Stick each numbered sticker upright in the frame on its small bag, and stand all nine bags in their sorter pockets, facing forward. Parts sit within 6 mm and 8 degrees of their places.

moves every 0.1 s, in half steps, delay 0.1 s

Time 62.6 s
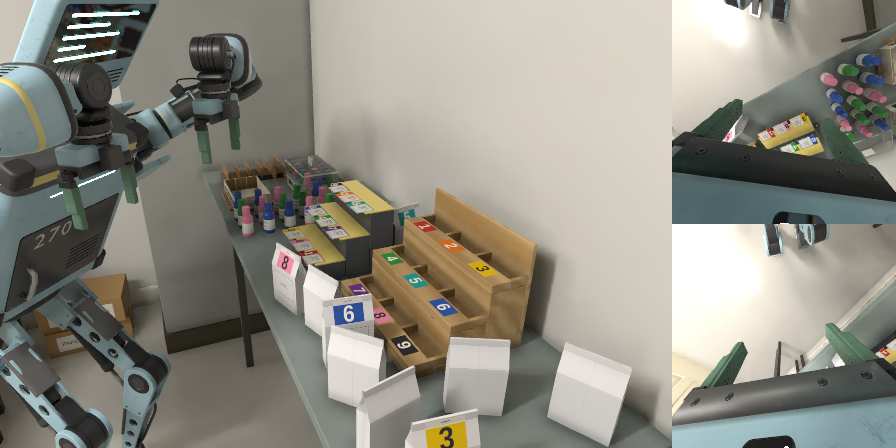C524 R403579446500600500534500594110e373540375 L437575517500600500533500594110e436542591

hold
R500496500e506506500 L500496500
R500486500e516514501 L500486500e510504495
R500476500e522512503 L500474500e513504491
R500466500e520504505 L500466500e511492491
R500456500500500498500e518494507 L498456500500500498500e507482491
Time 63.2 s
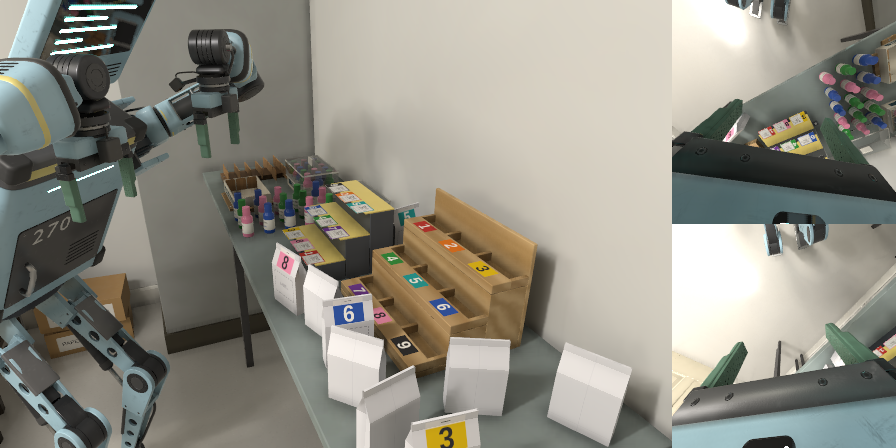C524 R402574446500600500534500594110e377542376 L437570517500600500533500594110e438542589

R498446500e517486511 L498446500e507474489
R498448500e511478509 L498446500e503470492
R500454500498500500500e507474508 L500454500e500468494
R500462500e505474508 L500462500e498470498
R500464500e500476506 L500464500e498470498
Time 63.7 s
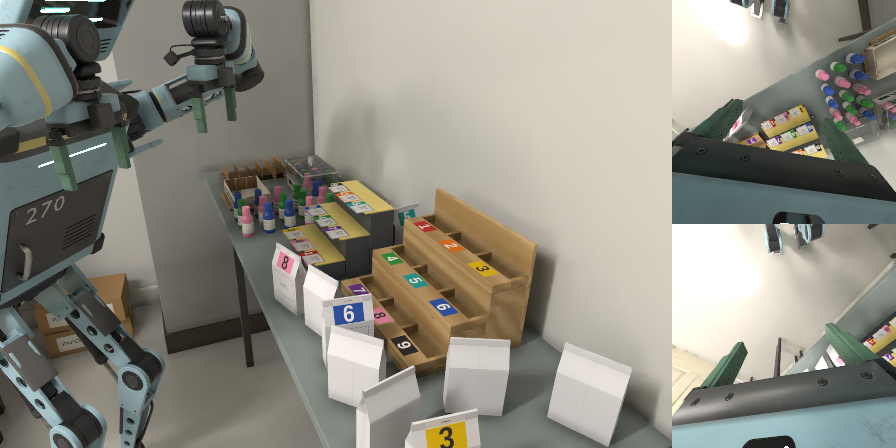C524 R402559446501600499534500594110e380536378 L437555517501600500533500594110e439533587

R500464500e500476504 L500464500e498472498
R498464500500500498500e498474504 L498462500500500498500e496468500
R498460500e494468504 L498460500e494464500
R498458500e494466506 L498458500e494464500
R500458500e493466509 L500458500e492462499
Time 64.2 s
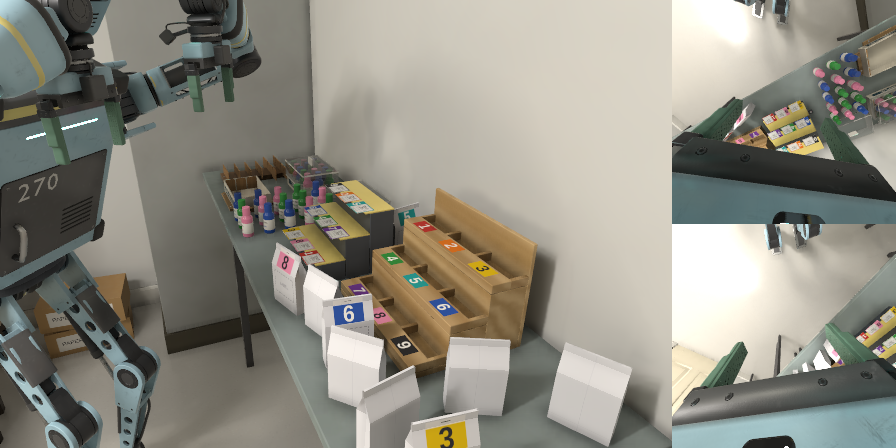C524 R402549446502600499534500594110e379528379 L436545517502600500533500594110e437524586

R500454500e491464509 L500454500e488460499
R500458500e489466509 L500458500e488462501
R500464500e487470509 L500462500e486466501
R500464500e483468511 L500464500e484466501
R500464500e479466511 L500464500e482466499
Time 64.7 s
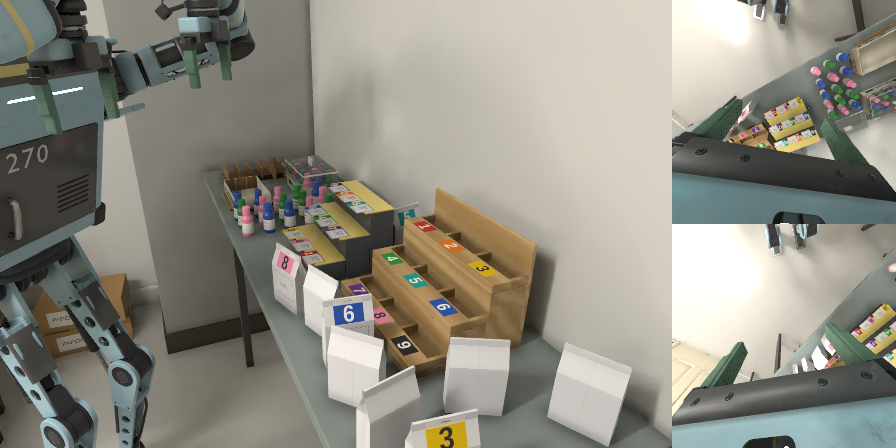C524 R402538446502600499534500594110e375519382 L436533518502600500533500594110e434513586

R502474500500500502500e475472510 L502476498e482476497
R504488500e476480508 L504488498500500502500e484486497
R506500500502500502500 L506500498500500504500
R504508498 L506508500
L502502500
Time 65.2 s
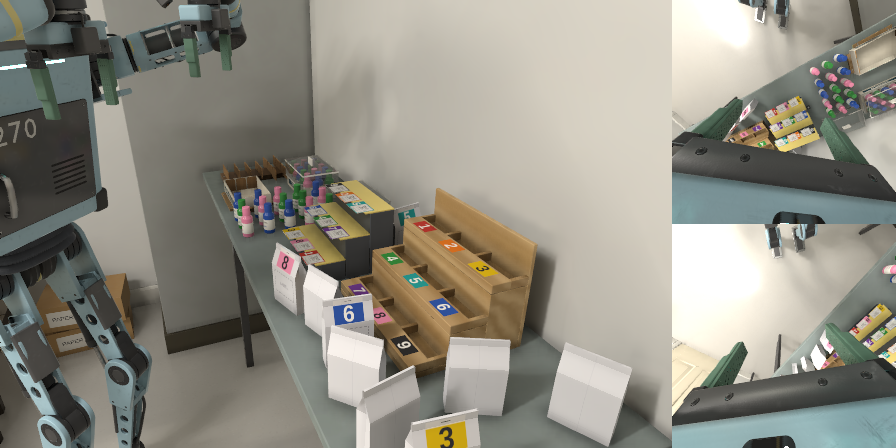C524 R403536445500600501534500594110e371516383 L438531517499600500533500594110e431511585

hold
L496494500
hold
B500499503
B501496509
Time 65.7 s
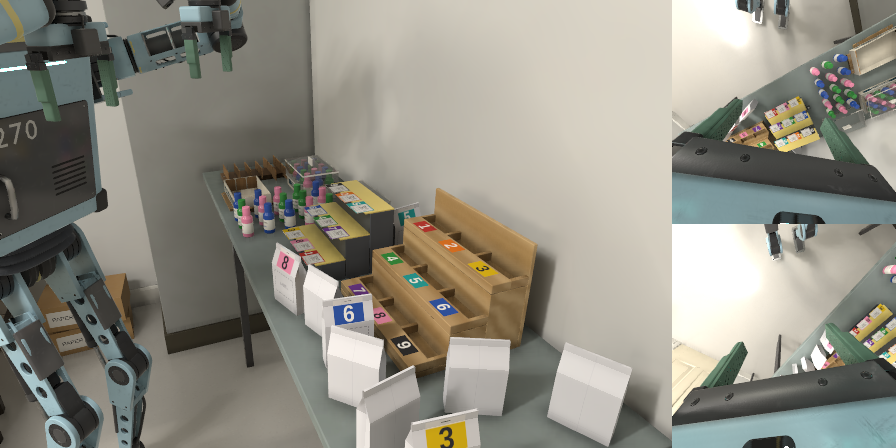C524 R403535446500600500534500594110e371515383 L437531517500600500533500595110e431510586

B502492517
B503489524
B504486531
B505483538
B506480545
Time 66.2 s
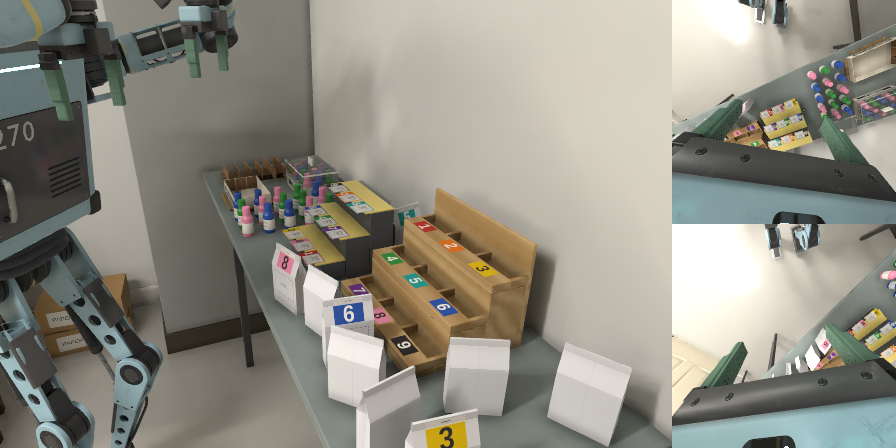C524 R408535447501600500524500597110e383515381 L435531521500600500523500597110e421510589

B507477551
B508475557
B509473562
B510471566
B510469571
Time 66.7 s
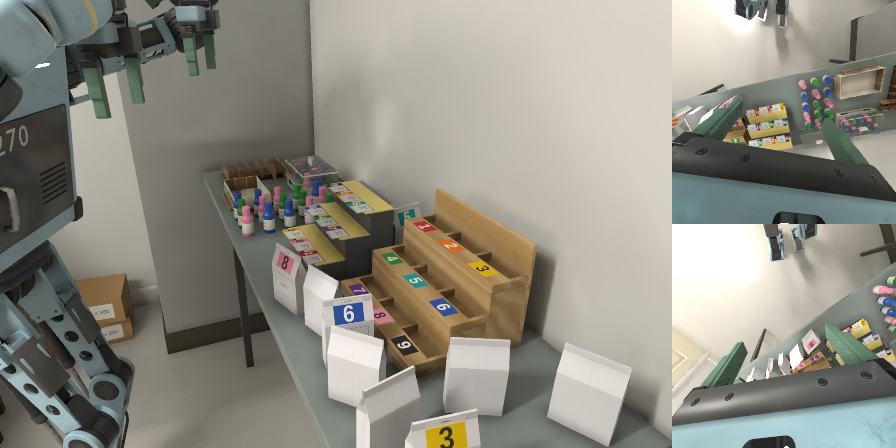C524 R418535450500600500502500600110e409515381 L428530529500600500501500600110e400510592

B511467575
B511466577
B512465579
B512465580
B512464582
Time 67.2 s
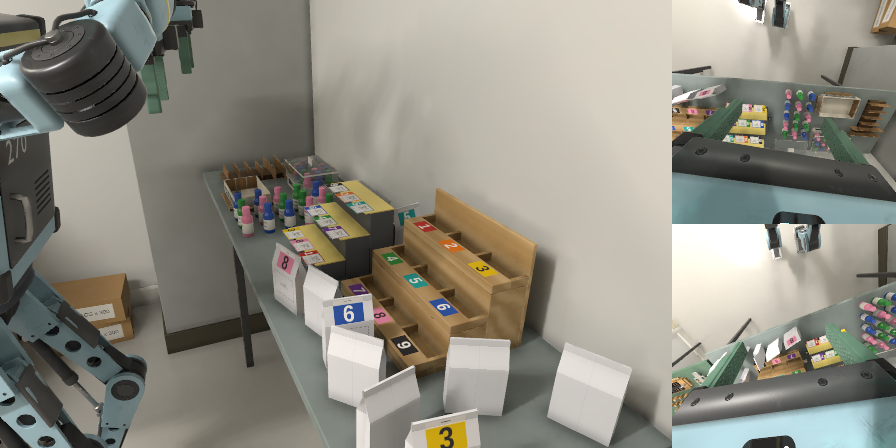C524 R431535459500600501472500596110e442515390 L416530537500600500471500596110e371510588

B512464582
B512465581
B512465580
B512466578
B512467575
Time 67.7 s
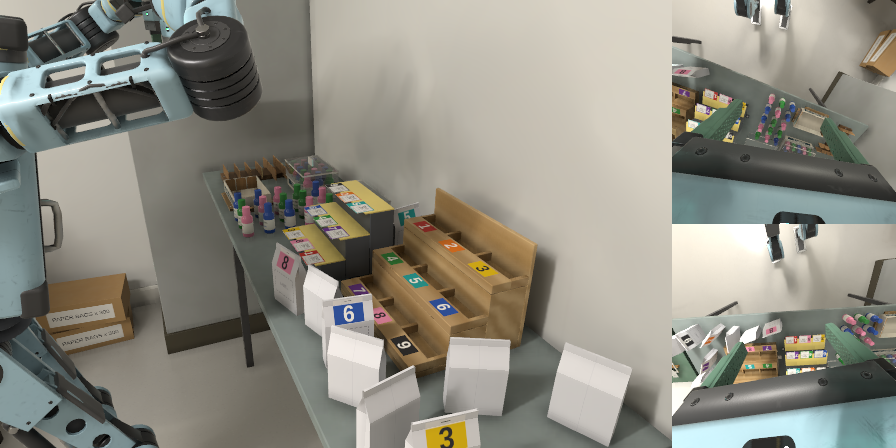C524 R440535471500600501444500583110e472515409 L402530541500600500443500582110e343510576

B511468572
B510470569
B509472564
B508474559
B507477553
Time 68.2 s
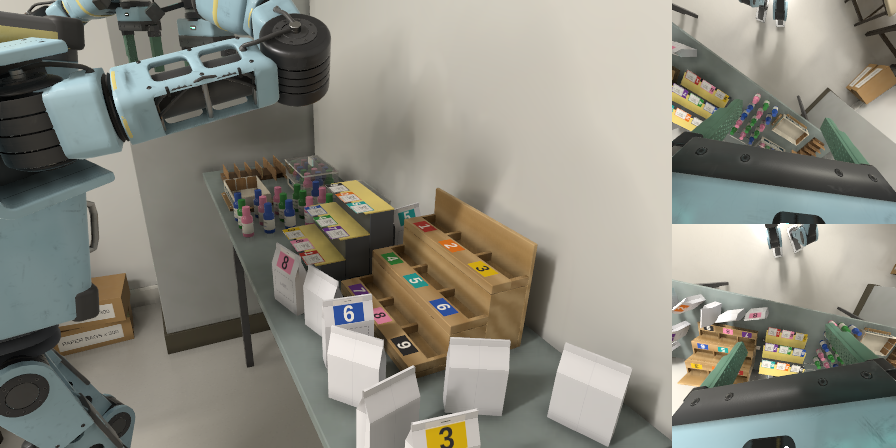C524 R445535483500600501424500565110e492515432 L391530541500600500424500565110e325510560

B506479547
B505482541
B504485535
B504488527
B503491520
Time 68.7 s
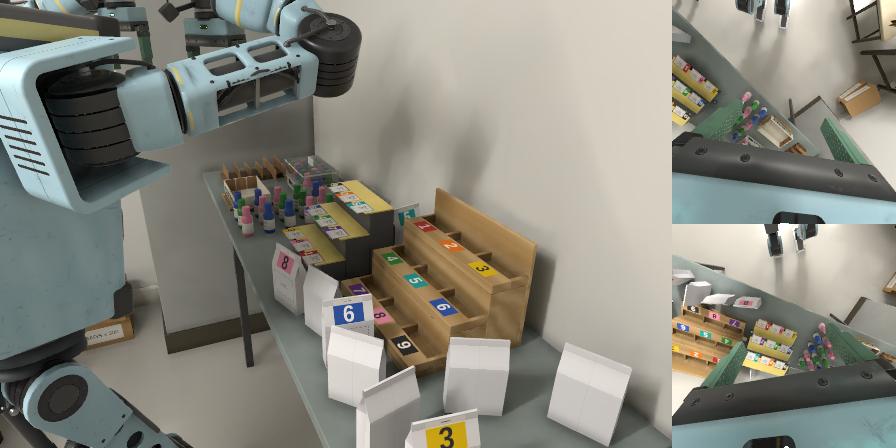C524 R446535491500600501415500553110e500515447 L383530540500600500415500552110e316510549

B501494513
hold
hold
hold
hold
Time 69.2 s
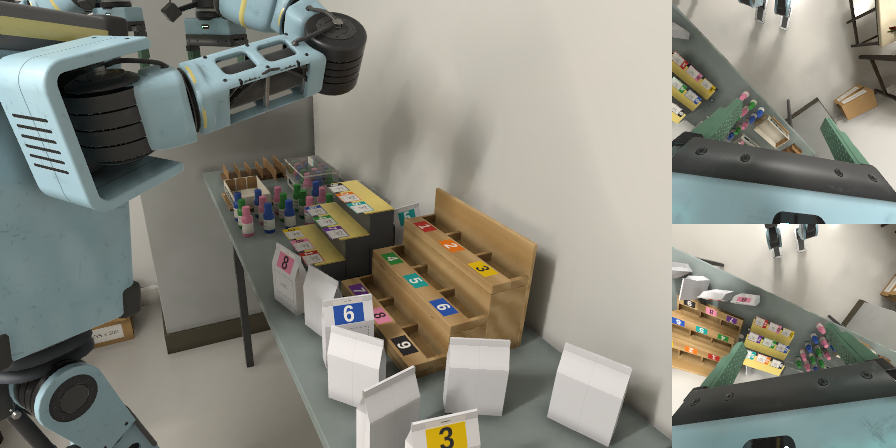C524 R446535492500600501414500552110e501515449 L382530540500600500414500551110e314510547

hold
hold
hold
hold
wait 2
R508516493500506500460e511496483 L538516505507518485460e496492498
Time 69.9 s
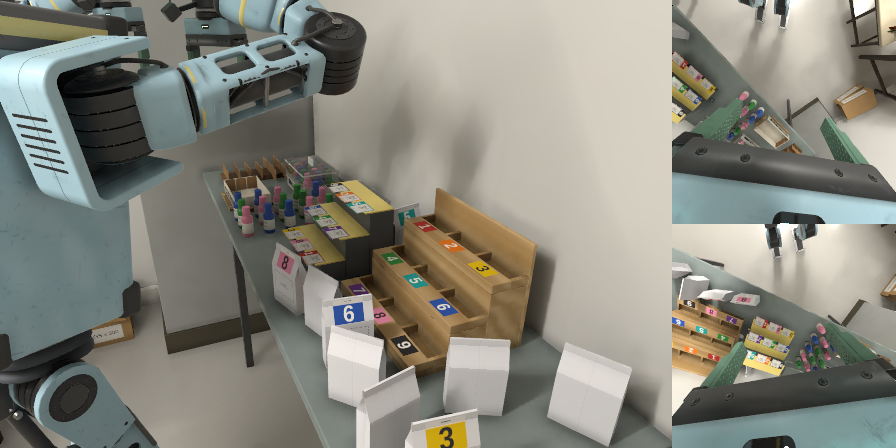C524 R446535492500600501414500552110e501515449 L383530540500600500414500551110e314510547

R515534487500516500460e522492464 L577532513514536469460e496490496
R527556478500534500460e532488442 L599548515520548465460e508512503
R536574472500552500460e537488427 L609560517526556466460e523536511
R540582467500564500460e535508431 L609570515530558470460e533558514
R538580469500572500460e532526440 L603574511534558474460
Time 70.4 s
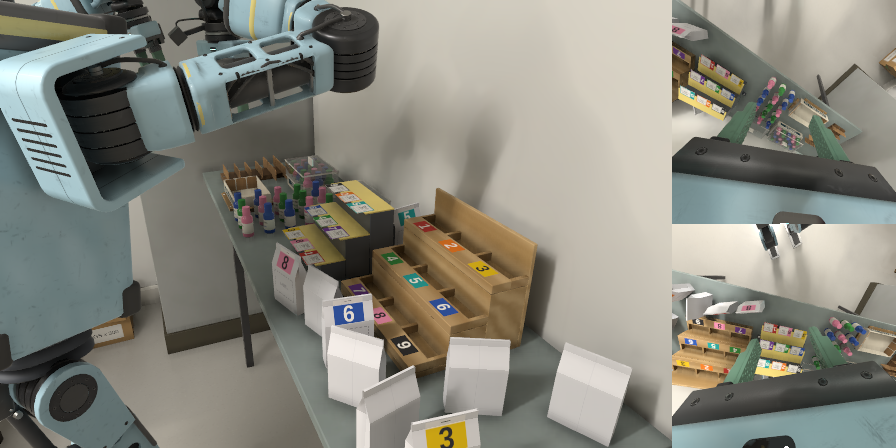C524 R454551486501600501440500580046e509514434 L408544544531594512446507584053e319516548

R534574472500574500473e525530448 L602582501538560475469
R532570472500574500500e521532451 L604592493542564475500
R532568474500574500500e517532453 L595590484545562477500
R532568474500574500500e515530453 L584586474545556481500
R530570474500574500500 L582586464547552481500
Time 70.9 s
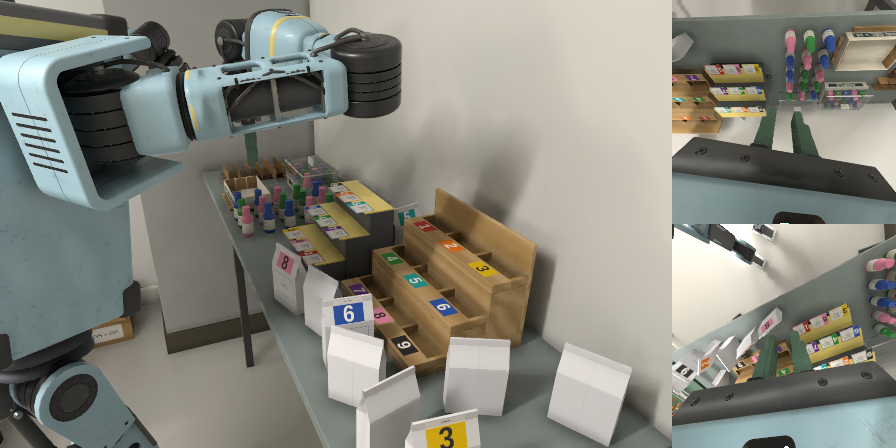C524 R463569479500600500500500600019e515523420 L432565542556580520494480598022e329532549

R532572474500576500500 L581590452553552480500
R536576472500576500500 L576594441559550480500
R538580469500572500500 L570592433561546480500
R536582468500562500500 L559586430559538484500
R534578472500550500500 L551582428559530488500
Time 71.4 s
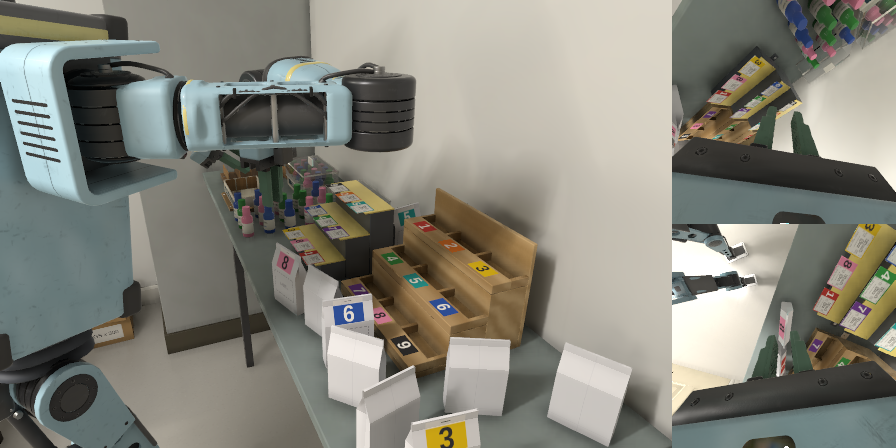C524 R472591471500600500564500577019e517533406 L453590527578557525527433569022e342553544

R523558480500530500500 L545586429562524492500
R511536491 L542592433560518494500e563574446
R504518498500502500500 L540592443548512499500e562562444
R502508500 L539586457536508502500e555552446
L534574476520506503500
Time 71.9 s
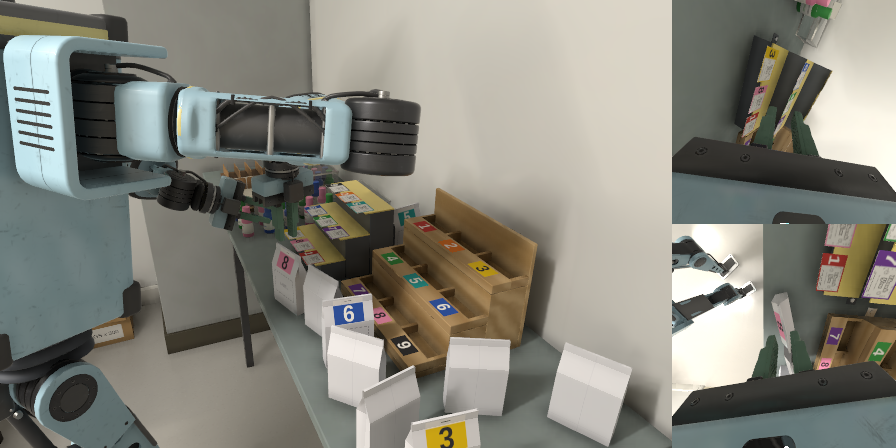C524 R477603467500600500578501563019e517536402 L466616509586537534533407518022e358571530

L527556490508504503500
L516532499
L506514500502502502500
hold
L500502500
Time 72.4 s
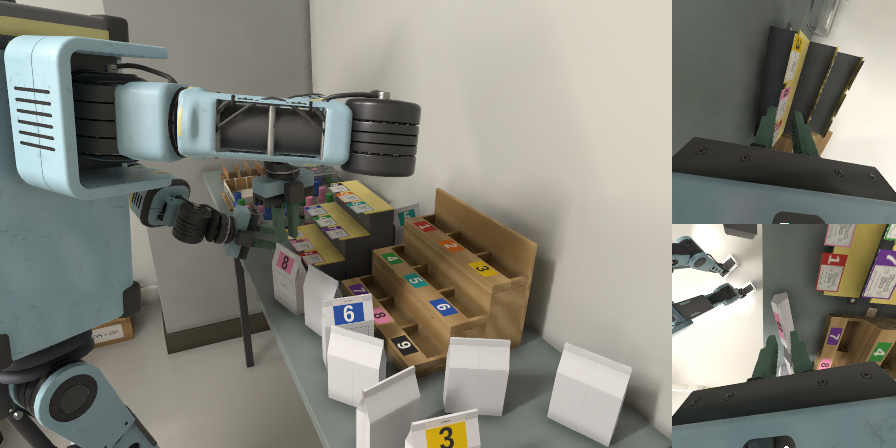C524 R477603467500600500578500563019e517536402 L470625507586537534535407513022e362575525

hold
hold
hold
R500518498500500500494 L514508503
R502534496 L528516506
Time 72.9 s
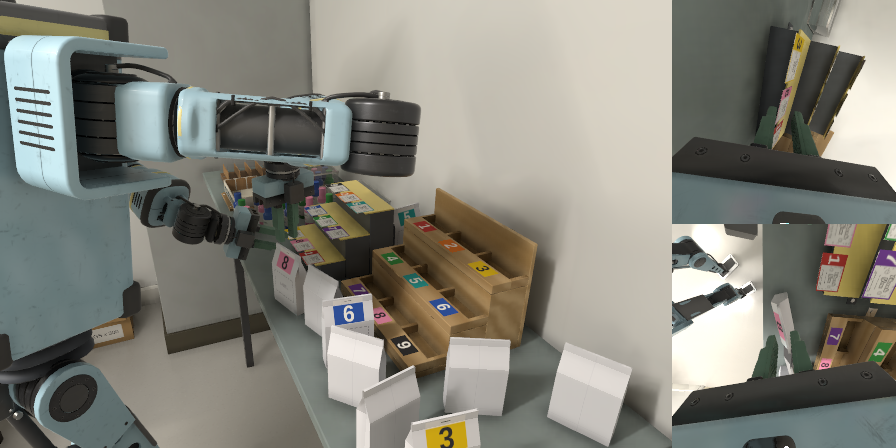C524 R477604467500600500578500563018e517537402 L471625508586537534535407513022e362575524

R502538498 L530518506
R500532500 L525512508
R500520500 L514506505
hold
hold
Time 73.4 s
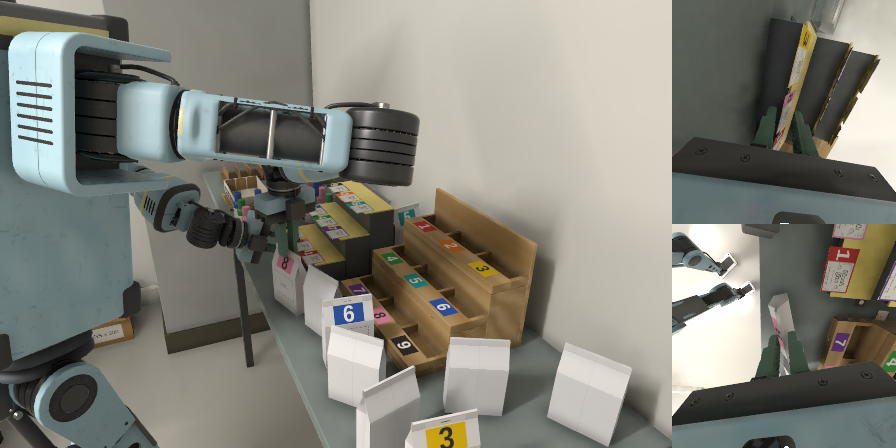C524 R477611467500600499578501563013e516540402 L477628509586537534535407513022e366576521

R500500500502500500487 L500500502500498500478
L500500502
hold
hold
hold
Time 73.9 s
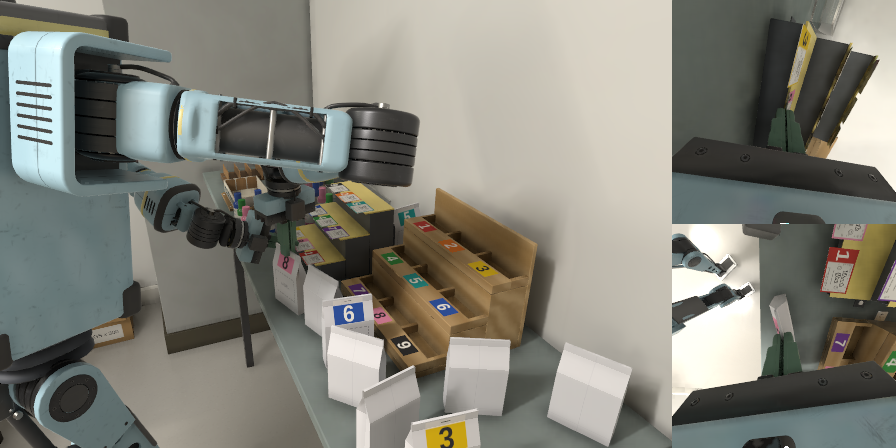C524 R477611467500600500577500563002e516540402 L477628509586537535535407513000e366576521

hold
R500474500496506502500 L500494500504502502500
R502450502493514509500 L500484500508504503500
R515454515486528523500 L500468500e505474518
R530470530478544536500 L496450498506504500500e499470522
R533490540479550544500 L477436489506504496500e482470531
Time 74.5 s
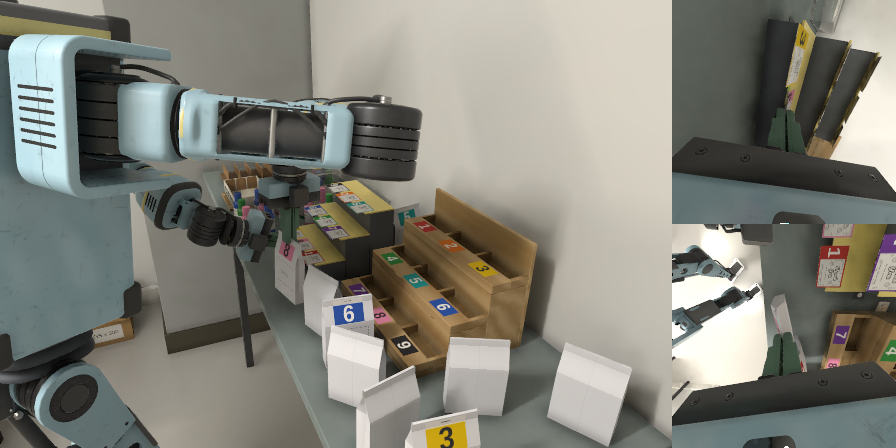C524 R480603469487599493586515549002e517537403 L477627509585540534539409511002e367573523

R527512540483552545500 L450434477504506494500
R510542535487550545500 L429480463498514500500
R498554534493546541500 L431488455496522502500
R487548521496530526500 L442488436496526502500e462486529
R480534505499514512500 L456484417496528502500e485482517
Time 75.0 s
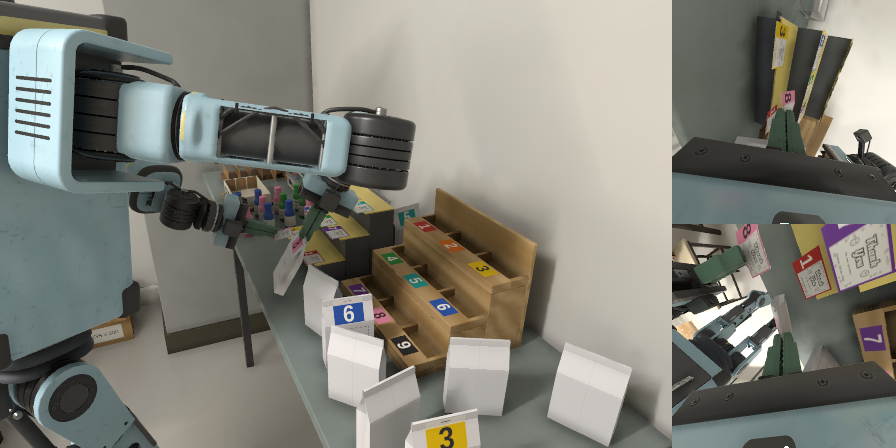C524 R484611479445584496583555505002e515545407 L462617501589540523539408507000e356568533

R484520499 L474478408496528504500
R492510499 L488480413496522504500
L497486432496514502500
R500500500500500500510 L499490458498508500500
R500500500500500500509 L499494482500504500500
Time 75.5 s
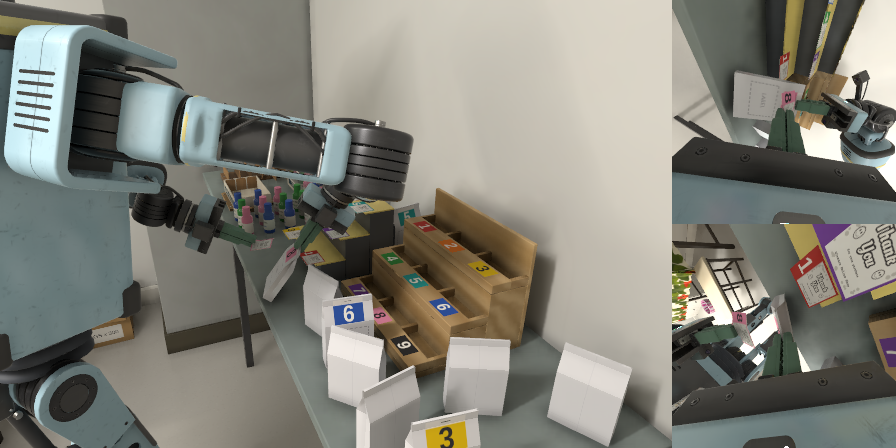C524 R481615480443582498582557502002e515546407 L458612479591542504542409502000e359566532

hold
L500500500
hold
hold
R498502500 L514508501501498488500
R494506500 L524516502502494476500
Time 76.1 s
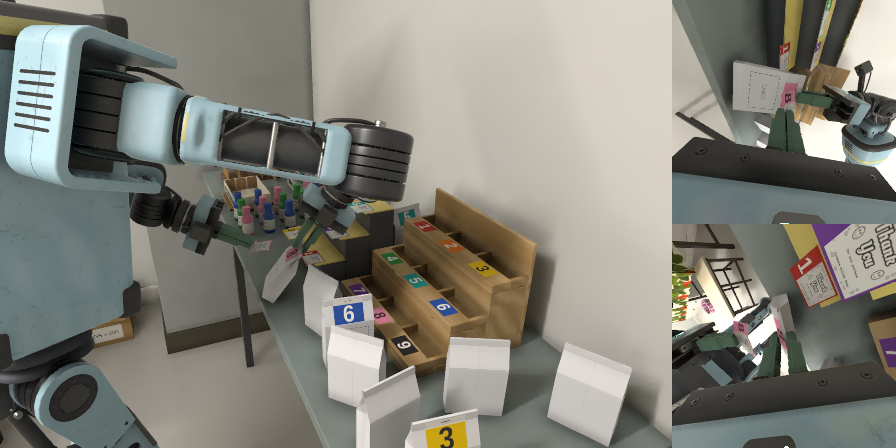C524 R481615480443582498582557502011e515546407 L458611478591541503541409501000e359568531

R494508498 L522522503500496470500e482564465
R494506498 L518524501500498470500e480558465
R496504500 L510532501501500482500
L506534500
L504532500501500508500
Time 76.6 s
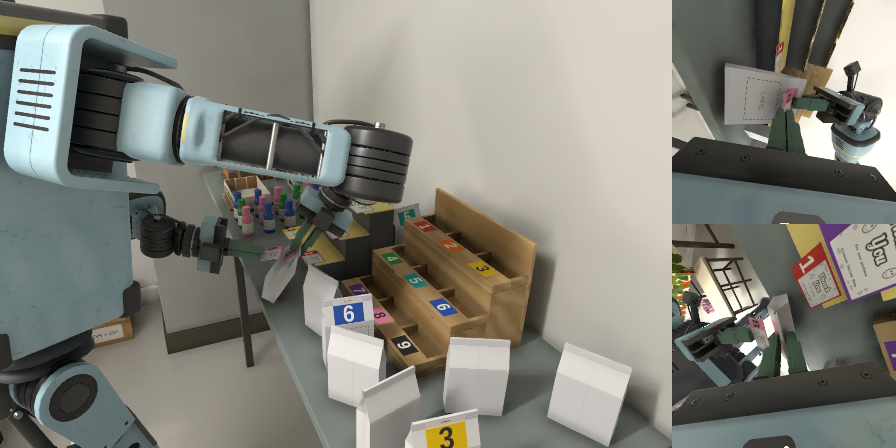C524 R479616480443582498582557502011e515547407 L463620478598521505521402501000e355581523

L502530500499500518500
L504526500500500524500
L506522500500500528500
L504514500500500524500
L502508502499500520500
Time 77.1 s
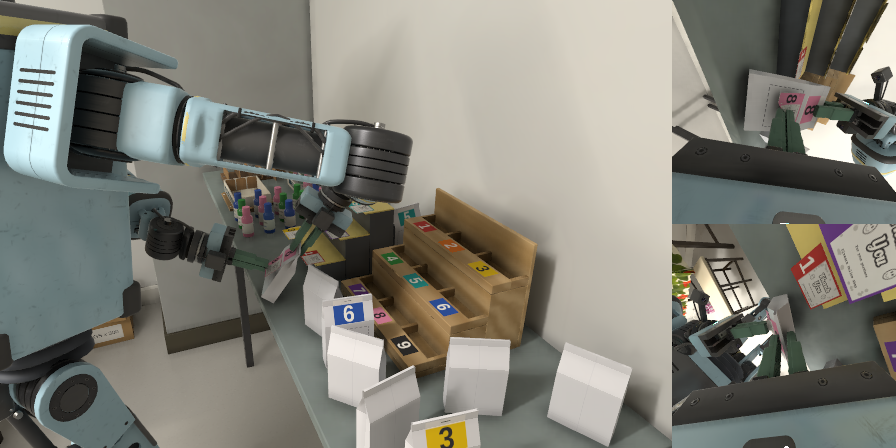C524 R479616480443582498582557502011e515547407 L464626478592539505539408501000e361576524

hold
R500500500
hold
hold
L500500500
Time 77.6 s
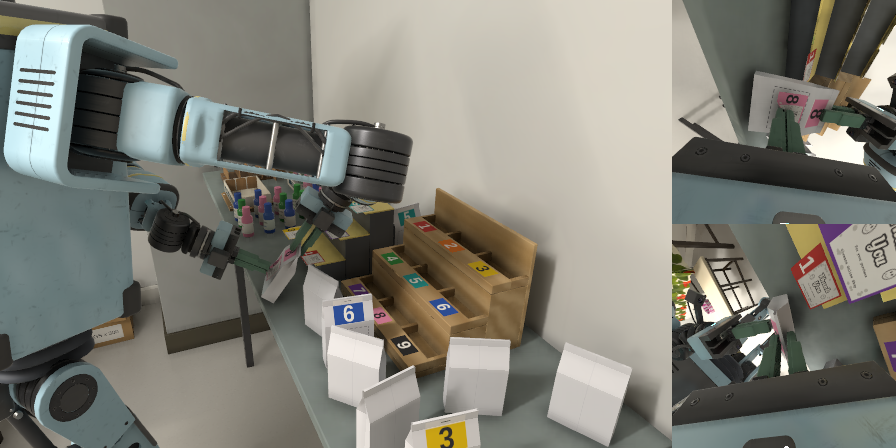C524 R479616480443582498582557502011e515547407 L464626478589545505545411502000e363574525

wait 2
L500502500
L500506502502500498500
L502506502
L504504502
L506504500
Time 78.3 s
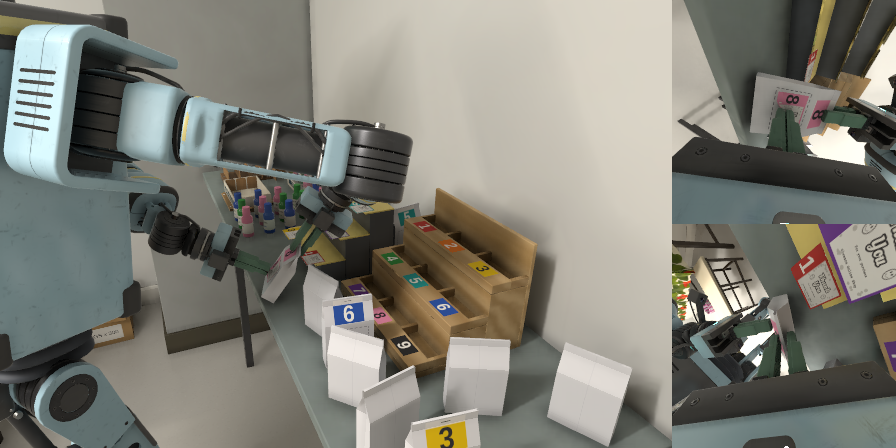C524 R480616480443582498582557502011e515547407 L464628478590544505544410501000e363575524

L508504499
L506504500
hold
L504504500
hold
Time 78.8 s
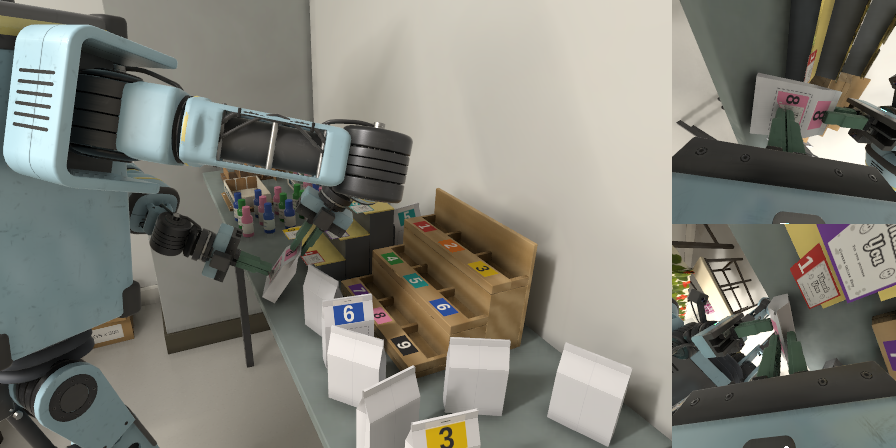C524 R480616480443582498582557502011e515547407 L465628478590543506543410500000e363575524

L504504500498500500500
hold
hold
L498504500
L494502500
R500502500500500500497 L494502500
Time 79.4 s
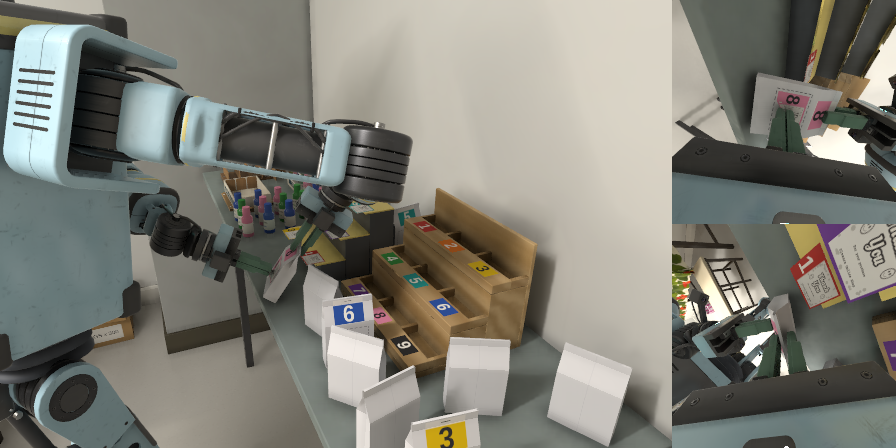C524 R480616480443582498582557502011e515547407 L465628478590543506543410501000e363575524

R500500500
R500500500500500500503
hold
R500500500500500500497
hold
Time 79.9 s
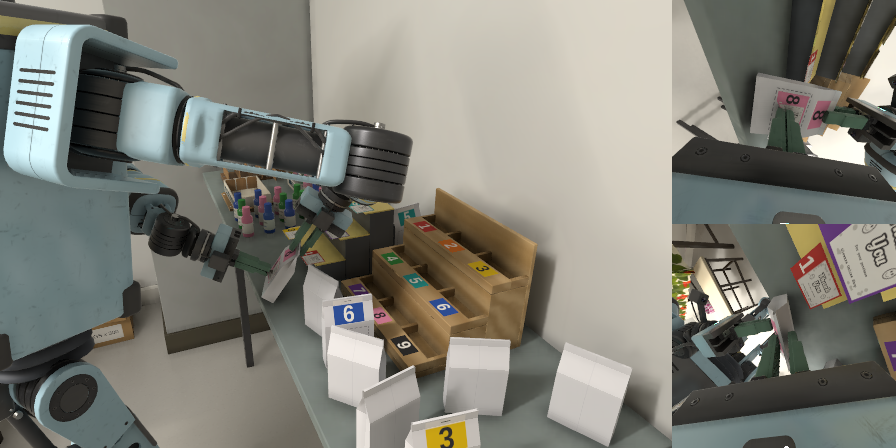C524 R479616480443582498582557502013e515547407 L464628478590543506543410501000e362575524

hold
hold
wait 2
L500502500500500500534
hold
hold
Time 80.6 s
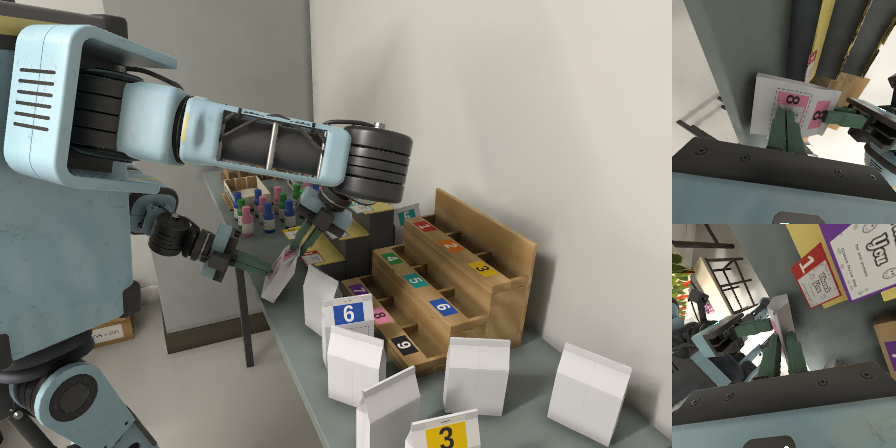C524 R479616480443582498582557502010e515547407 L464628478590543506543410501012e362576524

hold
hold
hold
R502498500 L494496500e500492506
R502496500 L480490499
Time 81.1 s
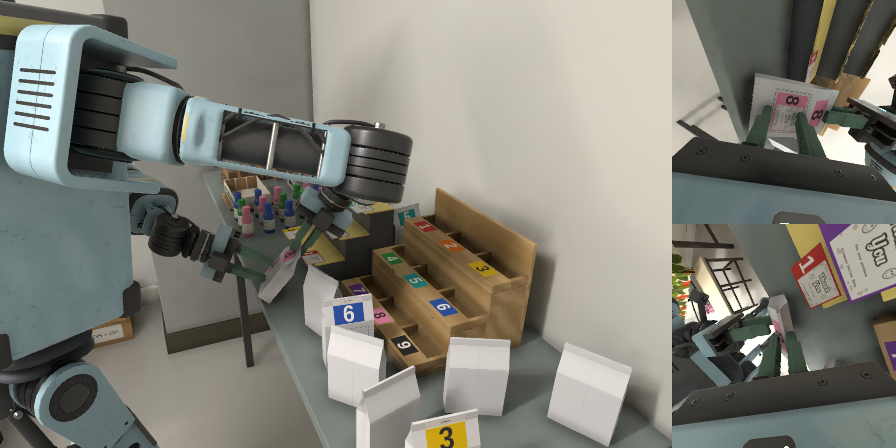C524 R480616480443582498582557502010e515547407 L464628478590543506543410501034e362575524

R502496502502500500490 L466484498
L456480497
R500500500 L456480497
L464482496
L476488498
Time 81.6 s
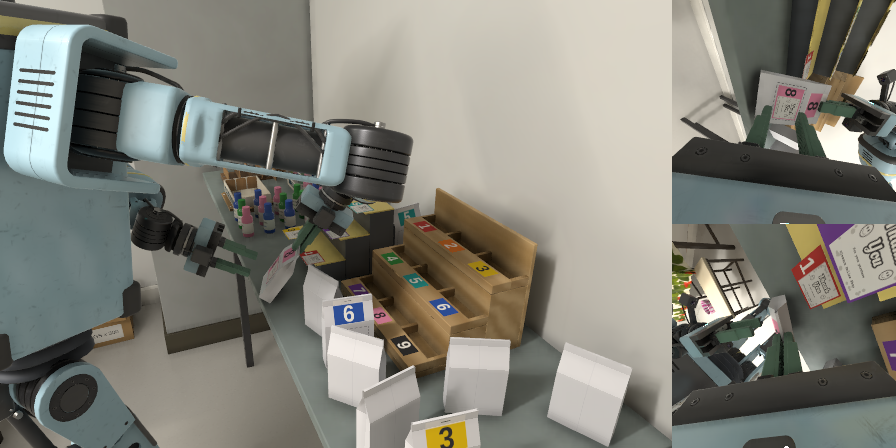C524 R480615480443582499582557502002e515547406 L454623478590543506543410501034e356574529

hold
hold
hold
hold
R514480501 L503500520500498500488
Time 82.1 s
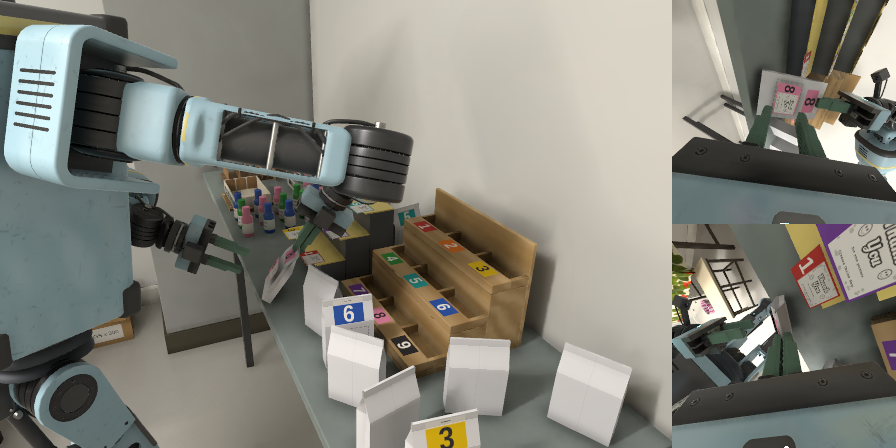C524 R480615480443582498582557502001e515547406 L452622478590543506543410501034e355573530

R532458498 L509502544500494500500e493488513
R559440486500496494500 L513502573500486498500e487490513
R580438469499492486500 L517504597500478496500e481496511
R595448448502484470500 L519504609500472494500e482500507
R604464431505474456500 L519504611500470494500e488504503
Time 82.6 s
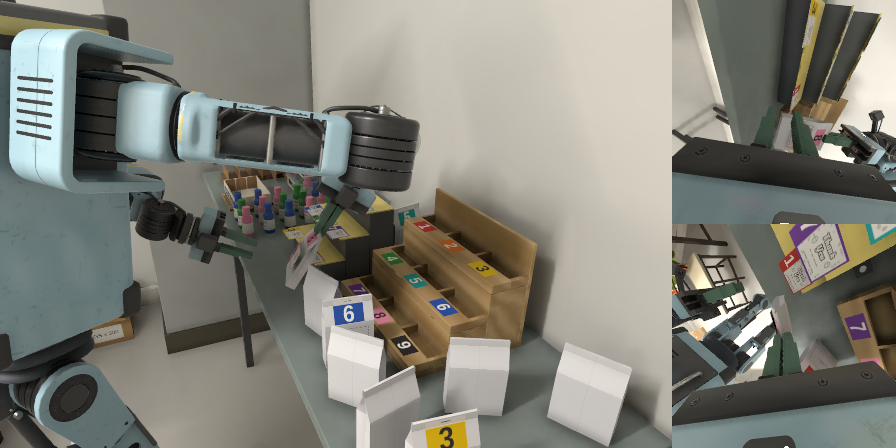C524 R498602473454589496588546508002e516539399 L456623499589541520540409508022e351572532

R607474423509470449500 L521504607500474494500e492502501
R607480423511470449500 L523506599500480494500e500498500
R601484425511472455500 L523508575500488496500
R590492432510478465500 L523510545500494500500
R561506454507488480500 L515504519
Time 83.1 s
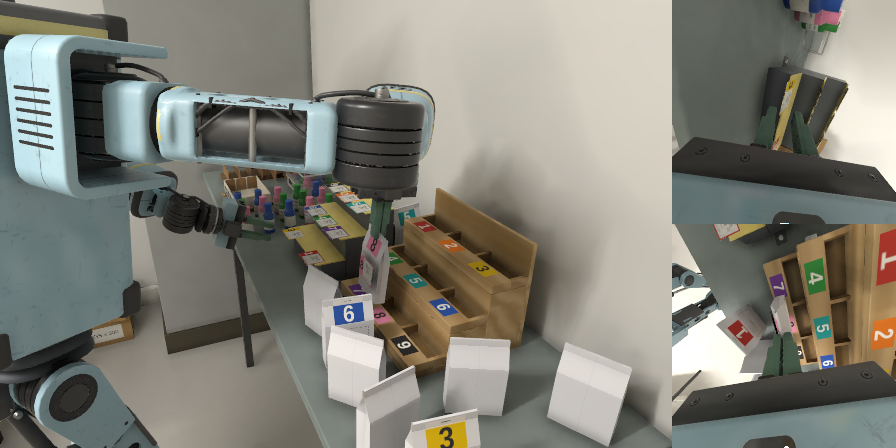C524 R526596452496600499594504535002e513532377 L462625522586538534535407514022e351572532

R530520476503496492500 L506502506
R511520491
L500500502
R500502500
hold
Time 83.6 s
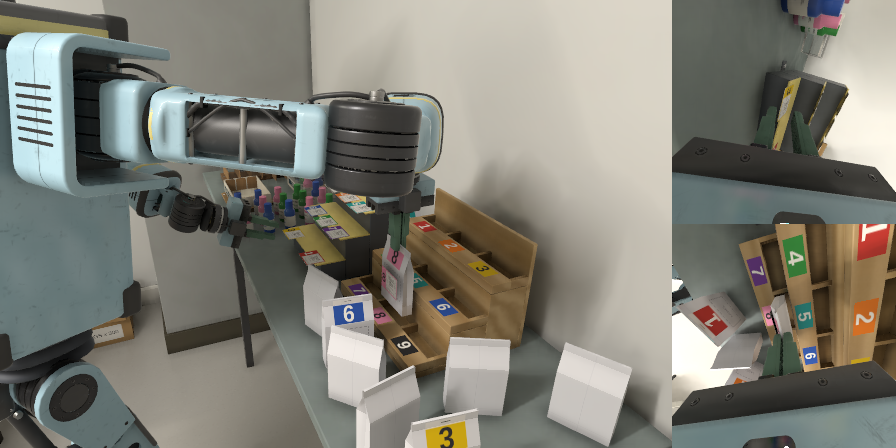C524 R530600449500600500593500536002e512532374 L463625523586538534535407514022e352572532

hold
hold
R500500500
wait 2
R502508500 L516508505
R504518502 L531514512
R504526502 L533514512502500500500
R502530502 L529512510
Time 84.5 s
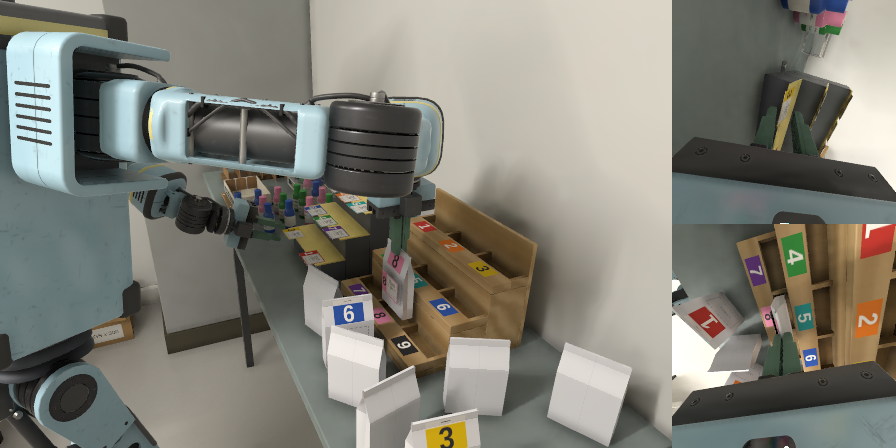C524 R531603449500600500593500536002e512533375 L468627525586537534535407513022e356573530

R500528500 L516506505
R498520500
R498510500 L500500500
hold
hold
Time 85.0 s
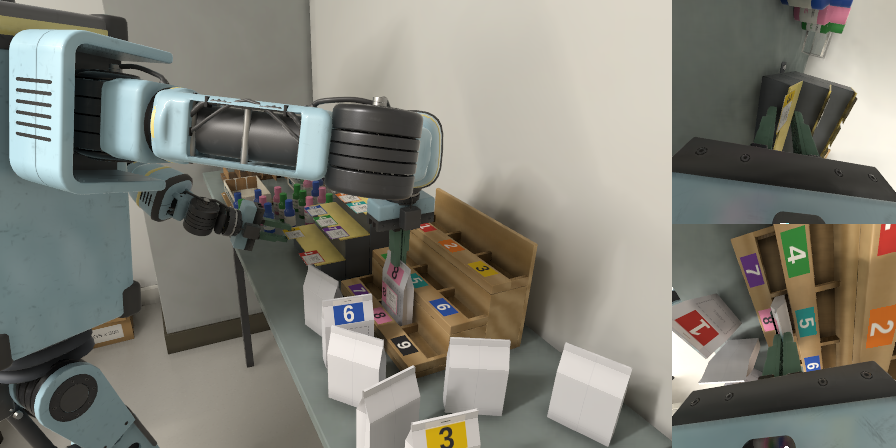C524 R530608449500600500593500536002e513534376 L470628525586537534535407513022e358573528

R502500500500500500518 L500500500500500500478
hold
hold
hold
hold
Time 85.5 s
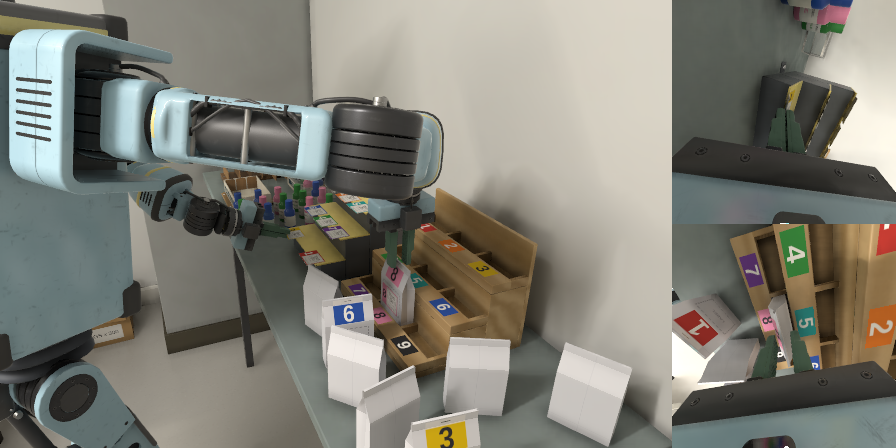C524 R531608449500600500593500536020e513534376 L470628525586537534535407513000e358573528

hold
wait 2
R499478488500496500500 L500492500504504502500
R500458472500490500500 L500484500508504503500
R502460436500478500500 L500468500508504503500
R501474396500462500500 L496450498e499466522
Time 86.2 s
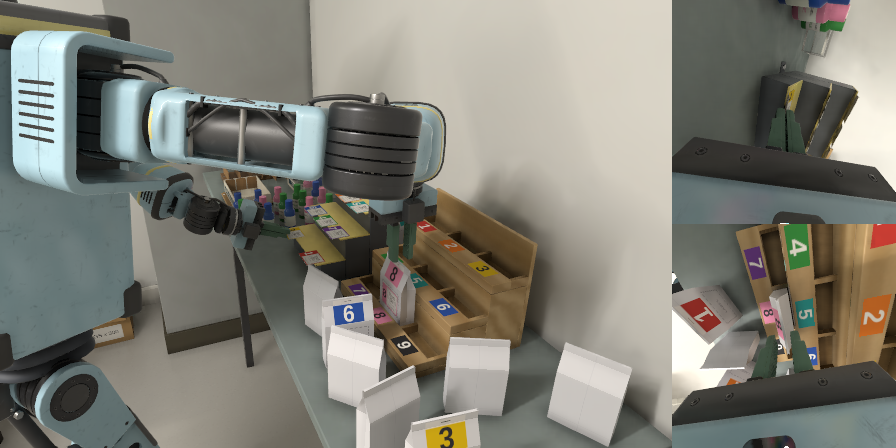C524 R531602442500600500589500545020e510531369 L470628525585540533539408511001e358571530

R502484374500448500500 L479434489506502496500e484464529
R499490368500438500500e437478402 L458428475506504494500
R499498368498432500500e432484410 L448474447500508500500
R504500373500426502500 L463486426498514500500
R506500377500426502500 L478486413496520502500
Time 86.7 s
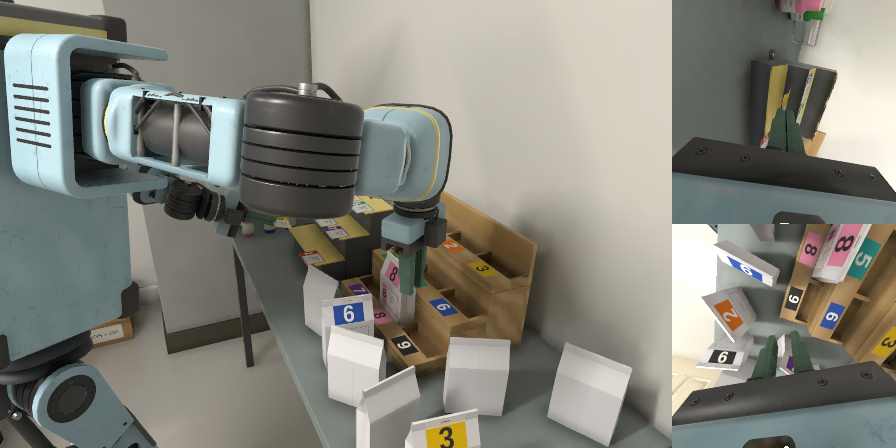C524 R532599407500600500549500587020e492524343 L462616515588538528538408507000e352565536

R506502375498428500500 L484490405496522502500e506494500
R506500373500430500500e430486447 L487488403496522502500
R505500371500434500500e431490453 L491488400496522502500
R506502377500444500500e437490462 L493488402496520502500
R504506385498456500500e448494473 L492490410496518504500
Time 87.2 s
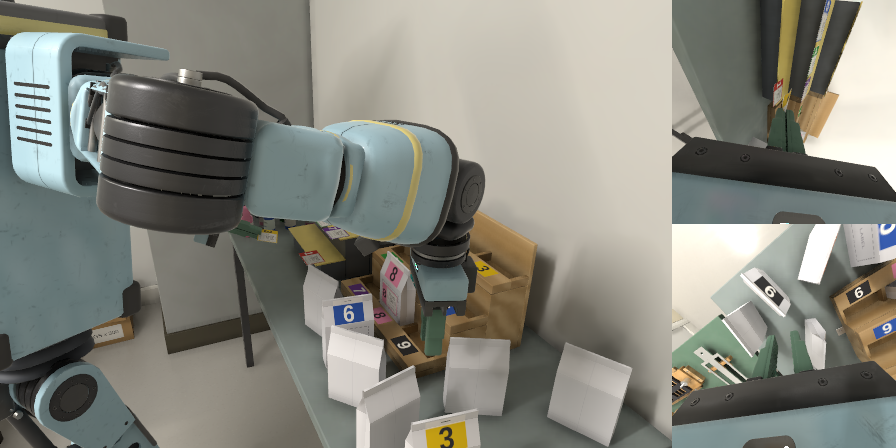C524 R533600372500600501489500599020e473520329 L458612488591541508541409502000e356564534

R502510414498472500500e465500482 L494492434498512502500
R502514446500486500500 L495494458498506500500
R502510472500494500500 L499496480
R501506490
R500502498
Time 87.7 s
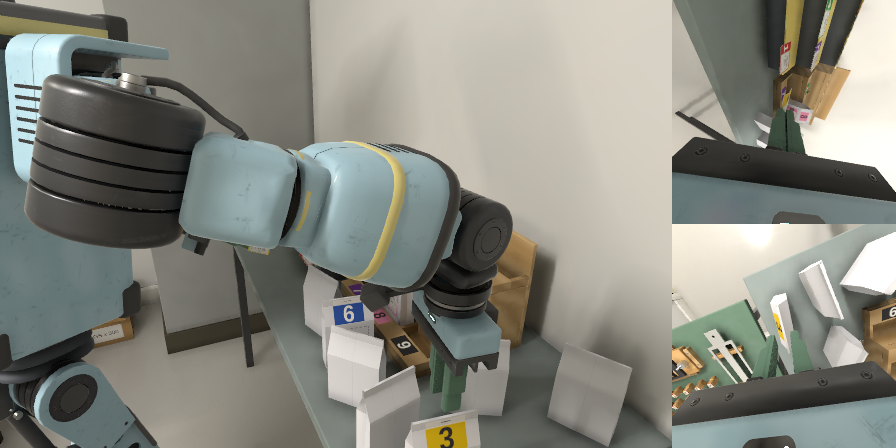C524 R534602358500600500476500597020e468520326 L457611477591542502542409501000e360565532

hold
hold
hold
R504518500500500500493
R508538501
R506542502
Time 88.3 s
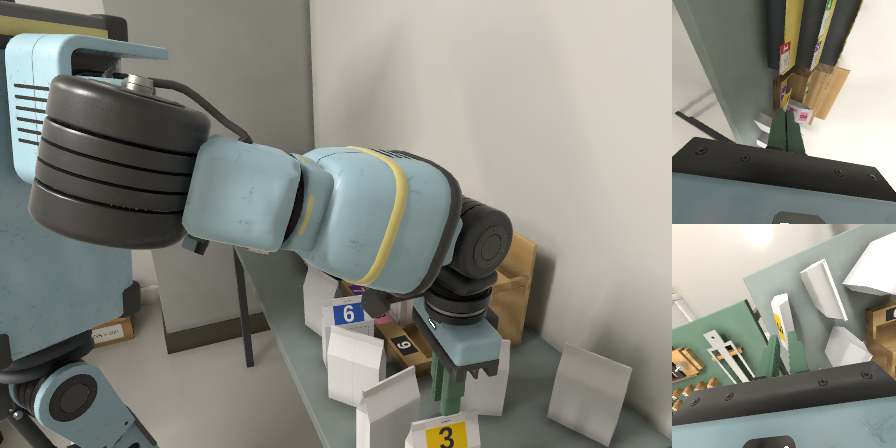C524 R535607358500600500476500597013e470521327 L457611478591542502542409501000e360565532

R502536500
R500520500
hold
hold
R500500500500500500488
hold
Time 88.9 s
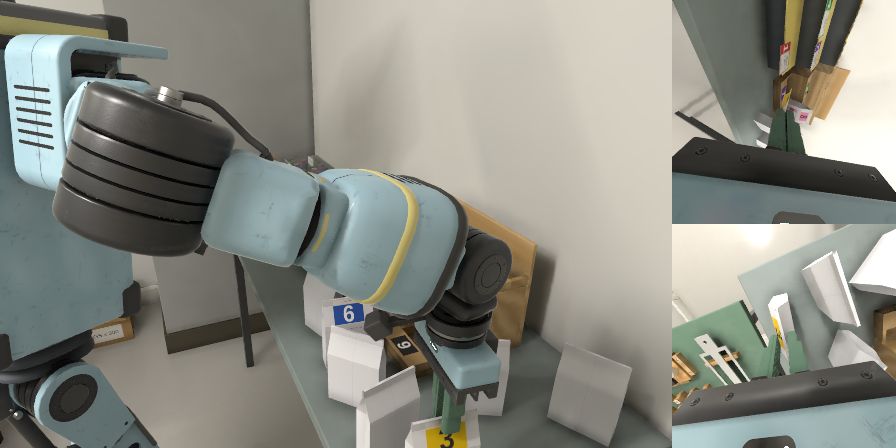C524 R535611358500600500476500597012e472522328 L457611478591542502542409501000e360565532

hold
hold
hold
hold
R500468500e488496495
R500432500e477486489
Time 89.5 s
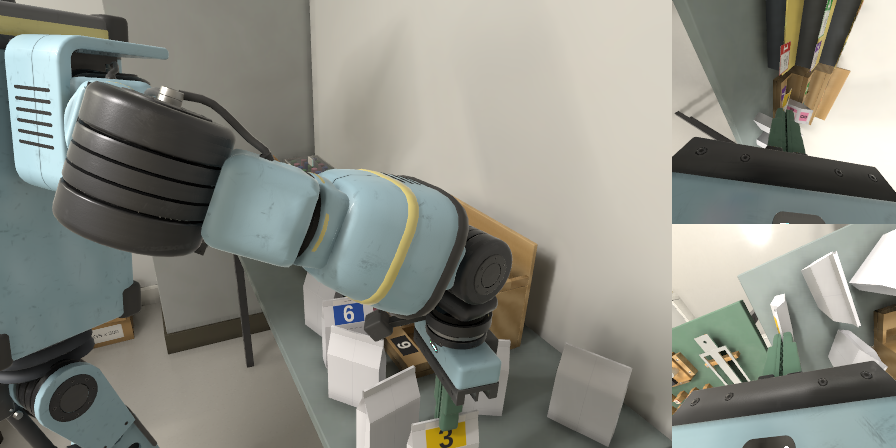C524 R535611358500600500475500597002e471522327 L457611478591542502542409501000e360565532

R498406502e475476490
R498390504e478472493
R493382520e482470497
R489382541e490470501
R479402572498506500500e507472508
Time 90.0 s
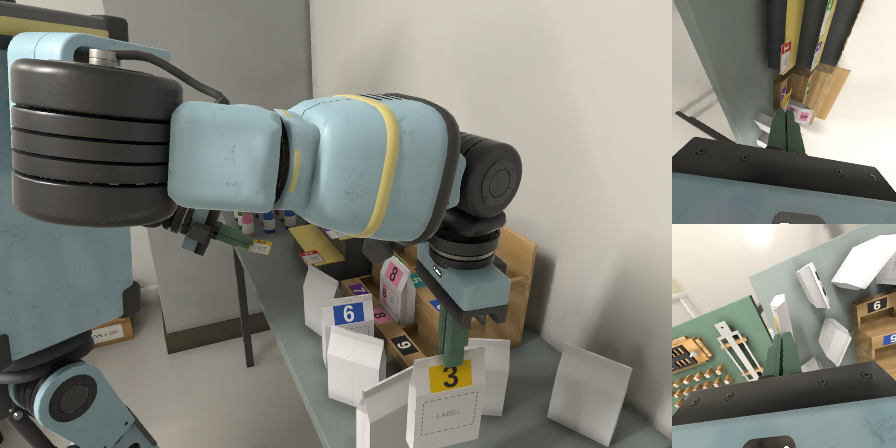C524 R534582361500600500476500597002e465515326 L457611478591542502542409501000e360565532

R469432600494514500500e527478516
R462460619490526499500e548484527
R460480623486540499500e567488540
R460494621484550501500e586498554
R462502617482556501500
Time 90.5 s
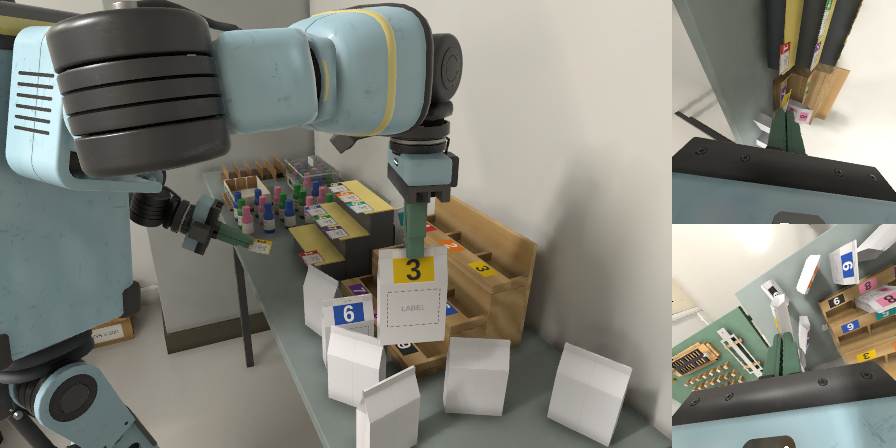C524 R524568390500600491500509600001e480511335 L457611478591542502542409501000e360565532

R461506613480560503500
R459510613480566505500
R458512615481570509500
R454516619481572511500
R452520625481574515500
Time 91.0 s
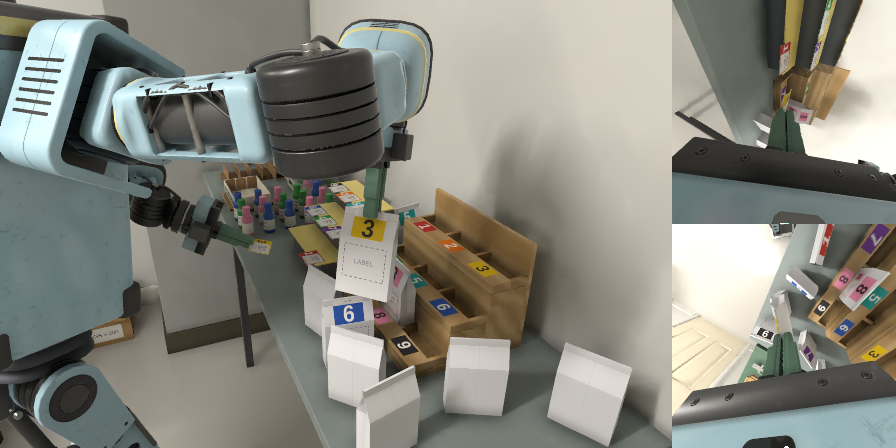C524 R511571425480595476559531574002e507525363 L457611478591542503542409501000e360565532

R450522628483574519500
R449526630487572519500
R446530628491568519500
R446540626493560518500
R448552622495552516500e501542572
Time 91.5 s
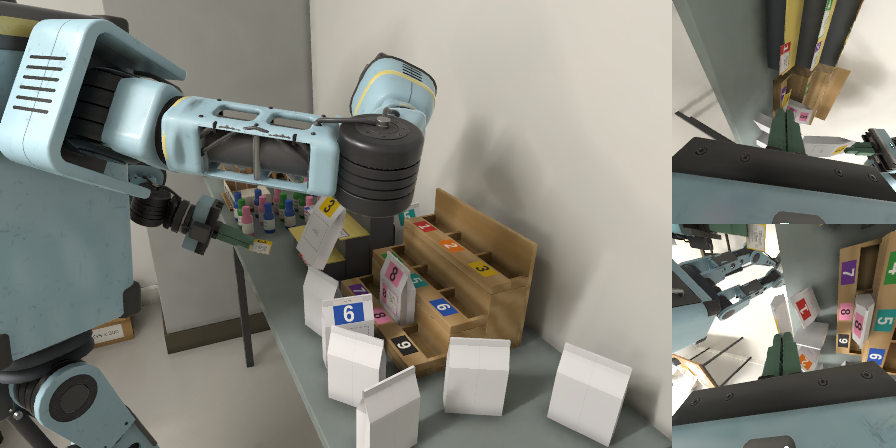C524 R499577457452587485583550526002e515544392 L457611478591542503542409501000e360565532

R449572604499540512500 L500500500
R451594579501528508500
R459608547502514504500
R467608520502506500500
R474594506
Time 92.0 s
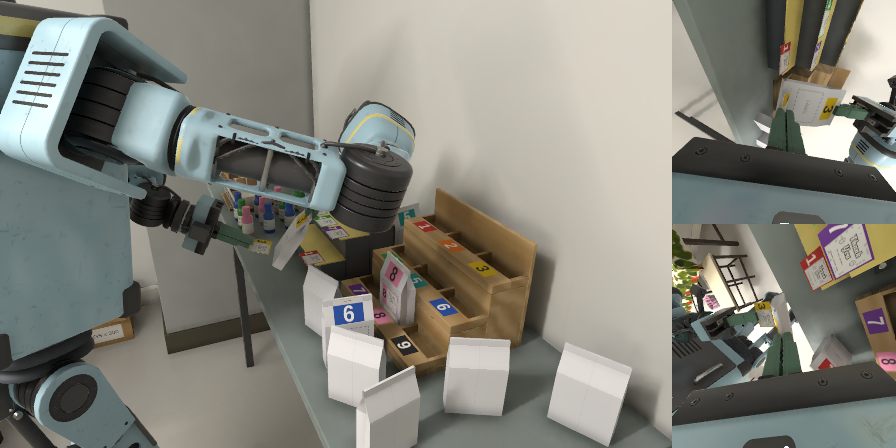C524 R486600479442581498581558502001e512557403 L457611478591542502542409501000e360565532

R482574499
R488550499
R494524498502500500510
R498508500502500500509
hold
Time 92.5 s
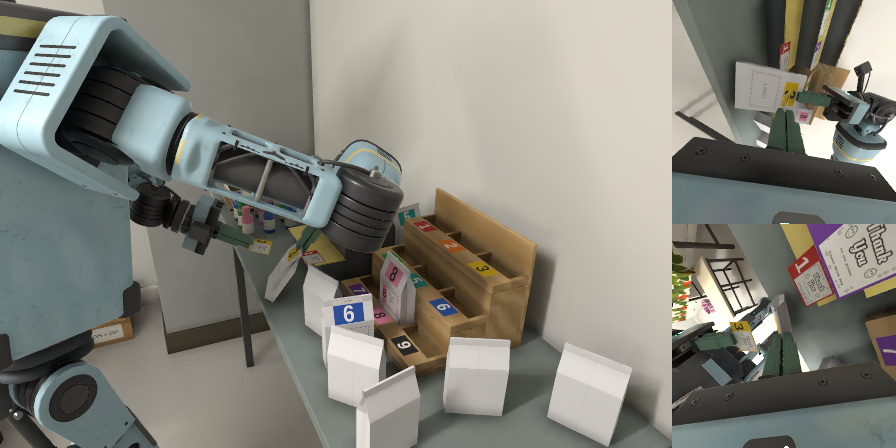C524 R482615479442582499582558502012e510561403 L457611478591542502542409501000e360565532

hold
hold
hold
R500502500 L516506501501500488500
R498504500 L530514502500500476500
R496506500 L528522502500500470500
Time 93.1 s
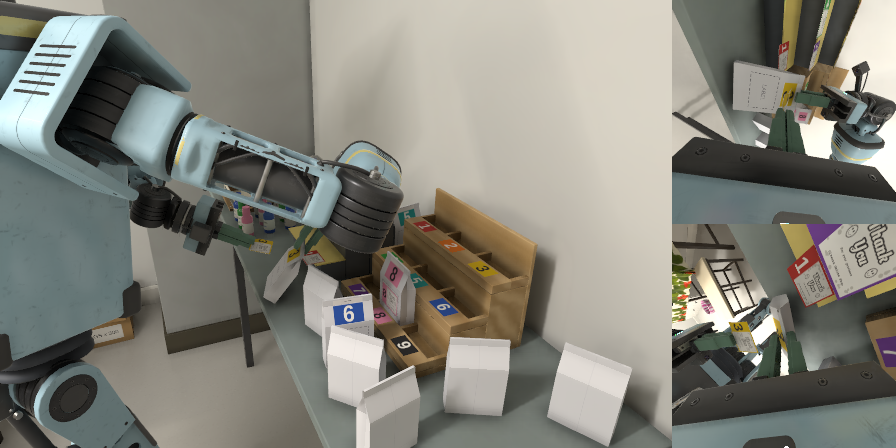C524 R481616479442582499582558502011e510561403 L461613478594534503534406501000e359571530

R496504500 L518526503502500472500
L510532501501500482500
L506534500
R500500500 L504532500501500508500
L502530500499500520500
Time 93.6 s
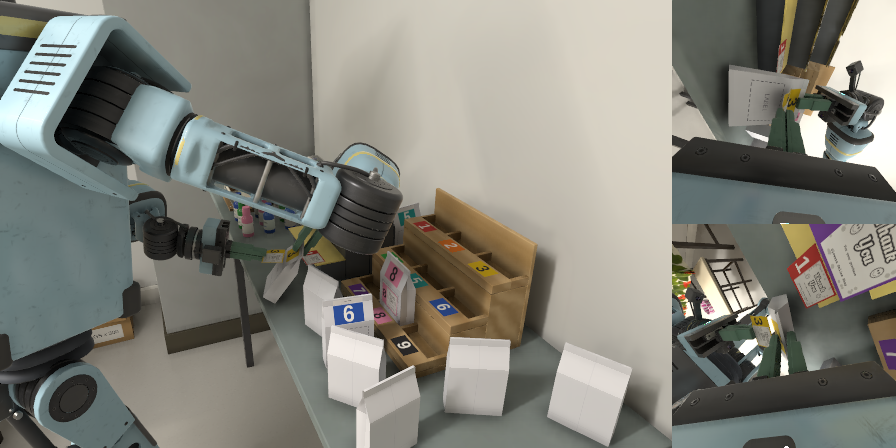C524 R481616479442582499582558502011e510562403 L463620478598522503522402501000e355581523

L504526500500500526500
L504522500500500526500e537460512
L504514500500500524500
L504508500499500520500
hold
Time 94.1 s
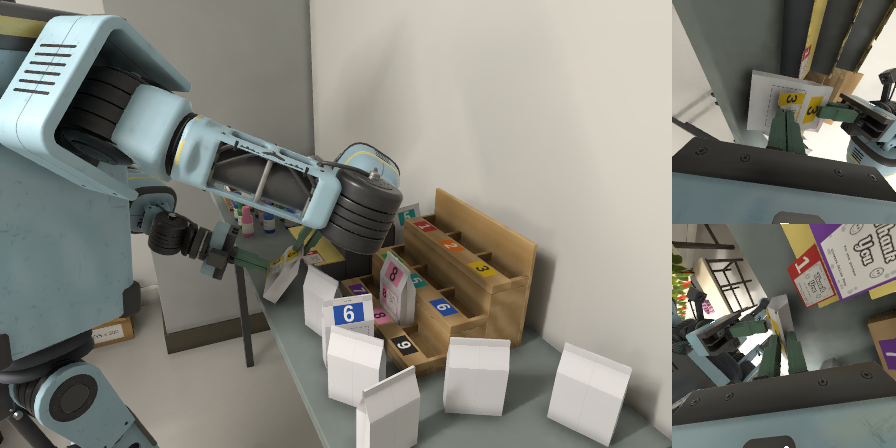C524 R481616479442582499582558502011e510562403 L465626478591542502542409501000e364572525

L500500500500500504500
L498500500
hold
hold
hold
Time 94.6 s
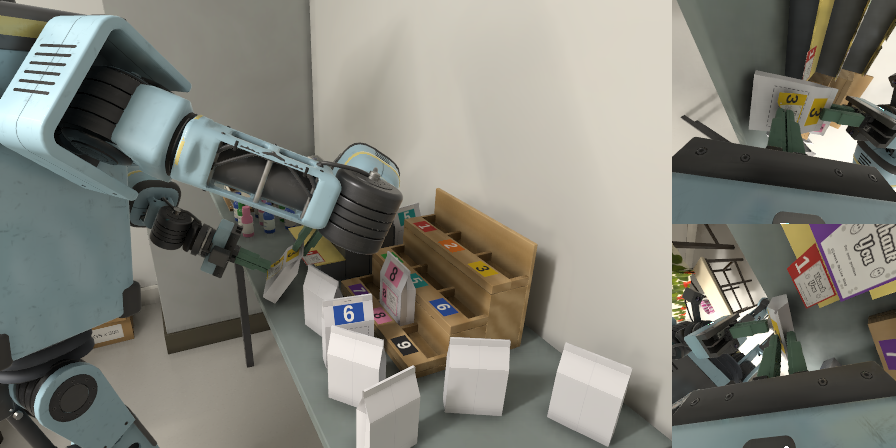C524 R481616479442582499582558502011e510562403 L465626478589545502545411501000e364572526

L502504502
L502508504500500498500
L502506502
L504504502
L506504502
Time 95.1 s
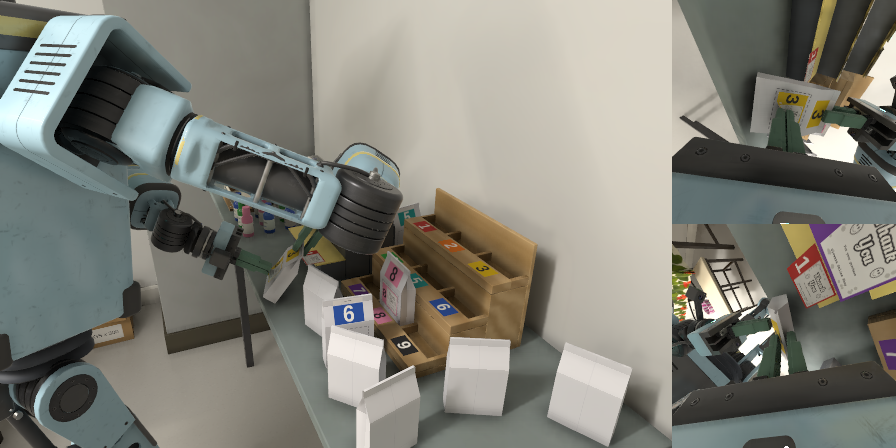C524 R481616479442582499582558502011e510562403 L465627478589545502545411501000e364573525

L508506499
L506506500
hold
hold
hold
hold
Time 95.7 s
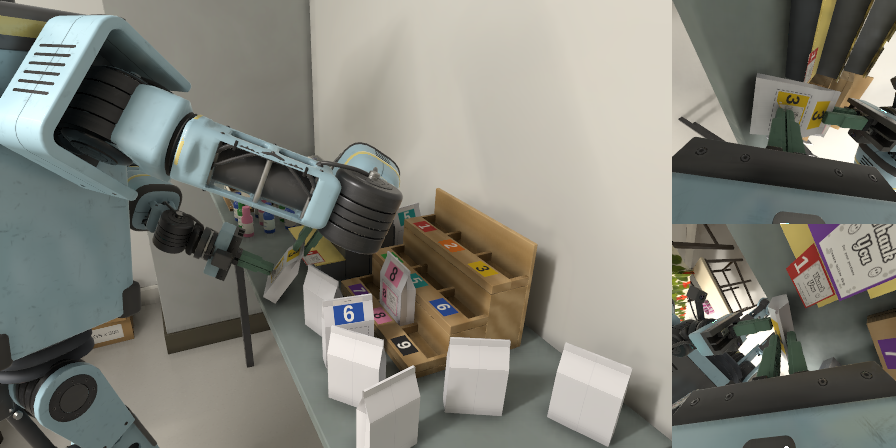C524 R481616479443582499582557502011e510562403 L466628478590544503544410501000e364573524

L498504500
L494502500
L494502500
hold
hold
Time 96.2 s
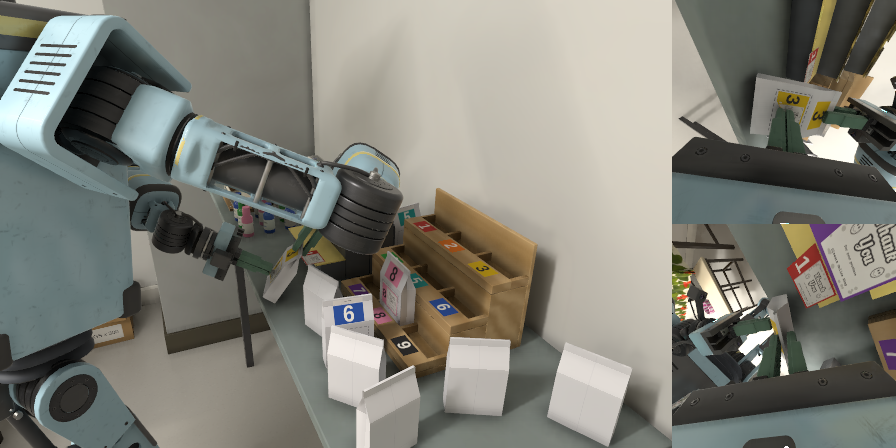C524 R481616479442582499582558502011e510562403 L465628478590544503544410501000e364573525

hold
hold
L498502500500500502534
hold
hold
hold
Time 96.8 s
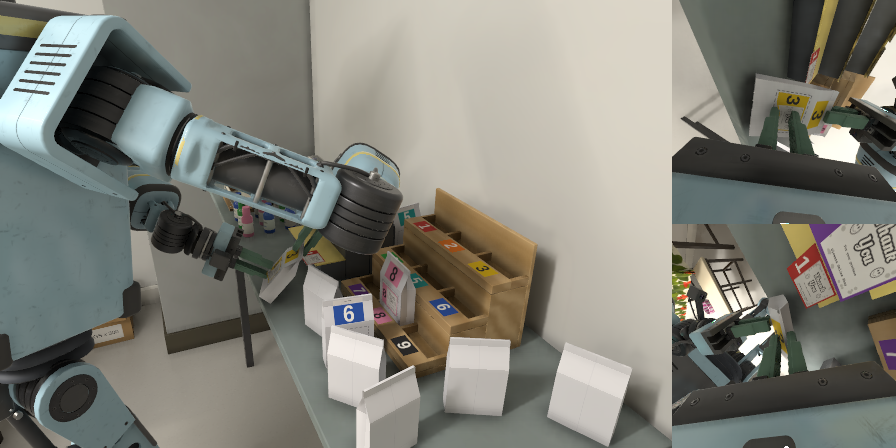C524 R481616479442582499582558502011e510562403 L465628478589545503545411500028e364573525

hold
hold
L494496500
R502498500 L480490499
R502496500500500500490 L466484500
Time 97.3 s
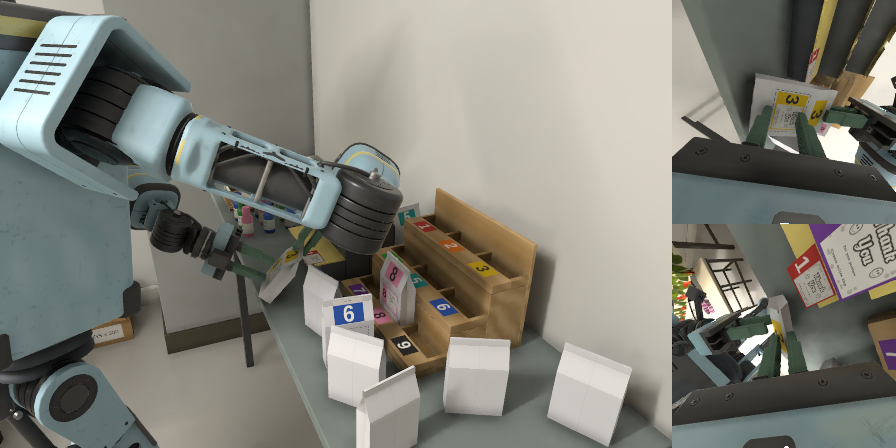C524 R481616479442582499582558502011e510562403 L462627478589545503545411501034e362573526

L456478499
L456478499
L464482498
L478488499
hold
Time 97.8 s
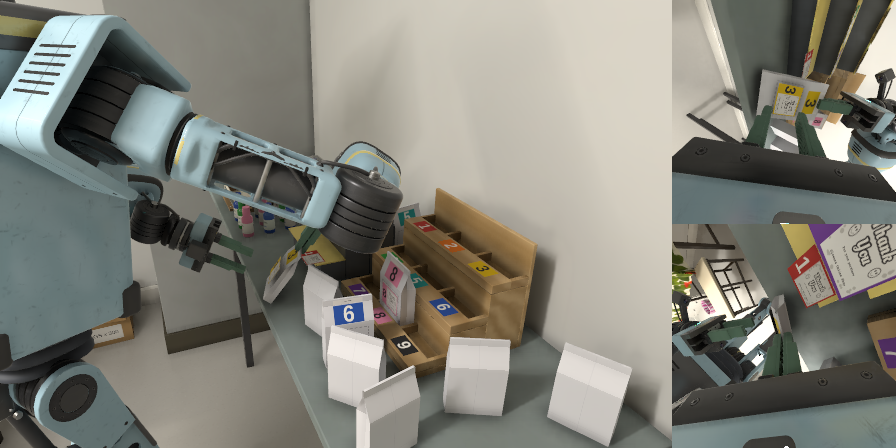C524 R481616479442582499582558502001e510561403 L453622478589545503545411501034e356571531

hold
hold
R508484499 L515492511500498498488e510488503
R518464501500498498500 L532482528500494498500
R534436500500496494500 L553468549500488498500
R548416497499494490500 L568460564500484496500
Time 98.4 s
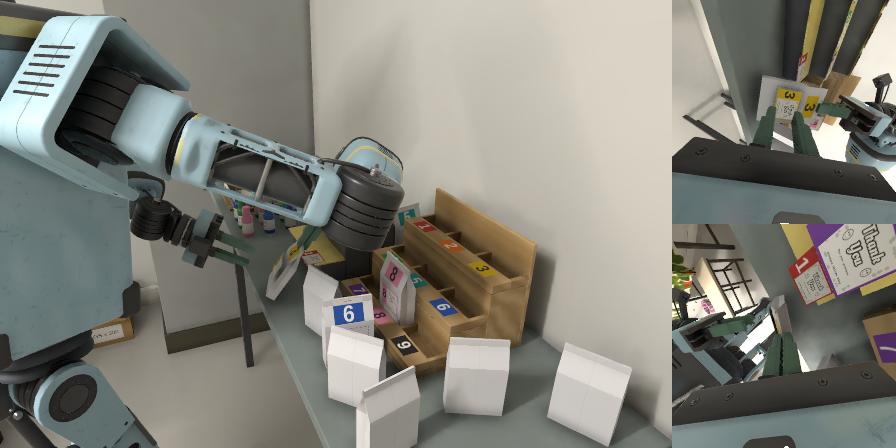C524 R484610479443582498582557503002e512558403 L458619482590544505544410502022e359568531

R565402490501492486500 L577452571502480496500e540470495
R581400477501490482500 L579452575502476496500e545470489
R594410462501488480500 L581452575502474494500e547474483
R605424453503486478500 L579454573502474494500e547478479
R615438446504486476500 L579456571500478494500e547476479
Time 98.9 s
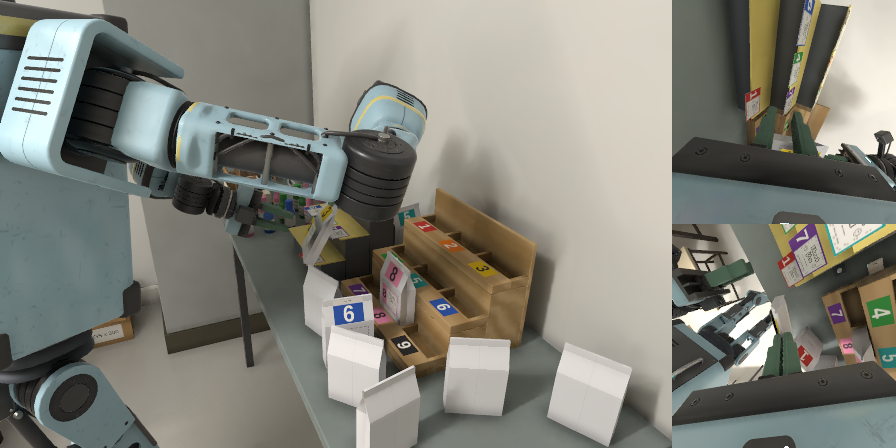C524 R506584473458590495590543511001e515545399 L480606503588540525538408510022e371560528

R619448444504486474500 L577458567500484496500
R620452442504484474500e504456470 L564472552
R621454444504484474500e502456472 L544488533
R621458444506486476500 L523498516500498500500
R623462444507486478500 L510500505
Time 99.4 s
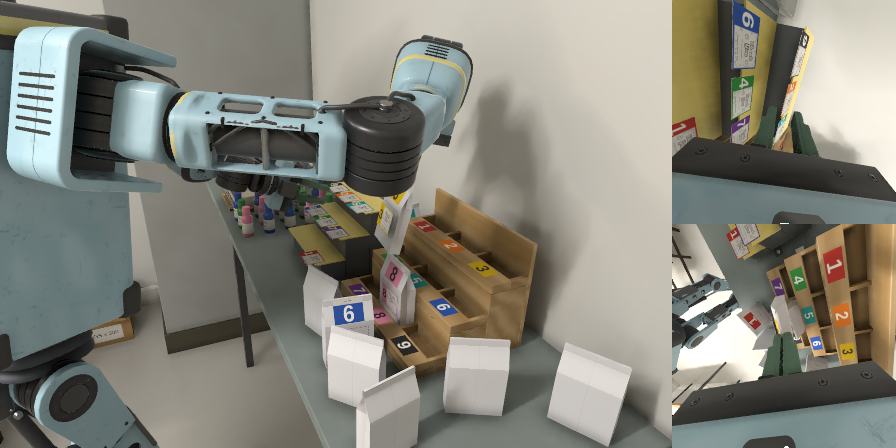C524 R539570457482598495595519526001e516534391 L496599517586538534535407514022e380556523

R624466442505488478500
R623476444505490480500
R607498451505492486500
R584518462503494490500
R551530479502496494500
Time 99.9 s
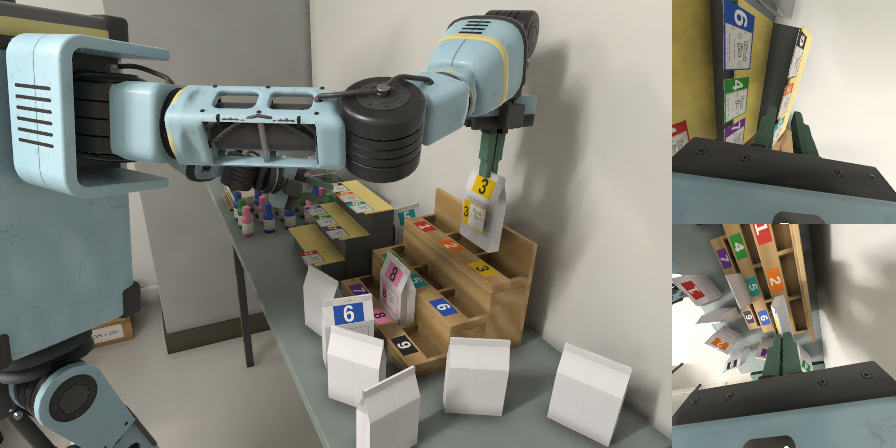C524 R570565442498600499594502535001e516531392 L497599517586538534535407514022e380556522

R522532493500498496500
R506522500
R502510502
R500504502
hold
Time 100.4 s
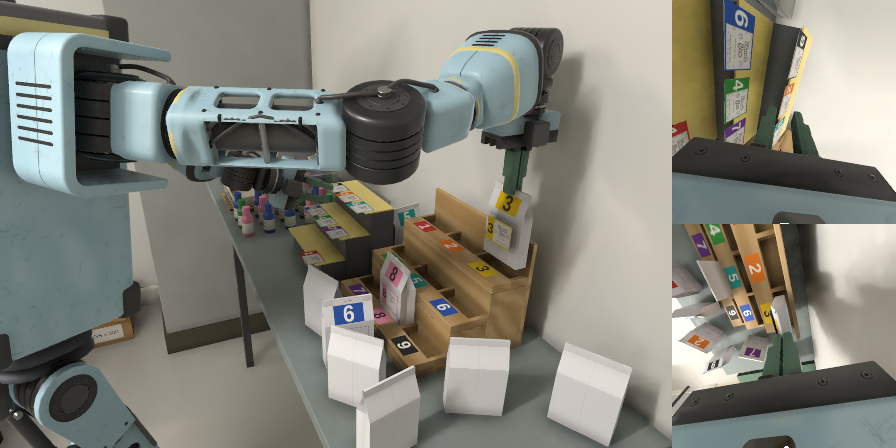C524 R575570440500600499593500537001e516532392 L497599517586538534535407514022e380556522

hold
R500500500
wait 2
R498506504 L510504505
R495514508 L523508511
R496524506 L529512514502500498500
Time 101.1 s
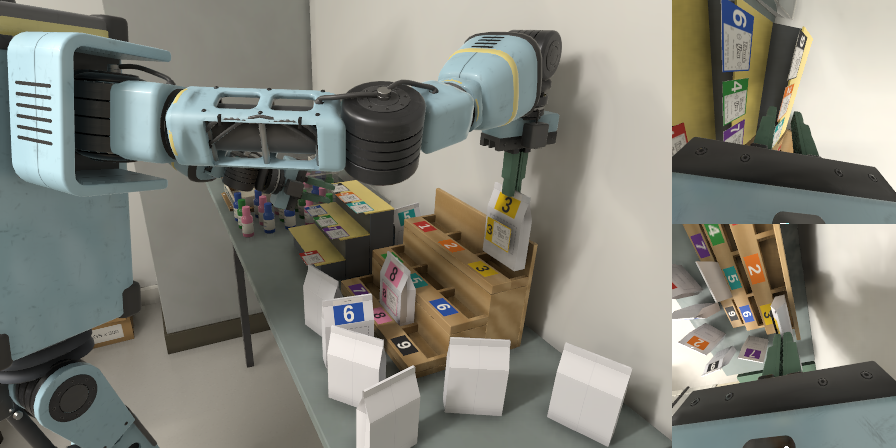C524 R574572441500600499593500537001e516533392 L500600518586538534535407514022e382556521

R500530502 L531512514
R500530500 L525510510
R500522500 L518508507
hold
R500502500
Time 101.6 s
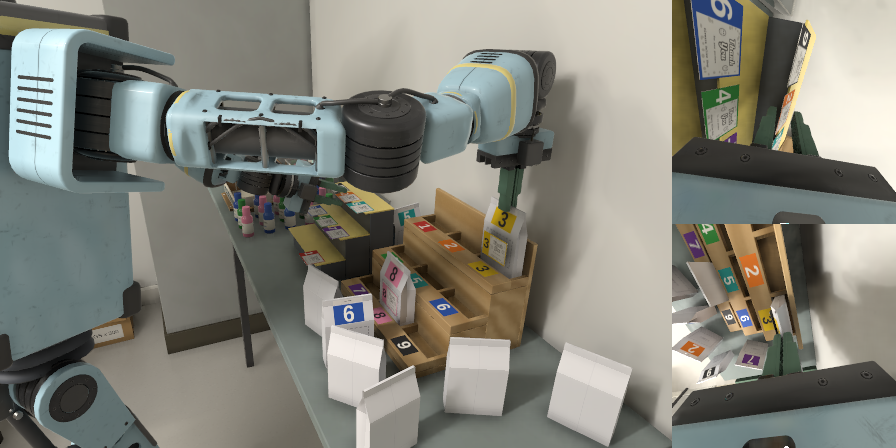C524 R574578441500600499593500537002e516535391 L505602521586537535534407513022e386558515

hold
R500500500500500500518 L500500502500500500478
hold
hold
hold
hold
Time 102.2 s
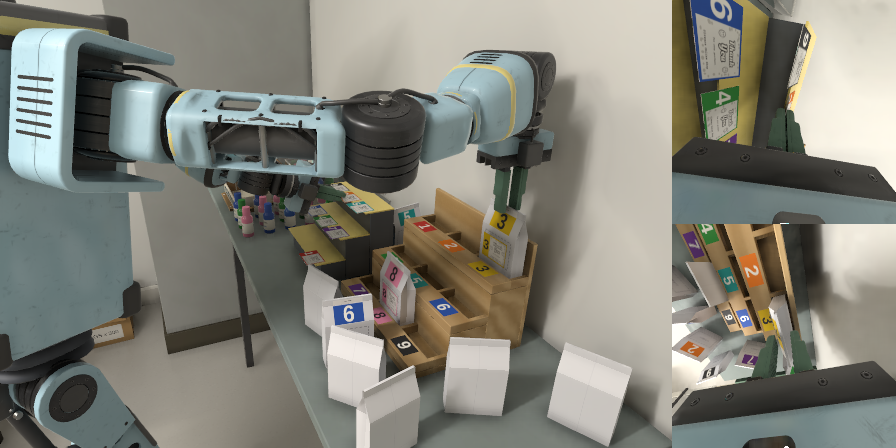C524 R574578441500600499593500537019e516535391 L505602521586537534534407513000e386558515

hold
R498472498500506500500 L500492498506502502500
R489448493500516500500 L500482498510504503500
R460458475502538500500 L500466498508504503500
R429484453500558500500 L498448496
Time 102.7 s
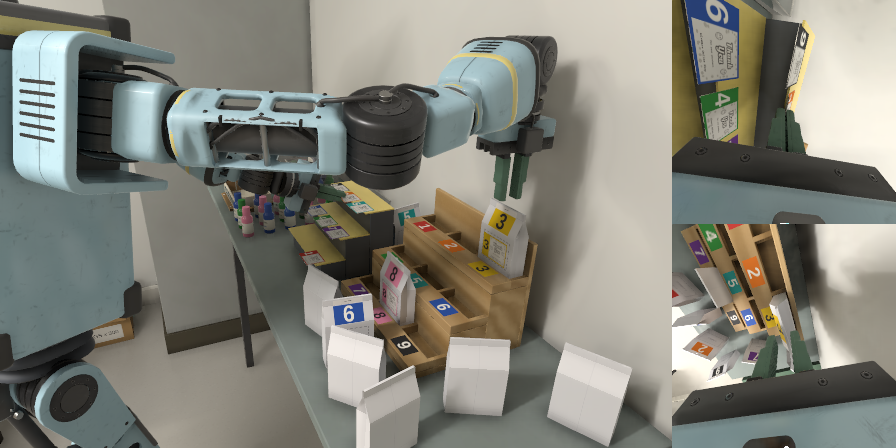C524 R571571439500600500597500522019e515533386 L505602521585539534538408510000e386556516

R416506443500572500500 L477434489506502496500
R418526447500578500500 L446466476e465478546
R427538457500578502500 L433500462498506500500e457496547
R435536462500578502500 L428522449496512502500
R439534460500578502500 L426536437496514502500
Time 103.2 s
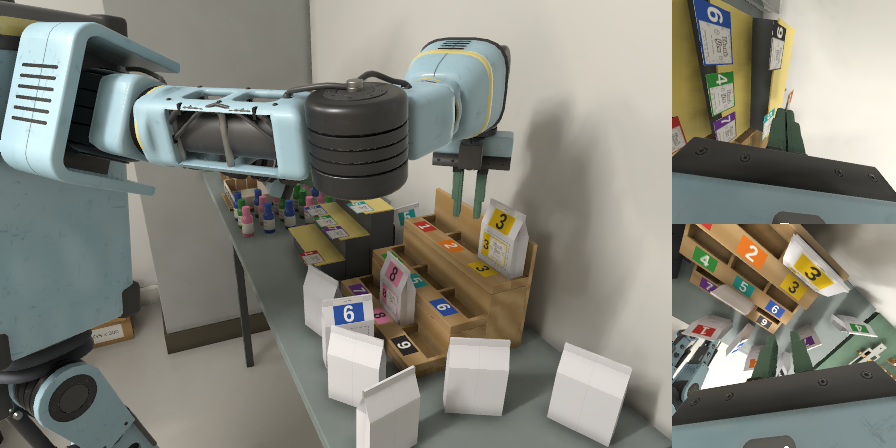C524 R550577426500600500588500453019e507526362 L493593513588538530537408507000e377550527

R439532460500578500500 L425540429496516502500
R439532460500580500500e465476450 L425542427496520502500e459524521
R441532462502578500500 L429540429496520504500
R441534462502578500500 L429542429496520504500
R439534460500578502500 L431540428496518502500
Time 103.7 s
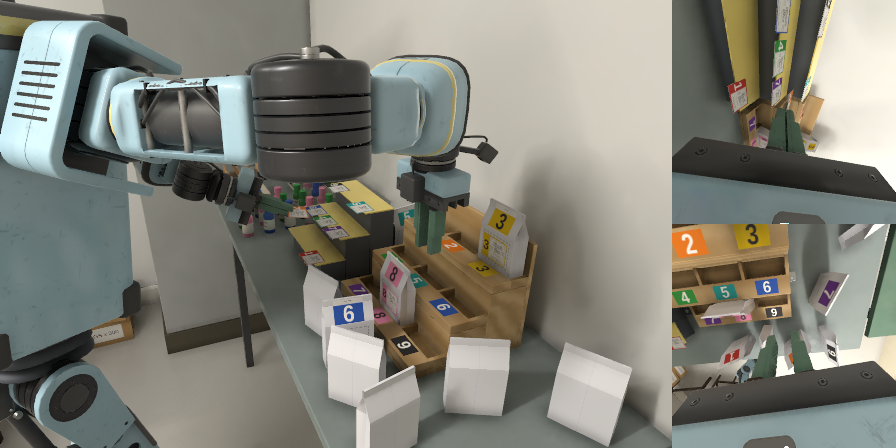C524 R532587414500600500526500403019e496518348 L471604491591541511541409503000e366558532

R433536458500578502500 L433538432496516502500
R429538455500578500500e455474463 L438534440496514502500e476526502
R425544451500574500500e453476463 L455524455
R425546451500564500500 L470516472500504502500
R443542462500542500500 L487508485
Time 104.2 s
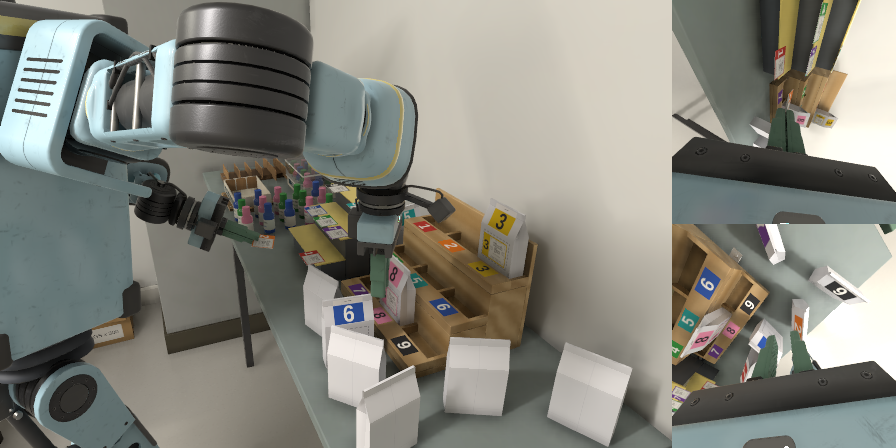C524 R513598401500600500461500408019e484510338 L458611478591542503542409501000e360564532

R462536476500520500500
R481522489500508500500
R494508494
hold
R500500500
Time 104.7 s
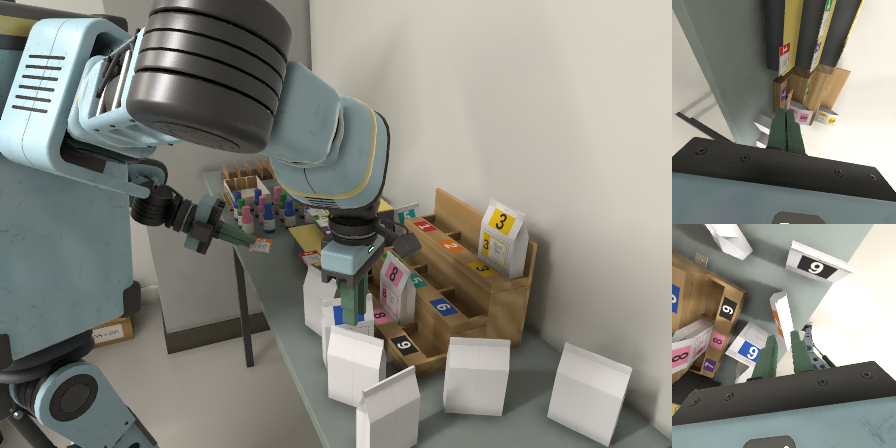C524 R509602399500600500456500410019e482508337 L458611478590543503543410501000e360565532

hold
hold
R504520500500500500494
R504538500
R504542502 L500500500
R502536502
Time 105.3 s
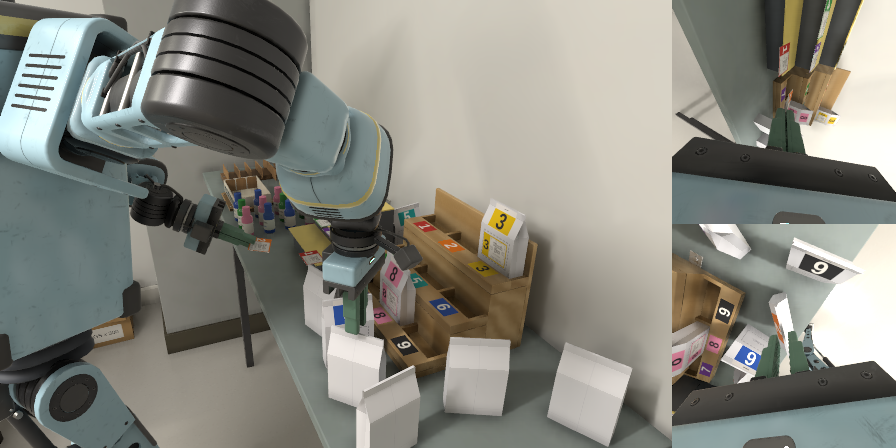C524 R510609399500600500456500410013e486510339 L458611478590543503543410501000e360565532

R500520500
R500506498
hold
R500500500500500500487
hold
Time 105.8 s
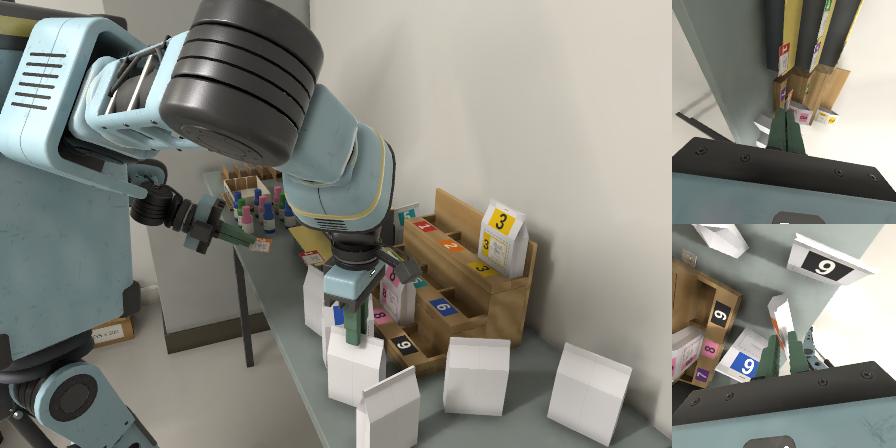C524 R510612399500600500456500410012e487511340 L458611478590543503543410501000e360565532

hold
hold
hold
hold
R500482500
R500460500500496500500
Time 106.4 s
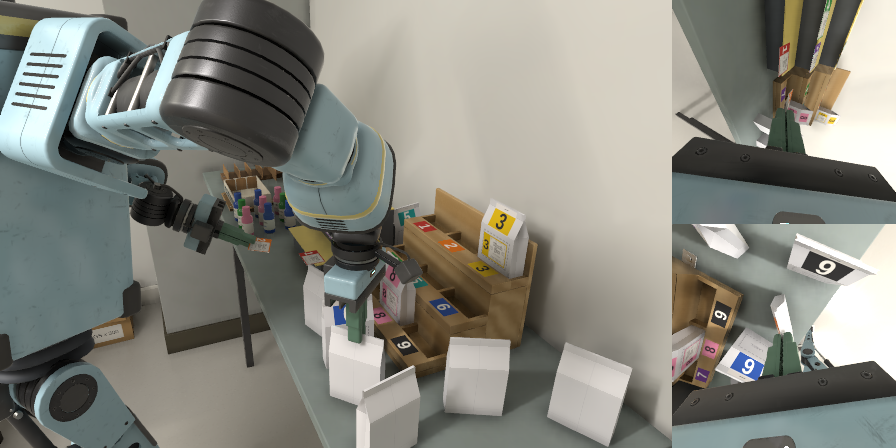C524 R510610399500600500456500410002e486510340 L458611478590543503543410501000e360565532

R500436500502488500500e464484476
R498414504506480498500e452480469
R499392508510468497500e442476468
R497380516512456497500e444482472
R493388543514448499500e475500486
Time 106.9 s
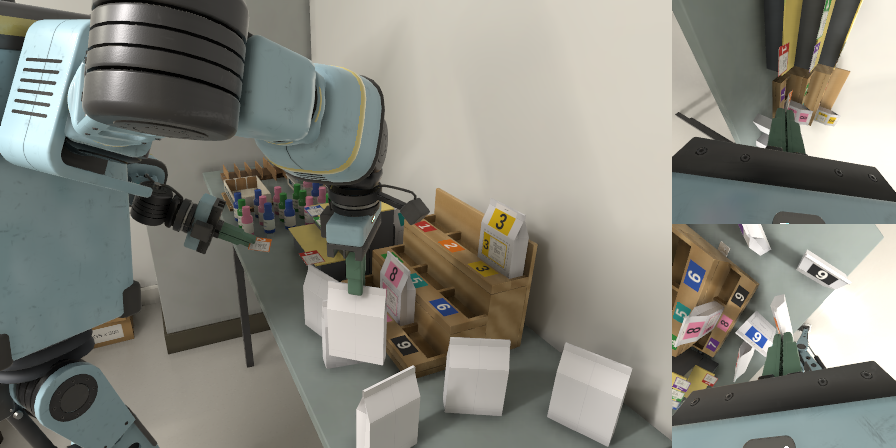C524 R509585401502600507479507402002e473505332 L458611478590543503543410501000e360565532

R489404573518442501500e514518501
R483444605520436503500e558534526
R478482626520432503500e590544550
R475510632520430507500e603552571
R475520630521428511500
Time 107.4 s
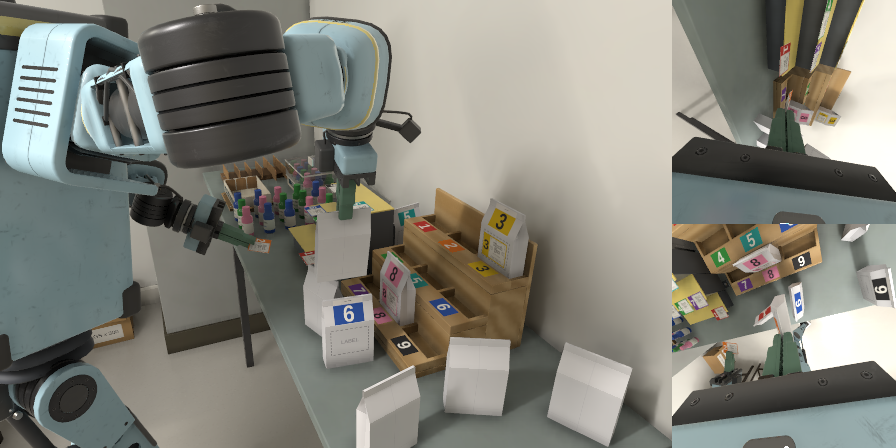C524 R504572429490597523538525411002e490514342 L458611478590542503542409501000e360565532

R472532626519428513500
R470536622517430513500
R470542618515432515500
R468548614513432517500
R465558607509436517500
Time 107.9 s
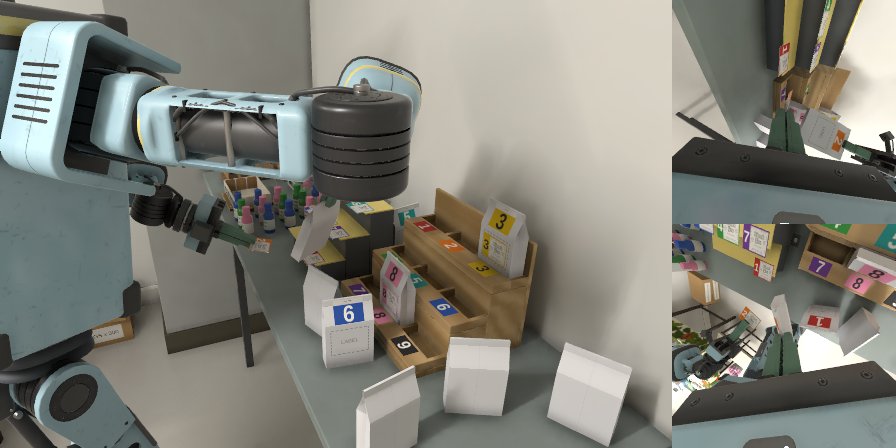C524 R496583462461590520579544458002e512533374 L458611478590543503543410501000e360565532

R462570597507442516500
R459586573505448514500
R457598547503456514500e496556588
R461592521503468510500
R470576504502478506500
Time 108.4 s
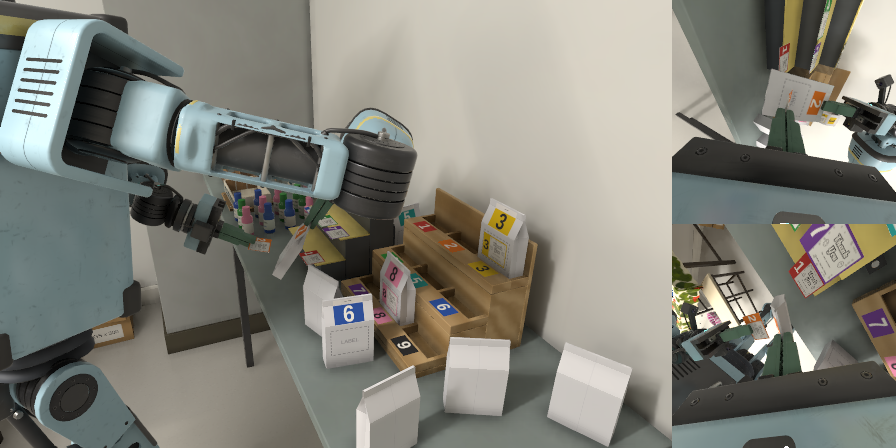C524 R485606480444583501583556498002e514550402 L458611478590543503543410501000e360565532

R478556497
R486536499500496500500
R494518498
R498508498500500500510
R500502500500502500509
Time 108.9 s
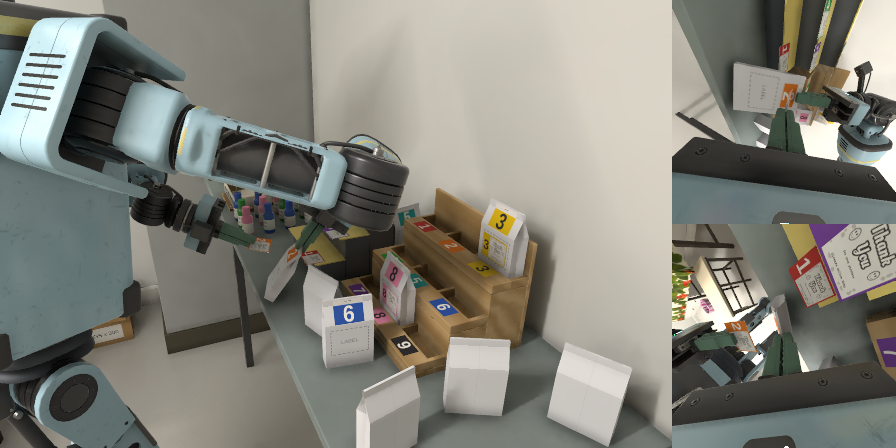C524 R481615480443582498582557502002e513555404 L458611478590543503543410501000e360565532

hold
hold
hold
hold
R498502498 L516508499499500486500
R496506498 L530516500498500474500
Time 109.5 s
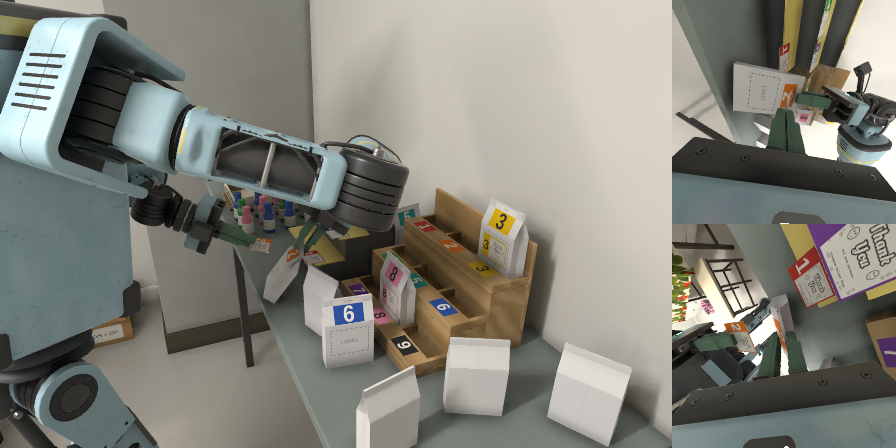C524 R481615480443582498582557502011e513555404 L459611478591541503541409501000e359567531

R496508500 L528524500500498470500
R496504500 L520526501500498470500
L510532497501500482500
L504536500
R500500500 L504532500501500508500
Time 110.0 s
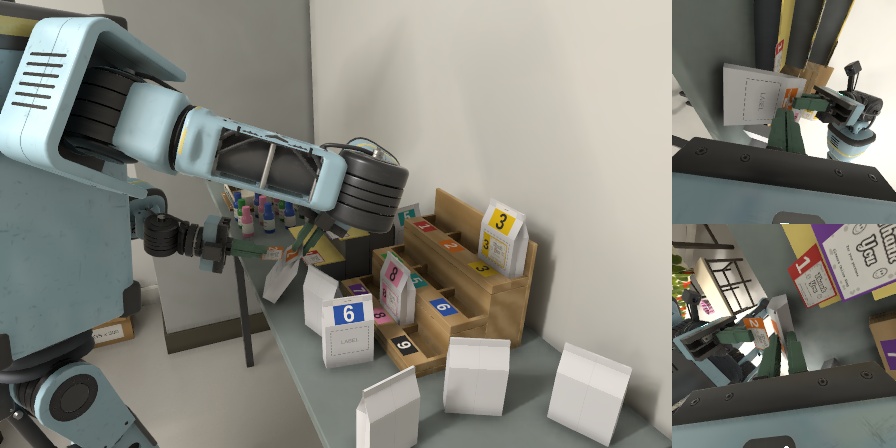C524 R480616479443582498582557502011e512555404 L464620478598520503520402501000e355582522

L502530500499500520500e522480507
L504524500500500524500e533466514
L504524500498500526500
L504516500498500524500
L502508500499502520500
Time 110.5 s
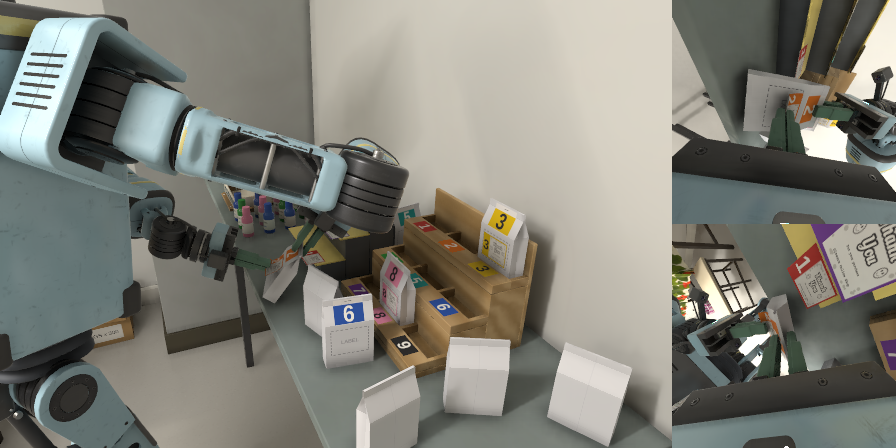C524 R480616479443582498582557502011e513555404 L465626478592539503539408502000e362575525

L502504498501502512500
L500502500500500504500
hold
hold
hold
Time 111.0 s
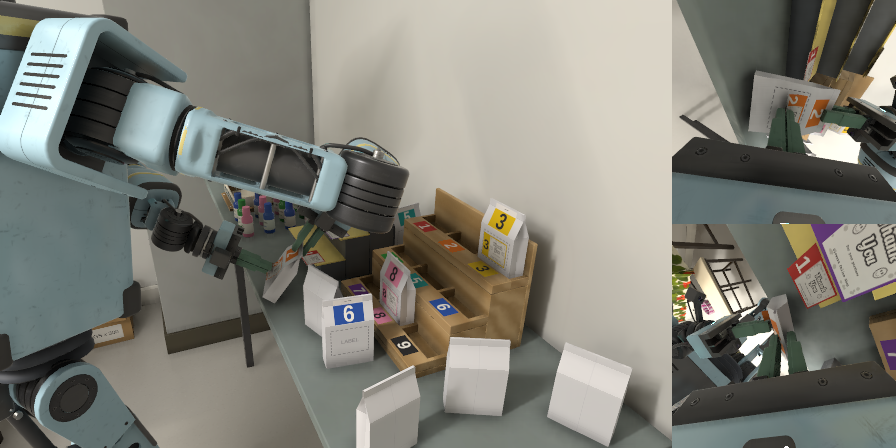C524 R480616479443582498582557502011e513555404 L465627478589545502545411502000e364573525

L502502502
L502504504502498500500
L504506502
L506506500
L506506500
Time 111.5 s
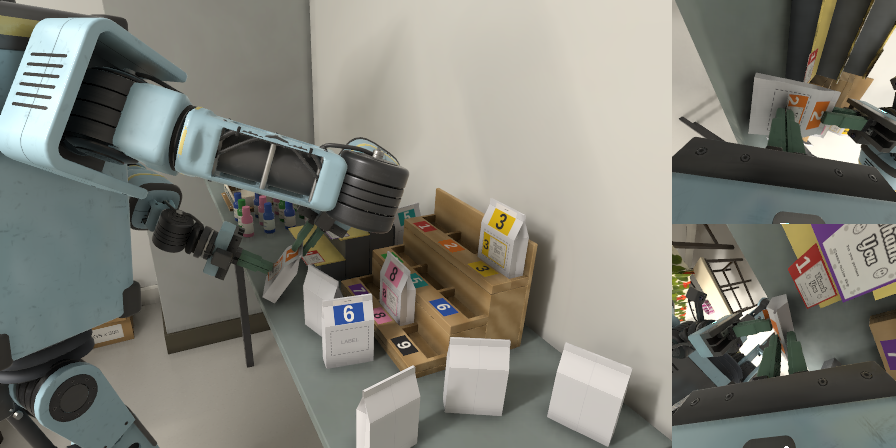C524 R480616479443582498582557502011e513555404 L466628479589545504545411501000e365573524

L506506502
L506506502
hold
hold
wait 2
L498504500
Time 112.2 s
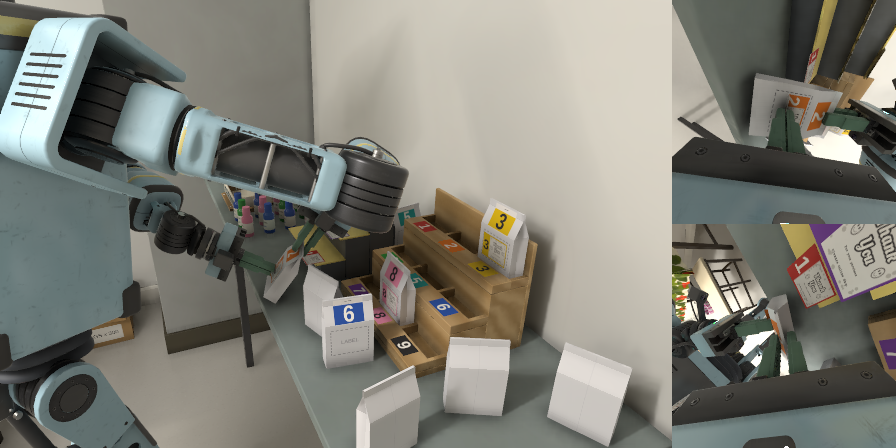C524 R481616479443582498582557502011e513555404 L467628479590544503544410501000e365574524

L492502501
hold
hold
hold
hold
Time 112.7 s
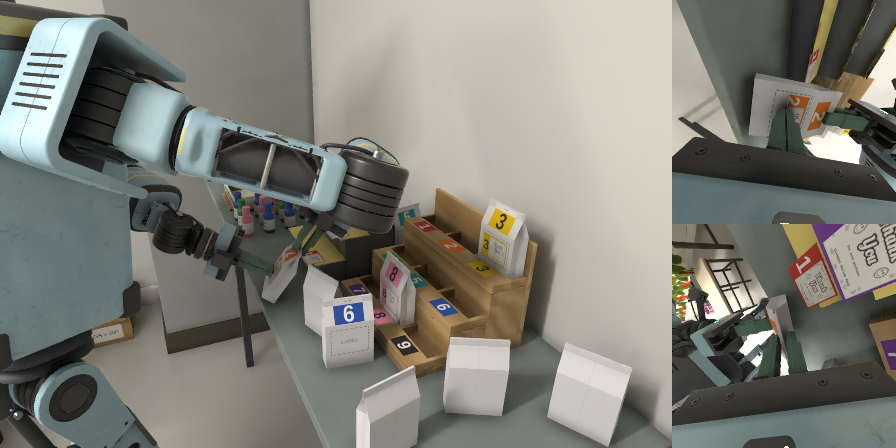C524 R480616479443582498582557502011e513555404 L466628479589545503545411502000e364574524

hold
L500502500500500500534
hold
hold
hold
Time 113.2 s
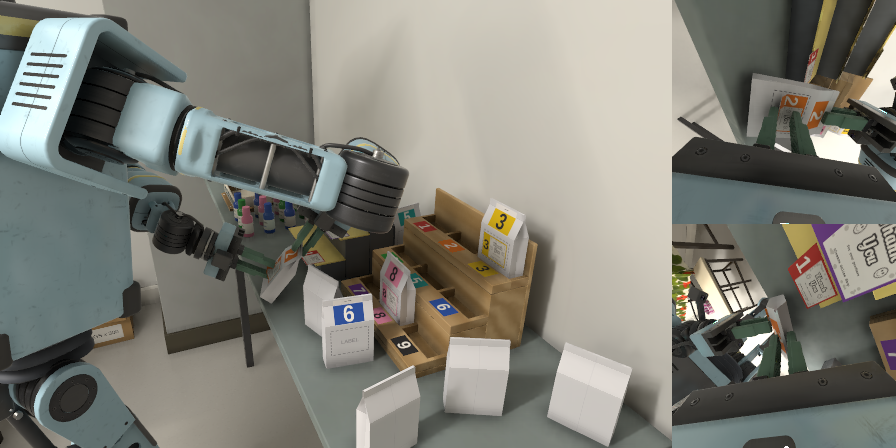C524 R480616479443582499582557502011e512555404 L466627479590544504544410501031e364573524

hold
hold
R502498502 L494500500
L480492499
R502496500500500500490 L466482498
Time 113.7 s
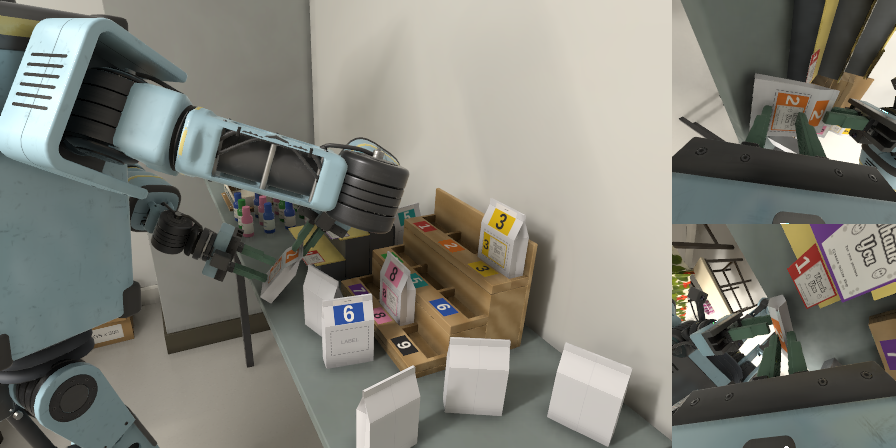C524 R481616479443582498582557502011e513555404 L464627478589545503545411501034e363574525

R500498500 L456478499
L456478499
R500502500 L464482498
L478488499
Le500492506
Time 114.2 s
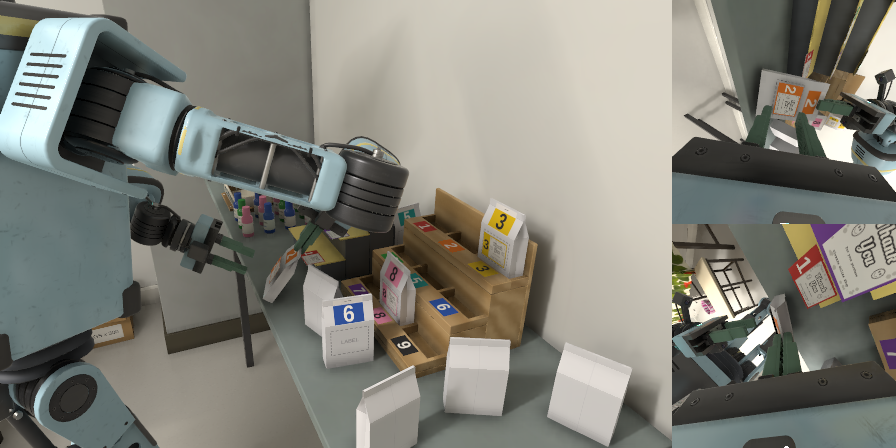C524 R481616479442582499582558502001e513555404 L453622478589545504545411502034e356572530

L498500500
hold
hold
R506482500
R516460501500498498500
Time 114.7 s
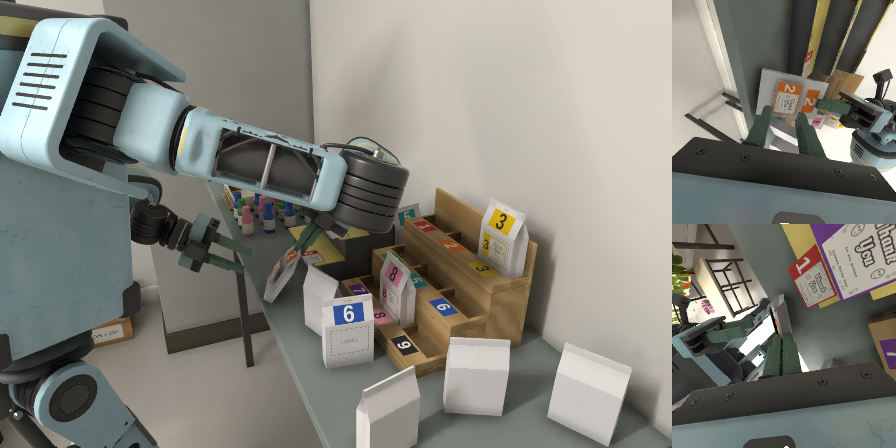C524 R481615479443582498582557502001e513555404 L453622478589545504545410502034e356571530

R528430500502496494500
R538406497501494488500
R551392489501490484500
R567390477501486480500 L504500502500498500488
R583406458502484476500 L523502512500490498500
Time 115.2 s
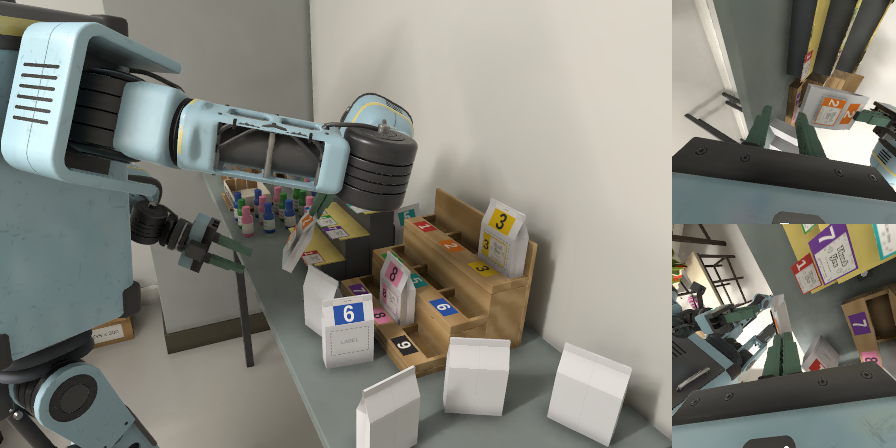C524 R494589477454589496588546509002e516544402 L454622478589545504544410502034e357571530

R600424443502484472500 L548504525502482496500
R617444446504484472500e504460464 L575506539501466492500
R630454459506484472500e503466478 L590506550501452490500
R636464473506484472500e501478492 L575510543501464492500
R639468483506484472500e500482506 L552510529502482496500
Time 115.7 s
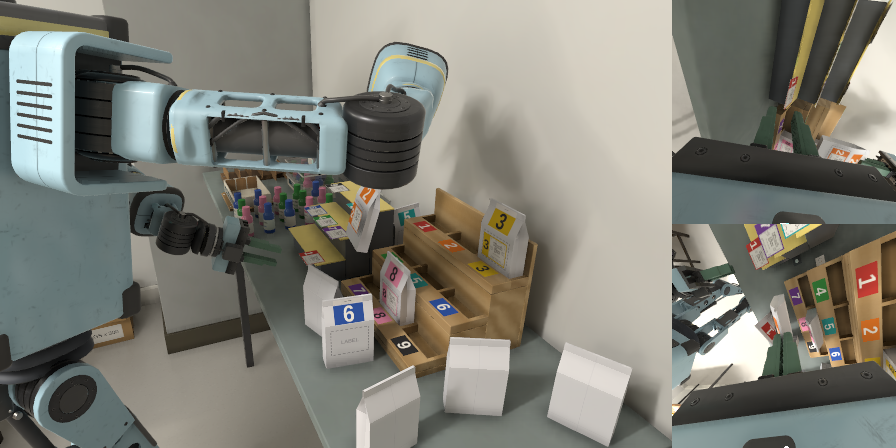C524 R526573464480598495595521525002e516534394 L472624488587538531536408513022e368579518

R642472493506484474500 L527508516500492498500
R640474499506486476500 L510502505
R626486500505490482500
R606494499505492486500
R566510500
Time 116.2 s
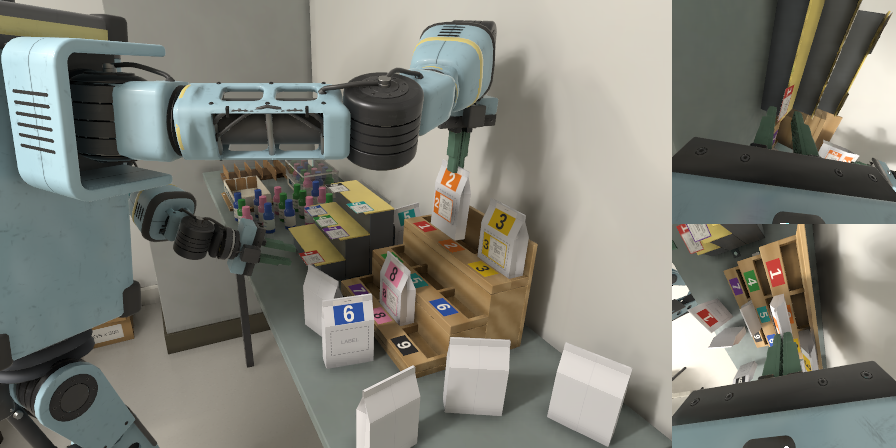C524 R561567463498600499593502536002e517530403 L476625490586538534535407514022e370579515

R530520500
R510518503 L500500500
R504510502
hold
hold
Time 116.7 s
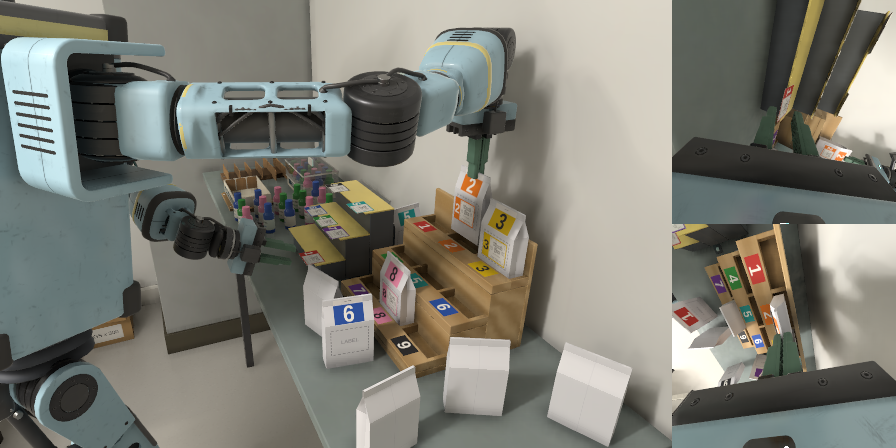C524 R565571463500600499593500536002e517531404 L476625490586538534535407514022e370579515

hold
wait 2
R498508502 L516506505502500500500
R496516502 L533512510
R498524502 L535514512
R500528500 L529512512
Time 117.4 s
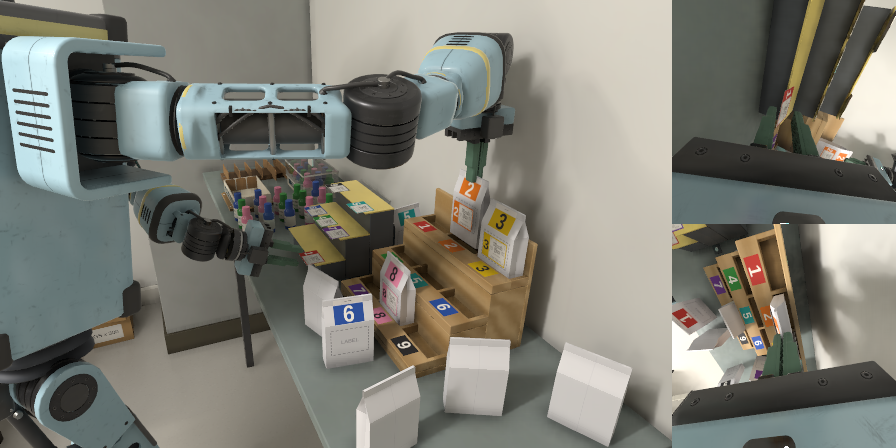C524 R565574463500600499593500536002e517532404 L481627492586537534535407513022e373579511

R500524500 L516506505
R500518500 L504502502
R500510500
hold
hold
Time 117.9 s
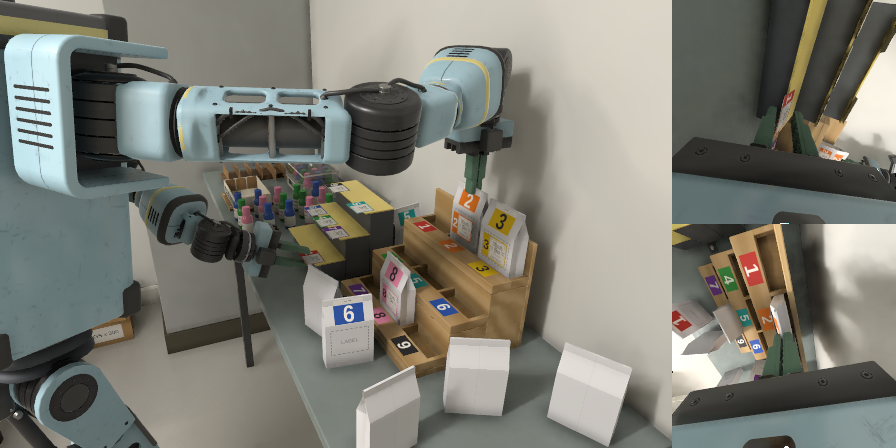C524 R565578463500600499593500536002e517534404 L484628493586537534535407513022e374579510

R500500500500500500518 L500500500500500500478
hold
hold
hold
hold
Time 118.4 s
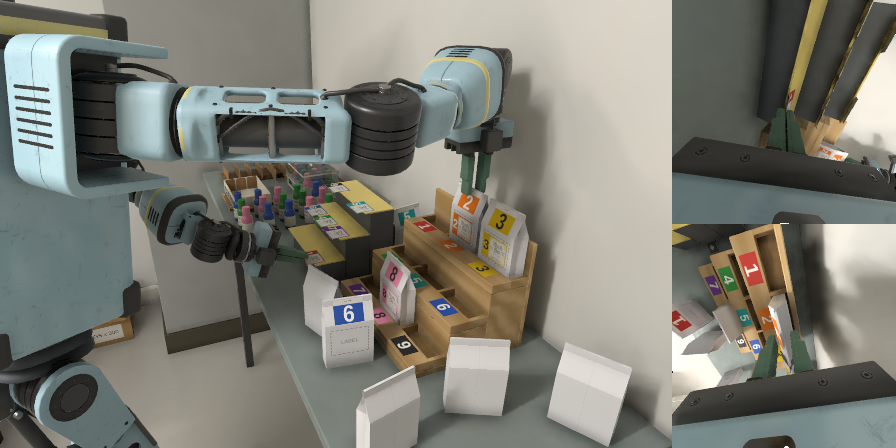C524 R565578463500600499593500536020e517534404 L484628493586537534535407513000e374579510

hold
hold
hold
R498472500500508500500 L500492500506502502500
R490448499500520500500 L500482500510504503500
R459456491500542498500 L500466500
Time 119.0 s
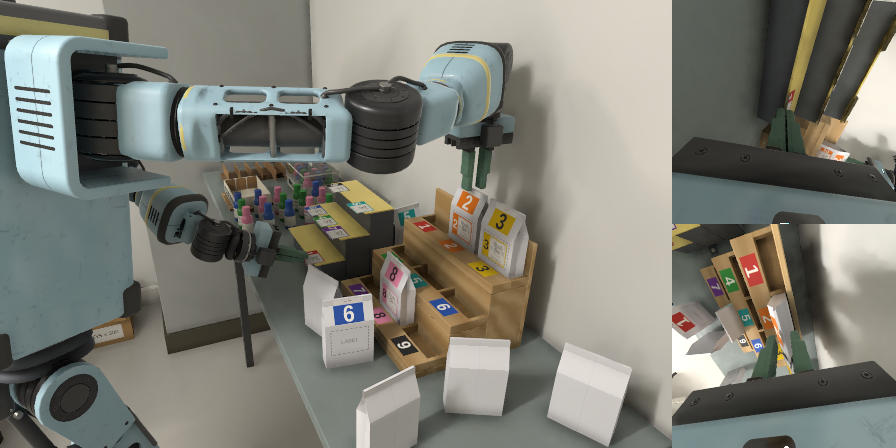C524 R564571463500600500597500525020e517532403 L484628493586539534538408510001e375578511

R426484479500562498500 L496450498506502498500e504474524
R416504474500574500500 L479434489506506496500
R420518475500578500500 L452436475502510496500
R431532483500580502500 L432472468496520502500
R441532486500580502500 L427480459494530502500
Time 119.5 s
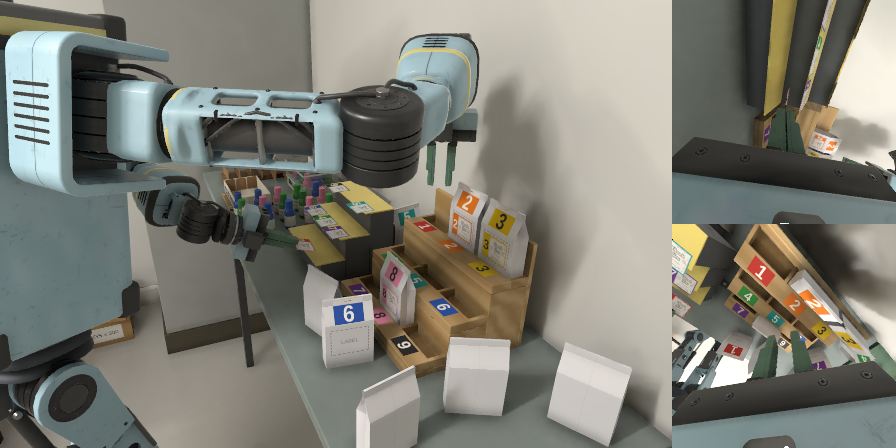C524 R545574457501600500593499463020e515533387 L475616489588539526539408506000e370572521

R443530484500582502500 L423480451492534505500e448474556
R441526482500582500500 L425478451494532504500e455468549
R443526484500580500500 L441482464496522502500
R447528486500580500500 L462490476496512502500
R447528486500580500500 L483496489
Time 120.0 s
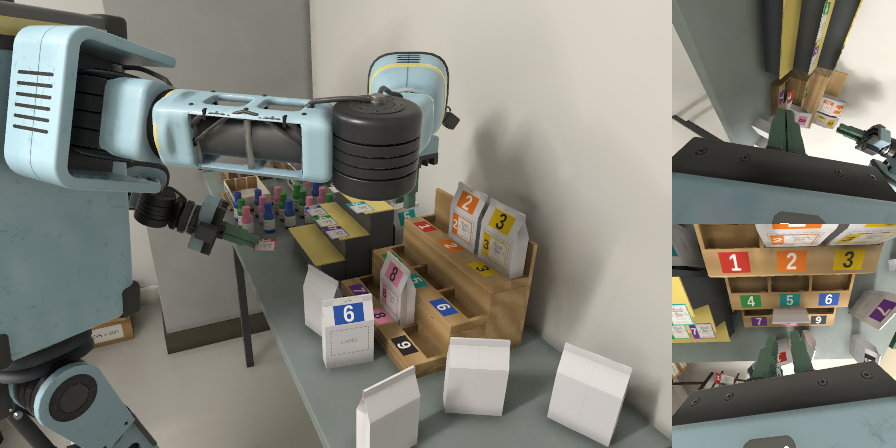C524 R529582453500600500541500409020e513533378 L458611478591542503542409501000e359567532

R445528484500580500500
R443530484500580500500
R441530484500580500500
R439532482500580500500
R435536482500580500500
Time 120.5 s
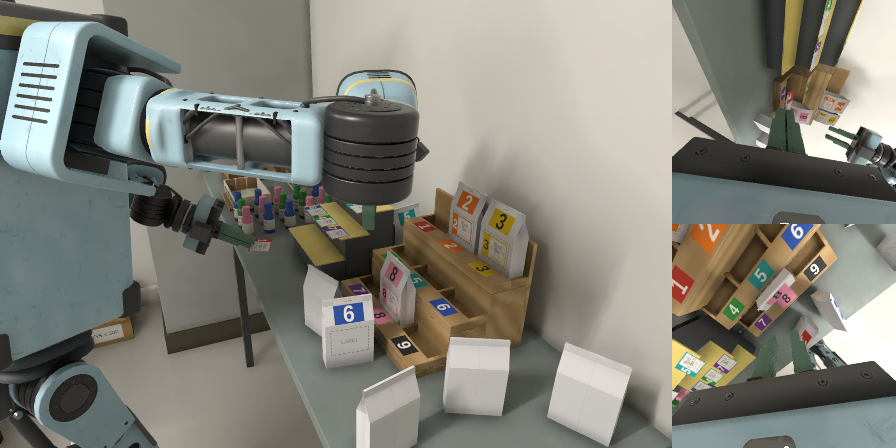C524 R513590449500600500467500406020e511532371 L458611478591542503542409501000e359567532

R427540481500576500500
R424542479502568500500
R439540482502548500500
R459534489500526502500
R478522493500510502500
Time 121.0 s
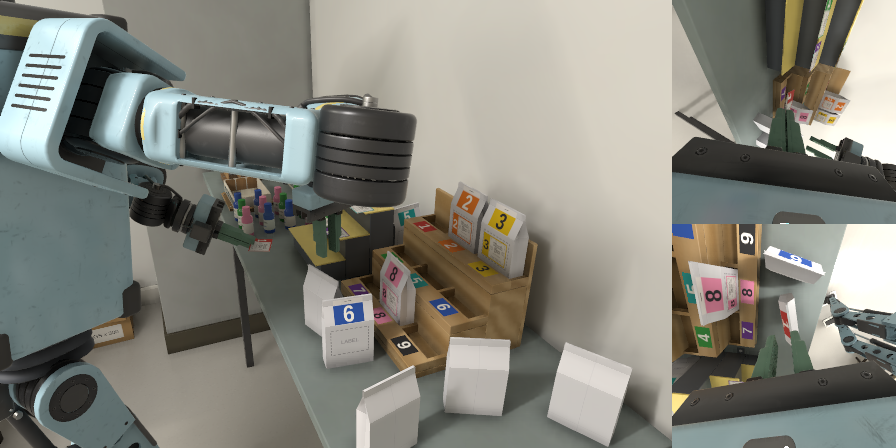C524 R496601444500600500424500435020e510533369 L458611478591542503542409501000e359567532

R492510499
R498502500500502500500
R500500500
hold
hold
R502520500500498500493
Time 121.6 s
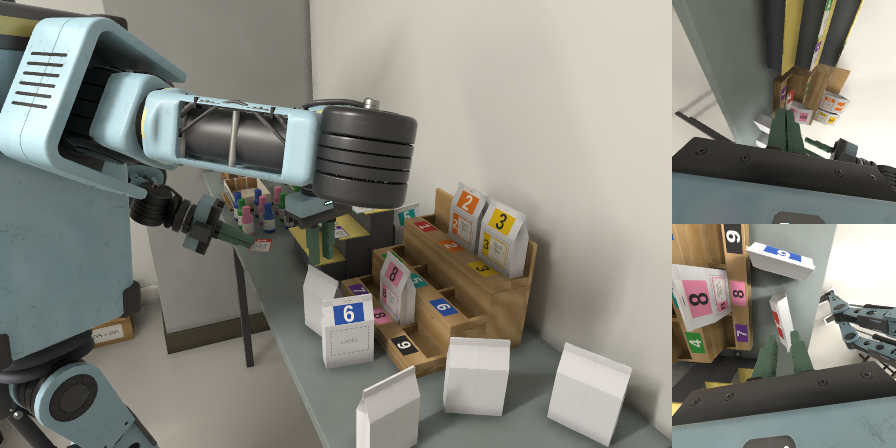C524 R495602444500600500423500436020e510533369 L458611478591542503542409501000e359567532

R502538502
R500542502
R500534500
R500520498
R500506500
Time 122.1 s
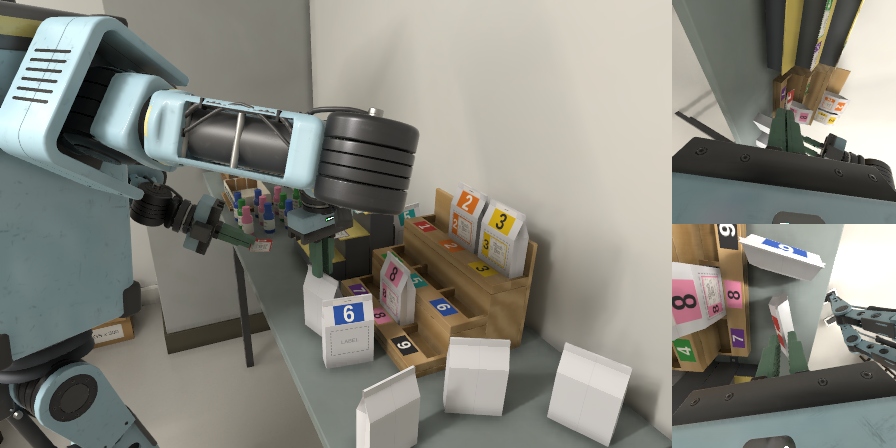C524 R495611444500600500424500435013e510536370 L458611478591542503542409501000e359567532

hold
R500500500500500500487
hold
hold
hold
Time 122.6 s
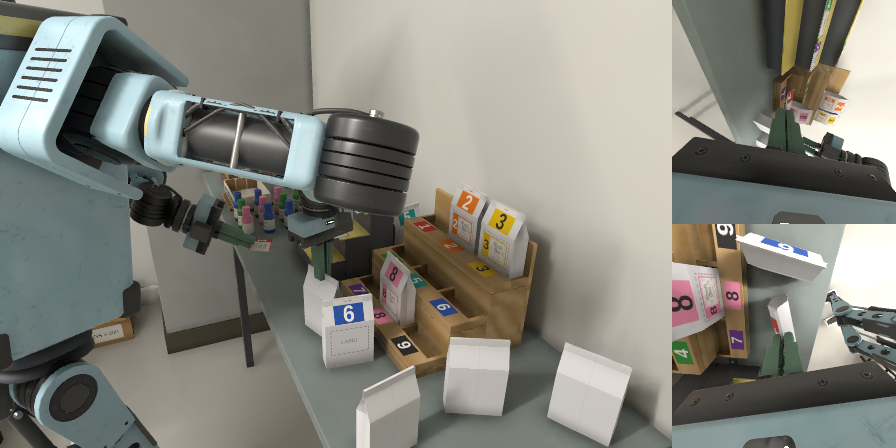C524 R495612444500600500424500435003e510536370 L458611478591542503542409501000e359567532

hold
hold
R500472500502492498500
R502444502504478496500
R502430506508456493500
R501428510511436491500
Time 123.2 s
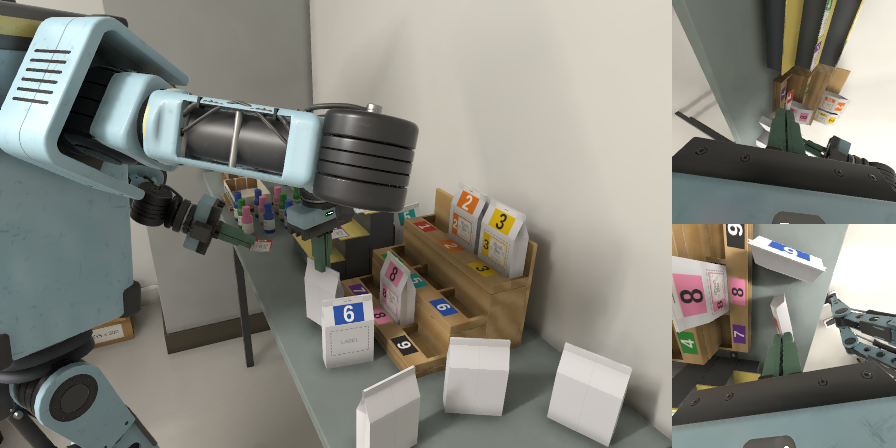C524 R495603444502600503432503426001e509532367 L458611478591542503542409501000e359567532

R497434520515426491500
R494450530518424493500
R493478543518424497500
R492500553518424499500
R490514553520422503500
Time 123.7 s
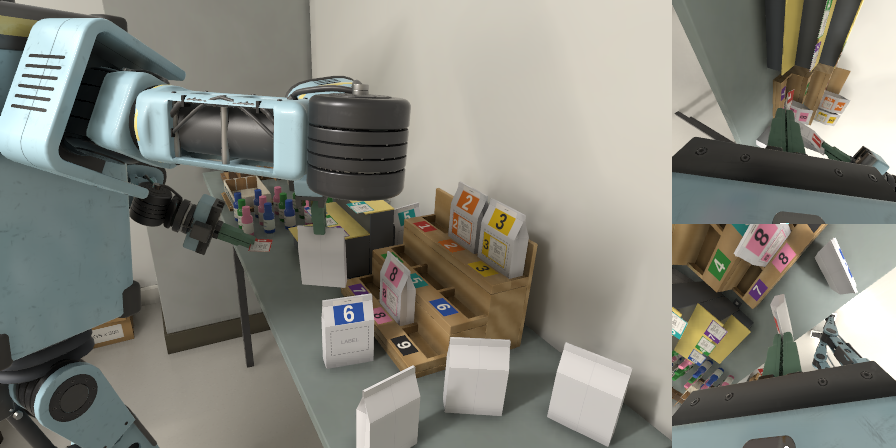C524 R494591454499598522503522402002e509530366 L458611478591542503542409501000e359567532

R487520549520422505500
R487524545518424507500
R485528543517424509500e514518533
R485530541515424511500
R487528541515422513500
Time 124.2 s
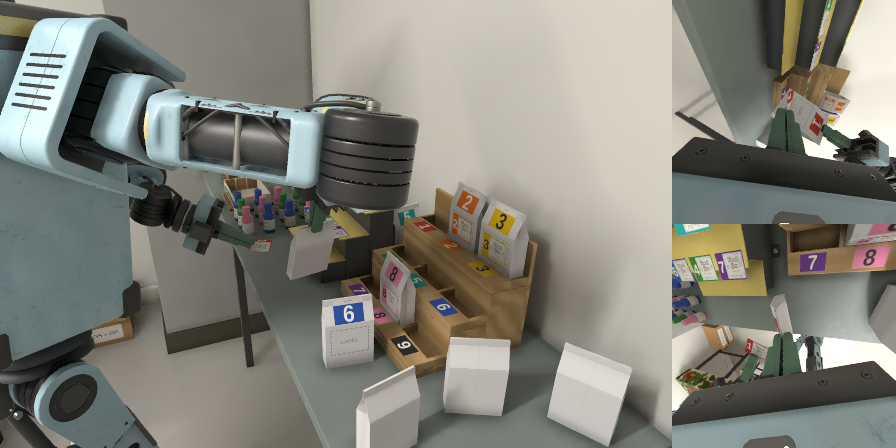C524 R491597465476593528559537428002e512535375 L458611478591542503542409501000e359567532

R485532539513422517500
R483536541511424517500
R479544544507424518500
R477550542505430516500
R476546528503452510500
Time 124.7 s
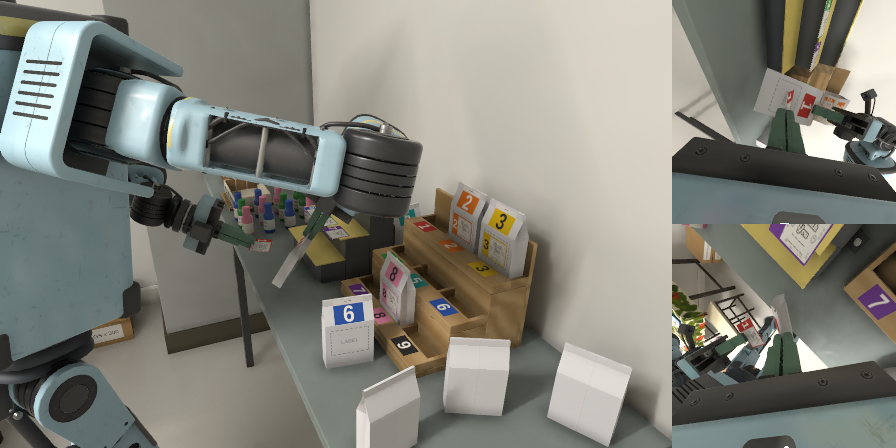C524 R485608477446584508583554487001e515549399 L458611478591542503542409501000e359567532

R477538512502476504500
R484524501500492502500
R494512498500498500510
R498504500500498500509 L500500500
hold
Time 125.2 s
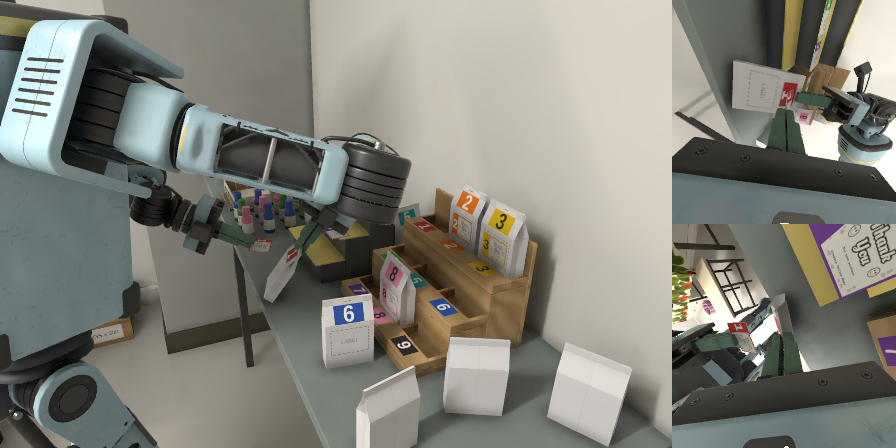C524 R481615479443582499582557502012e513553404 L458611478591542503542409501000e359567532

hold
hold
hold
R500502500 L514508503501498488500
R498504500 L526516504504496476500
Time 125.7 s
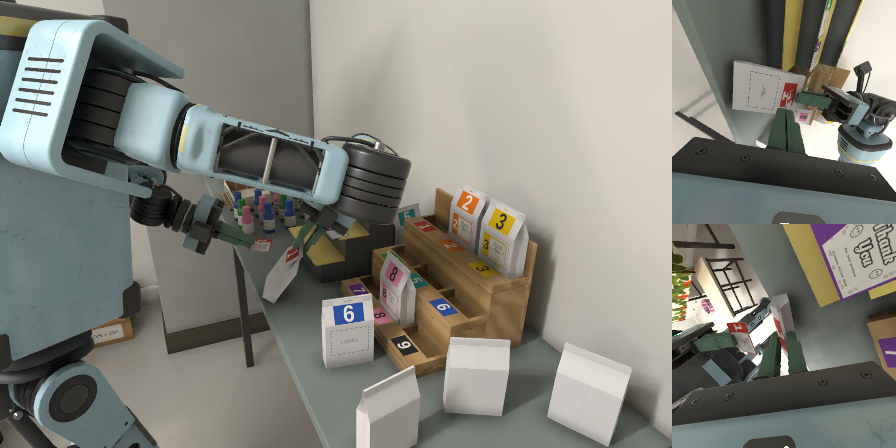C524 R481615479443582498582557502011e513553405 L460612478593537504537407501000e358569531

R494506500 L524522502502498470500
R494504500 L518524501500500470500
R498504500 L508532499501500482500e484542469
R500502500 L504534500e499520480
L504532500501500508500
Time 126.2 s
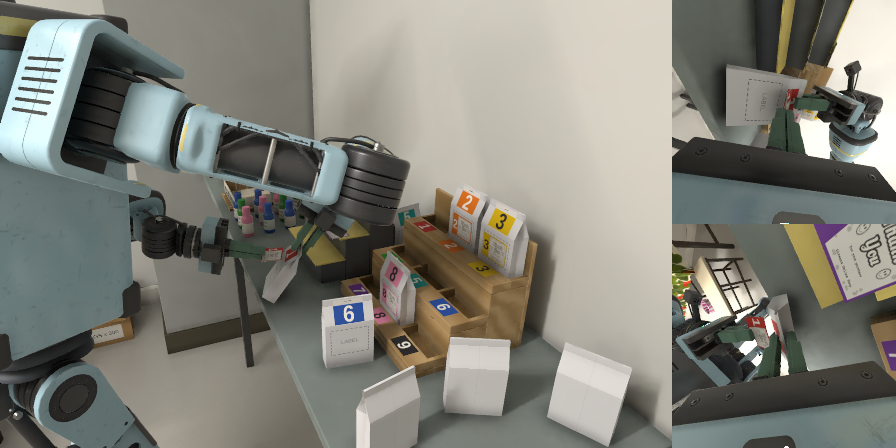C524 R480616480443582498582557502011e513553405 L463619478598521505521402500000e354582523

L502532500499500520500
L504524502500500524500
L506522500500500526500
L506516500500500524500
L504508500499500520500
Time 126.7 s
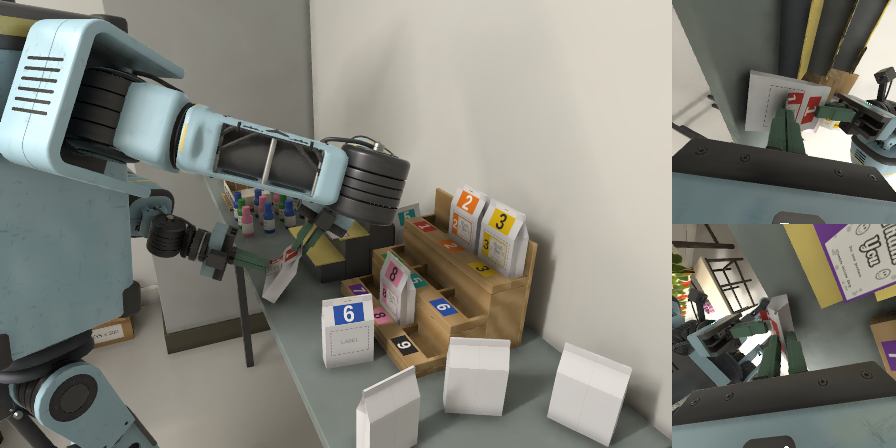C524 R480616479443582498582557502011e513553405 L465626478591540505540409501000e361576524

hold
L498500500500500504500
hold
L500500500
hold
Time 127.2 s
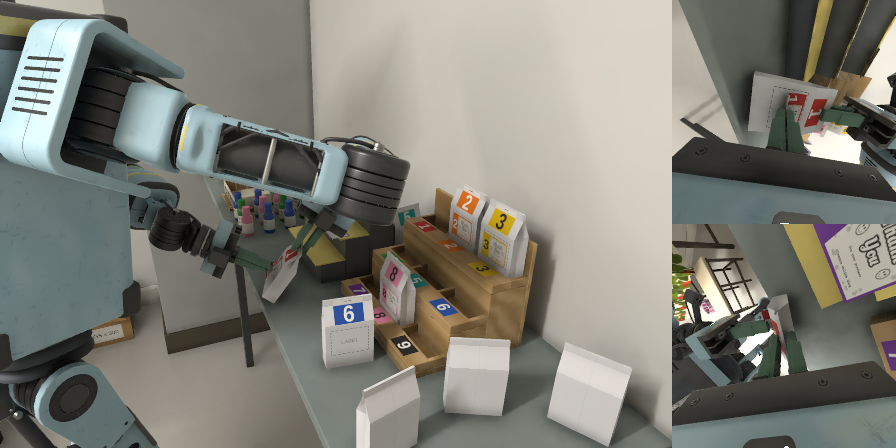C524 R480616479443582498582557502011e513553405 L464626478589545505545411501000e363574525

hold
hold
L502504500500498498500
L502508502
L504506502
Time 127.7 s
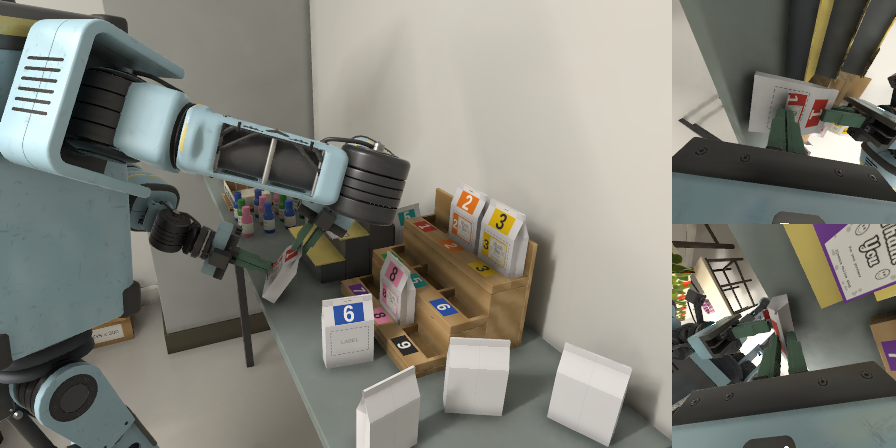C524 R480616479443582498582557502011e513553405 L465627478589544505544410501000e363575524

L504504502
L506506500
L506506500
L506506500
hold
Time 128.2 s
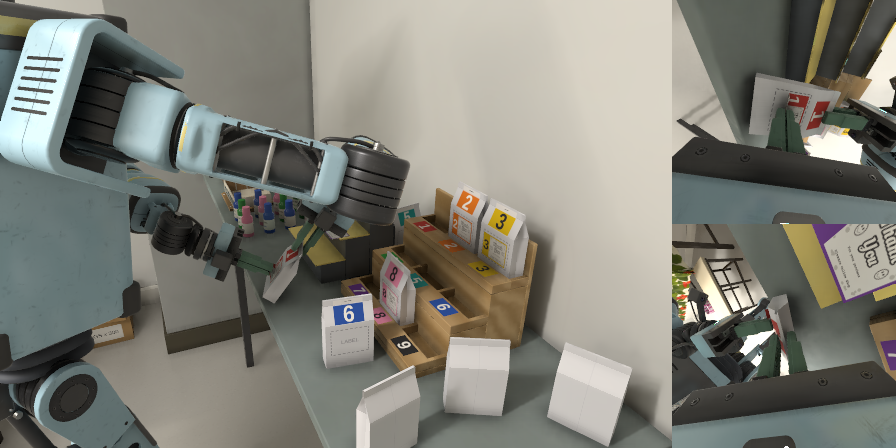C524 R480616479443582498582557502011e513553405 L466628478590544505544410501000e363575523

hold
hold
hold
L498504498
L492504499
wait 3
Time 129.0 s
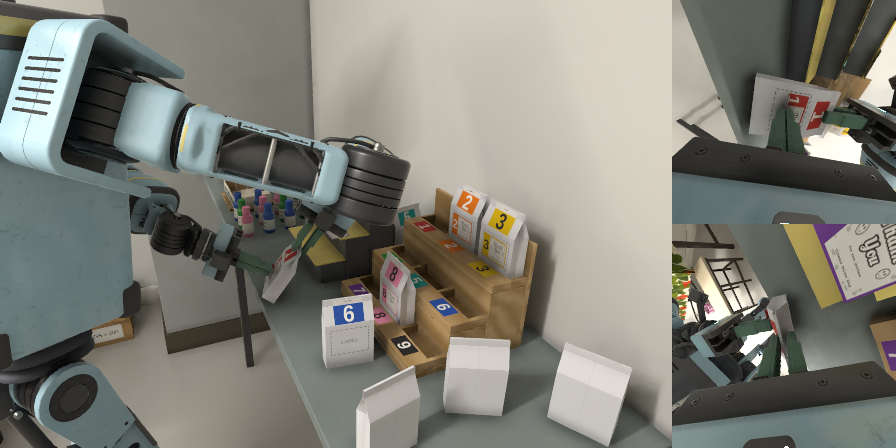C524 R480616479443582498582557502011e513553405 L465628478590544505544410501000e363576524

hold
hold
L498502500502500502534
hold
hold
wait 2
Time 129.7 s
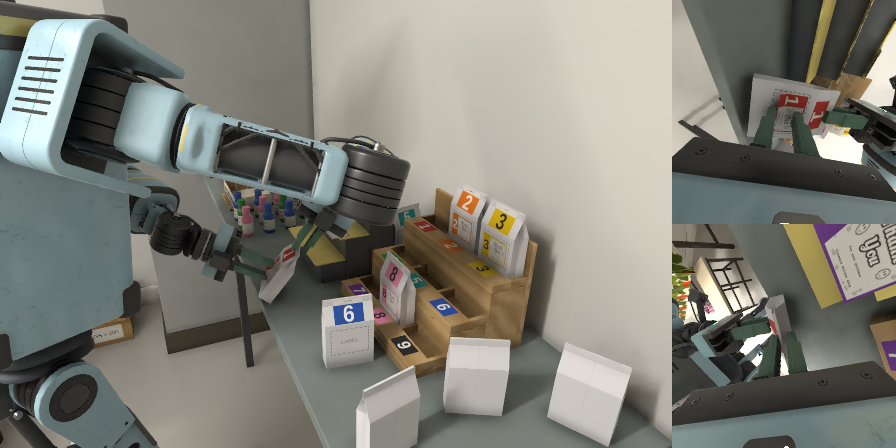C524 R480616479443582498582557502010e513553405 L465627478590544506544410500034e363575524

hold
R500498500 L494496498
R502496500 L480490497
R502498500500500500490 L466484498
L456480497e474490524
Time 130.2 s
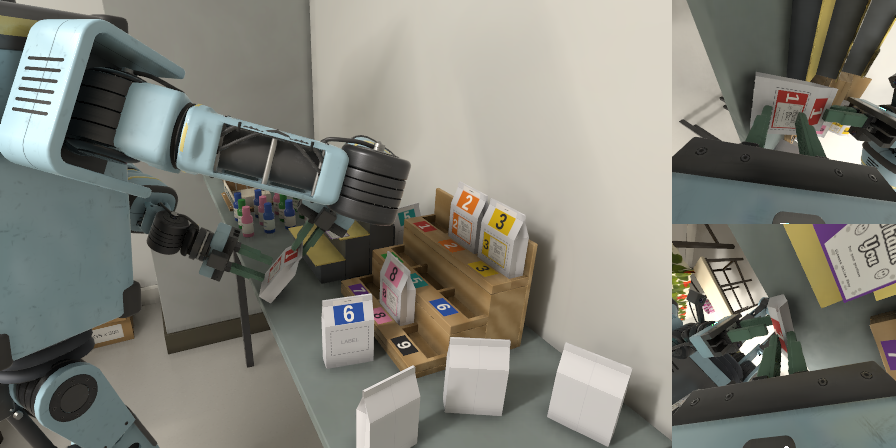C524 R481616479443582498582557502010e513553405 L462627478589545506545411500034e360575526

L456478499e473490522
L464482498e477492518
L478490497
R500500500 L492496499
hold
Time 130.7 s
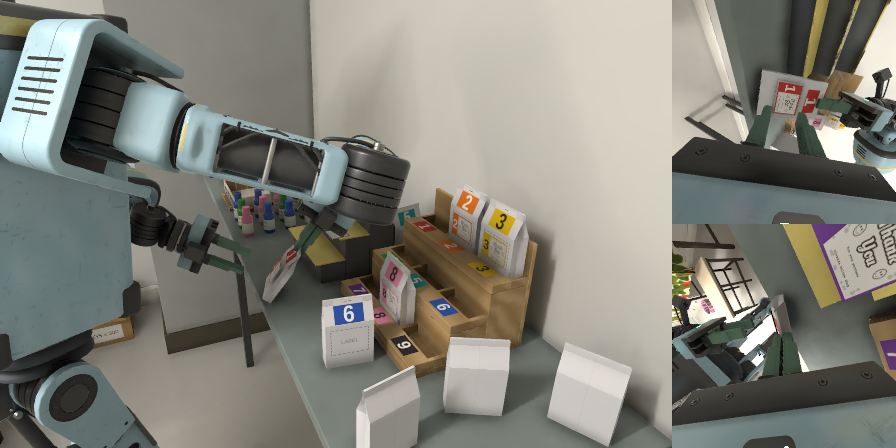C524 R481616479442582498582558502001e513553405 L453622478589544506544410500034e355573529

hold
hold
R508476501500500498500 L507496518500498498488
R520446501500498496500 L517492537500496498500
R534418502501494490500 L526486562500490498500
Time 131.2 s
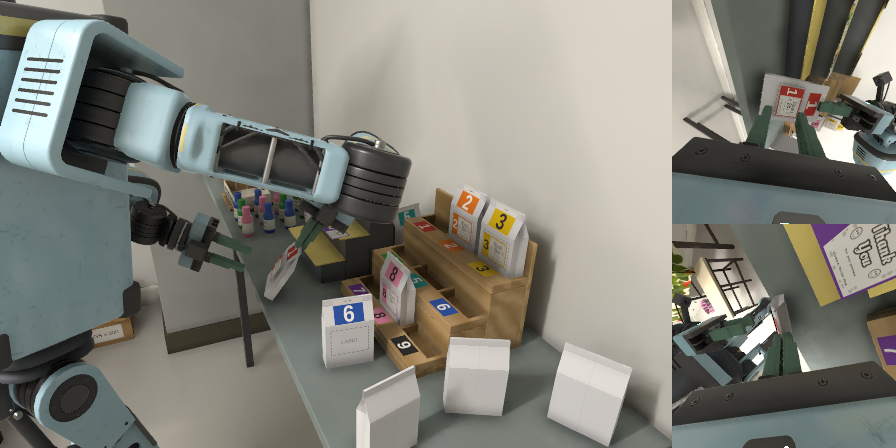C524 R483610480444583498583556503002e514550404 L454621481590544507544410501022e355572530

R546404503501490484500 L536480584500484496500e501478514
R568402503503488478500 L540478596500480496500e505476514
R586410504502486476500 L543476599500476494500e507482508
R605422507504484472500 L543478599500476494500e508488503
R615434510506482470500 L543478599500478494500e512486501
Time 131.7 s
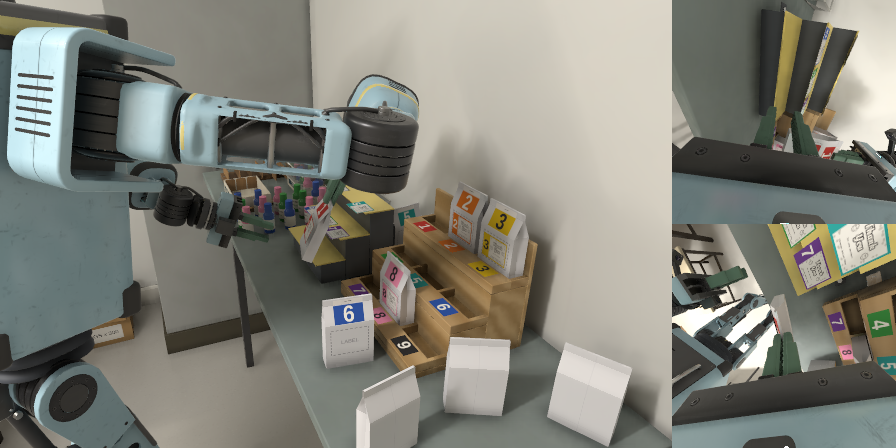C524 R503585481463593495592537515002e516539406 L465615507589540524539408509022e356567533

R621446510506480470500 L542478595500482496500e516484501
R627452512506480470500 L544480587500484496500e520484501
R629458511508482469500 L538492564
R629462511508484471500 L531498538
R623464512509488477500 L517498519
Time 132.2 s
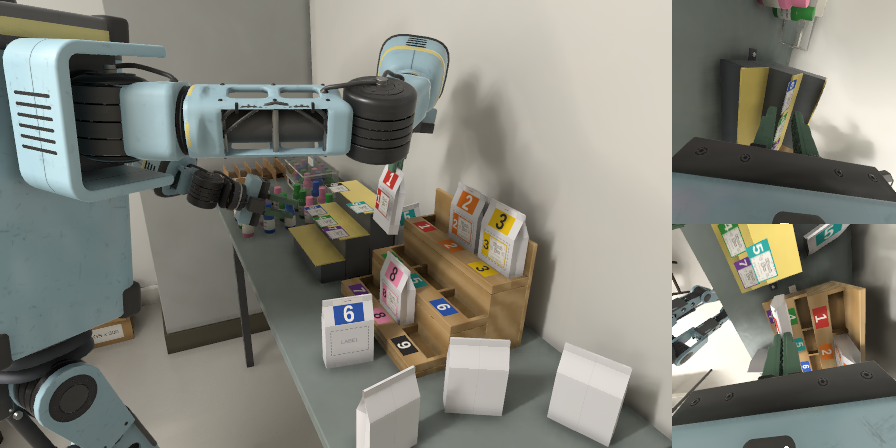C524 R541570484493600499594507533002e516531413 L477611528586537534535407514022e361564533

R609474513507490484500 L506502506
R579496509503494490500
R544516505502498494500
R522518503
R508508501 L500500500
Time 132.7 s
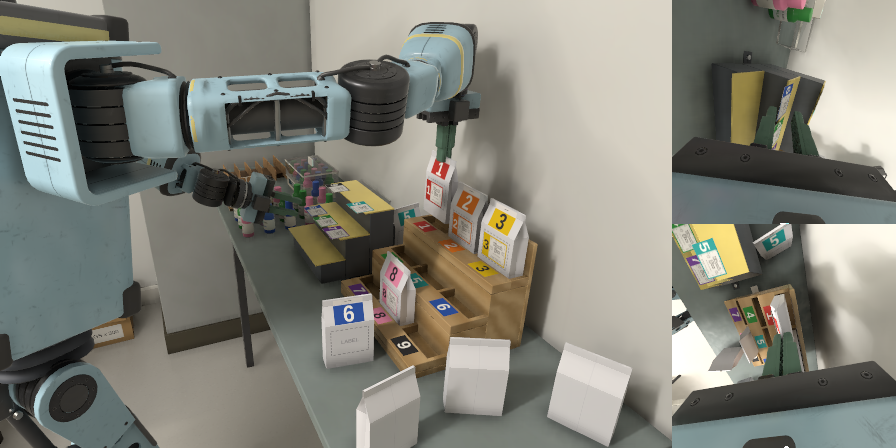C524 R556570485499600501593501536001e515529421 L477612528586537534535407514022e362564532

R502502502
hold
R500502500
hold
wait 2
R500508498 L516508507
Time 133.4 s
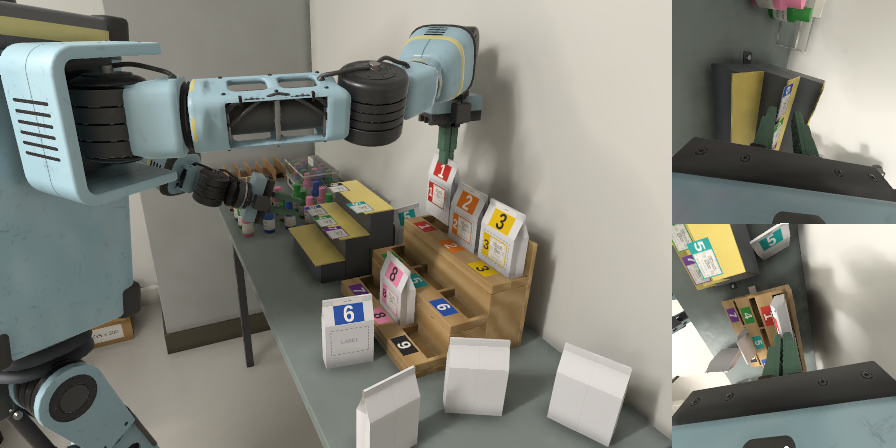C524 R556570485499600501593500536002e515529421 L477612528586537534535407514022e362564532

R500518496 L531516514
R502526496 L535516514
R500530500 L531512512500498502500
R498528502 L518506507
R500520500 L504502502500500500500
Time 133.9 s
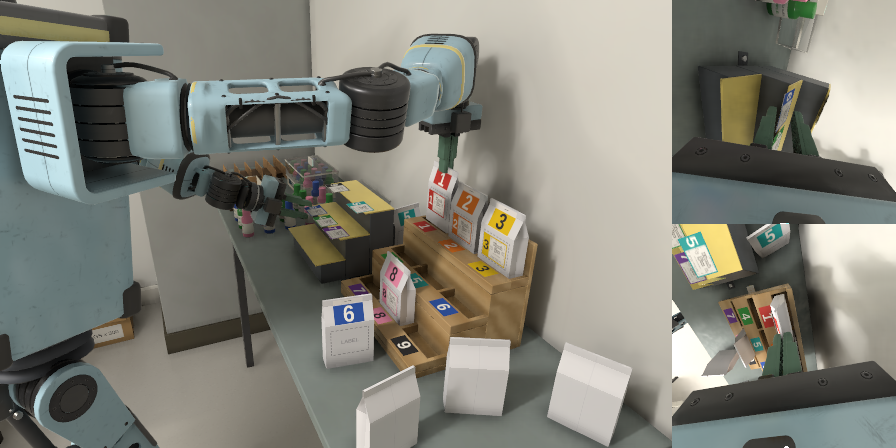C524 R556576485499600501593501536002e515532420 L485615531586538534536408514022e368565527

R500510500
hold
hold
R500500500500498500518 L500500500500500500478
hold
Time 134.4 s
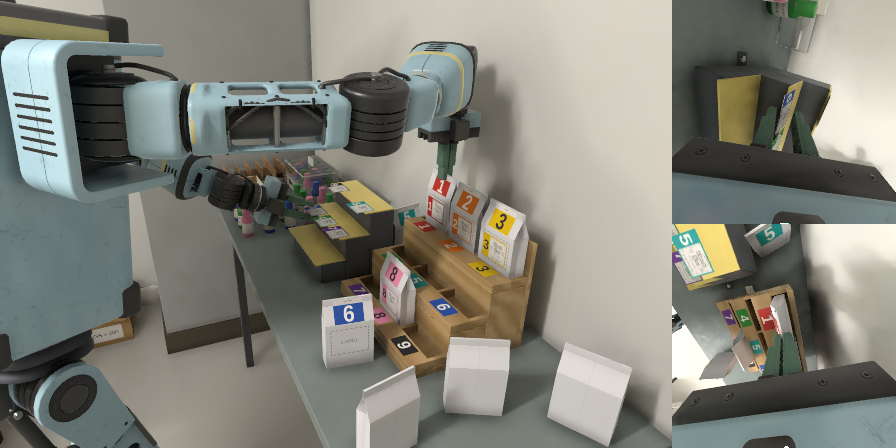C524 R556578485499600501593500537011e515532419 L485615531586538534535407514022e368565528

hold
R500500500
hold
hold
hold
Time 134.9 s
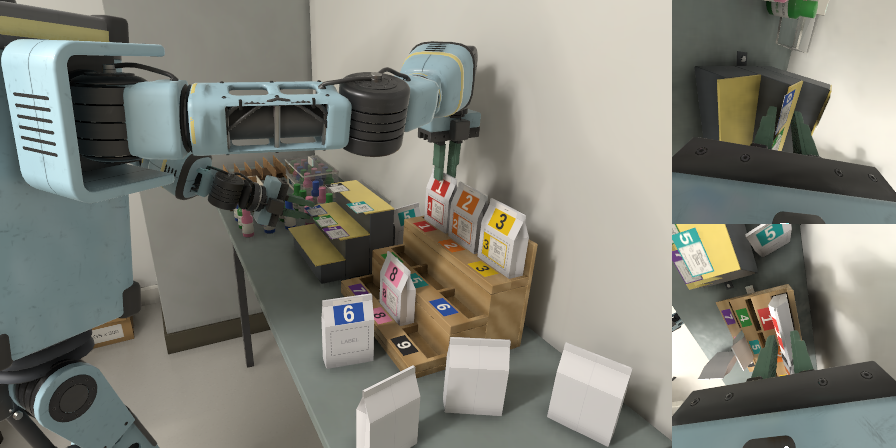C524 R556578485499600501593500537019e515532419 L484615531586538534535407514002e368565528

hold
hold
hold
R500474498500498500500 L502492502506502502500
R493450492500492500500 L502484502510504503500
R474458468500480500500 L502470500
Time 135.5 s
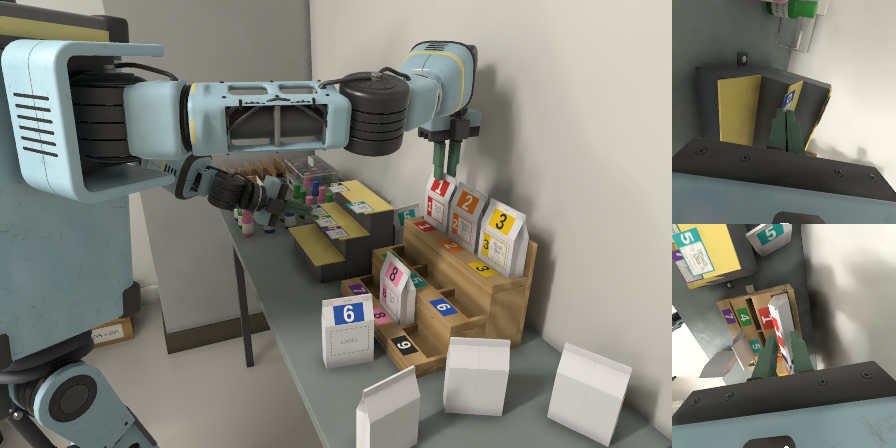C524 R556575485499600501592500538019e515530419 L485615531586539534537408512000e368564528

R450482439500470500500 L500454500
R434506416500456500500e506502385 L488438495506502496500
R421528403500442500500 L465432484
R419550403498432500500 L445486460500506500500e464488526
R424556409498428502500 L448506437498510502500
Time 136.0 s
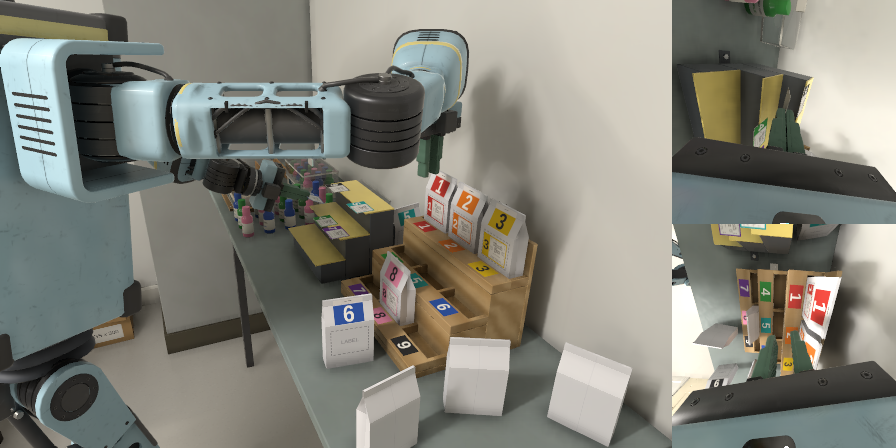C524 R538576463501600501565499576019e516531389 L478604527587538533537408508000e363557534

R426554409498426502500 L455510421498514502500
R423554405498424502500 L458514411496518502500
R423552405500428502500 L462512408496518502500e488512503
R424554407500432502500 L466514408496520502500e494510500
R428554411498442502500 L468514408496520502500e496514496
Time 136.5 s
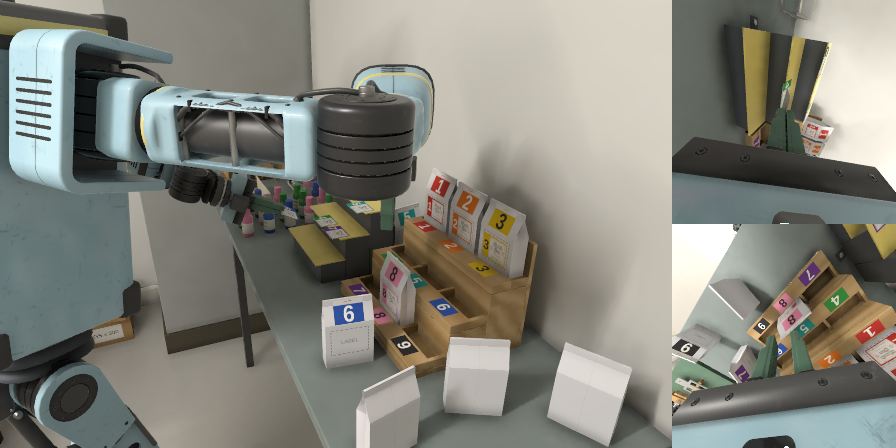C524 R520589440500600500508500600019e506528361 L468607506589540519540409505000e358560536

R434550418500456502500 L468514408496520502500e497516492
R448544437500472502500 L468514412498516502500e503518490
R465538458500486500500 L470512418498514502500e505520488
R483526479500494500500 L478510437498510500500e505518488
R493512490 L485506459
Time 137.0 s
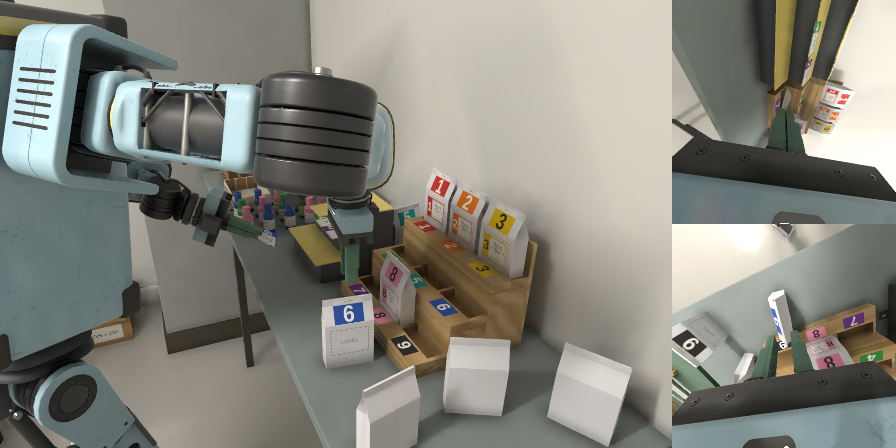C524 R506602423500600500477500597019e498522349 L459610482591542504542409501000e359565533

L493504478498502500500
L497502492
hold
hold
R504516504500500500494
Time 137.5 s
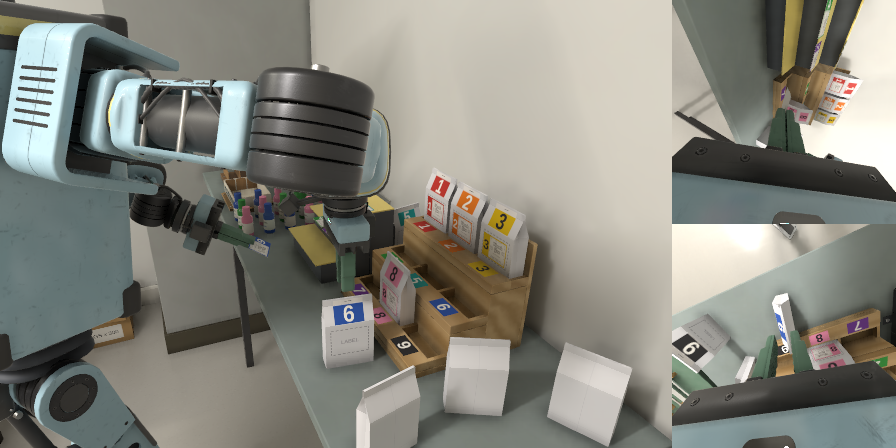C524 R506603422500600500477500597019e498522349 L458611478591542502542409502000e359566532

R506534506
R504540504
R502534502
R500518500
hold
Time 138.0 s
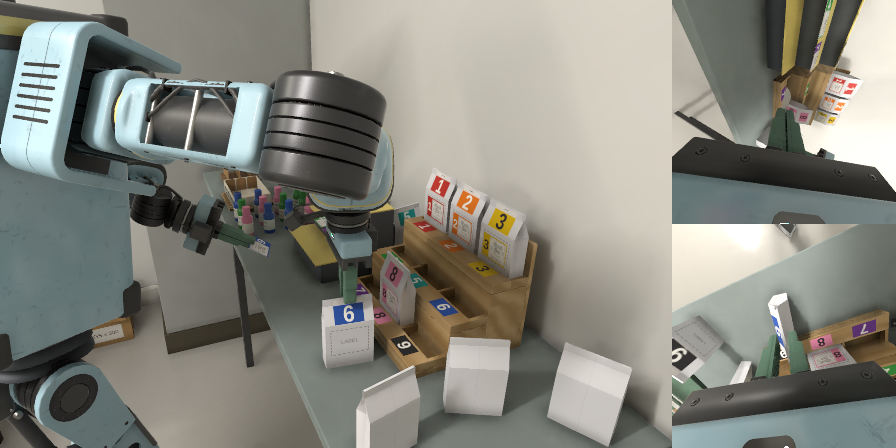C524 R507611423500600500477500597013e501524352 L458611478591542502542409502000e359566532

hold
R500500500500500500487
hold
hold
hold
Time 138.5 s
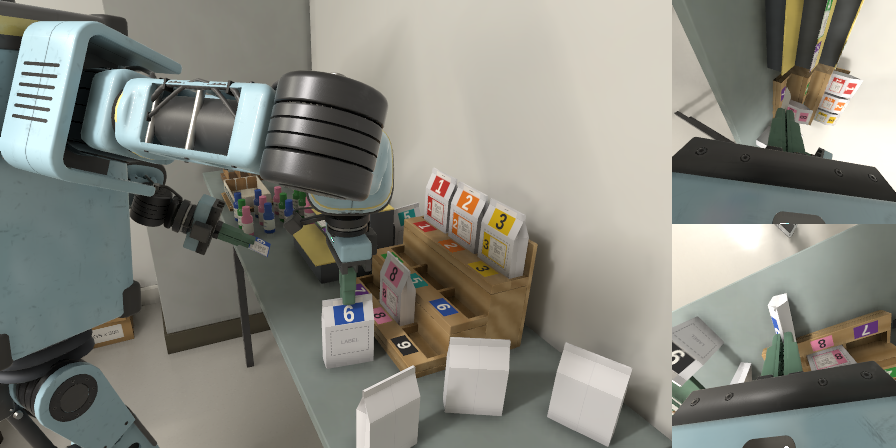C524 R507611423500600500477500597003e500524352 L458611478591542502542409502000e359566532

hold
hold
R495484516498506500500
R490470537494518498500
R482478559486540499500
R475494578478562499500
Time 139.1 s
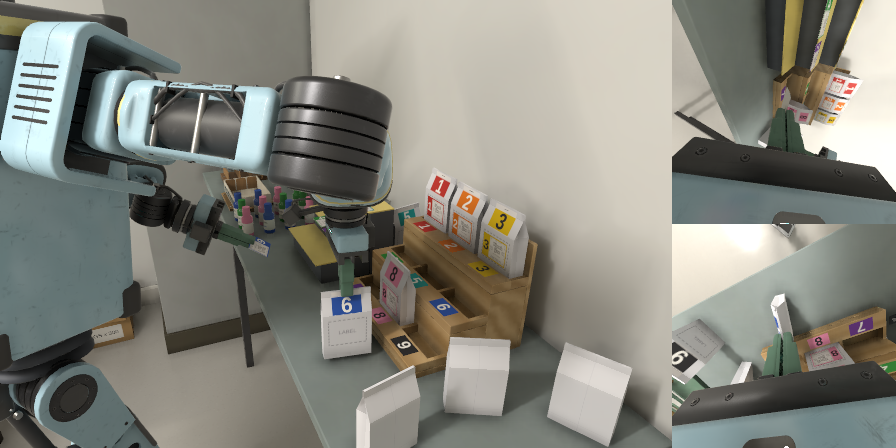C524 R505607428500600497487503599002e505528359 L458611478591542502542409501000e359566532

R473502578474572502500
R475502570474574506500e537538606
R474502564476574508500
R472502562479574509500
R470504562481574515500
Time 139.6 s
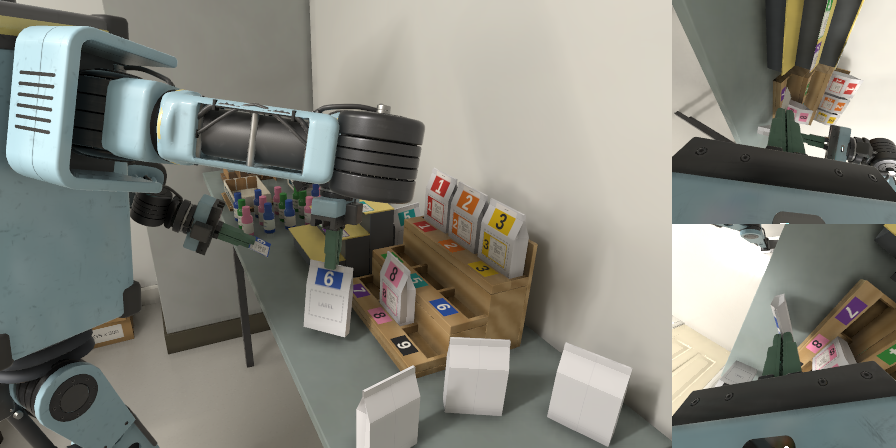C524 R497607450483596476556529577001e515539387 L458611478591542502542409502000e359566532

R472504566483574519500
R471504572485574521500
R467506576487572521500
R461512583491570521500
R460518587495566520500
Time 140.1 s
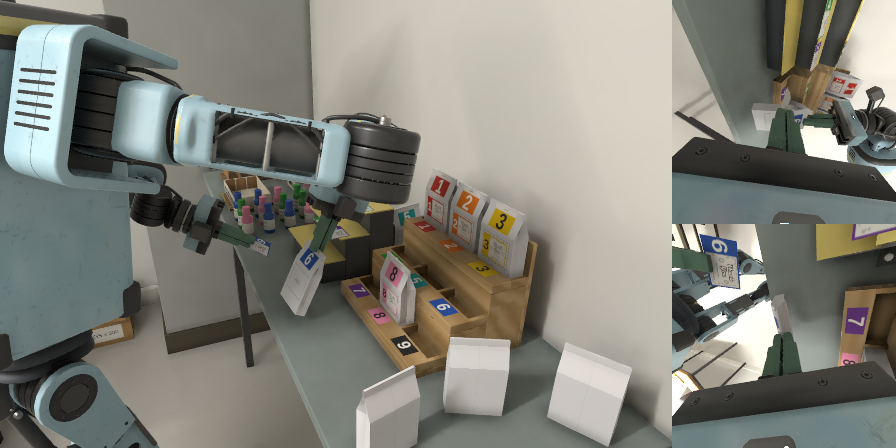C524 R489609468453587485583549527001e515545401 L458611478591542502542409502000e359566532

R464524561499544514500e496516524
R472528528500520506500
R482520507500508502500
R492512501500502502510
R498504500502500500509
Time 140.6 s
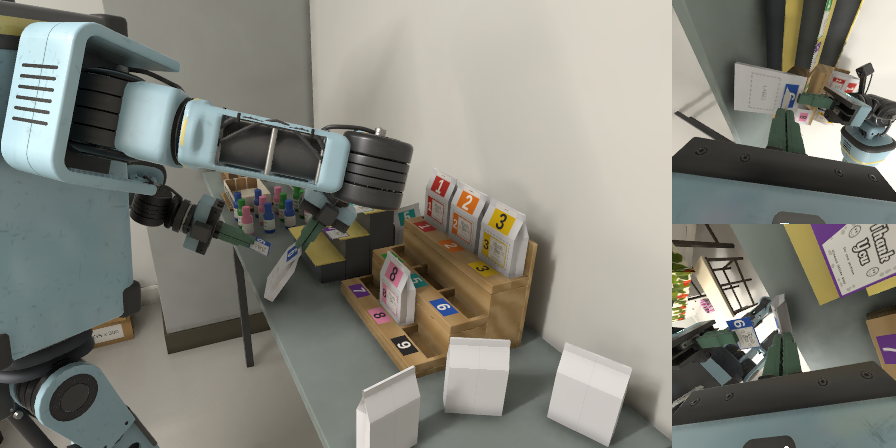C524 R481614479443582498582557502001e514549405 L458611478591542502542409502000e359566532

hold
R500500500500500500500
hold
hold
R498502498 L510504499501500480500e469558480
R496504498 L520508499501500458500e435614450
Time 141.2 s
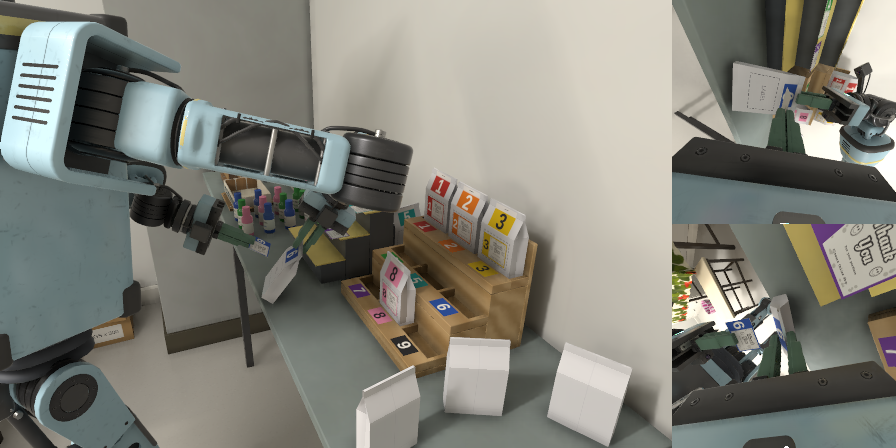C524 R481615479442582499582558502011e514549405 L459611478593537502537407501000e356571530

R494508500 L516518501503500456500e429620433
R494506502 L516522503503500460500e447592431
R496508498 L512532501502500472500
L508536499
L504534500500500502500
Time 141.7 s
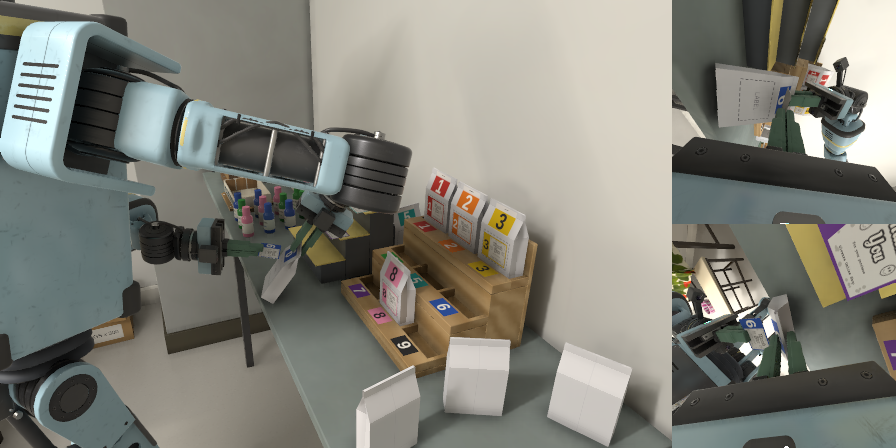C524 R480616479442582498582558502011e514550405 L462618478600509503509400500000e345592516

L502530500499500518500
L504528500498500530500
L506524500498500536500
L506520500499500538500
L504512500500500536500
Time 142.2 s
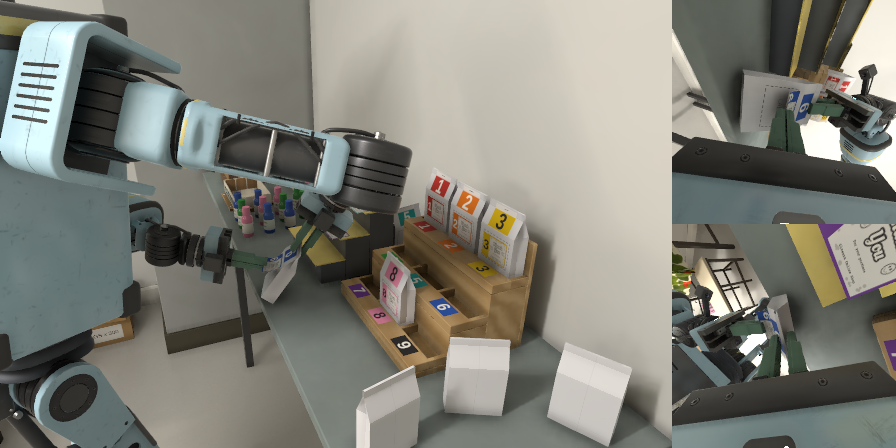C524 R480616479443582499582558502011e514550405 L464625478594534502534406501000e353585521

L500506500500500528500
L498502500499500514500
hold
L500500498
hold
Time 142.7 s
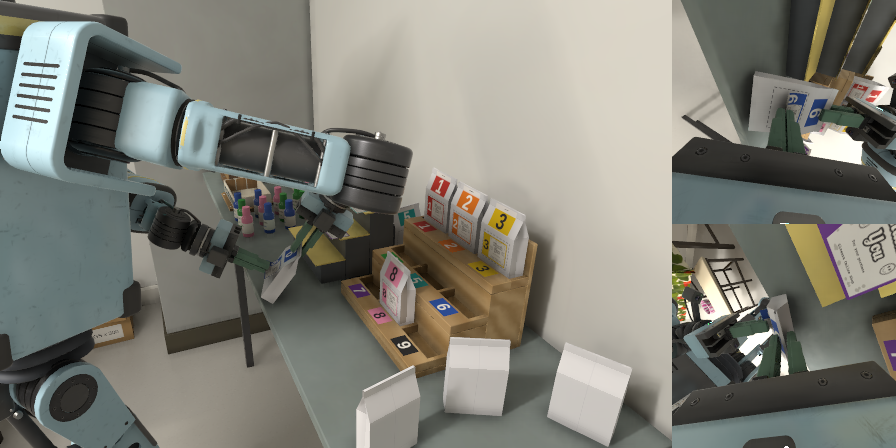C524 R480616479442582499582558502011e514550405 L464626478589546502546411501000e358579523

hold
hold
L502504500
L502506500500498498500
L504506500
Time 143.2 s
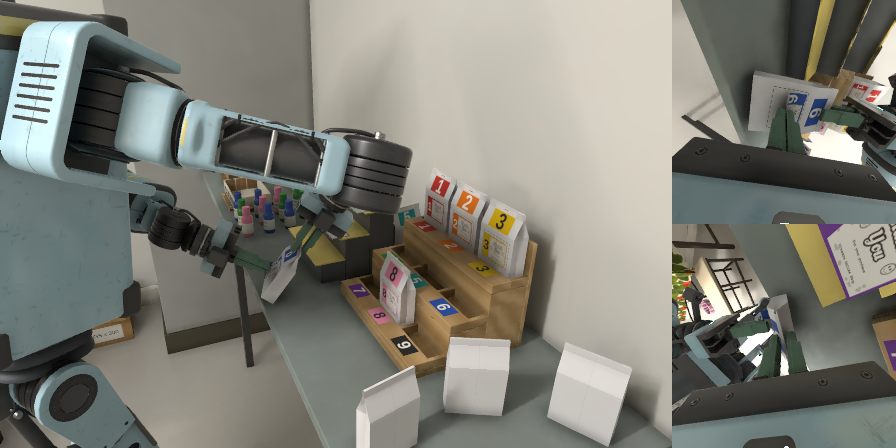C524 R480616479443582499582558502011e514550405 L464627478589545503545411501000e358580523

L506506500
L508506501
L506506502
hold
hold
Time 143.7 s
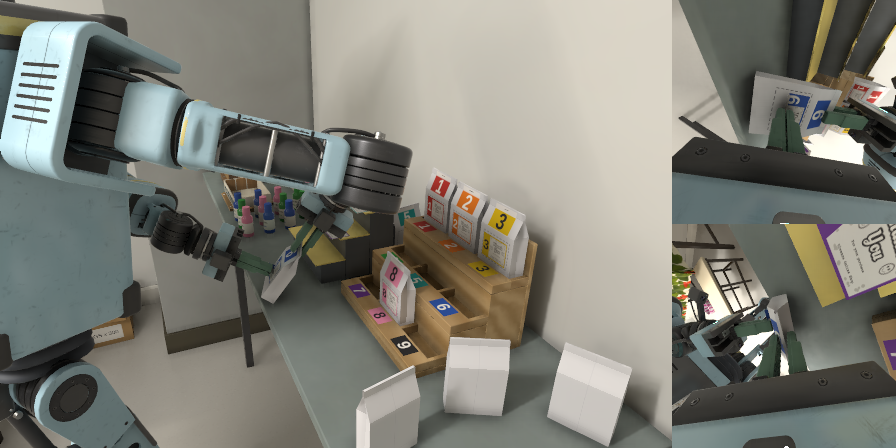C524 R480616479443582499582557502011e514550405 L465628478590544503544410501000e359581522

hold
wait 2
L498504500
L494502500
hold
hold
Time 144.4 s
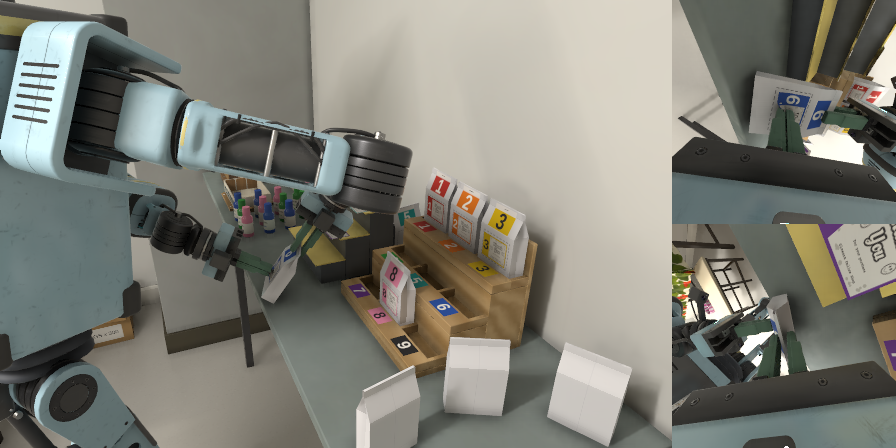C524 R480616479442582499582558502011e514550405 L465628478590544503544410501000e358581522

hold
hold
hold
L498502500500500502534
hold
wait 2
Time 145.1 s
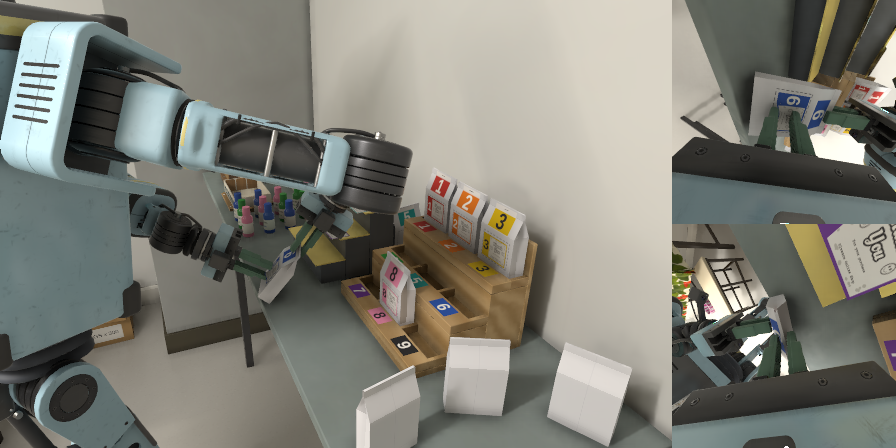C524 R480616479442582499582558502011e514550405 L465627478589545503545410501029e358580522

hold
hold
R502498502 L494498500
R502496502 L480490501
R502496500500500500490 L466482500
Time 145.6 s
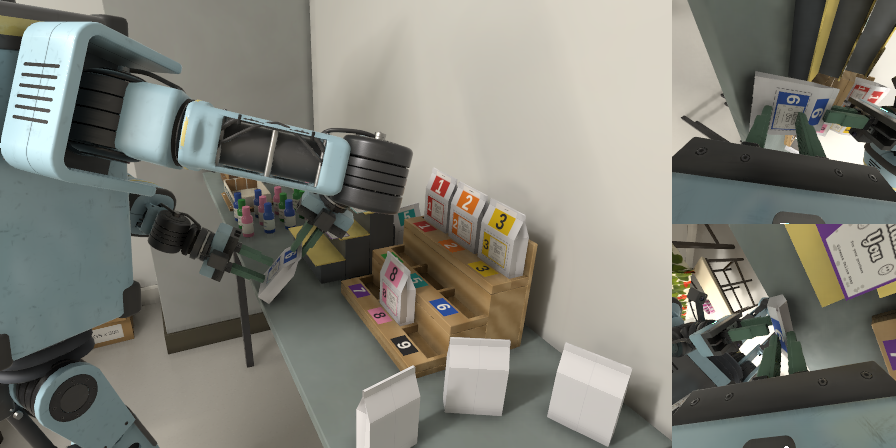C524 R480616479442582499582558502010e514550405 L461627478589545503545411501034e357580523

R500498500 L458476497e474490524
L458478499e473488522
L464482498e475492516
L478488499e485496509
hold
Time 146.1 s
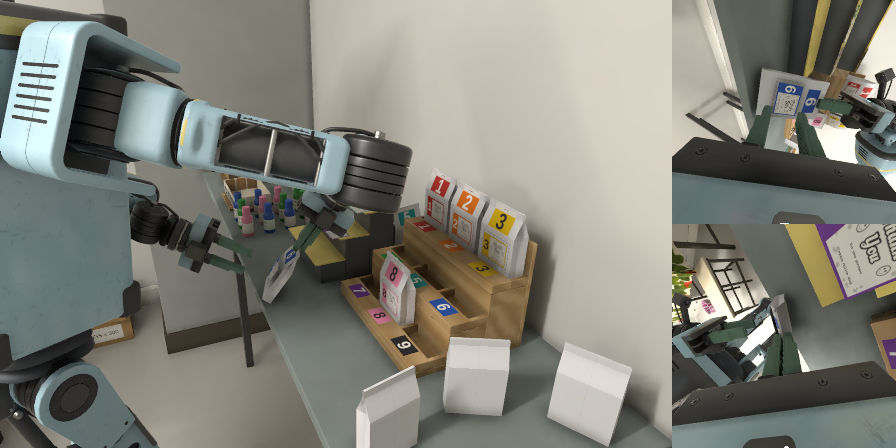C524 R480616479442582499582558502001e514549405 L453622477589545503545411501034e350578528

L498500500
hold
hold
R508484499
R518464499500498498500
R536438498500496494500
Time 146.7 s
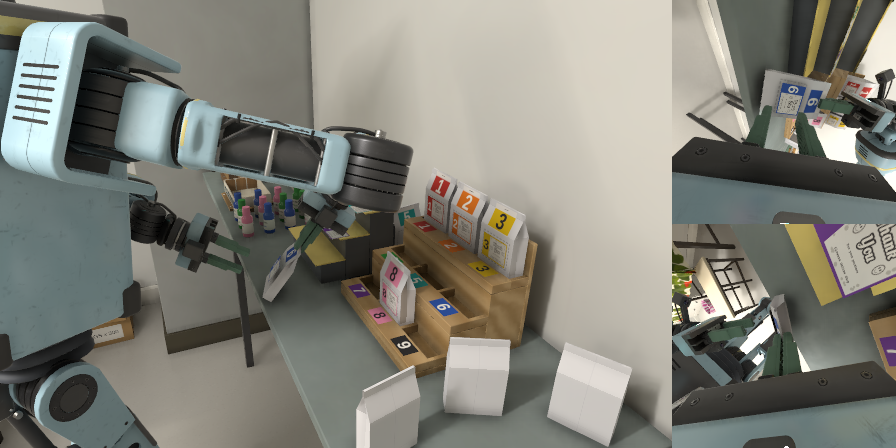C524 R482612479443582498582557503002e515548404 L452622478589545503545411501034e350578528

R551420491499496492500 L504498500500500500488
R572412475501494486500 L516492507500498500500
R587416456501490482500 L535482516500496498500
R596420443503486480500 L562468528502490496500
R600428435503486478500 L583460537502484496500
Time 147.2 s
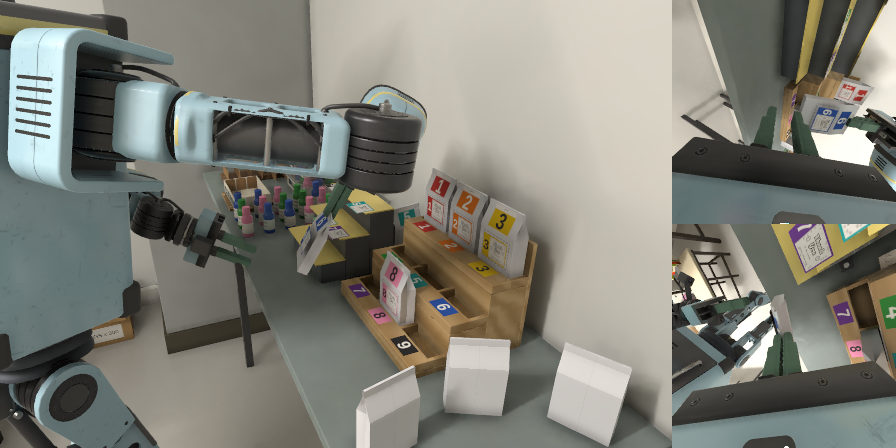C524 R503589470456590496589545510002e516537396 L460618481590544507544410503022e355577527

R604436431502486476500 L593454542500478496500e569478479
R605440429502484474500 L595452546500474494500
R603440427504484474500 L593452544502474494500
R603442427506484474500 L593452544502476494500
R607448427506486476500 L593452544502480496500
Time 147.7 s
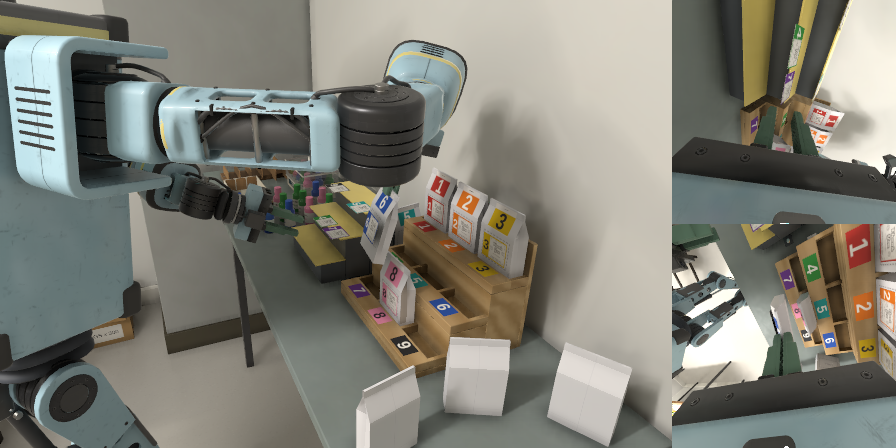C524 R531572450479598495595521525001e514530381 L486605493588539527537408511022e374571519

R607460425507486478500 L589460542500484496500e565466460
R603492427505488480500 L572474531500490498500
R590530438505490482500 L549488521
R556564462505492486500 L527498512
R523580486503494490500 L511500507
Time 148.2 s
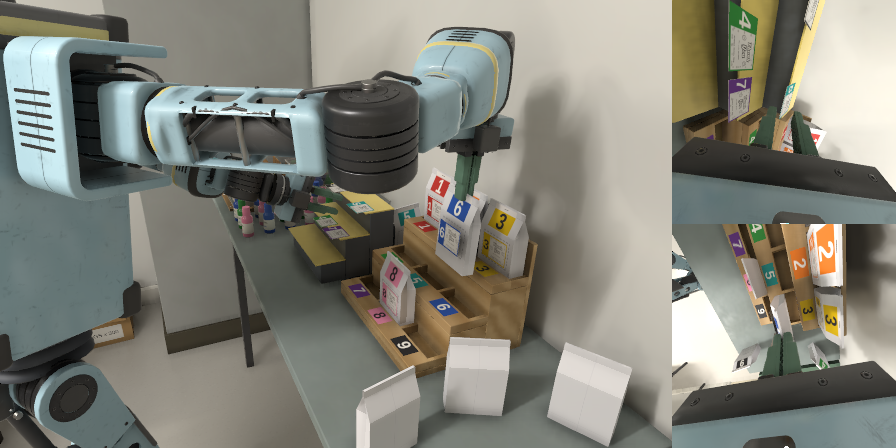C524 R556574433497600500594503535002e511529372 L504599501586538534535407514022e386565510

R504568500502496494500 L502500502
R500544502
R500524500
R500512500
hold
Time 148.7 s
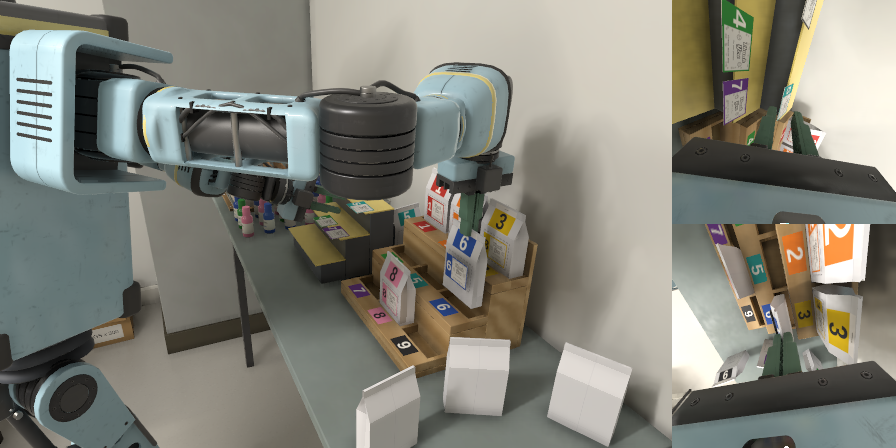C524 R557585433500600500593500536002e511530370 L504599501586538534535407514022e386565510

hold
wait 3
R496500500 L498500500
R492500501 L494500502 B501497500
R488500501 L488500503 B503494500
R484500501 L484502503 B504492500
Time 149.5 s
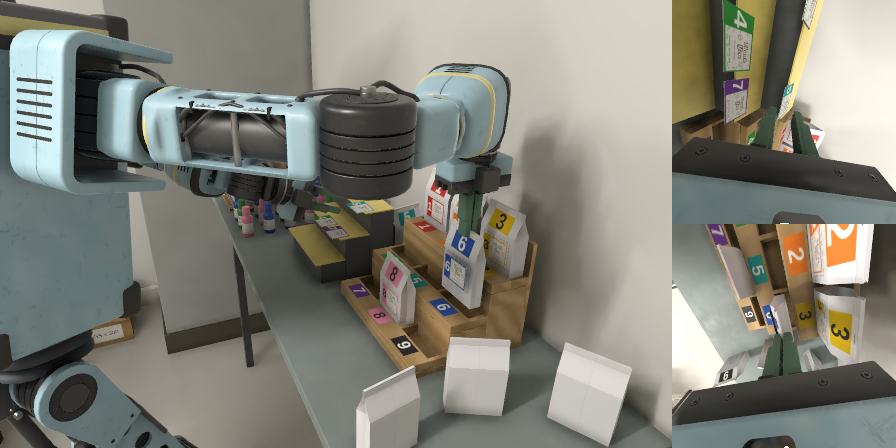C524 R556585433500600500593500536002e512530369 L503599501586538534535407514022e386565511

R480502503 L480502503 B505490500
R474500504 L474500504 B505488500
R472500502 L472500504 B505487500
R474500502 L474502502 B505488500
R476500502 L476502502 B505489500
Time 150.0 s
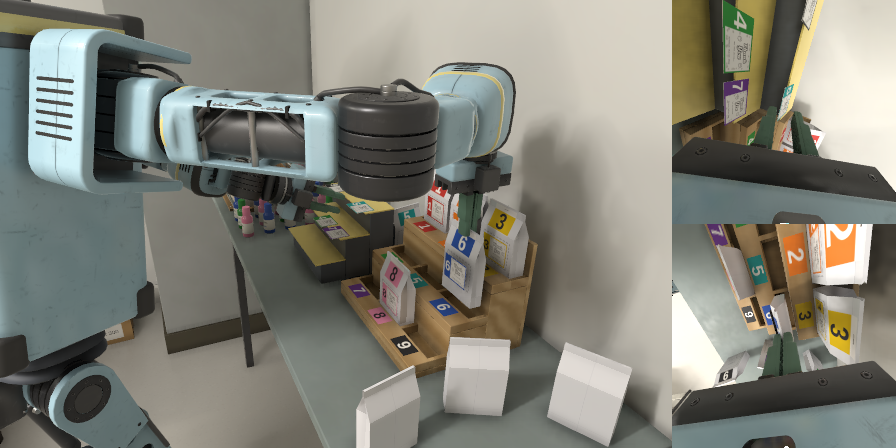C524 R556585433500600500593500536001e517529365 L504599501586538534535407514022e388567515

R478500503 L478500503 B505490500
R482500503 L484500503 B504492500
R488500503 L490500501 B502495500
L494500500 B501498500
hold
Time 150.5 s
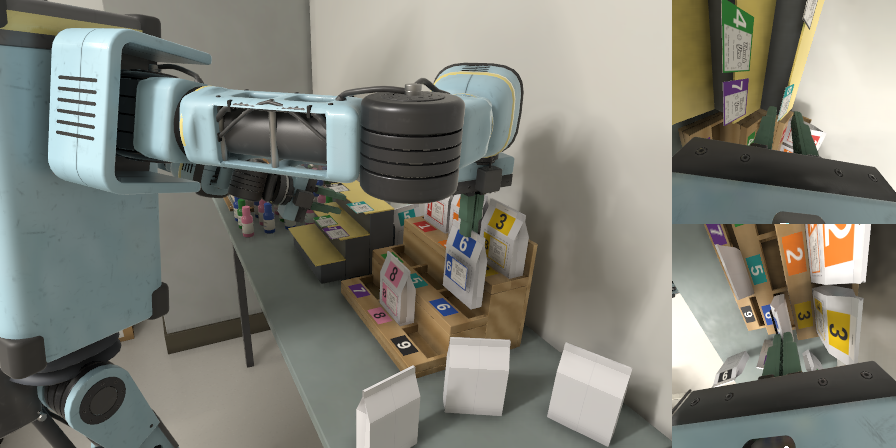C524 R557585433500600500593500536002e521528364 L504599501586538534535407514022e389568517

hold
R500500500
hold
hold
hold
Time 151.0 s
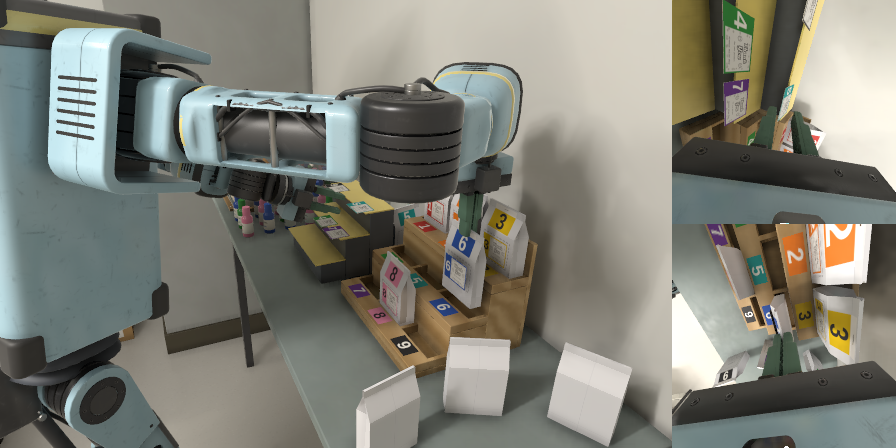C524 R556585433500600500593500536001e521528364 L504599501586538534535407514022e389568517

hold
R502508502 L510504503
R506516502 L523508509
R506526500 L529510510
R502530500 L529512512
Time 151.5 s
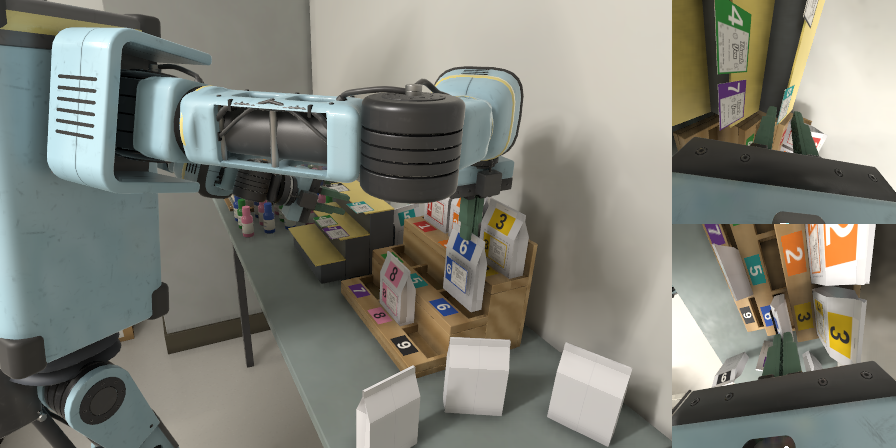C524 R557588433500600500593500536002e521529364 L508601503586538534535407514022e391568515

R500526500 L525510508
R500520500 L516506507
R500512500 L508502503
L502502502
hold
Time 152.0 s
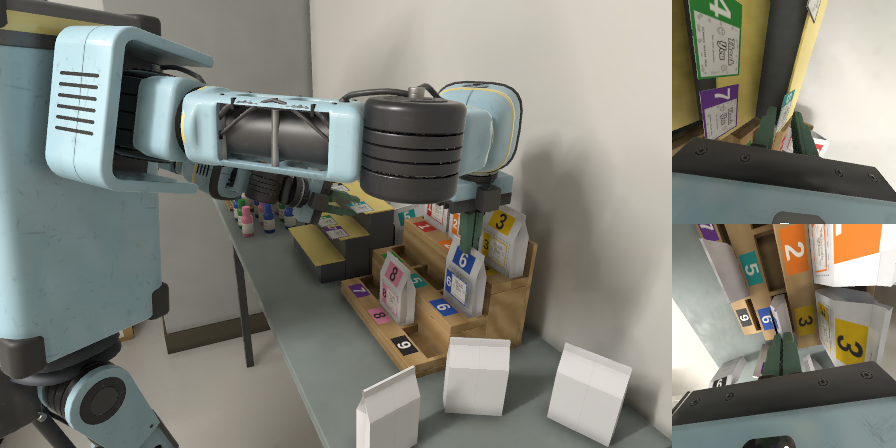C524 R557593433500600500593500536002e521529365 L512602504586538534535407514022e394567512

R500500500500500500518 L500500500500500500478
hold
hold
hold
hold
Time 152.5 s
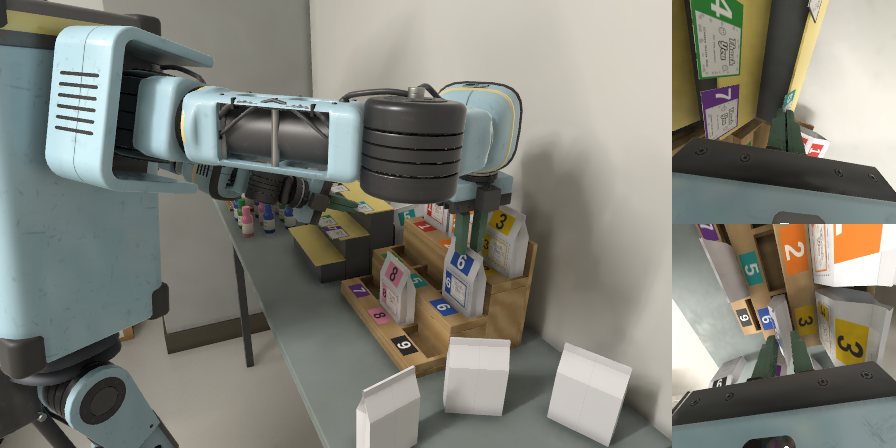C524 R557593433500600500593500536020e521529365 L512602504586538534535407514000e394567512

hold
hold
hold
hold
R498480502500498500500 L500492500506502500500
R493464511500494500500 L500482500510504501500
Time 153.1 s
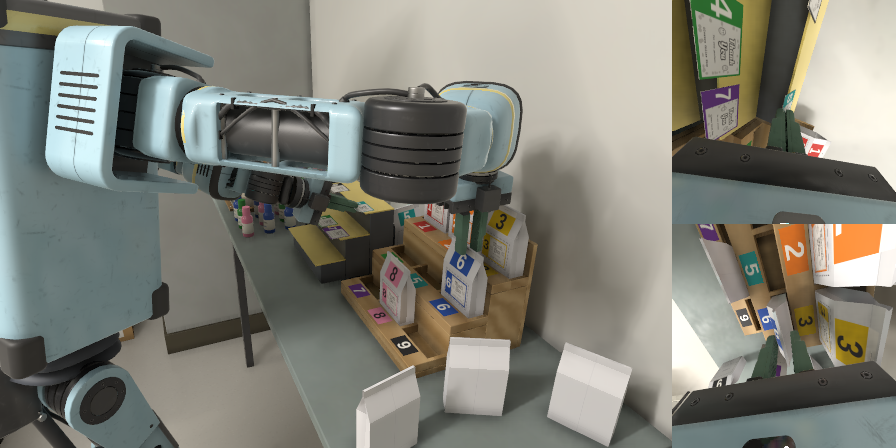C524 R557593433499600500593500537020e521529365 L512602504586538534536408513000e394567512

R473466542498480498500 L500466500
R449476578496464498500 L498448498506502500500
R435492601496448496500 L479434491
R433510613494434496500 L451474485500502500500
R446516618494424496500 L434494472498506500500e459506541
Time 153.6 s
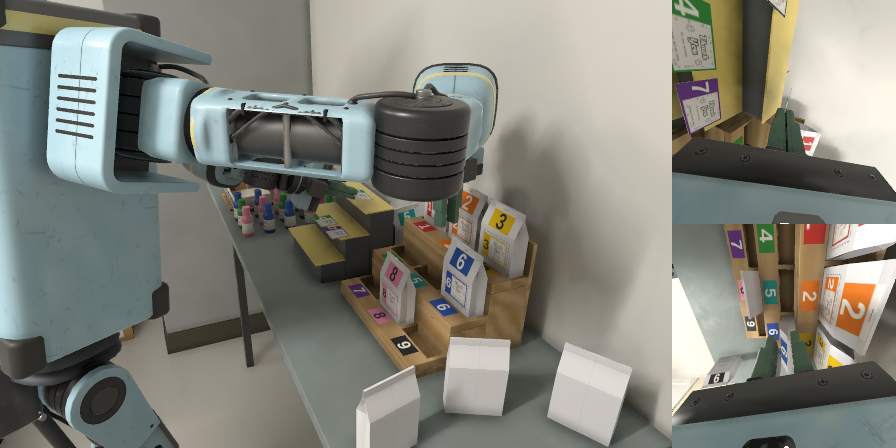C524 R546587451502600498576500565020e526534380 L509593503586538534537407509000e391563518

R460512619496422494500e517518607 L421514463498510502500
R474510616497422492500 L417530459498514502500
R486508617499420492500 L415536458498518502500
R500512622499420492500 L417538457496520502500
R513514627501422492500 L417540457496520502500
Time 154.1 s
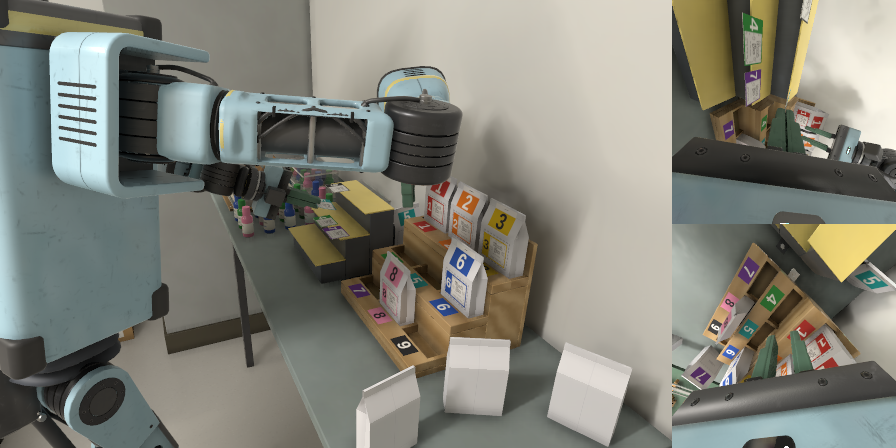C524 R538590484510599499511500599020e528538410 L487598493589539522539408505000e375568528

R521514633502424494500 L417542455496520502500e437516520
R523518635504430494500 L417540457496520502500
R522528617504444494500 L421536461496516502500
R518542589502462496500 L429534465498512502500
R511540549504480498500 L448524473498508502500
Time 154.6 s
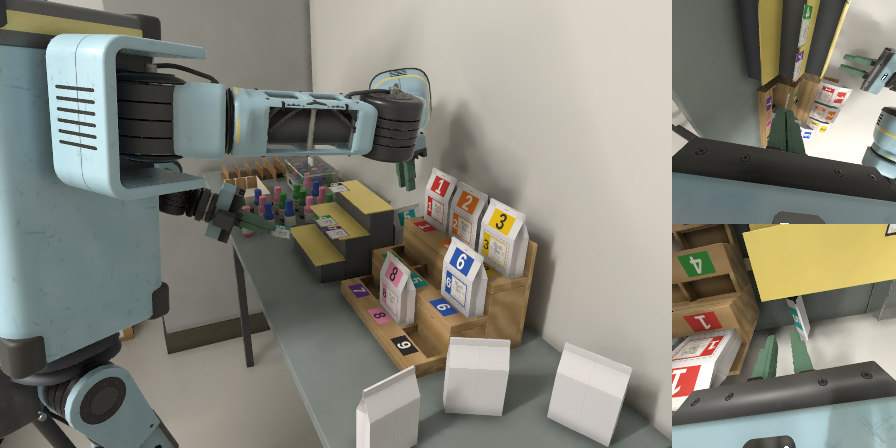C524 R542596518514599507450501587020e518541440 L464608481591542506541409502000e359574531

R507536516502492498500 L467516482498504502500
R506524498 L485510489
R502510498 L496502498500502500500
R502502500 L500500502
R500502500
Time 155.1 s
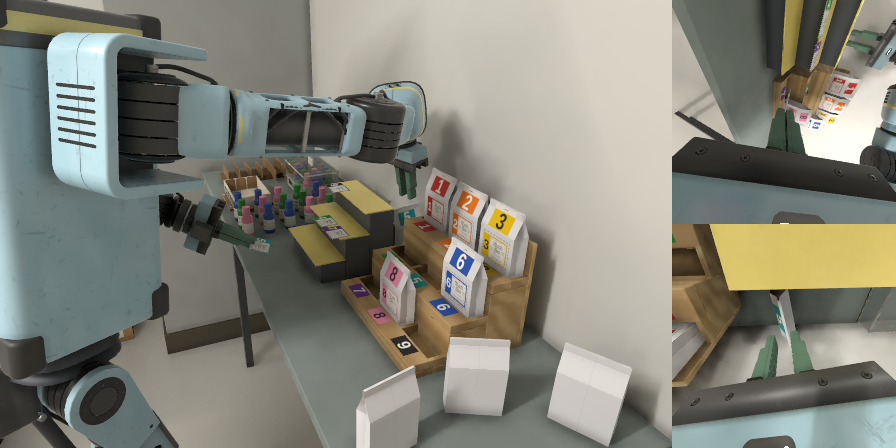C524 R544602522514599509445500583020e516543442 L458611478591542502542409501000e355575531

hold
hold
hold
hold
R496516500500500500494
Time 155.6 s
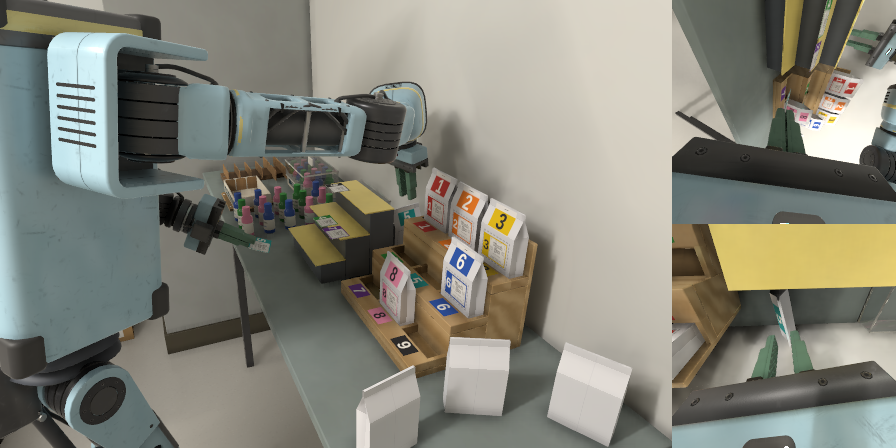C524 R544602522514599509445500584020e517543442 L458611478591542502542409501000e355575531

R494534500
R494540500
R498530502
R500518502
hold
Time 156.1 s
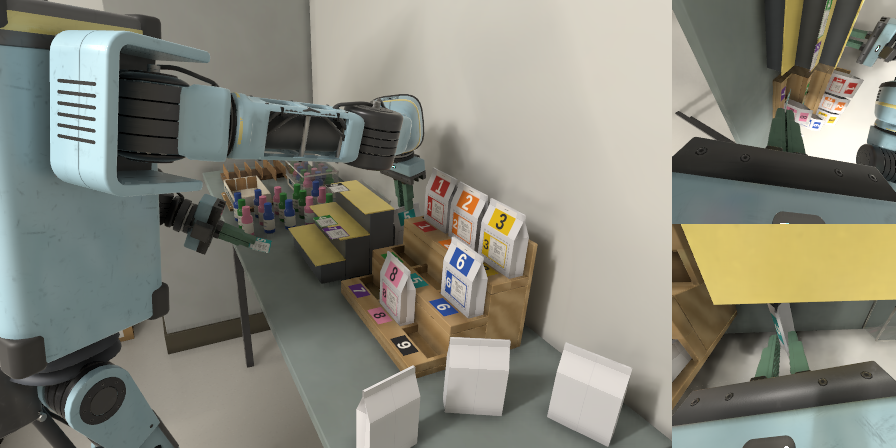C524 R543610523514599509445500584014e515547443 L458611478591542502542409501000e355575531

hold
R500498500502500500487
hold
R500500498500500500500
hold
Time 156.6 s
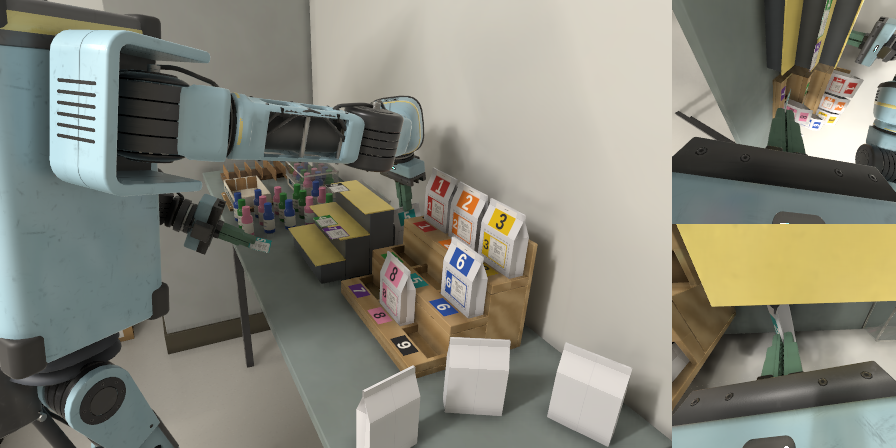C524 R543610522515598510445500584003e516547442 L458611478591542502542409501000e355575531

hold
hold
R500470500
R500434500
R500402502
R498386500
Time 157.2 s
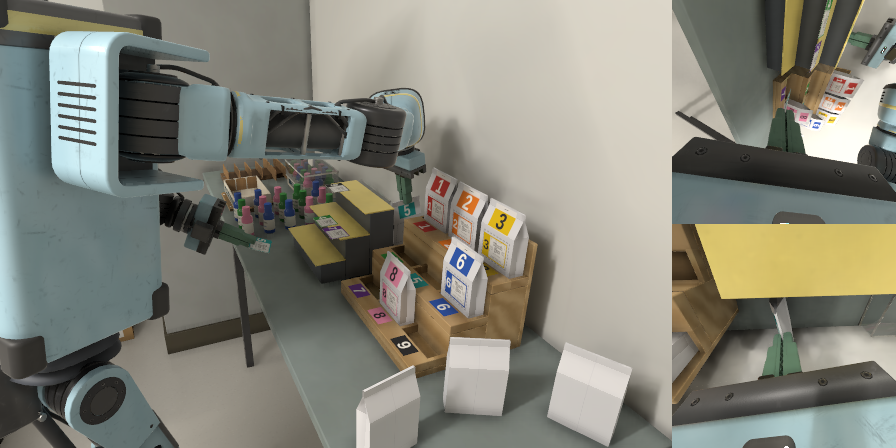C524 R543601522515598510445500584002e517541441 L458611478591542502542409501000e355575531

R498372498
R496368494498502500500
R481372481496512498500
R464386464494528496500
R444438444488550495500
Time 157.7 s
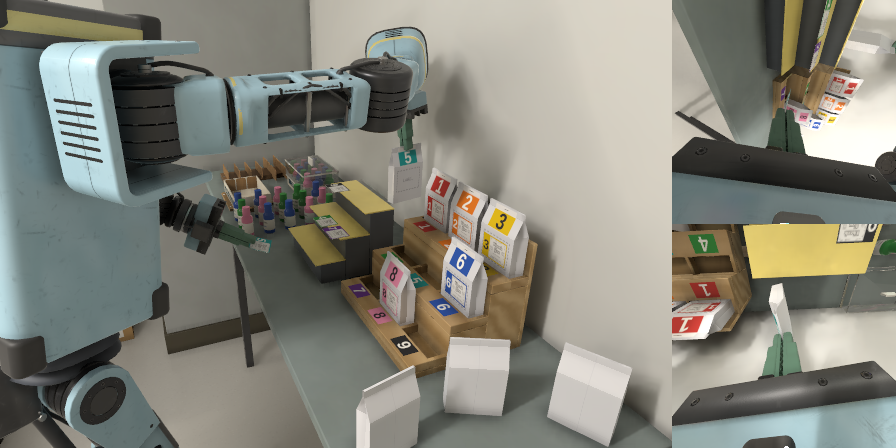C524 R539566519516598507451502587002e519525439 L458611478591542502542409501000e355575531

R429490429480568495500e509478479
R431520426476574498500e505468486
R435526432478576499500e499460492
R438530440478578503500e496460496
R438532442476578508500e494462498 L500500500
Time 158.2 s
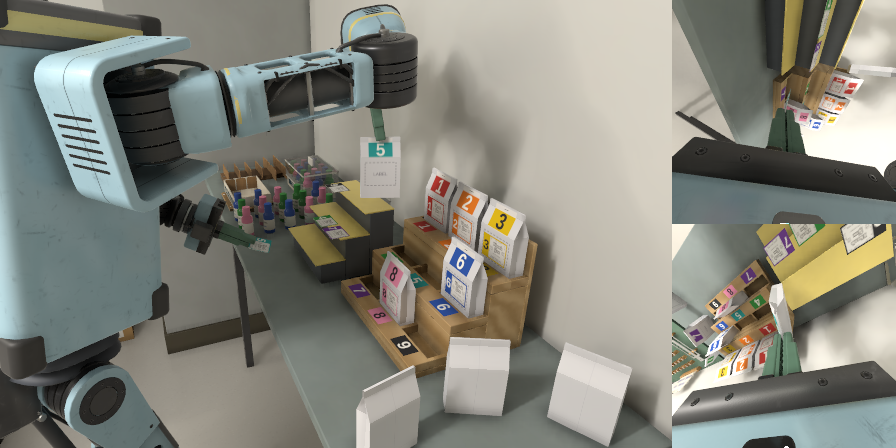C524 R522565501514597479513520597002e520516436 L458611478591542502542409501000e355575531

R440536446477578510500e498472494
R441534450481578511500e505494486
R439542452483578515500e516520473
R439544454485578517500e521530460
R439556456485578519500e525538450
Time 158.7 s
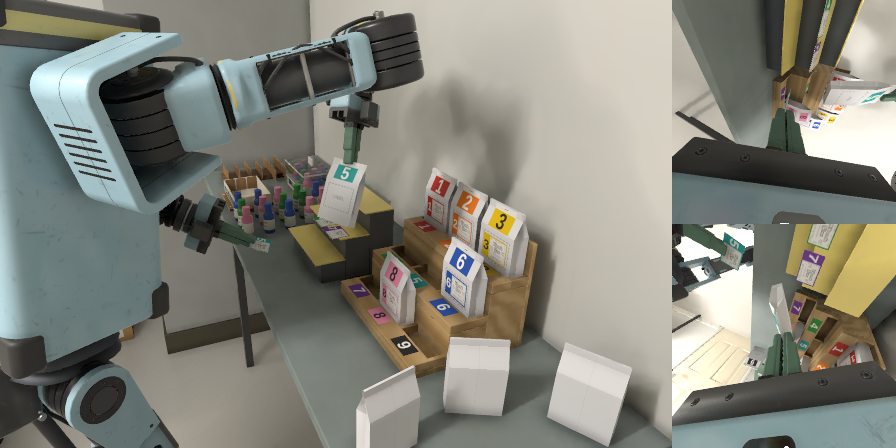C524 R505574487480591462570540560002e523516430 L458611478591542502542409501000e355575531

R439564464489576519500e526544440
R438586472491572521500e522560438
R439602482495564518500e517564449
R445608490499540512500e506554476
R456610495e498550506
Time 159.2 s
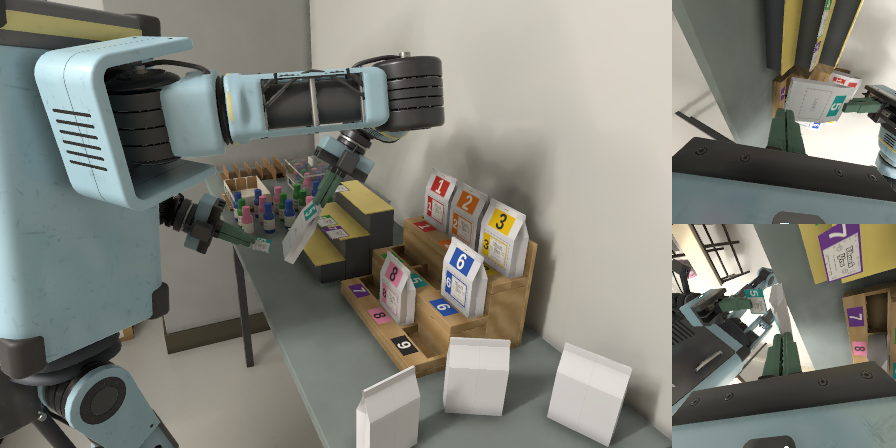C524 R489596480446581480582556505002e528531417 L458611478591542502542409501000e355576531

R468584500500504500500e493536518
R478562499
R488536499
R494518498500500500510
R498504500500498500509
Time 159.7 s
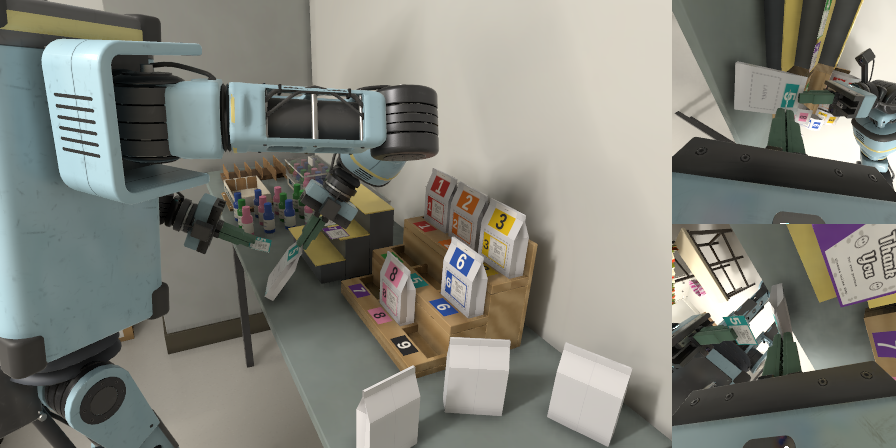C524 R482614479444581481582557502002e526537420 L458611478591542502542409501000e355575531

hold
hold
hold
hold
R498502500 L514508501501500488500
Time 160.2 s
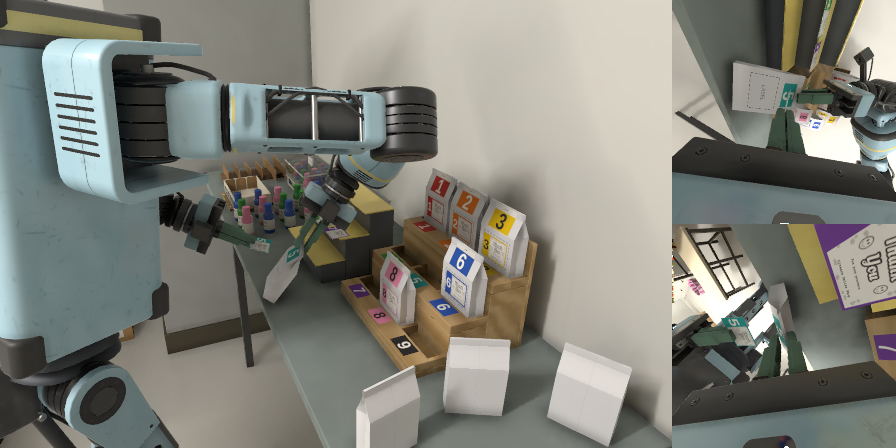C524 R482614479444581481582557502011e526537421 L458611478591542502542409501000e355575531

R496506500 L528516502500500476500
R494508498 L526524500500500470500e477558459
R496506500 L518526501502500470500e473556454
R498504500 L508532499501500482500e477544461
L504534500e492522476
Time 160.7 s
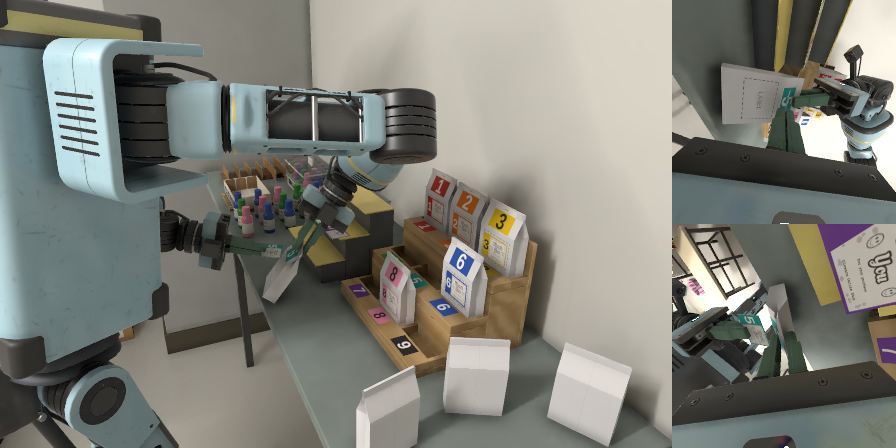C524 R481616479444581481582557502011e526538421 L464617478598521502521402500000e350588521

L504534500501500508500
L504530500499500520500
L504526502500500526500
L506522500500500526500
L504514500499500522500
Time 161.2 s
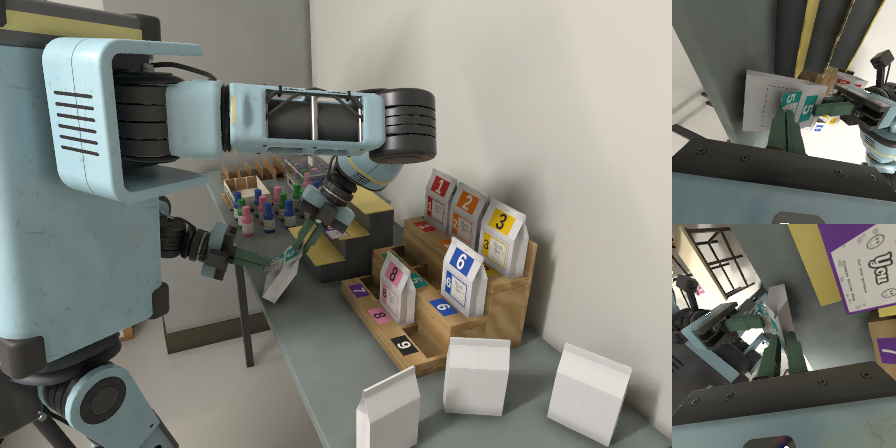C524 R481616479444581481582557502011e526538421 L465625478593537502537407501000e356585523

L502508500499500520500
hold
L500502500500500504500
hold
hold
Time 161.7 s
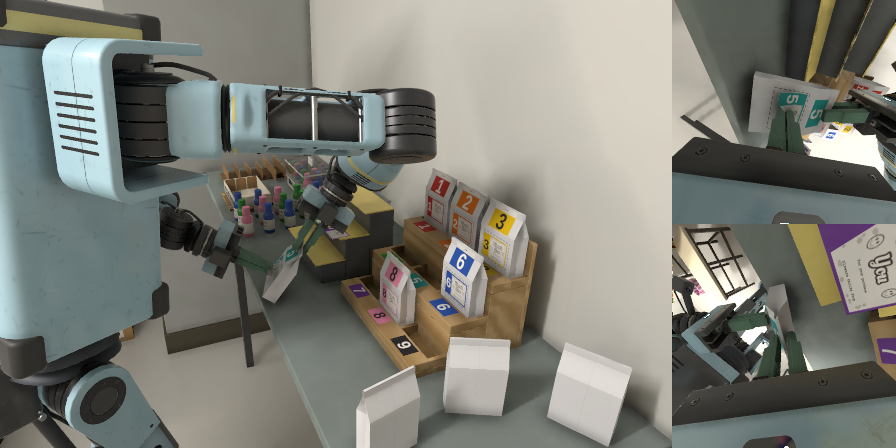C524 R481616479444581481582557502011e526538421 L465627478589545502545411501000e360581525

hold
L502502498
L502506498
L504506498500498498500
L504506500
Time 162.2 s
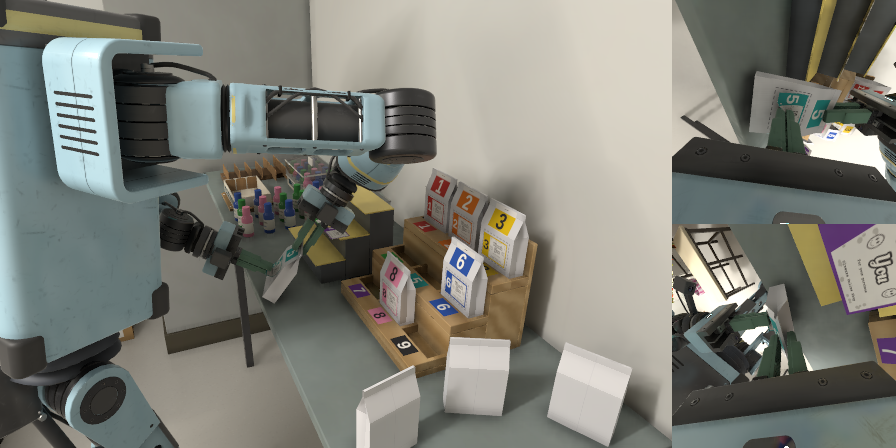C524 R481616479444581481582557502011e526538421 L466628478589545503545411501000e360582524

L506506500500500500500
L506504500
L506504500
hold
hold
hold
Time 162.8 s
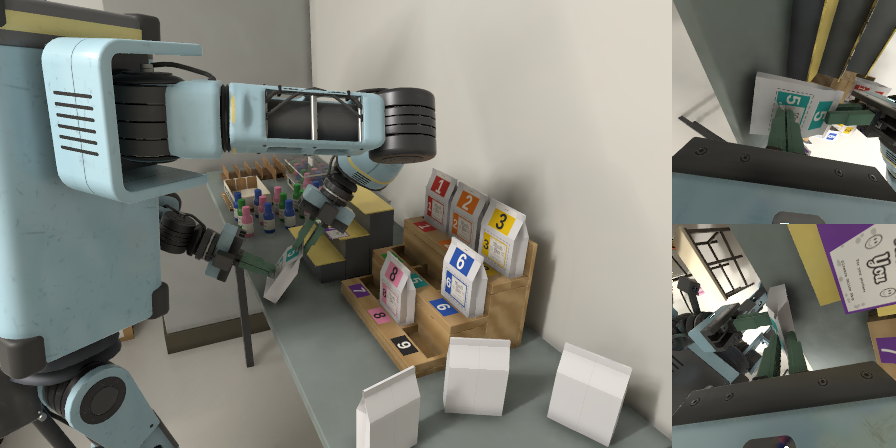C524 R481616479445581481582557502011e526538421 L467628478590544503544410501000e361582524

hold
L496502500
L492502501
hold
hold
R500500500
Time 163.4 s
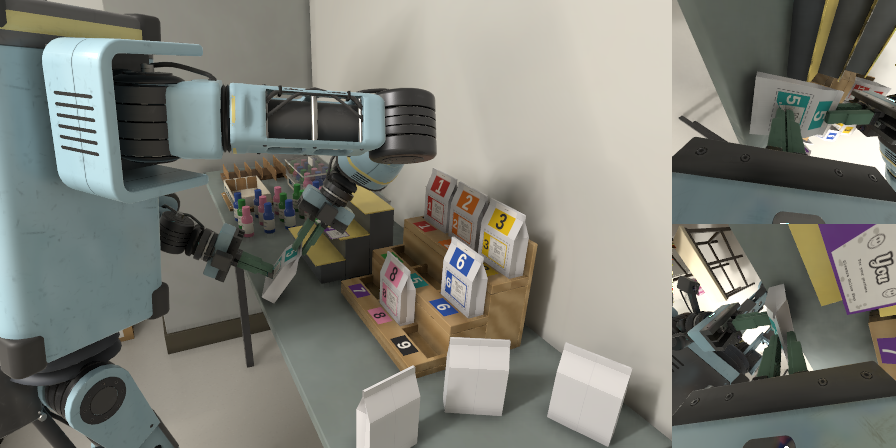C524 R481616479444581481582557502011e526538421 L466628478590544503544410501000e360583524

hold
hold
L500502500502500502534
hold
L500500500500500500500
hold
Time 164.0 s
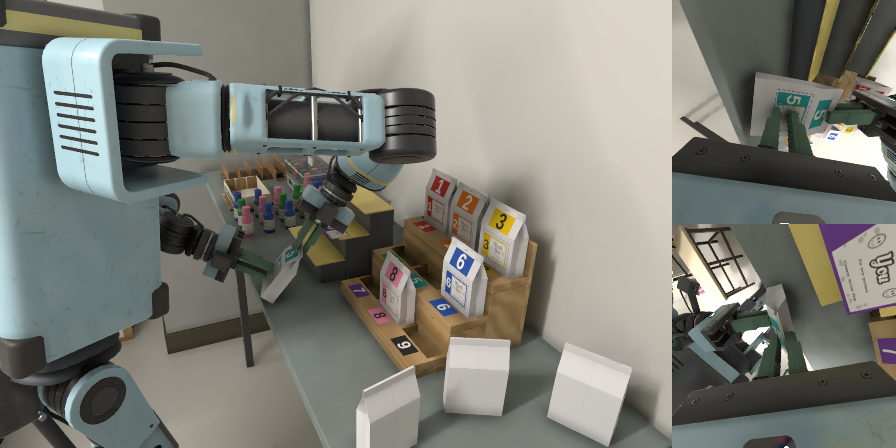C524 R481616479444581481582557502011e526538421 L466627478590544503544410501033e360582524

hold
hold
R502498500 L494498500
R502496500 L480492499
R502496500502500500489 L468482498
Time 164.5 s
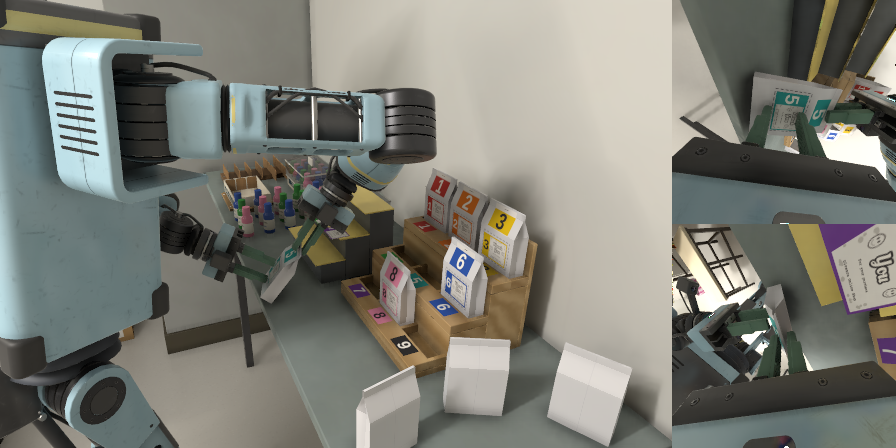C524 R481616479444581481582557502011e526538421 L464628478589545503545411501034e358582525

L458476499
L456478499
L464482500
L478488499e487492511
hold
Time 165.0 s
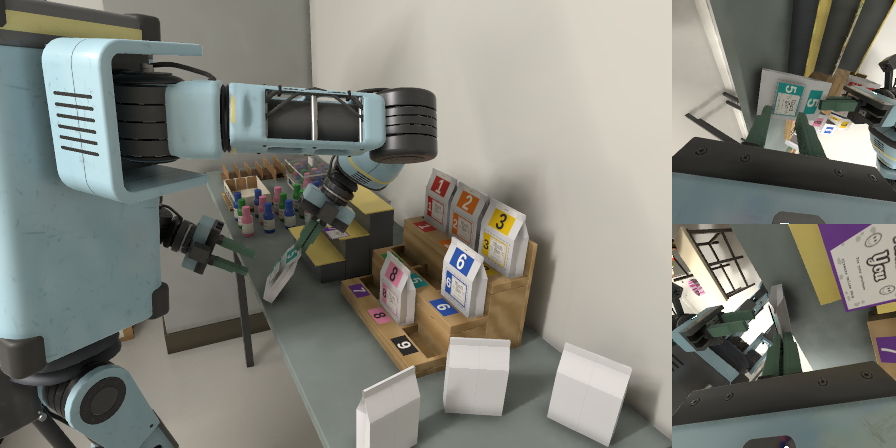C524 R481615479444581481582557503002e526538421 L454622478589545503545411501034e351580529

L498500500
hold
hold
R508484501
R518464501
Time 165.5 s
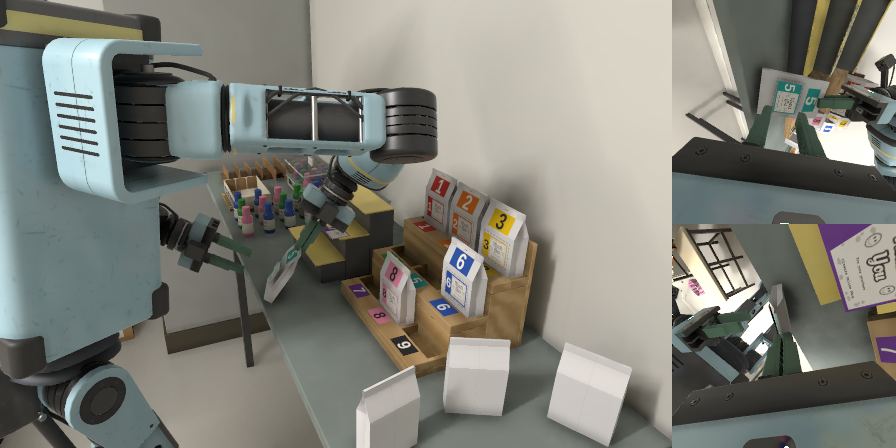C524 R482614479444581481582557503002e526537420 L453622478589545503545411501034e351580529

R532438500500498494500
R544420493499494490500 L502500502500500500488
R555406476501490484500 L513496515500498500500
R561404456503486480500e508444443 L526490530500494498500
R570410437504484476500e507448425 L546480553502484496500
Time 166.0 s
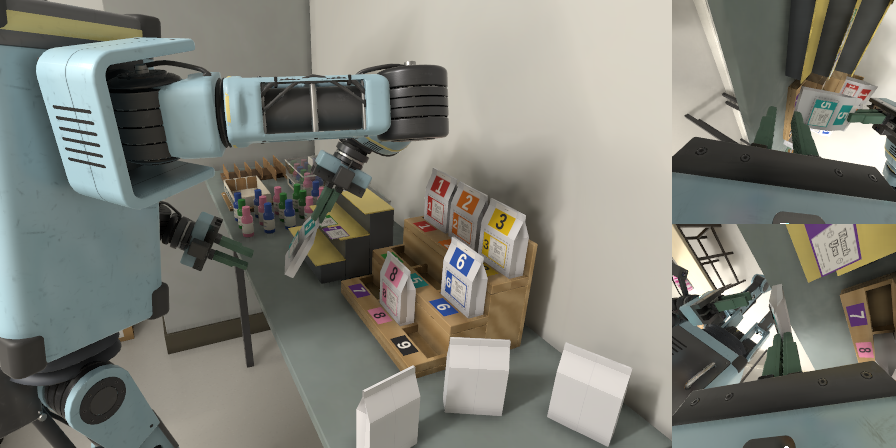C524 R495592474456587479588546509002e528525410 L456621481590544505544410502022e352579529

R575424425504484472500e503464418 L561472574502476494500
R592438434504484472500e499478426 L568470582502472494500
R611442452506482472500e496484442 L570468586502468494500
R622452468504482472500e495488462 L568474582500472494500
R629458477506484472500 L565474578500478494500
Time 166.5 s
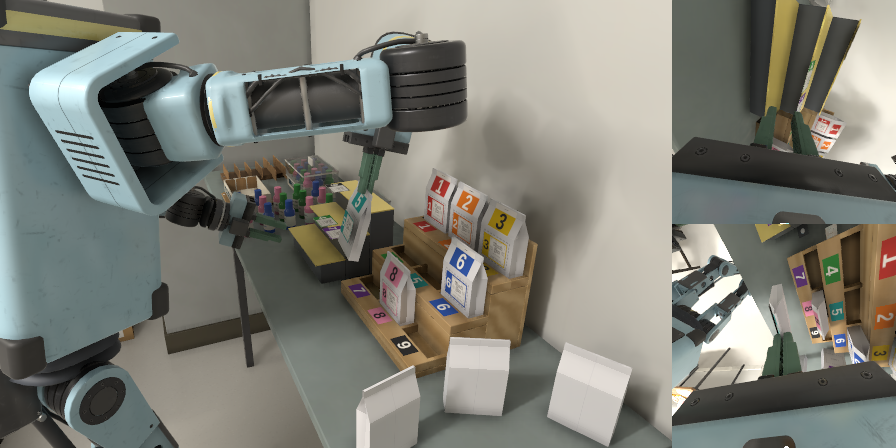C524 R522574459484597480594521526002e528519392 L474613503588539528537408512022e362577528

R633476483506486474500 L554486557500486496500
R625502484507486478500 L538500534
R586538490505490482500 L523502516
R542568495503494488500 L510500505
R516564499501496492500
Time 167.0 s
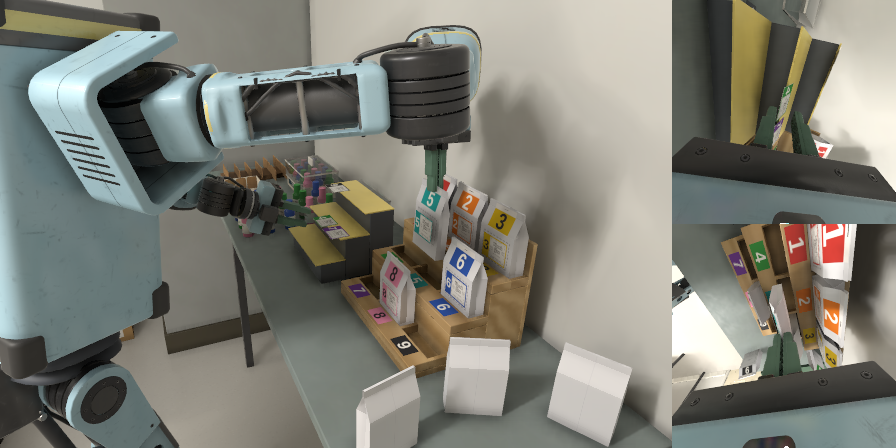C524 R548580455505599484593501536002e528521388 L484612512586538533535407514022e368575526

R504542500
R500522502
R500510500
hold
hold
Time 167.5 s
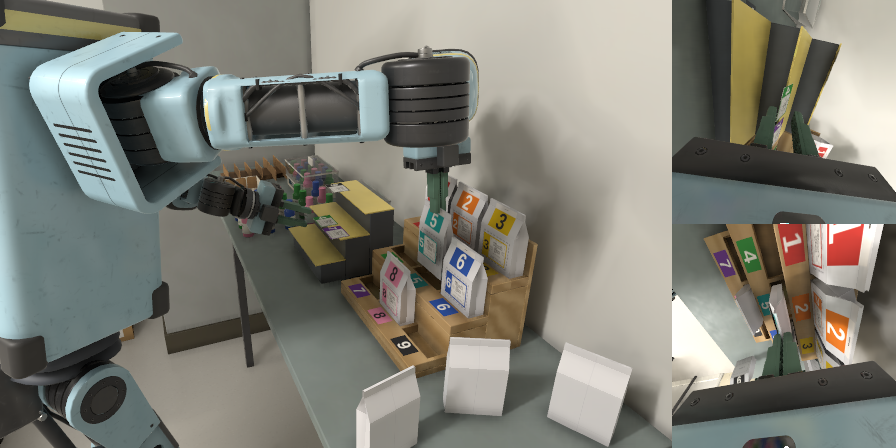C524 R548584455506599484593500536002e528523388 L484612512586538533535407514022e369575526

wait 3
R500508502500496500500 L515508507502498500500
R498516504 L531516512
R500526502500496500500 L535516512
R500530500e500500502 L529512512500500502500e526494494
R500526500 L516506507
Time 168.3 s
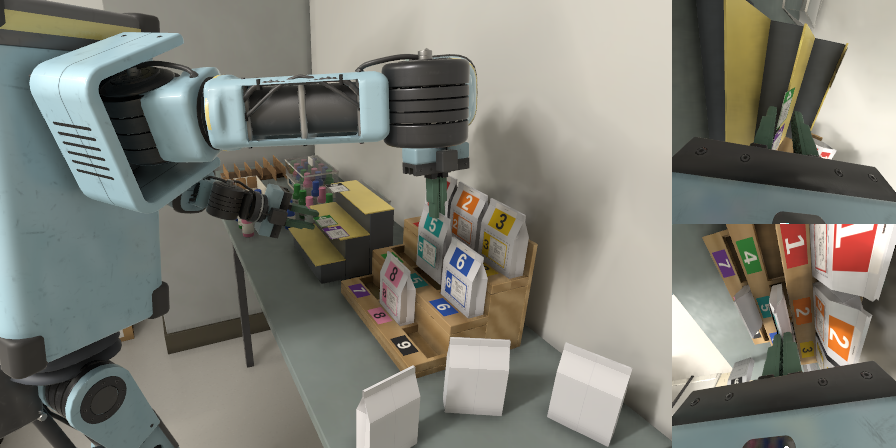C524 R548590456506599485592500539002e528523389 L491615515586538534535407513022e374575523

R500518500
R500510500
hold
R500500500
R500500500500500500517 L500500500500500500478
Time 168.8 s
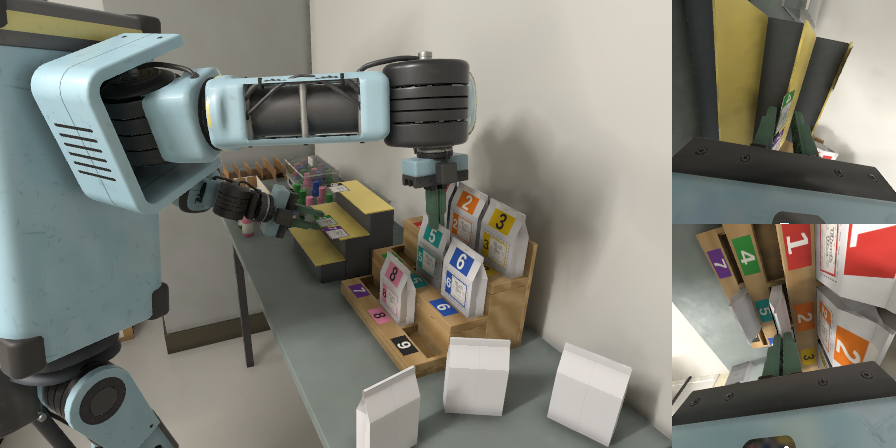C524 R548592456507599485592500539002e528524389 L491615515586538534536407513022e375575523

hold
hold
hold
L500500500
hold
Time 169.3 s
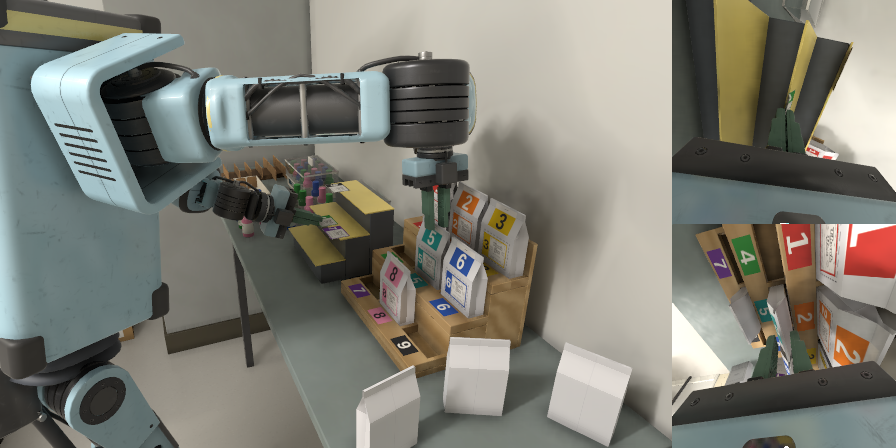C524 R548592456507599485592500539019e528524389 L491615515586538534536408513000e375575523

hold
R500472498500508500500 L500492500506502502500
R505446492502518500500 L500484500510504503500
R520450465502538500500 L500466500
R536468433504558502500 L496450498
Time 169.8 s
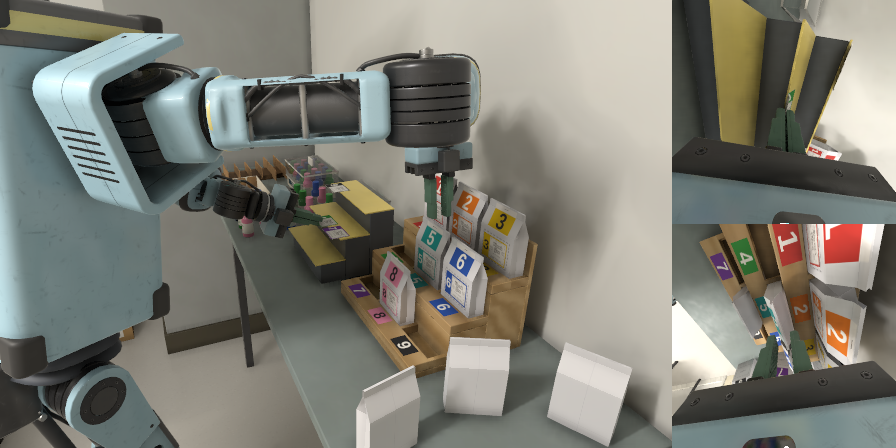C524 R551584453504599485597500524019e528523386 L491615515585540534539409511001e375573524

R541488421504570500500 L481432491506502496500
R537502421504574500500 L456432479504504494500
R534518432502576500500 L437490460500510500500e458500525
R538518439504578498500 L436506444498514502500e455506521
R538516441504576498500 L437514432496520502500e455510515
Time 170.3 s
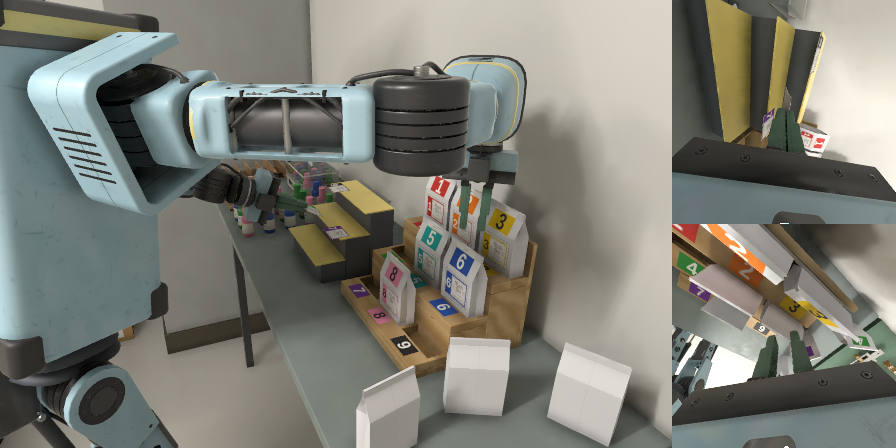C524 R562585433495599490589500455019e524527372 L480605507588539529539408507000e367570531

R534514442504576496500 L439518424496524502500e458512509
R532516444502576496500 L439518420496524502500e462512507
R534516446502576496500 L443518422494522502500e468512504
R536518445502576496500 L447518427494520502500e472514500
R536518443502576494500 L451516433496516502500e476516496
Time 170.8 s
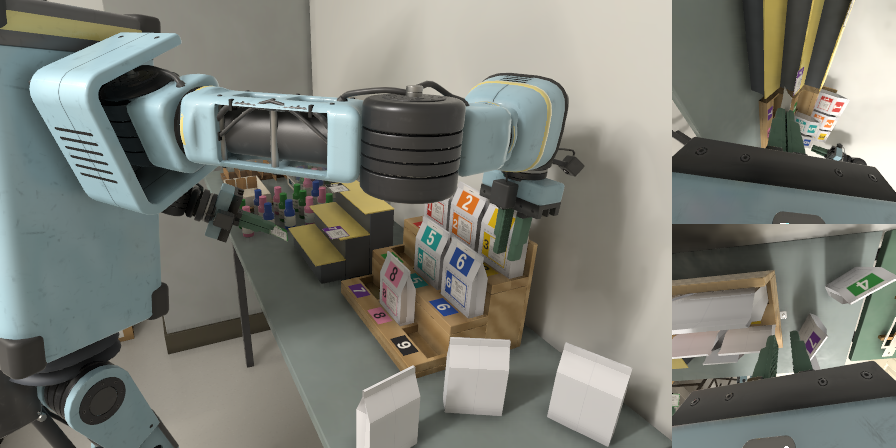C524 R572590416494600498529500404019e520530363 L462610484591542506542409502000e357573532

R536518441500576494500 L462510448498512502500e486514495
R540518439500576494500 L476508468e492510497
R542522433500576496500 L489504487500502500500
R545522429498576496500
R549526423498570496500
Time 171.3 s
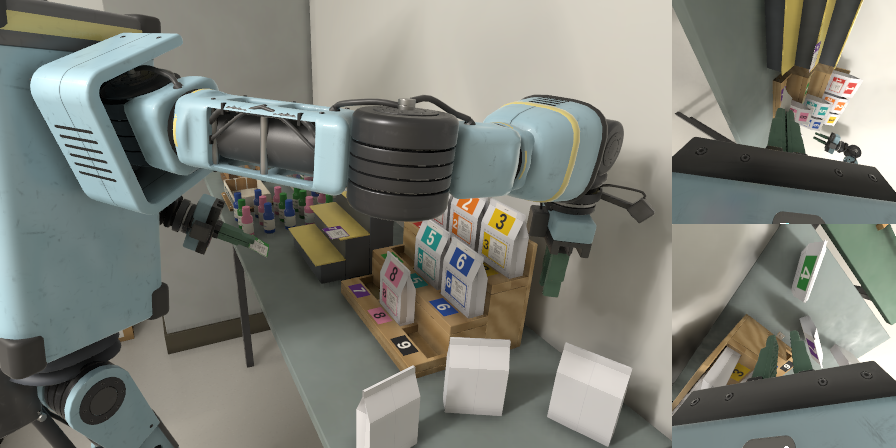C524 R584596397498600501458500409019e518531359 L458611478591542502542409501000e355576531

R549528423498560494500
R538528437498542496500
R525526458498520498500
R513518479498508498500
R506508494 L500500500
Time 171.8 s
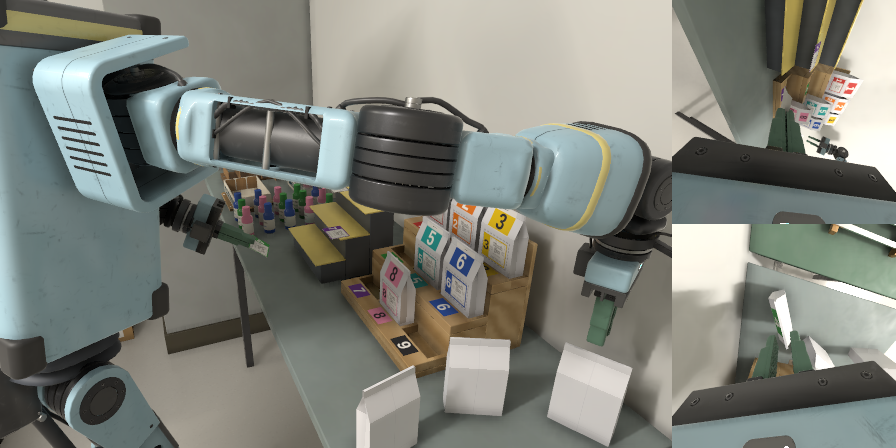C524 R591602385500600500435500424019e519531361 L458611478591542502542409501000e355576531

R502502498500500500500
hold
hold
hold
R500518502500500500494
R502536504
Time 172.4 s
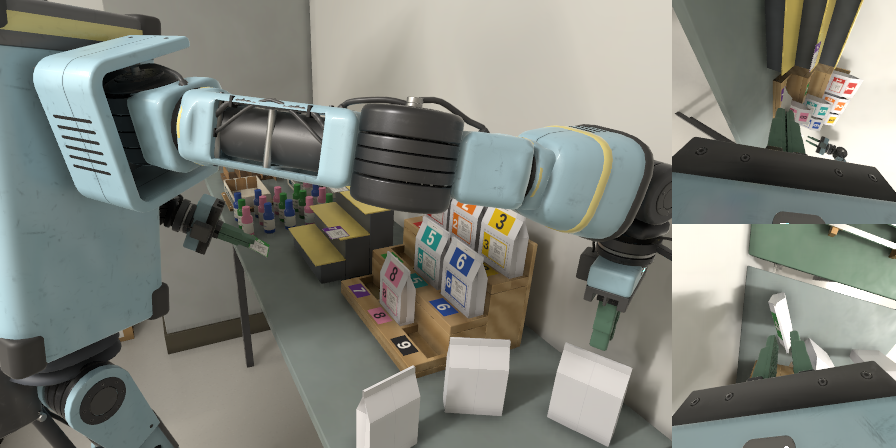C524 R592603384500600500435500424019e520531362 L458611478591542502542409501000e355576531

R502540504
R502534502
R500520500
hold
hold
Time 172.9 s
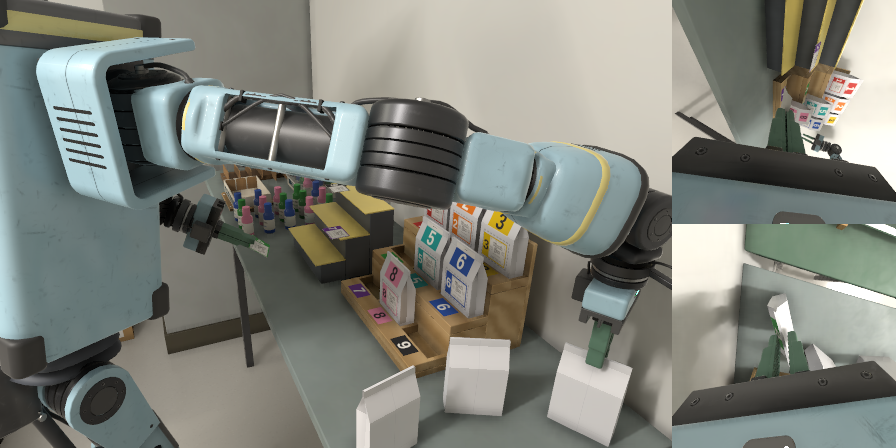C524 R592611385500600500435500424013e521532365 L458611478591542502542409501000e355576531

R500498500500500500487
hold
hold
hold
hold
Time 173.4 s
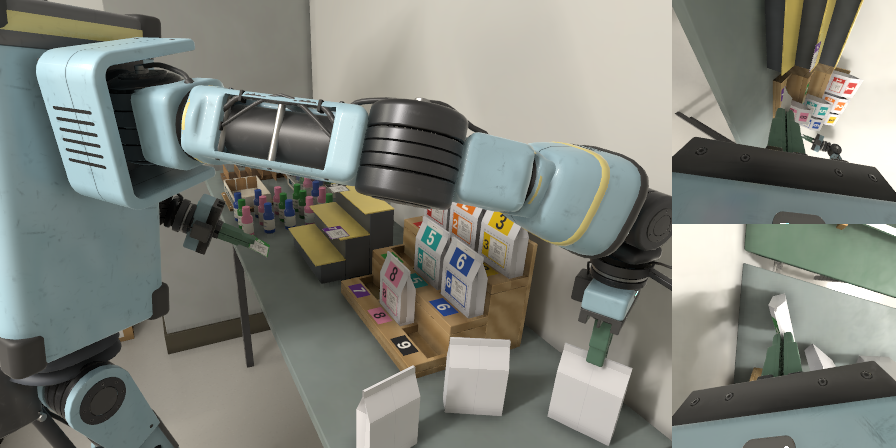C524 R592611385500600500435500424002e521532365 L458611478591542502542409501000e355576531

hold
R502468500
R502434502
R498408502
R498392500
R496380500
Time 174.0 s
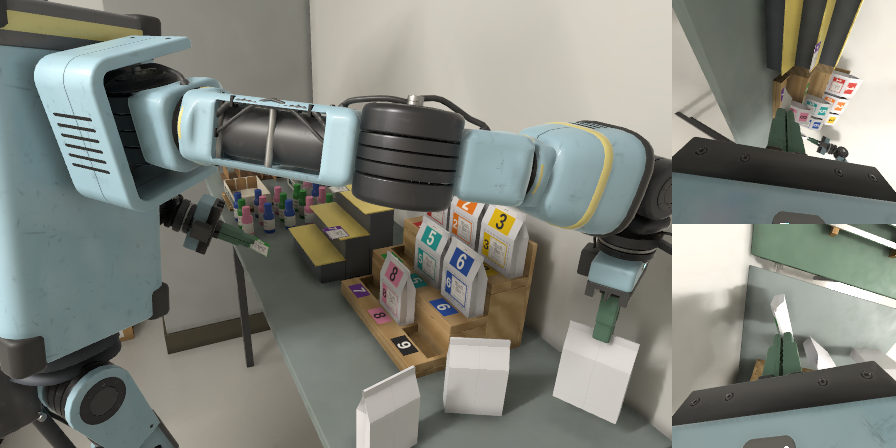C524 R592595385500600500435500424002e519530360 L458611478591542502542409501000e355576531

R490374505500498500500
R475374510500494500500e493500486
R455386515502490500500e491508481
R429420525504480498500e478520463
R410456534506472496500e469526452
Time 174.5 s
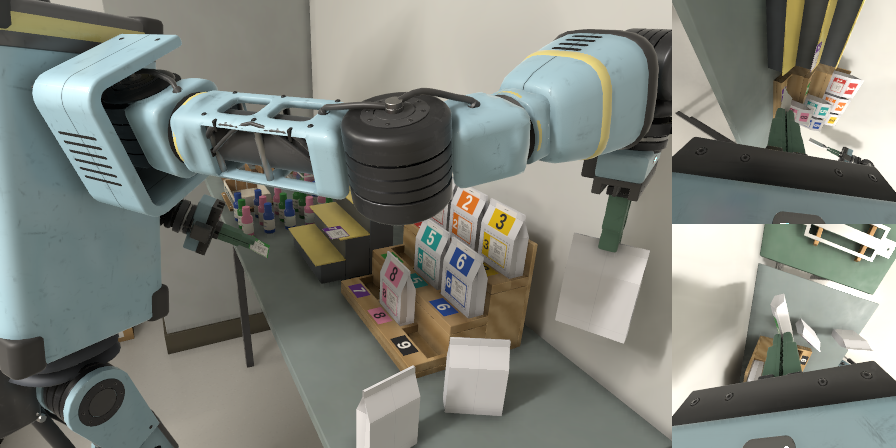C524 R584563388501600501439502421002e515531354 L458611478590543502543410501000e355576532

R399484551508462495500e460518449
R395502571512450497500e463504454
R391514585514442499500e467498462
R392518593516436499500e476502474
R394518595520432501500e489506489
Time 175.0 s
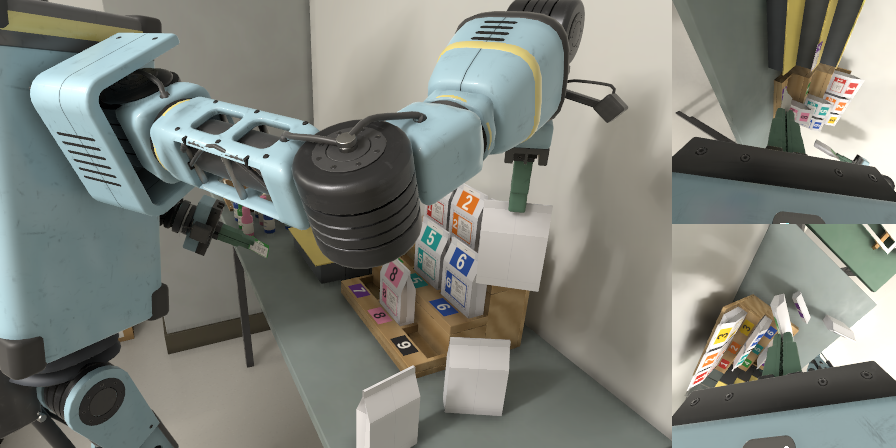C524 R554561407503599514485514402002e506534343 L458611478591542502542409501000e355576531

R394524597520428503500e498508498
R396524597520426507500e509502509
R394526597521424509500e520496523
R396526597519424511500e530490534
R394524597519424513500e542484551
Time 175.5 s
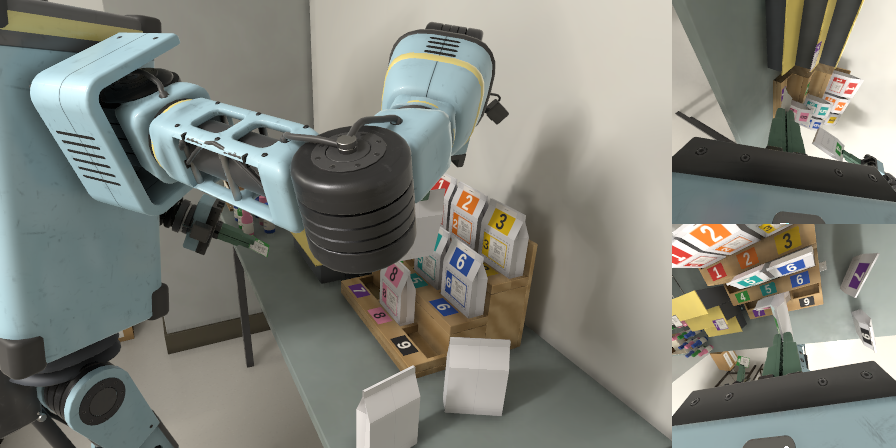C524 R526567433484595527549531418001e510534347 L458611478591542502542409501000e355576531

R396528597517424517500
R398528597513426517500
R402532597511432517500
R408534598509436517500
R422542599505442518500
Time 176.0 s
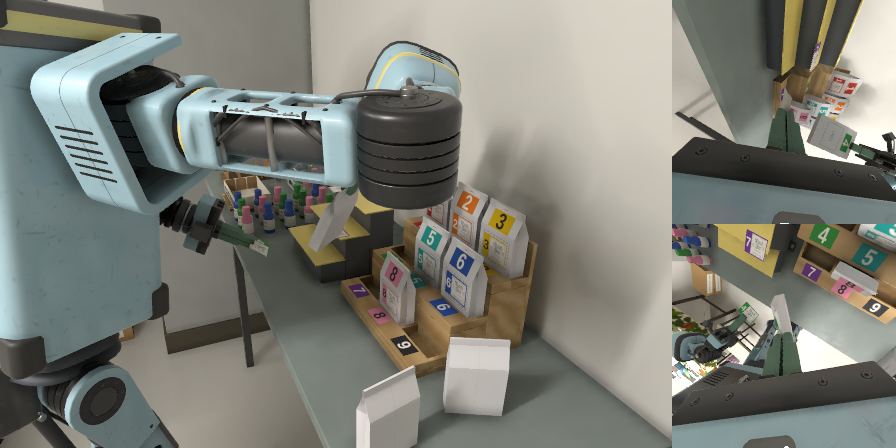C524 R502574457458589519581546463001e524527372 L458611478591542502542409501000e355576531

R443556600503446516500e534488652
R458578585503456514500e519504637
R464602561503466512500e506526614
R464614532501478508500
R465610512500490504500
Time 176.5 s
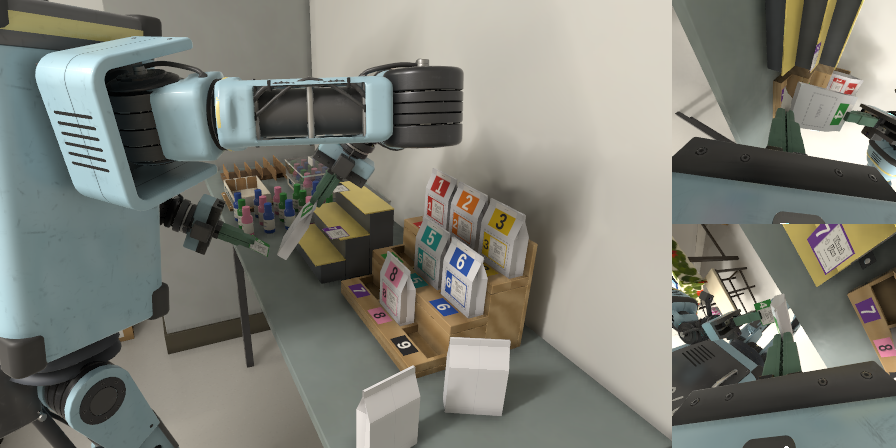C524 R489594479443582500582557500002e529530406 L458611478591542502542409501000e355575531

R466594502
R472574500
R482548499
R492524499502500500510
R498508500502500500509
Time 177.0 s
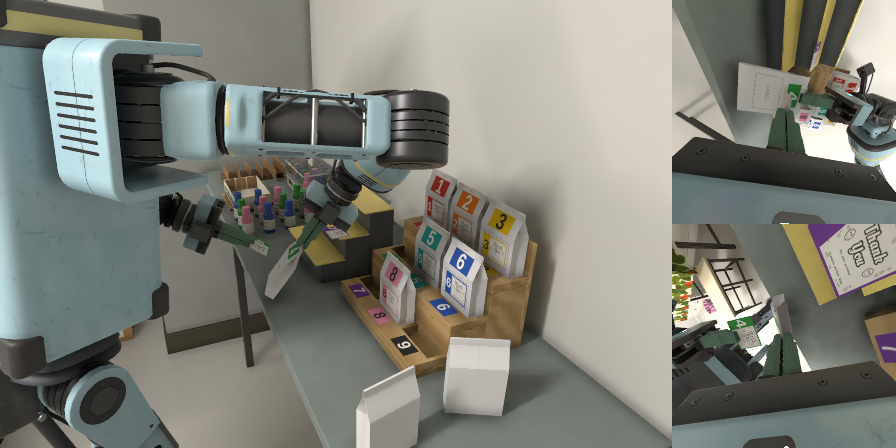C524 R482614479442582498582558502002e528538411 L458611478591542502542409501000e355576531

hold
hold
hold
hold
R498502500 L512504501501500478500e464552468
R496504500 L524510502499500458500e431600430
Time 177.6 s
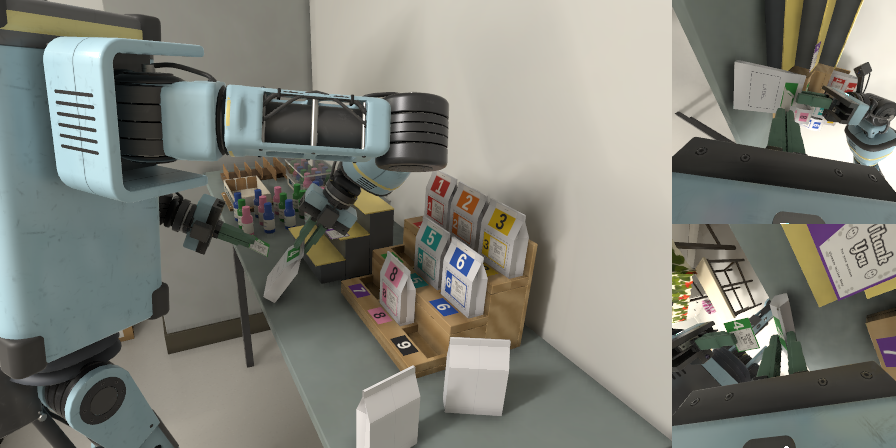C524 R482615480442582499582558502011e528538411 L459611478593536502536407501000e352580529

R494506498 L520518503501500454500e426606409
R496506498 L516518503503500460500e442586406
R496506498 L512528501502500470500e458568409
R498504500 L508538499e477544433
L504538500500500500500
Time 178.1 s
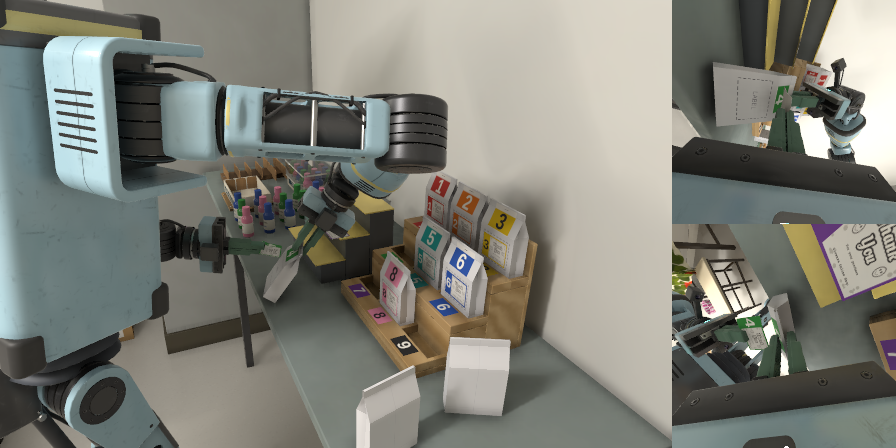C524 R481616479442582499582558502011e528538411 L463617479600507502507400500000e339601507

L504530502499500516500
L504526500498500528500e529476538
L506524500498500536500e544462551
L506522498501500540500
L504514498500500536500
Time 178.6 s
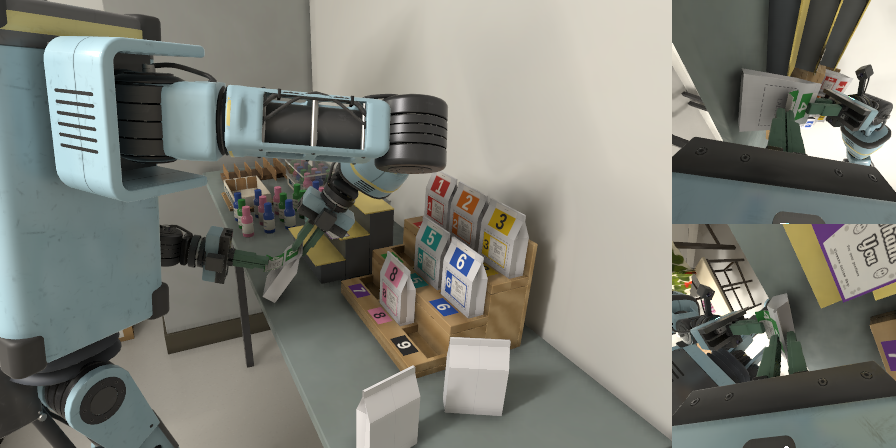C524 R481616479442582499582558502011e528538411 L465625479596528503528404501000e348594516

L500510498498500530500
L500504500499500518500
hold
L500500500
R500500500
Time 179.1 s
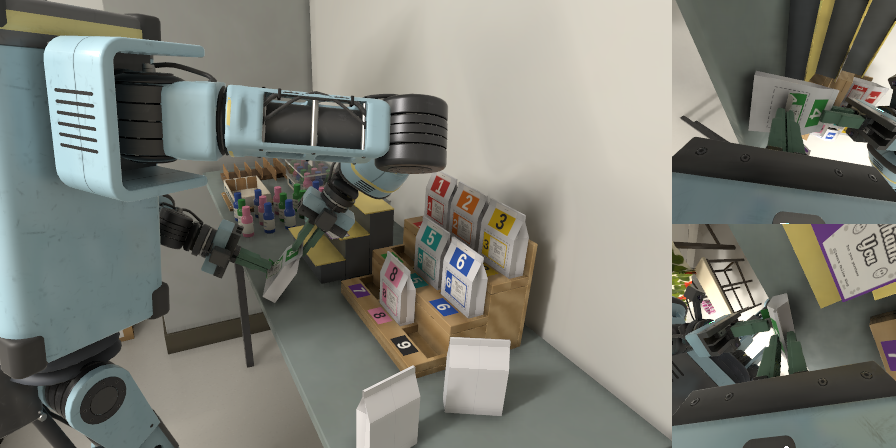C524 R481616479442582499582558502011e528538411 L465627479589545503545411501000e354588521

hold
hold
L502502500500502498500
L502504500500502496500
L504506500
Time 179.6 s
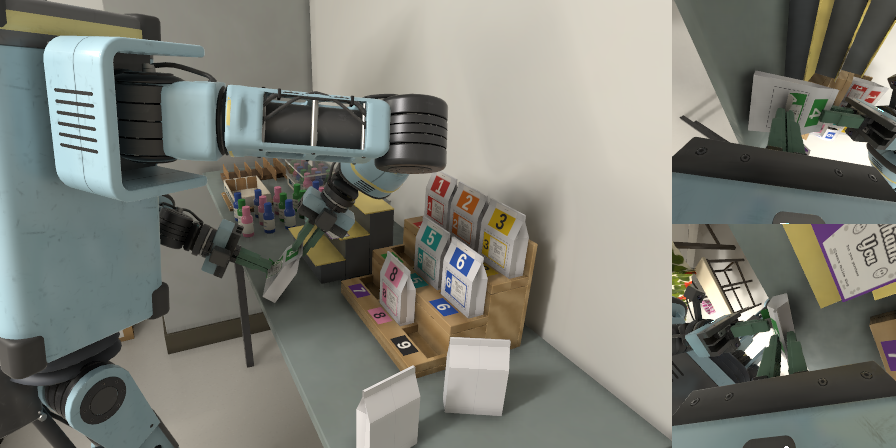C524 R481616479442582499582558502011e528538411 L465627479590544502544410501000e353589520

L506504500
L508504499
L506506500
hold
L502504500
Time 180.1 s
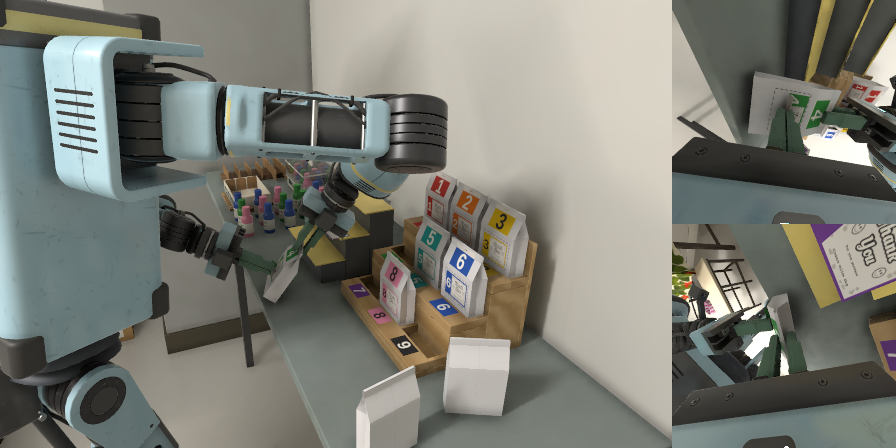C524 R481616479443582499582557502011e528538411 L466628479590543502543410501000e354589519

hold
hold
hold
hold
L498502500
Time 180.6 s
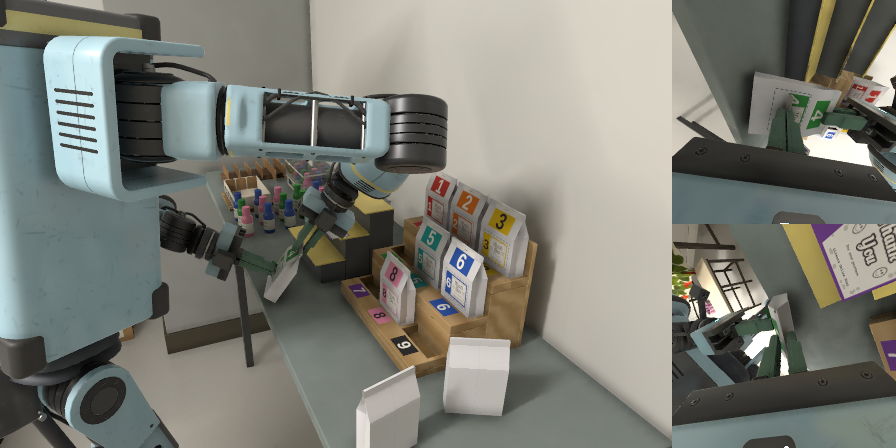C524 R481616479443582499582557502011e528538411 L467628479590543502543410501000e354589519

L494502500
hold
hold
hold
hold
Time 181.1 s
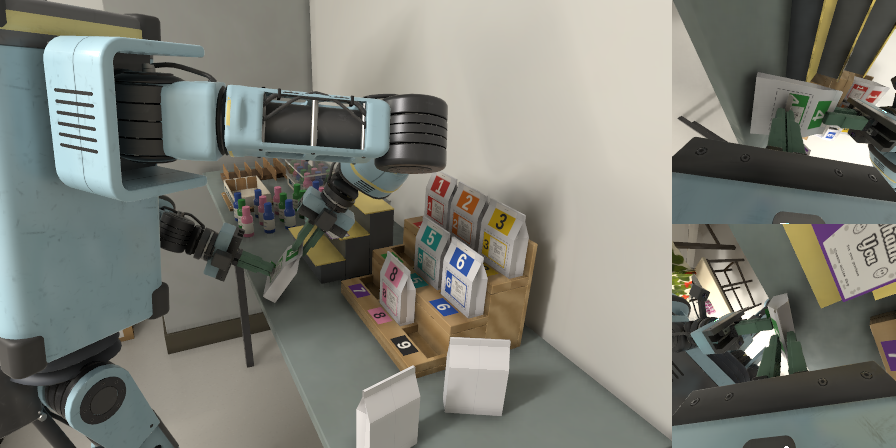C524 R481616479442582499582558502011e528538411 L466628479590544502544410501000e353589519

hold
L496500500
L494500498
hold
hold
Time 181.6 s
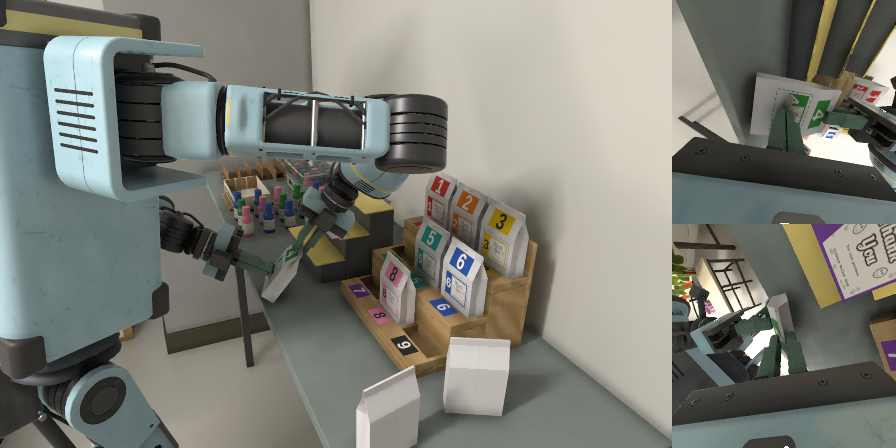C524 R481616479442582499582558502011e528538411 L465628478590544502544410501000e353589519

hold
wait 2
L498498500
L498496500
hold
L500498500
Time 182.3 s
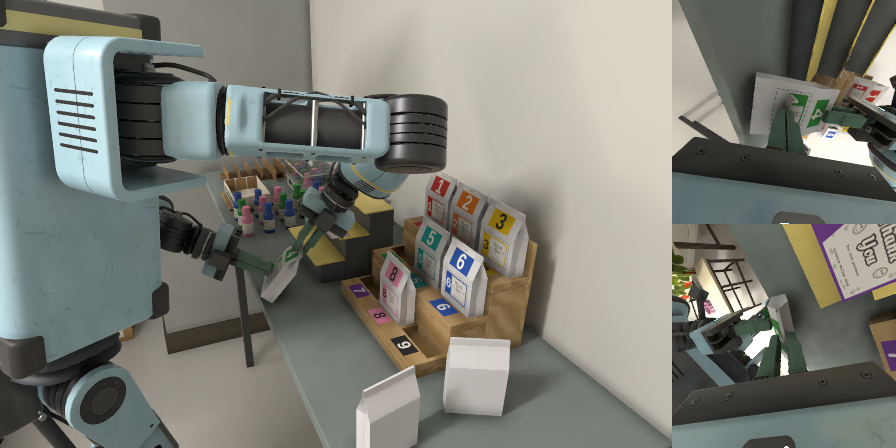C524 R481616479442582499582558502011e528538411 L465628478590544502544410501000e353589520

hold
hold
hold
L502502502
L504504502
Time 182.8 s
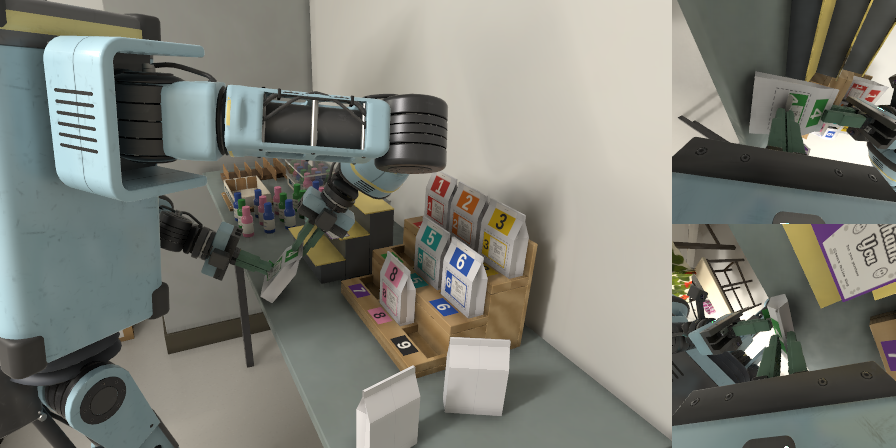C524 R481616479442582499582558502011e528538411 L465627478590544502544410501000e353589520

L506504500
L508504499
L508504499
L508506499
hold
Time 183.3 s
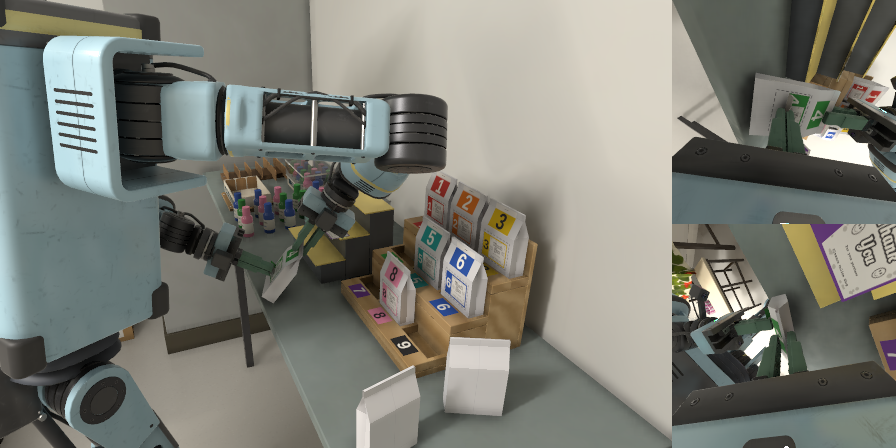C524 R481616479443582499582557502011e528538411 L466628479590543502543410501000e354589519

hold
L504504500
hold
hold
L498502498
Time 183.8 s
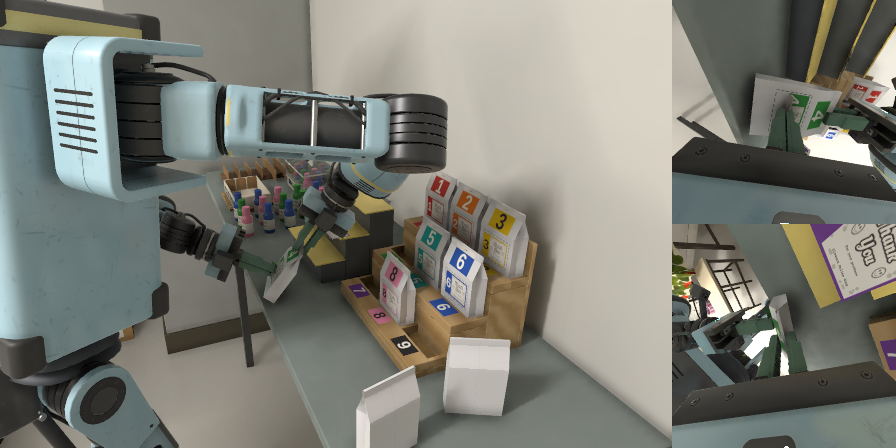C524 R481616479443582499582557502011e528538411 L466628479590543502543410501000e354590519

L494500496
hold
hold
hold
hold
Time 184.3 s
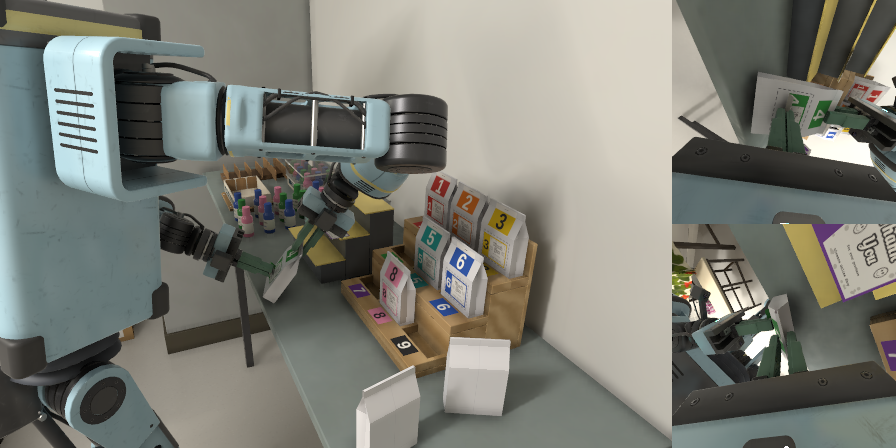C524 R481616479442582499582558502011e528538411 L465628478590544502544410501000e353590519

hold
L480486499
L462470499
L466452500
L482438499
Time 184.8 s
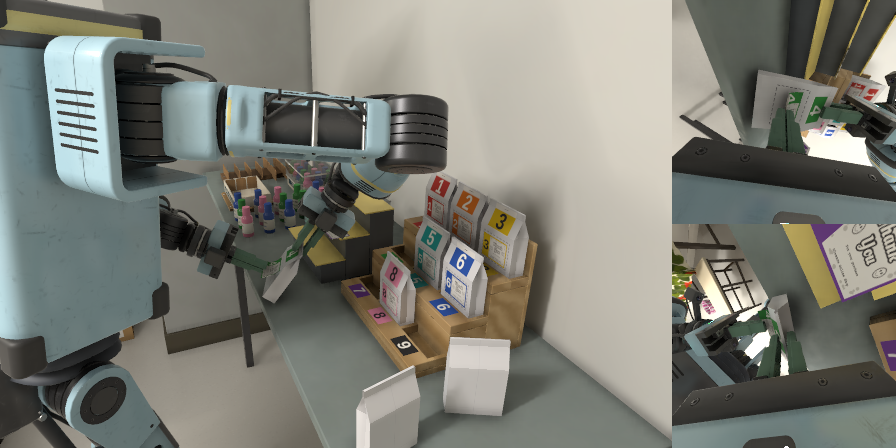C524 R481616479442582499582558502011e528538411 L460624478590544502544410501000e349588522

L494440498
L498452498e513478519
L500470500e511484513
L502488500e506494506
L502496500e502498500
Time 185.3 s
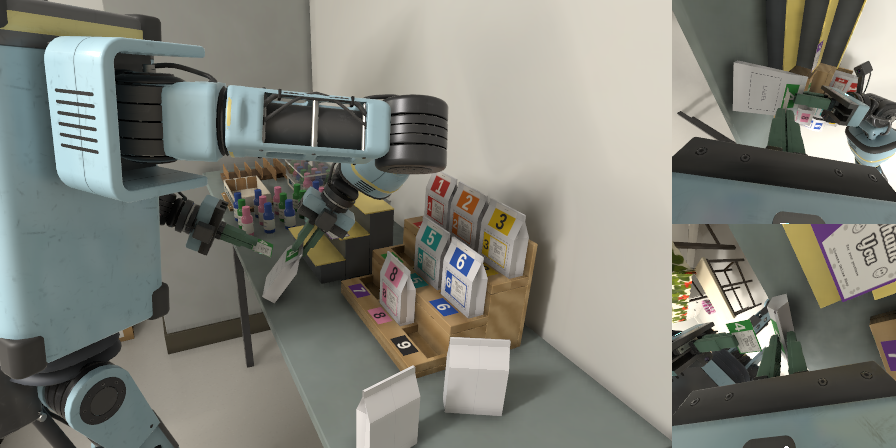C524 R481616479442582499582558502011e528538411 L459611478590544502544410501000e351583527

hold
hold
hold
hold
L504504502505496478500
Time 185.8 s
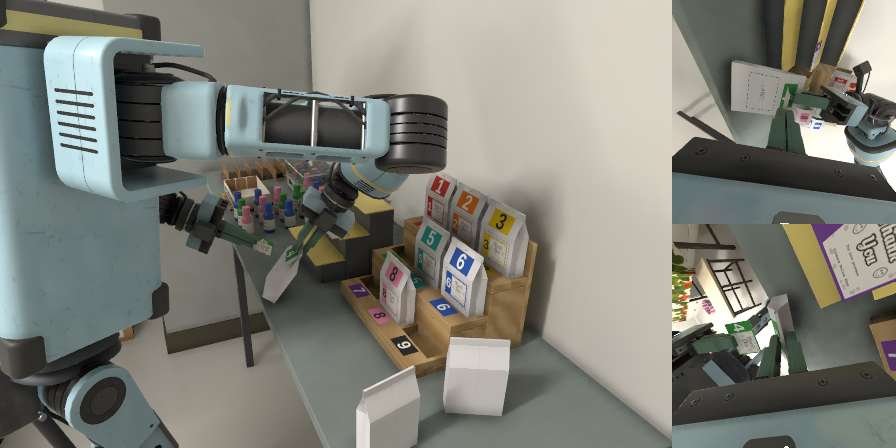C524 R481616479442582499582558502011e528538411 L459611478590544502544410501000e351583526

L510510503507492457500e437586420
L510520501507494457500
L510526501506498466500
L510534499503500480500
L506538500500500496500
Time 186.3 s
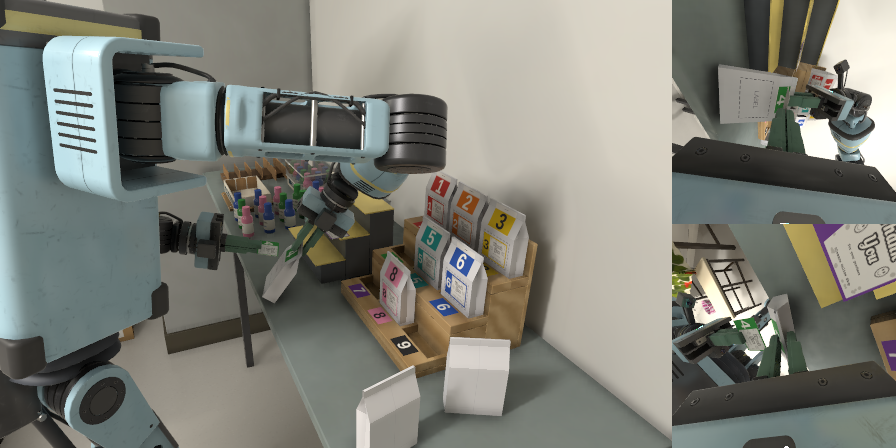C524 R481616479442582499582558502011e528538411 L462617478599514507514401497000e339600507

L504532502499498510500
L504528500497498522500
L506524500498500530500
L506522500498500532500
L504516500498500530500
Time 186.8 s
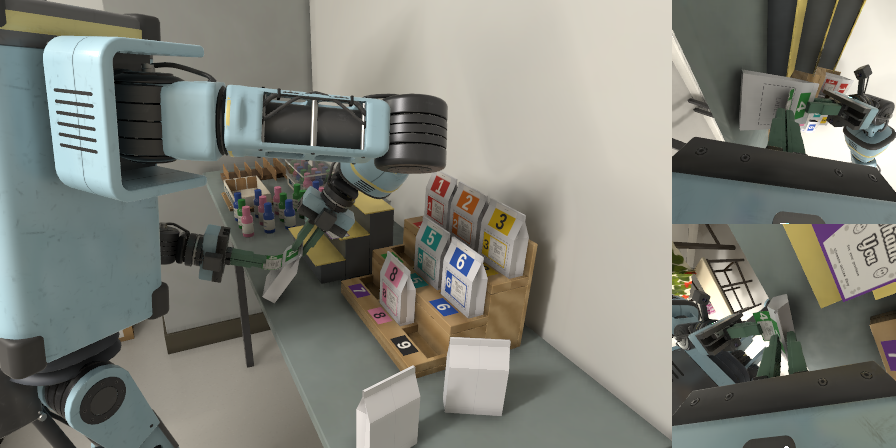C524 R481616479442582499582558502011e528538411 L463624478594533507533406499000e346596513

L502510500498500526500
L502502500499500514500
hold
hold
L500500500
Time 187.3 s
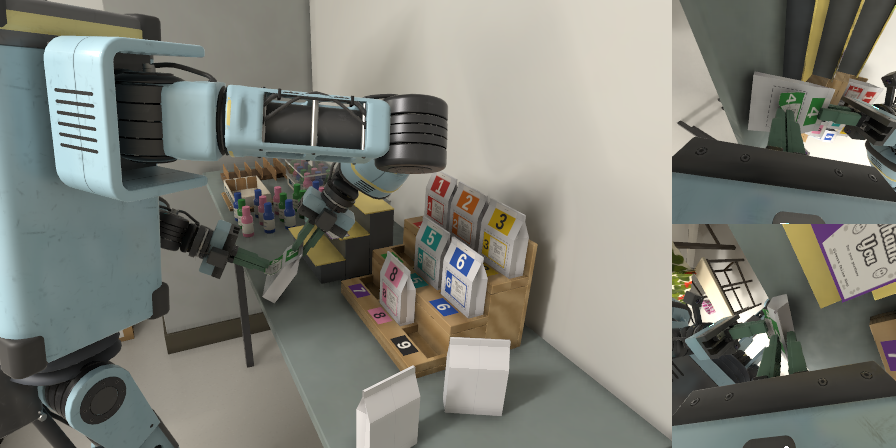C524 R481616479442582499582558502011e528538411 L464626478590544507544410500000e351592517

hold
hold
L502504500500500502500
L504508500498502502500
L506508500
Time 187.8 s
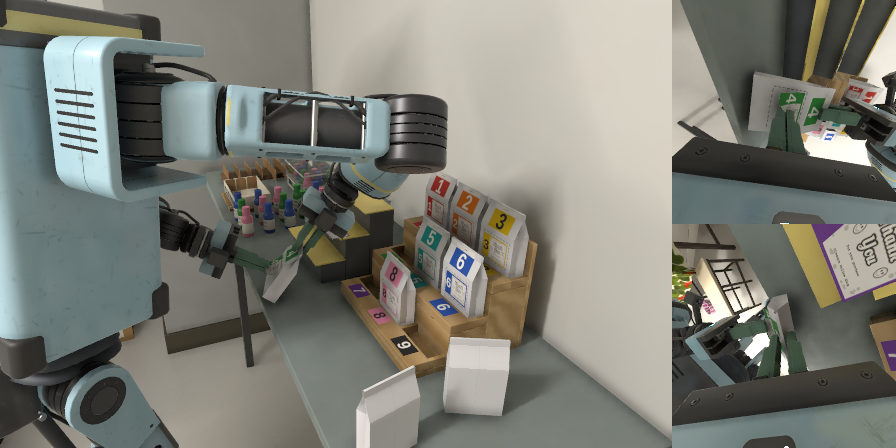C524 R481616479442582499582558502011e528538411 L464626478589545507545411500000e351592517

L506506500498504500500
L506504500498504500500
L504504502498502500500
L506504500498502500500
L508506499
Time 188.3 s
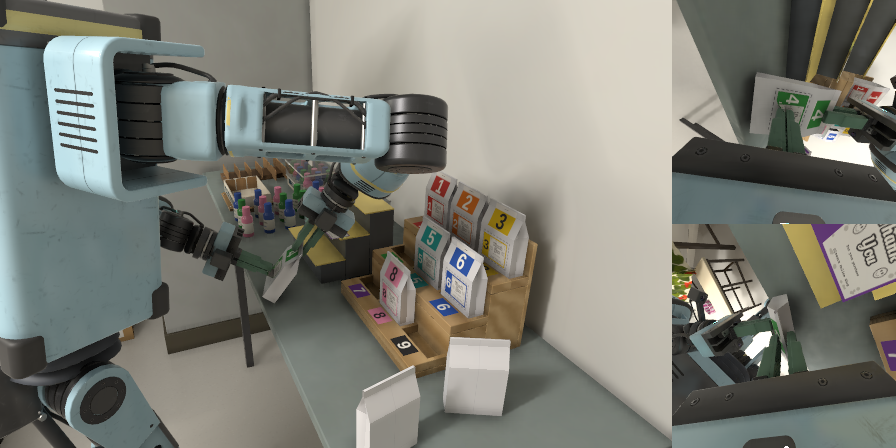C524 R481616479442582499582558502011e528538411 L465628478589545503545411501000e352592517

hold
hold
hold
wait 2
L498504500
L494502498
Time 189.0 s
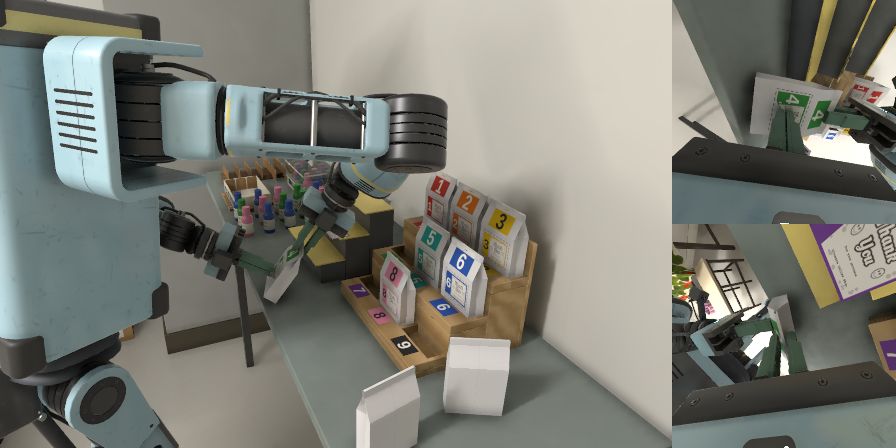C524 R481616479443582499582557502011e528538411 L466628478590544503544410501000e352592517

hold
hold
hold
hold
hold
L498502500500500502534
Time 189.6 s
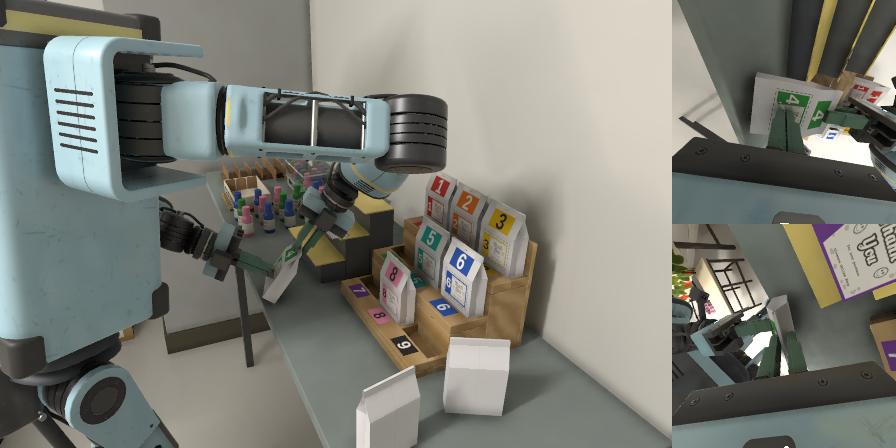C524 R481616479442582499582558502011e528538411 L465628478589545503545411501001e352592517

hold
hold
hold
hold
hold
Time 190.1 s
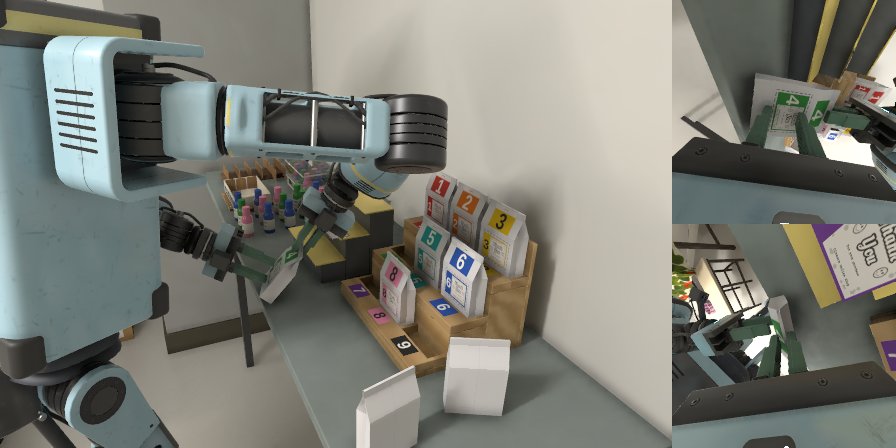C524 R481616479442582499582558502011e528538411 L465628478589545503545411501034e352592517

L494496500
R502498500 L480490499
R502496500500500500490 L466484498
L456478497
L456478497
L464482498
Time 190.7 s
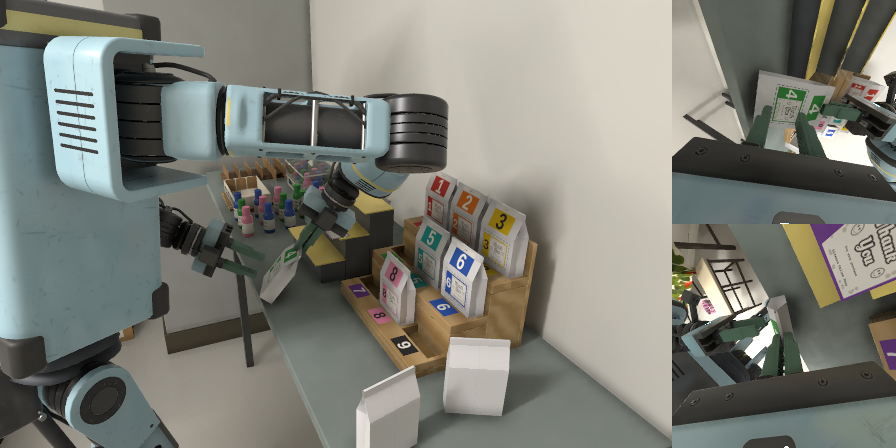C524 R481616479442582499582558502003e528538411 L457624478589545503545411501034e344591520

L478488499
hold
L498500500
hold
hold
R516478499500498498500 L511494513500498498488e509492509
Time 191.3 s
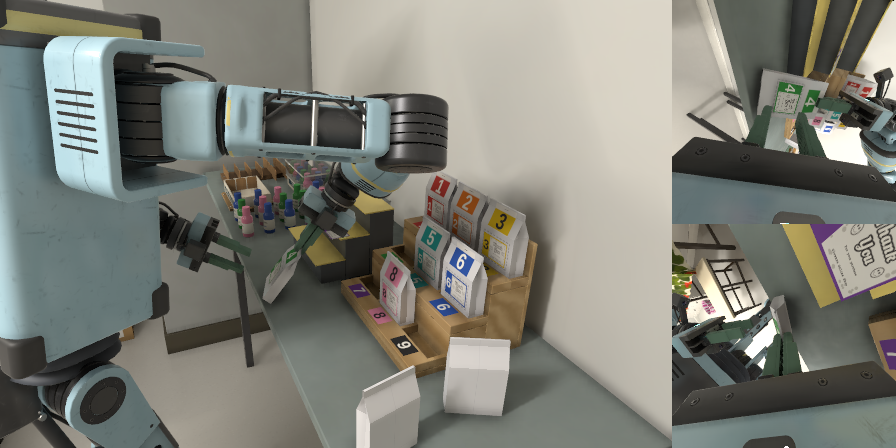C524 R481616479442582499582558502002e528538411 L453622478589545503545411501034e342590521

R536450496500496494500 L522486533500496498500
R555424482501490484500 L538474556502492498500
R568410469502484472500e505442458 L549466575502488498500
R592414474503480462500e502444464 L554462585500484496500
R613426488505476458500e500456476 L554460591500480496500
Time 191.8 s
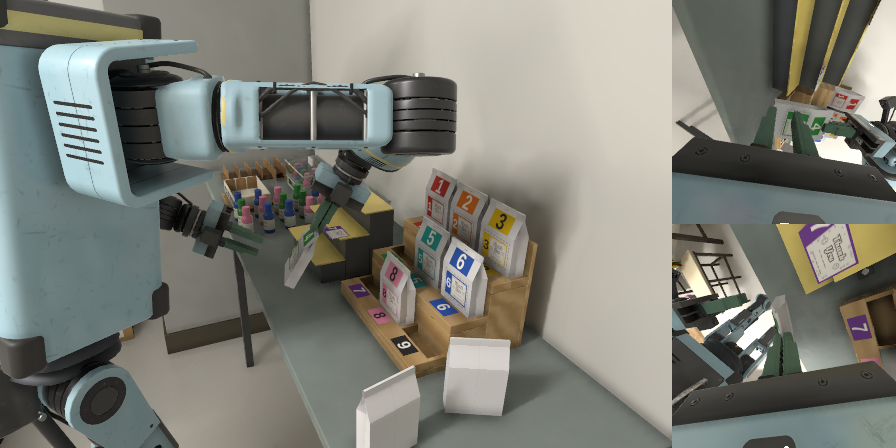C524 R495598475457590496590543511002e529527402 L462616492590543510543410503022e348584526

R629440503507474457500e499466490 L556460592500478496500
R635450513509474457500e498474496 L558460590502478494500
R636454519509478461500e498480500 L558458590502480494500
R623468518508482469500e498486506 L556462588500482496500
R587496512505490482500 L556466586500484498500
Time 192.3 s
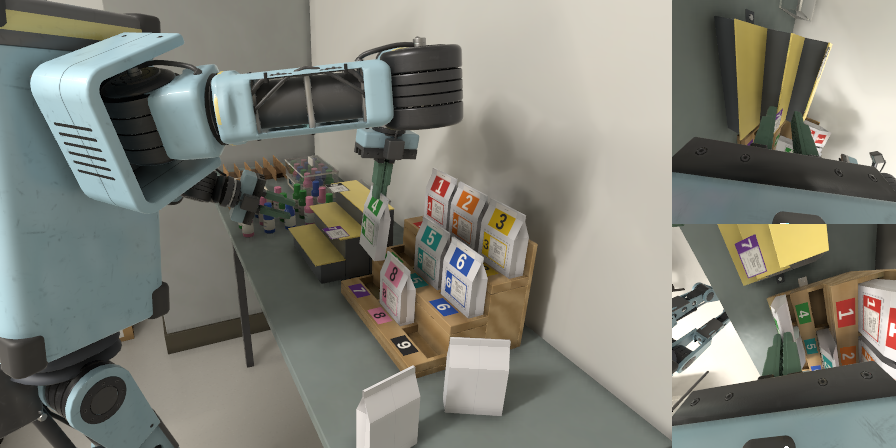C524 R533582477496600498594504534002e529520401 L479604519587539529537408512022e359578528

R549512509503496492500 L556462582502488496500
R522518505502498496500 L546480561
R508508501 L535492538500498500500
L519498519
R500500500 L508500505
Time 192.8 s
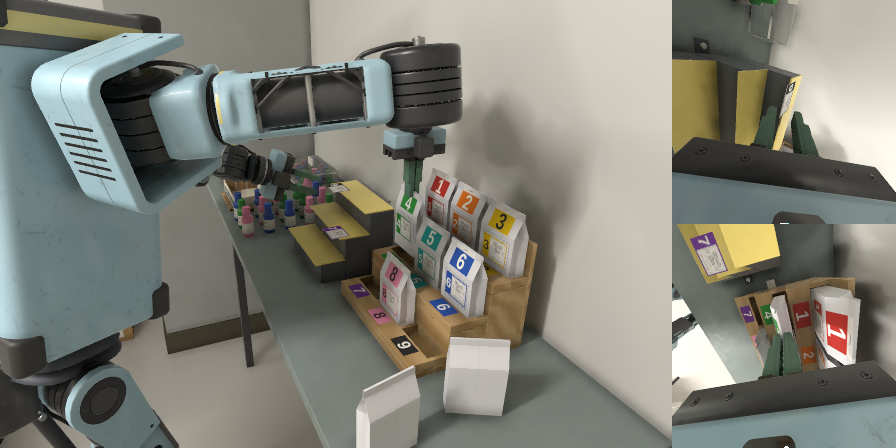C524 R539584478500600500593500537002e529521402 L491599533586538534535407514022e368572529

hold
L500500500
hold
hold
hold
R498508502 L516508507
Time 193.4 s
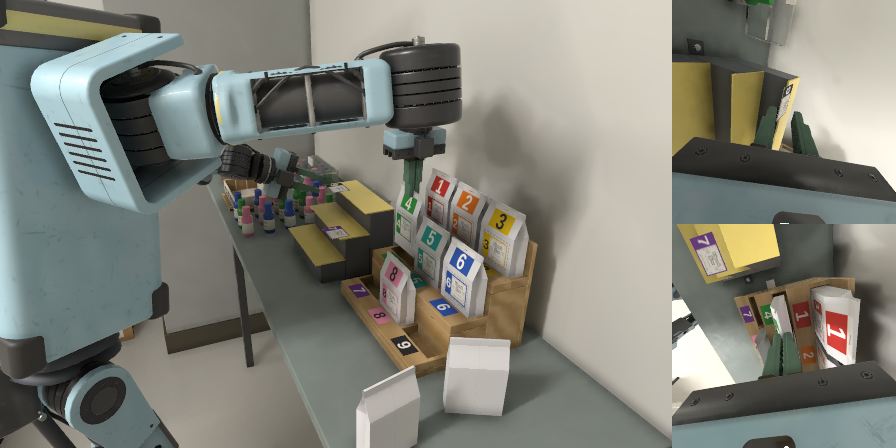C524 R539584478500600500593500536002e529521402 L491599534586538534535407514022e368572529

R494518502 L531516514
R496526502 L535516514
R500530500 L531512512502500500500
R500528500 L516506507
R500522500 L504502502
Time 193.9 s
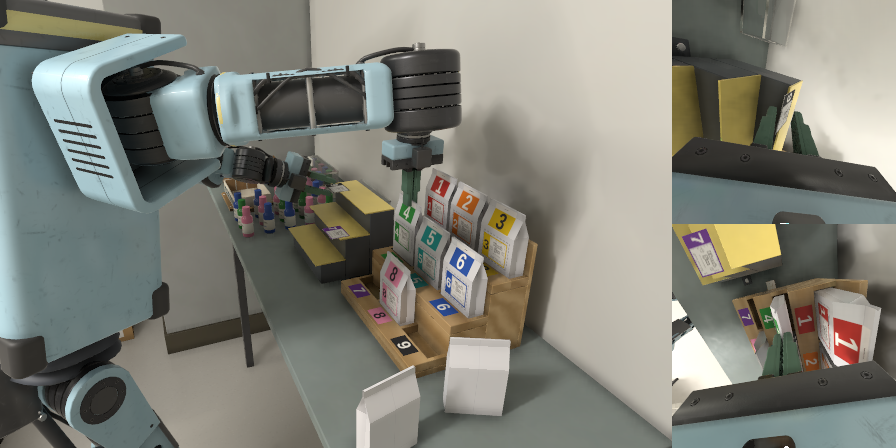C524 R539591479500600500593500536002e529523403 L499603537586537534535407513022e375571525

R500512500
hold
hold
R500500498500500500517 L500500500500500500478
hold
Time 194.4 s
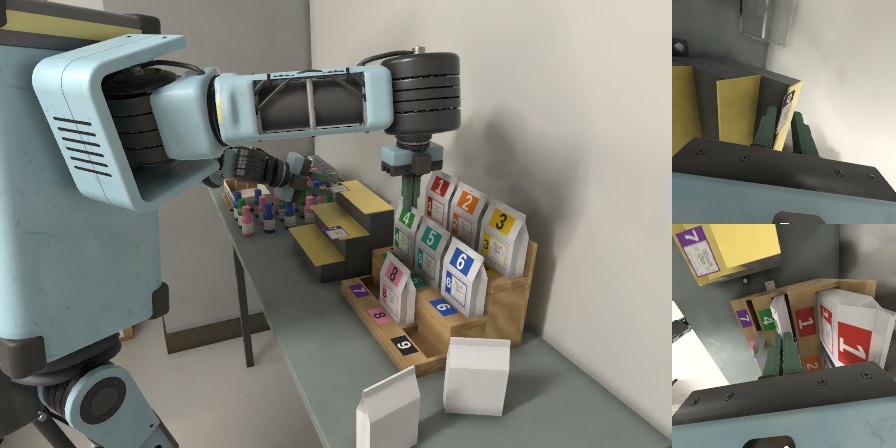C524 R539593478500600500593500537015e529524403 L499602537586537534535407513012e375571525

R500500500
hold
hold
hold
R500484498 L500492500504502504500
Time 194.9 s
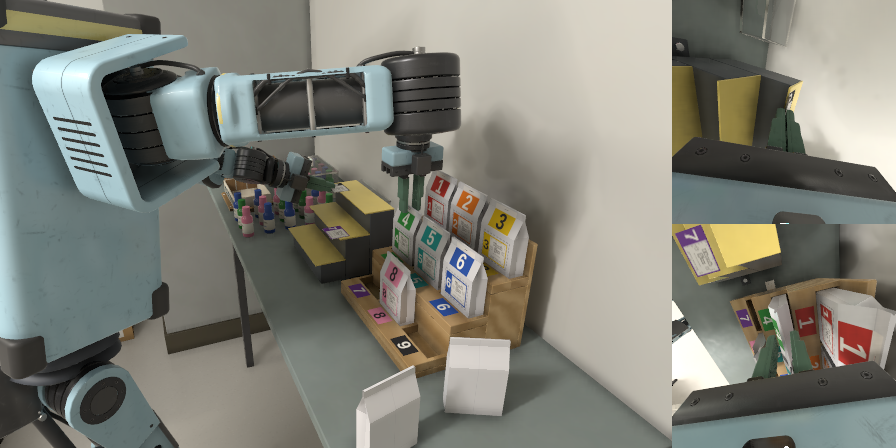C524 R539593479500600500593500537019e529524403 L499603537586537534535407513000e375571525

R497470488500502500500 L500484500508504505500
R491470458500510500500 L500468500508504501500
R483482423500520500500 L496450498
R477494395500530500500 L479432491
R472504378500540500500 L456424477
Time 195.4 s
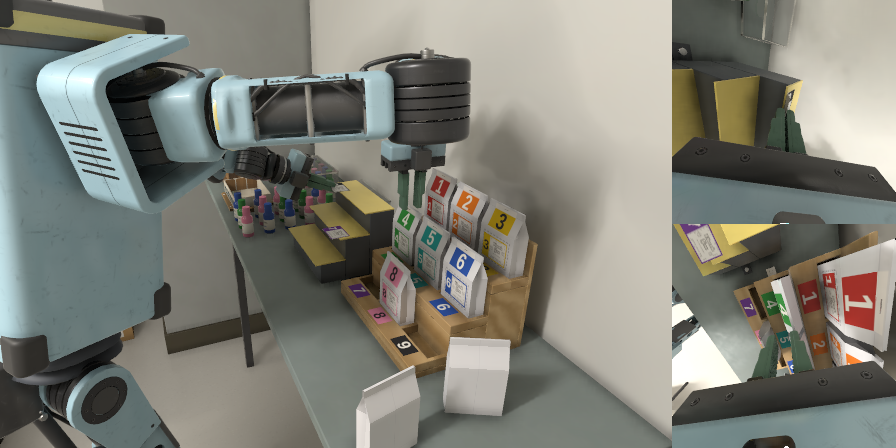C524 R536587460501600501598499519019e528524386 L496592536586538534537408508000e374566529

R471514374498548500500 L435492454500504500500e449510521
R476518377498552502500 L440518436500508500500e449524513
R478516379500556502500 L445528426498512502500
R478516377500560500500e432538384 L446530417496514502500
R476516375498560500500e418544389 L448530413498516502500
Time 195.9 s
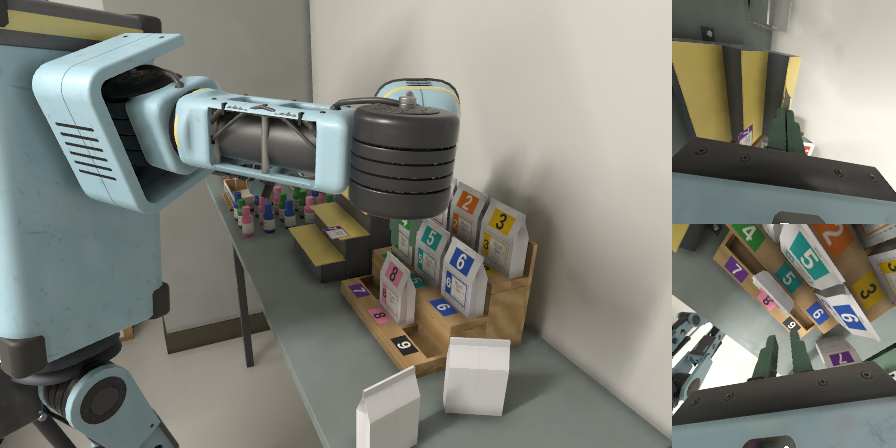C524 R530591429500600501596500472019e514533353 L481596519588539526539408507000e361571532

R474516377498560500500e407538396 L450534415496518502500
R476518377498558500500e395532405 L452534417496518502500
R478518377498554500500e386528413 L452530415496516500500
R478520379500548500500e381522428 L450532415496516502500
R476518381500542500500e380514440 L452530417498516502500
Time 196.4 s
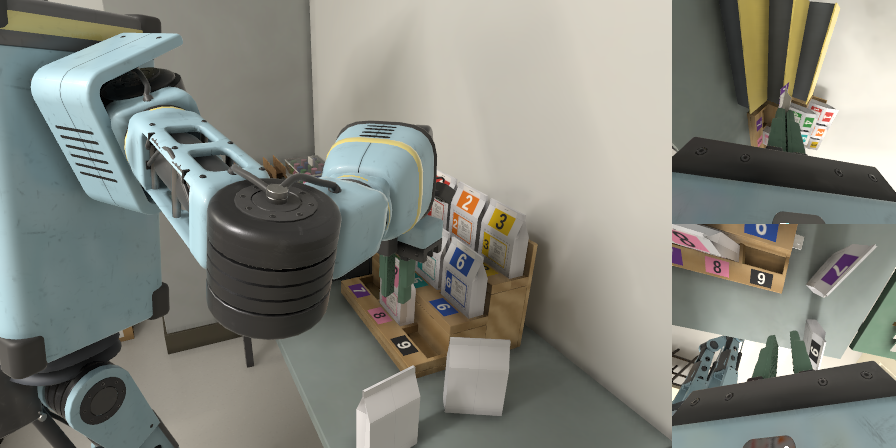C524 R523596395500600501568500427019e484542327 L468605495590541511541409503000e352579530

R479518395498532500500e395506457 L455530423498512502500
R484518415498520500500e418486469 L459526431498510500500
R490518443500510500500e453464483 L470522448
R496516468500504500500e479460489 L482512467500504500500
R499512486e498470496 L491506483
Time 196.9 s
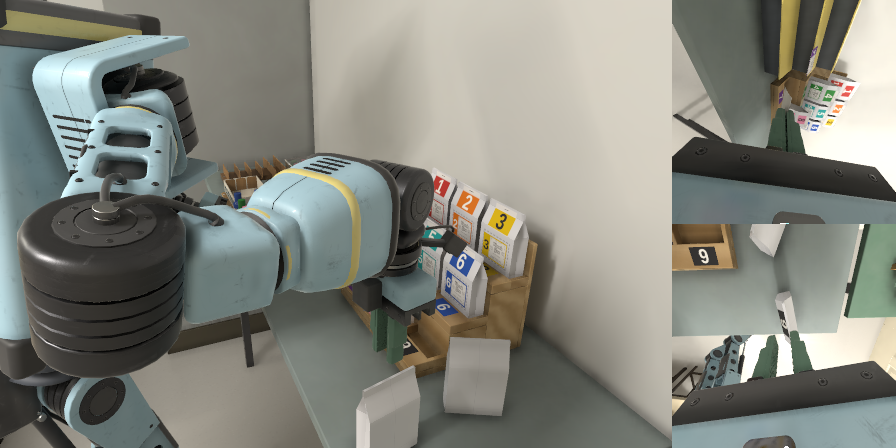C524 R519601375500600500554500416019e465537320 L458611479591542503542409501000e348586525

Re504478500 L498502496
hold
R500500500
hold
hold
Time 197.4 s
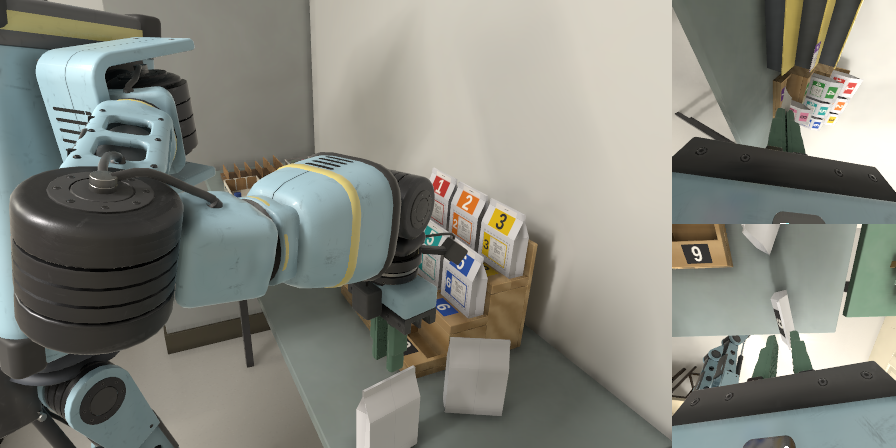C524 R519602374500600500554500416019e465534319 L457611478591542502542409501000e347586525

hold
R504520502500500500494e512486501
R506538502e522478505
R504542500e518488505
R500536500e510502503
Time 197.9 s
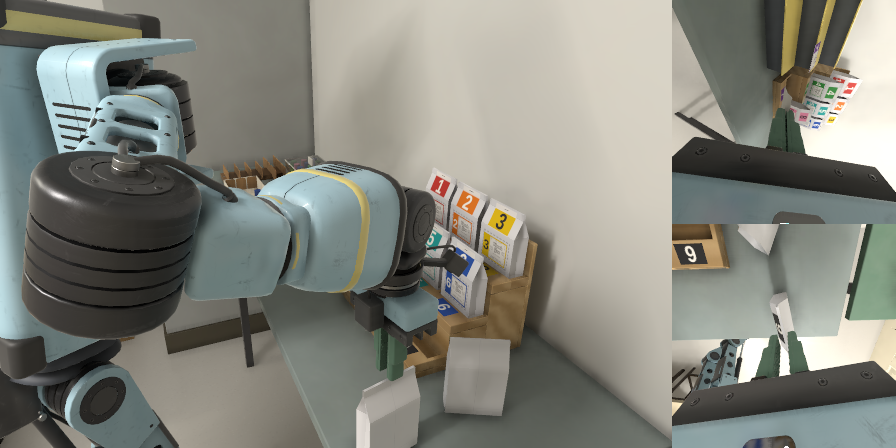C524 R520609374500600500554500416013e468531320 L457611478591542502542409501000e347586525

R500520500
hold
R500500500
R500500500500500500487
hold
hold
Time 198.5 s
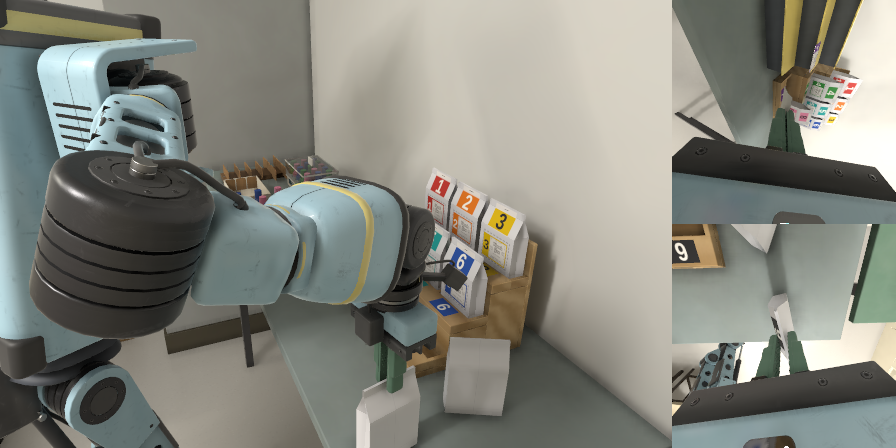C524 R520611374500600500554500416003e469532320 L457611478591542502542409501000e347586525

hold
hold
hold
R499486508
R493474522502498502500
R484480553504492504500
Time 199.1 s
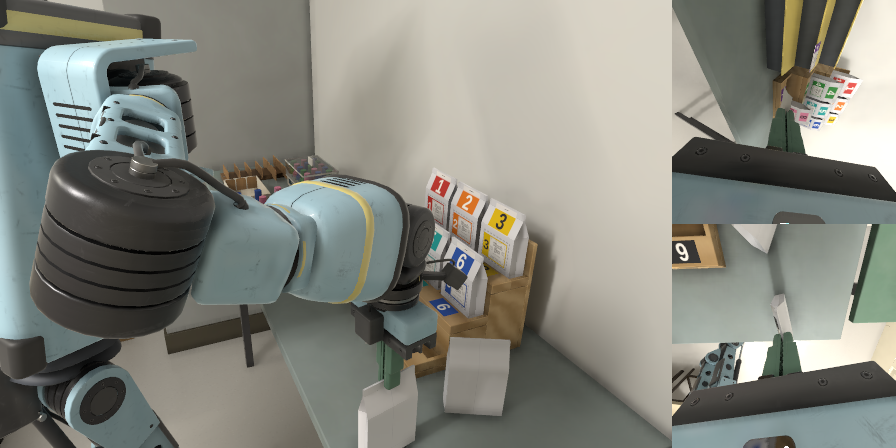C524 R519609375500600500554500416001e470531321 L457611478591542502542409501000e347586525

R476488586506484506500e547512517
R467496610511476509500e570520529
R462500625515470511500e587516542
R461502629517466515500e598514554
R459502629515460519500e607510571
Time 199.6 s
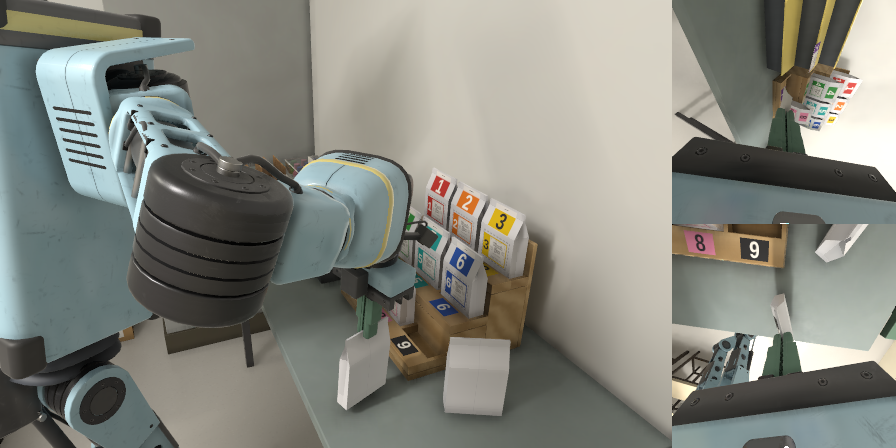C524 R511607403491599509570512430002e490535330 L458611478591542502542409501000e347586524

R458502627515458521500e610500589
R456504627516456523500e607496603
R458502627514456525500e602484623
R458502625512456525500e596474642
R456504623510458525500e579476655
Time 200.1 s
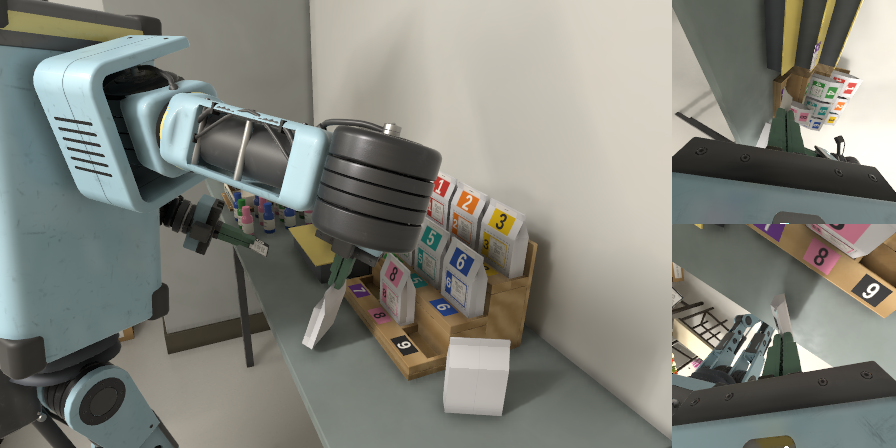C524 R498608442463592512587539470002e519532362 L458611478591542503542409501000e347586525

R458506621508460524500e559482664
R458508621505464522500e541486666
R458510619503470518500e521500659
R461514601503478514500e505512630
R465518575503486510500 L500496500500500500500
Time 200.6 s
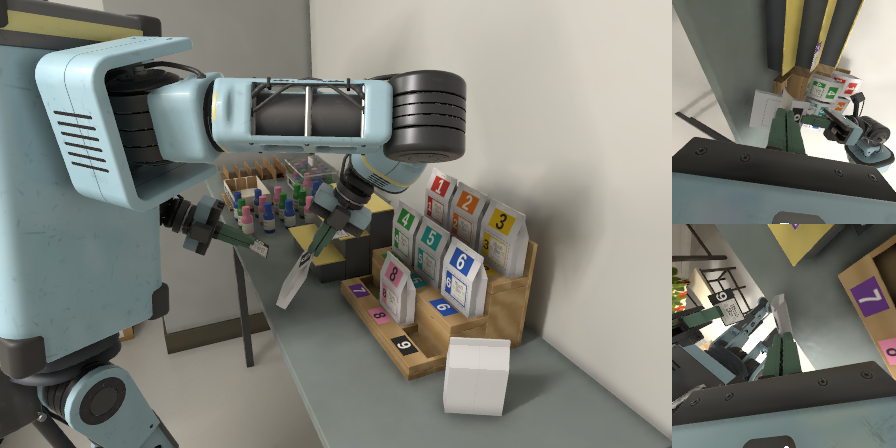C524 R487610471445584501584555498001e529530405 L457611478591542503542409501000e347586525

R473524540500492504500
R481520515
R490514503
R496508500502500500510
R500502500500500500509
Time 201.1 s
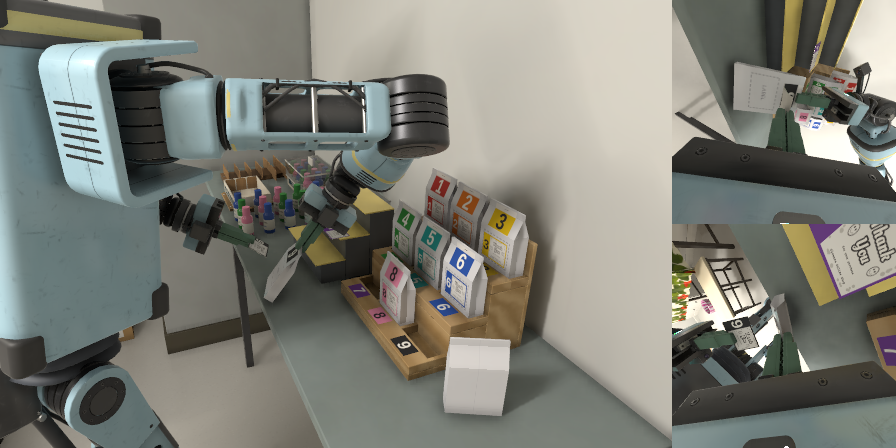C524 R481615479443582498582557502008e528533413 L457611478591542502542409501000e347586525

hold
hold
hold
hold
R498502500 L514506501501500480500
R496504500 L524512500499500460500
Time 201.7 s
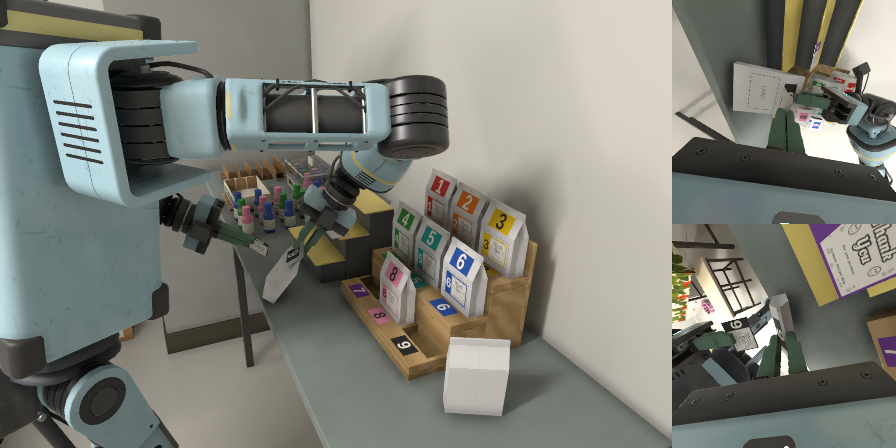C524 R482615479443582498582557502011e528533413 L458611478592540502540408501000e346588523

R496504498 L522518501499500456500
R496504498 L520518501501500460500
R496504500 L512530499502500472500e461564392
L506540498e472546410
L502536500500500502500e496516468
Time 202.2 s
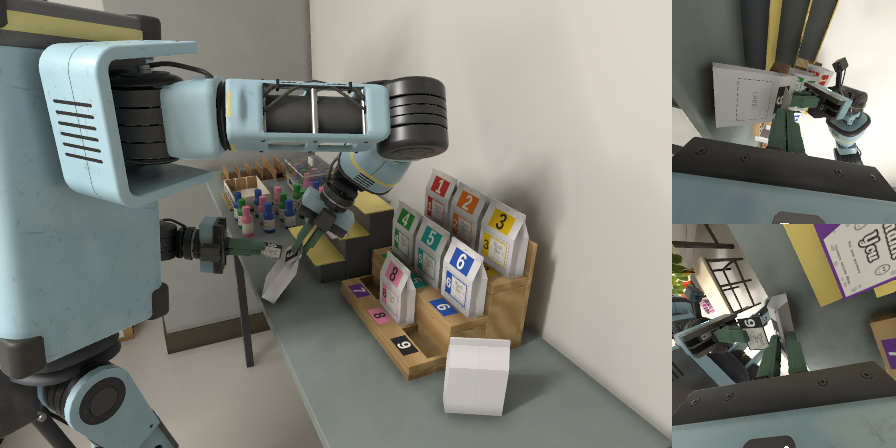C524 R480616479443582498582557502011e528534414 L463618478600509502509400500000e335605499

L504528500499500518500
L504528502498500530500
L506526502499500538500
L504522500499500540500
L502514498500500536500
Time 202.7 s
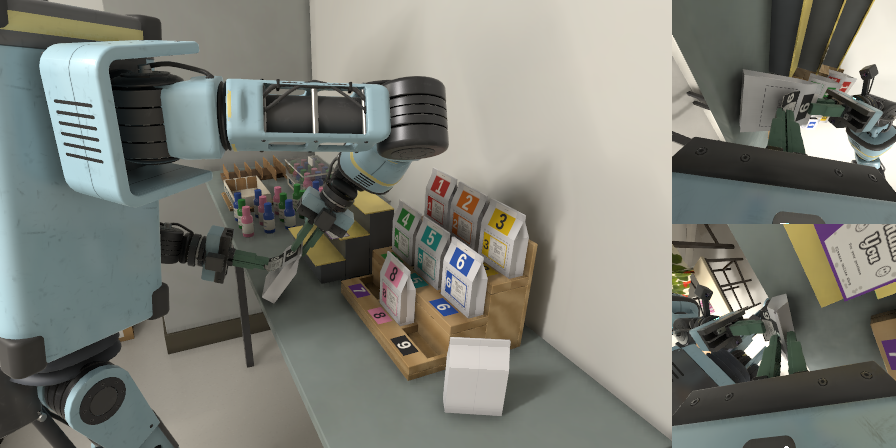C524 R480616479443582498582557502011e528534414 L465625478594535502535406501000e347595514

L500508498500500528500
hold
L500500500500500504500
hold
hold
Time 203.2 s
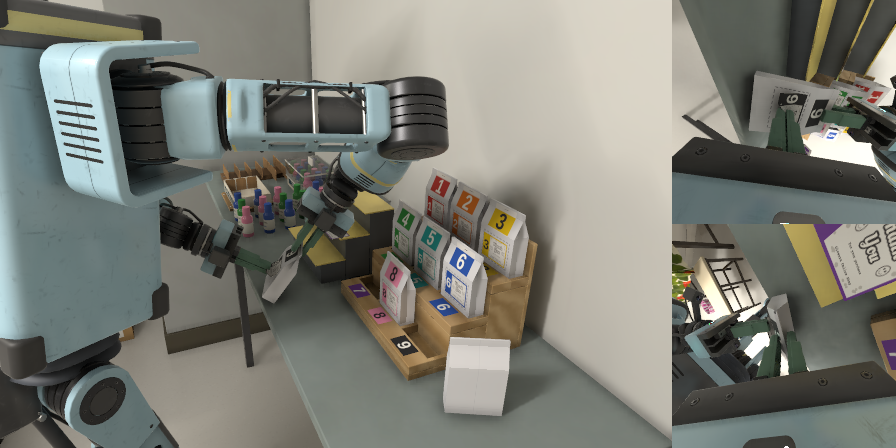C524 R480616479443582498582557502011e528534414 L465627478589546502546411501000e352591518

hold
L502502500498504498500
L502504500496506498500
L504506502498504498500
L506506502498502498500
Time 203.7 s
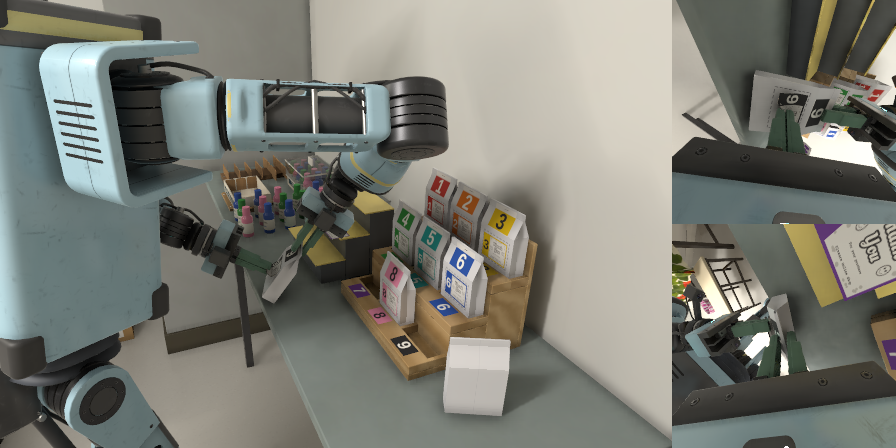C524 R480616479443582498582557502011e528534414 L465627478589546499546411501000e352590519

L506506502
L506504500
L506506500
hold
hold
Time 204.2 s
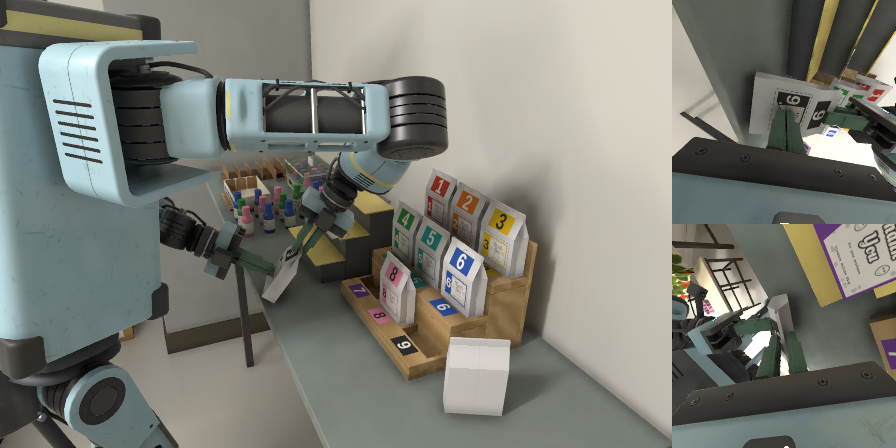C524 R481616479443582498582557502011e528534414 L466628478589545499545411501000e352591518

hold
hold
R498500500 L498504498
L494502498
L494500498
hold
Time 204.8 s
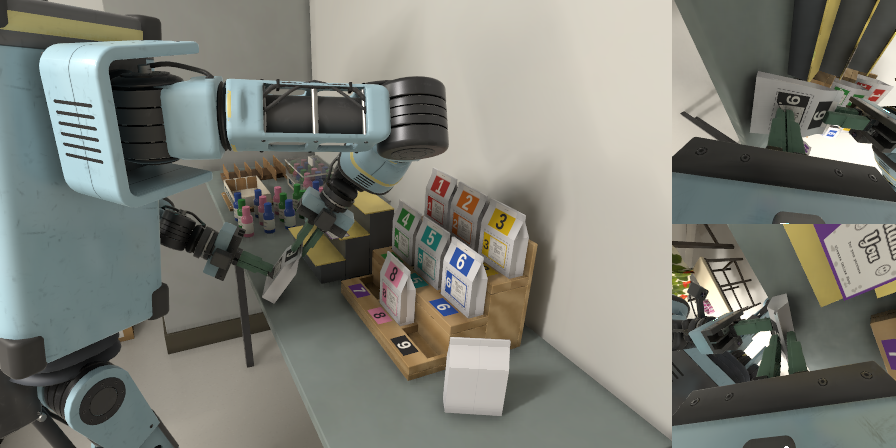C524 R480616479443582498582557502011e528534414 L465628478589545499545411502000e351591518

hold
hold
hold
L480488501502500500500
R502498500 L462472501502498498500
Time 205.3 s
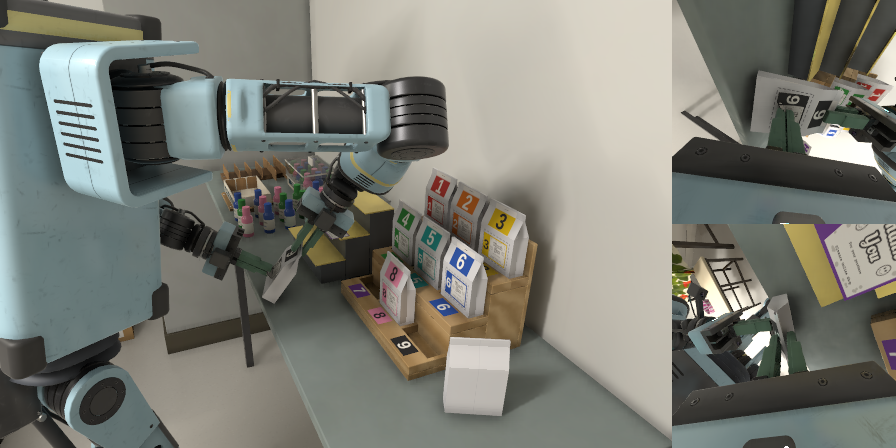C524 R481616479443582498582557502011e528534414 L463627478589545499545411501000e350591519

L468452500502498498500
L482440497504498498500
R502498500 L494442498504498498500
R502500500 L498452498502498498500
L500470500
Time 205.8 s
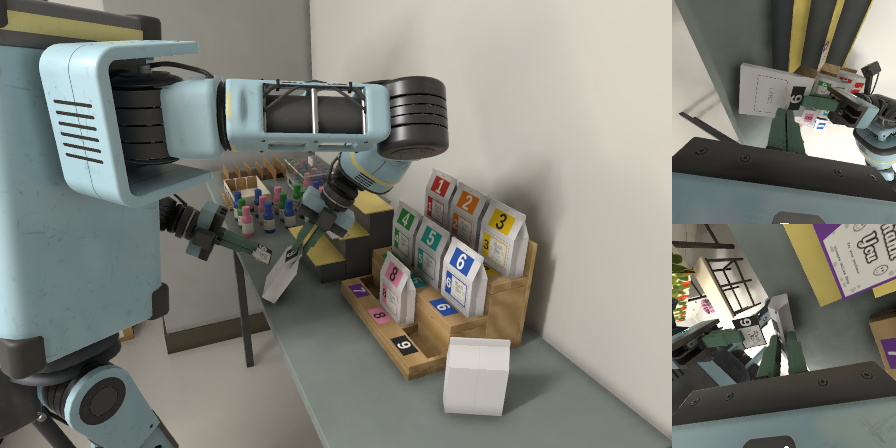C524 R481616479443582498582557502011e528534414 L458613478590543502543410500000e347587523

L500488500
hold
hold
hold
L506490526500498498500
L512480553e498468528
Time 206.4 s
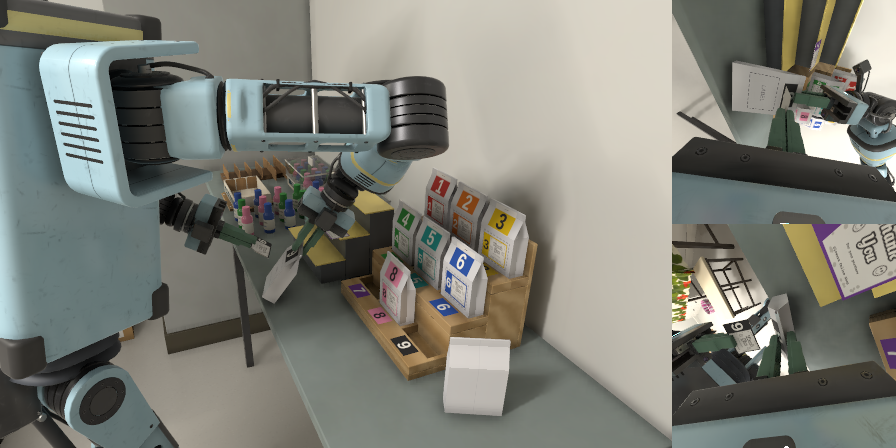C524 R481616479443582498582557502011e528534414 L458611478590543502543410500000e347586524

L519474573500494500500e500458534
L524472583500490500500e502464530
L532474584500486498500e509470521
L542474581500484496500
L551474577502484496500
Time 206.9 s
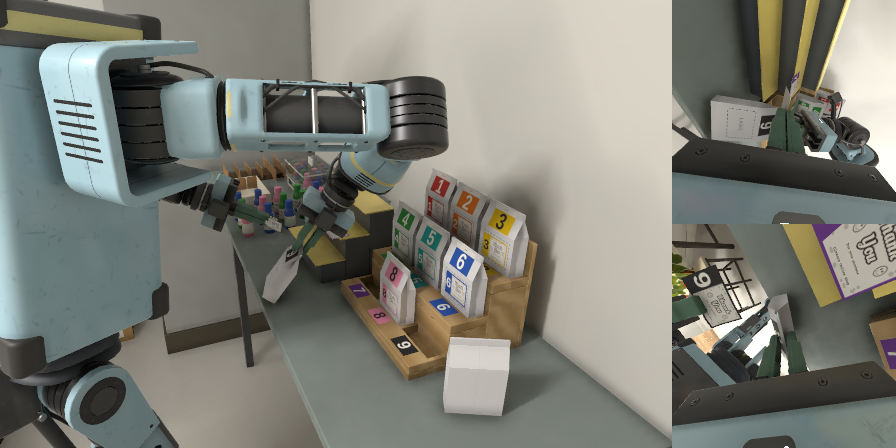C524 R481616479443582498582557502011e528533414 L467603502591541512540409504000e349577532

L557482572500484498500
L561482572500482498500
L561482568500482498500
L563482568500482498500
L565484566500484498500
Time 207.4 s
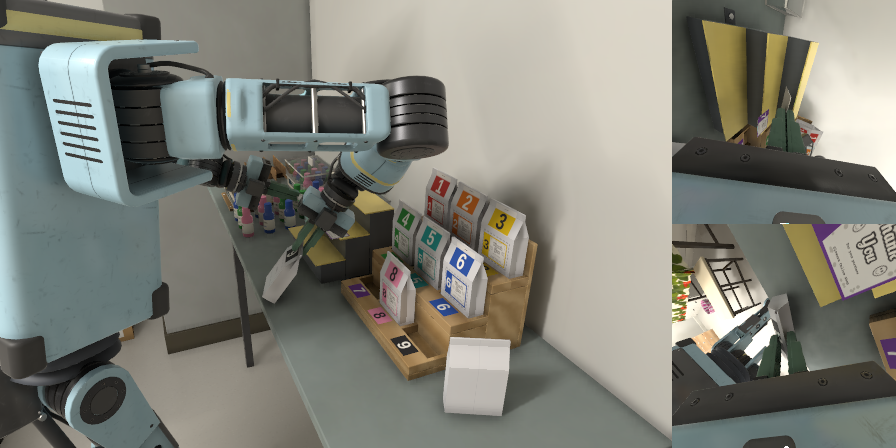C524 R481616479443582498582557502011e528533414 L484598521588539526538408511000e362573531

L565484566502486498500
L560484562502490498500
L552486553500494498500
L541492541500496500500
L524506522
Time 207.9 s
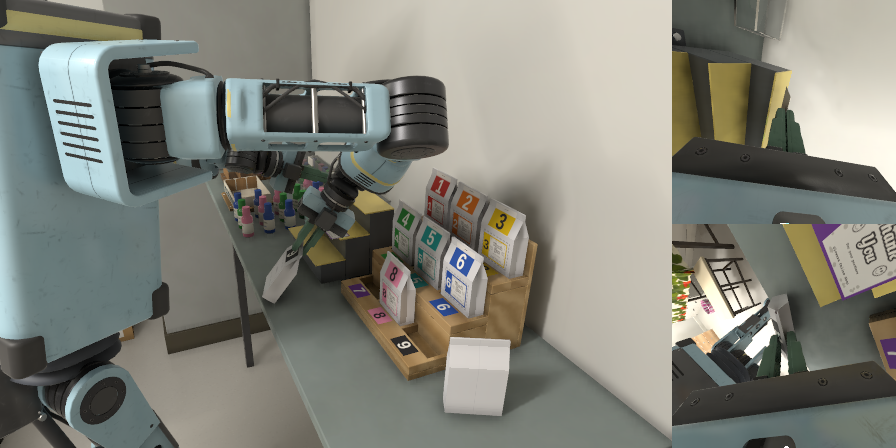C524 R481616479443582498582557502011e528533414 L498595536586538533535407514000e376568527

L506520506e508502495
L496524496
L492520497
L492518497
L494516498
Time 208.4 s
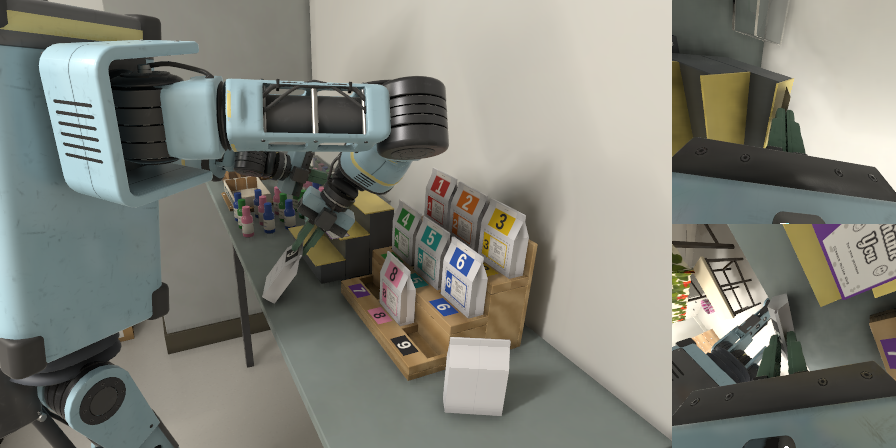C524 R481616479443582498582557502011e528533414 L499599537586538534535407514000e376570526

L496512498
L496510498
L496508498
L498504500500500500522
hold
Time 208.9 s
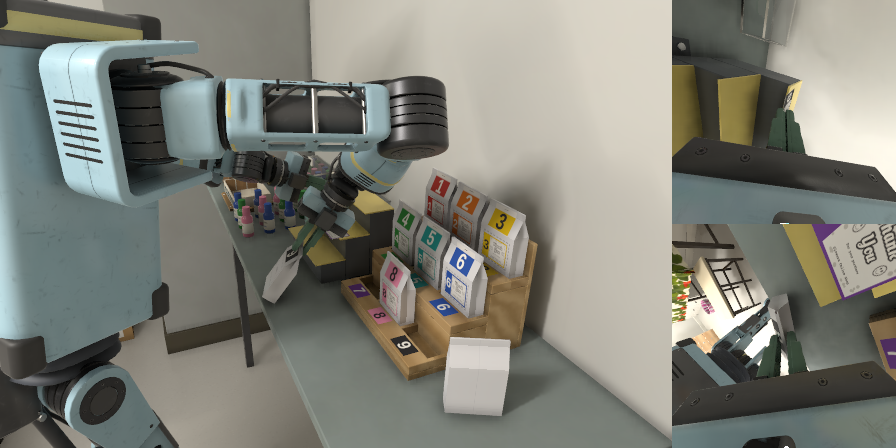C524 R481616479443582498582557502011e528534414 L498602537586538534535407514000e375572526

hold
L498500498500500500500
hold
L500500500
hold
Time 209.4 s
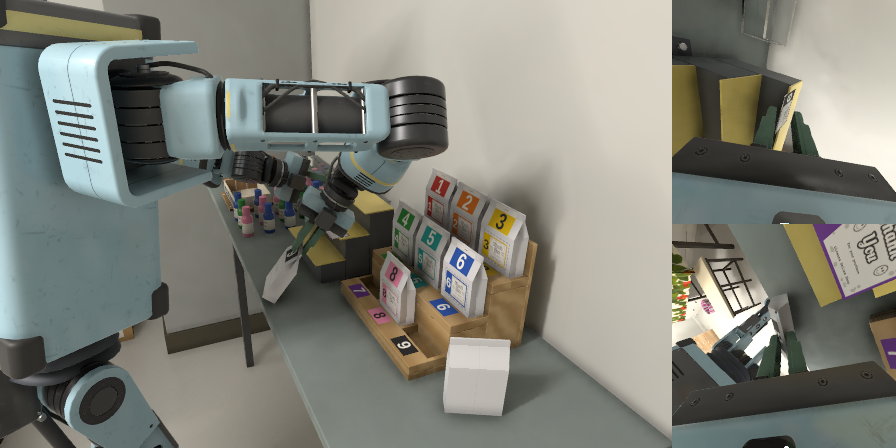C524 R481616479443582498582557502011e528534414 L498602537586538534535407514022e375572526

hold
L502500502
L504502504500500500478
hold
hold
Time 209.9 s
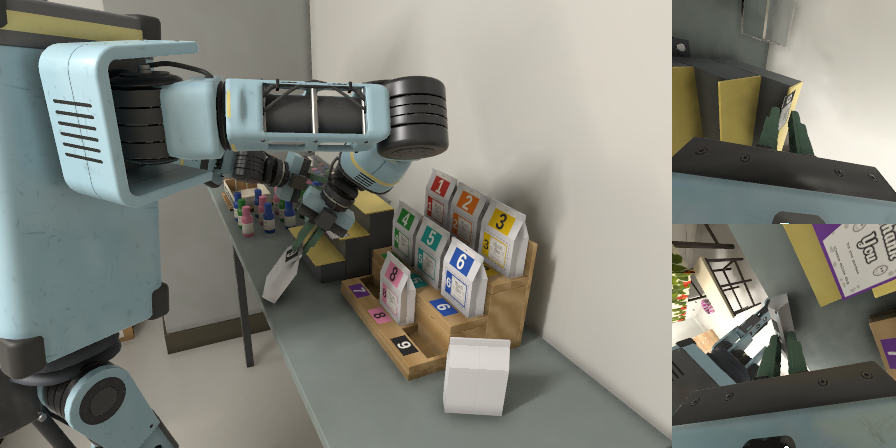C524 R481616479443582498582557502011e528534414 L498603537586538534535407514000e375572525

hold
hold
L500500500
hold
hold
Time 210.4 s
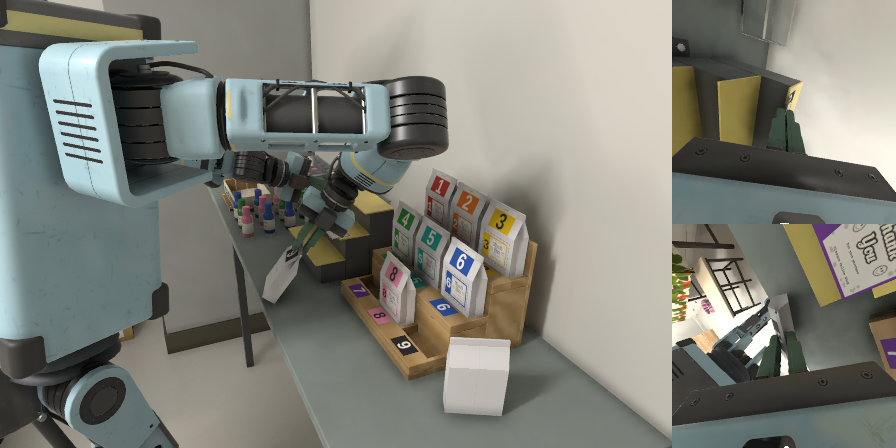C524 R481616479443582498582557502011e528534414 L498602537586538534535407514000e375572525

L500492500504502502500
L500484500508504503500
L500472500
L496464500504500502500
L479458491502500500500
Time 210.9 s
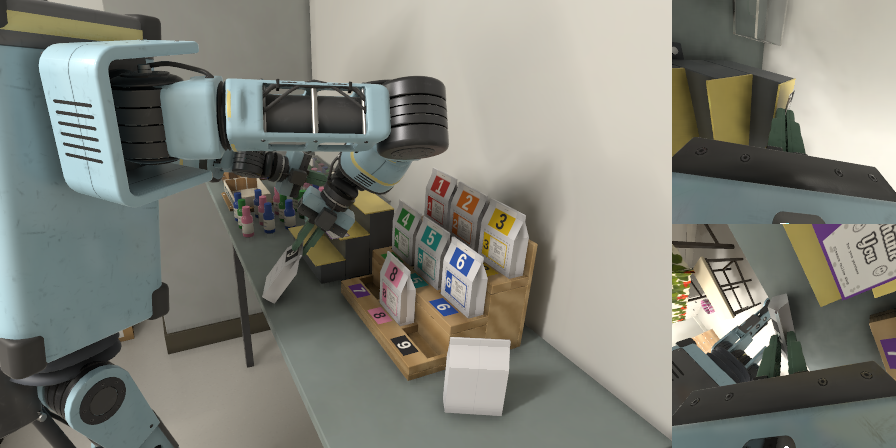C524 R481616479443582498582557502011e528534414 L498595537586538534537407509000e375568528

L458464479500502500500
L445486458498506500500
L440510436498508500500
L443526422498512502500e456526503
L448528417498514502500e462522501
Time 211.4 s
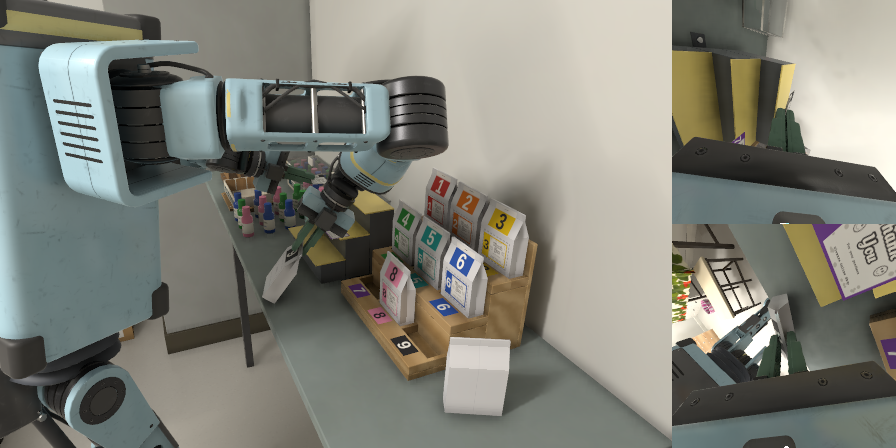C524 R481616479443582498582557502011e528534414 L484595523588539528538408508000e363571532

L450530417498516502500
L452532415496516502500
L452532415496516502500
L452532415496518502500
L452532417498518502500
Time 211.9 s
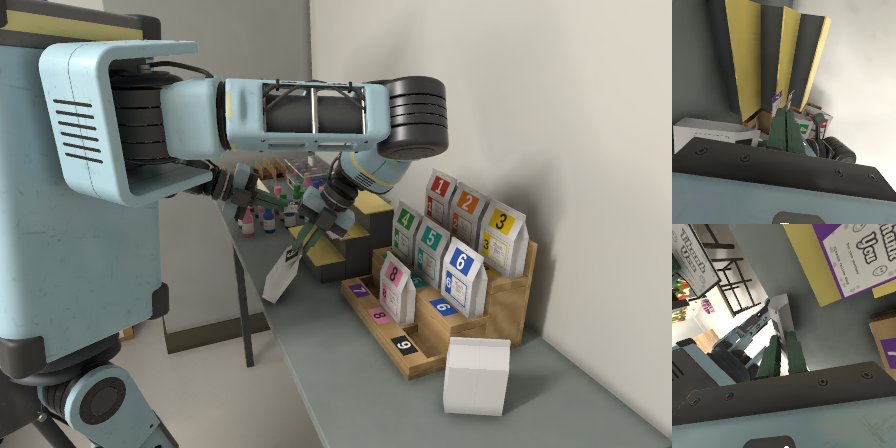C524 R481616479443582498582557502011e528534414 L470603500590541513541409504000e353578530

L452530417498516502500e477524486
L455530421498512502500e479526483
L461526428498510500500e483528479
L470520446498506500500
L480514467
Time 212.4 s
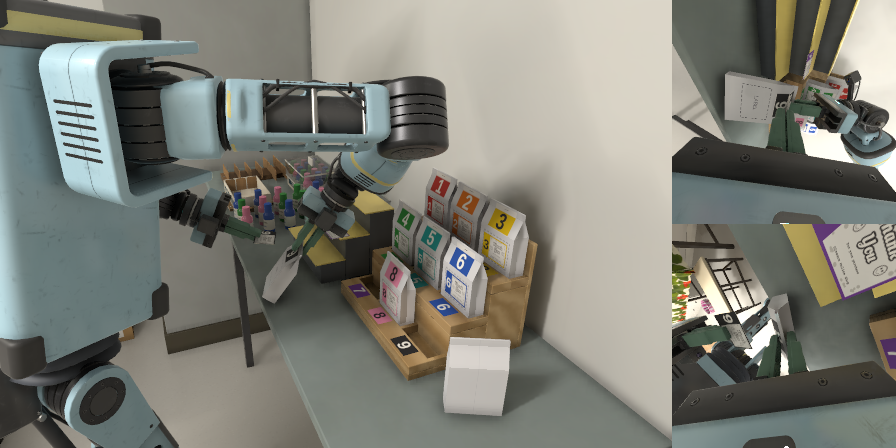C524 R481616479443582498582557502011e528534414 L459610480591542503542409501000e348586525

L491506485500502500500
hold
L502500500
hold
L500500500
hold
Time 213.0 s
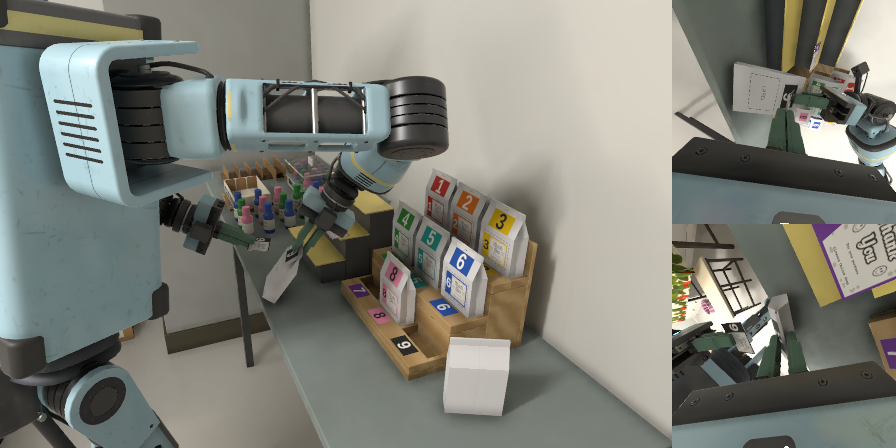C524 R481616479443582498582557502011e528534414 L458611478591542502542409501000e347587524

hold
L518508501501500488500
L532516500500500474500
L530520498500500470500
L520524499500500470500
L510532499501500482500
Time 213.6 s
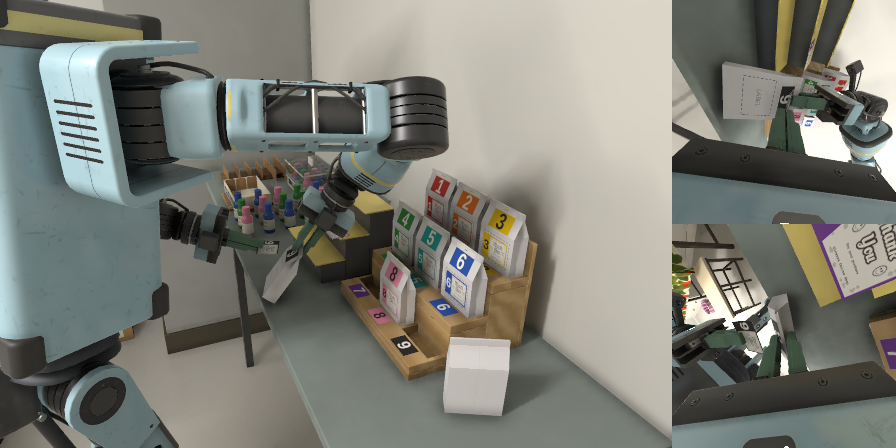C524 R481616479443582498582557502011e528534414 L463615478597525502525403501000e343597513

L504536500
L504532502501500508500
L504532500499500518500
L504526500500500524500
L504522500500500526500
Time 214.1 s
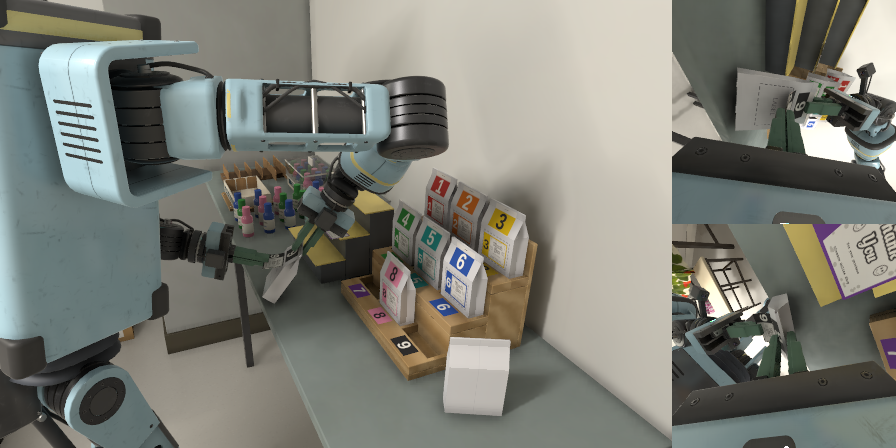C524 R481616479443582498582557502011e528534414 L465624478596529502529404501000e346596513

L504516500500500524500
L502510498499500520500
L500504500499500512500
hold
L500500500
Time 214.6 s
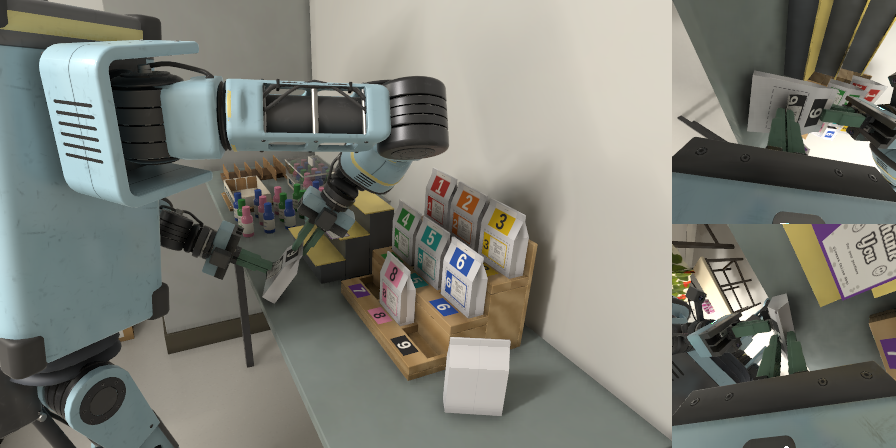C524 R481616479443582498582557502011e528534414 L465627478590545502545410501000e352591518

hold
hold
hold
L502504502502500500500
L504506502
L504506500
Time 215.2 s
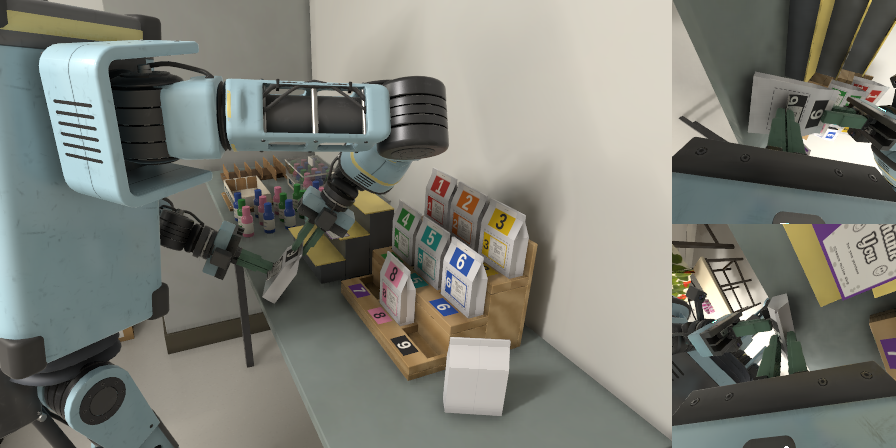C524 R481616479443582498582557502011e528534414 L466627478589545503545410500000e352591518

L504504500
L506506502
L506506502
L506506502
hold
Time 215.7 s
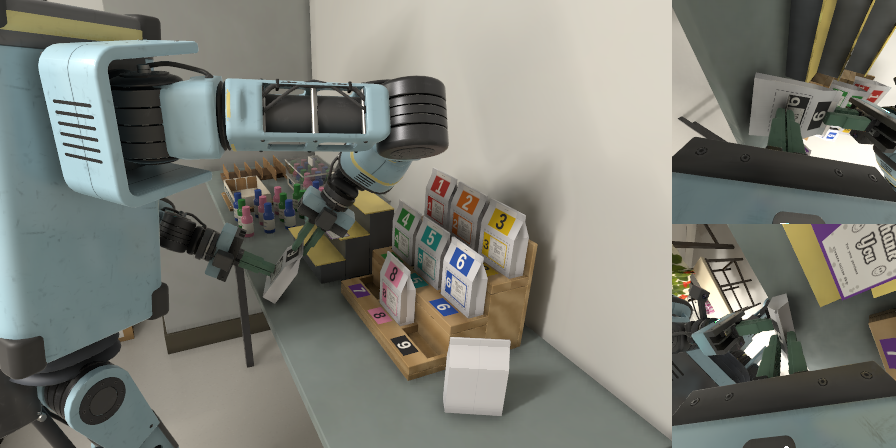C524 R481616479443582498582557502011e528533414 L467628478590544502544410500000e353592517

hold
hold
hold
L498502498
L492502499
L494502498
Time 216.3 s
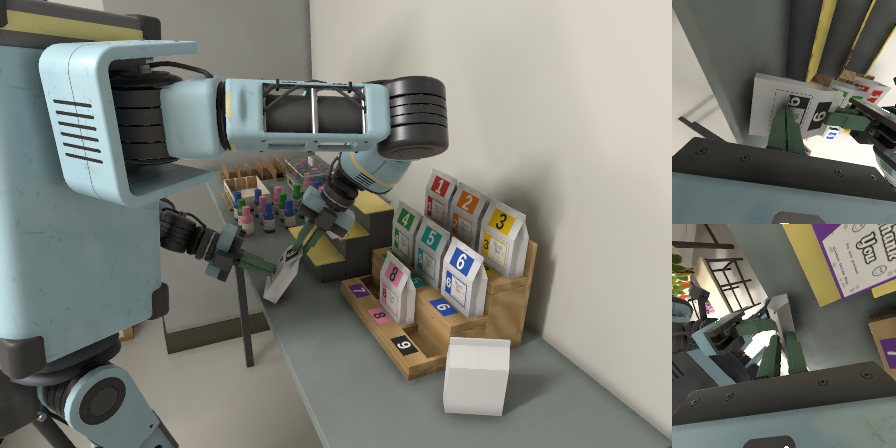C524 R481616479443582498582557502011e528534414 L466628478590544502544410500000e352592517

hold
hold
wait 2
L498502500500500502534
Le505492508
L500498500
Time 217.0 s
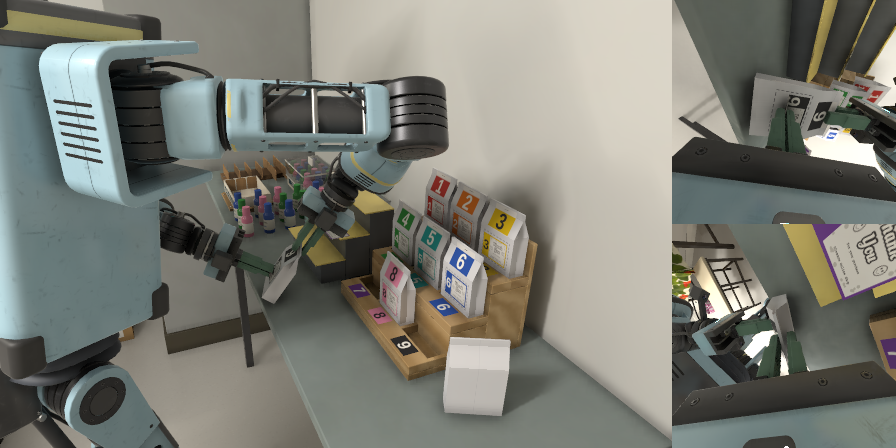C524 R481616479443582498582557502010e528534414 L466628478590544503544410501014e353591517

hold
hold
hold
R500498500 L494500500
R502496500 L480492499
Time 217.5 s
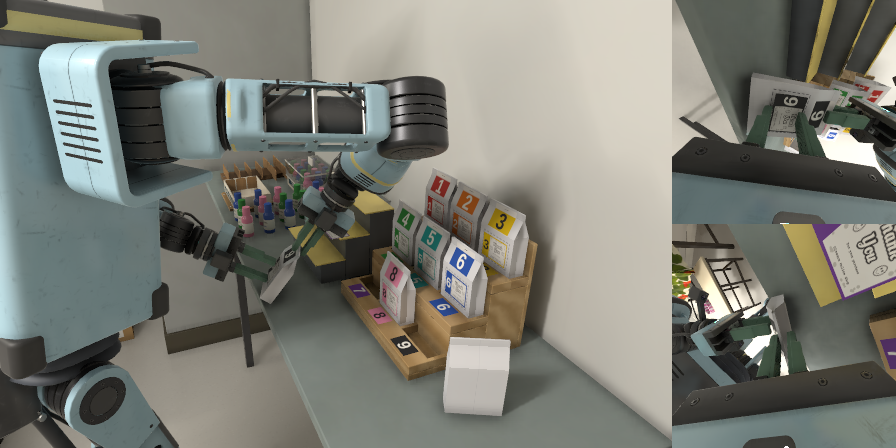C524 R481616479443582498582557502010e528534414 L465628478589545503545411500034e352591518

R502496500500500500490 L468482498
L456478499
L456478499
L464482498
L478490499
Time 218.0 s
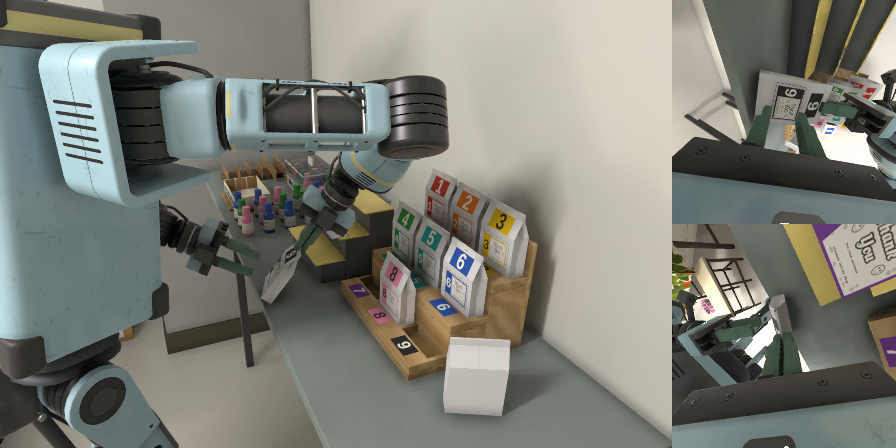C524 R481615479443582498582557502002e528533413 L455623478589545503545411500034e344590521

L490496501
hold
hold
R516478497
R531456486502498496500
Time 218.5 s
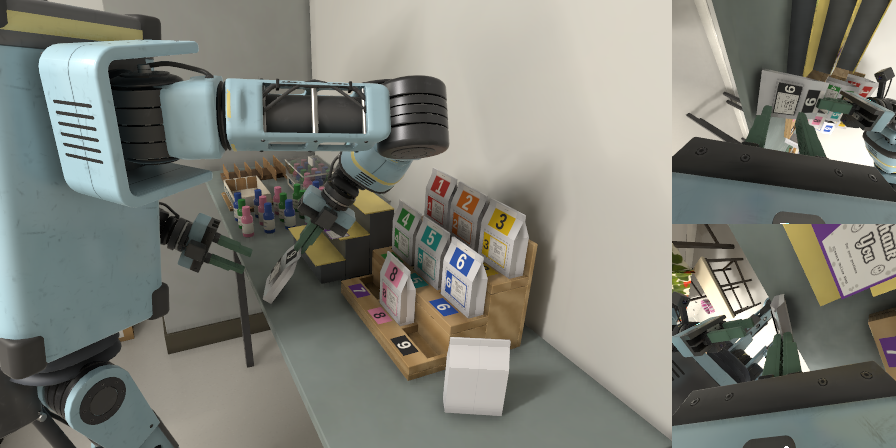C524 R481615479443582498582557502002e528533412 L453622478589545503545411501034e343590521

R533448448501494490500
R530452408501490484500 L504500500500500500488
R545458391503488480500 L514496505500498500500
R565462389502486476500 L531488514500494498500
R581466394502482472500 L556480528502484496500
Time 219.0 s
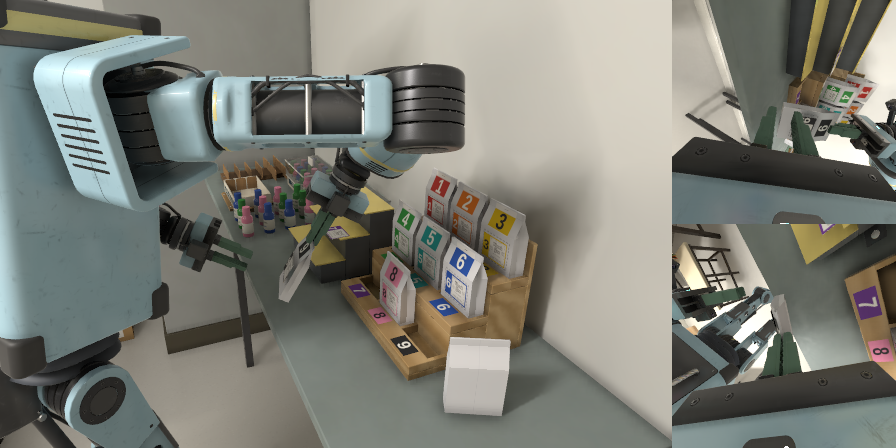C524 R493602459455589496589545510002e528527385 L456621479589545504545411501022e345590521

R590466400504480468500 L575476539502476494500
R596466403506482468500 L585472544500470494500e570508471
R598466407506482470500 L585470544500468494500e576504467
R605466415506482472500e450534413 L583470545502470494500e576500465
R607472427506484474500 L579476541502476494500e570494467
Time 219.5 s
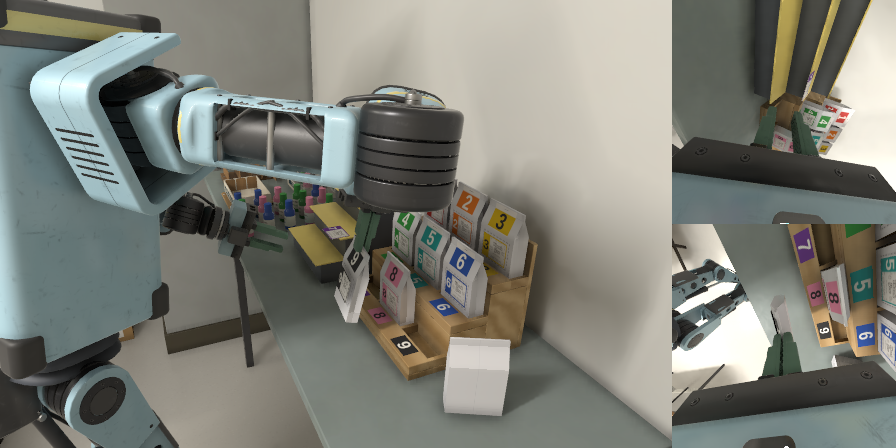C524 R518592432483599496595517527002e516533355 L477614490588540526538408511022e364591513

R604500463505486478500 L562488532500486496500
R590530496503490482500 L542498521
R555546508501494488500 L523502512
R520548505502496494500 L508500505
R504534502
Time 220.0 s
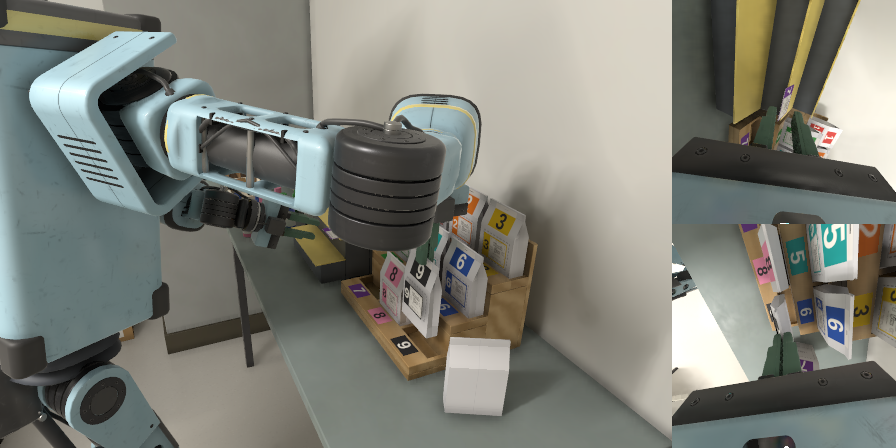C524 R539597426499600499593501536002e514534353 L490612496586538534535407514022e373589510

R500516500 L500500498
hold
hold
hold
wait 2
R504508500 L510504503
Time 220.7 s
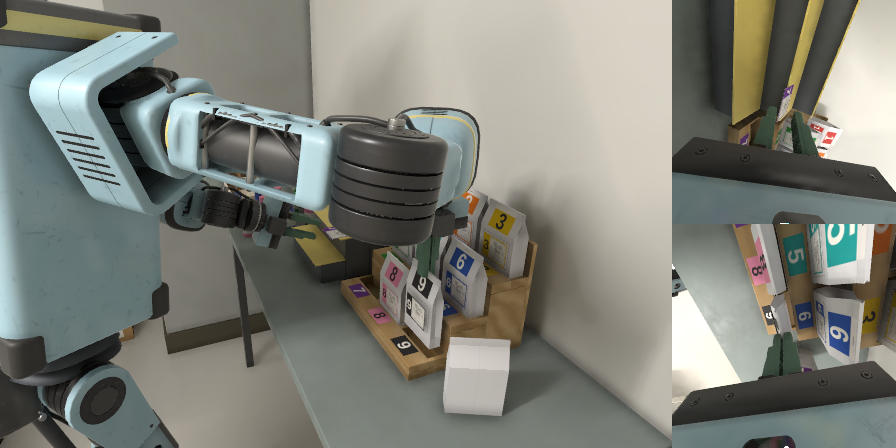C524 R539600426500600500593500537001e514534353 L490612496586538534535407514022e373589510

R506516502 L521508509
R504524502 L527510512
R502530500 L527512512502498500500
R500528500 L523510511
R500520498 L516508507
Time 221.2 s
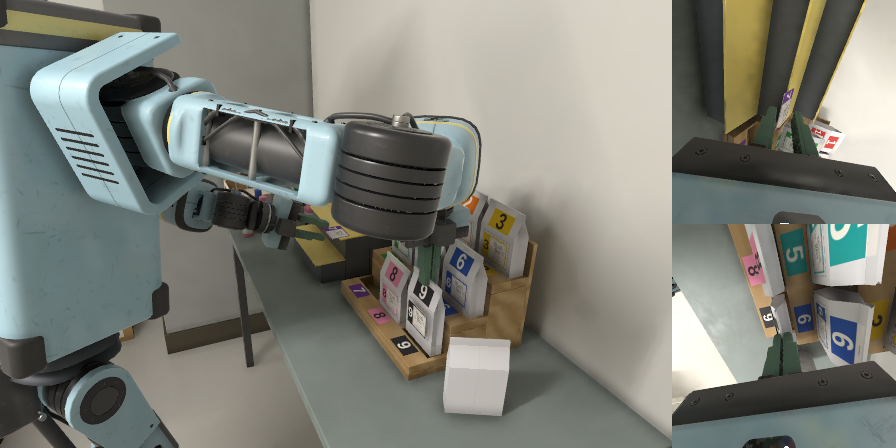C524 R540606426500600500593500537001e515534355 L496615498586537535535407513022e377588507

R500510498 L510504503
hold
hold
R500500502500500500518 L500498500500500500478
hold
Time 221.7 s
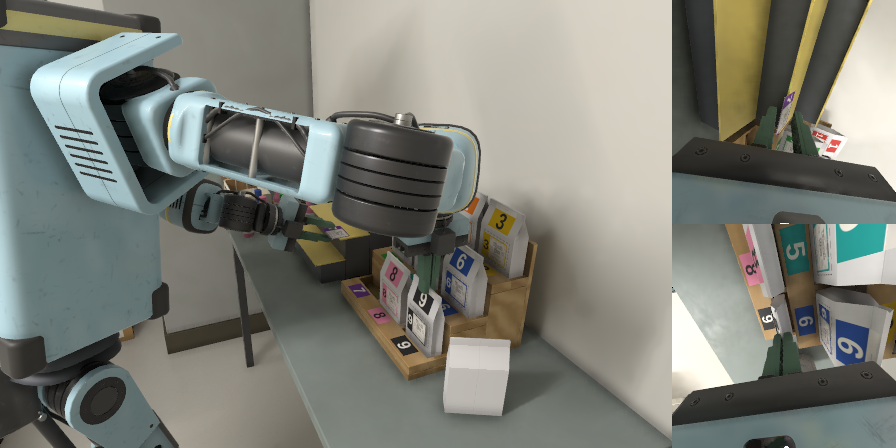C524 R540608426500600500593500537002e515533355 L498615499586537535535407513022e379588507

R500500500 L500500500
hold
hold
hold
R500476500500508500500 L500492500504502502500
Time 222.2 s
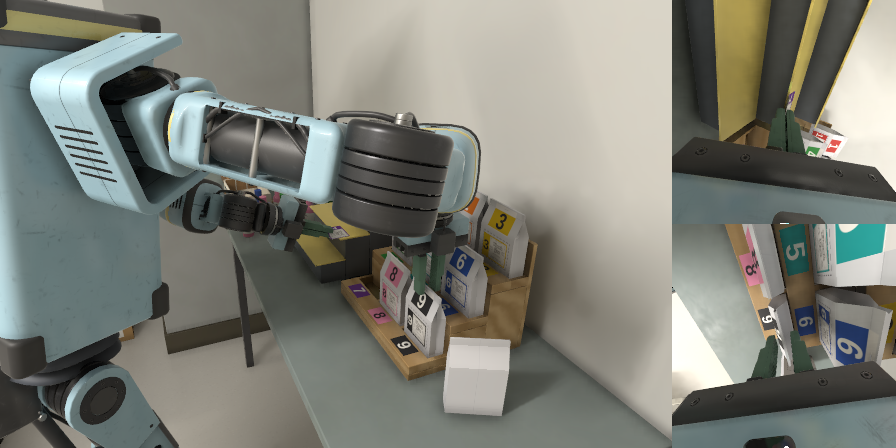C524 R540608426500600500593500537020e515533355 L498615499586537535535407513000e379588507

R500450500500520500500 L500482500508504503500
R500436498500540500500e493506488 L500466500508504501500
R501434492500560500500e491510489 L496450498
R505444482500570500500e489510485 L475432490506504494500
R506460470500572500500e485508485 L446428476504508494500
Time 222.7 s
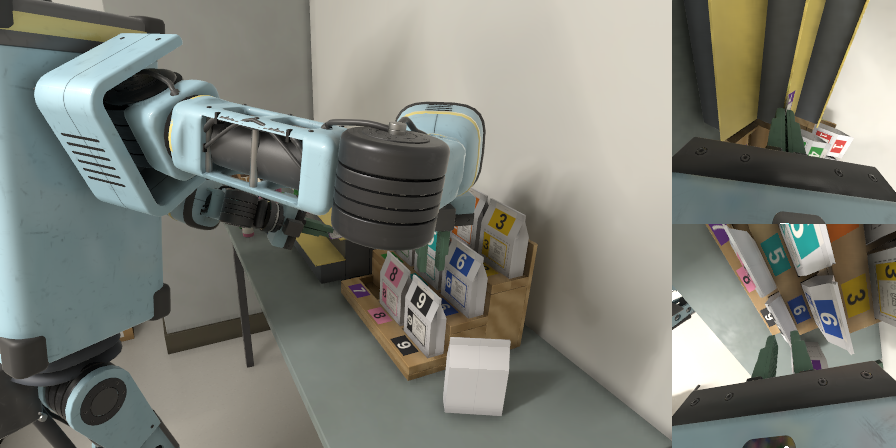C524 R542592424500600501600500494020e513535351 L496606498586538534537407508000e378584511

R511486461498574500500e483510479 L420488465498514502500
R519500459498572500500e481516479 L413504458496520502500
R521504460500572500500 L409512452496526502500
R517510459498572500500 L406524448494528504500e420502535
R517512459500572500500 L410524448494526504500e426496527
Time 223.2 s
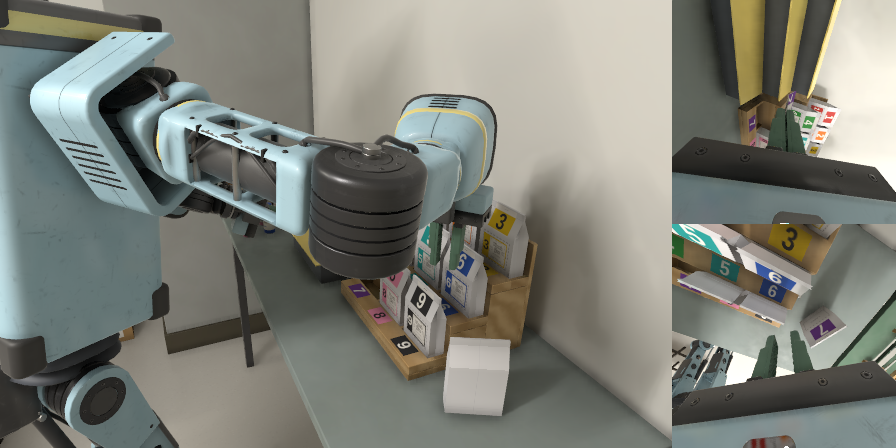C524 R545591414500600500577500437020e508538345 L475606488590540517540408504000e359586521

R519516459500572500500 L416528449496522504500e431502517
R521520456498572500500 L435526462496516502500
R521520454498572500500e481514483 L460516477498508500500
R523524448500570498500e477520482 L481508489500504500500
R524528446500566498500e477516482
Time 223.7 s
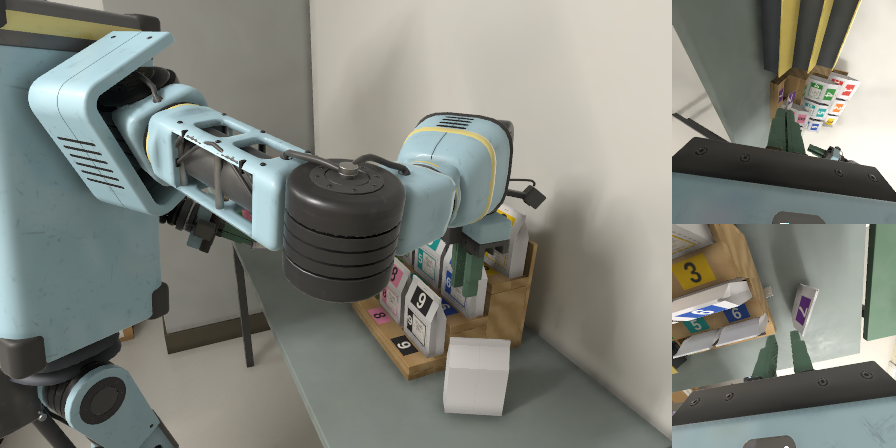C524 R551596402500600500519500402020e502542340 L458611478591542503542409501000e347587523

R517528457500544500500e485510489
R512528471500520500500
R507518485500508500500
R502508496 L500500500
hold
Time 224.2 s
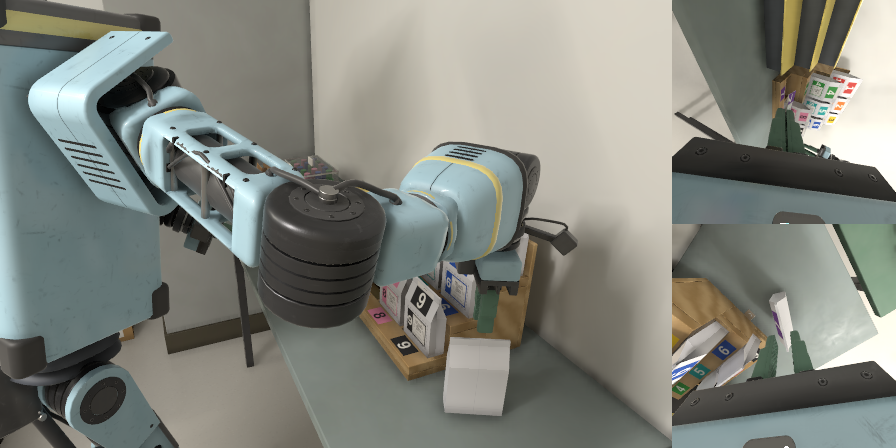C524 R555602393500600500490500401020e499543338 L458611478591542502542409501000e347587523

hold
hold
R500518504500500500494
R500536506
R500542504
R500536502
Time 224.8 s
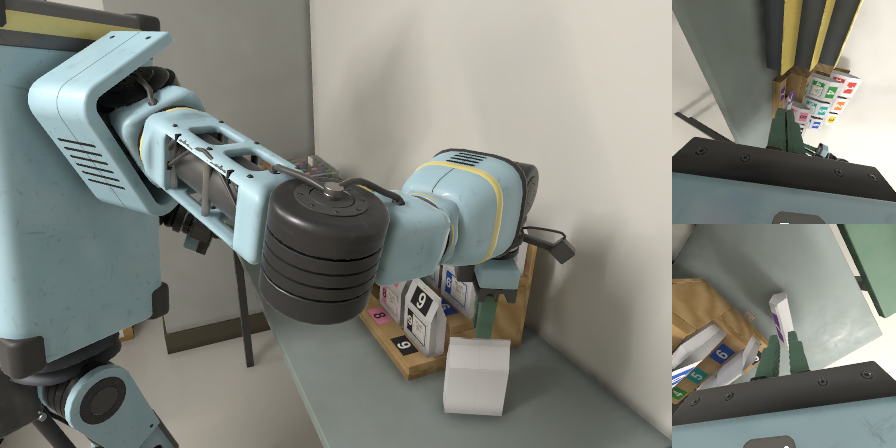C524 R555607394500600500490500401014e501543339 L458611478591542502542409501000e347587523

R498520500e502506504
Re498508500
R500500500
R500500500500500500487
hold
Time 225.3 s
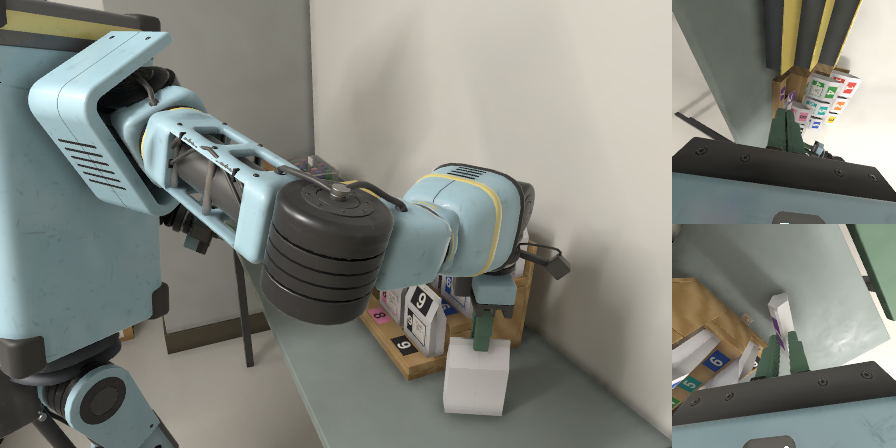C524 R554611394500600500490500401014e501544340 L458611478591542502542409501000e347587523

hold
hold
hold
hold
R502480500
R502458500502496498500
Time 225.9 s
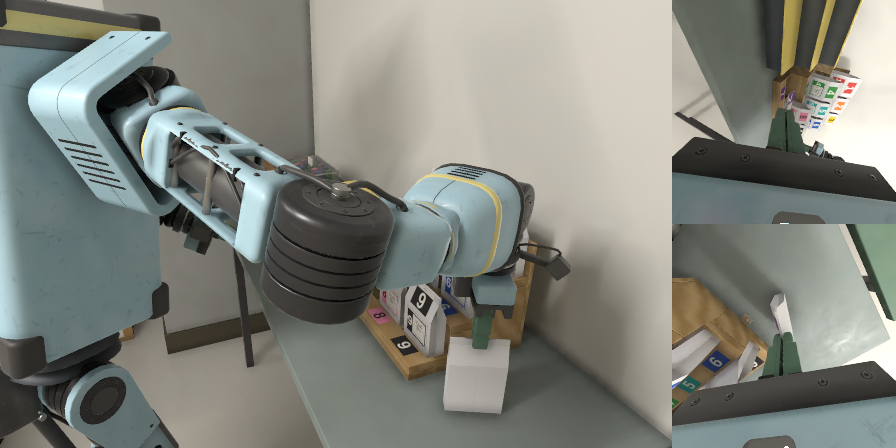C524 R554611394500600500490500401002e501543339 L458611478591542502542409501000e347587523

R500436500502490500500e491500493
R498416502504486500500e494500494
R498392506508478499500e496500496
R493378511512470501500
R471384522512464503500e504472498
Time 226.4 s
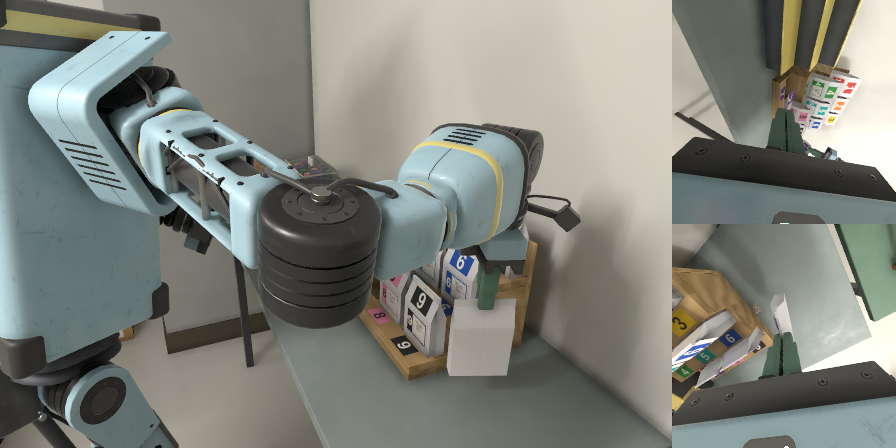C524 R554588395500600505504505400001e499543338 L458611478591542502542409501000e347587523

R447400540514458503500e502456494
R420446561514454505500e497464492
R401492577516450507500e496488494
R395522583519448509500e500502500
R395540581517448511500e509504507
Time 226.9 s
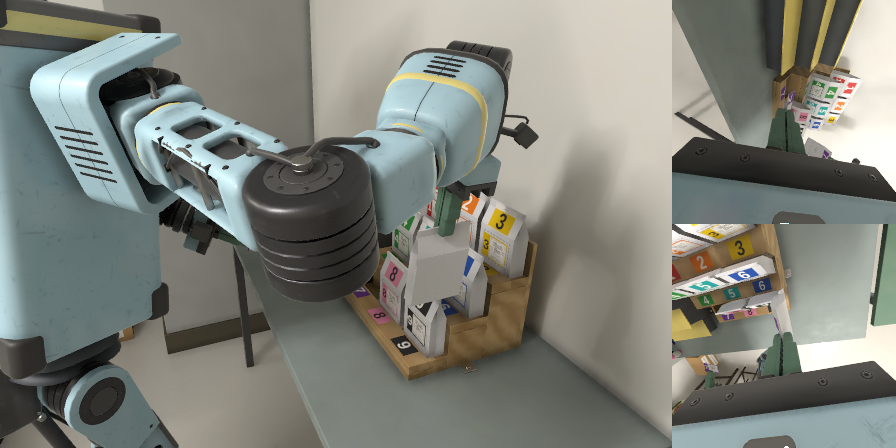C524 R535572410491598518545520413001e499537337 L458611478591542502542409501000e347587523

R397550583517446513500e521500519
R404552587515444515500e538496534
R410552590513446517500
R416554596513446517500
R426554599511448517500
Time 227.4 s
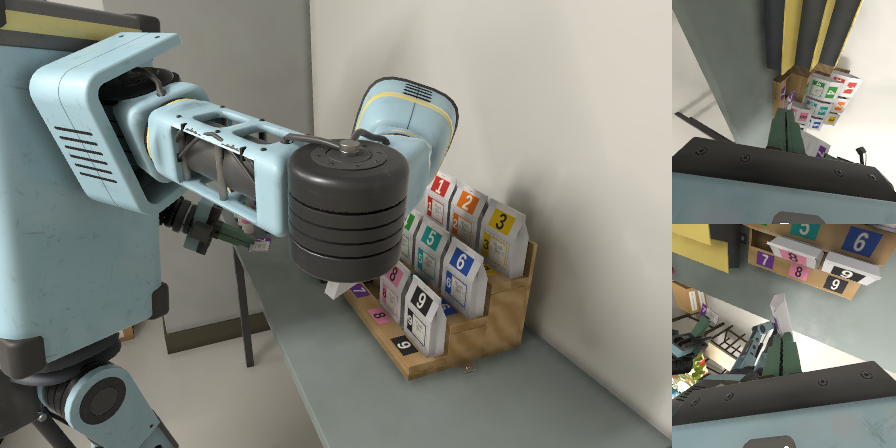C524 R506587436466592520580539454002e511534349 L458611478591542502542409501000e347587523

R437556602507452518500
R445558608505456518500
R453558609505458516500
R457558607505464514500e537496664
R461558601503470512500
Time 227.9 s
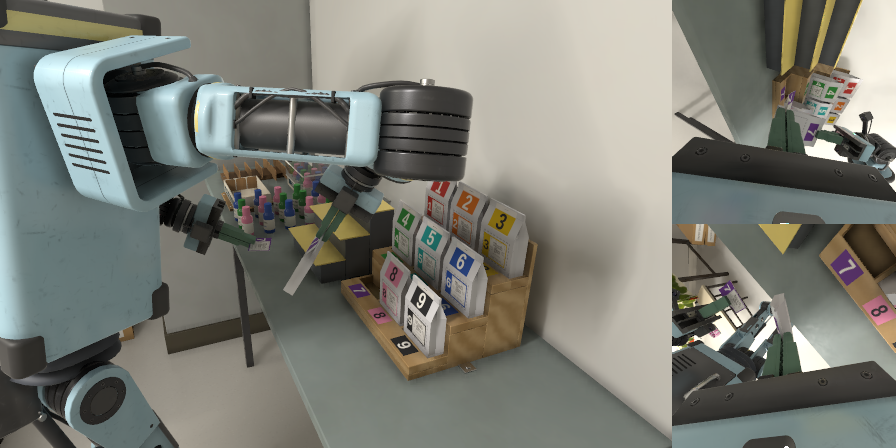C524 R493600462448585507584552488002e528529389 L458611478591542503542409501000e347587523

R463556583501478508500
R466554558500486506500
R474542532502492502500
R481530511
R488518501500500500500
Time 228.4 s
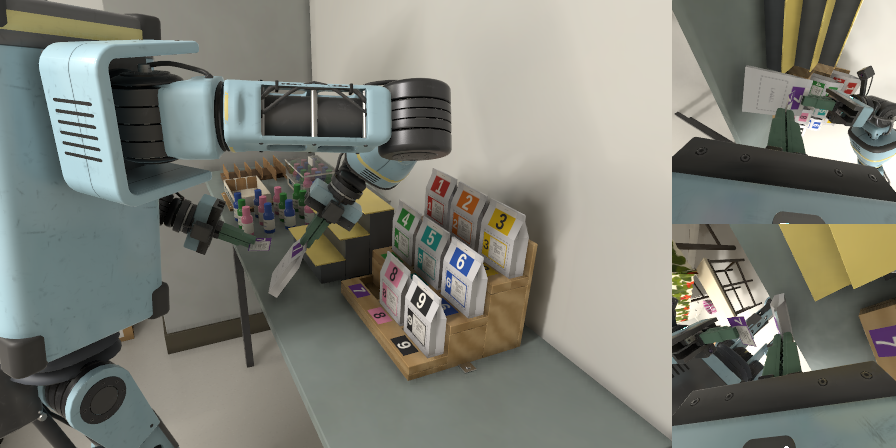C524 R483613479443582499582557502002e528534411 L458611478591542502542409501000e347587523

R496510500500500500510
R500504500500500500509
hold
R500500500
hold
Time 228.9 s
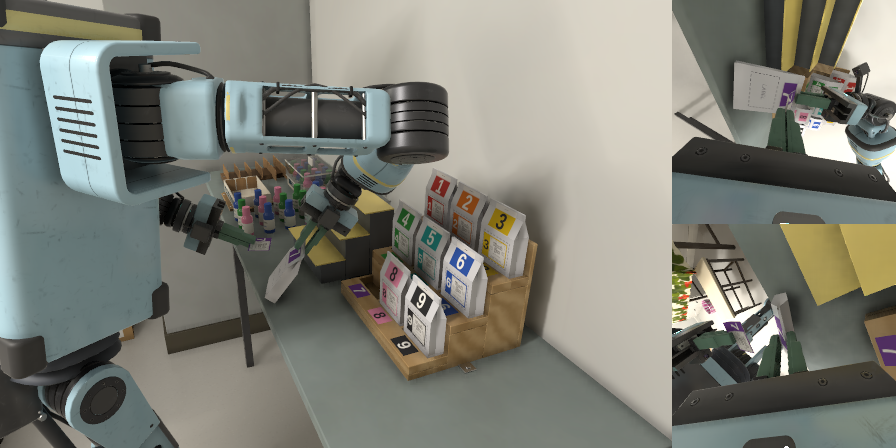C524 R482615479443582499582558502011e528535412 L458611478591542502542409501000e347587523

hold
R498502500 L518508501499500488500
R496506500 L536518502498500476500
R496508498 L532522502500502472500
R496506500 L520524503500500472500
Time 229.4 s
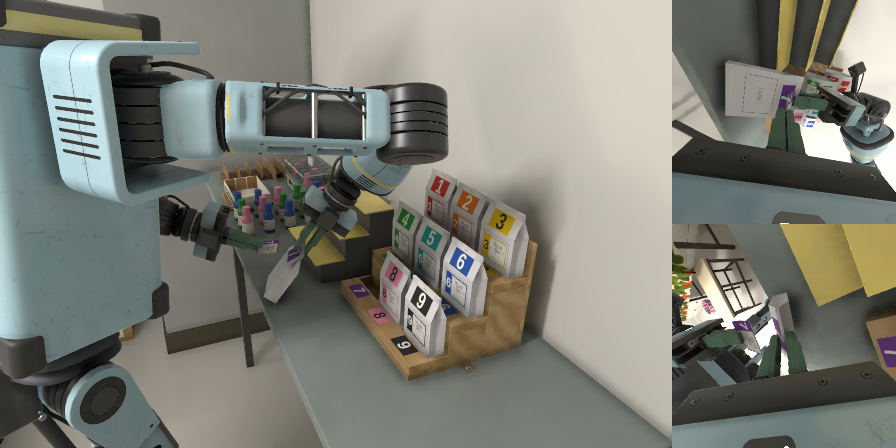C524 R482616479443582498582557502011e528535412 L463614478596529502529404501000e345593516

L510532501501500482500
L504536498
L504532500501500508500
L504530500499500518500
L504526502500500524500
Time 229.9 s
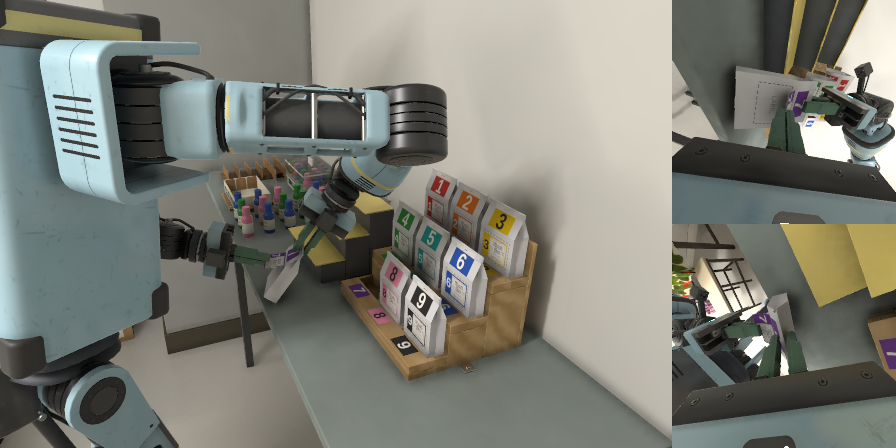C524 R481616479443582499582557502011e528536412 L465623478596527501527404501000e344597511

L504524502500500528500
L504516500500500524500
L502510498499500520500
hold
hold
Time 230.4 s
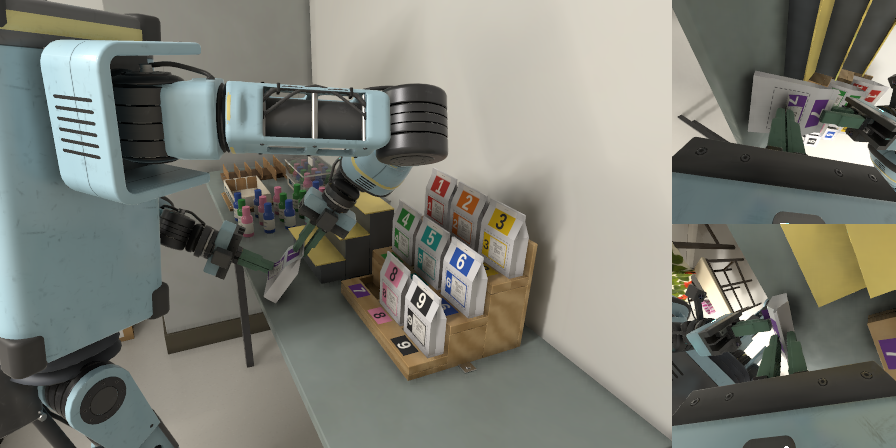C524 R481616479443582499582557502011e528536412 L466627478589545502545411501000e352591518

hold
hold
hold
L502502502
L504504504502500500500
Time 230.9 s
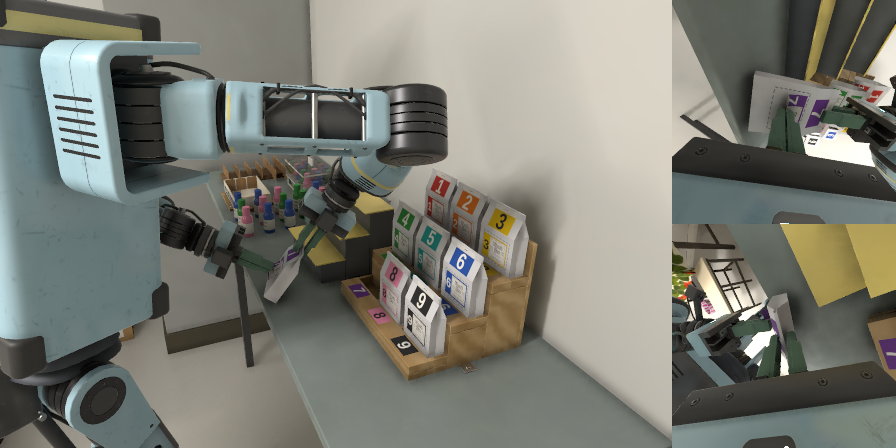C524 R481616479443582499582557502011e528536412 L466627478589545502545411501000e353591518

L504506502
L504506500
L506506500
L506506502
hold
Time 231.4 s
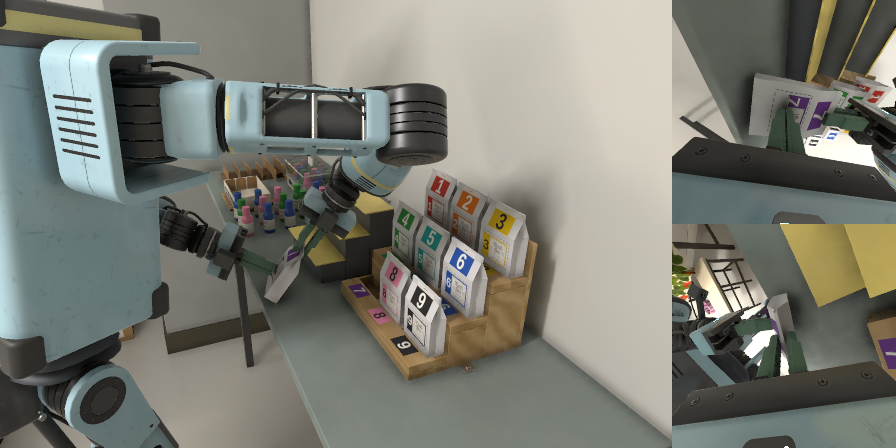C524 R481616479443582499582557502011e528535412 L467628479589545502545411500000e353591517

L504504502500498500500
hold
hold
hold
L498502500
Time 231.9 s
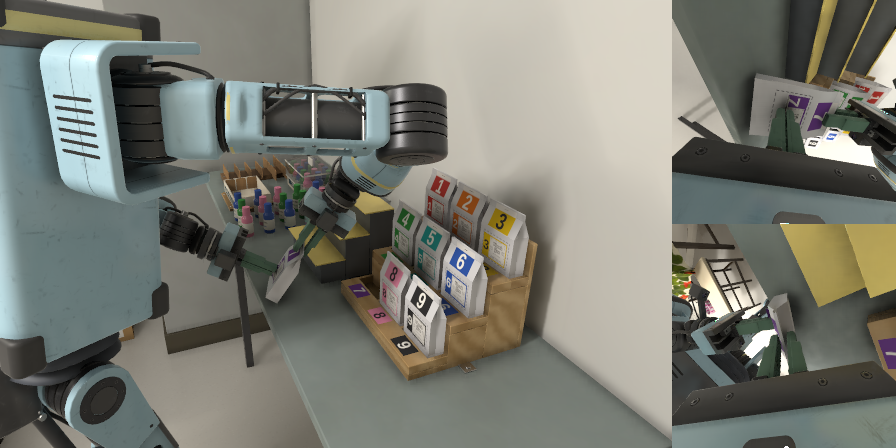C524 R481616479443582498582557502011e528535412 L468628479590545502545410501000e353592517

L494502498
L494500498
hold
hold
hold
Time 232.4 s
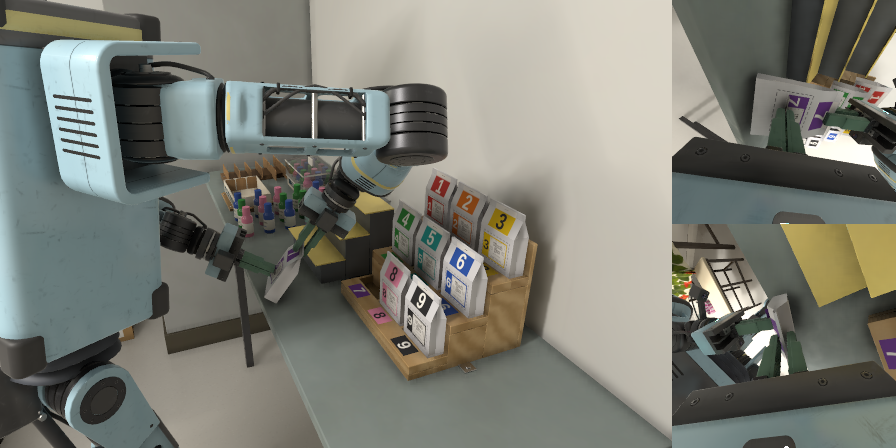C524 R481616479443582499582557502011e528536412 L467628478589545502545411501000e353592517

hold
L498496500500500498500
L496494500500498498500
L498496500500498498500
L502500500
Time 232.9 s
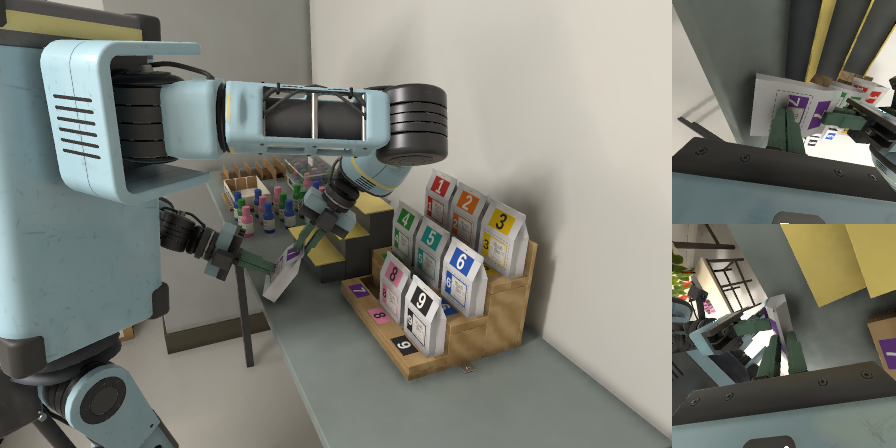C524 R481616479443582499582557502011e528536412 L466628478590544503544410501000e352592516

L504502500
L506504500
L508506499
R500500500500500500497 L508506499
R498500500500500500509 L506506500
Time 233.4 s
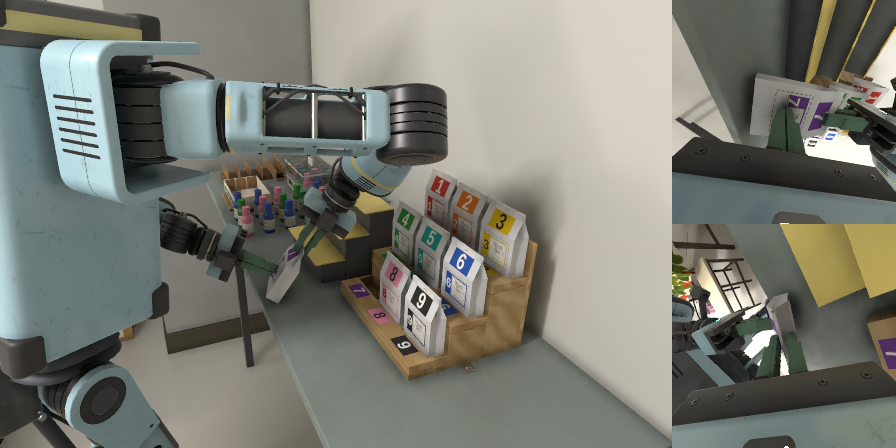C524 R482616479443582498582557502010e528535412 L468628478590543503543410501000e353593515

R498502500500500500490
hold
hold
R500500500
R500498500500500500503
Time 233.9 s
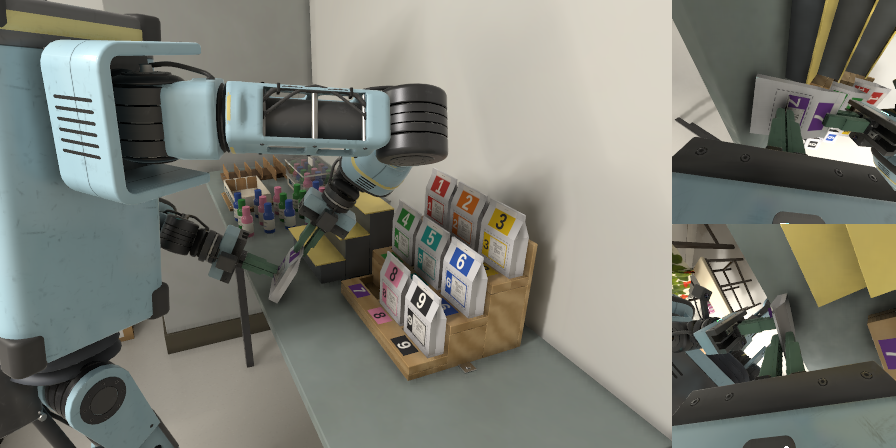C524 R481616479443582498582557502006e528536412 L468629478590544503544410501000e353593515

hold
hold
hold
hold
hold
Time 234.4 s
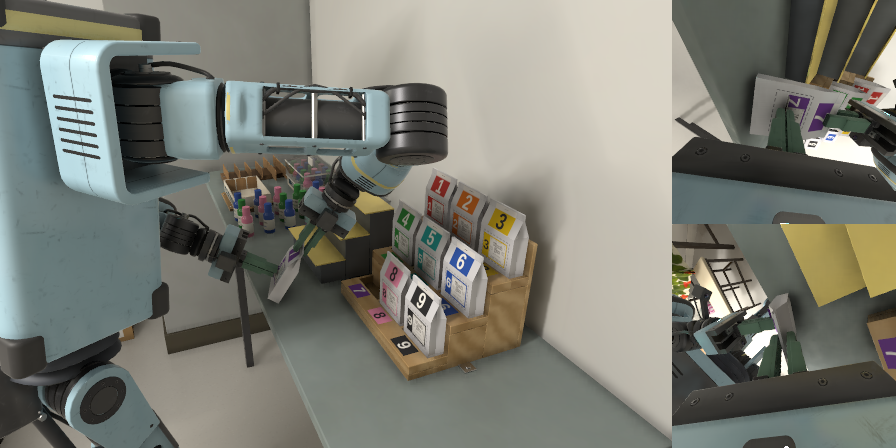C524 R481616479443582498582557502010e528535412 L468629478590544503544410501000e353593515

hold
L502502502
L504502502
hold
hold
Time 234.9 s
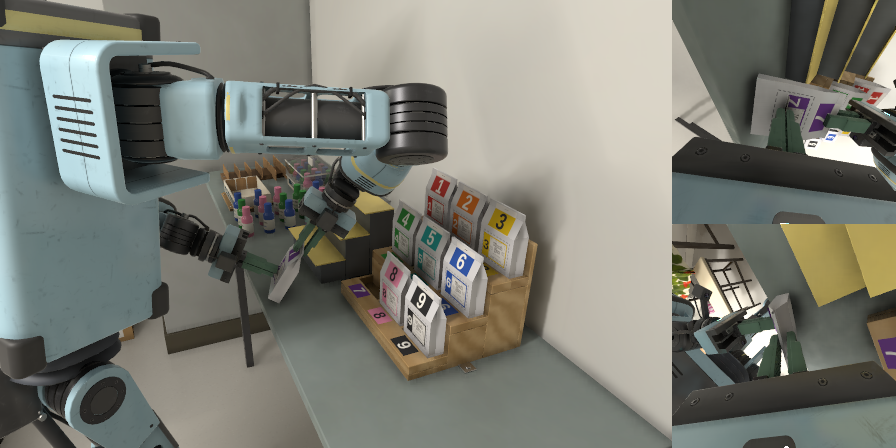C524 R481616479443582498582557502010e528535412 L468629478590543503543410501000e353593515

hold
hold
hold
R498502500500500500503 L500498500499502492500
R500502500 L498494500499504484500e477514491
R504500500 L496492500499502488500
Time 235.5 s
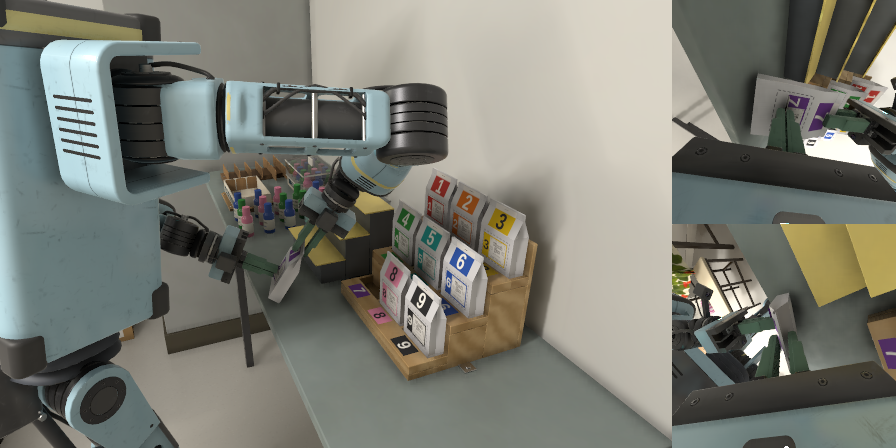C524 R481617479443582498582557502013e528536412 L468629479592538501538408501000e351594514

R506496500 L496492500
R508496501
R506502500 L500498500
R504502500
hold
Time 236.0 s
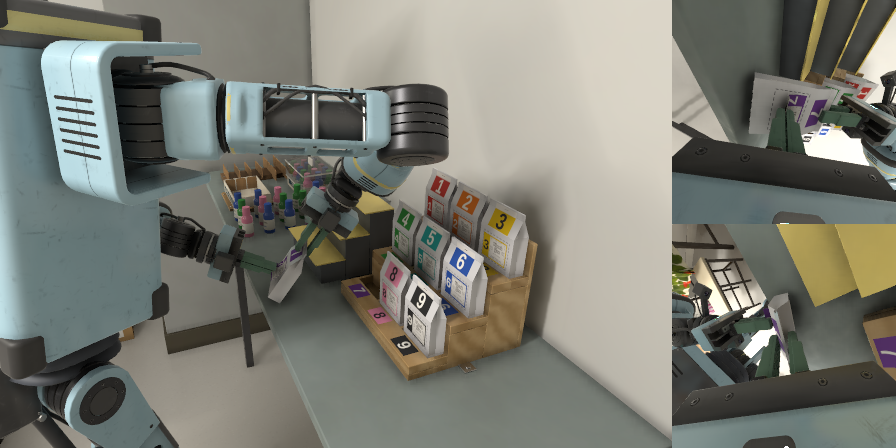C524 R483616479443582498582557502013e528536412 L468627479593537501536407501000e350595514

hold
hold
R498502500 L502500500501498508500
L504502500503498514500
L506502500503498510500
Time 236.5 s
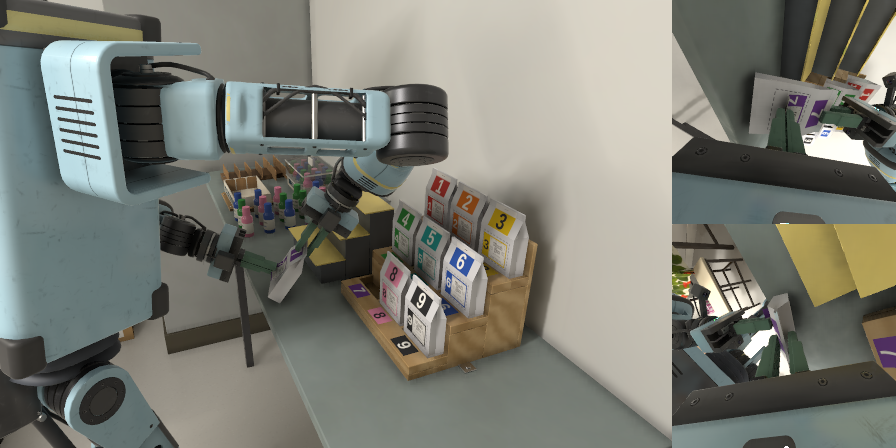C524 R483616479443582498582557502013e528536412 L468627479591541503541409500000e353593516

L506504500
L506506500
L506506500
hold
L504506500
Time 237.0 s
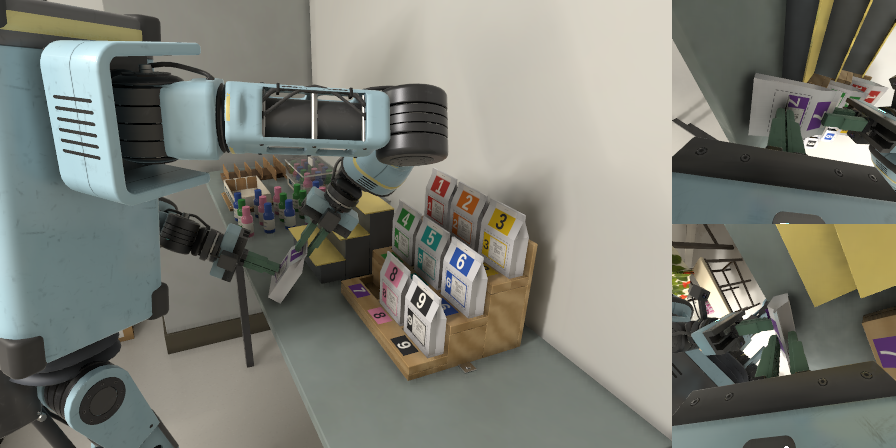C524 R483616479443582498582557502013e528536412 L469628478591542503542409500000e354593516

hold
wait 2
L498506498
L494504498
L494504496
L496504498
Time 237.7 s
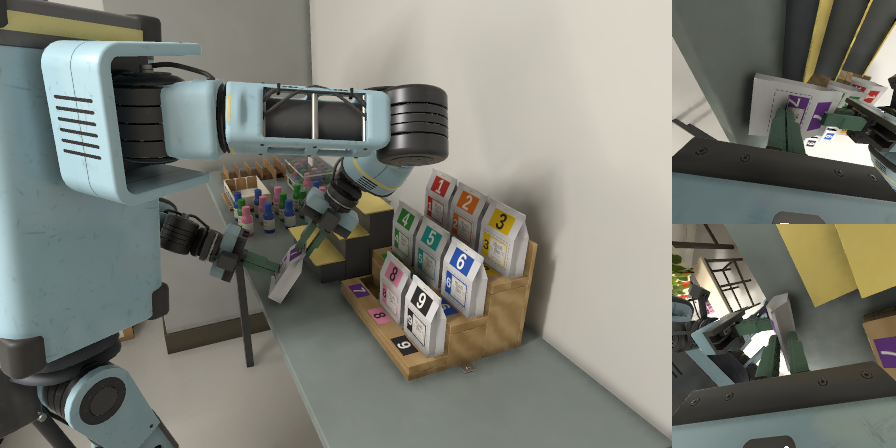C524 R483616479443582498582557502013e528536412 L469628478591542503542409500000e354593515

hold
hold
hold
L498504498500502502534
hold
hold
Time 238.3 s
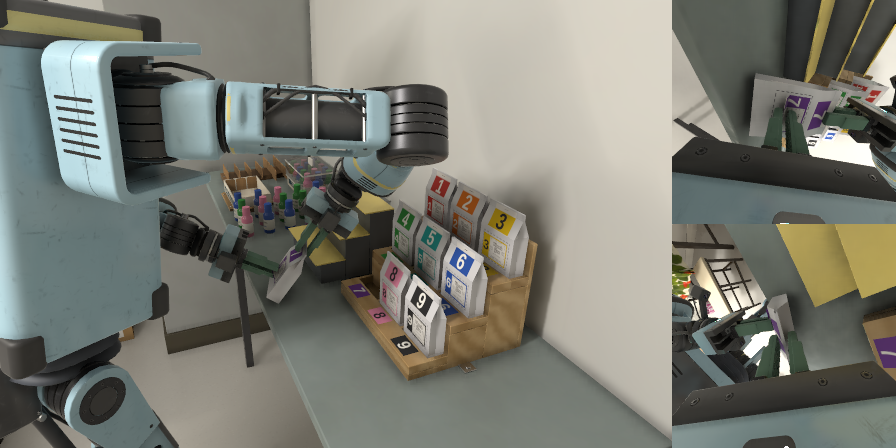C524 R483616479443582498582557502013e528536412 L468628478591542503542409500020e354593516

hold
hold
hold
R502498500 L494498500
R504494500 L480492499
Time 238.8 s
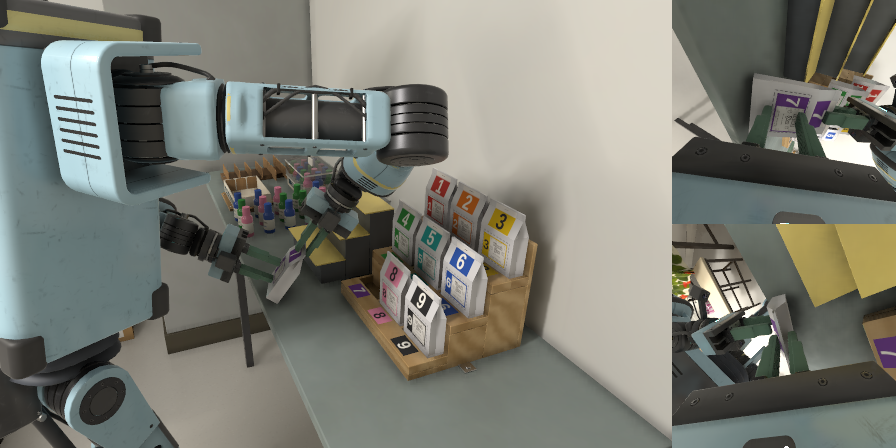C524 R483616479443582498582557502013e528536412 L467628478590543503543410500034e353593516

R504494500500500500487 L466484500
L454480499
L454480499
L464482498
L478490497
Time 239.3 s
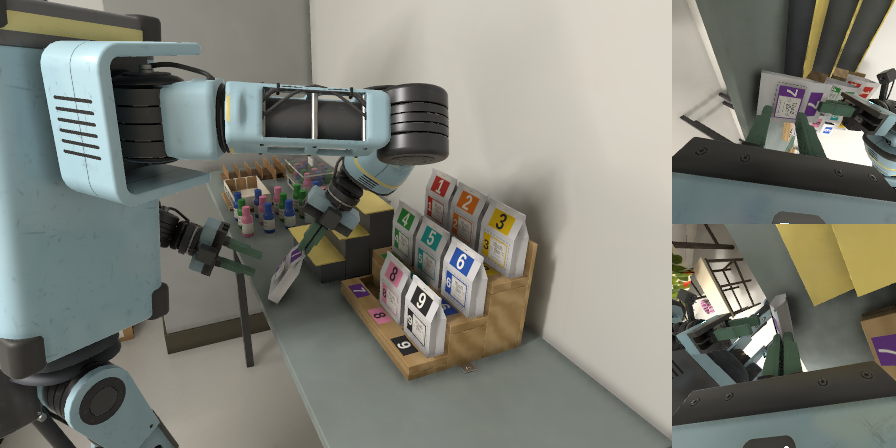C524 R483615479443582498582557502002e528535412 L457623478590543503543410500034e344591519

L492496499
hold
L500500502
hold
R508488499
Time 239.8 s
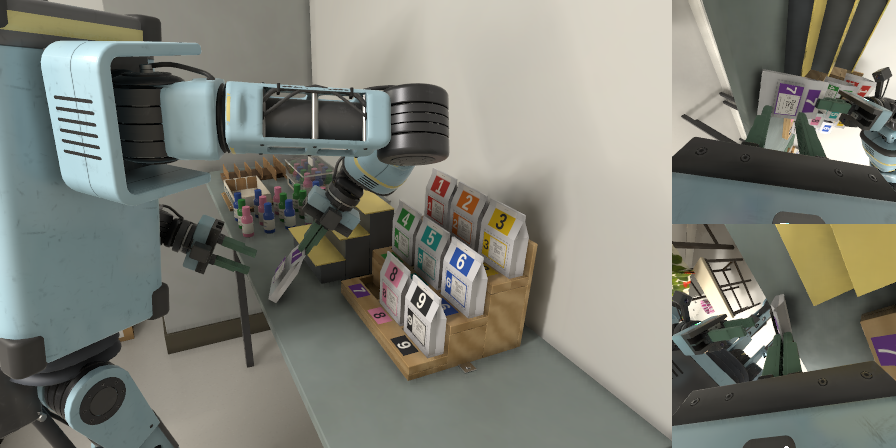C524 R483615479443582498582557502002e528535412 L456623478590543503543410500034e343591520

R522468499500498496500
R533450482503492486500e504460474
R537436449504482470500
R560438444507472453500
R600454467510468445500
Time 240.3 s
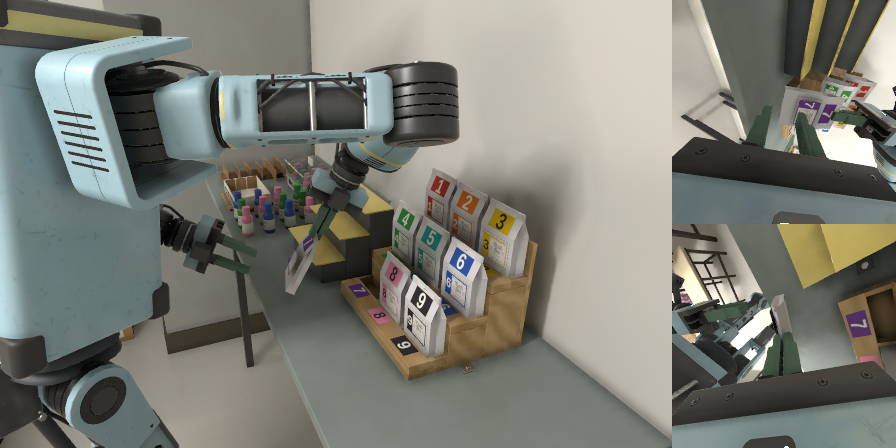C524 R494602471463593496592537515002e529525401 L456623478590543503543410500034e343591520

R626470492510470447500
R629480505511472453500
R603494509510480465500
R559514506507490482500e500498496
R526524502
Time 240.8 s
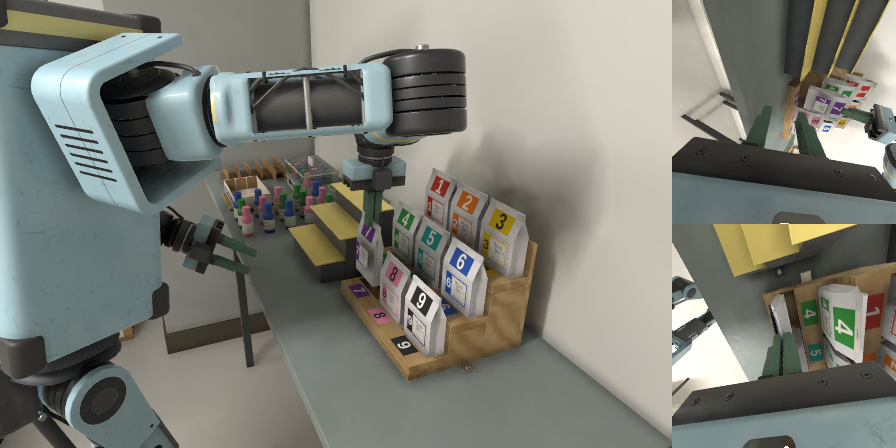C524 R521599470499600501593501536002e529522396 L456623478590543503543410500034e343591519

R510514501
R504506502
hold
hold
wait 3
R496508500500498500500
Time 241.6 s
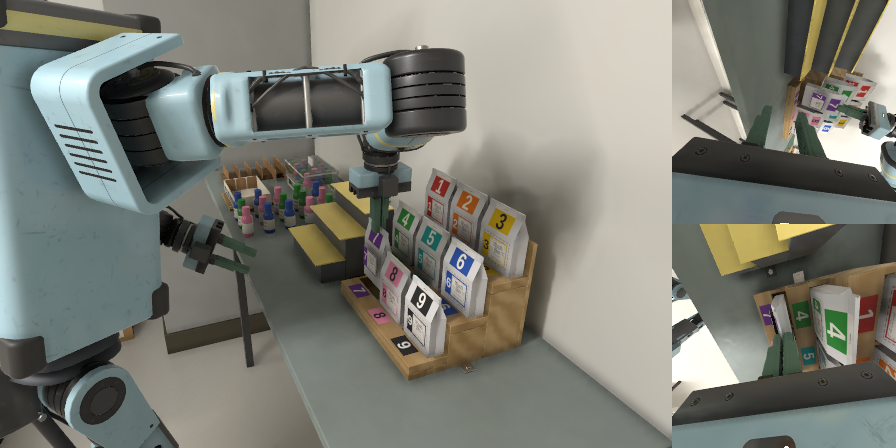C524 R523601471499600501593500536002e529523396 L456623478590543503543410500034e343591519

R494516500500496500500
R496524500
R500528500500498500500
R502528500
R500522500500500500517
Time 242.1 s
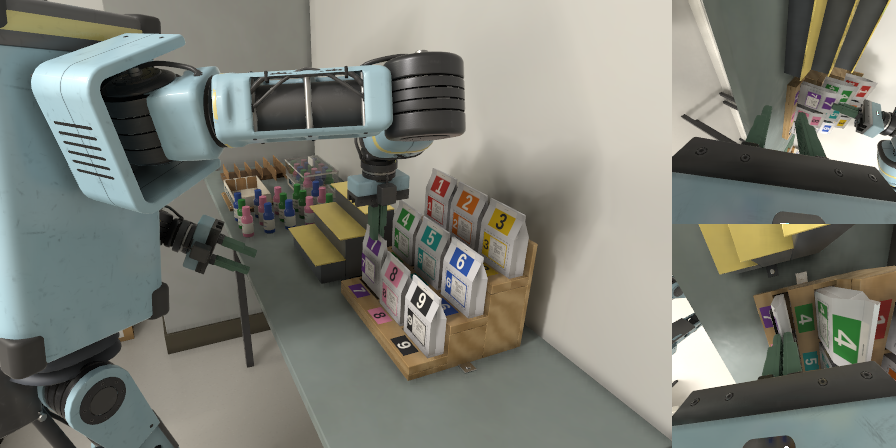C524 R522606471499600501592500538002e529525398 L456623478590543503543410500034e343591519

hold
R500504498
hold
hold
hold
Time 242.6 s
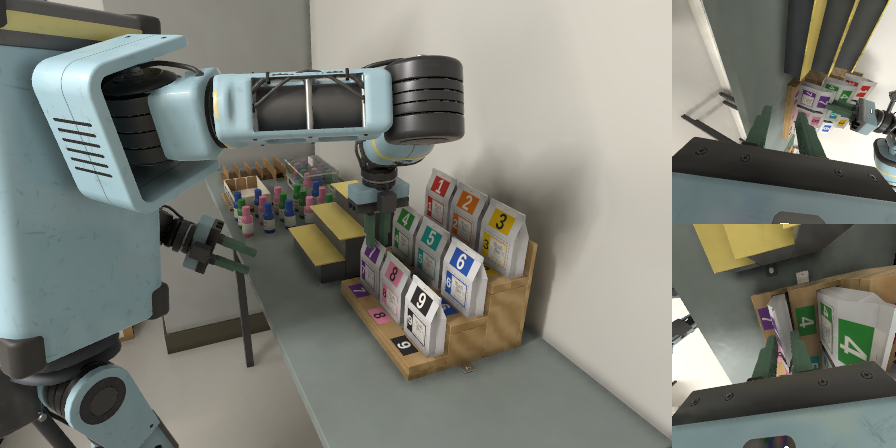C524 R522609471499600501592500538019e529525398 L456623478590543503543410500034e343591519

hold
R498474500
R492446499
R463434486
R430434473e496478470
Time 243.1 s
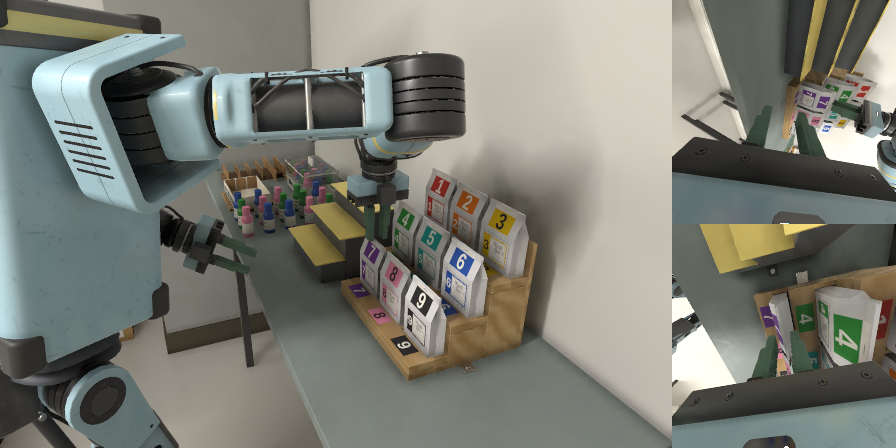C524 R520601470499600501592500538019e529523395 L456623478590543503543410500034e343591519

R409444464
R405458462
R424476469
R449484481500500500500
R475492490
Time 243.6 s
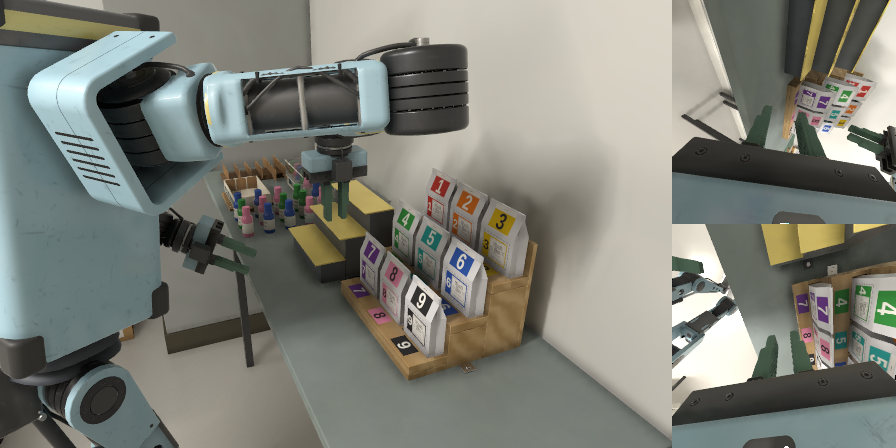C524 R498589461500600501592500538019e528520390 L456623478590543503543410500034e343591519

hold
R500500500
hold
hold
hold
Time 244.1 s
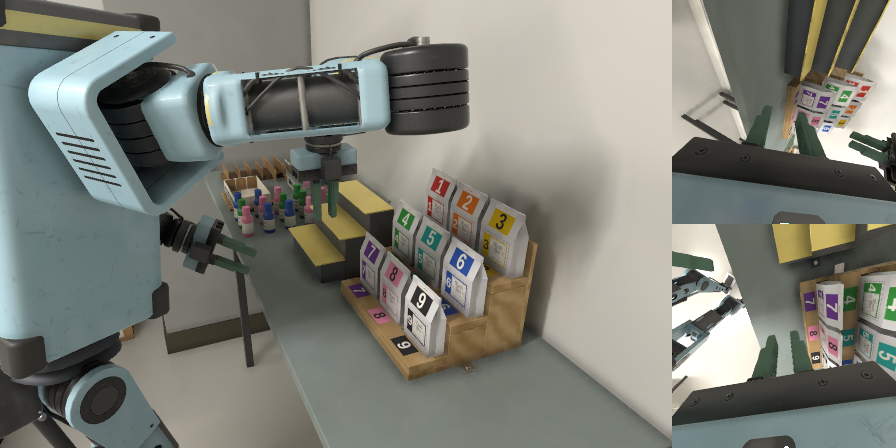C524 R497588461500600501592500538019e528520390 L456623478590543503543410500034e343591519

hold
hold
hold
hold
hold
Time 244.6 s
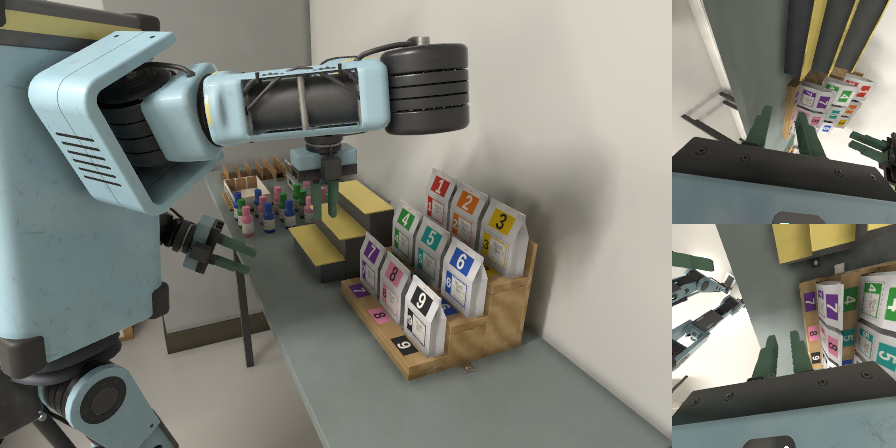C524 R497588461500600501592500538019e528520390 L456623478590543503543410500034e343591519

done
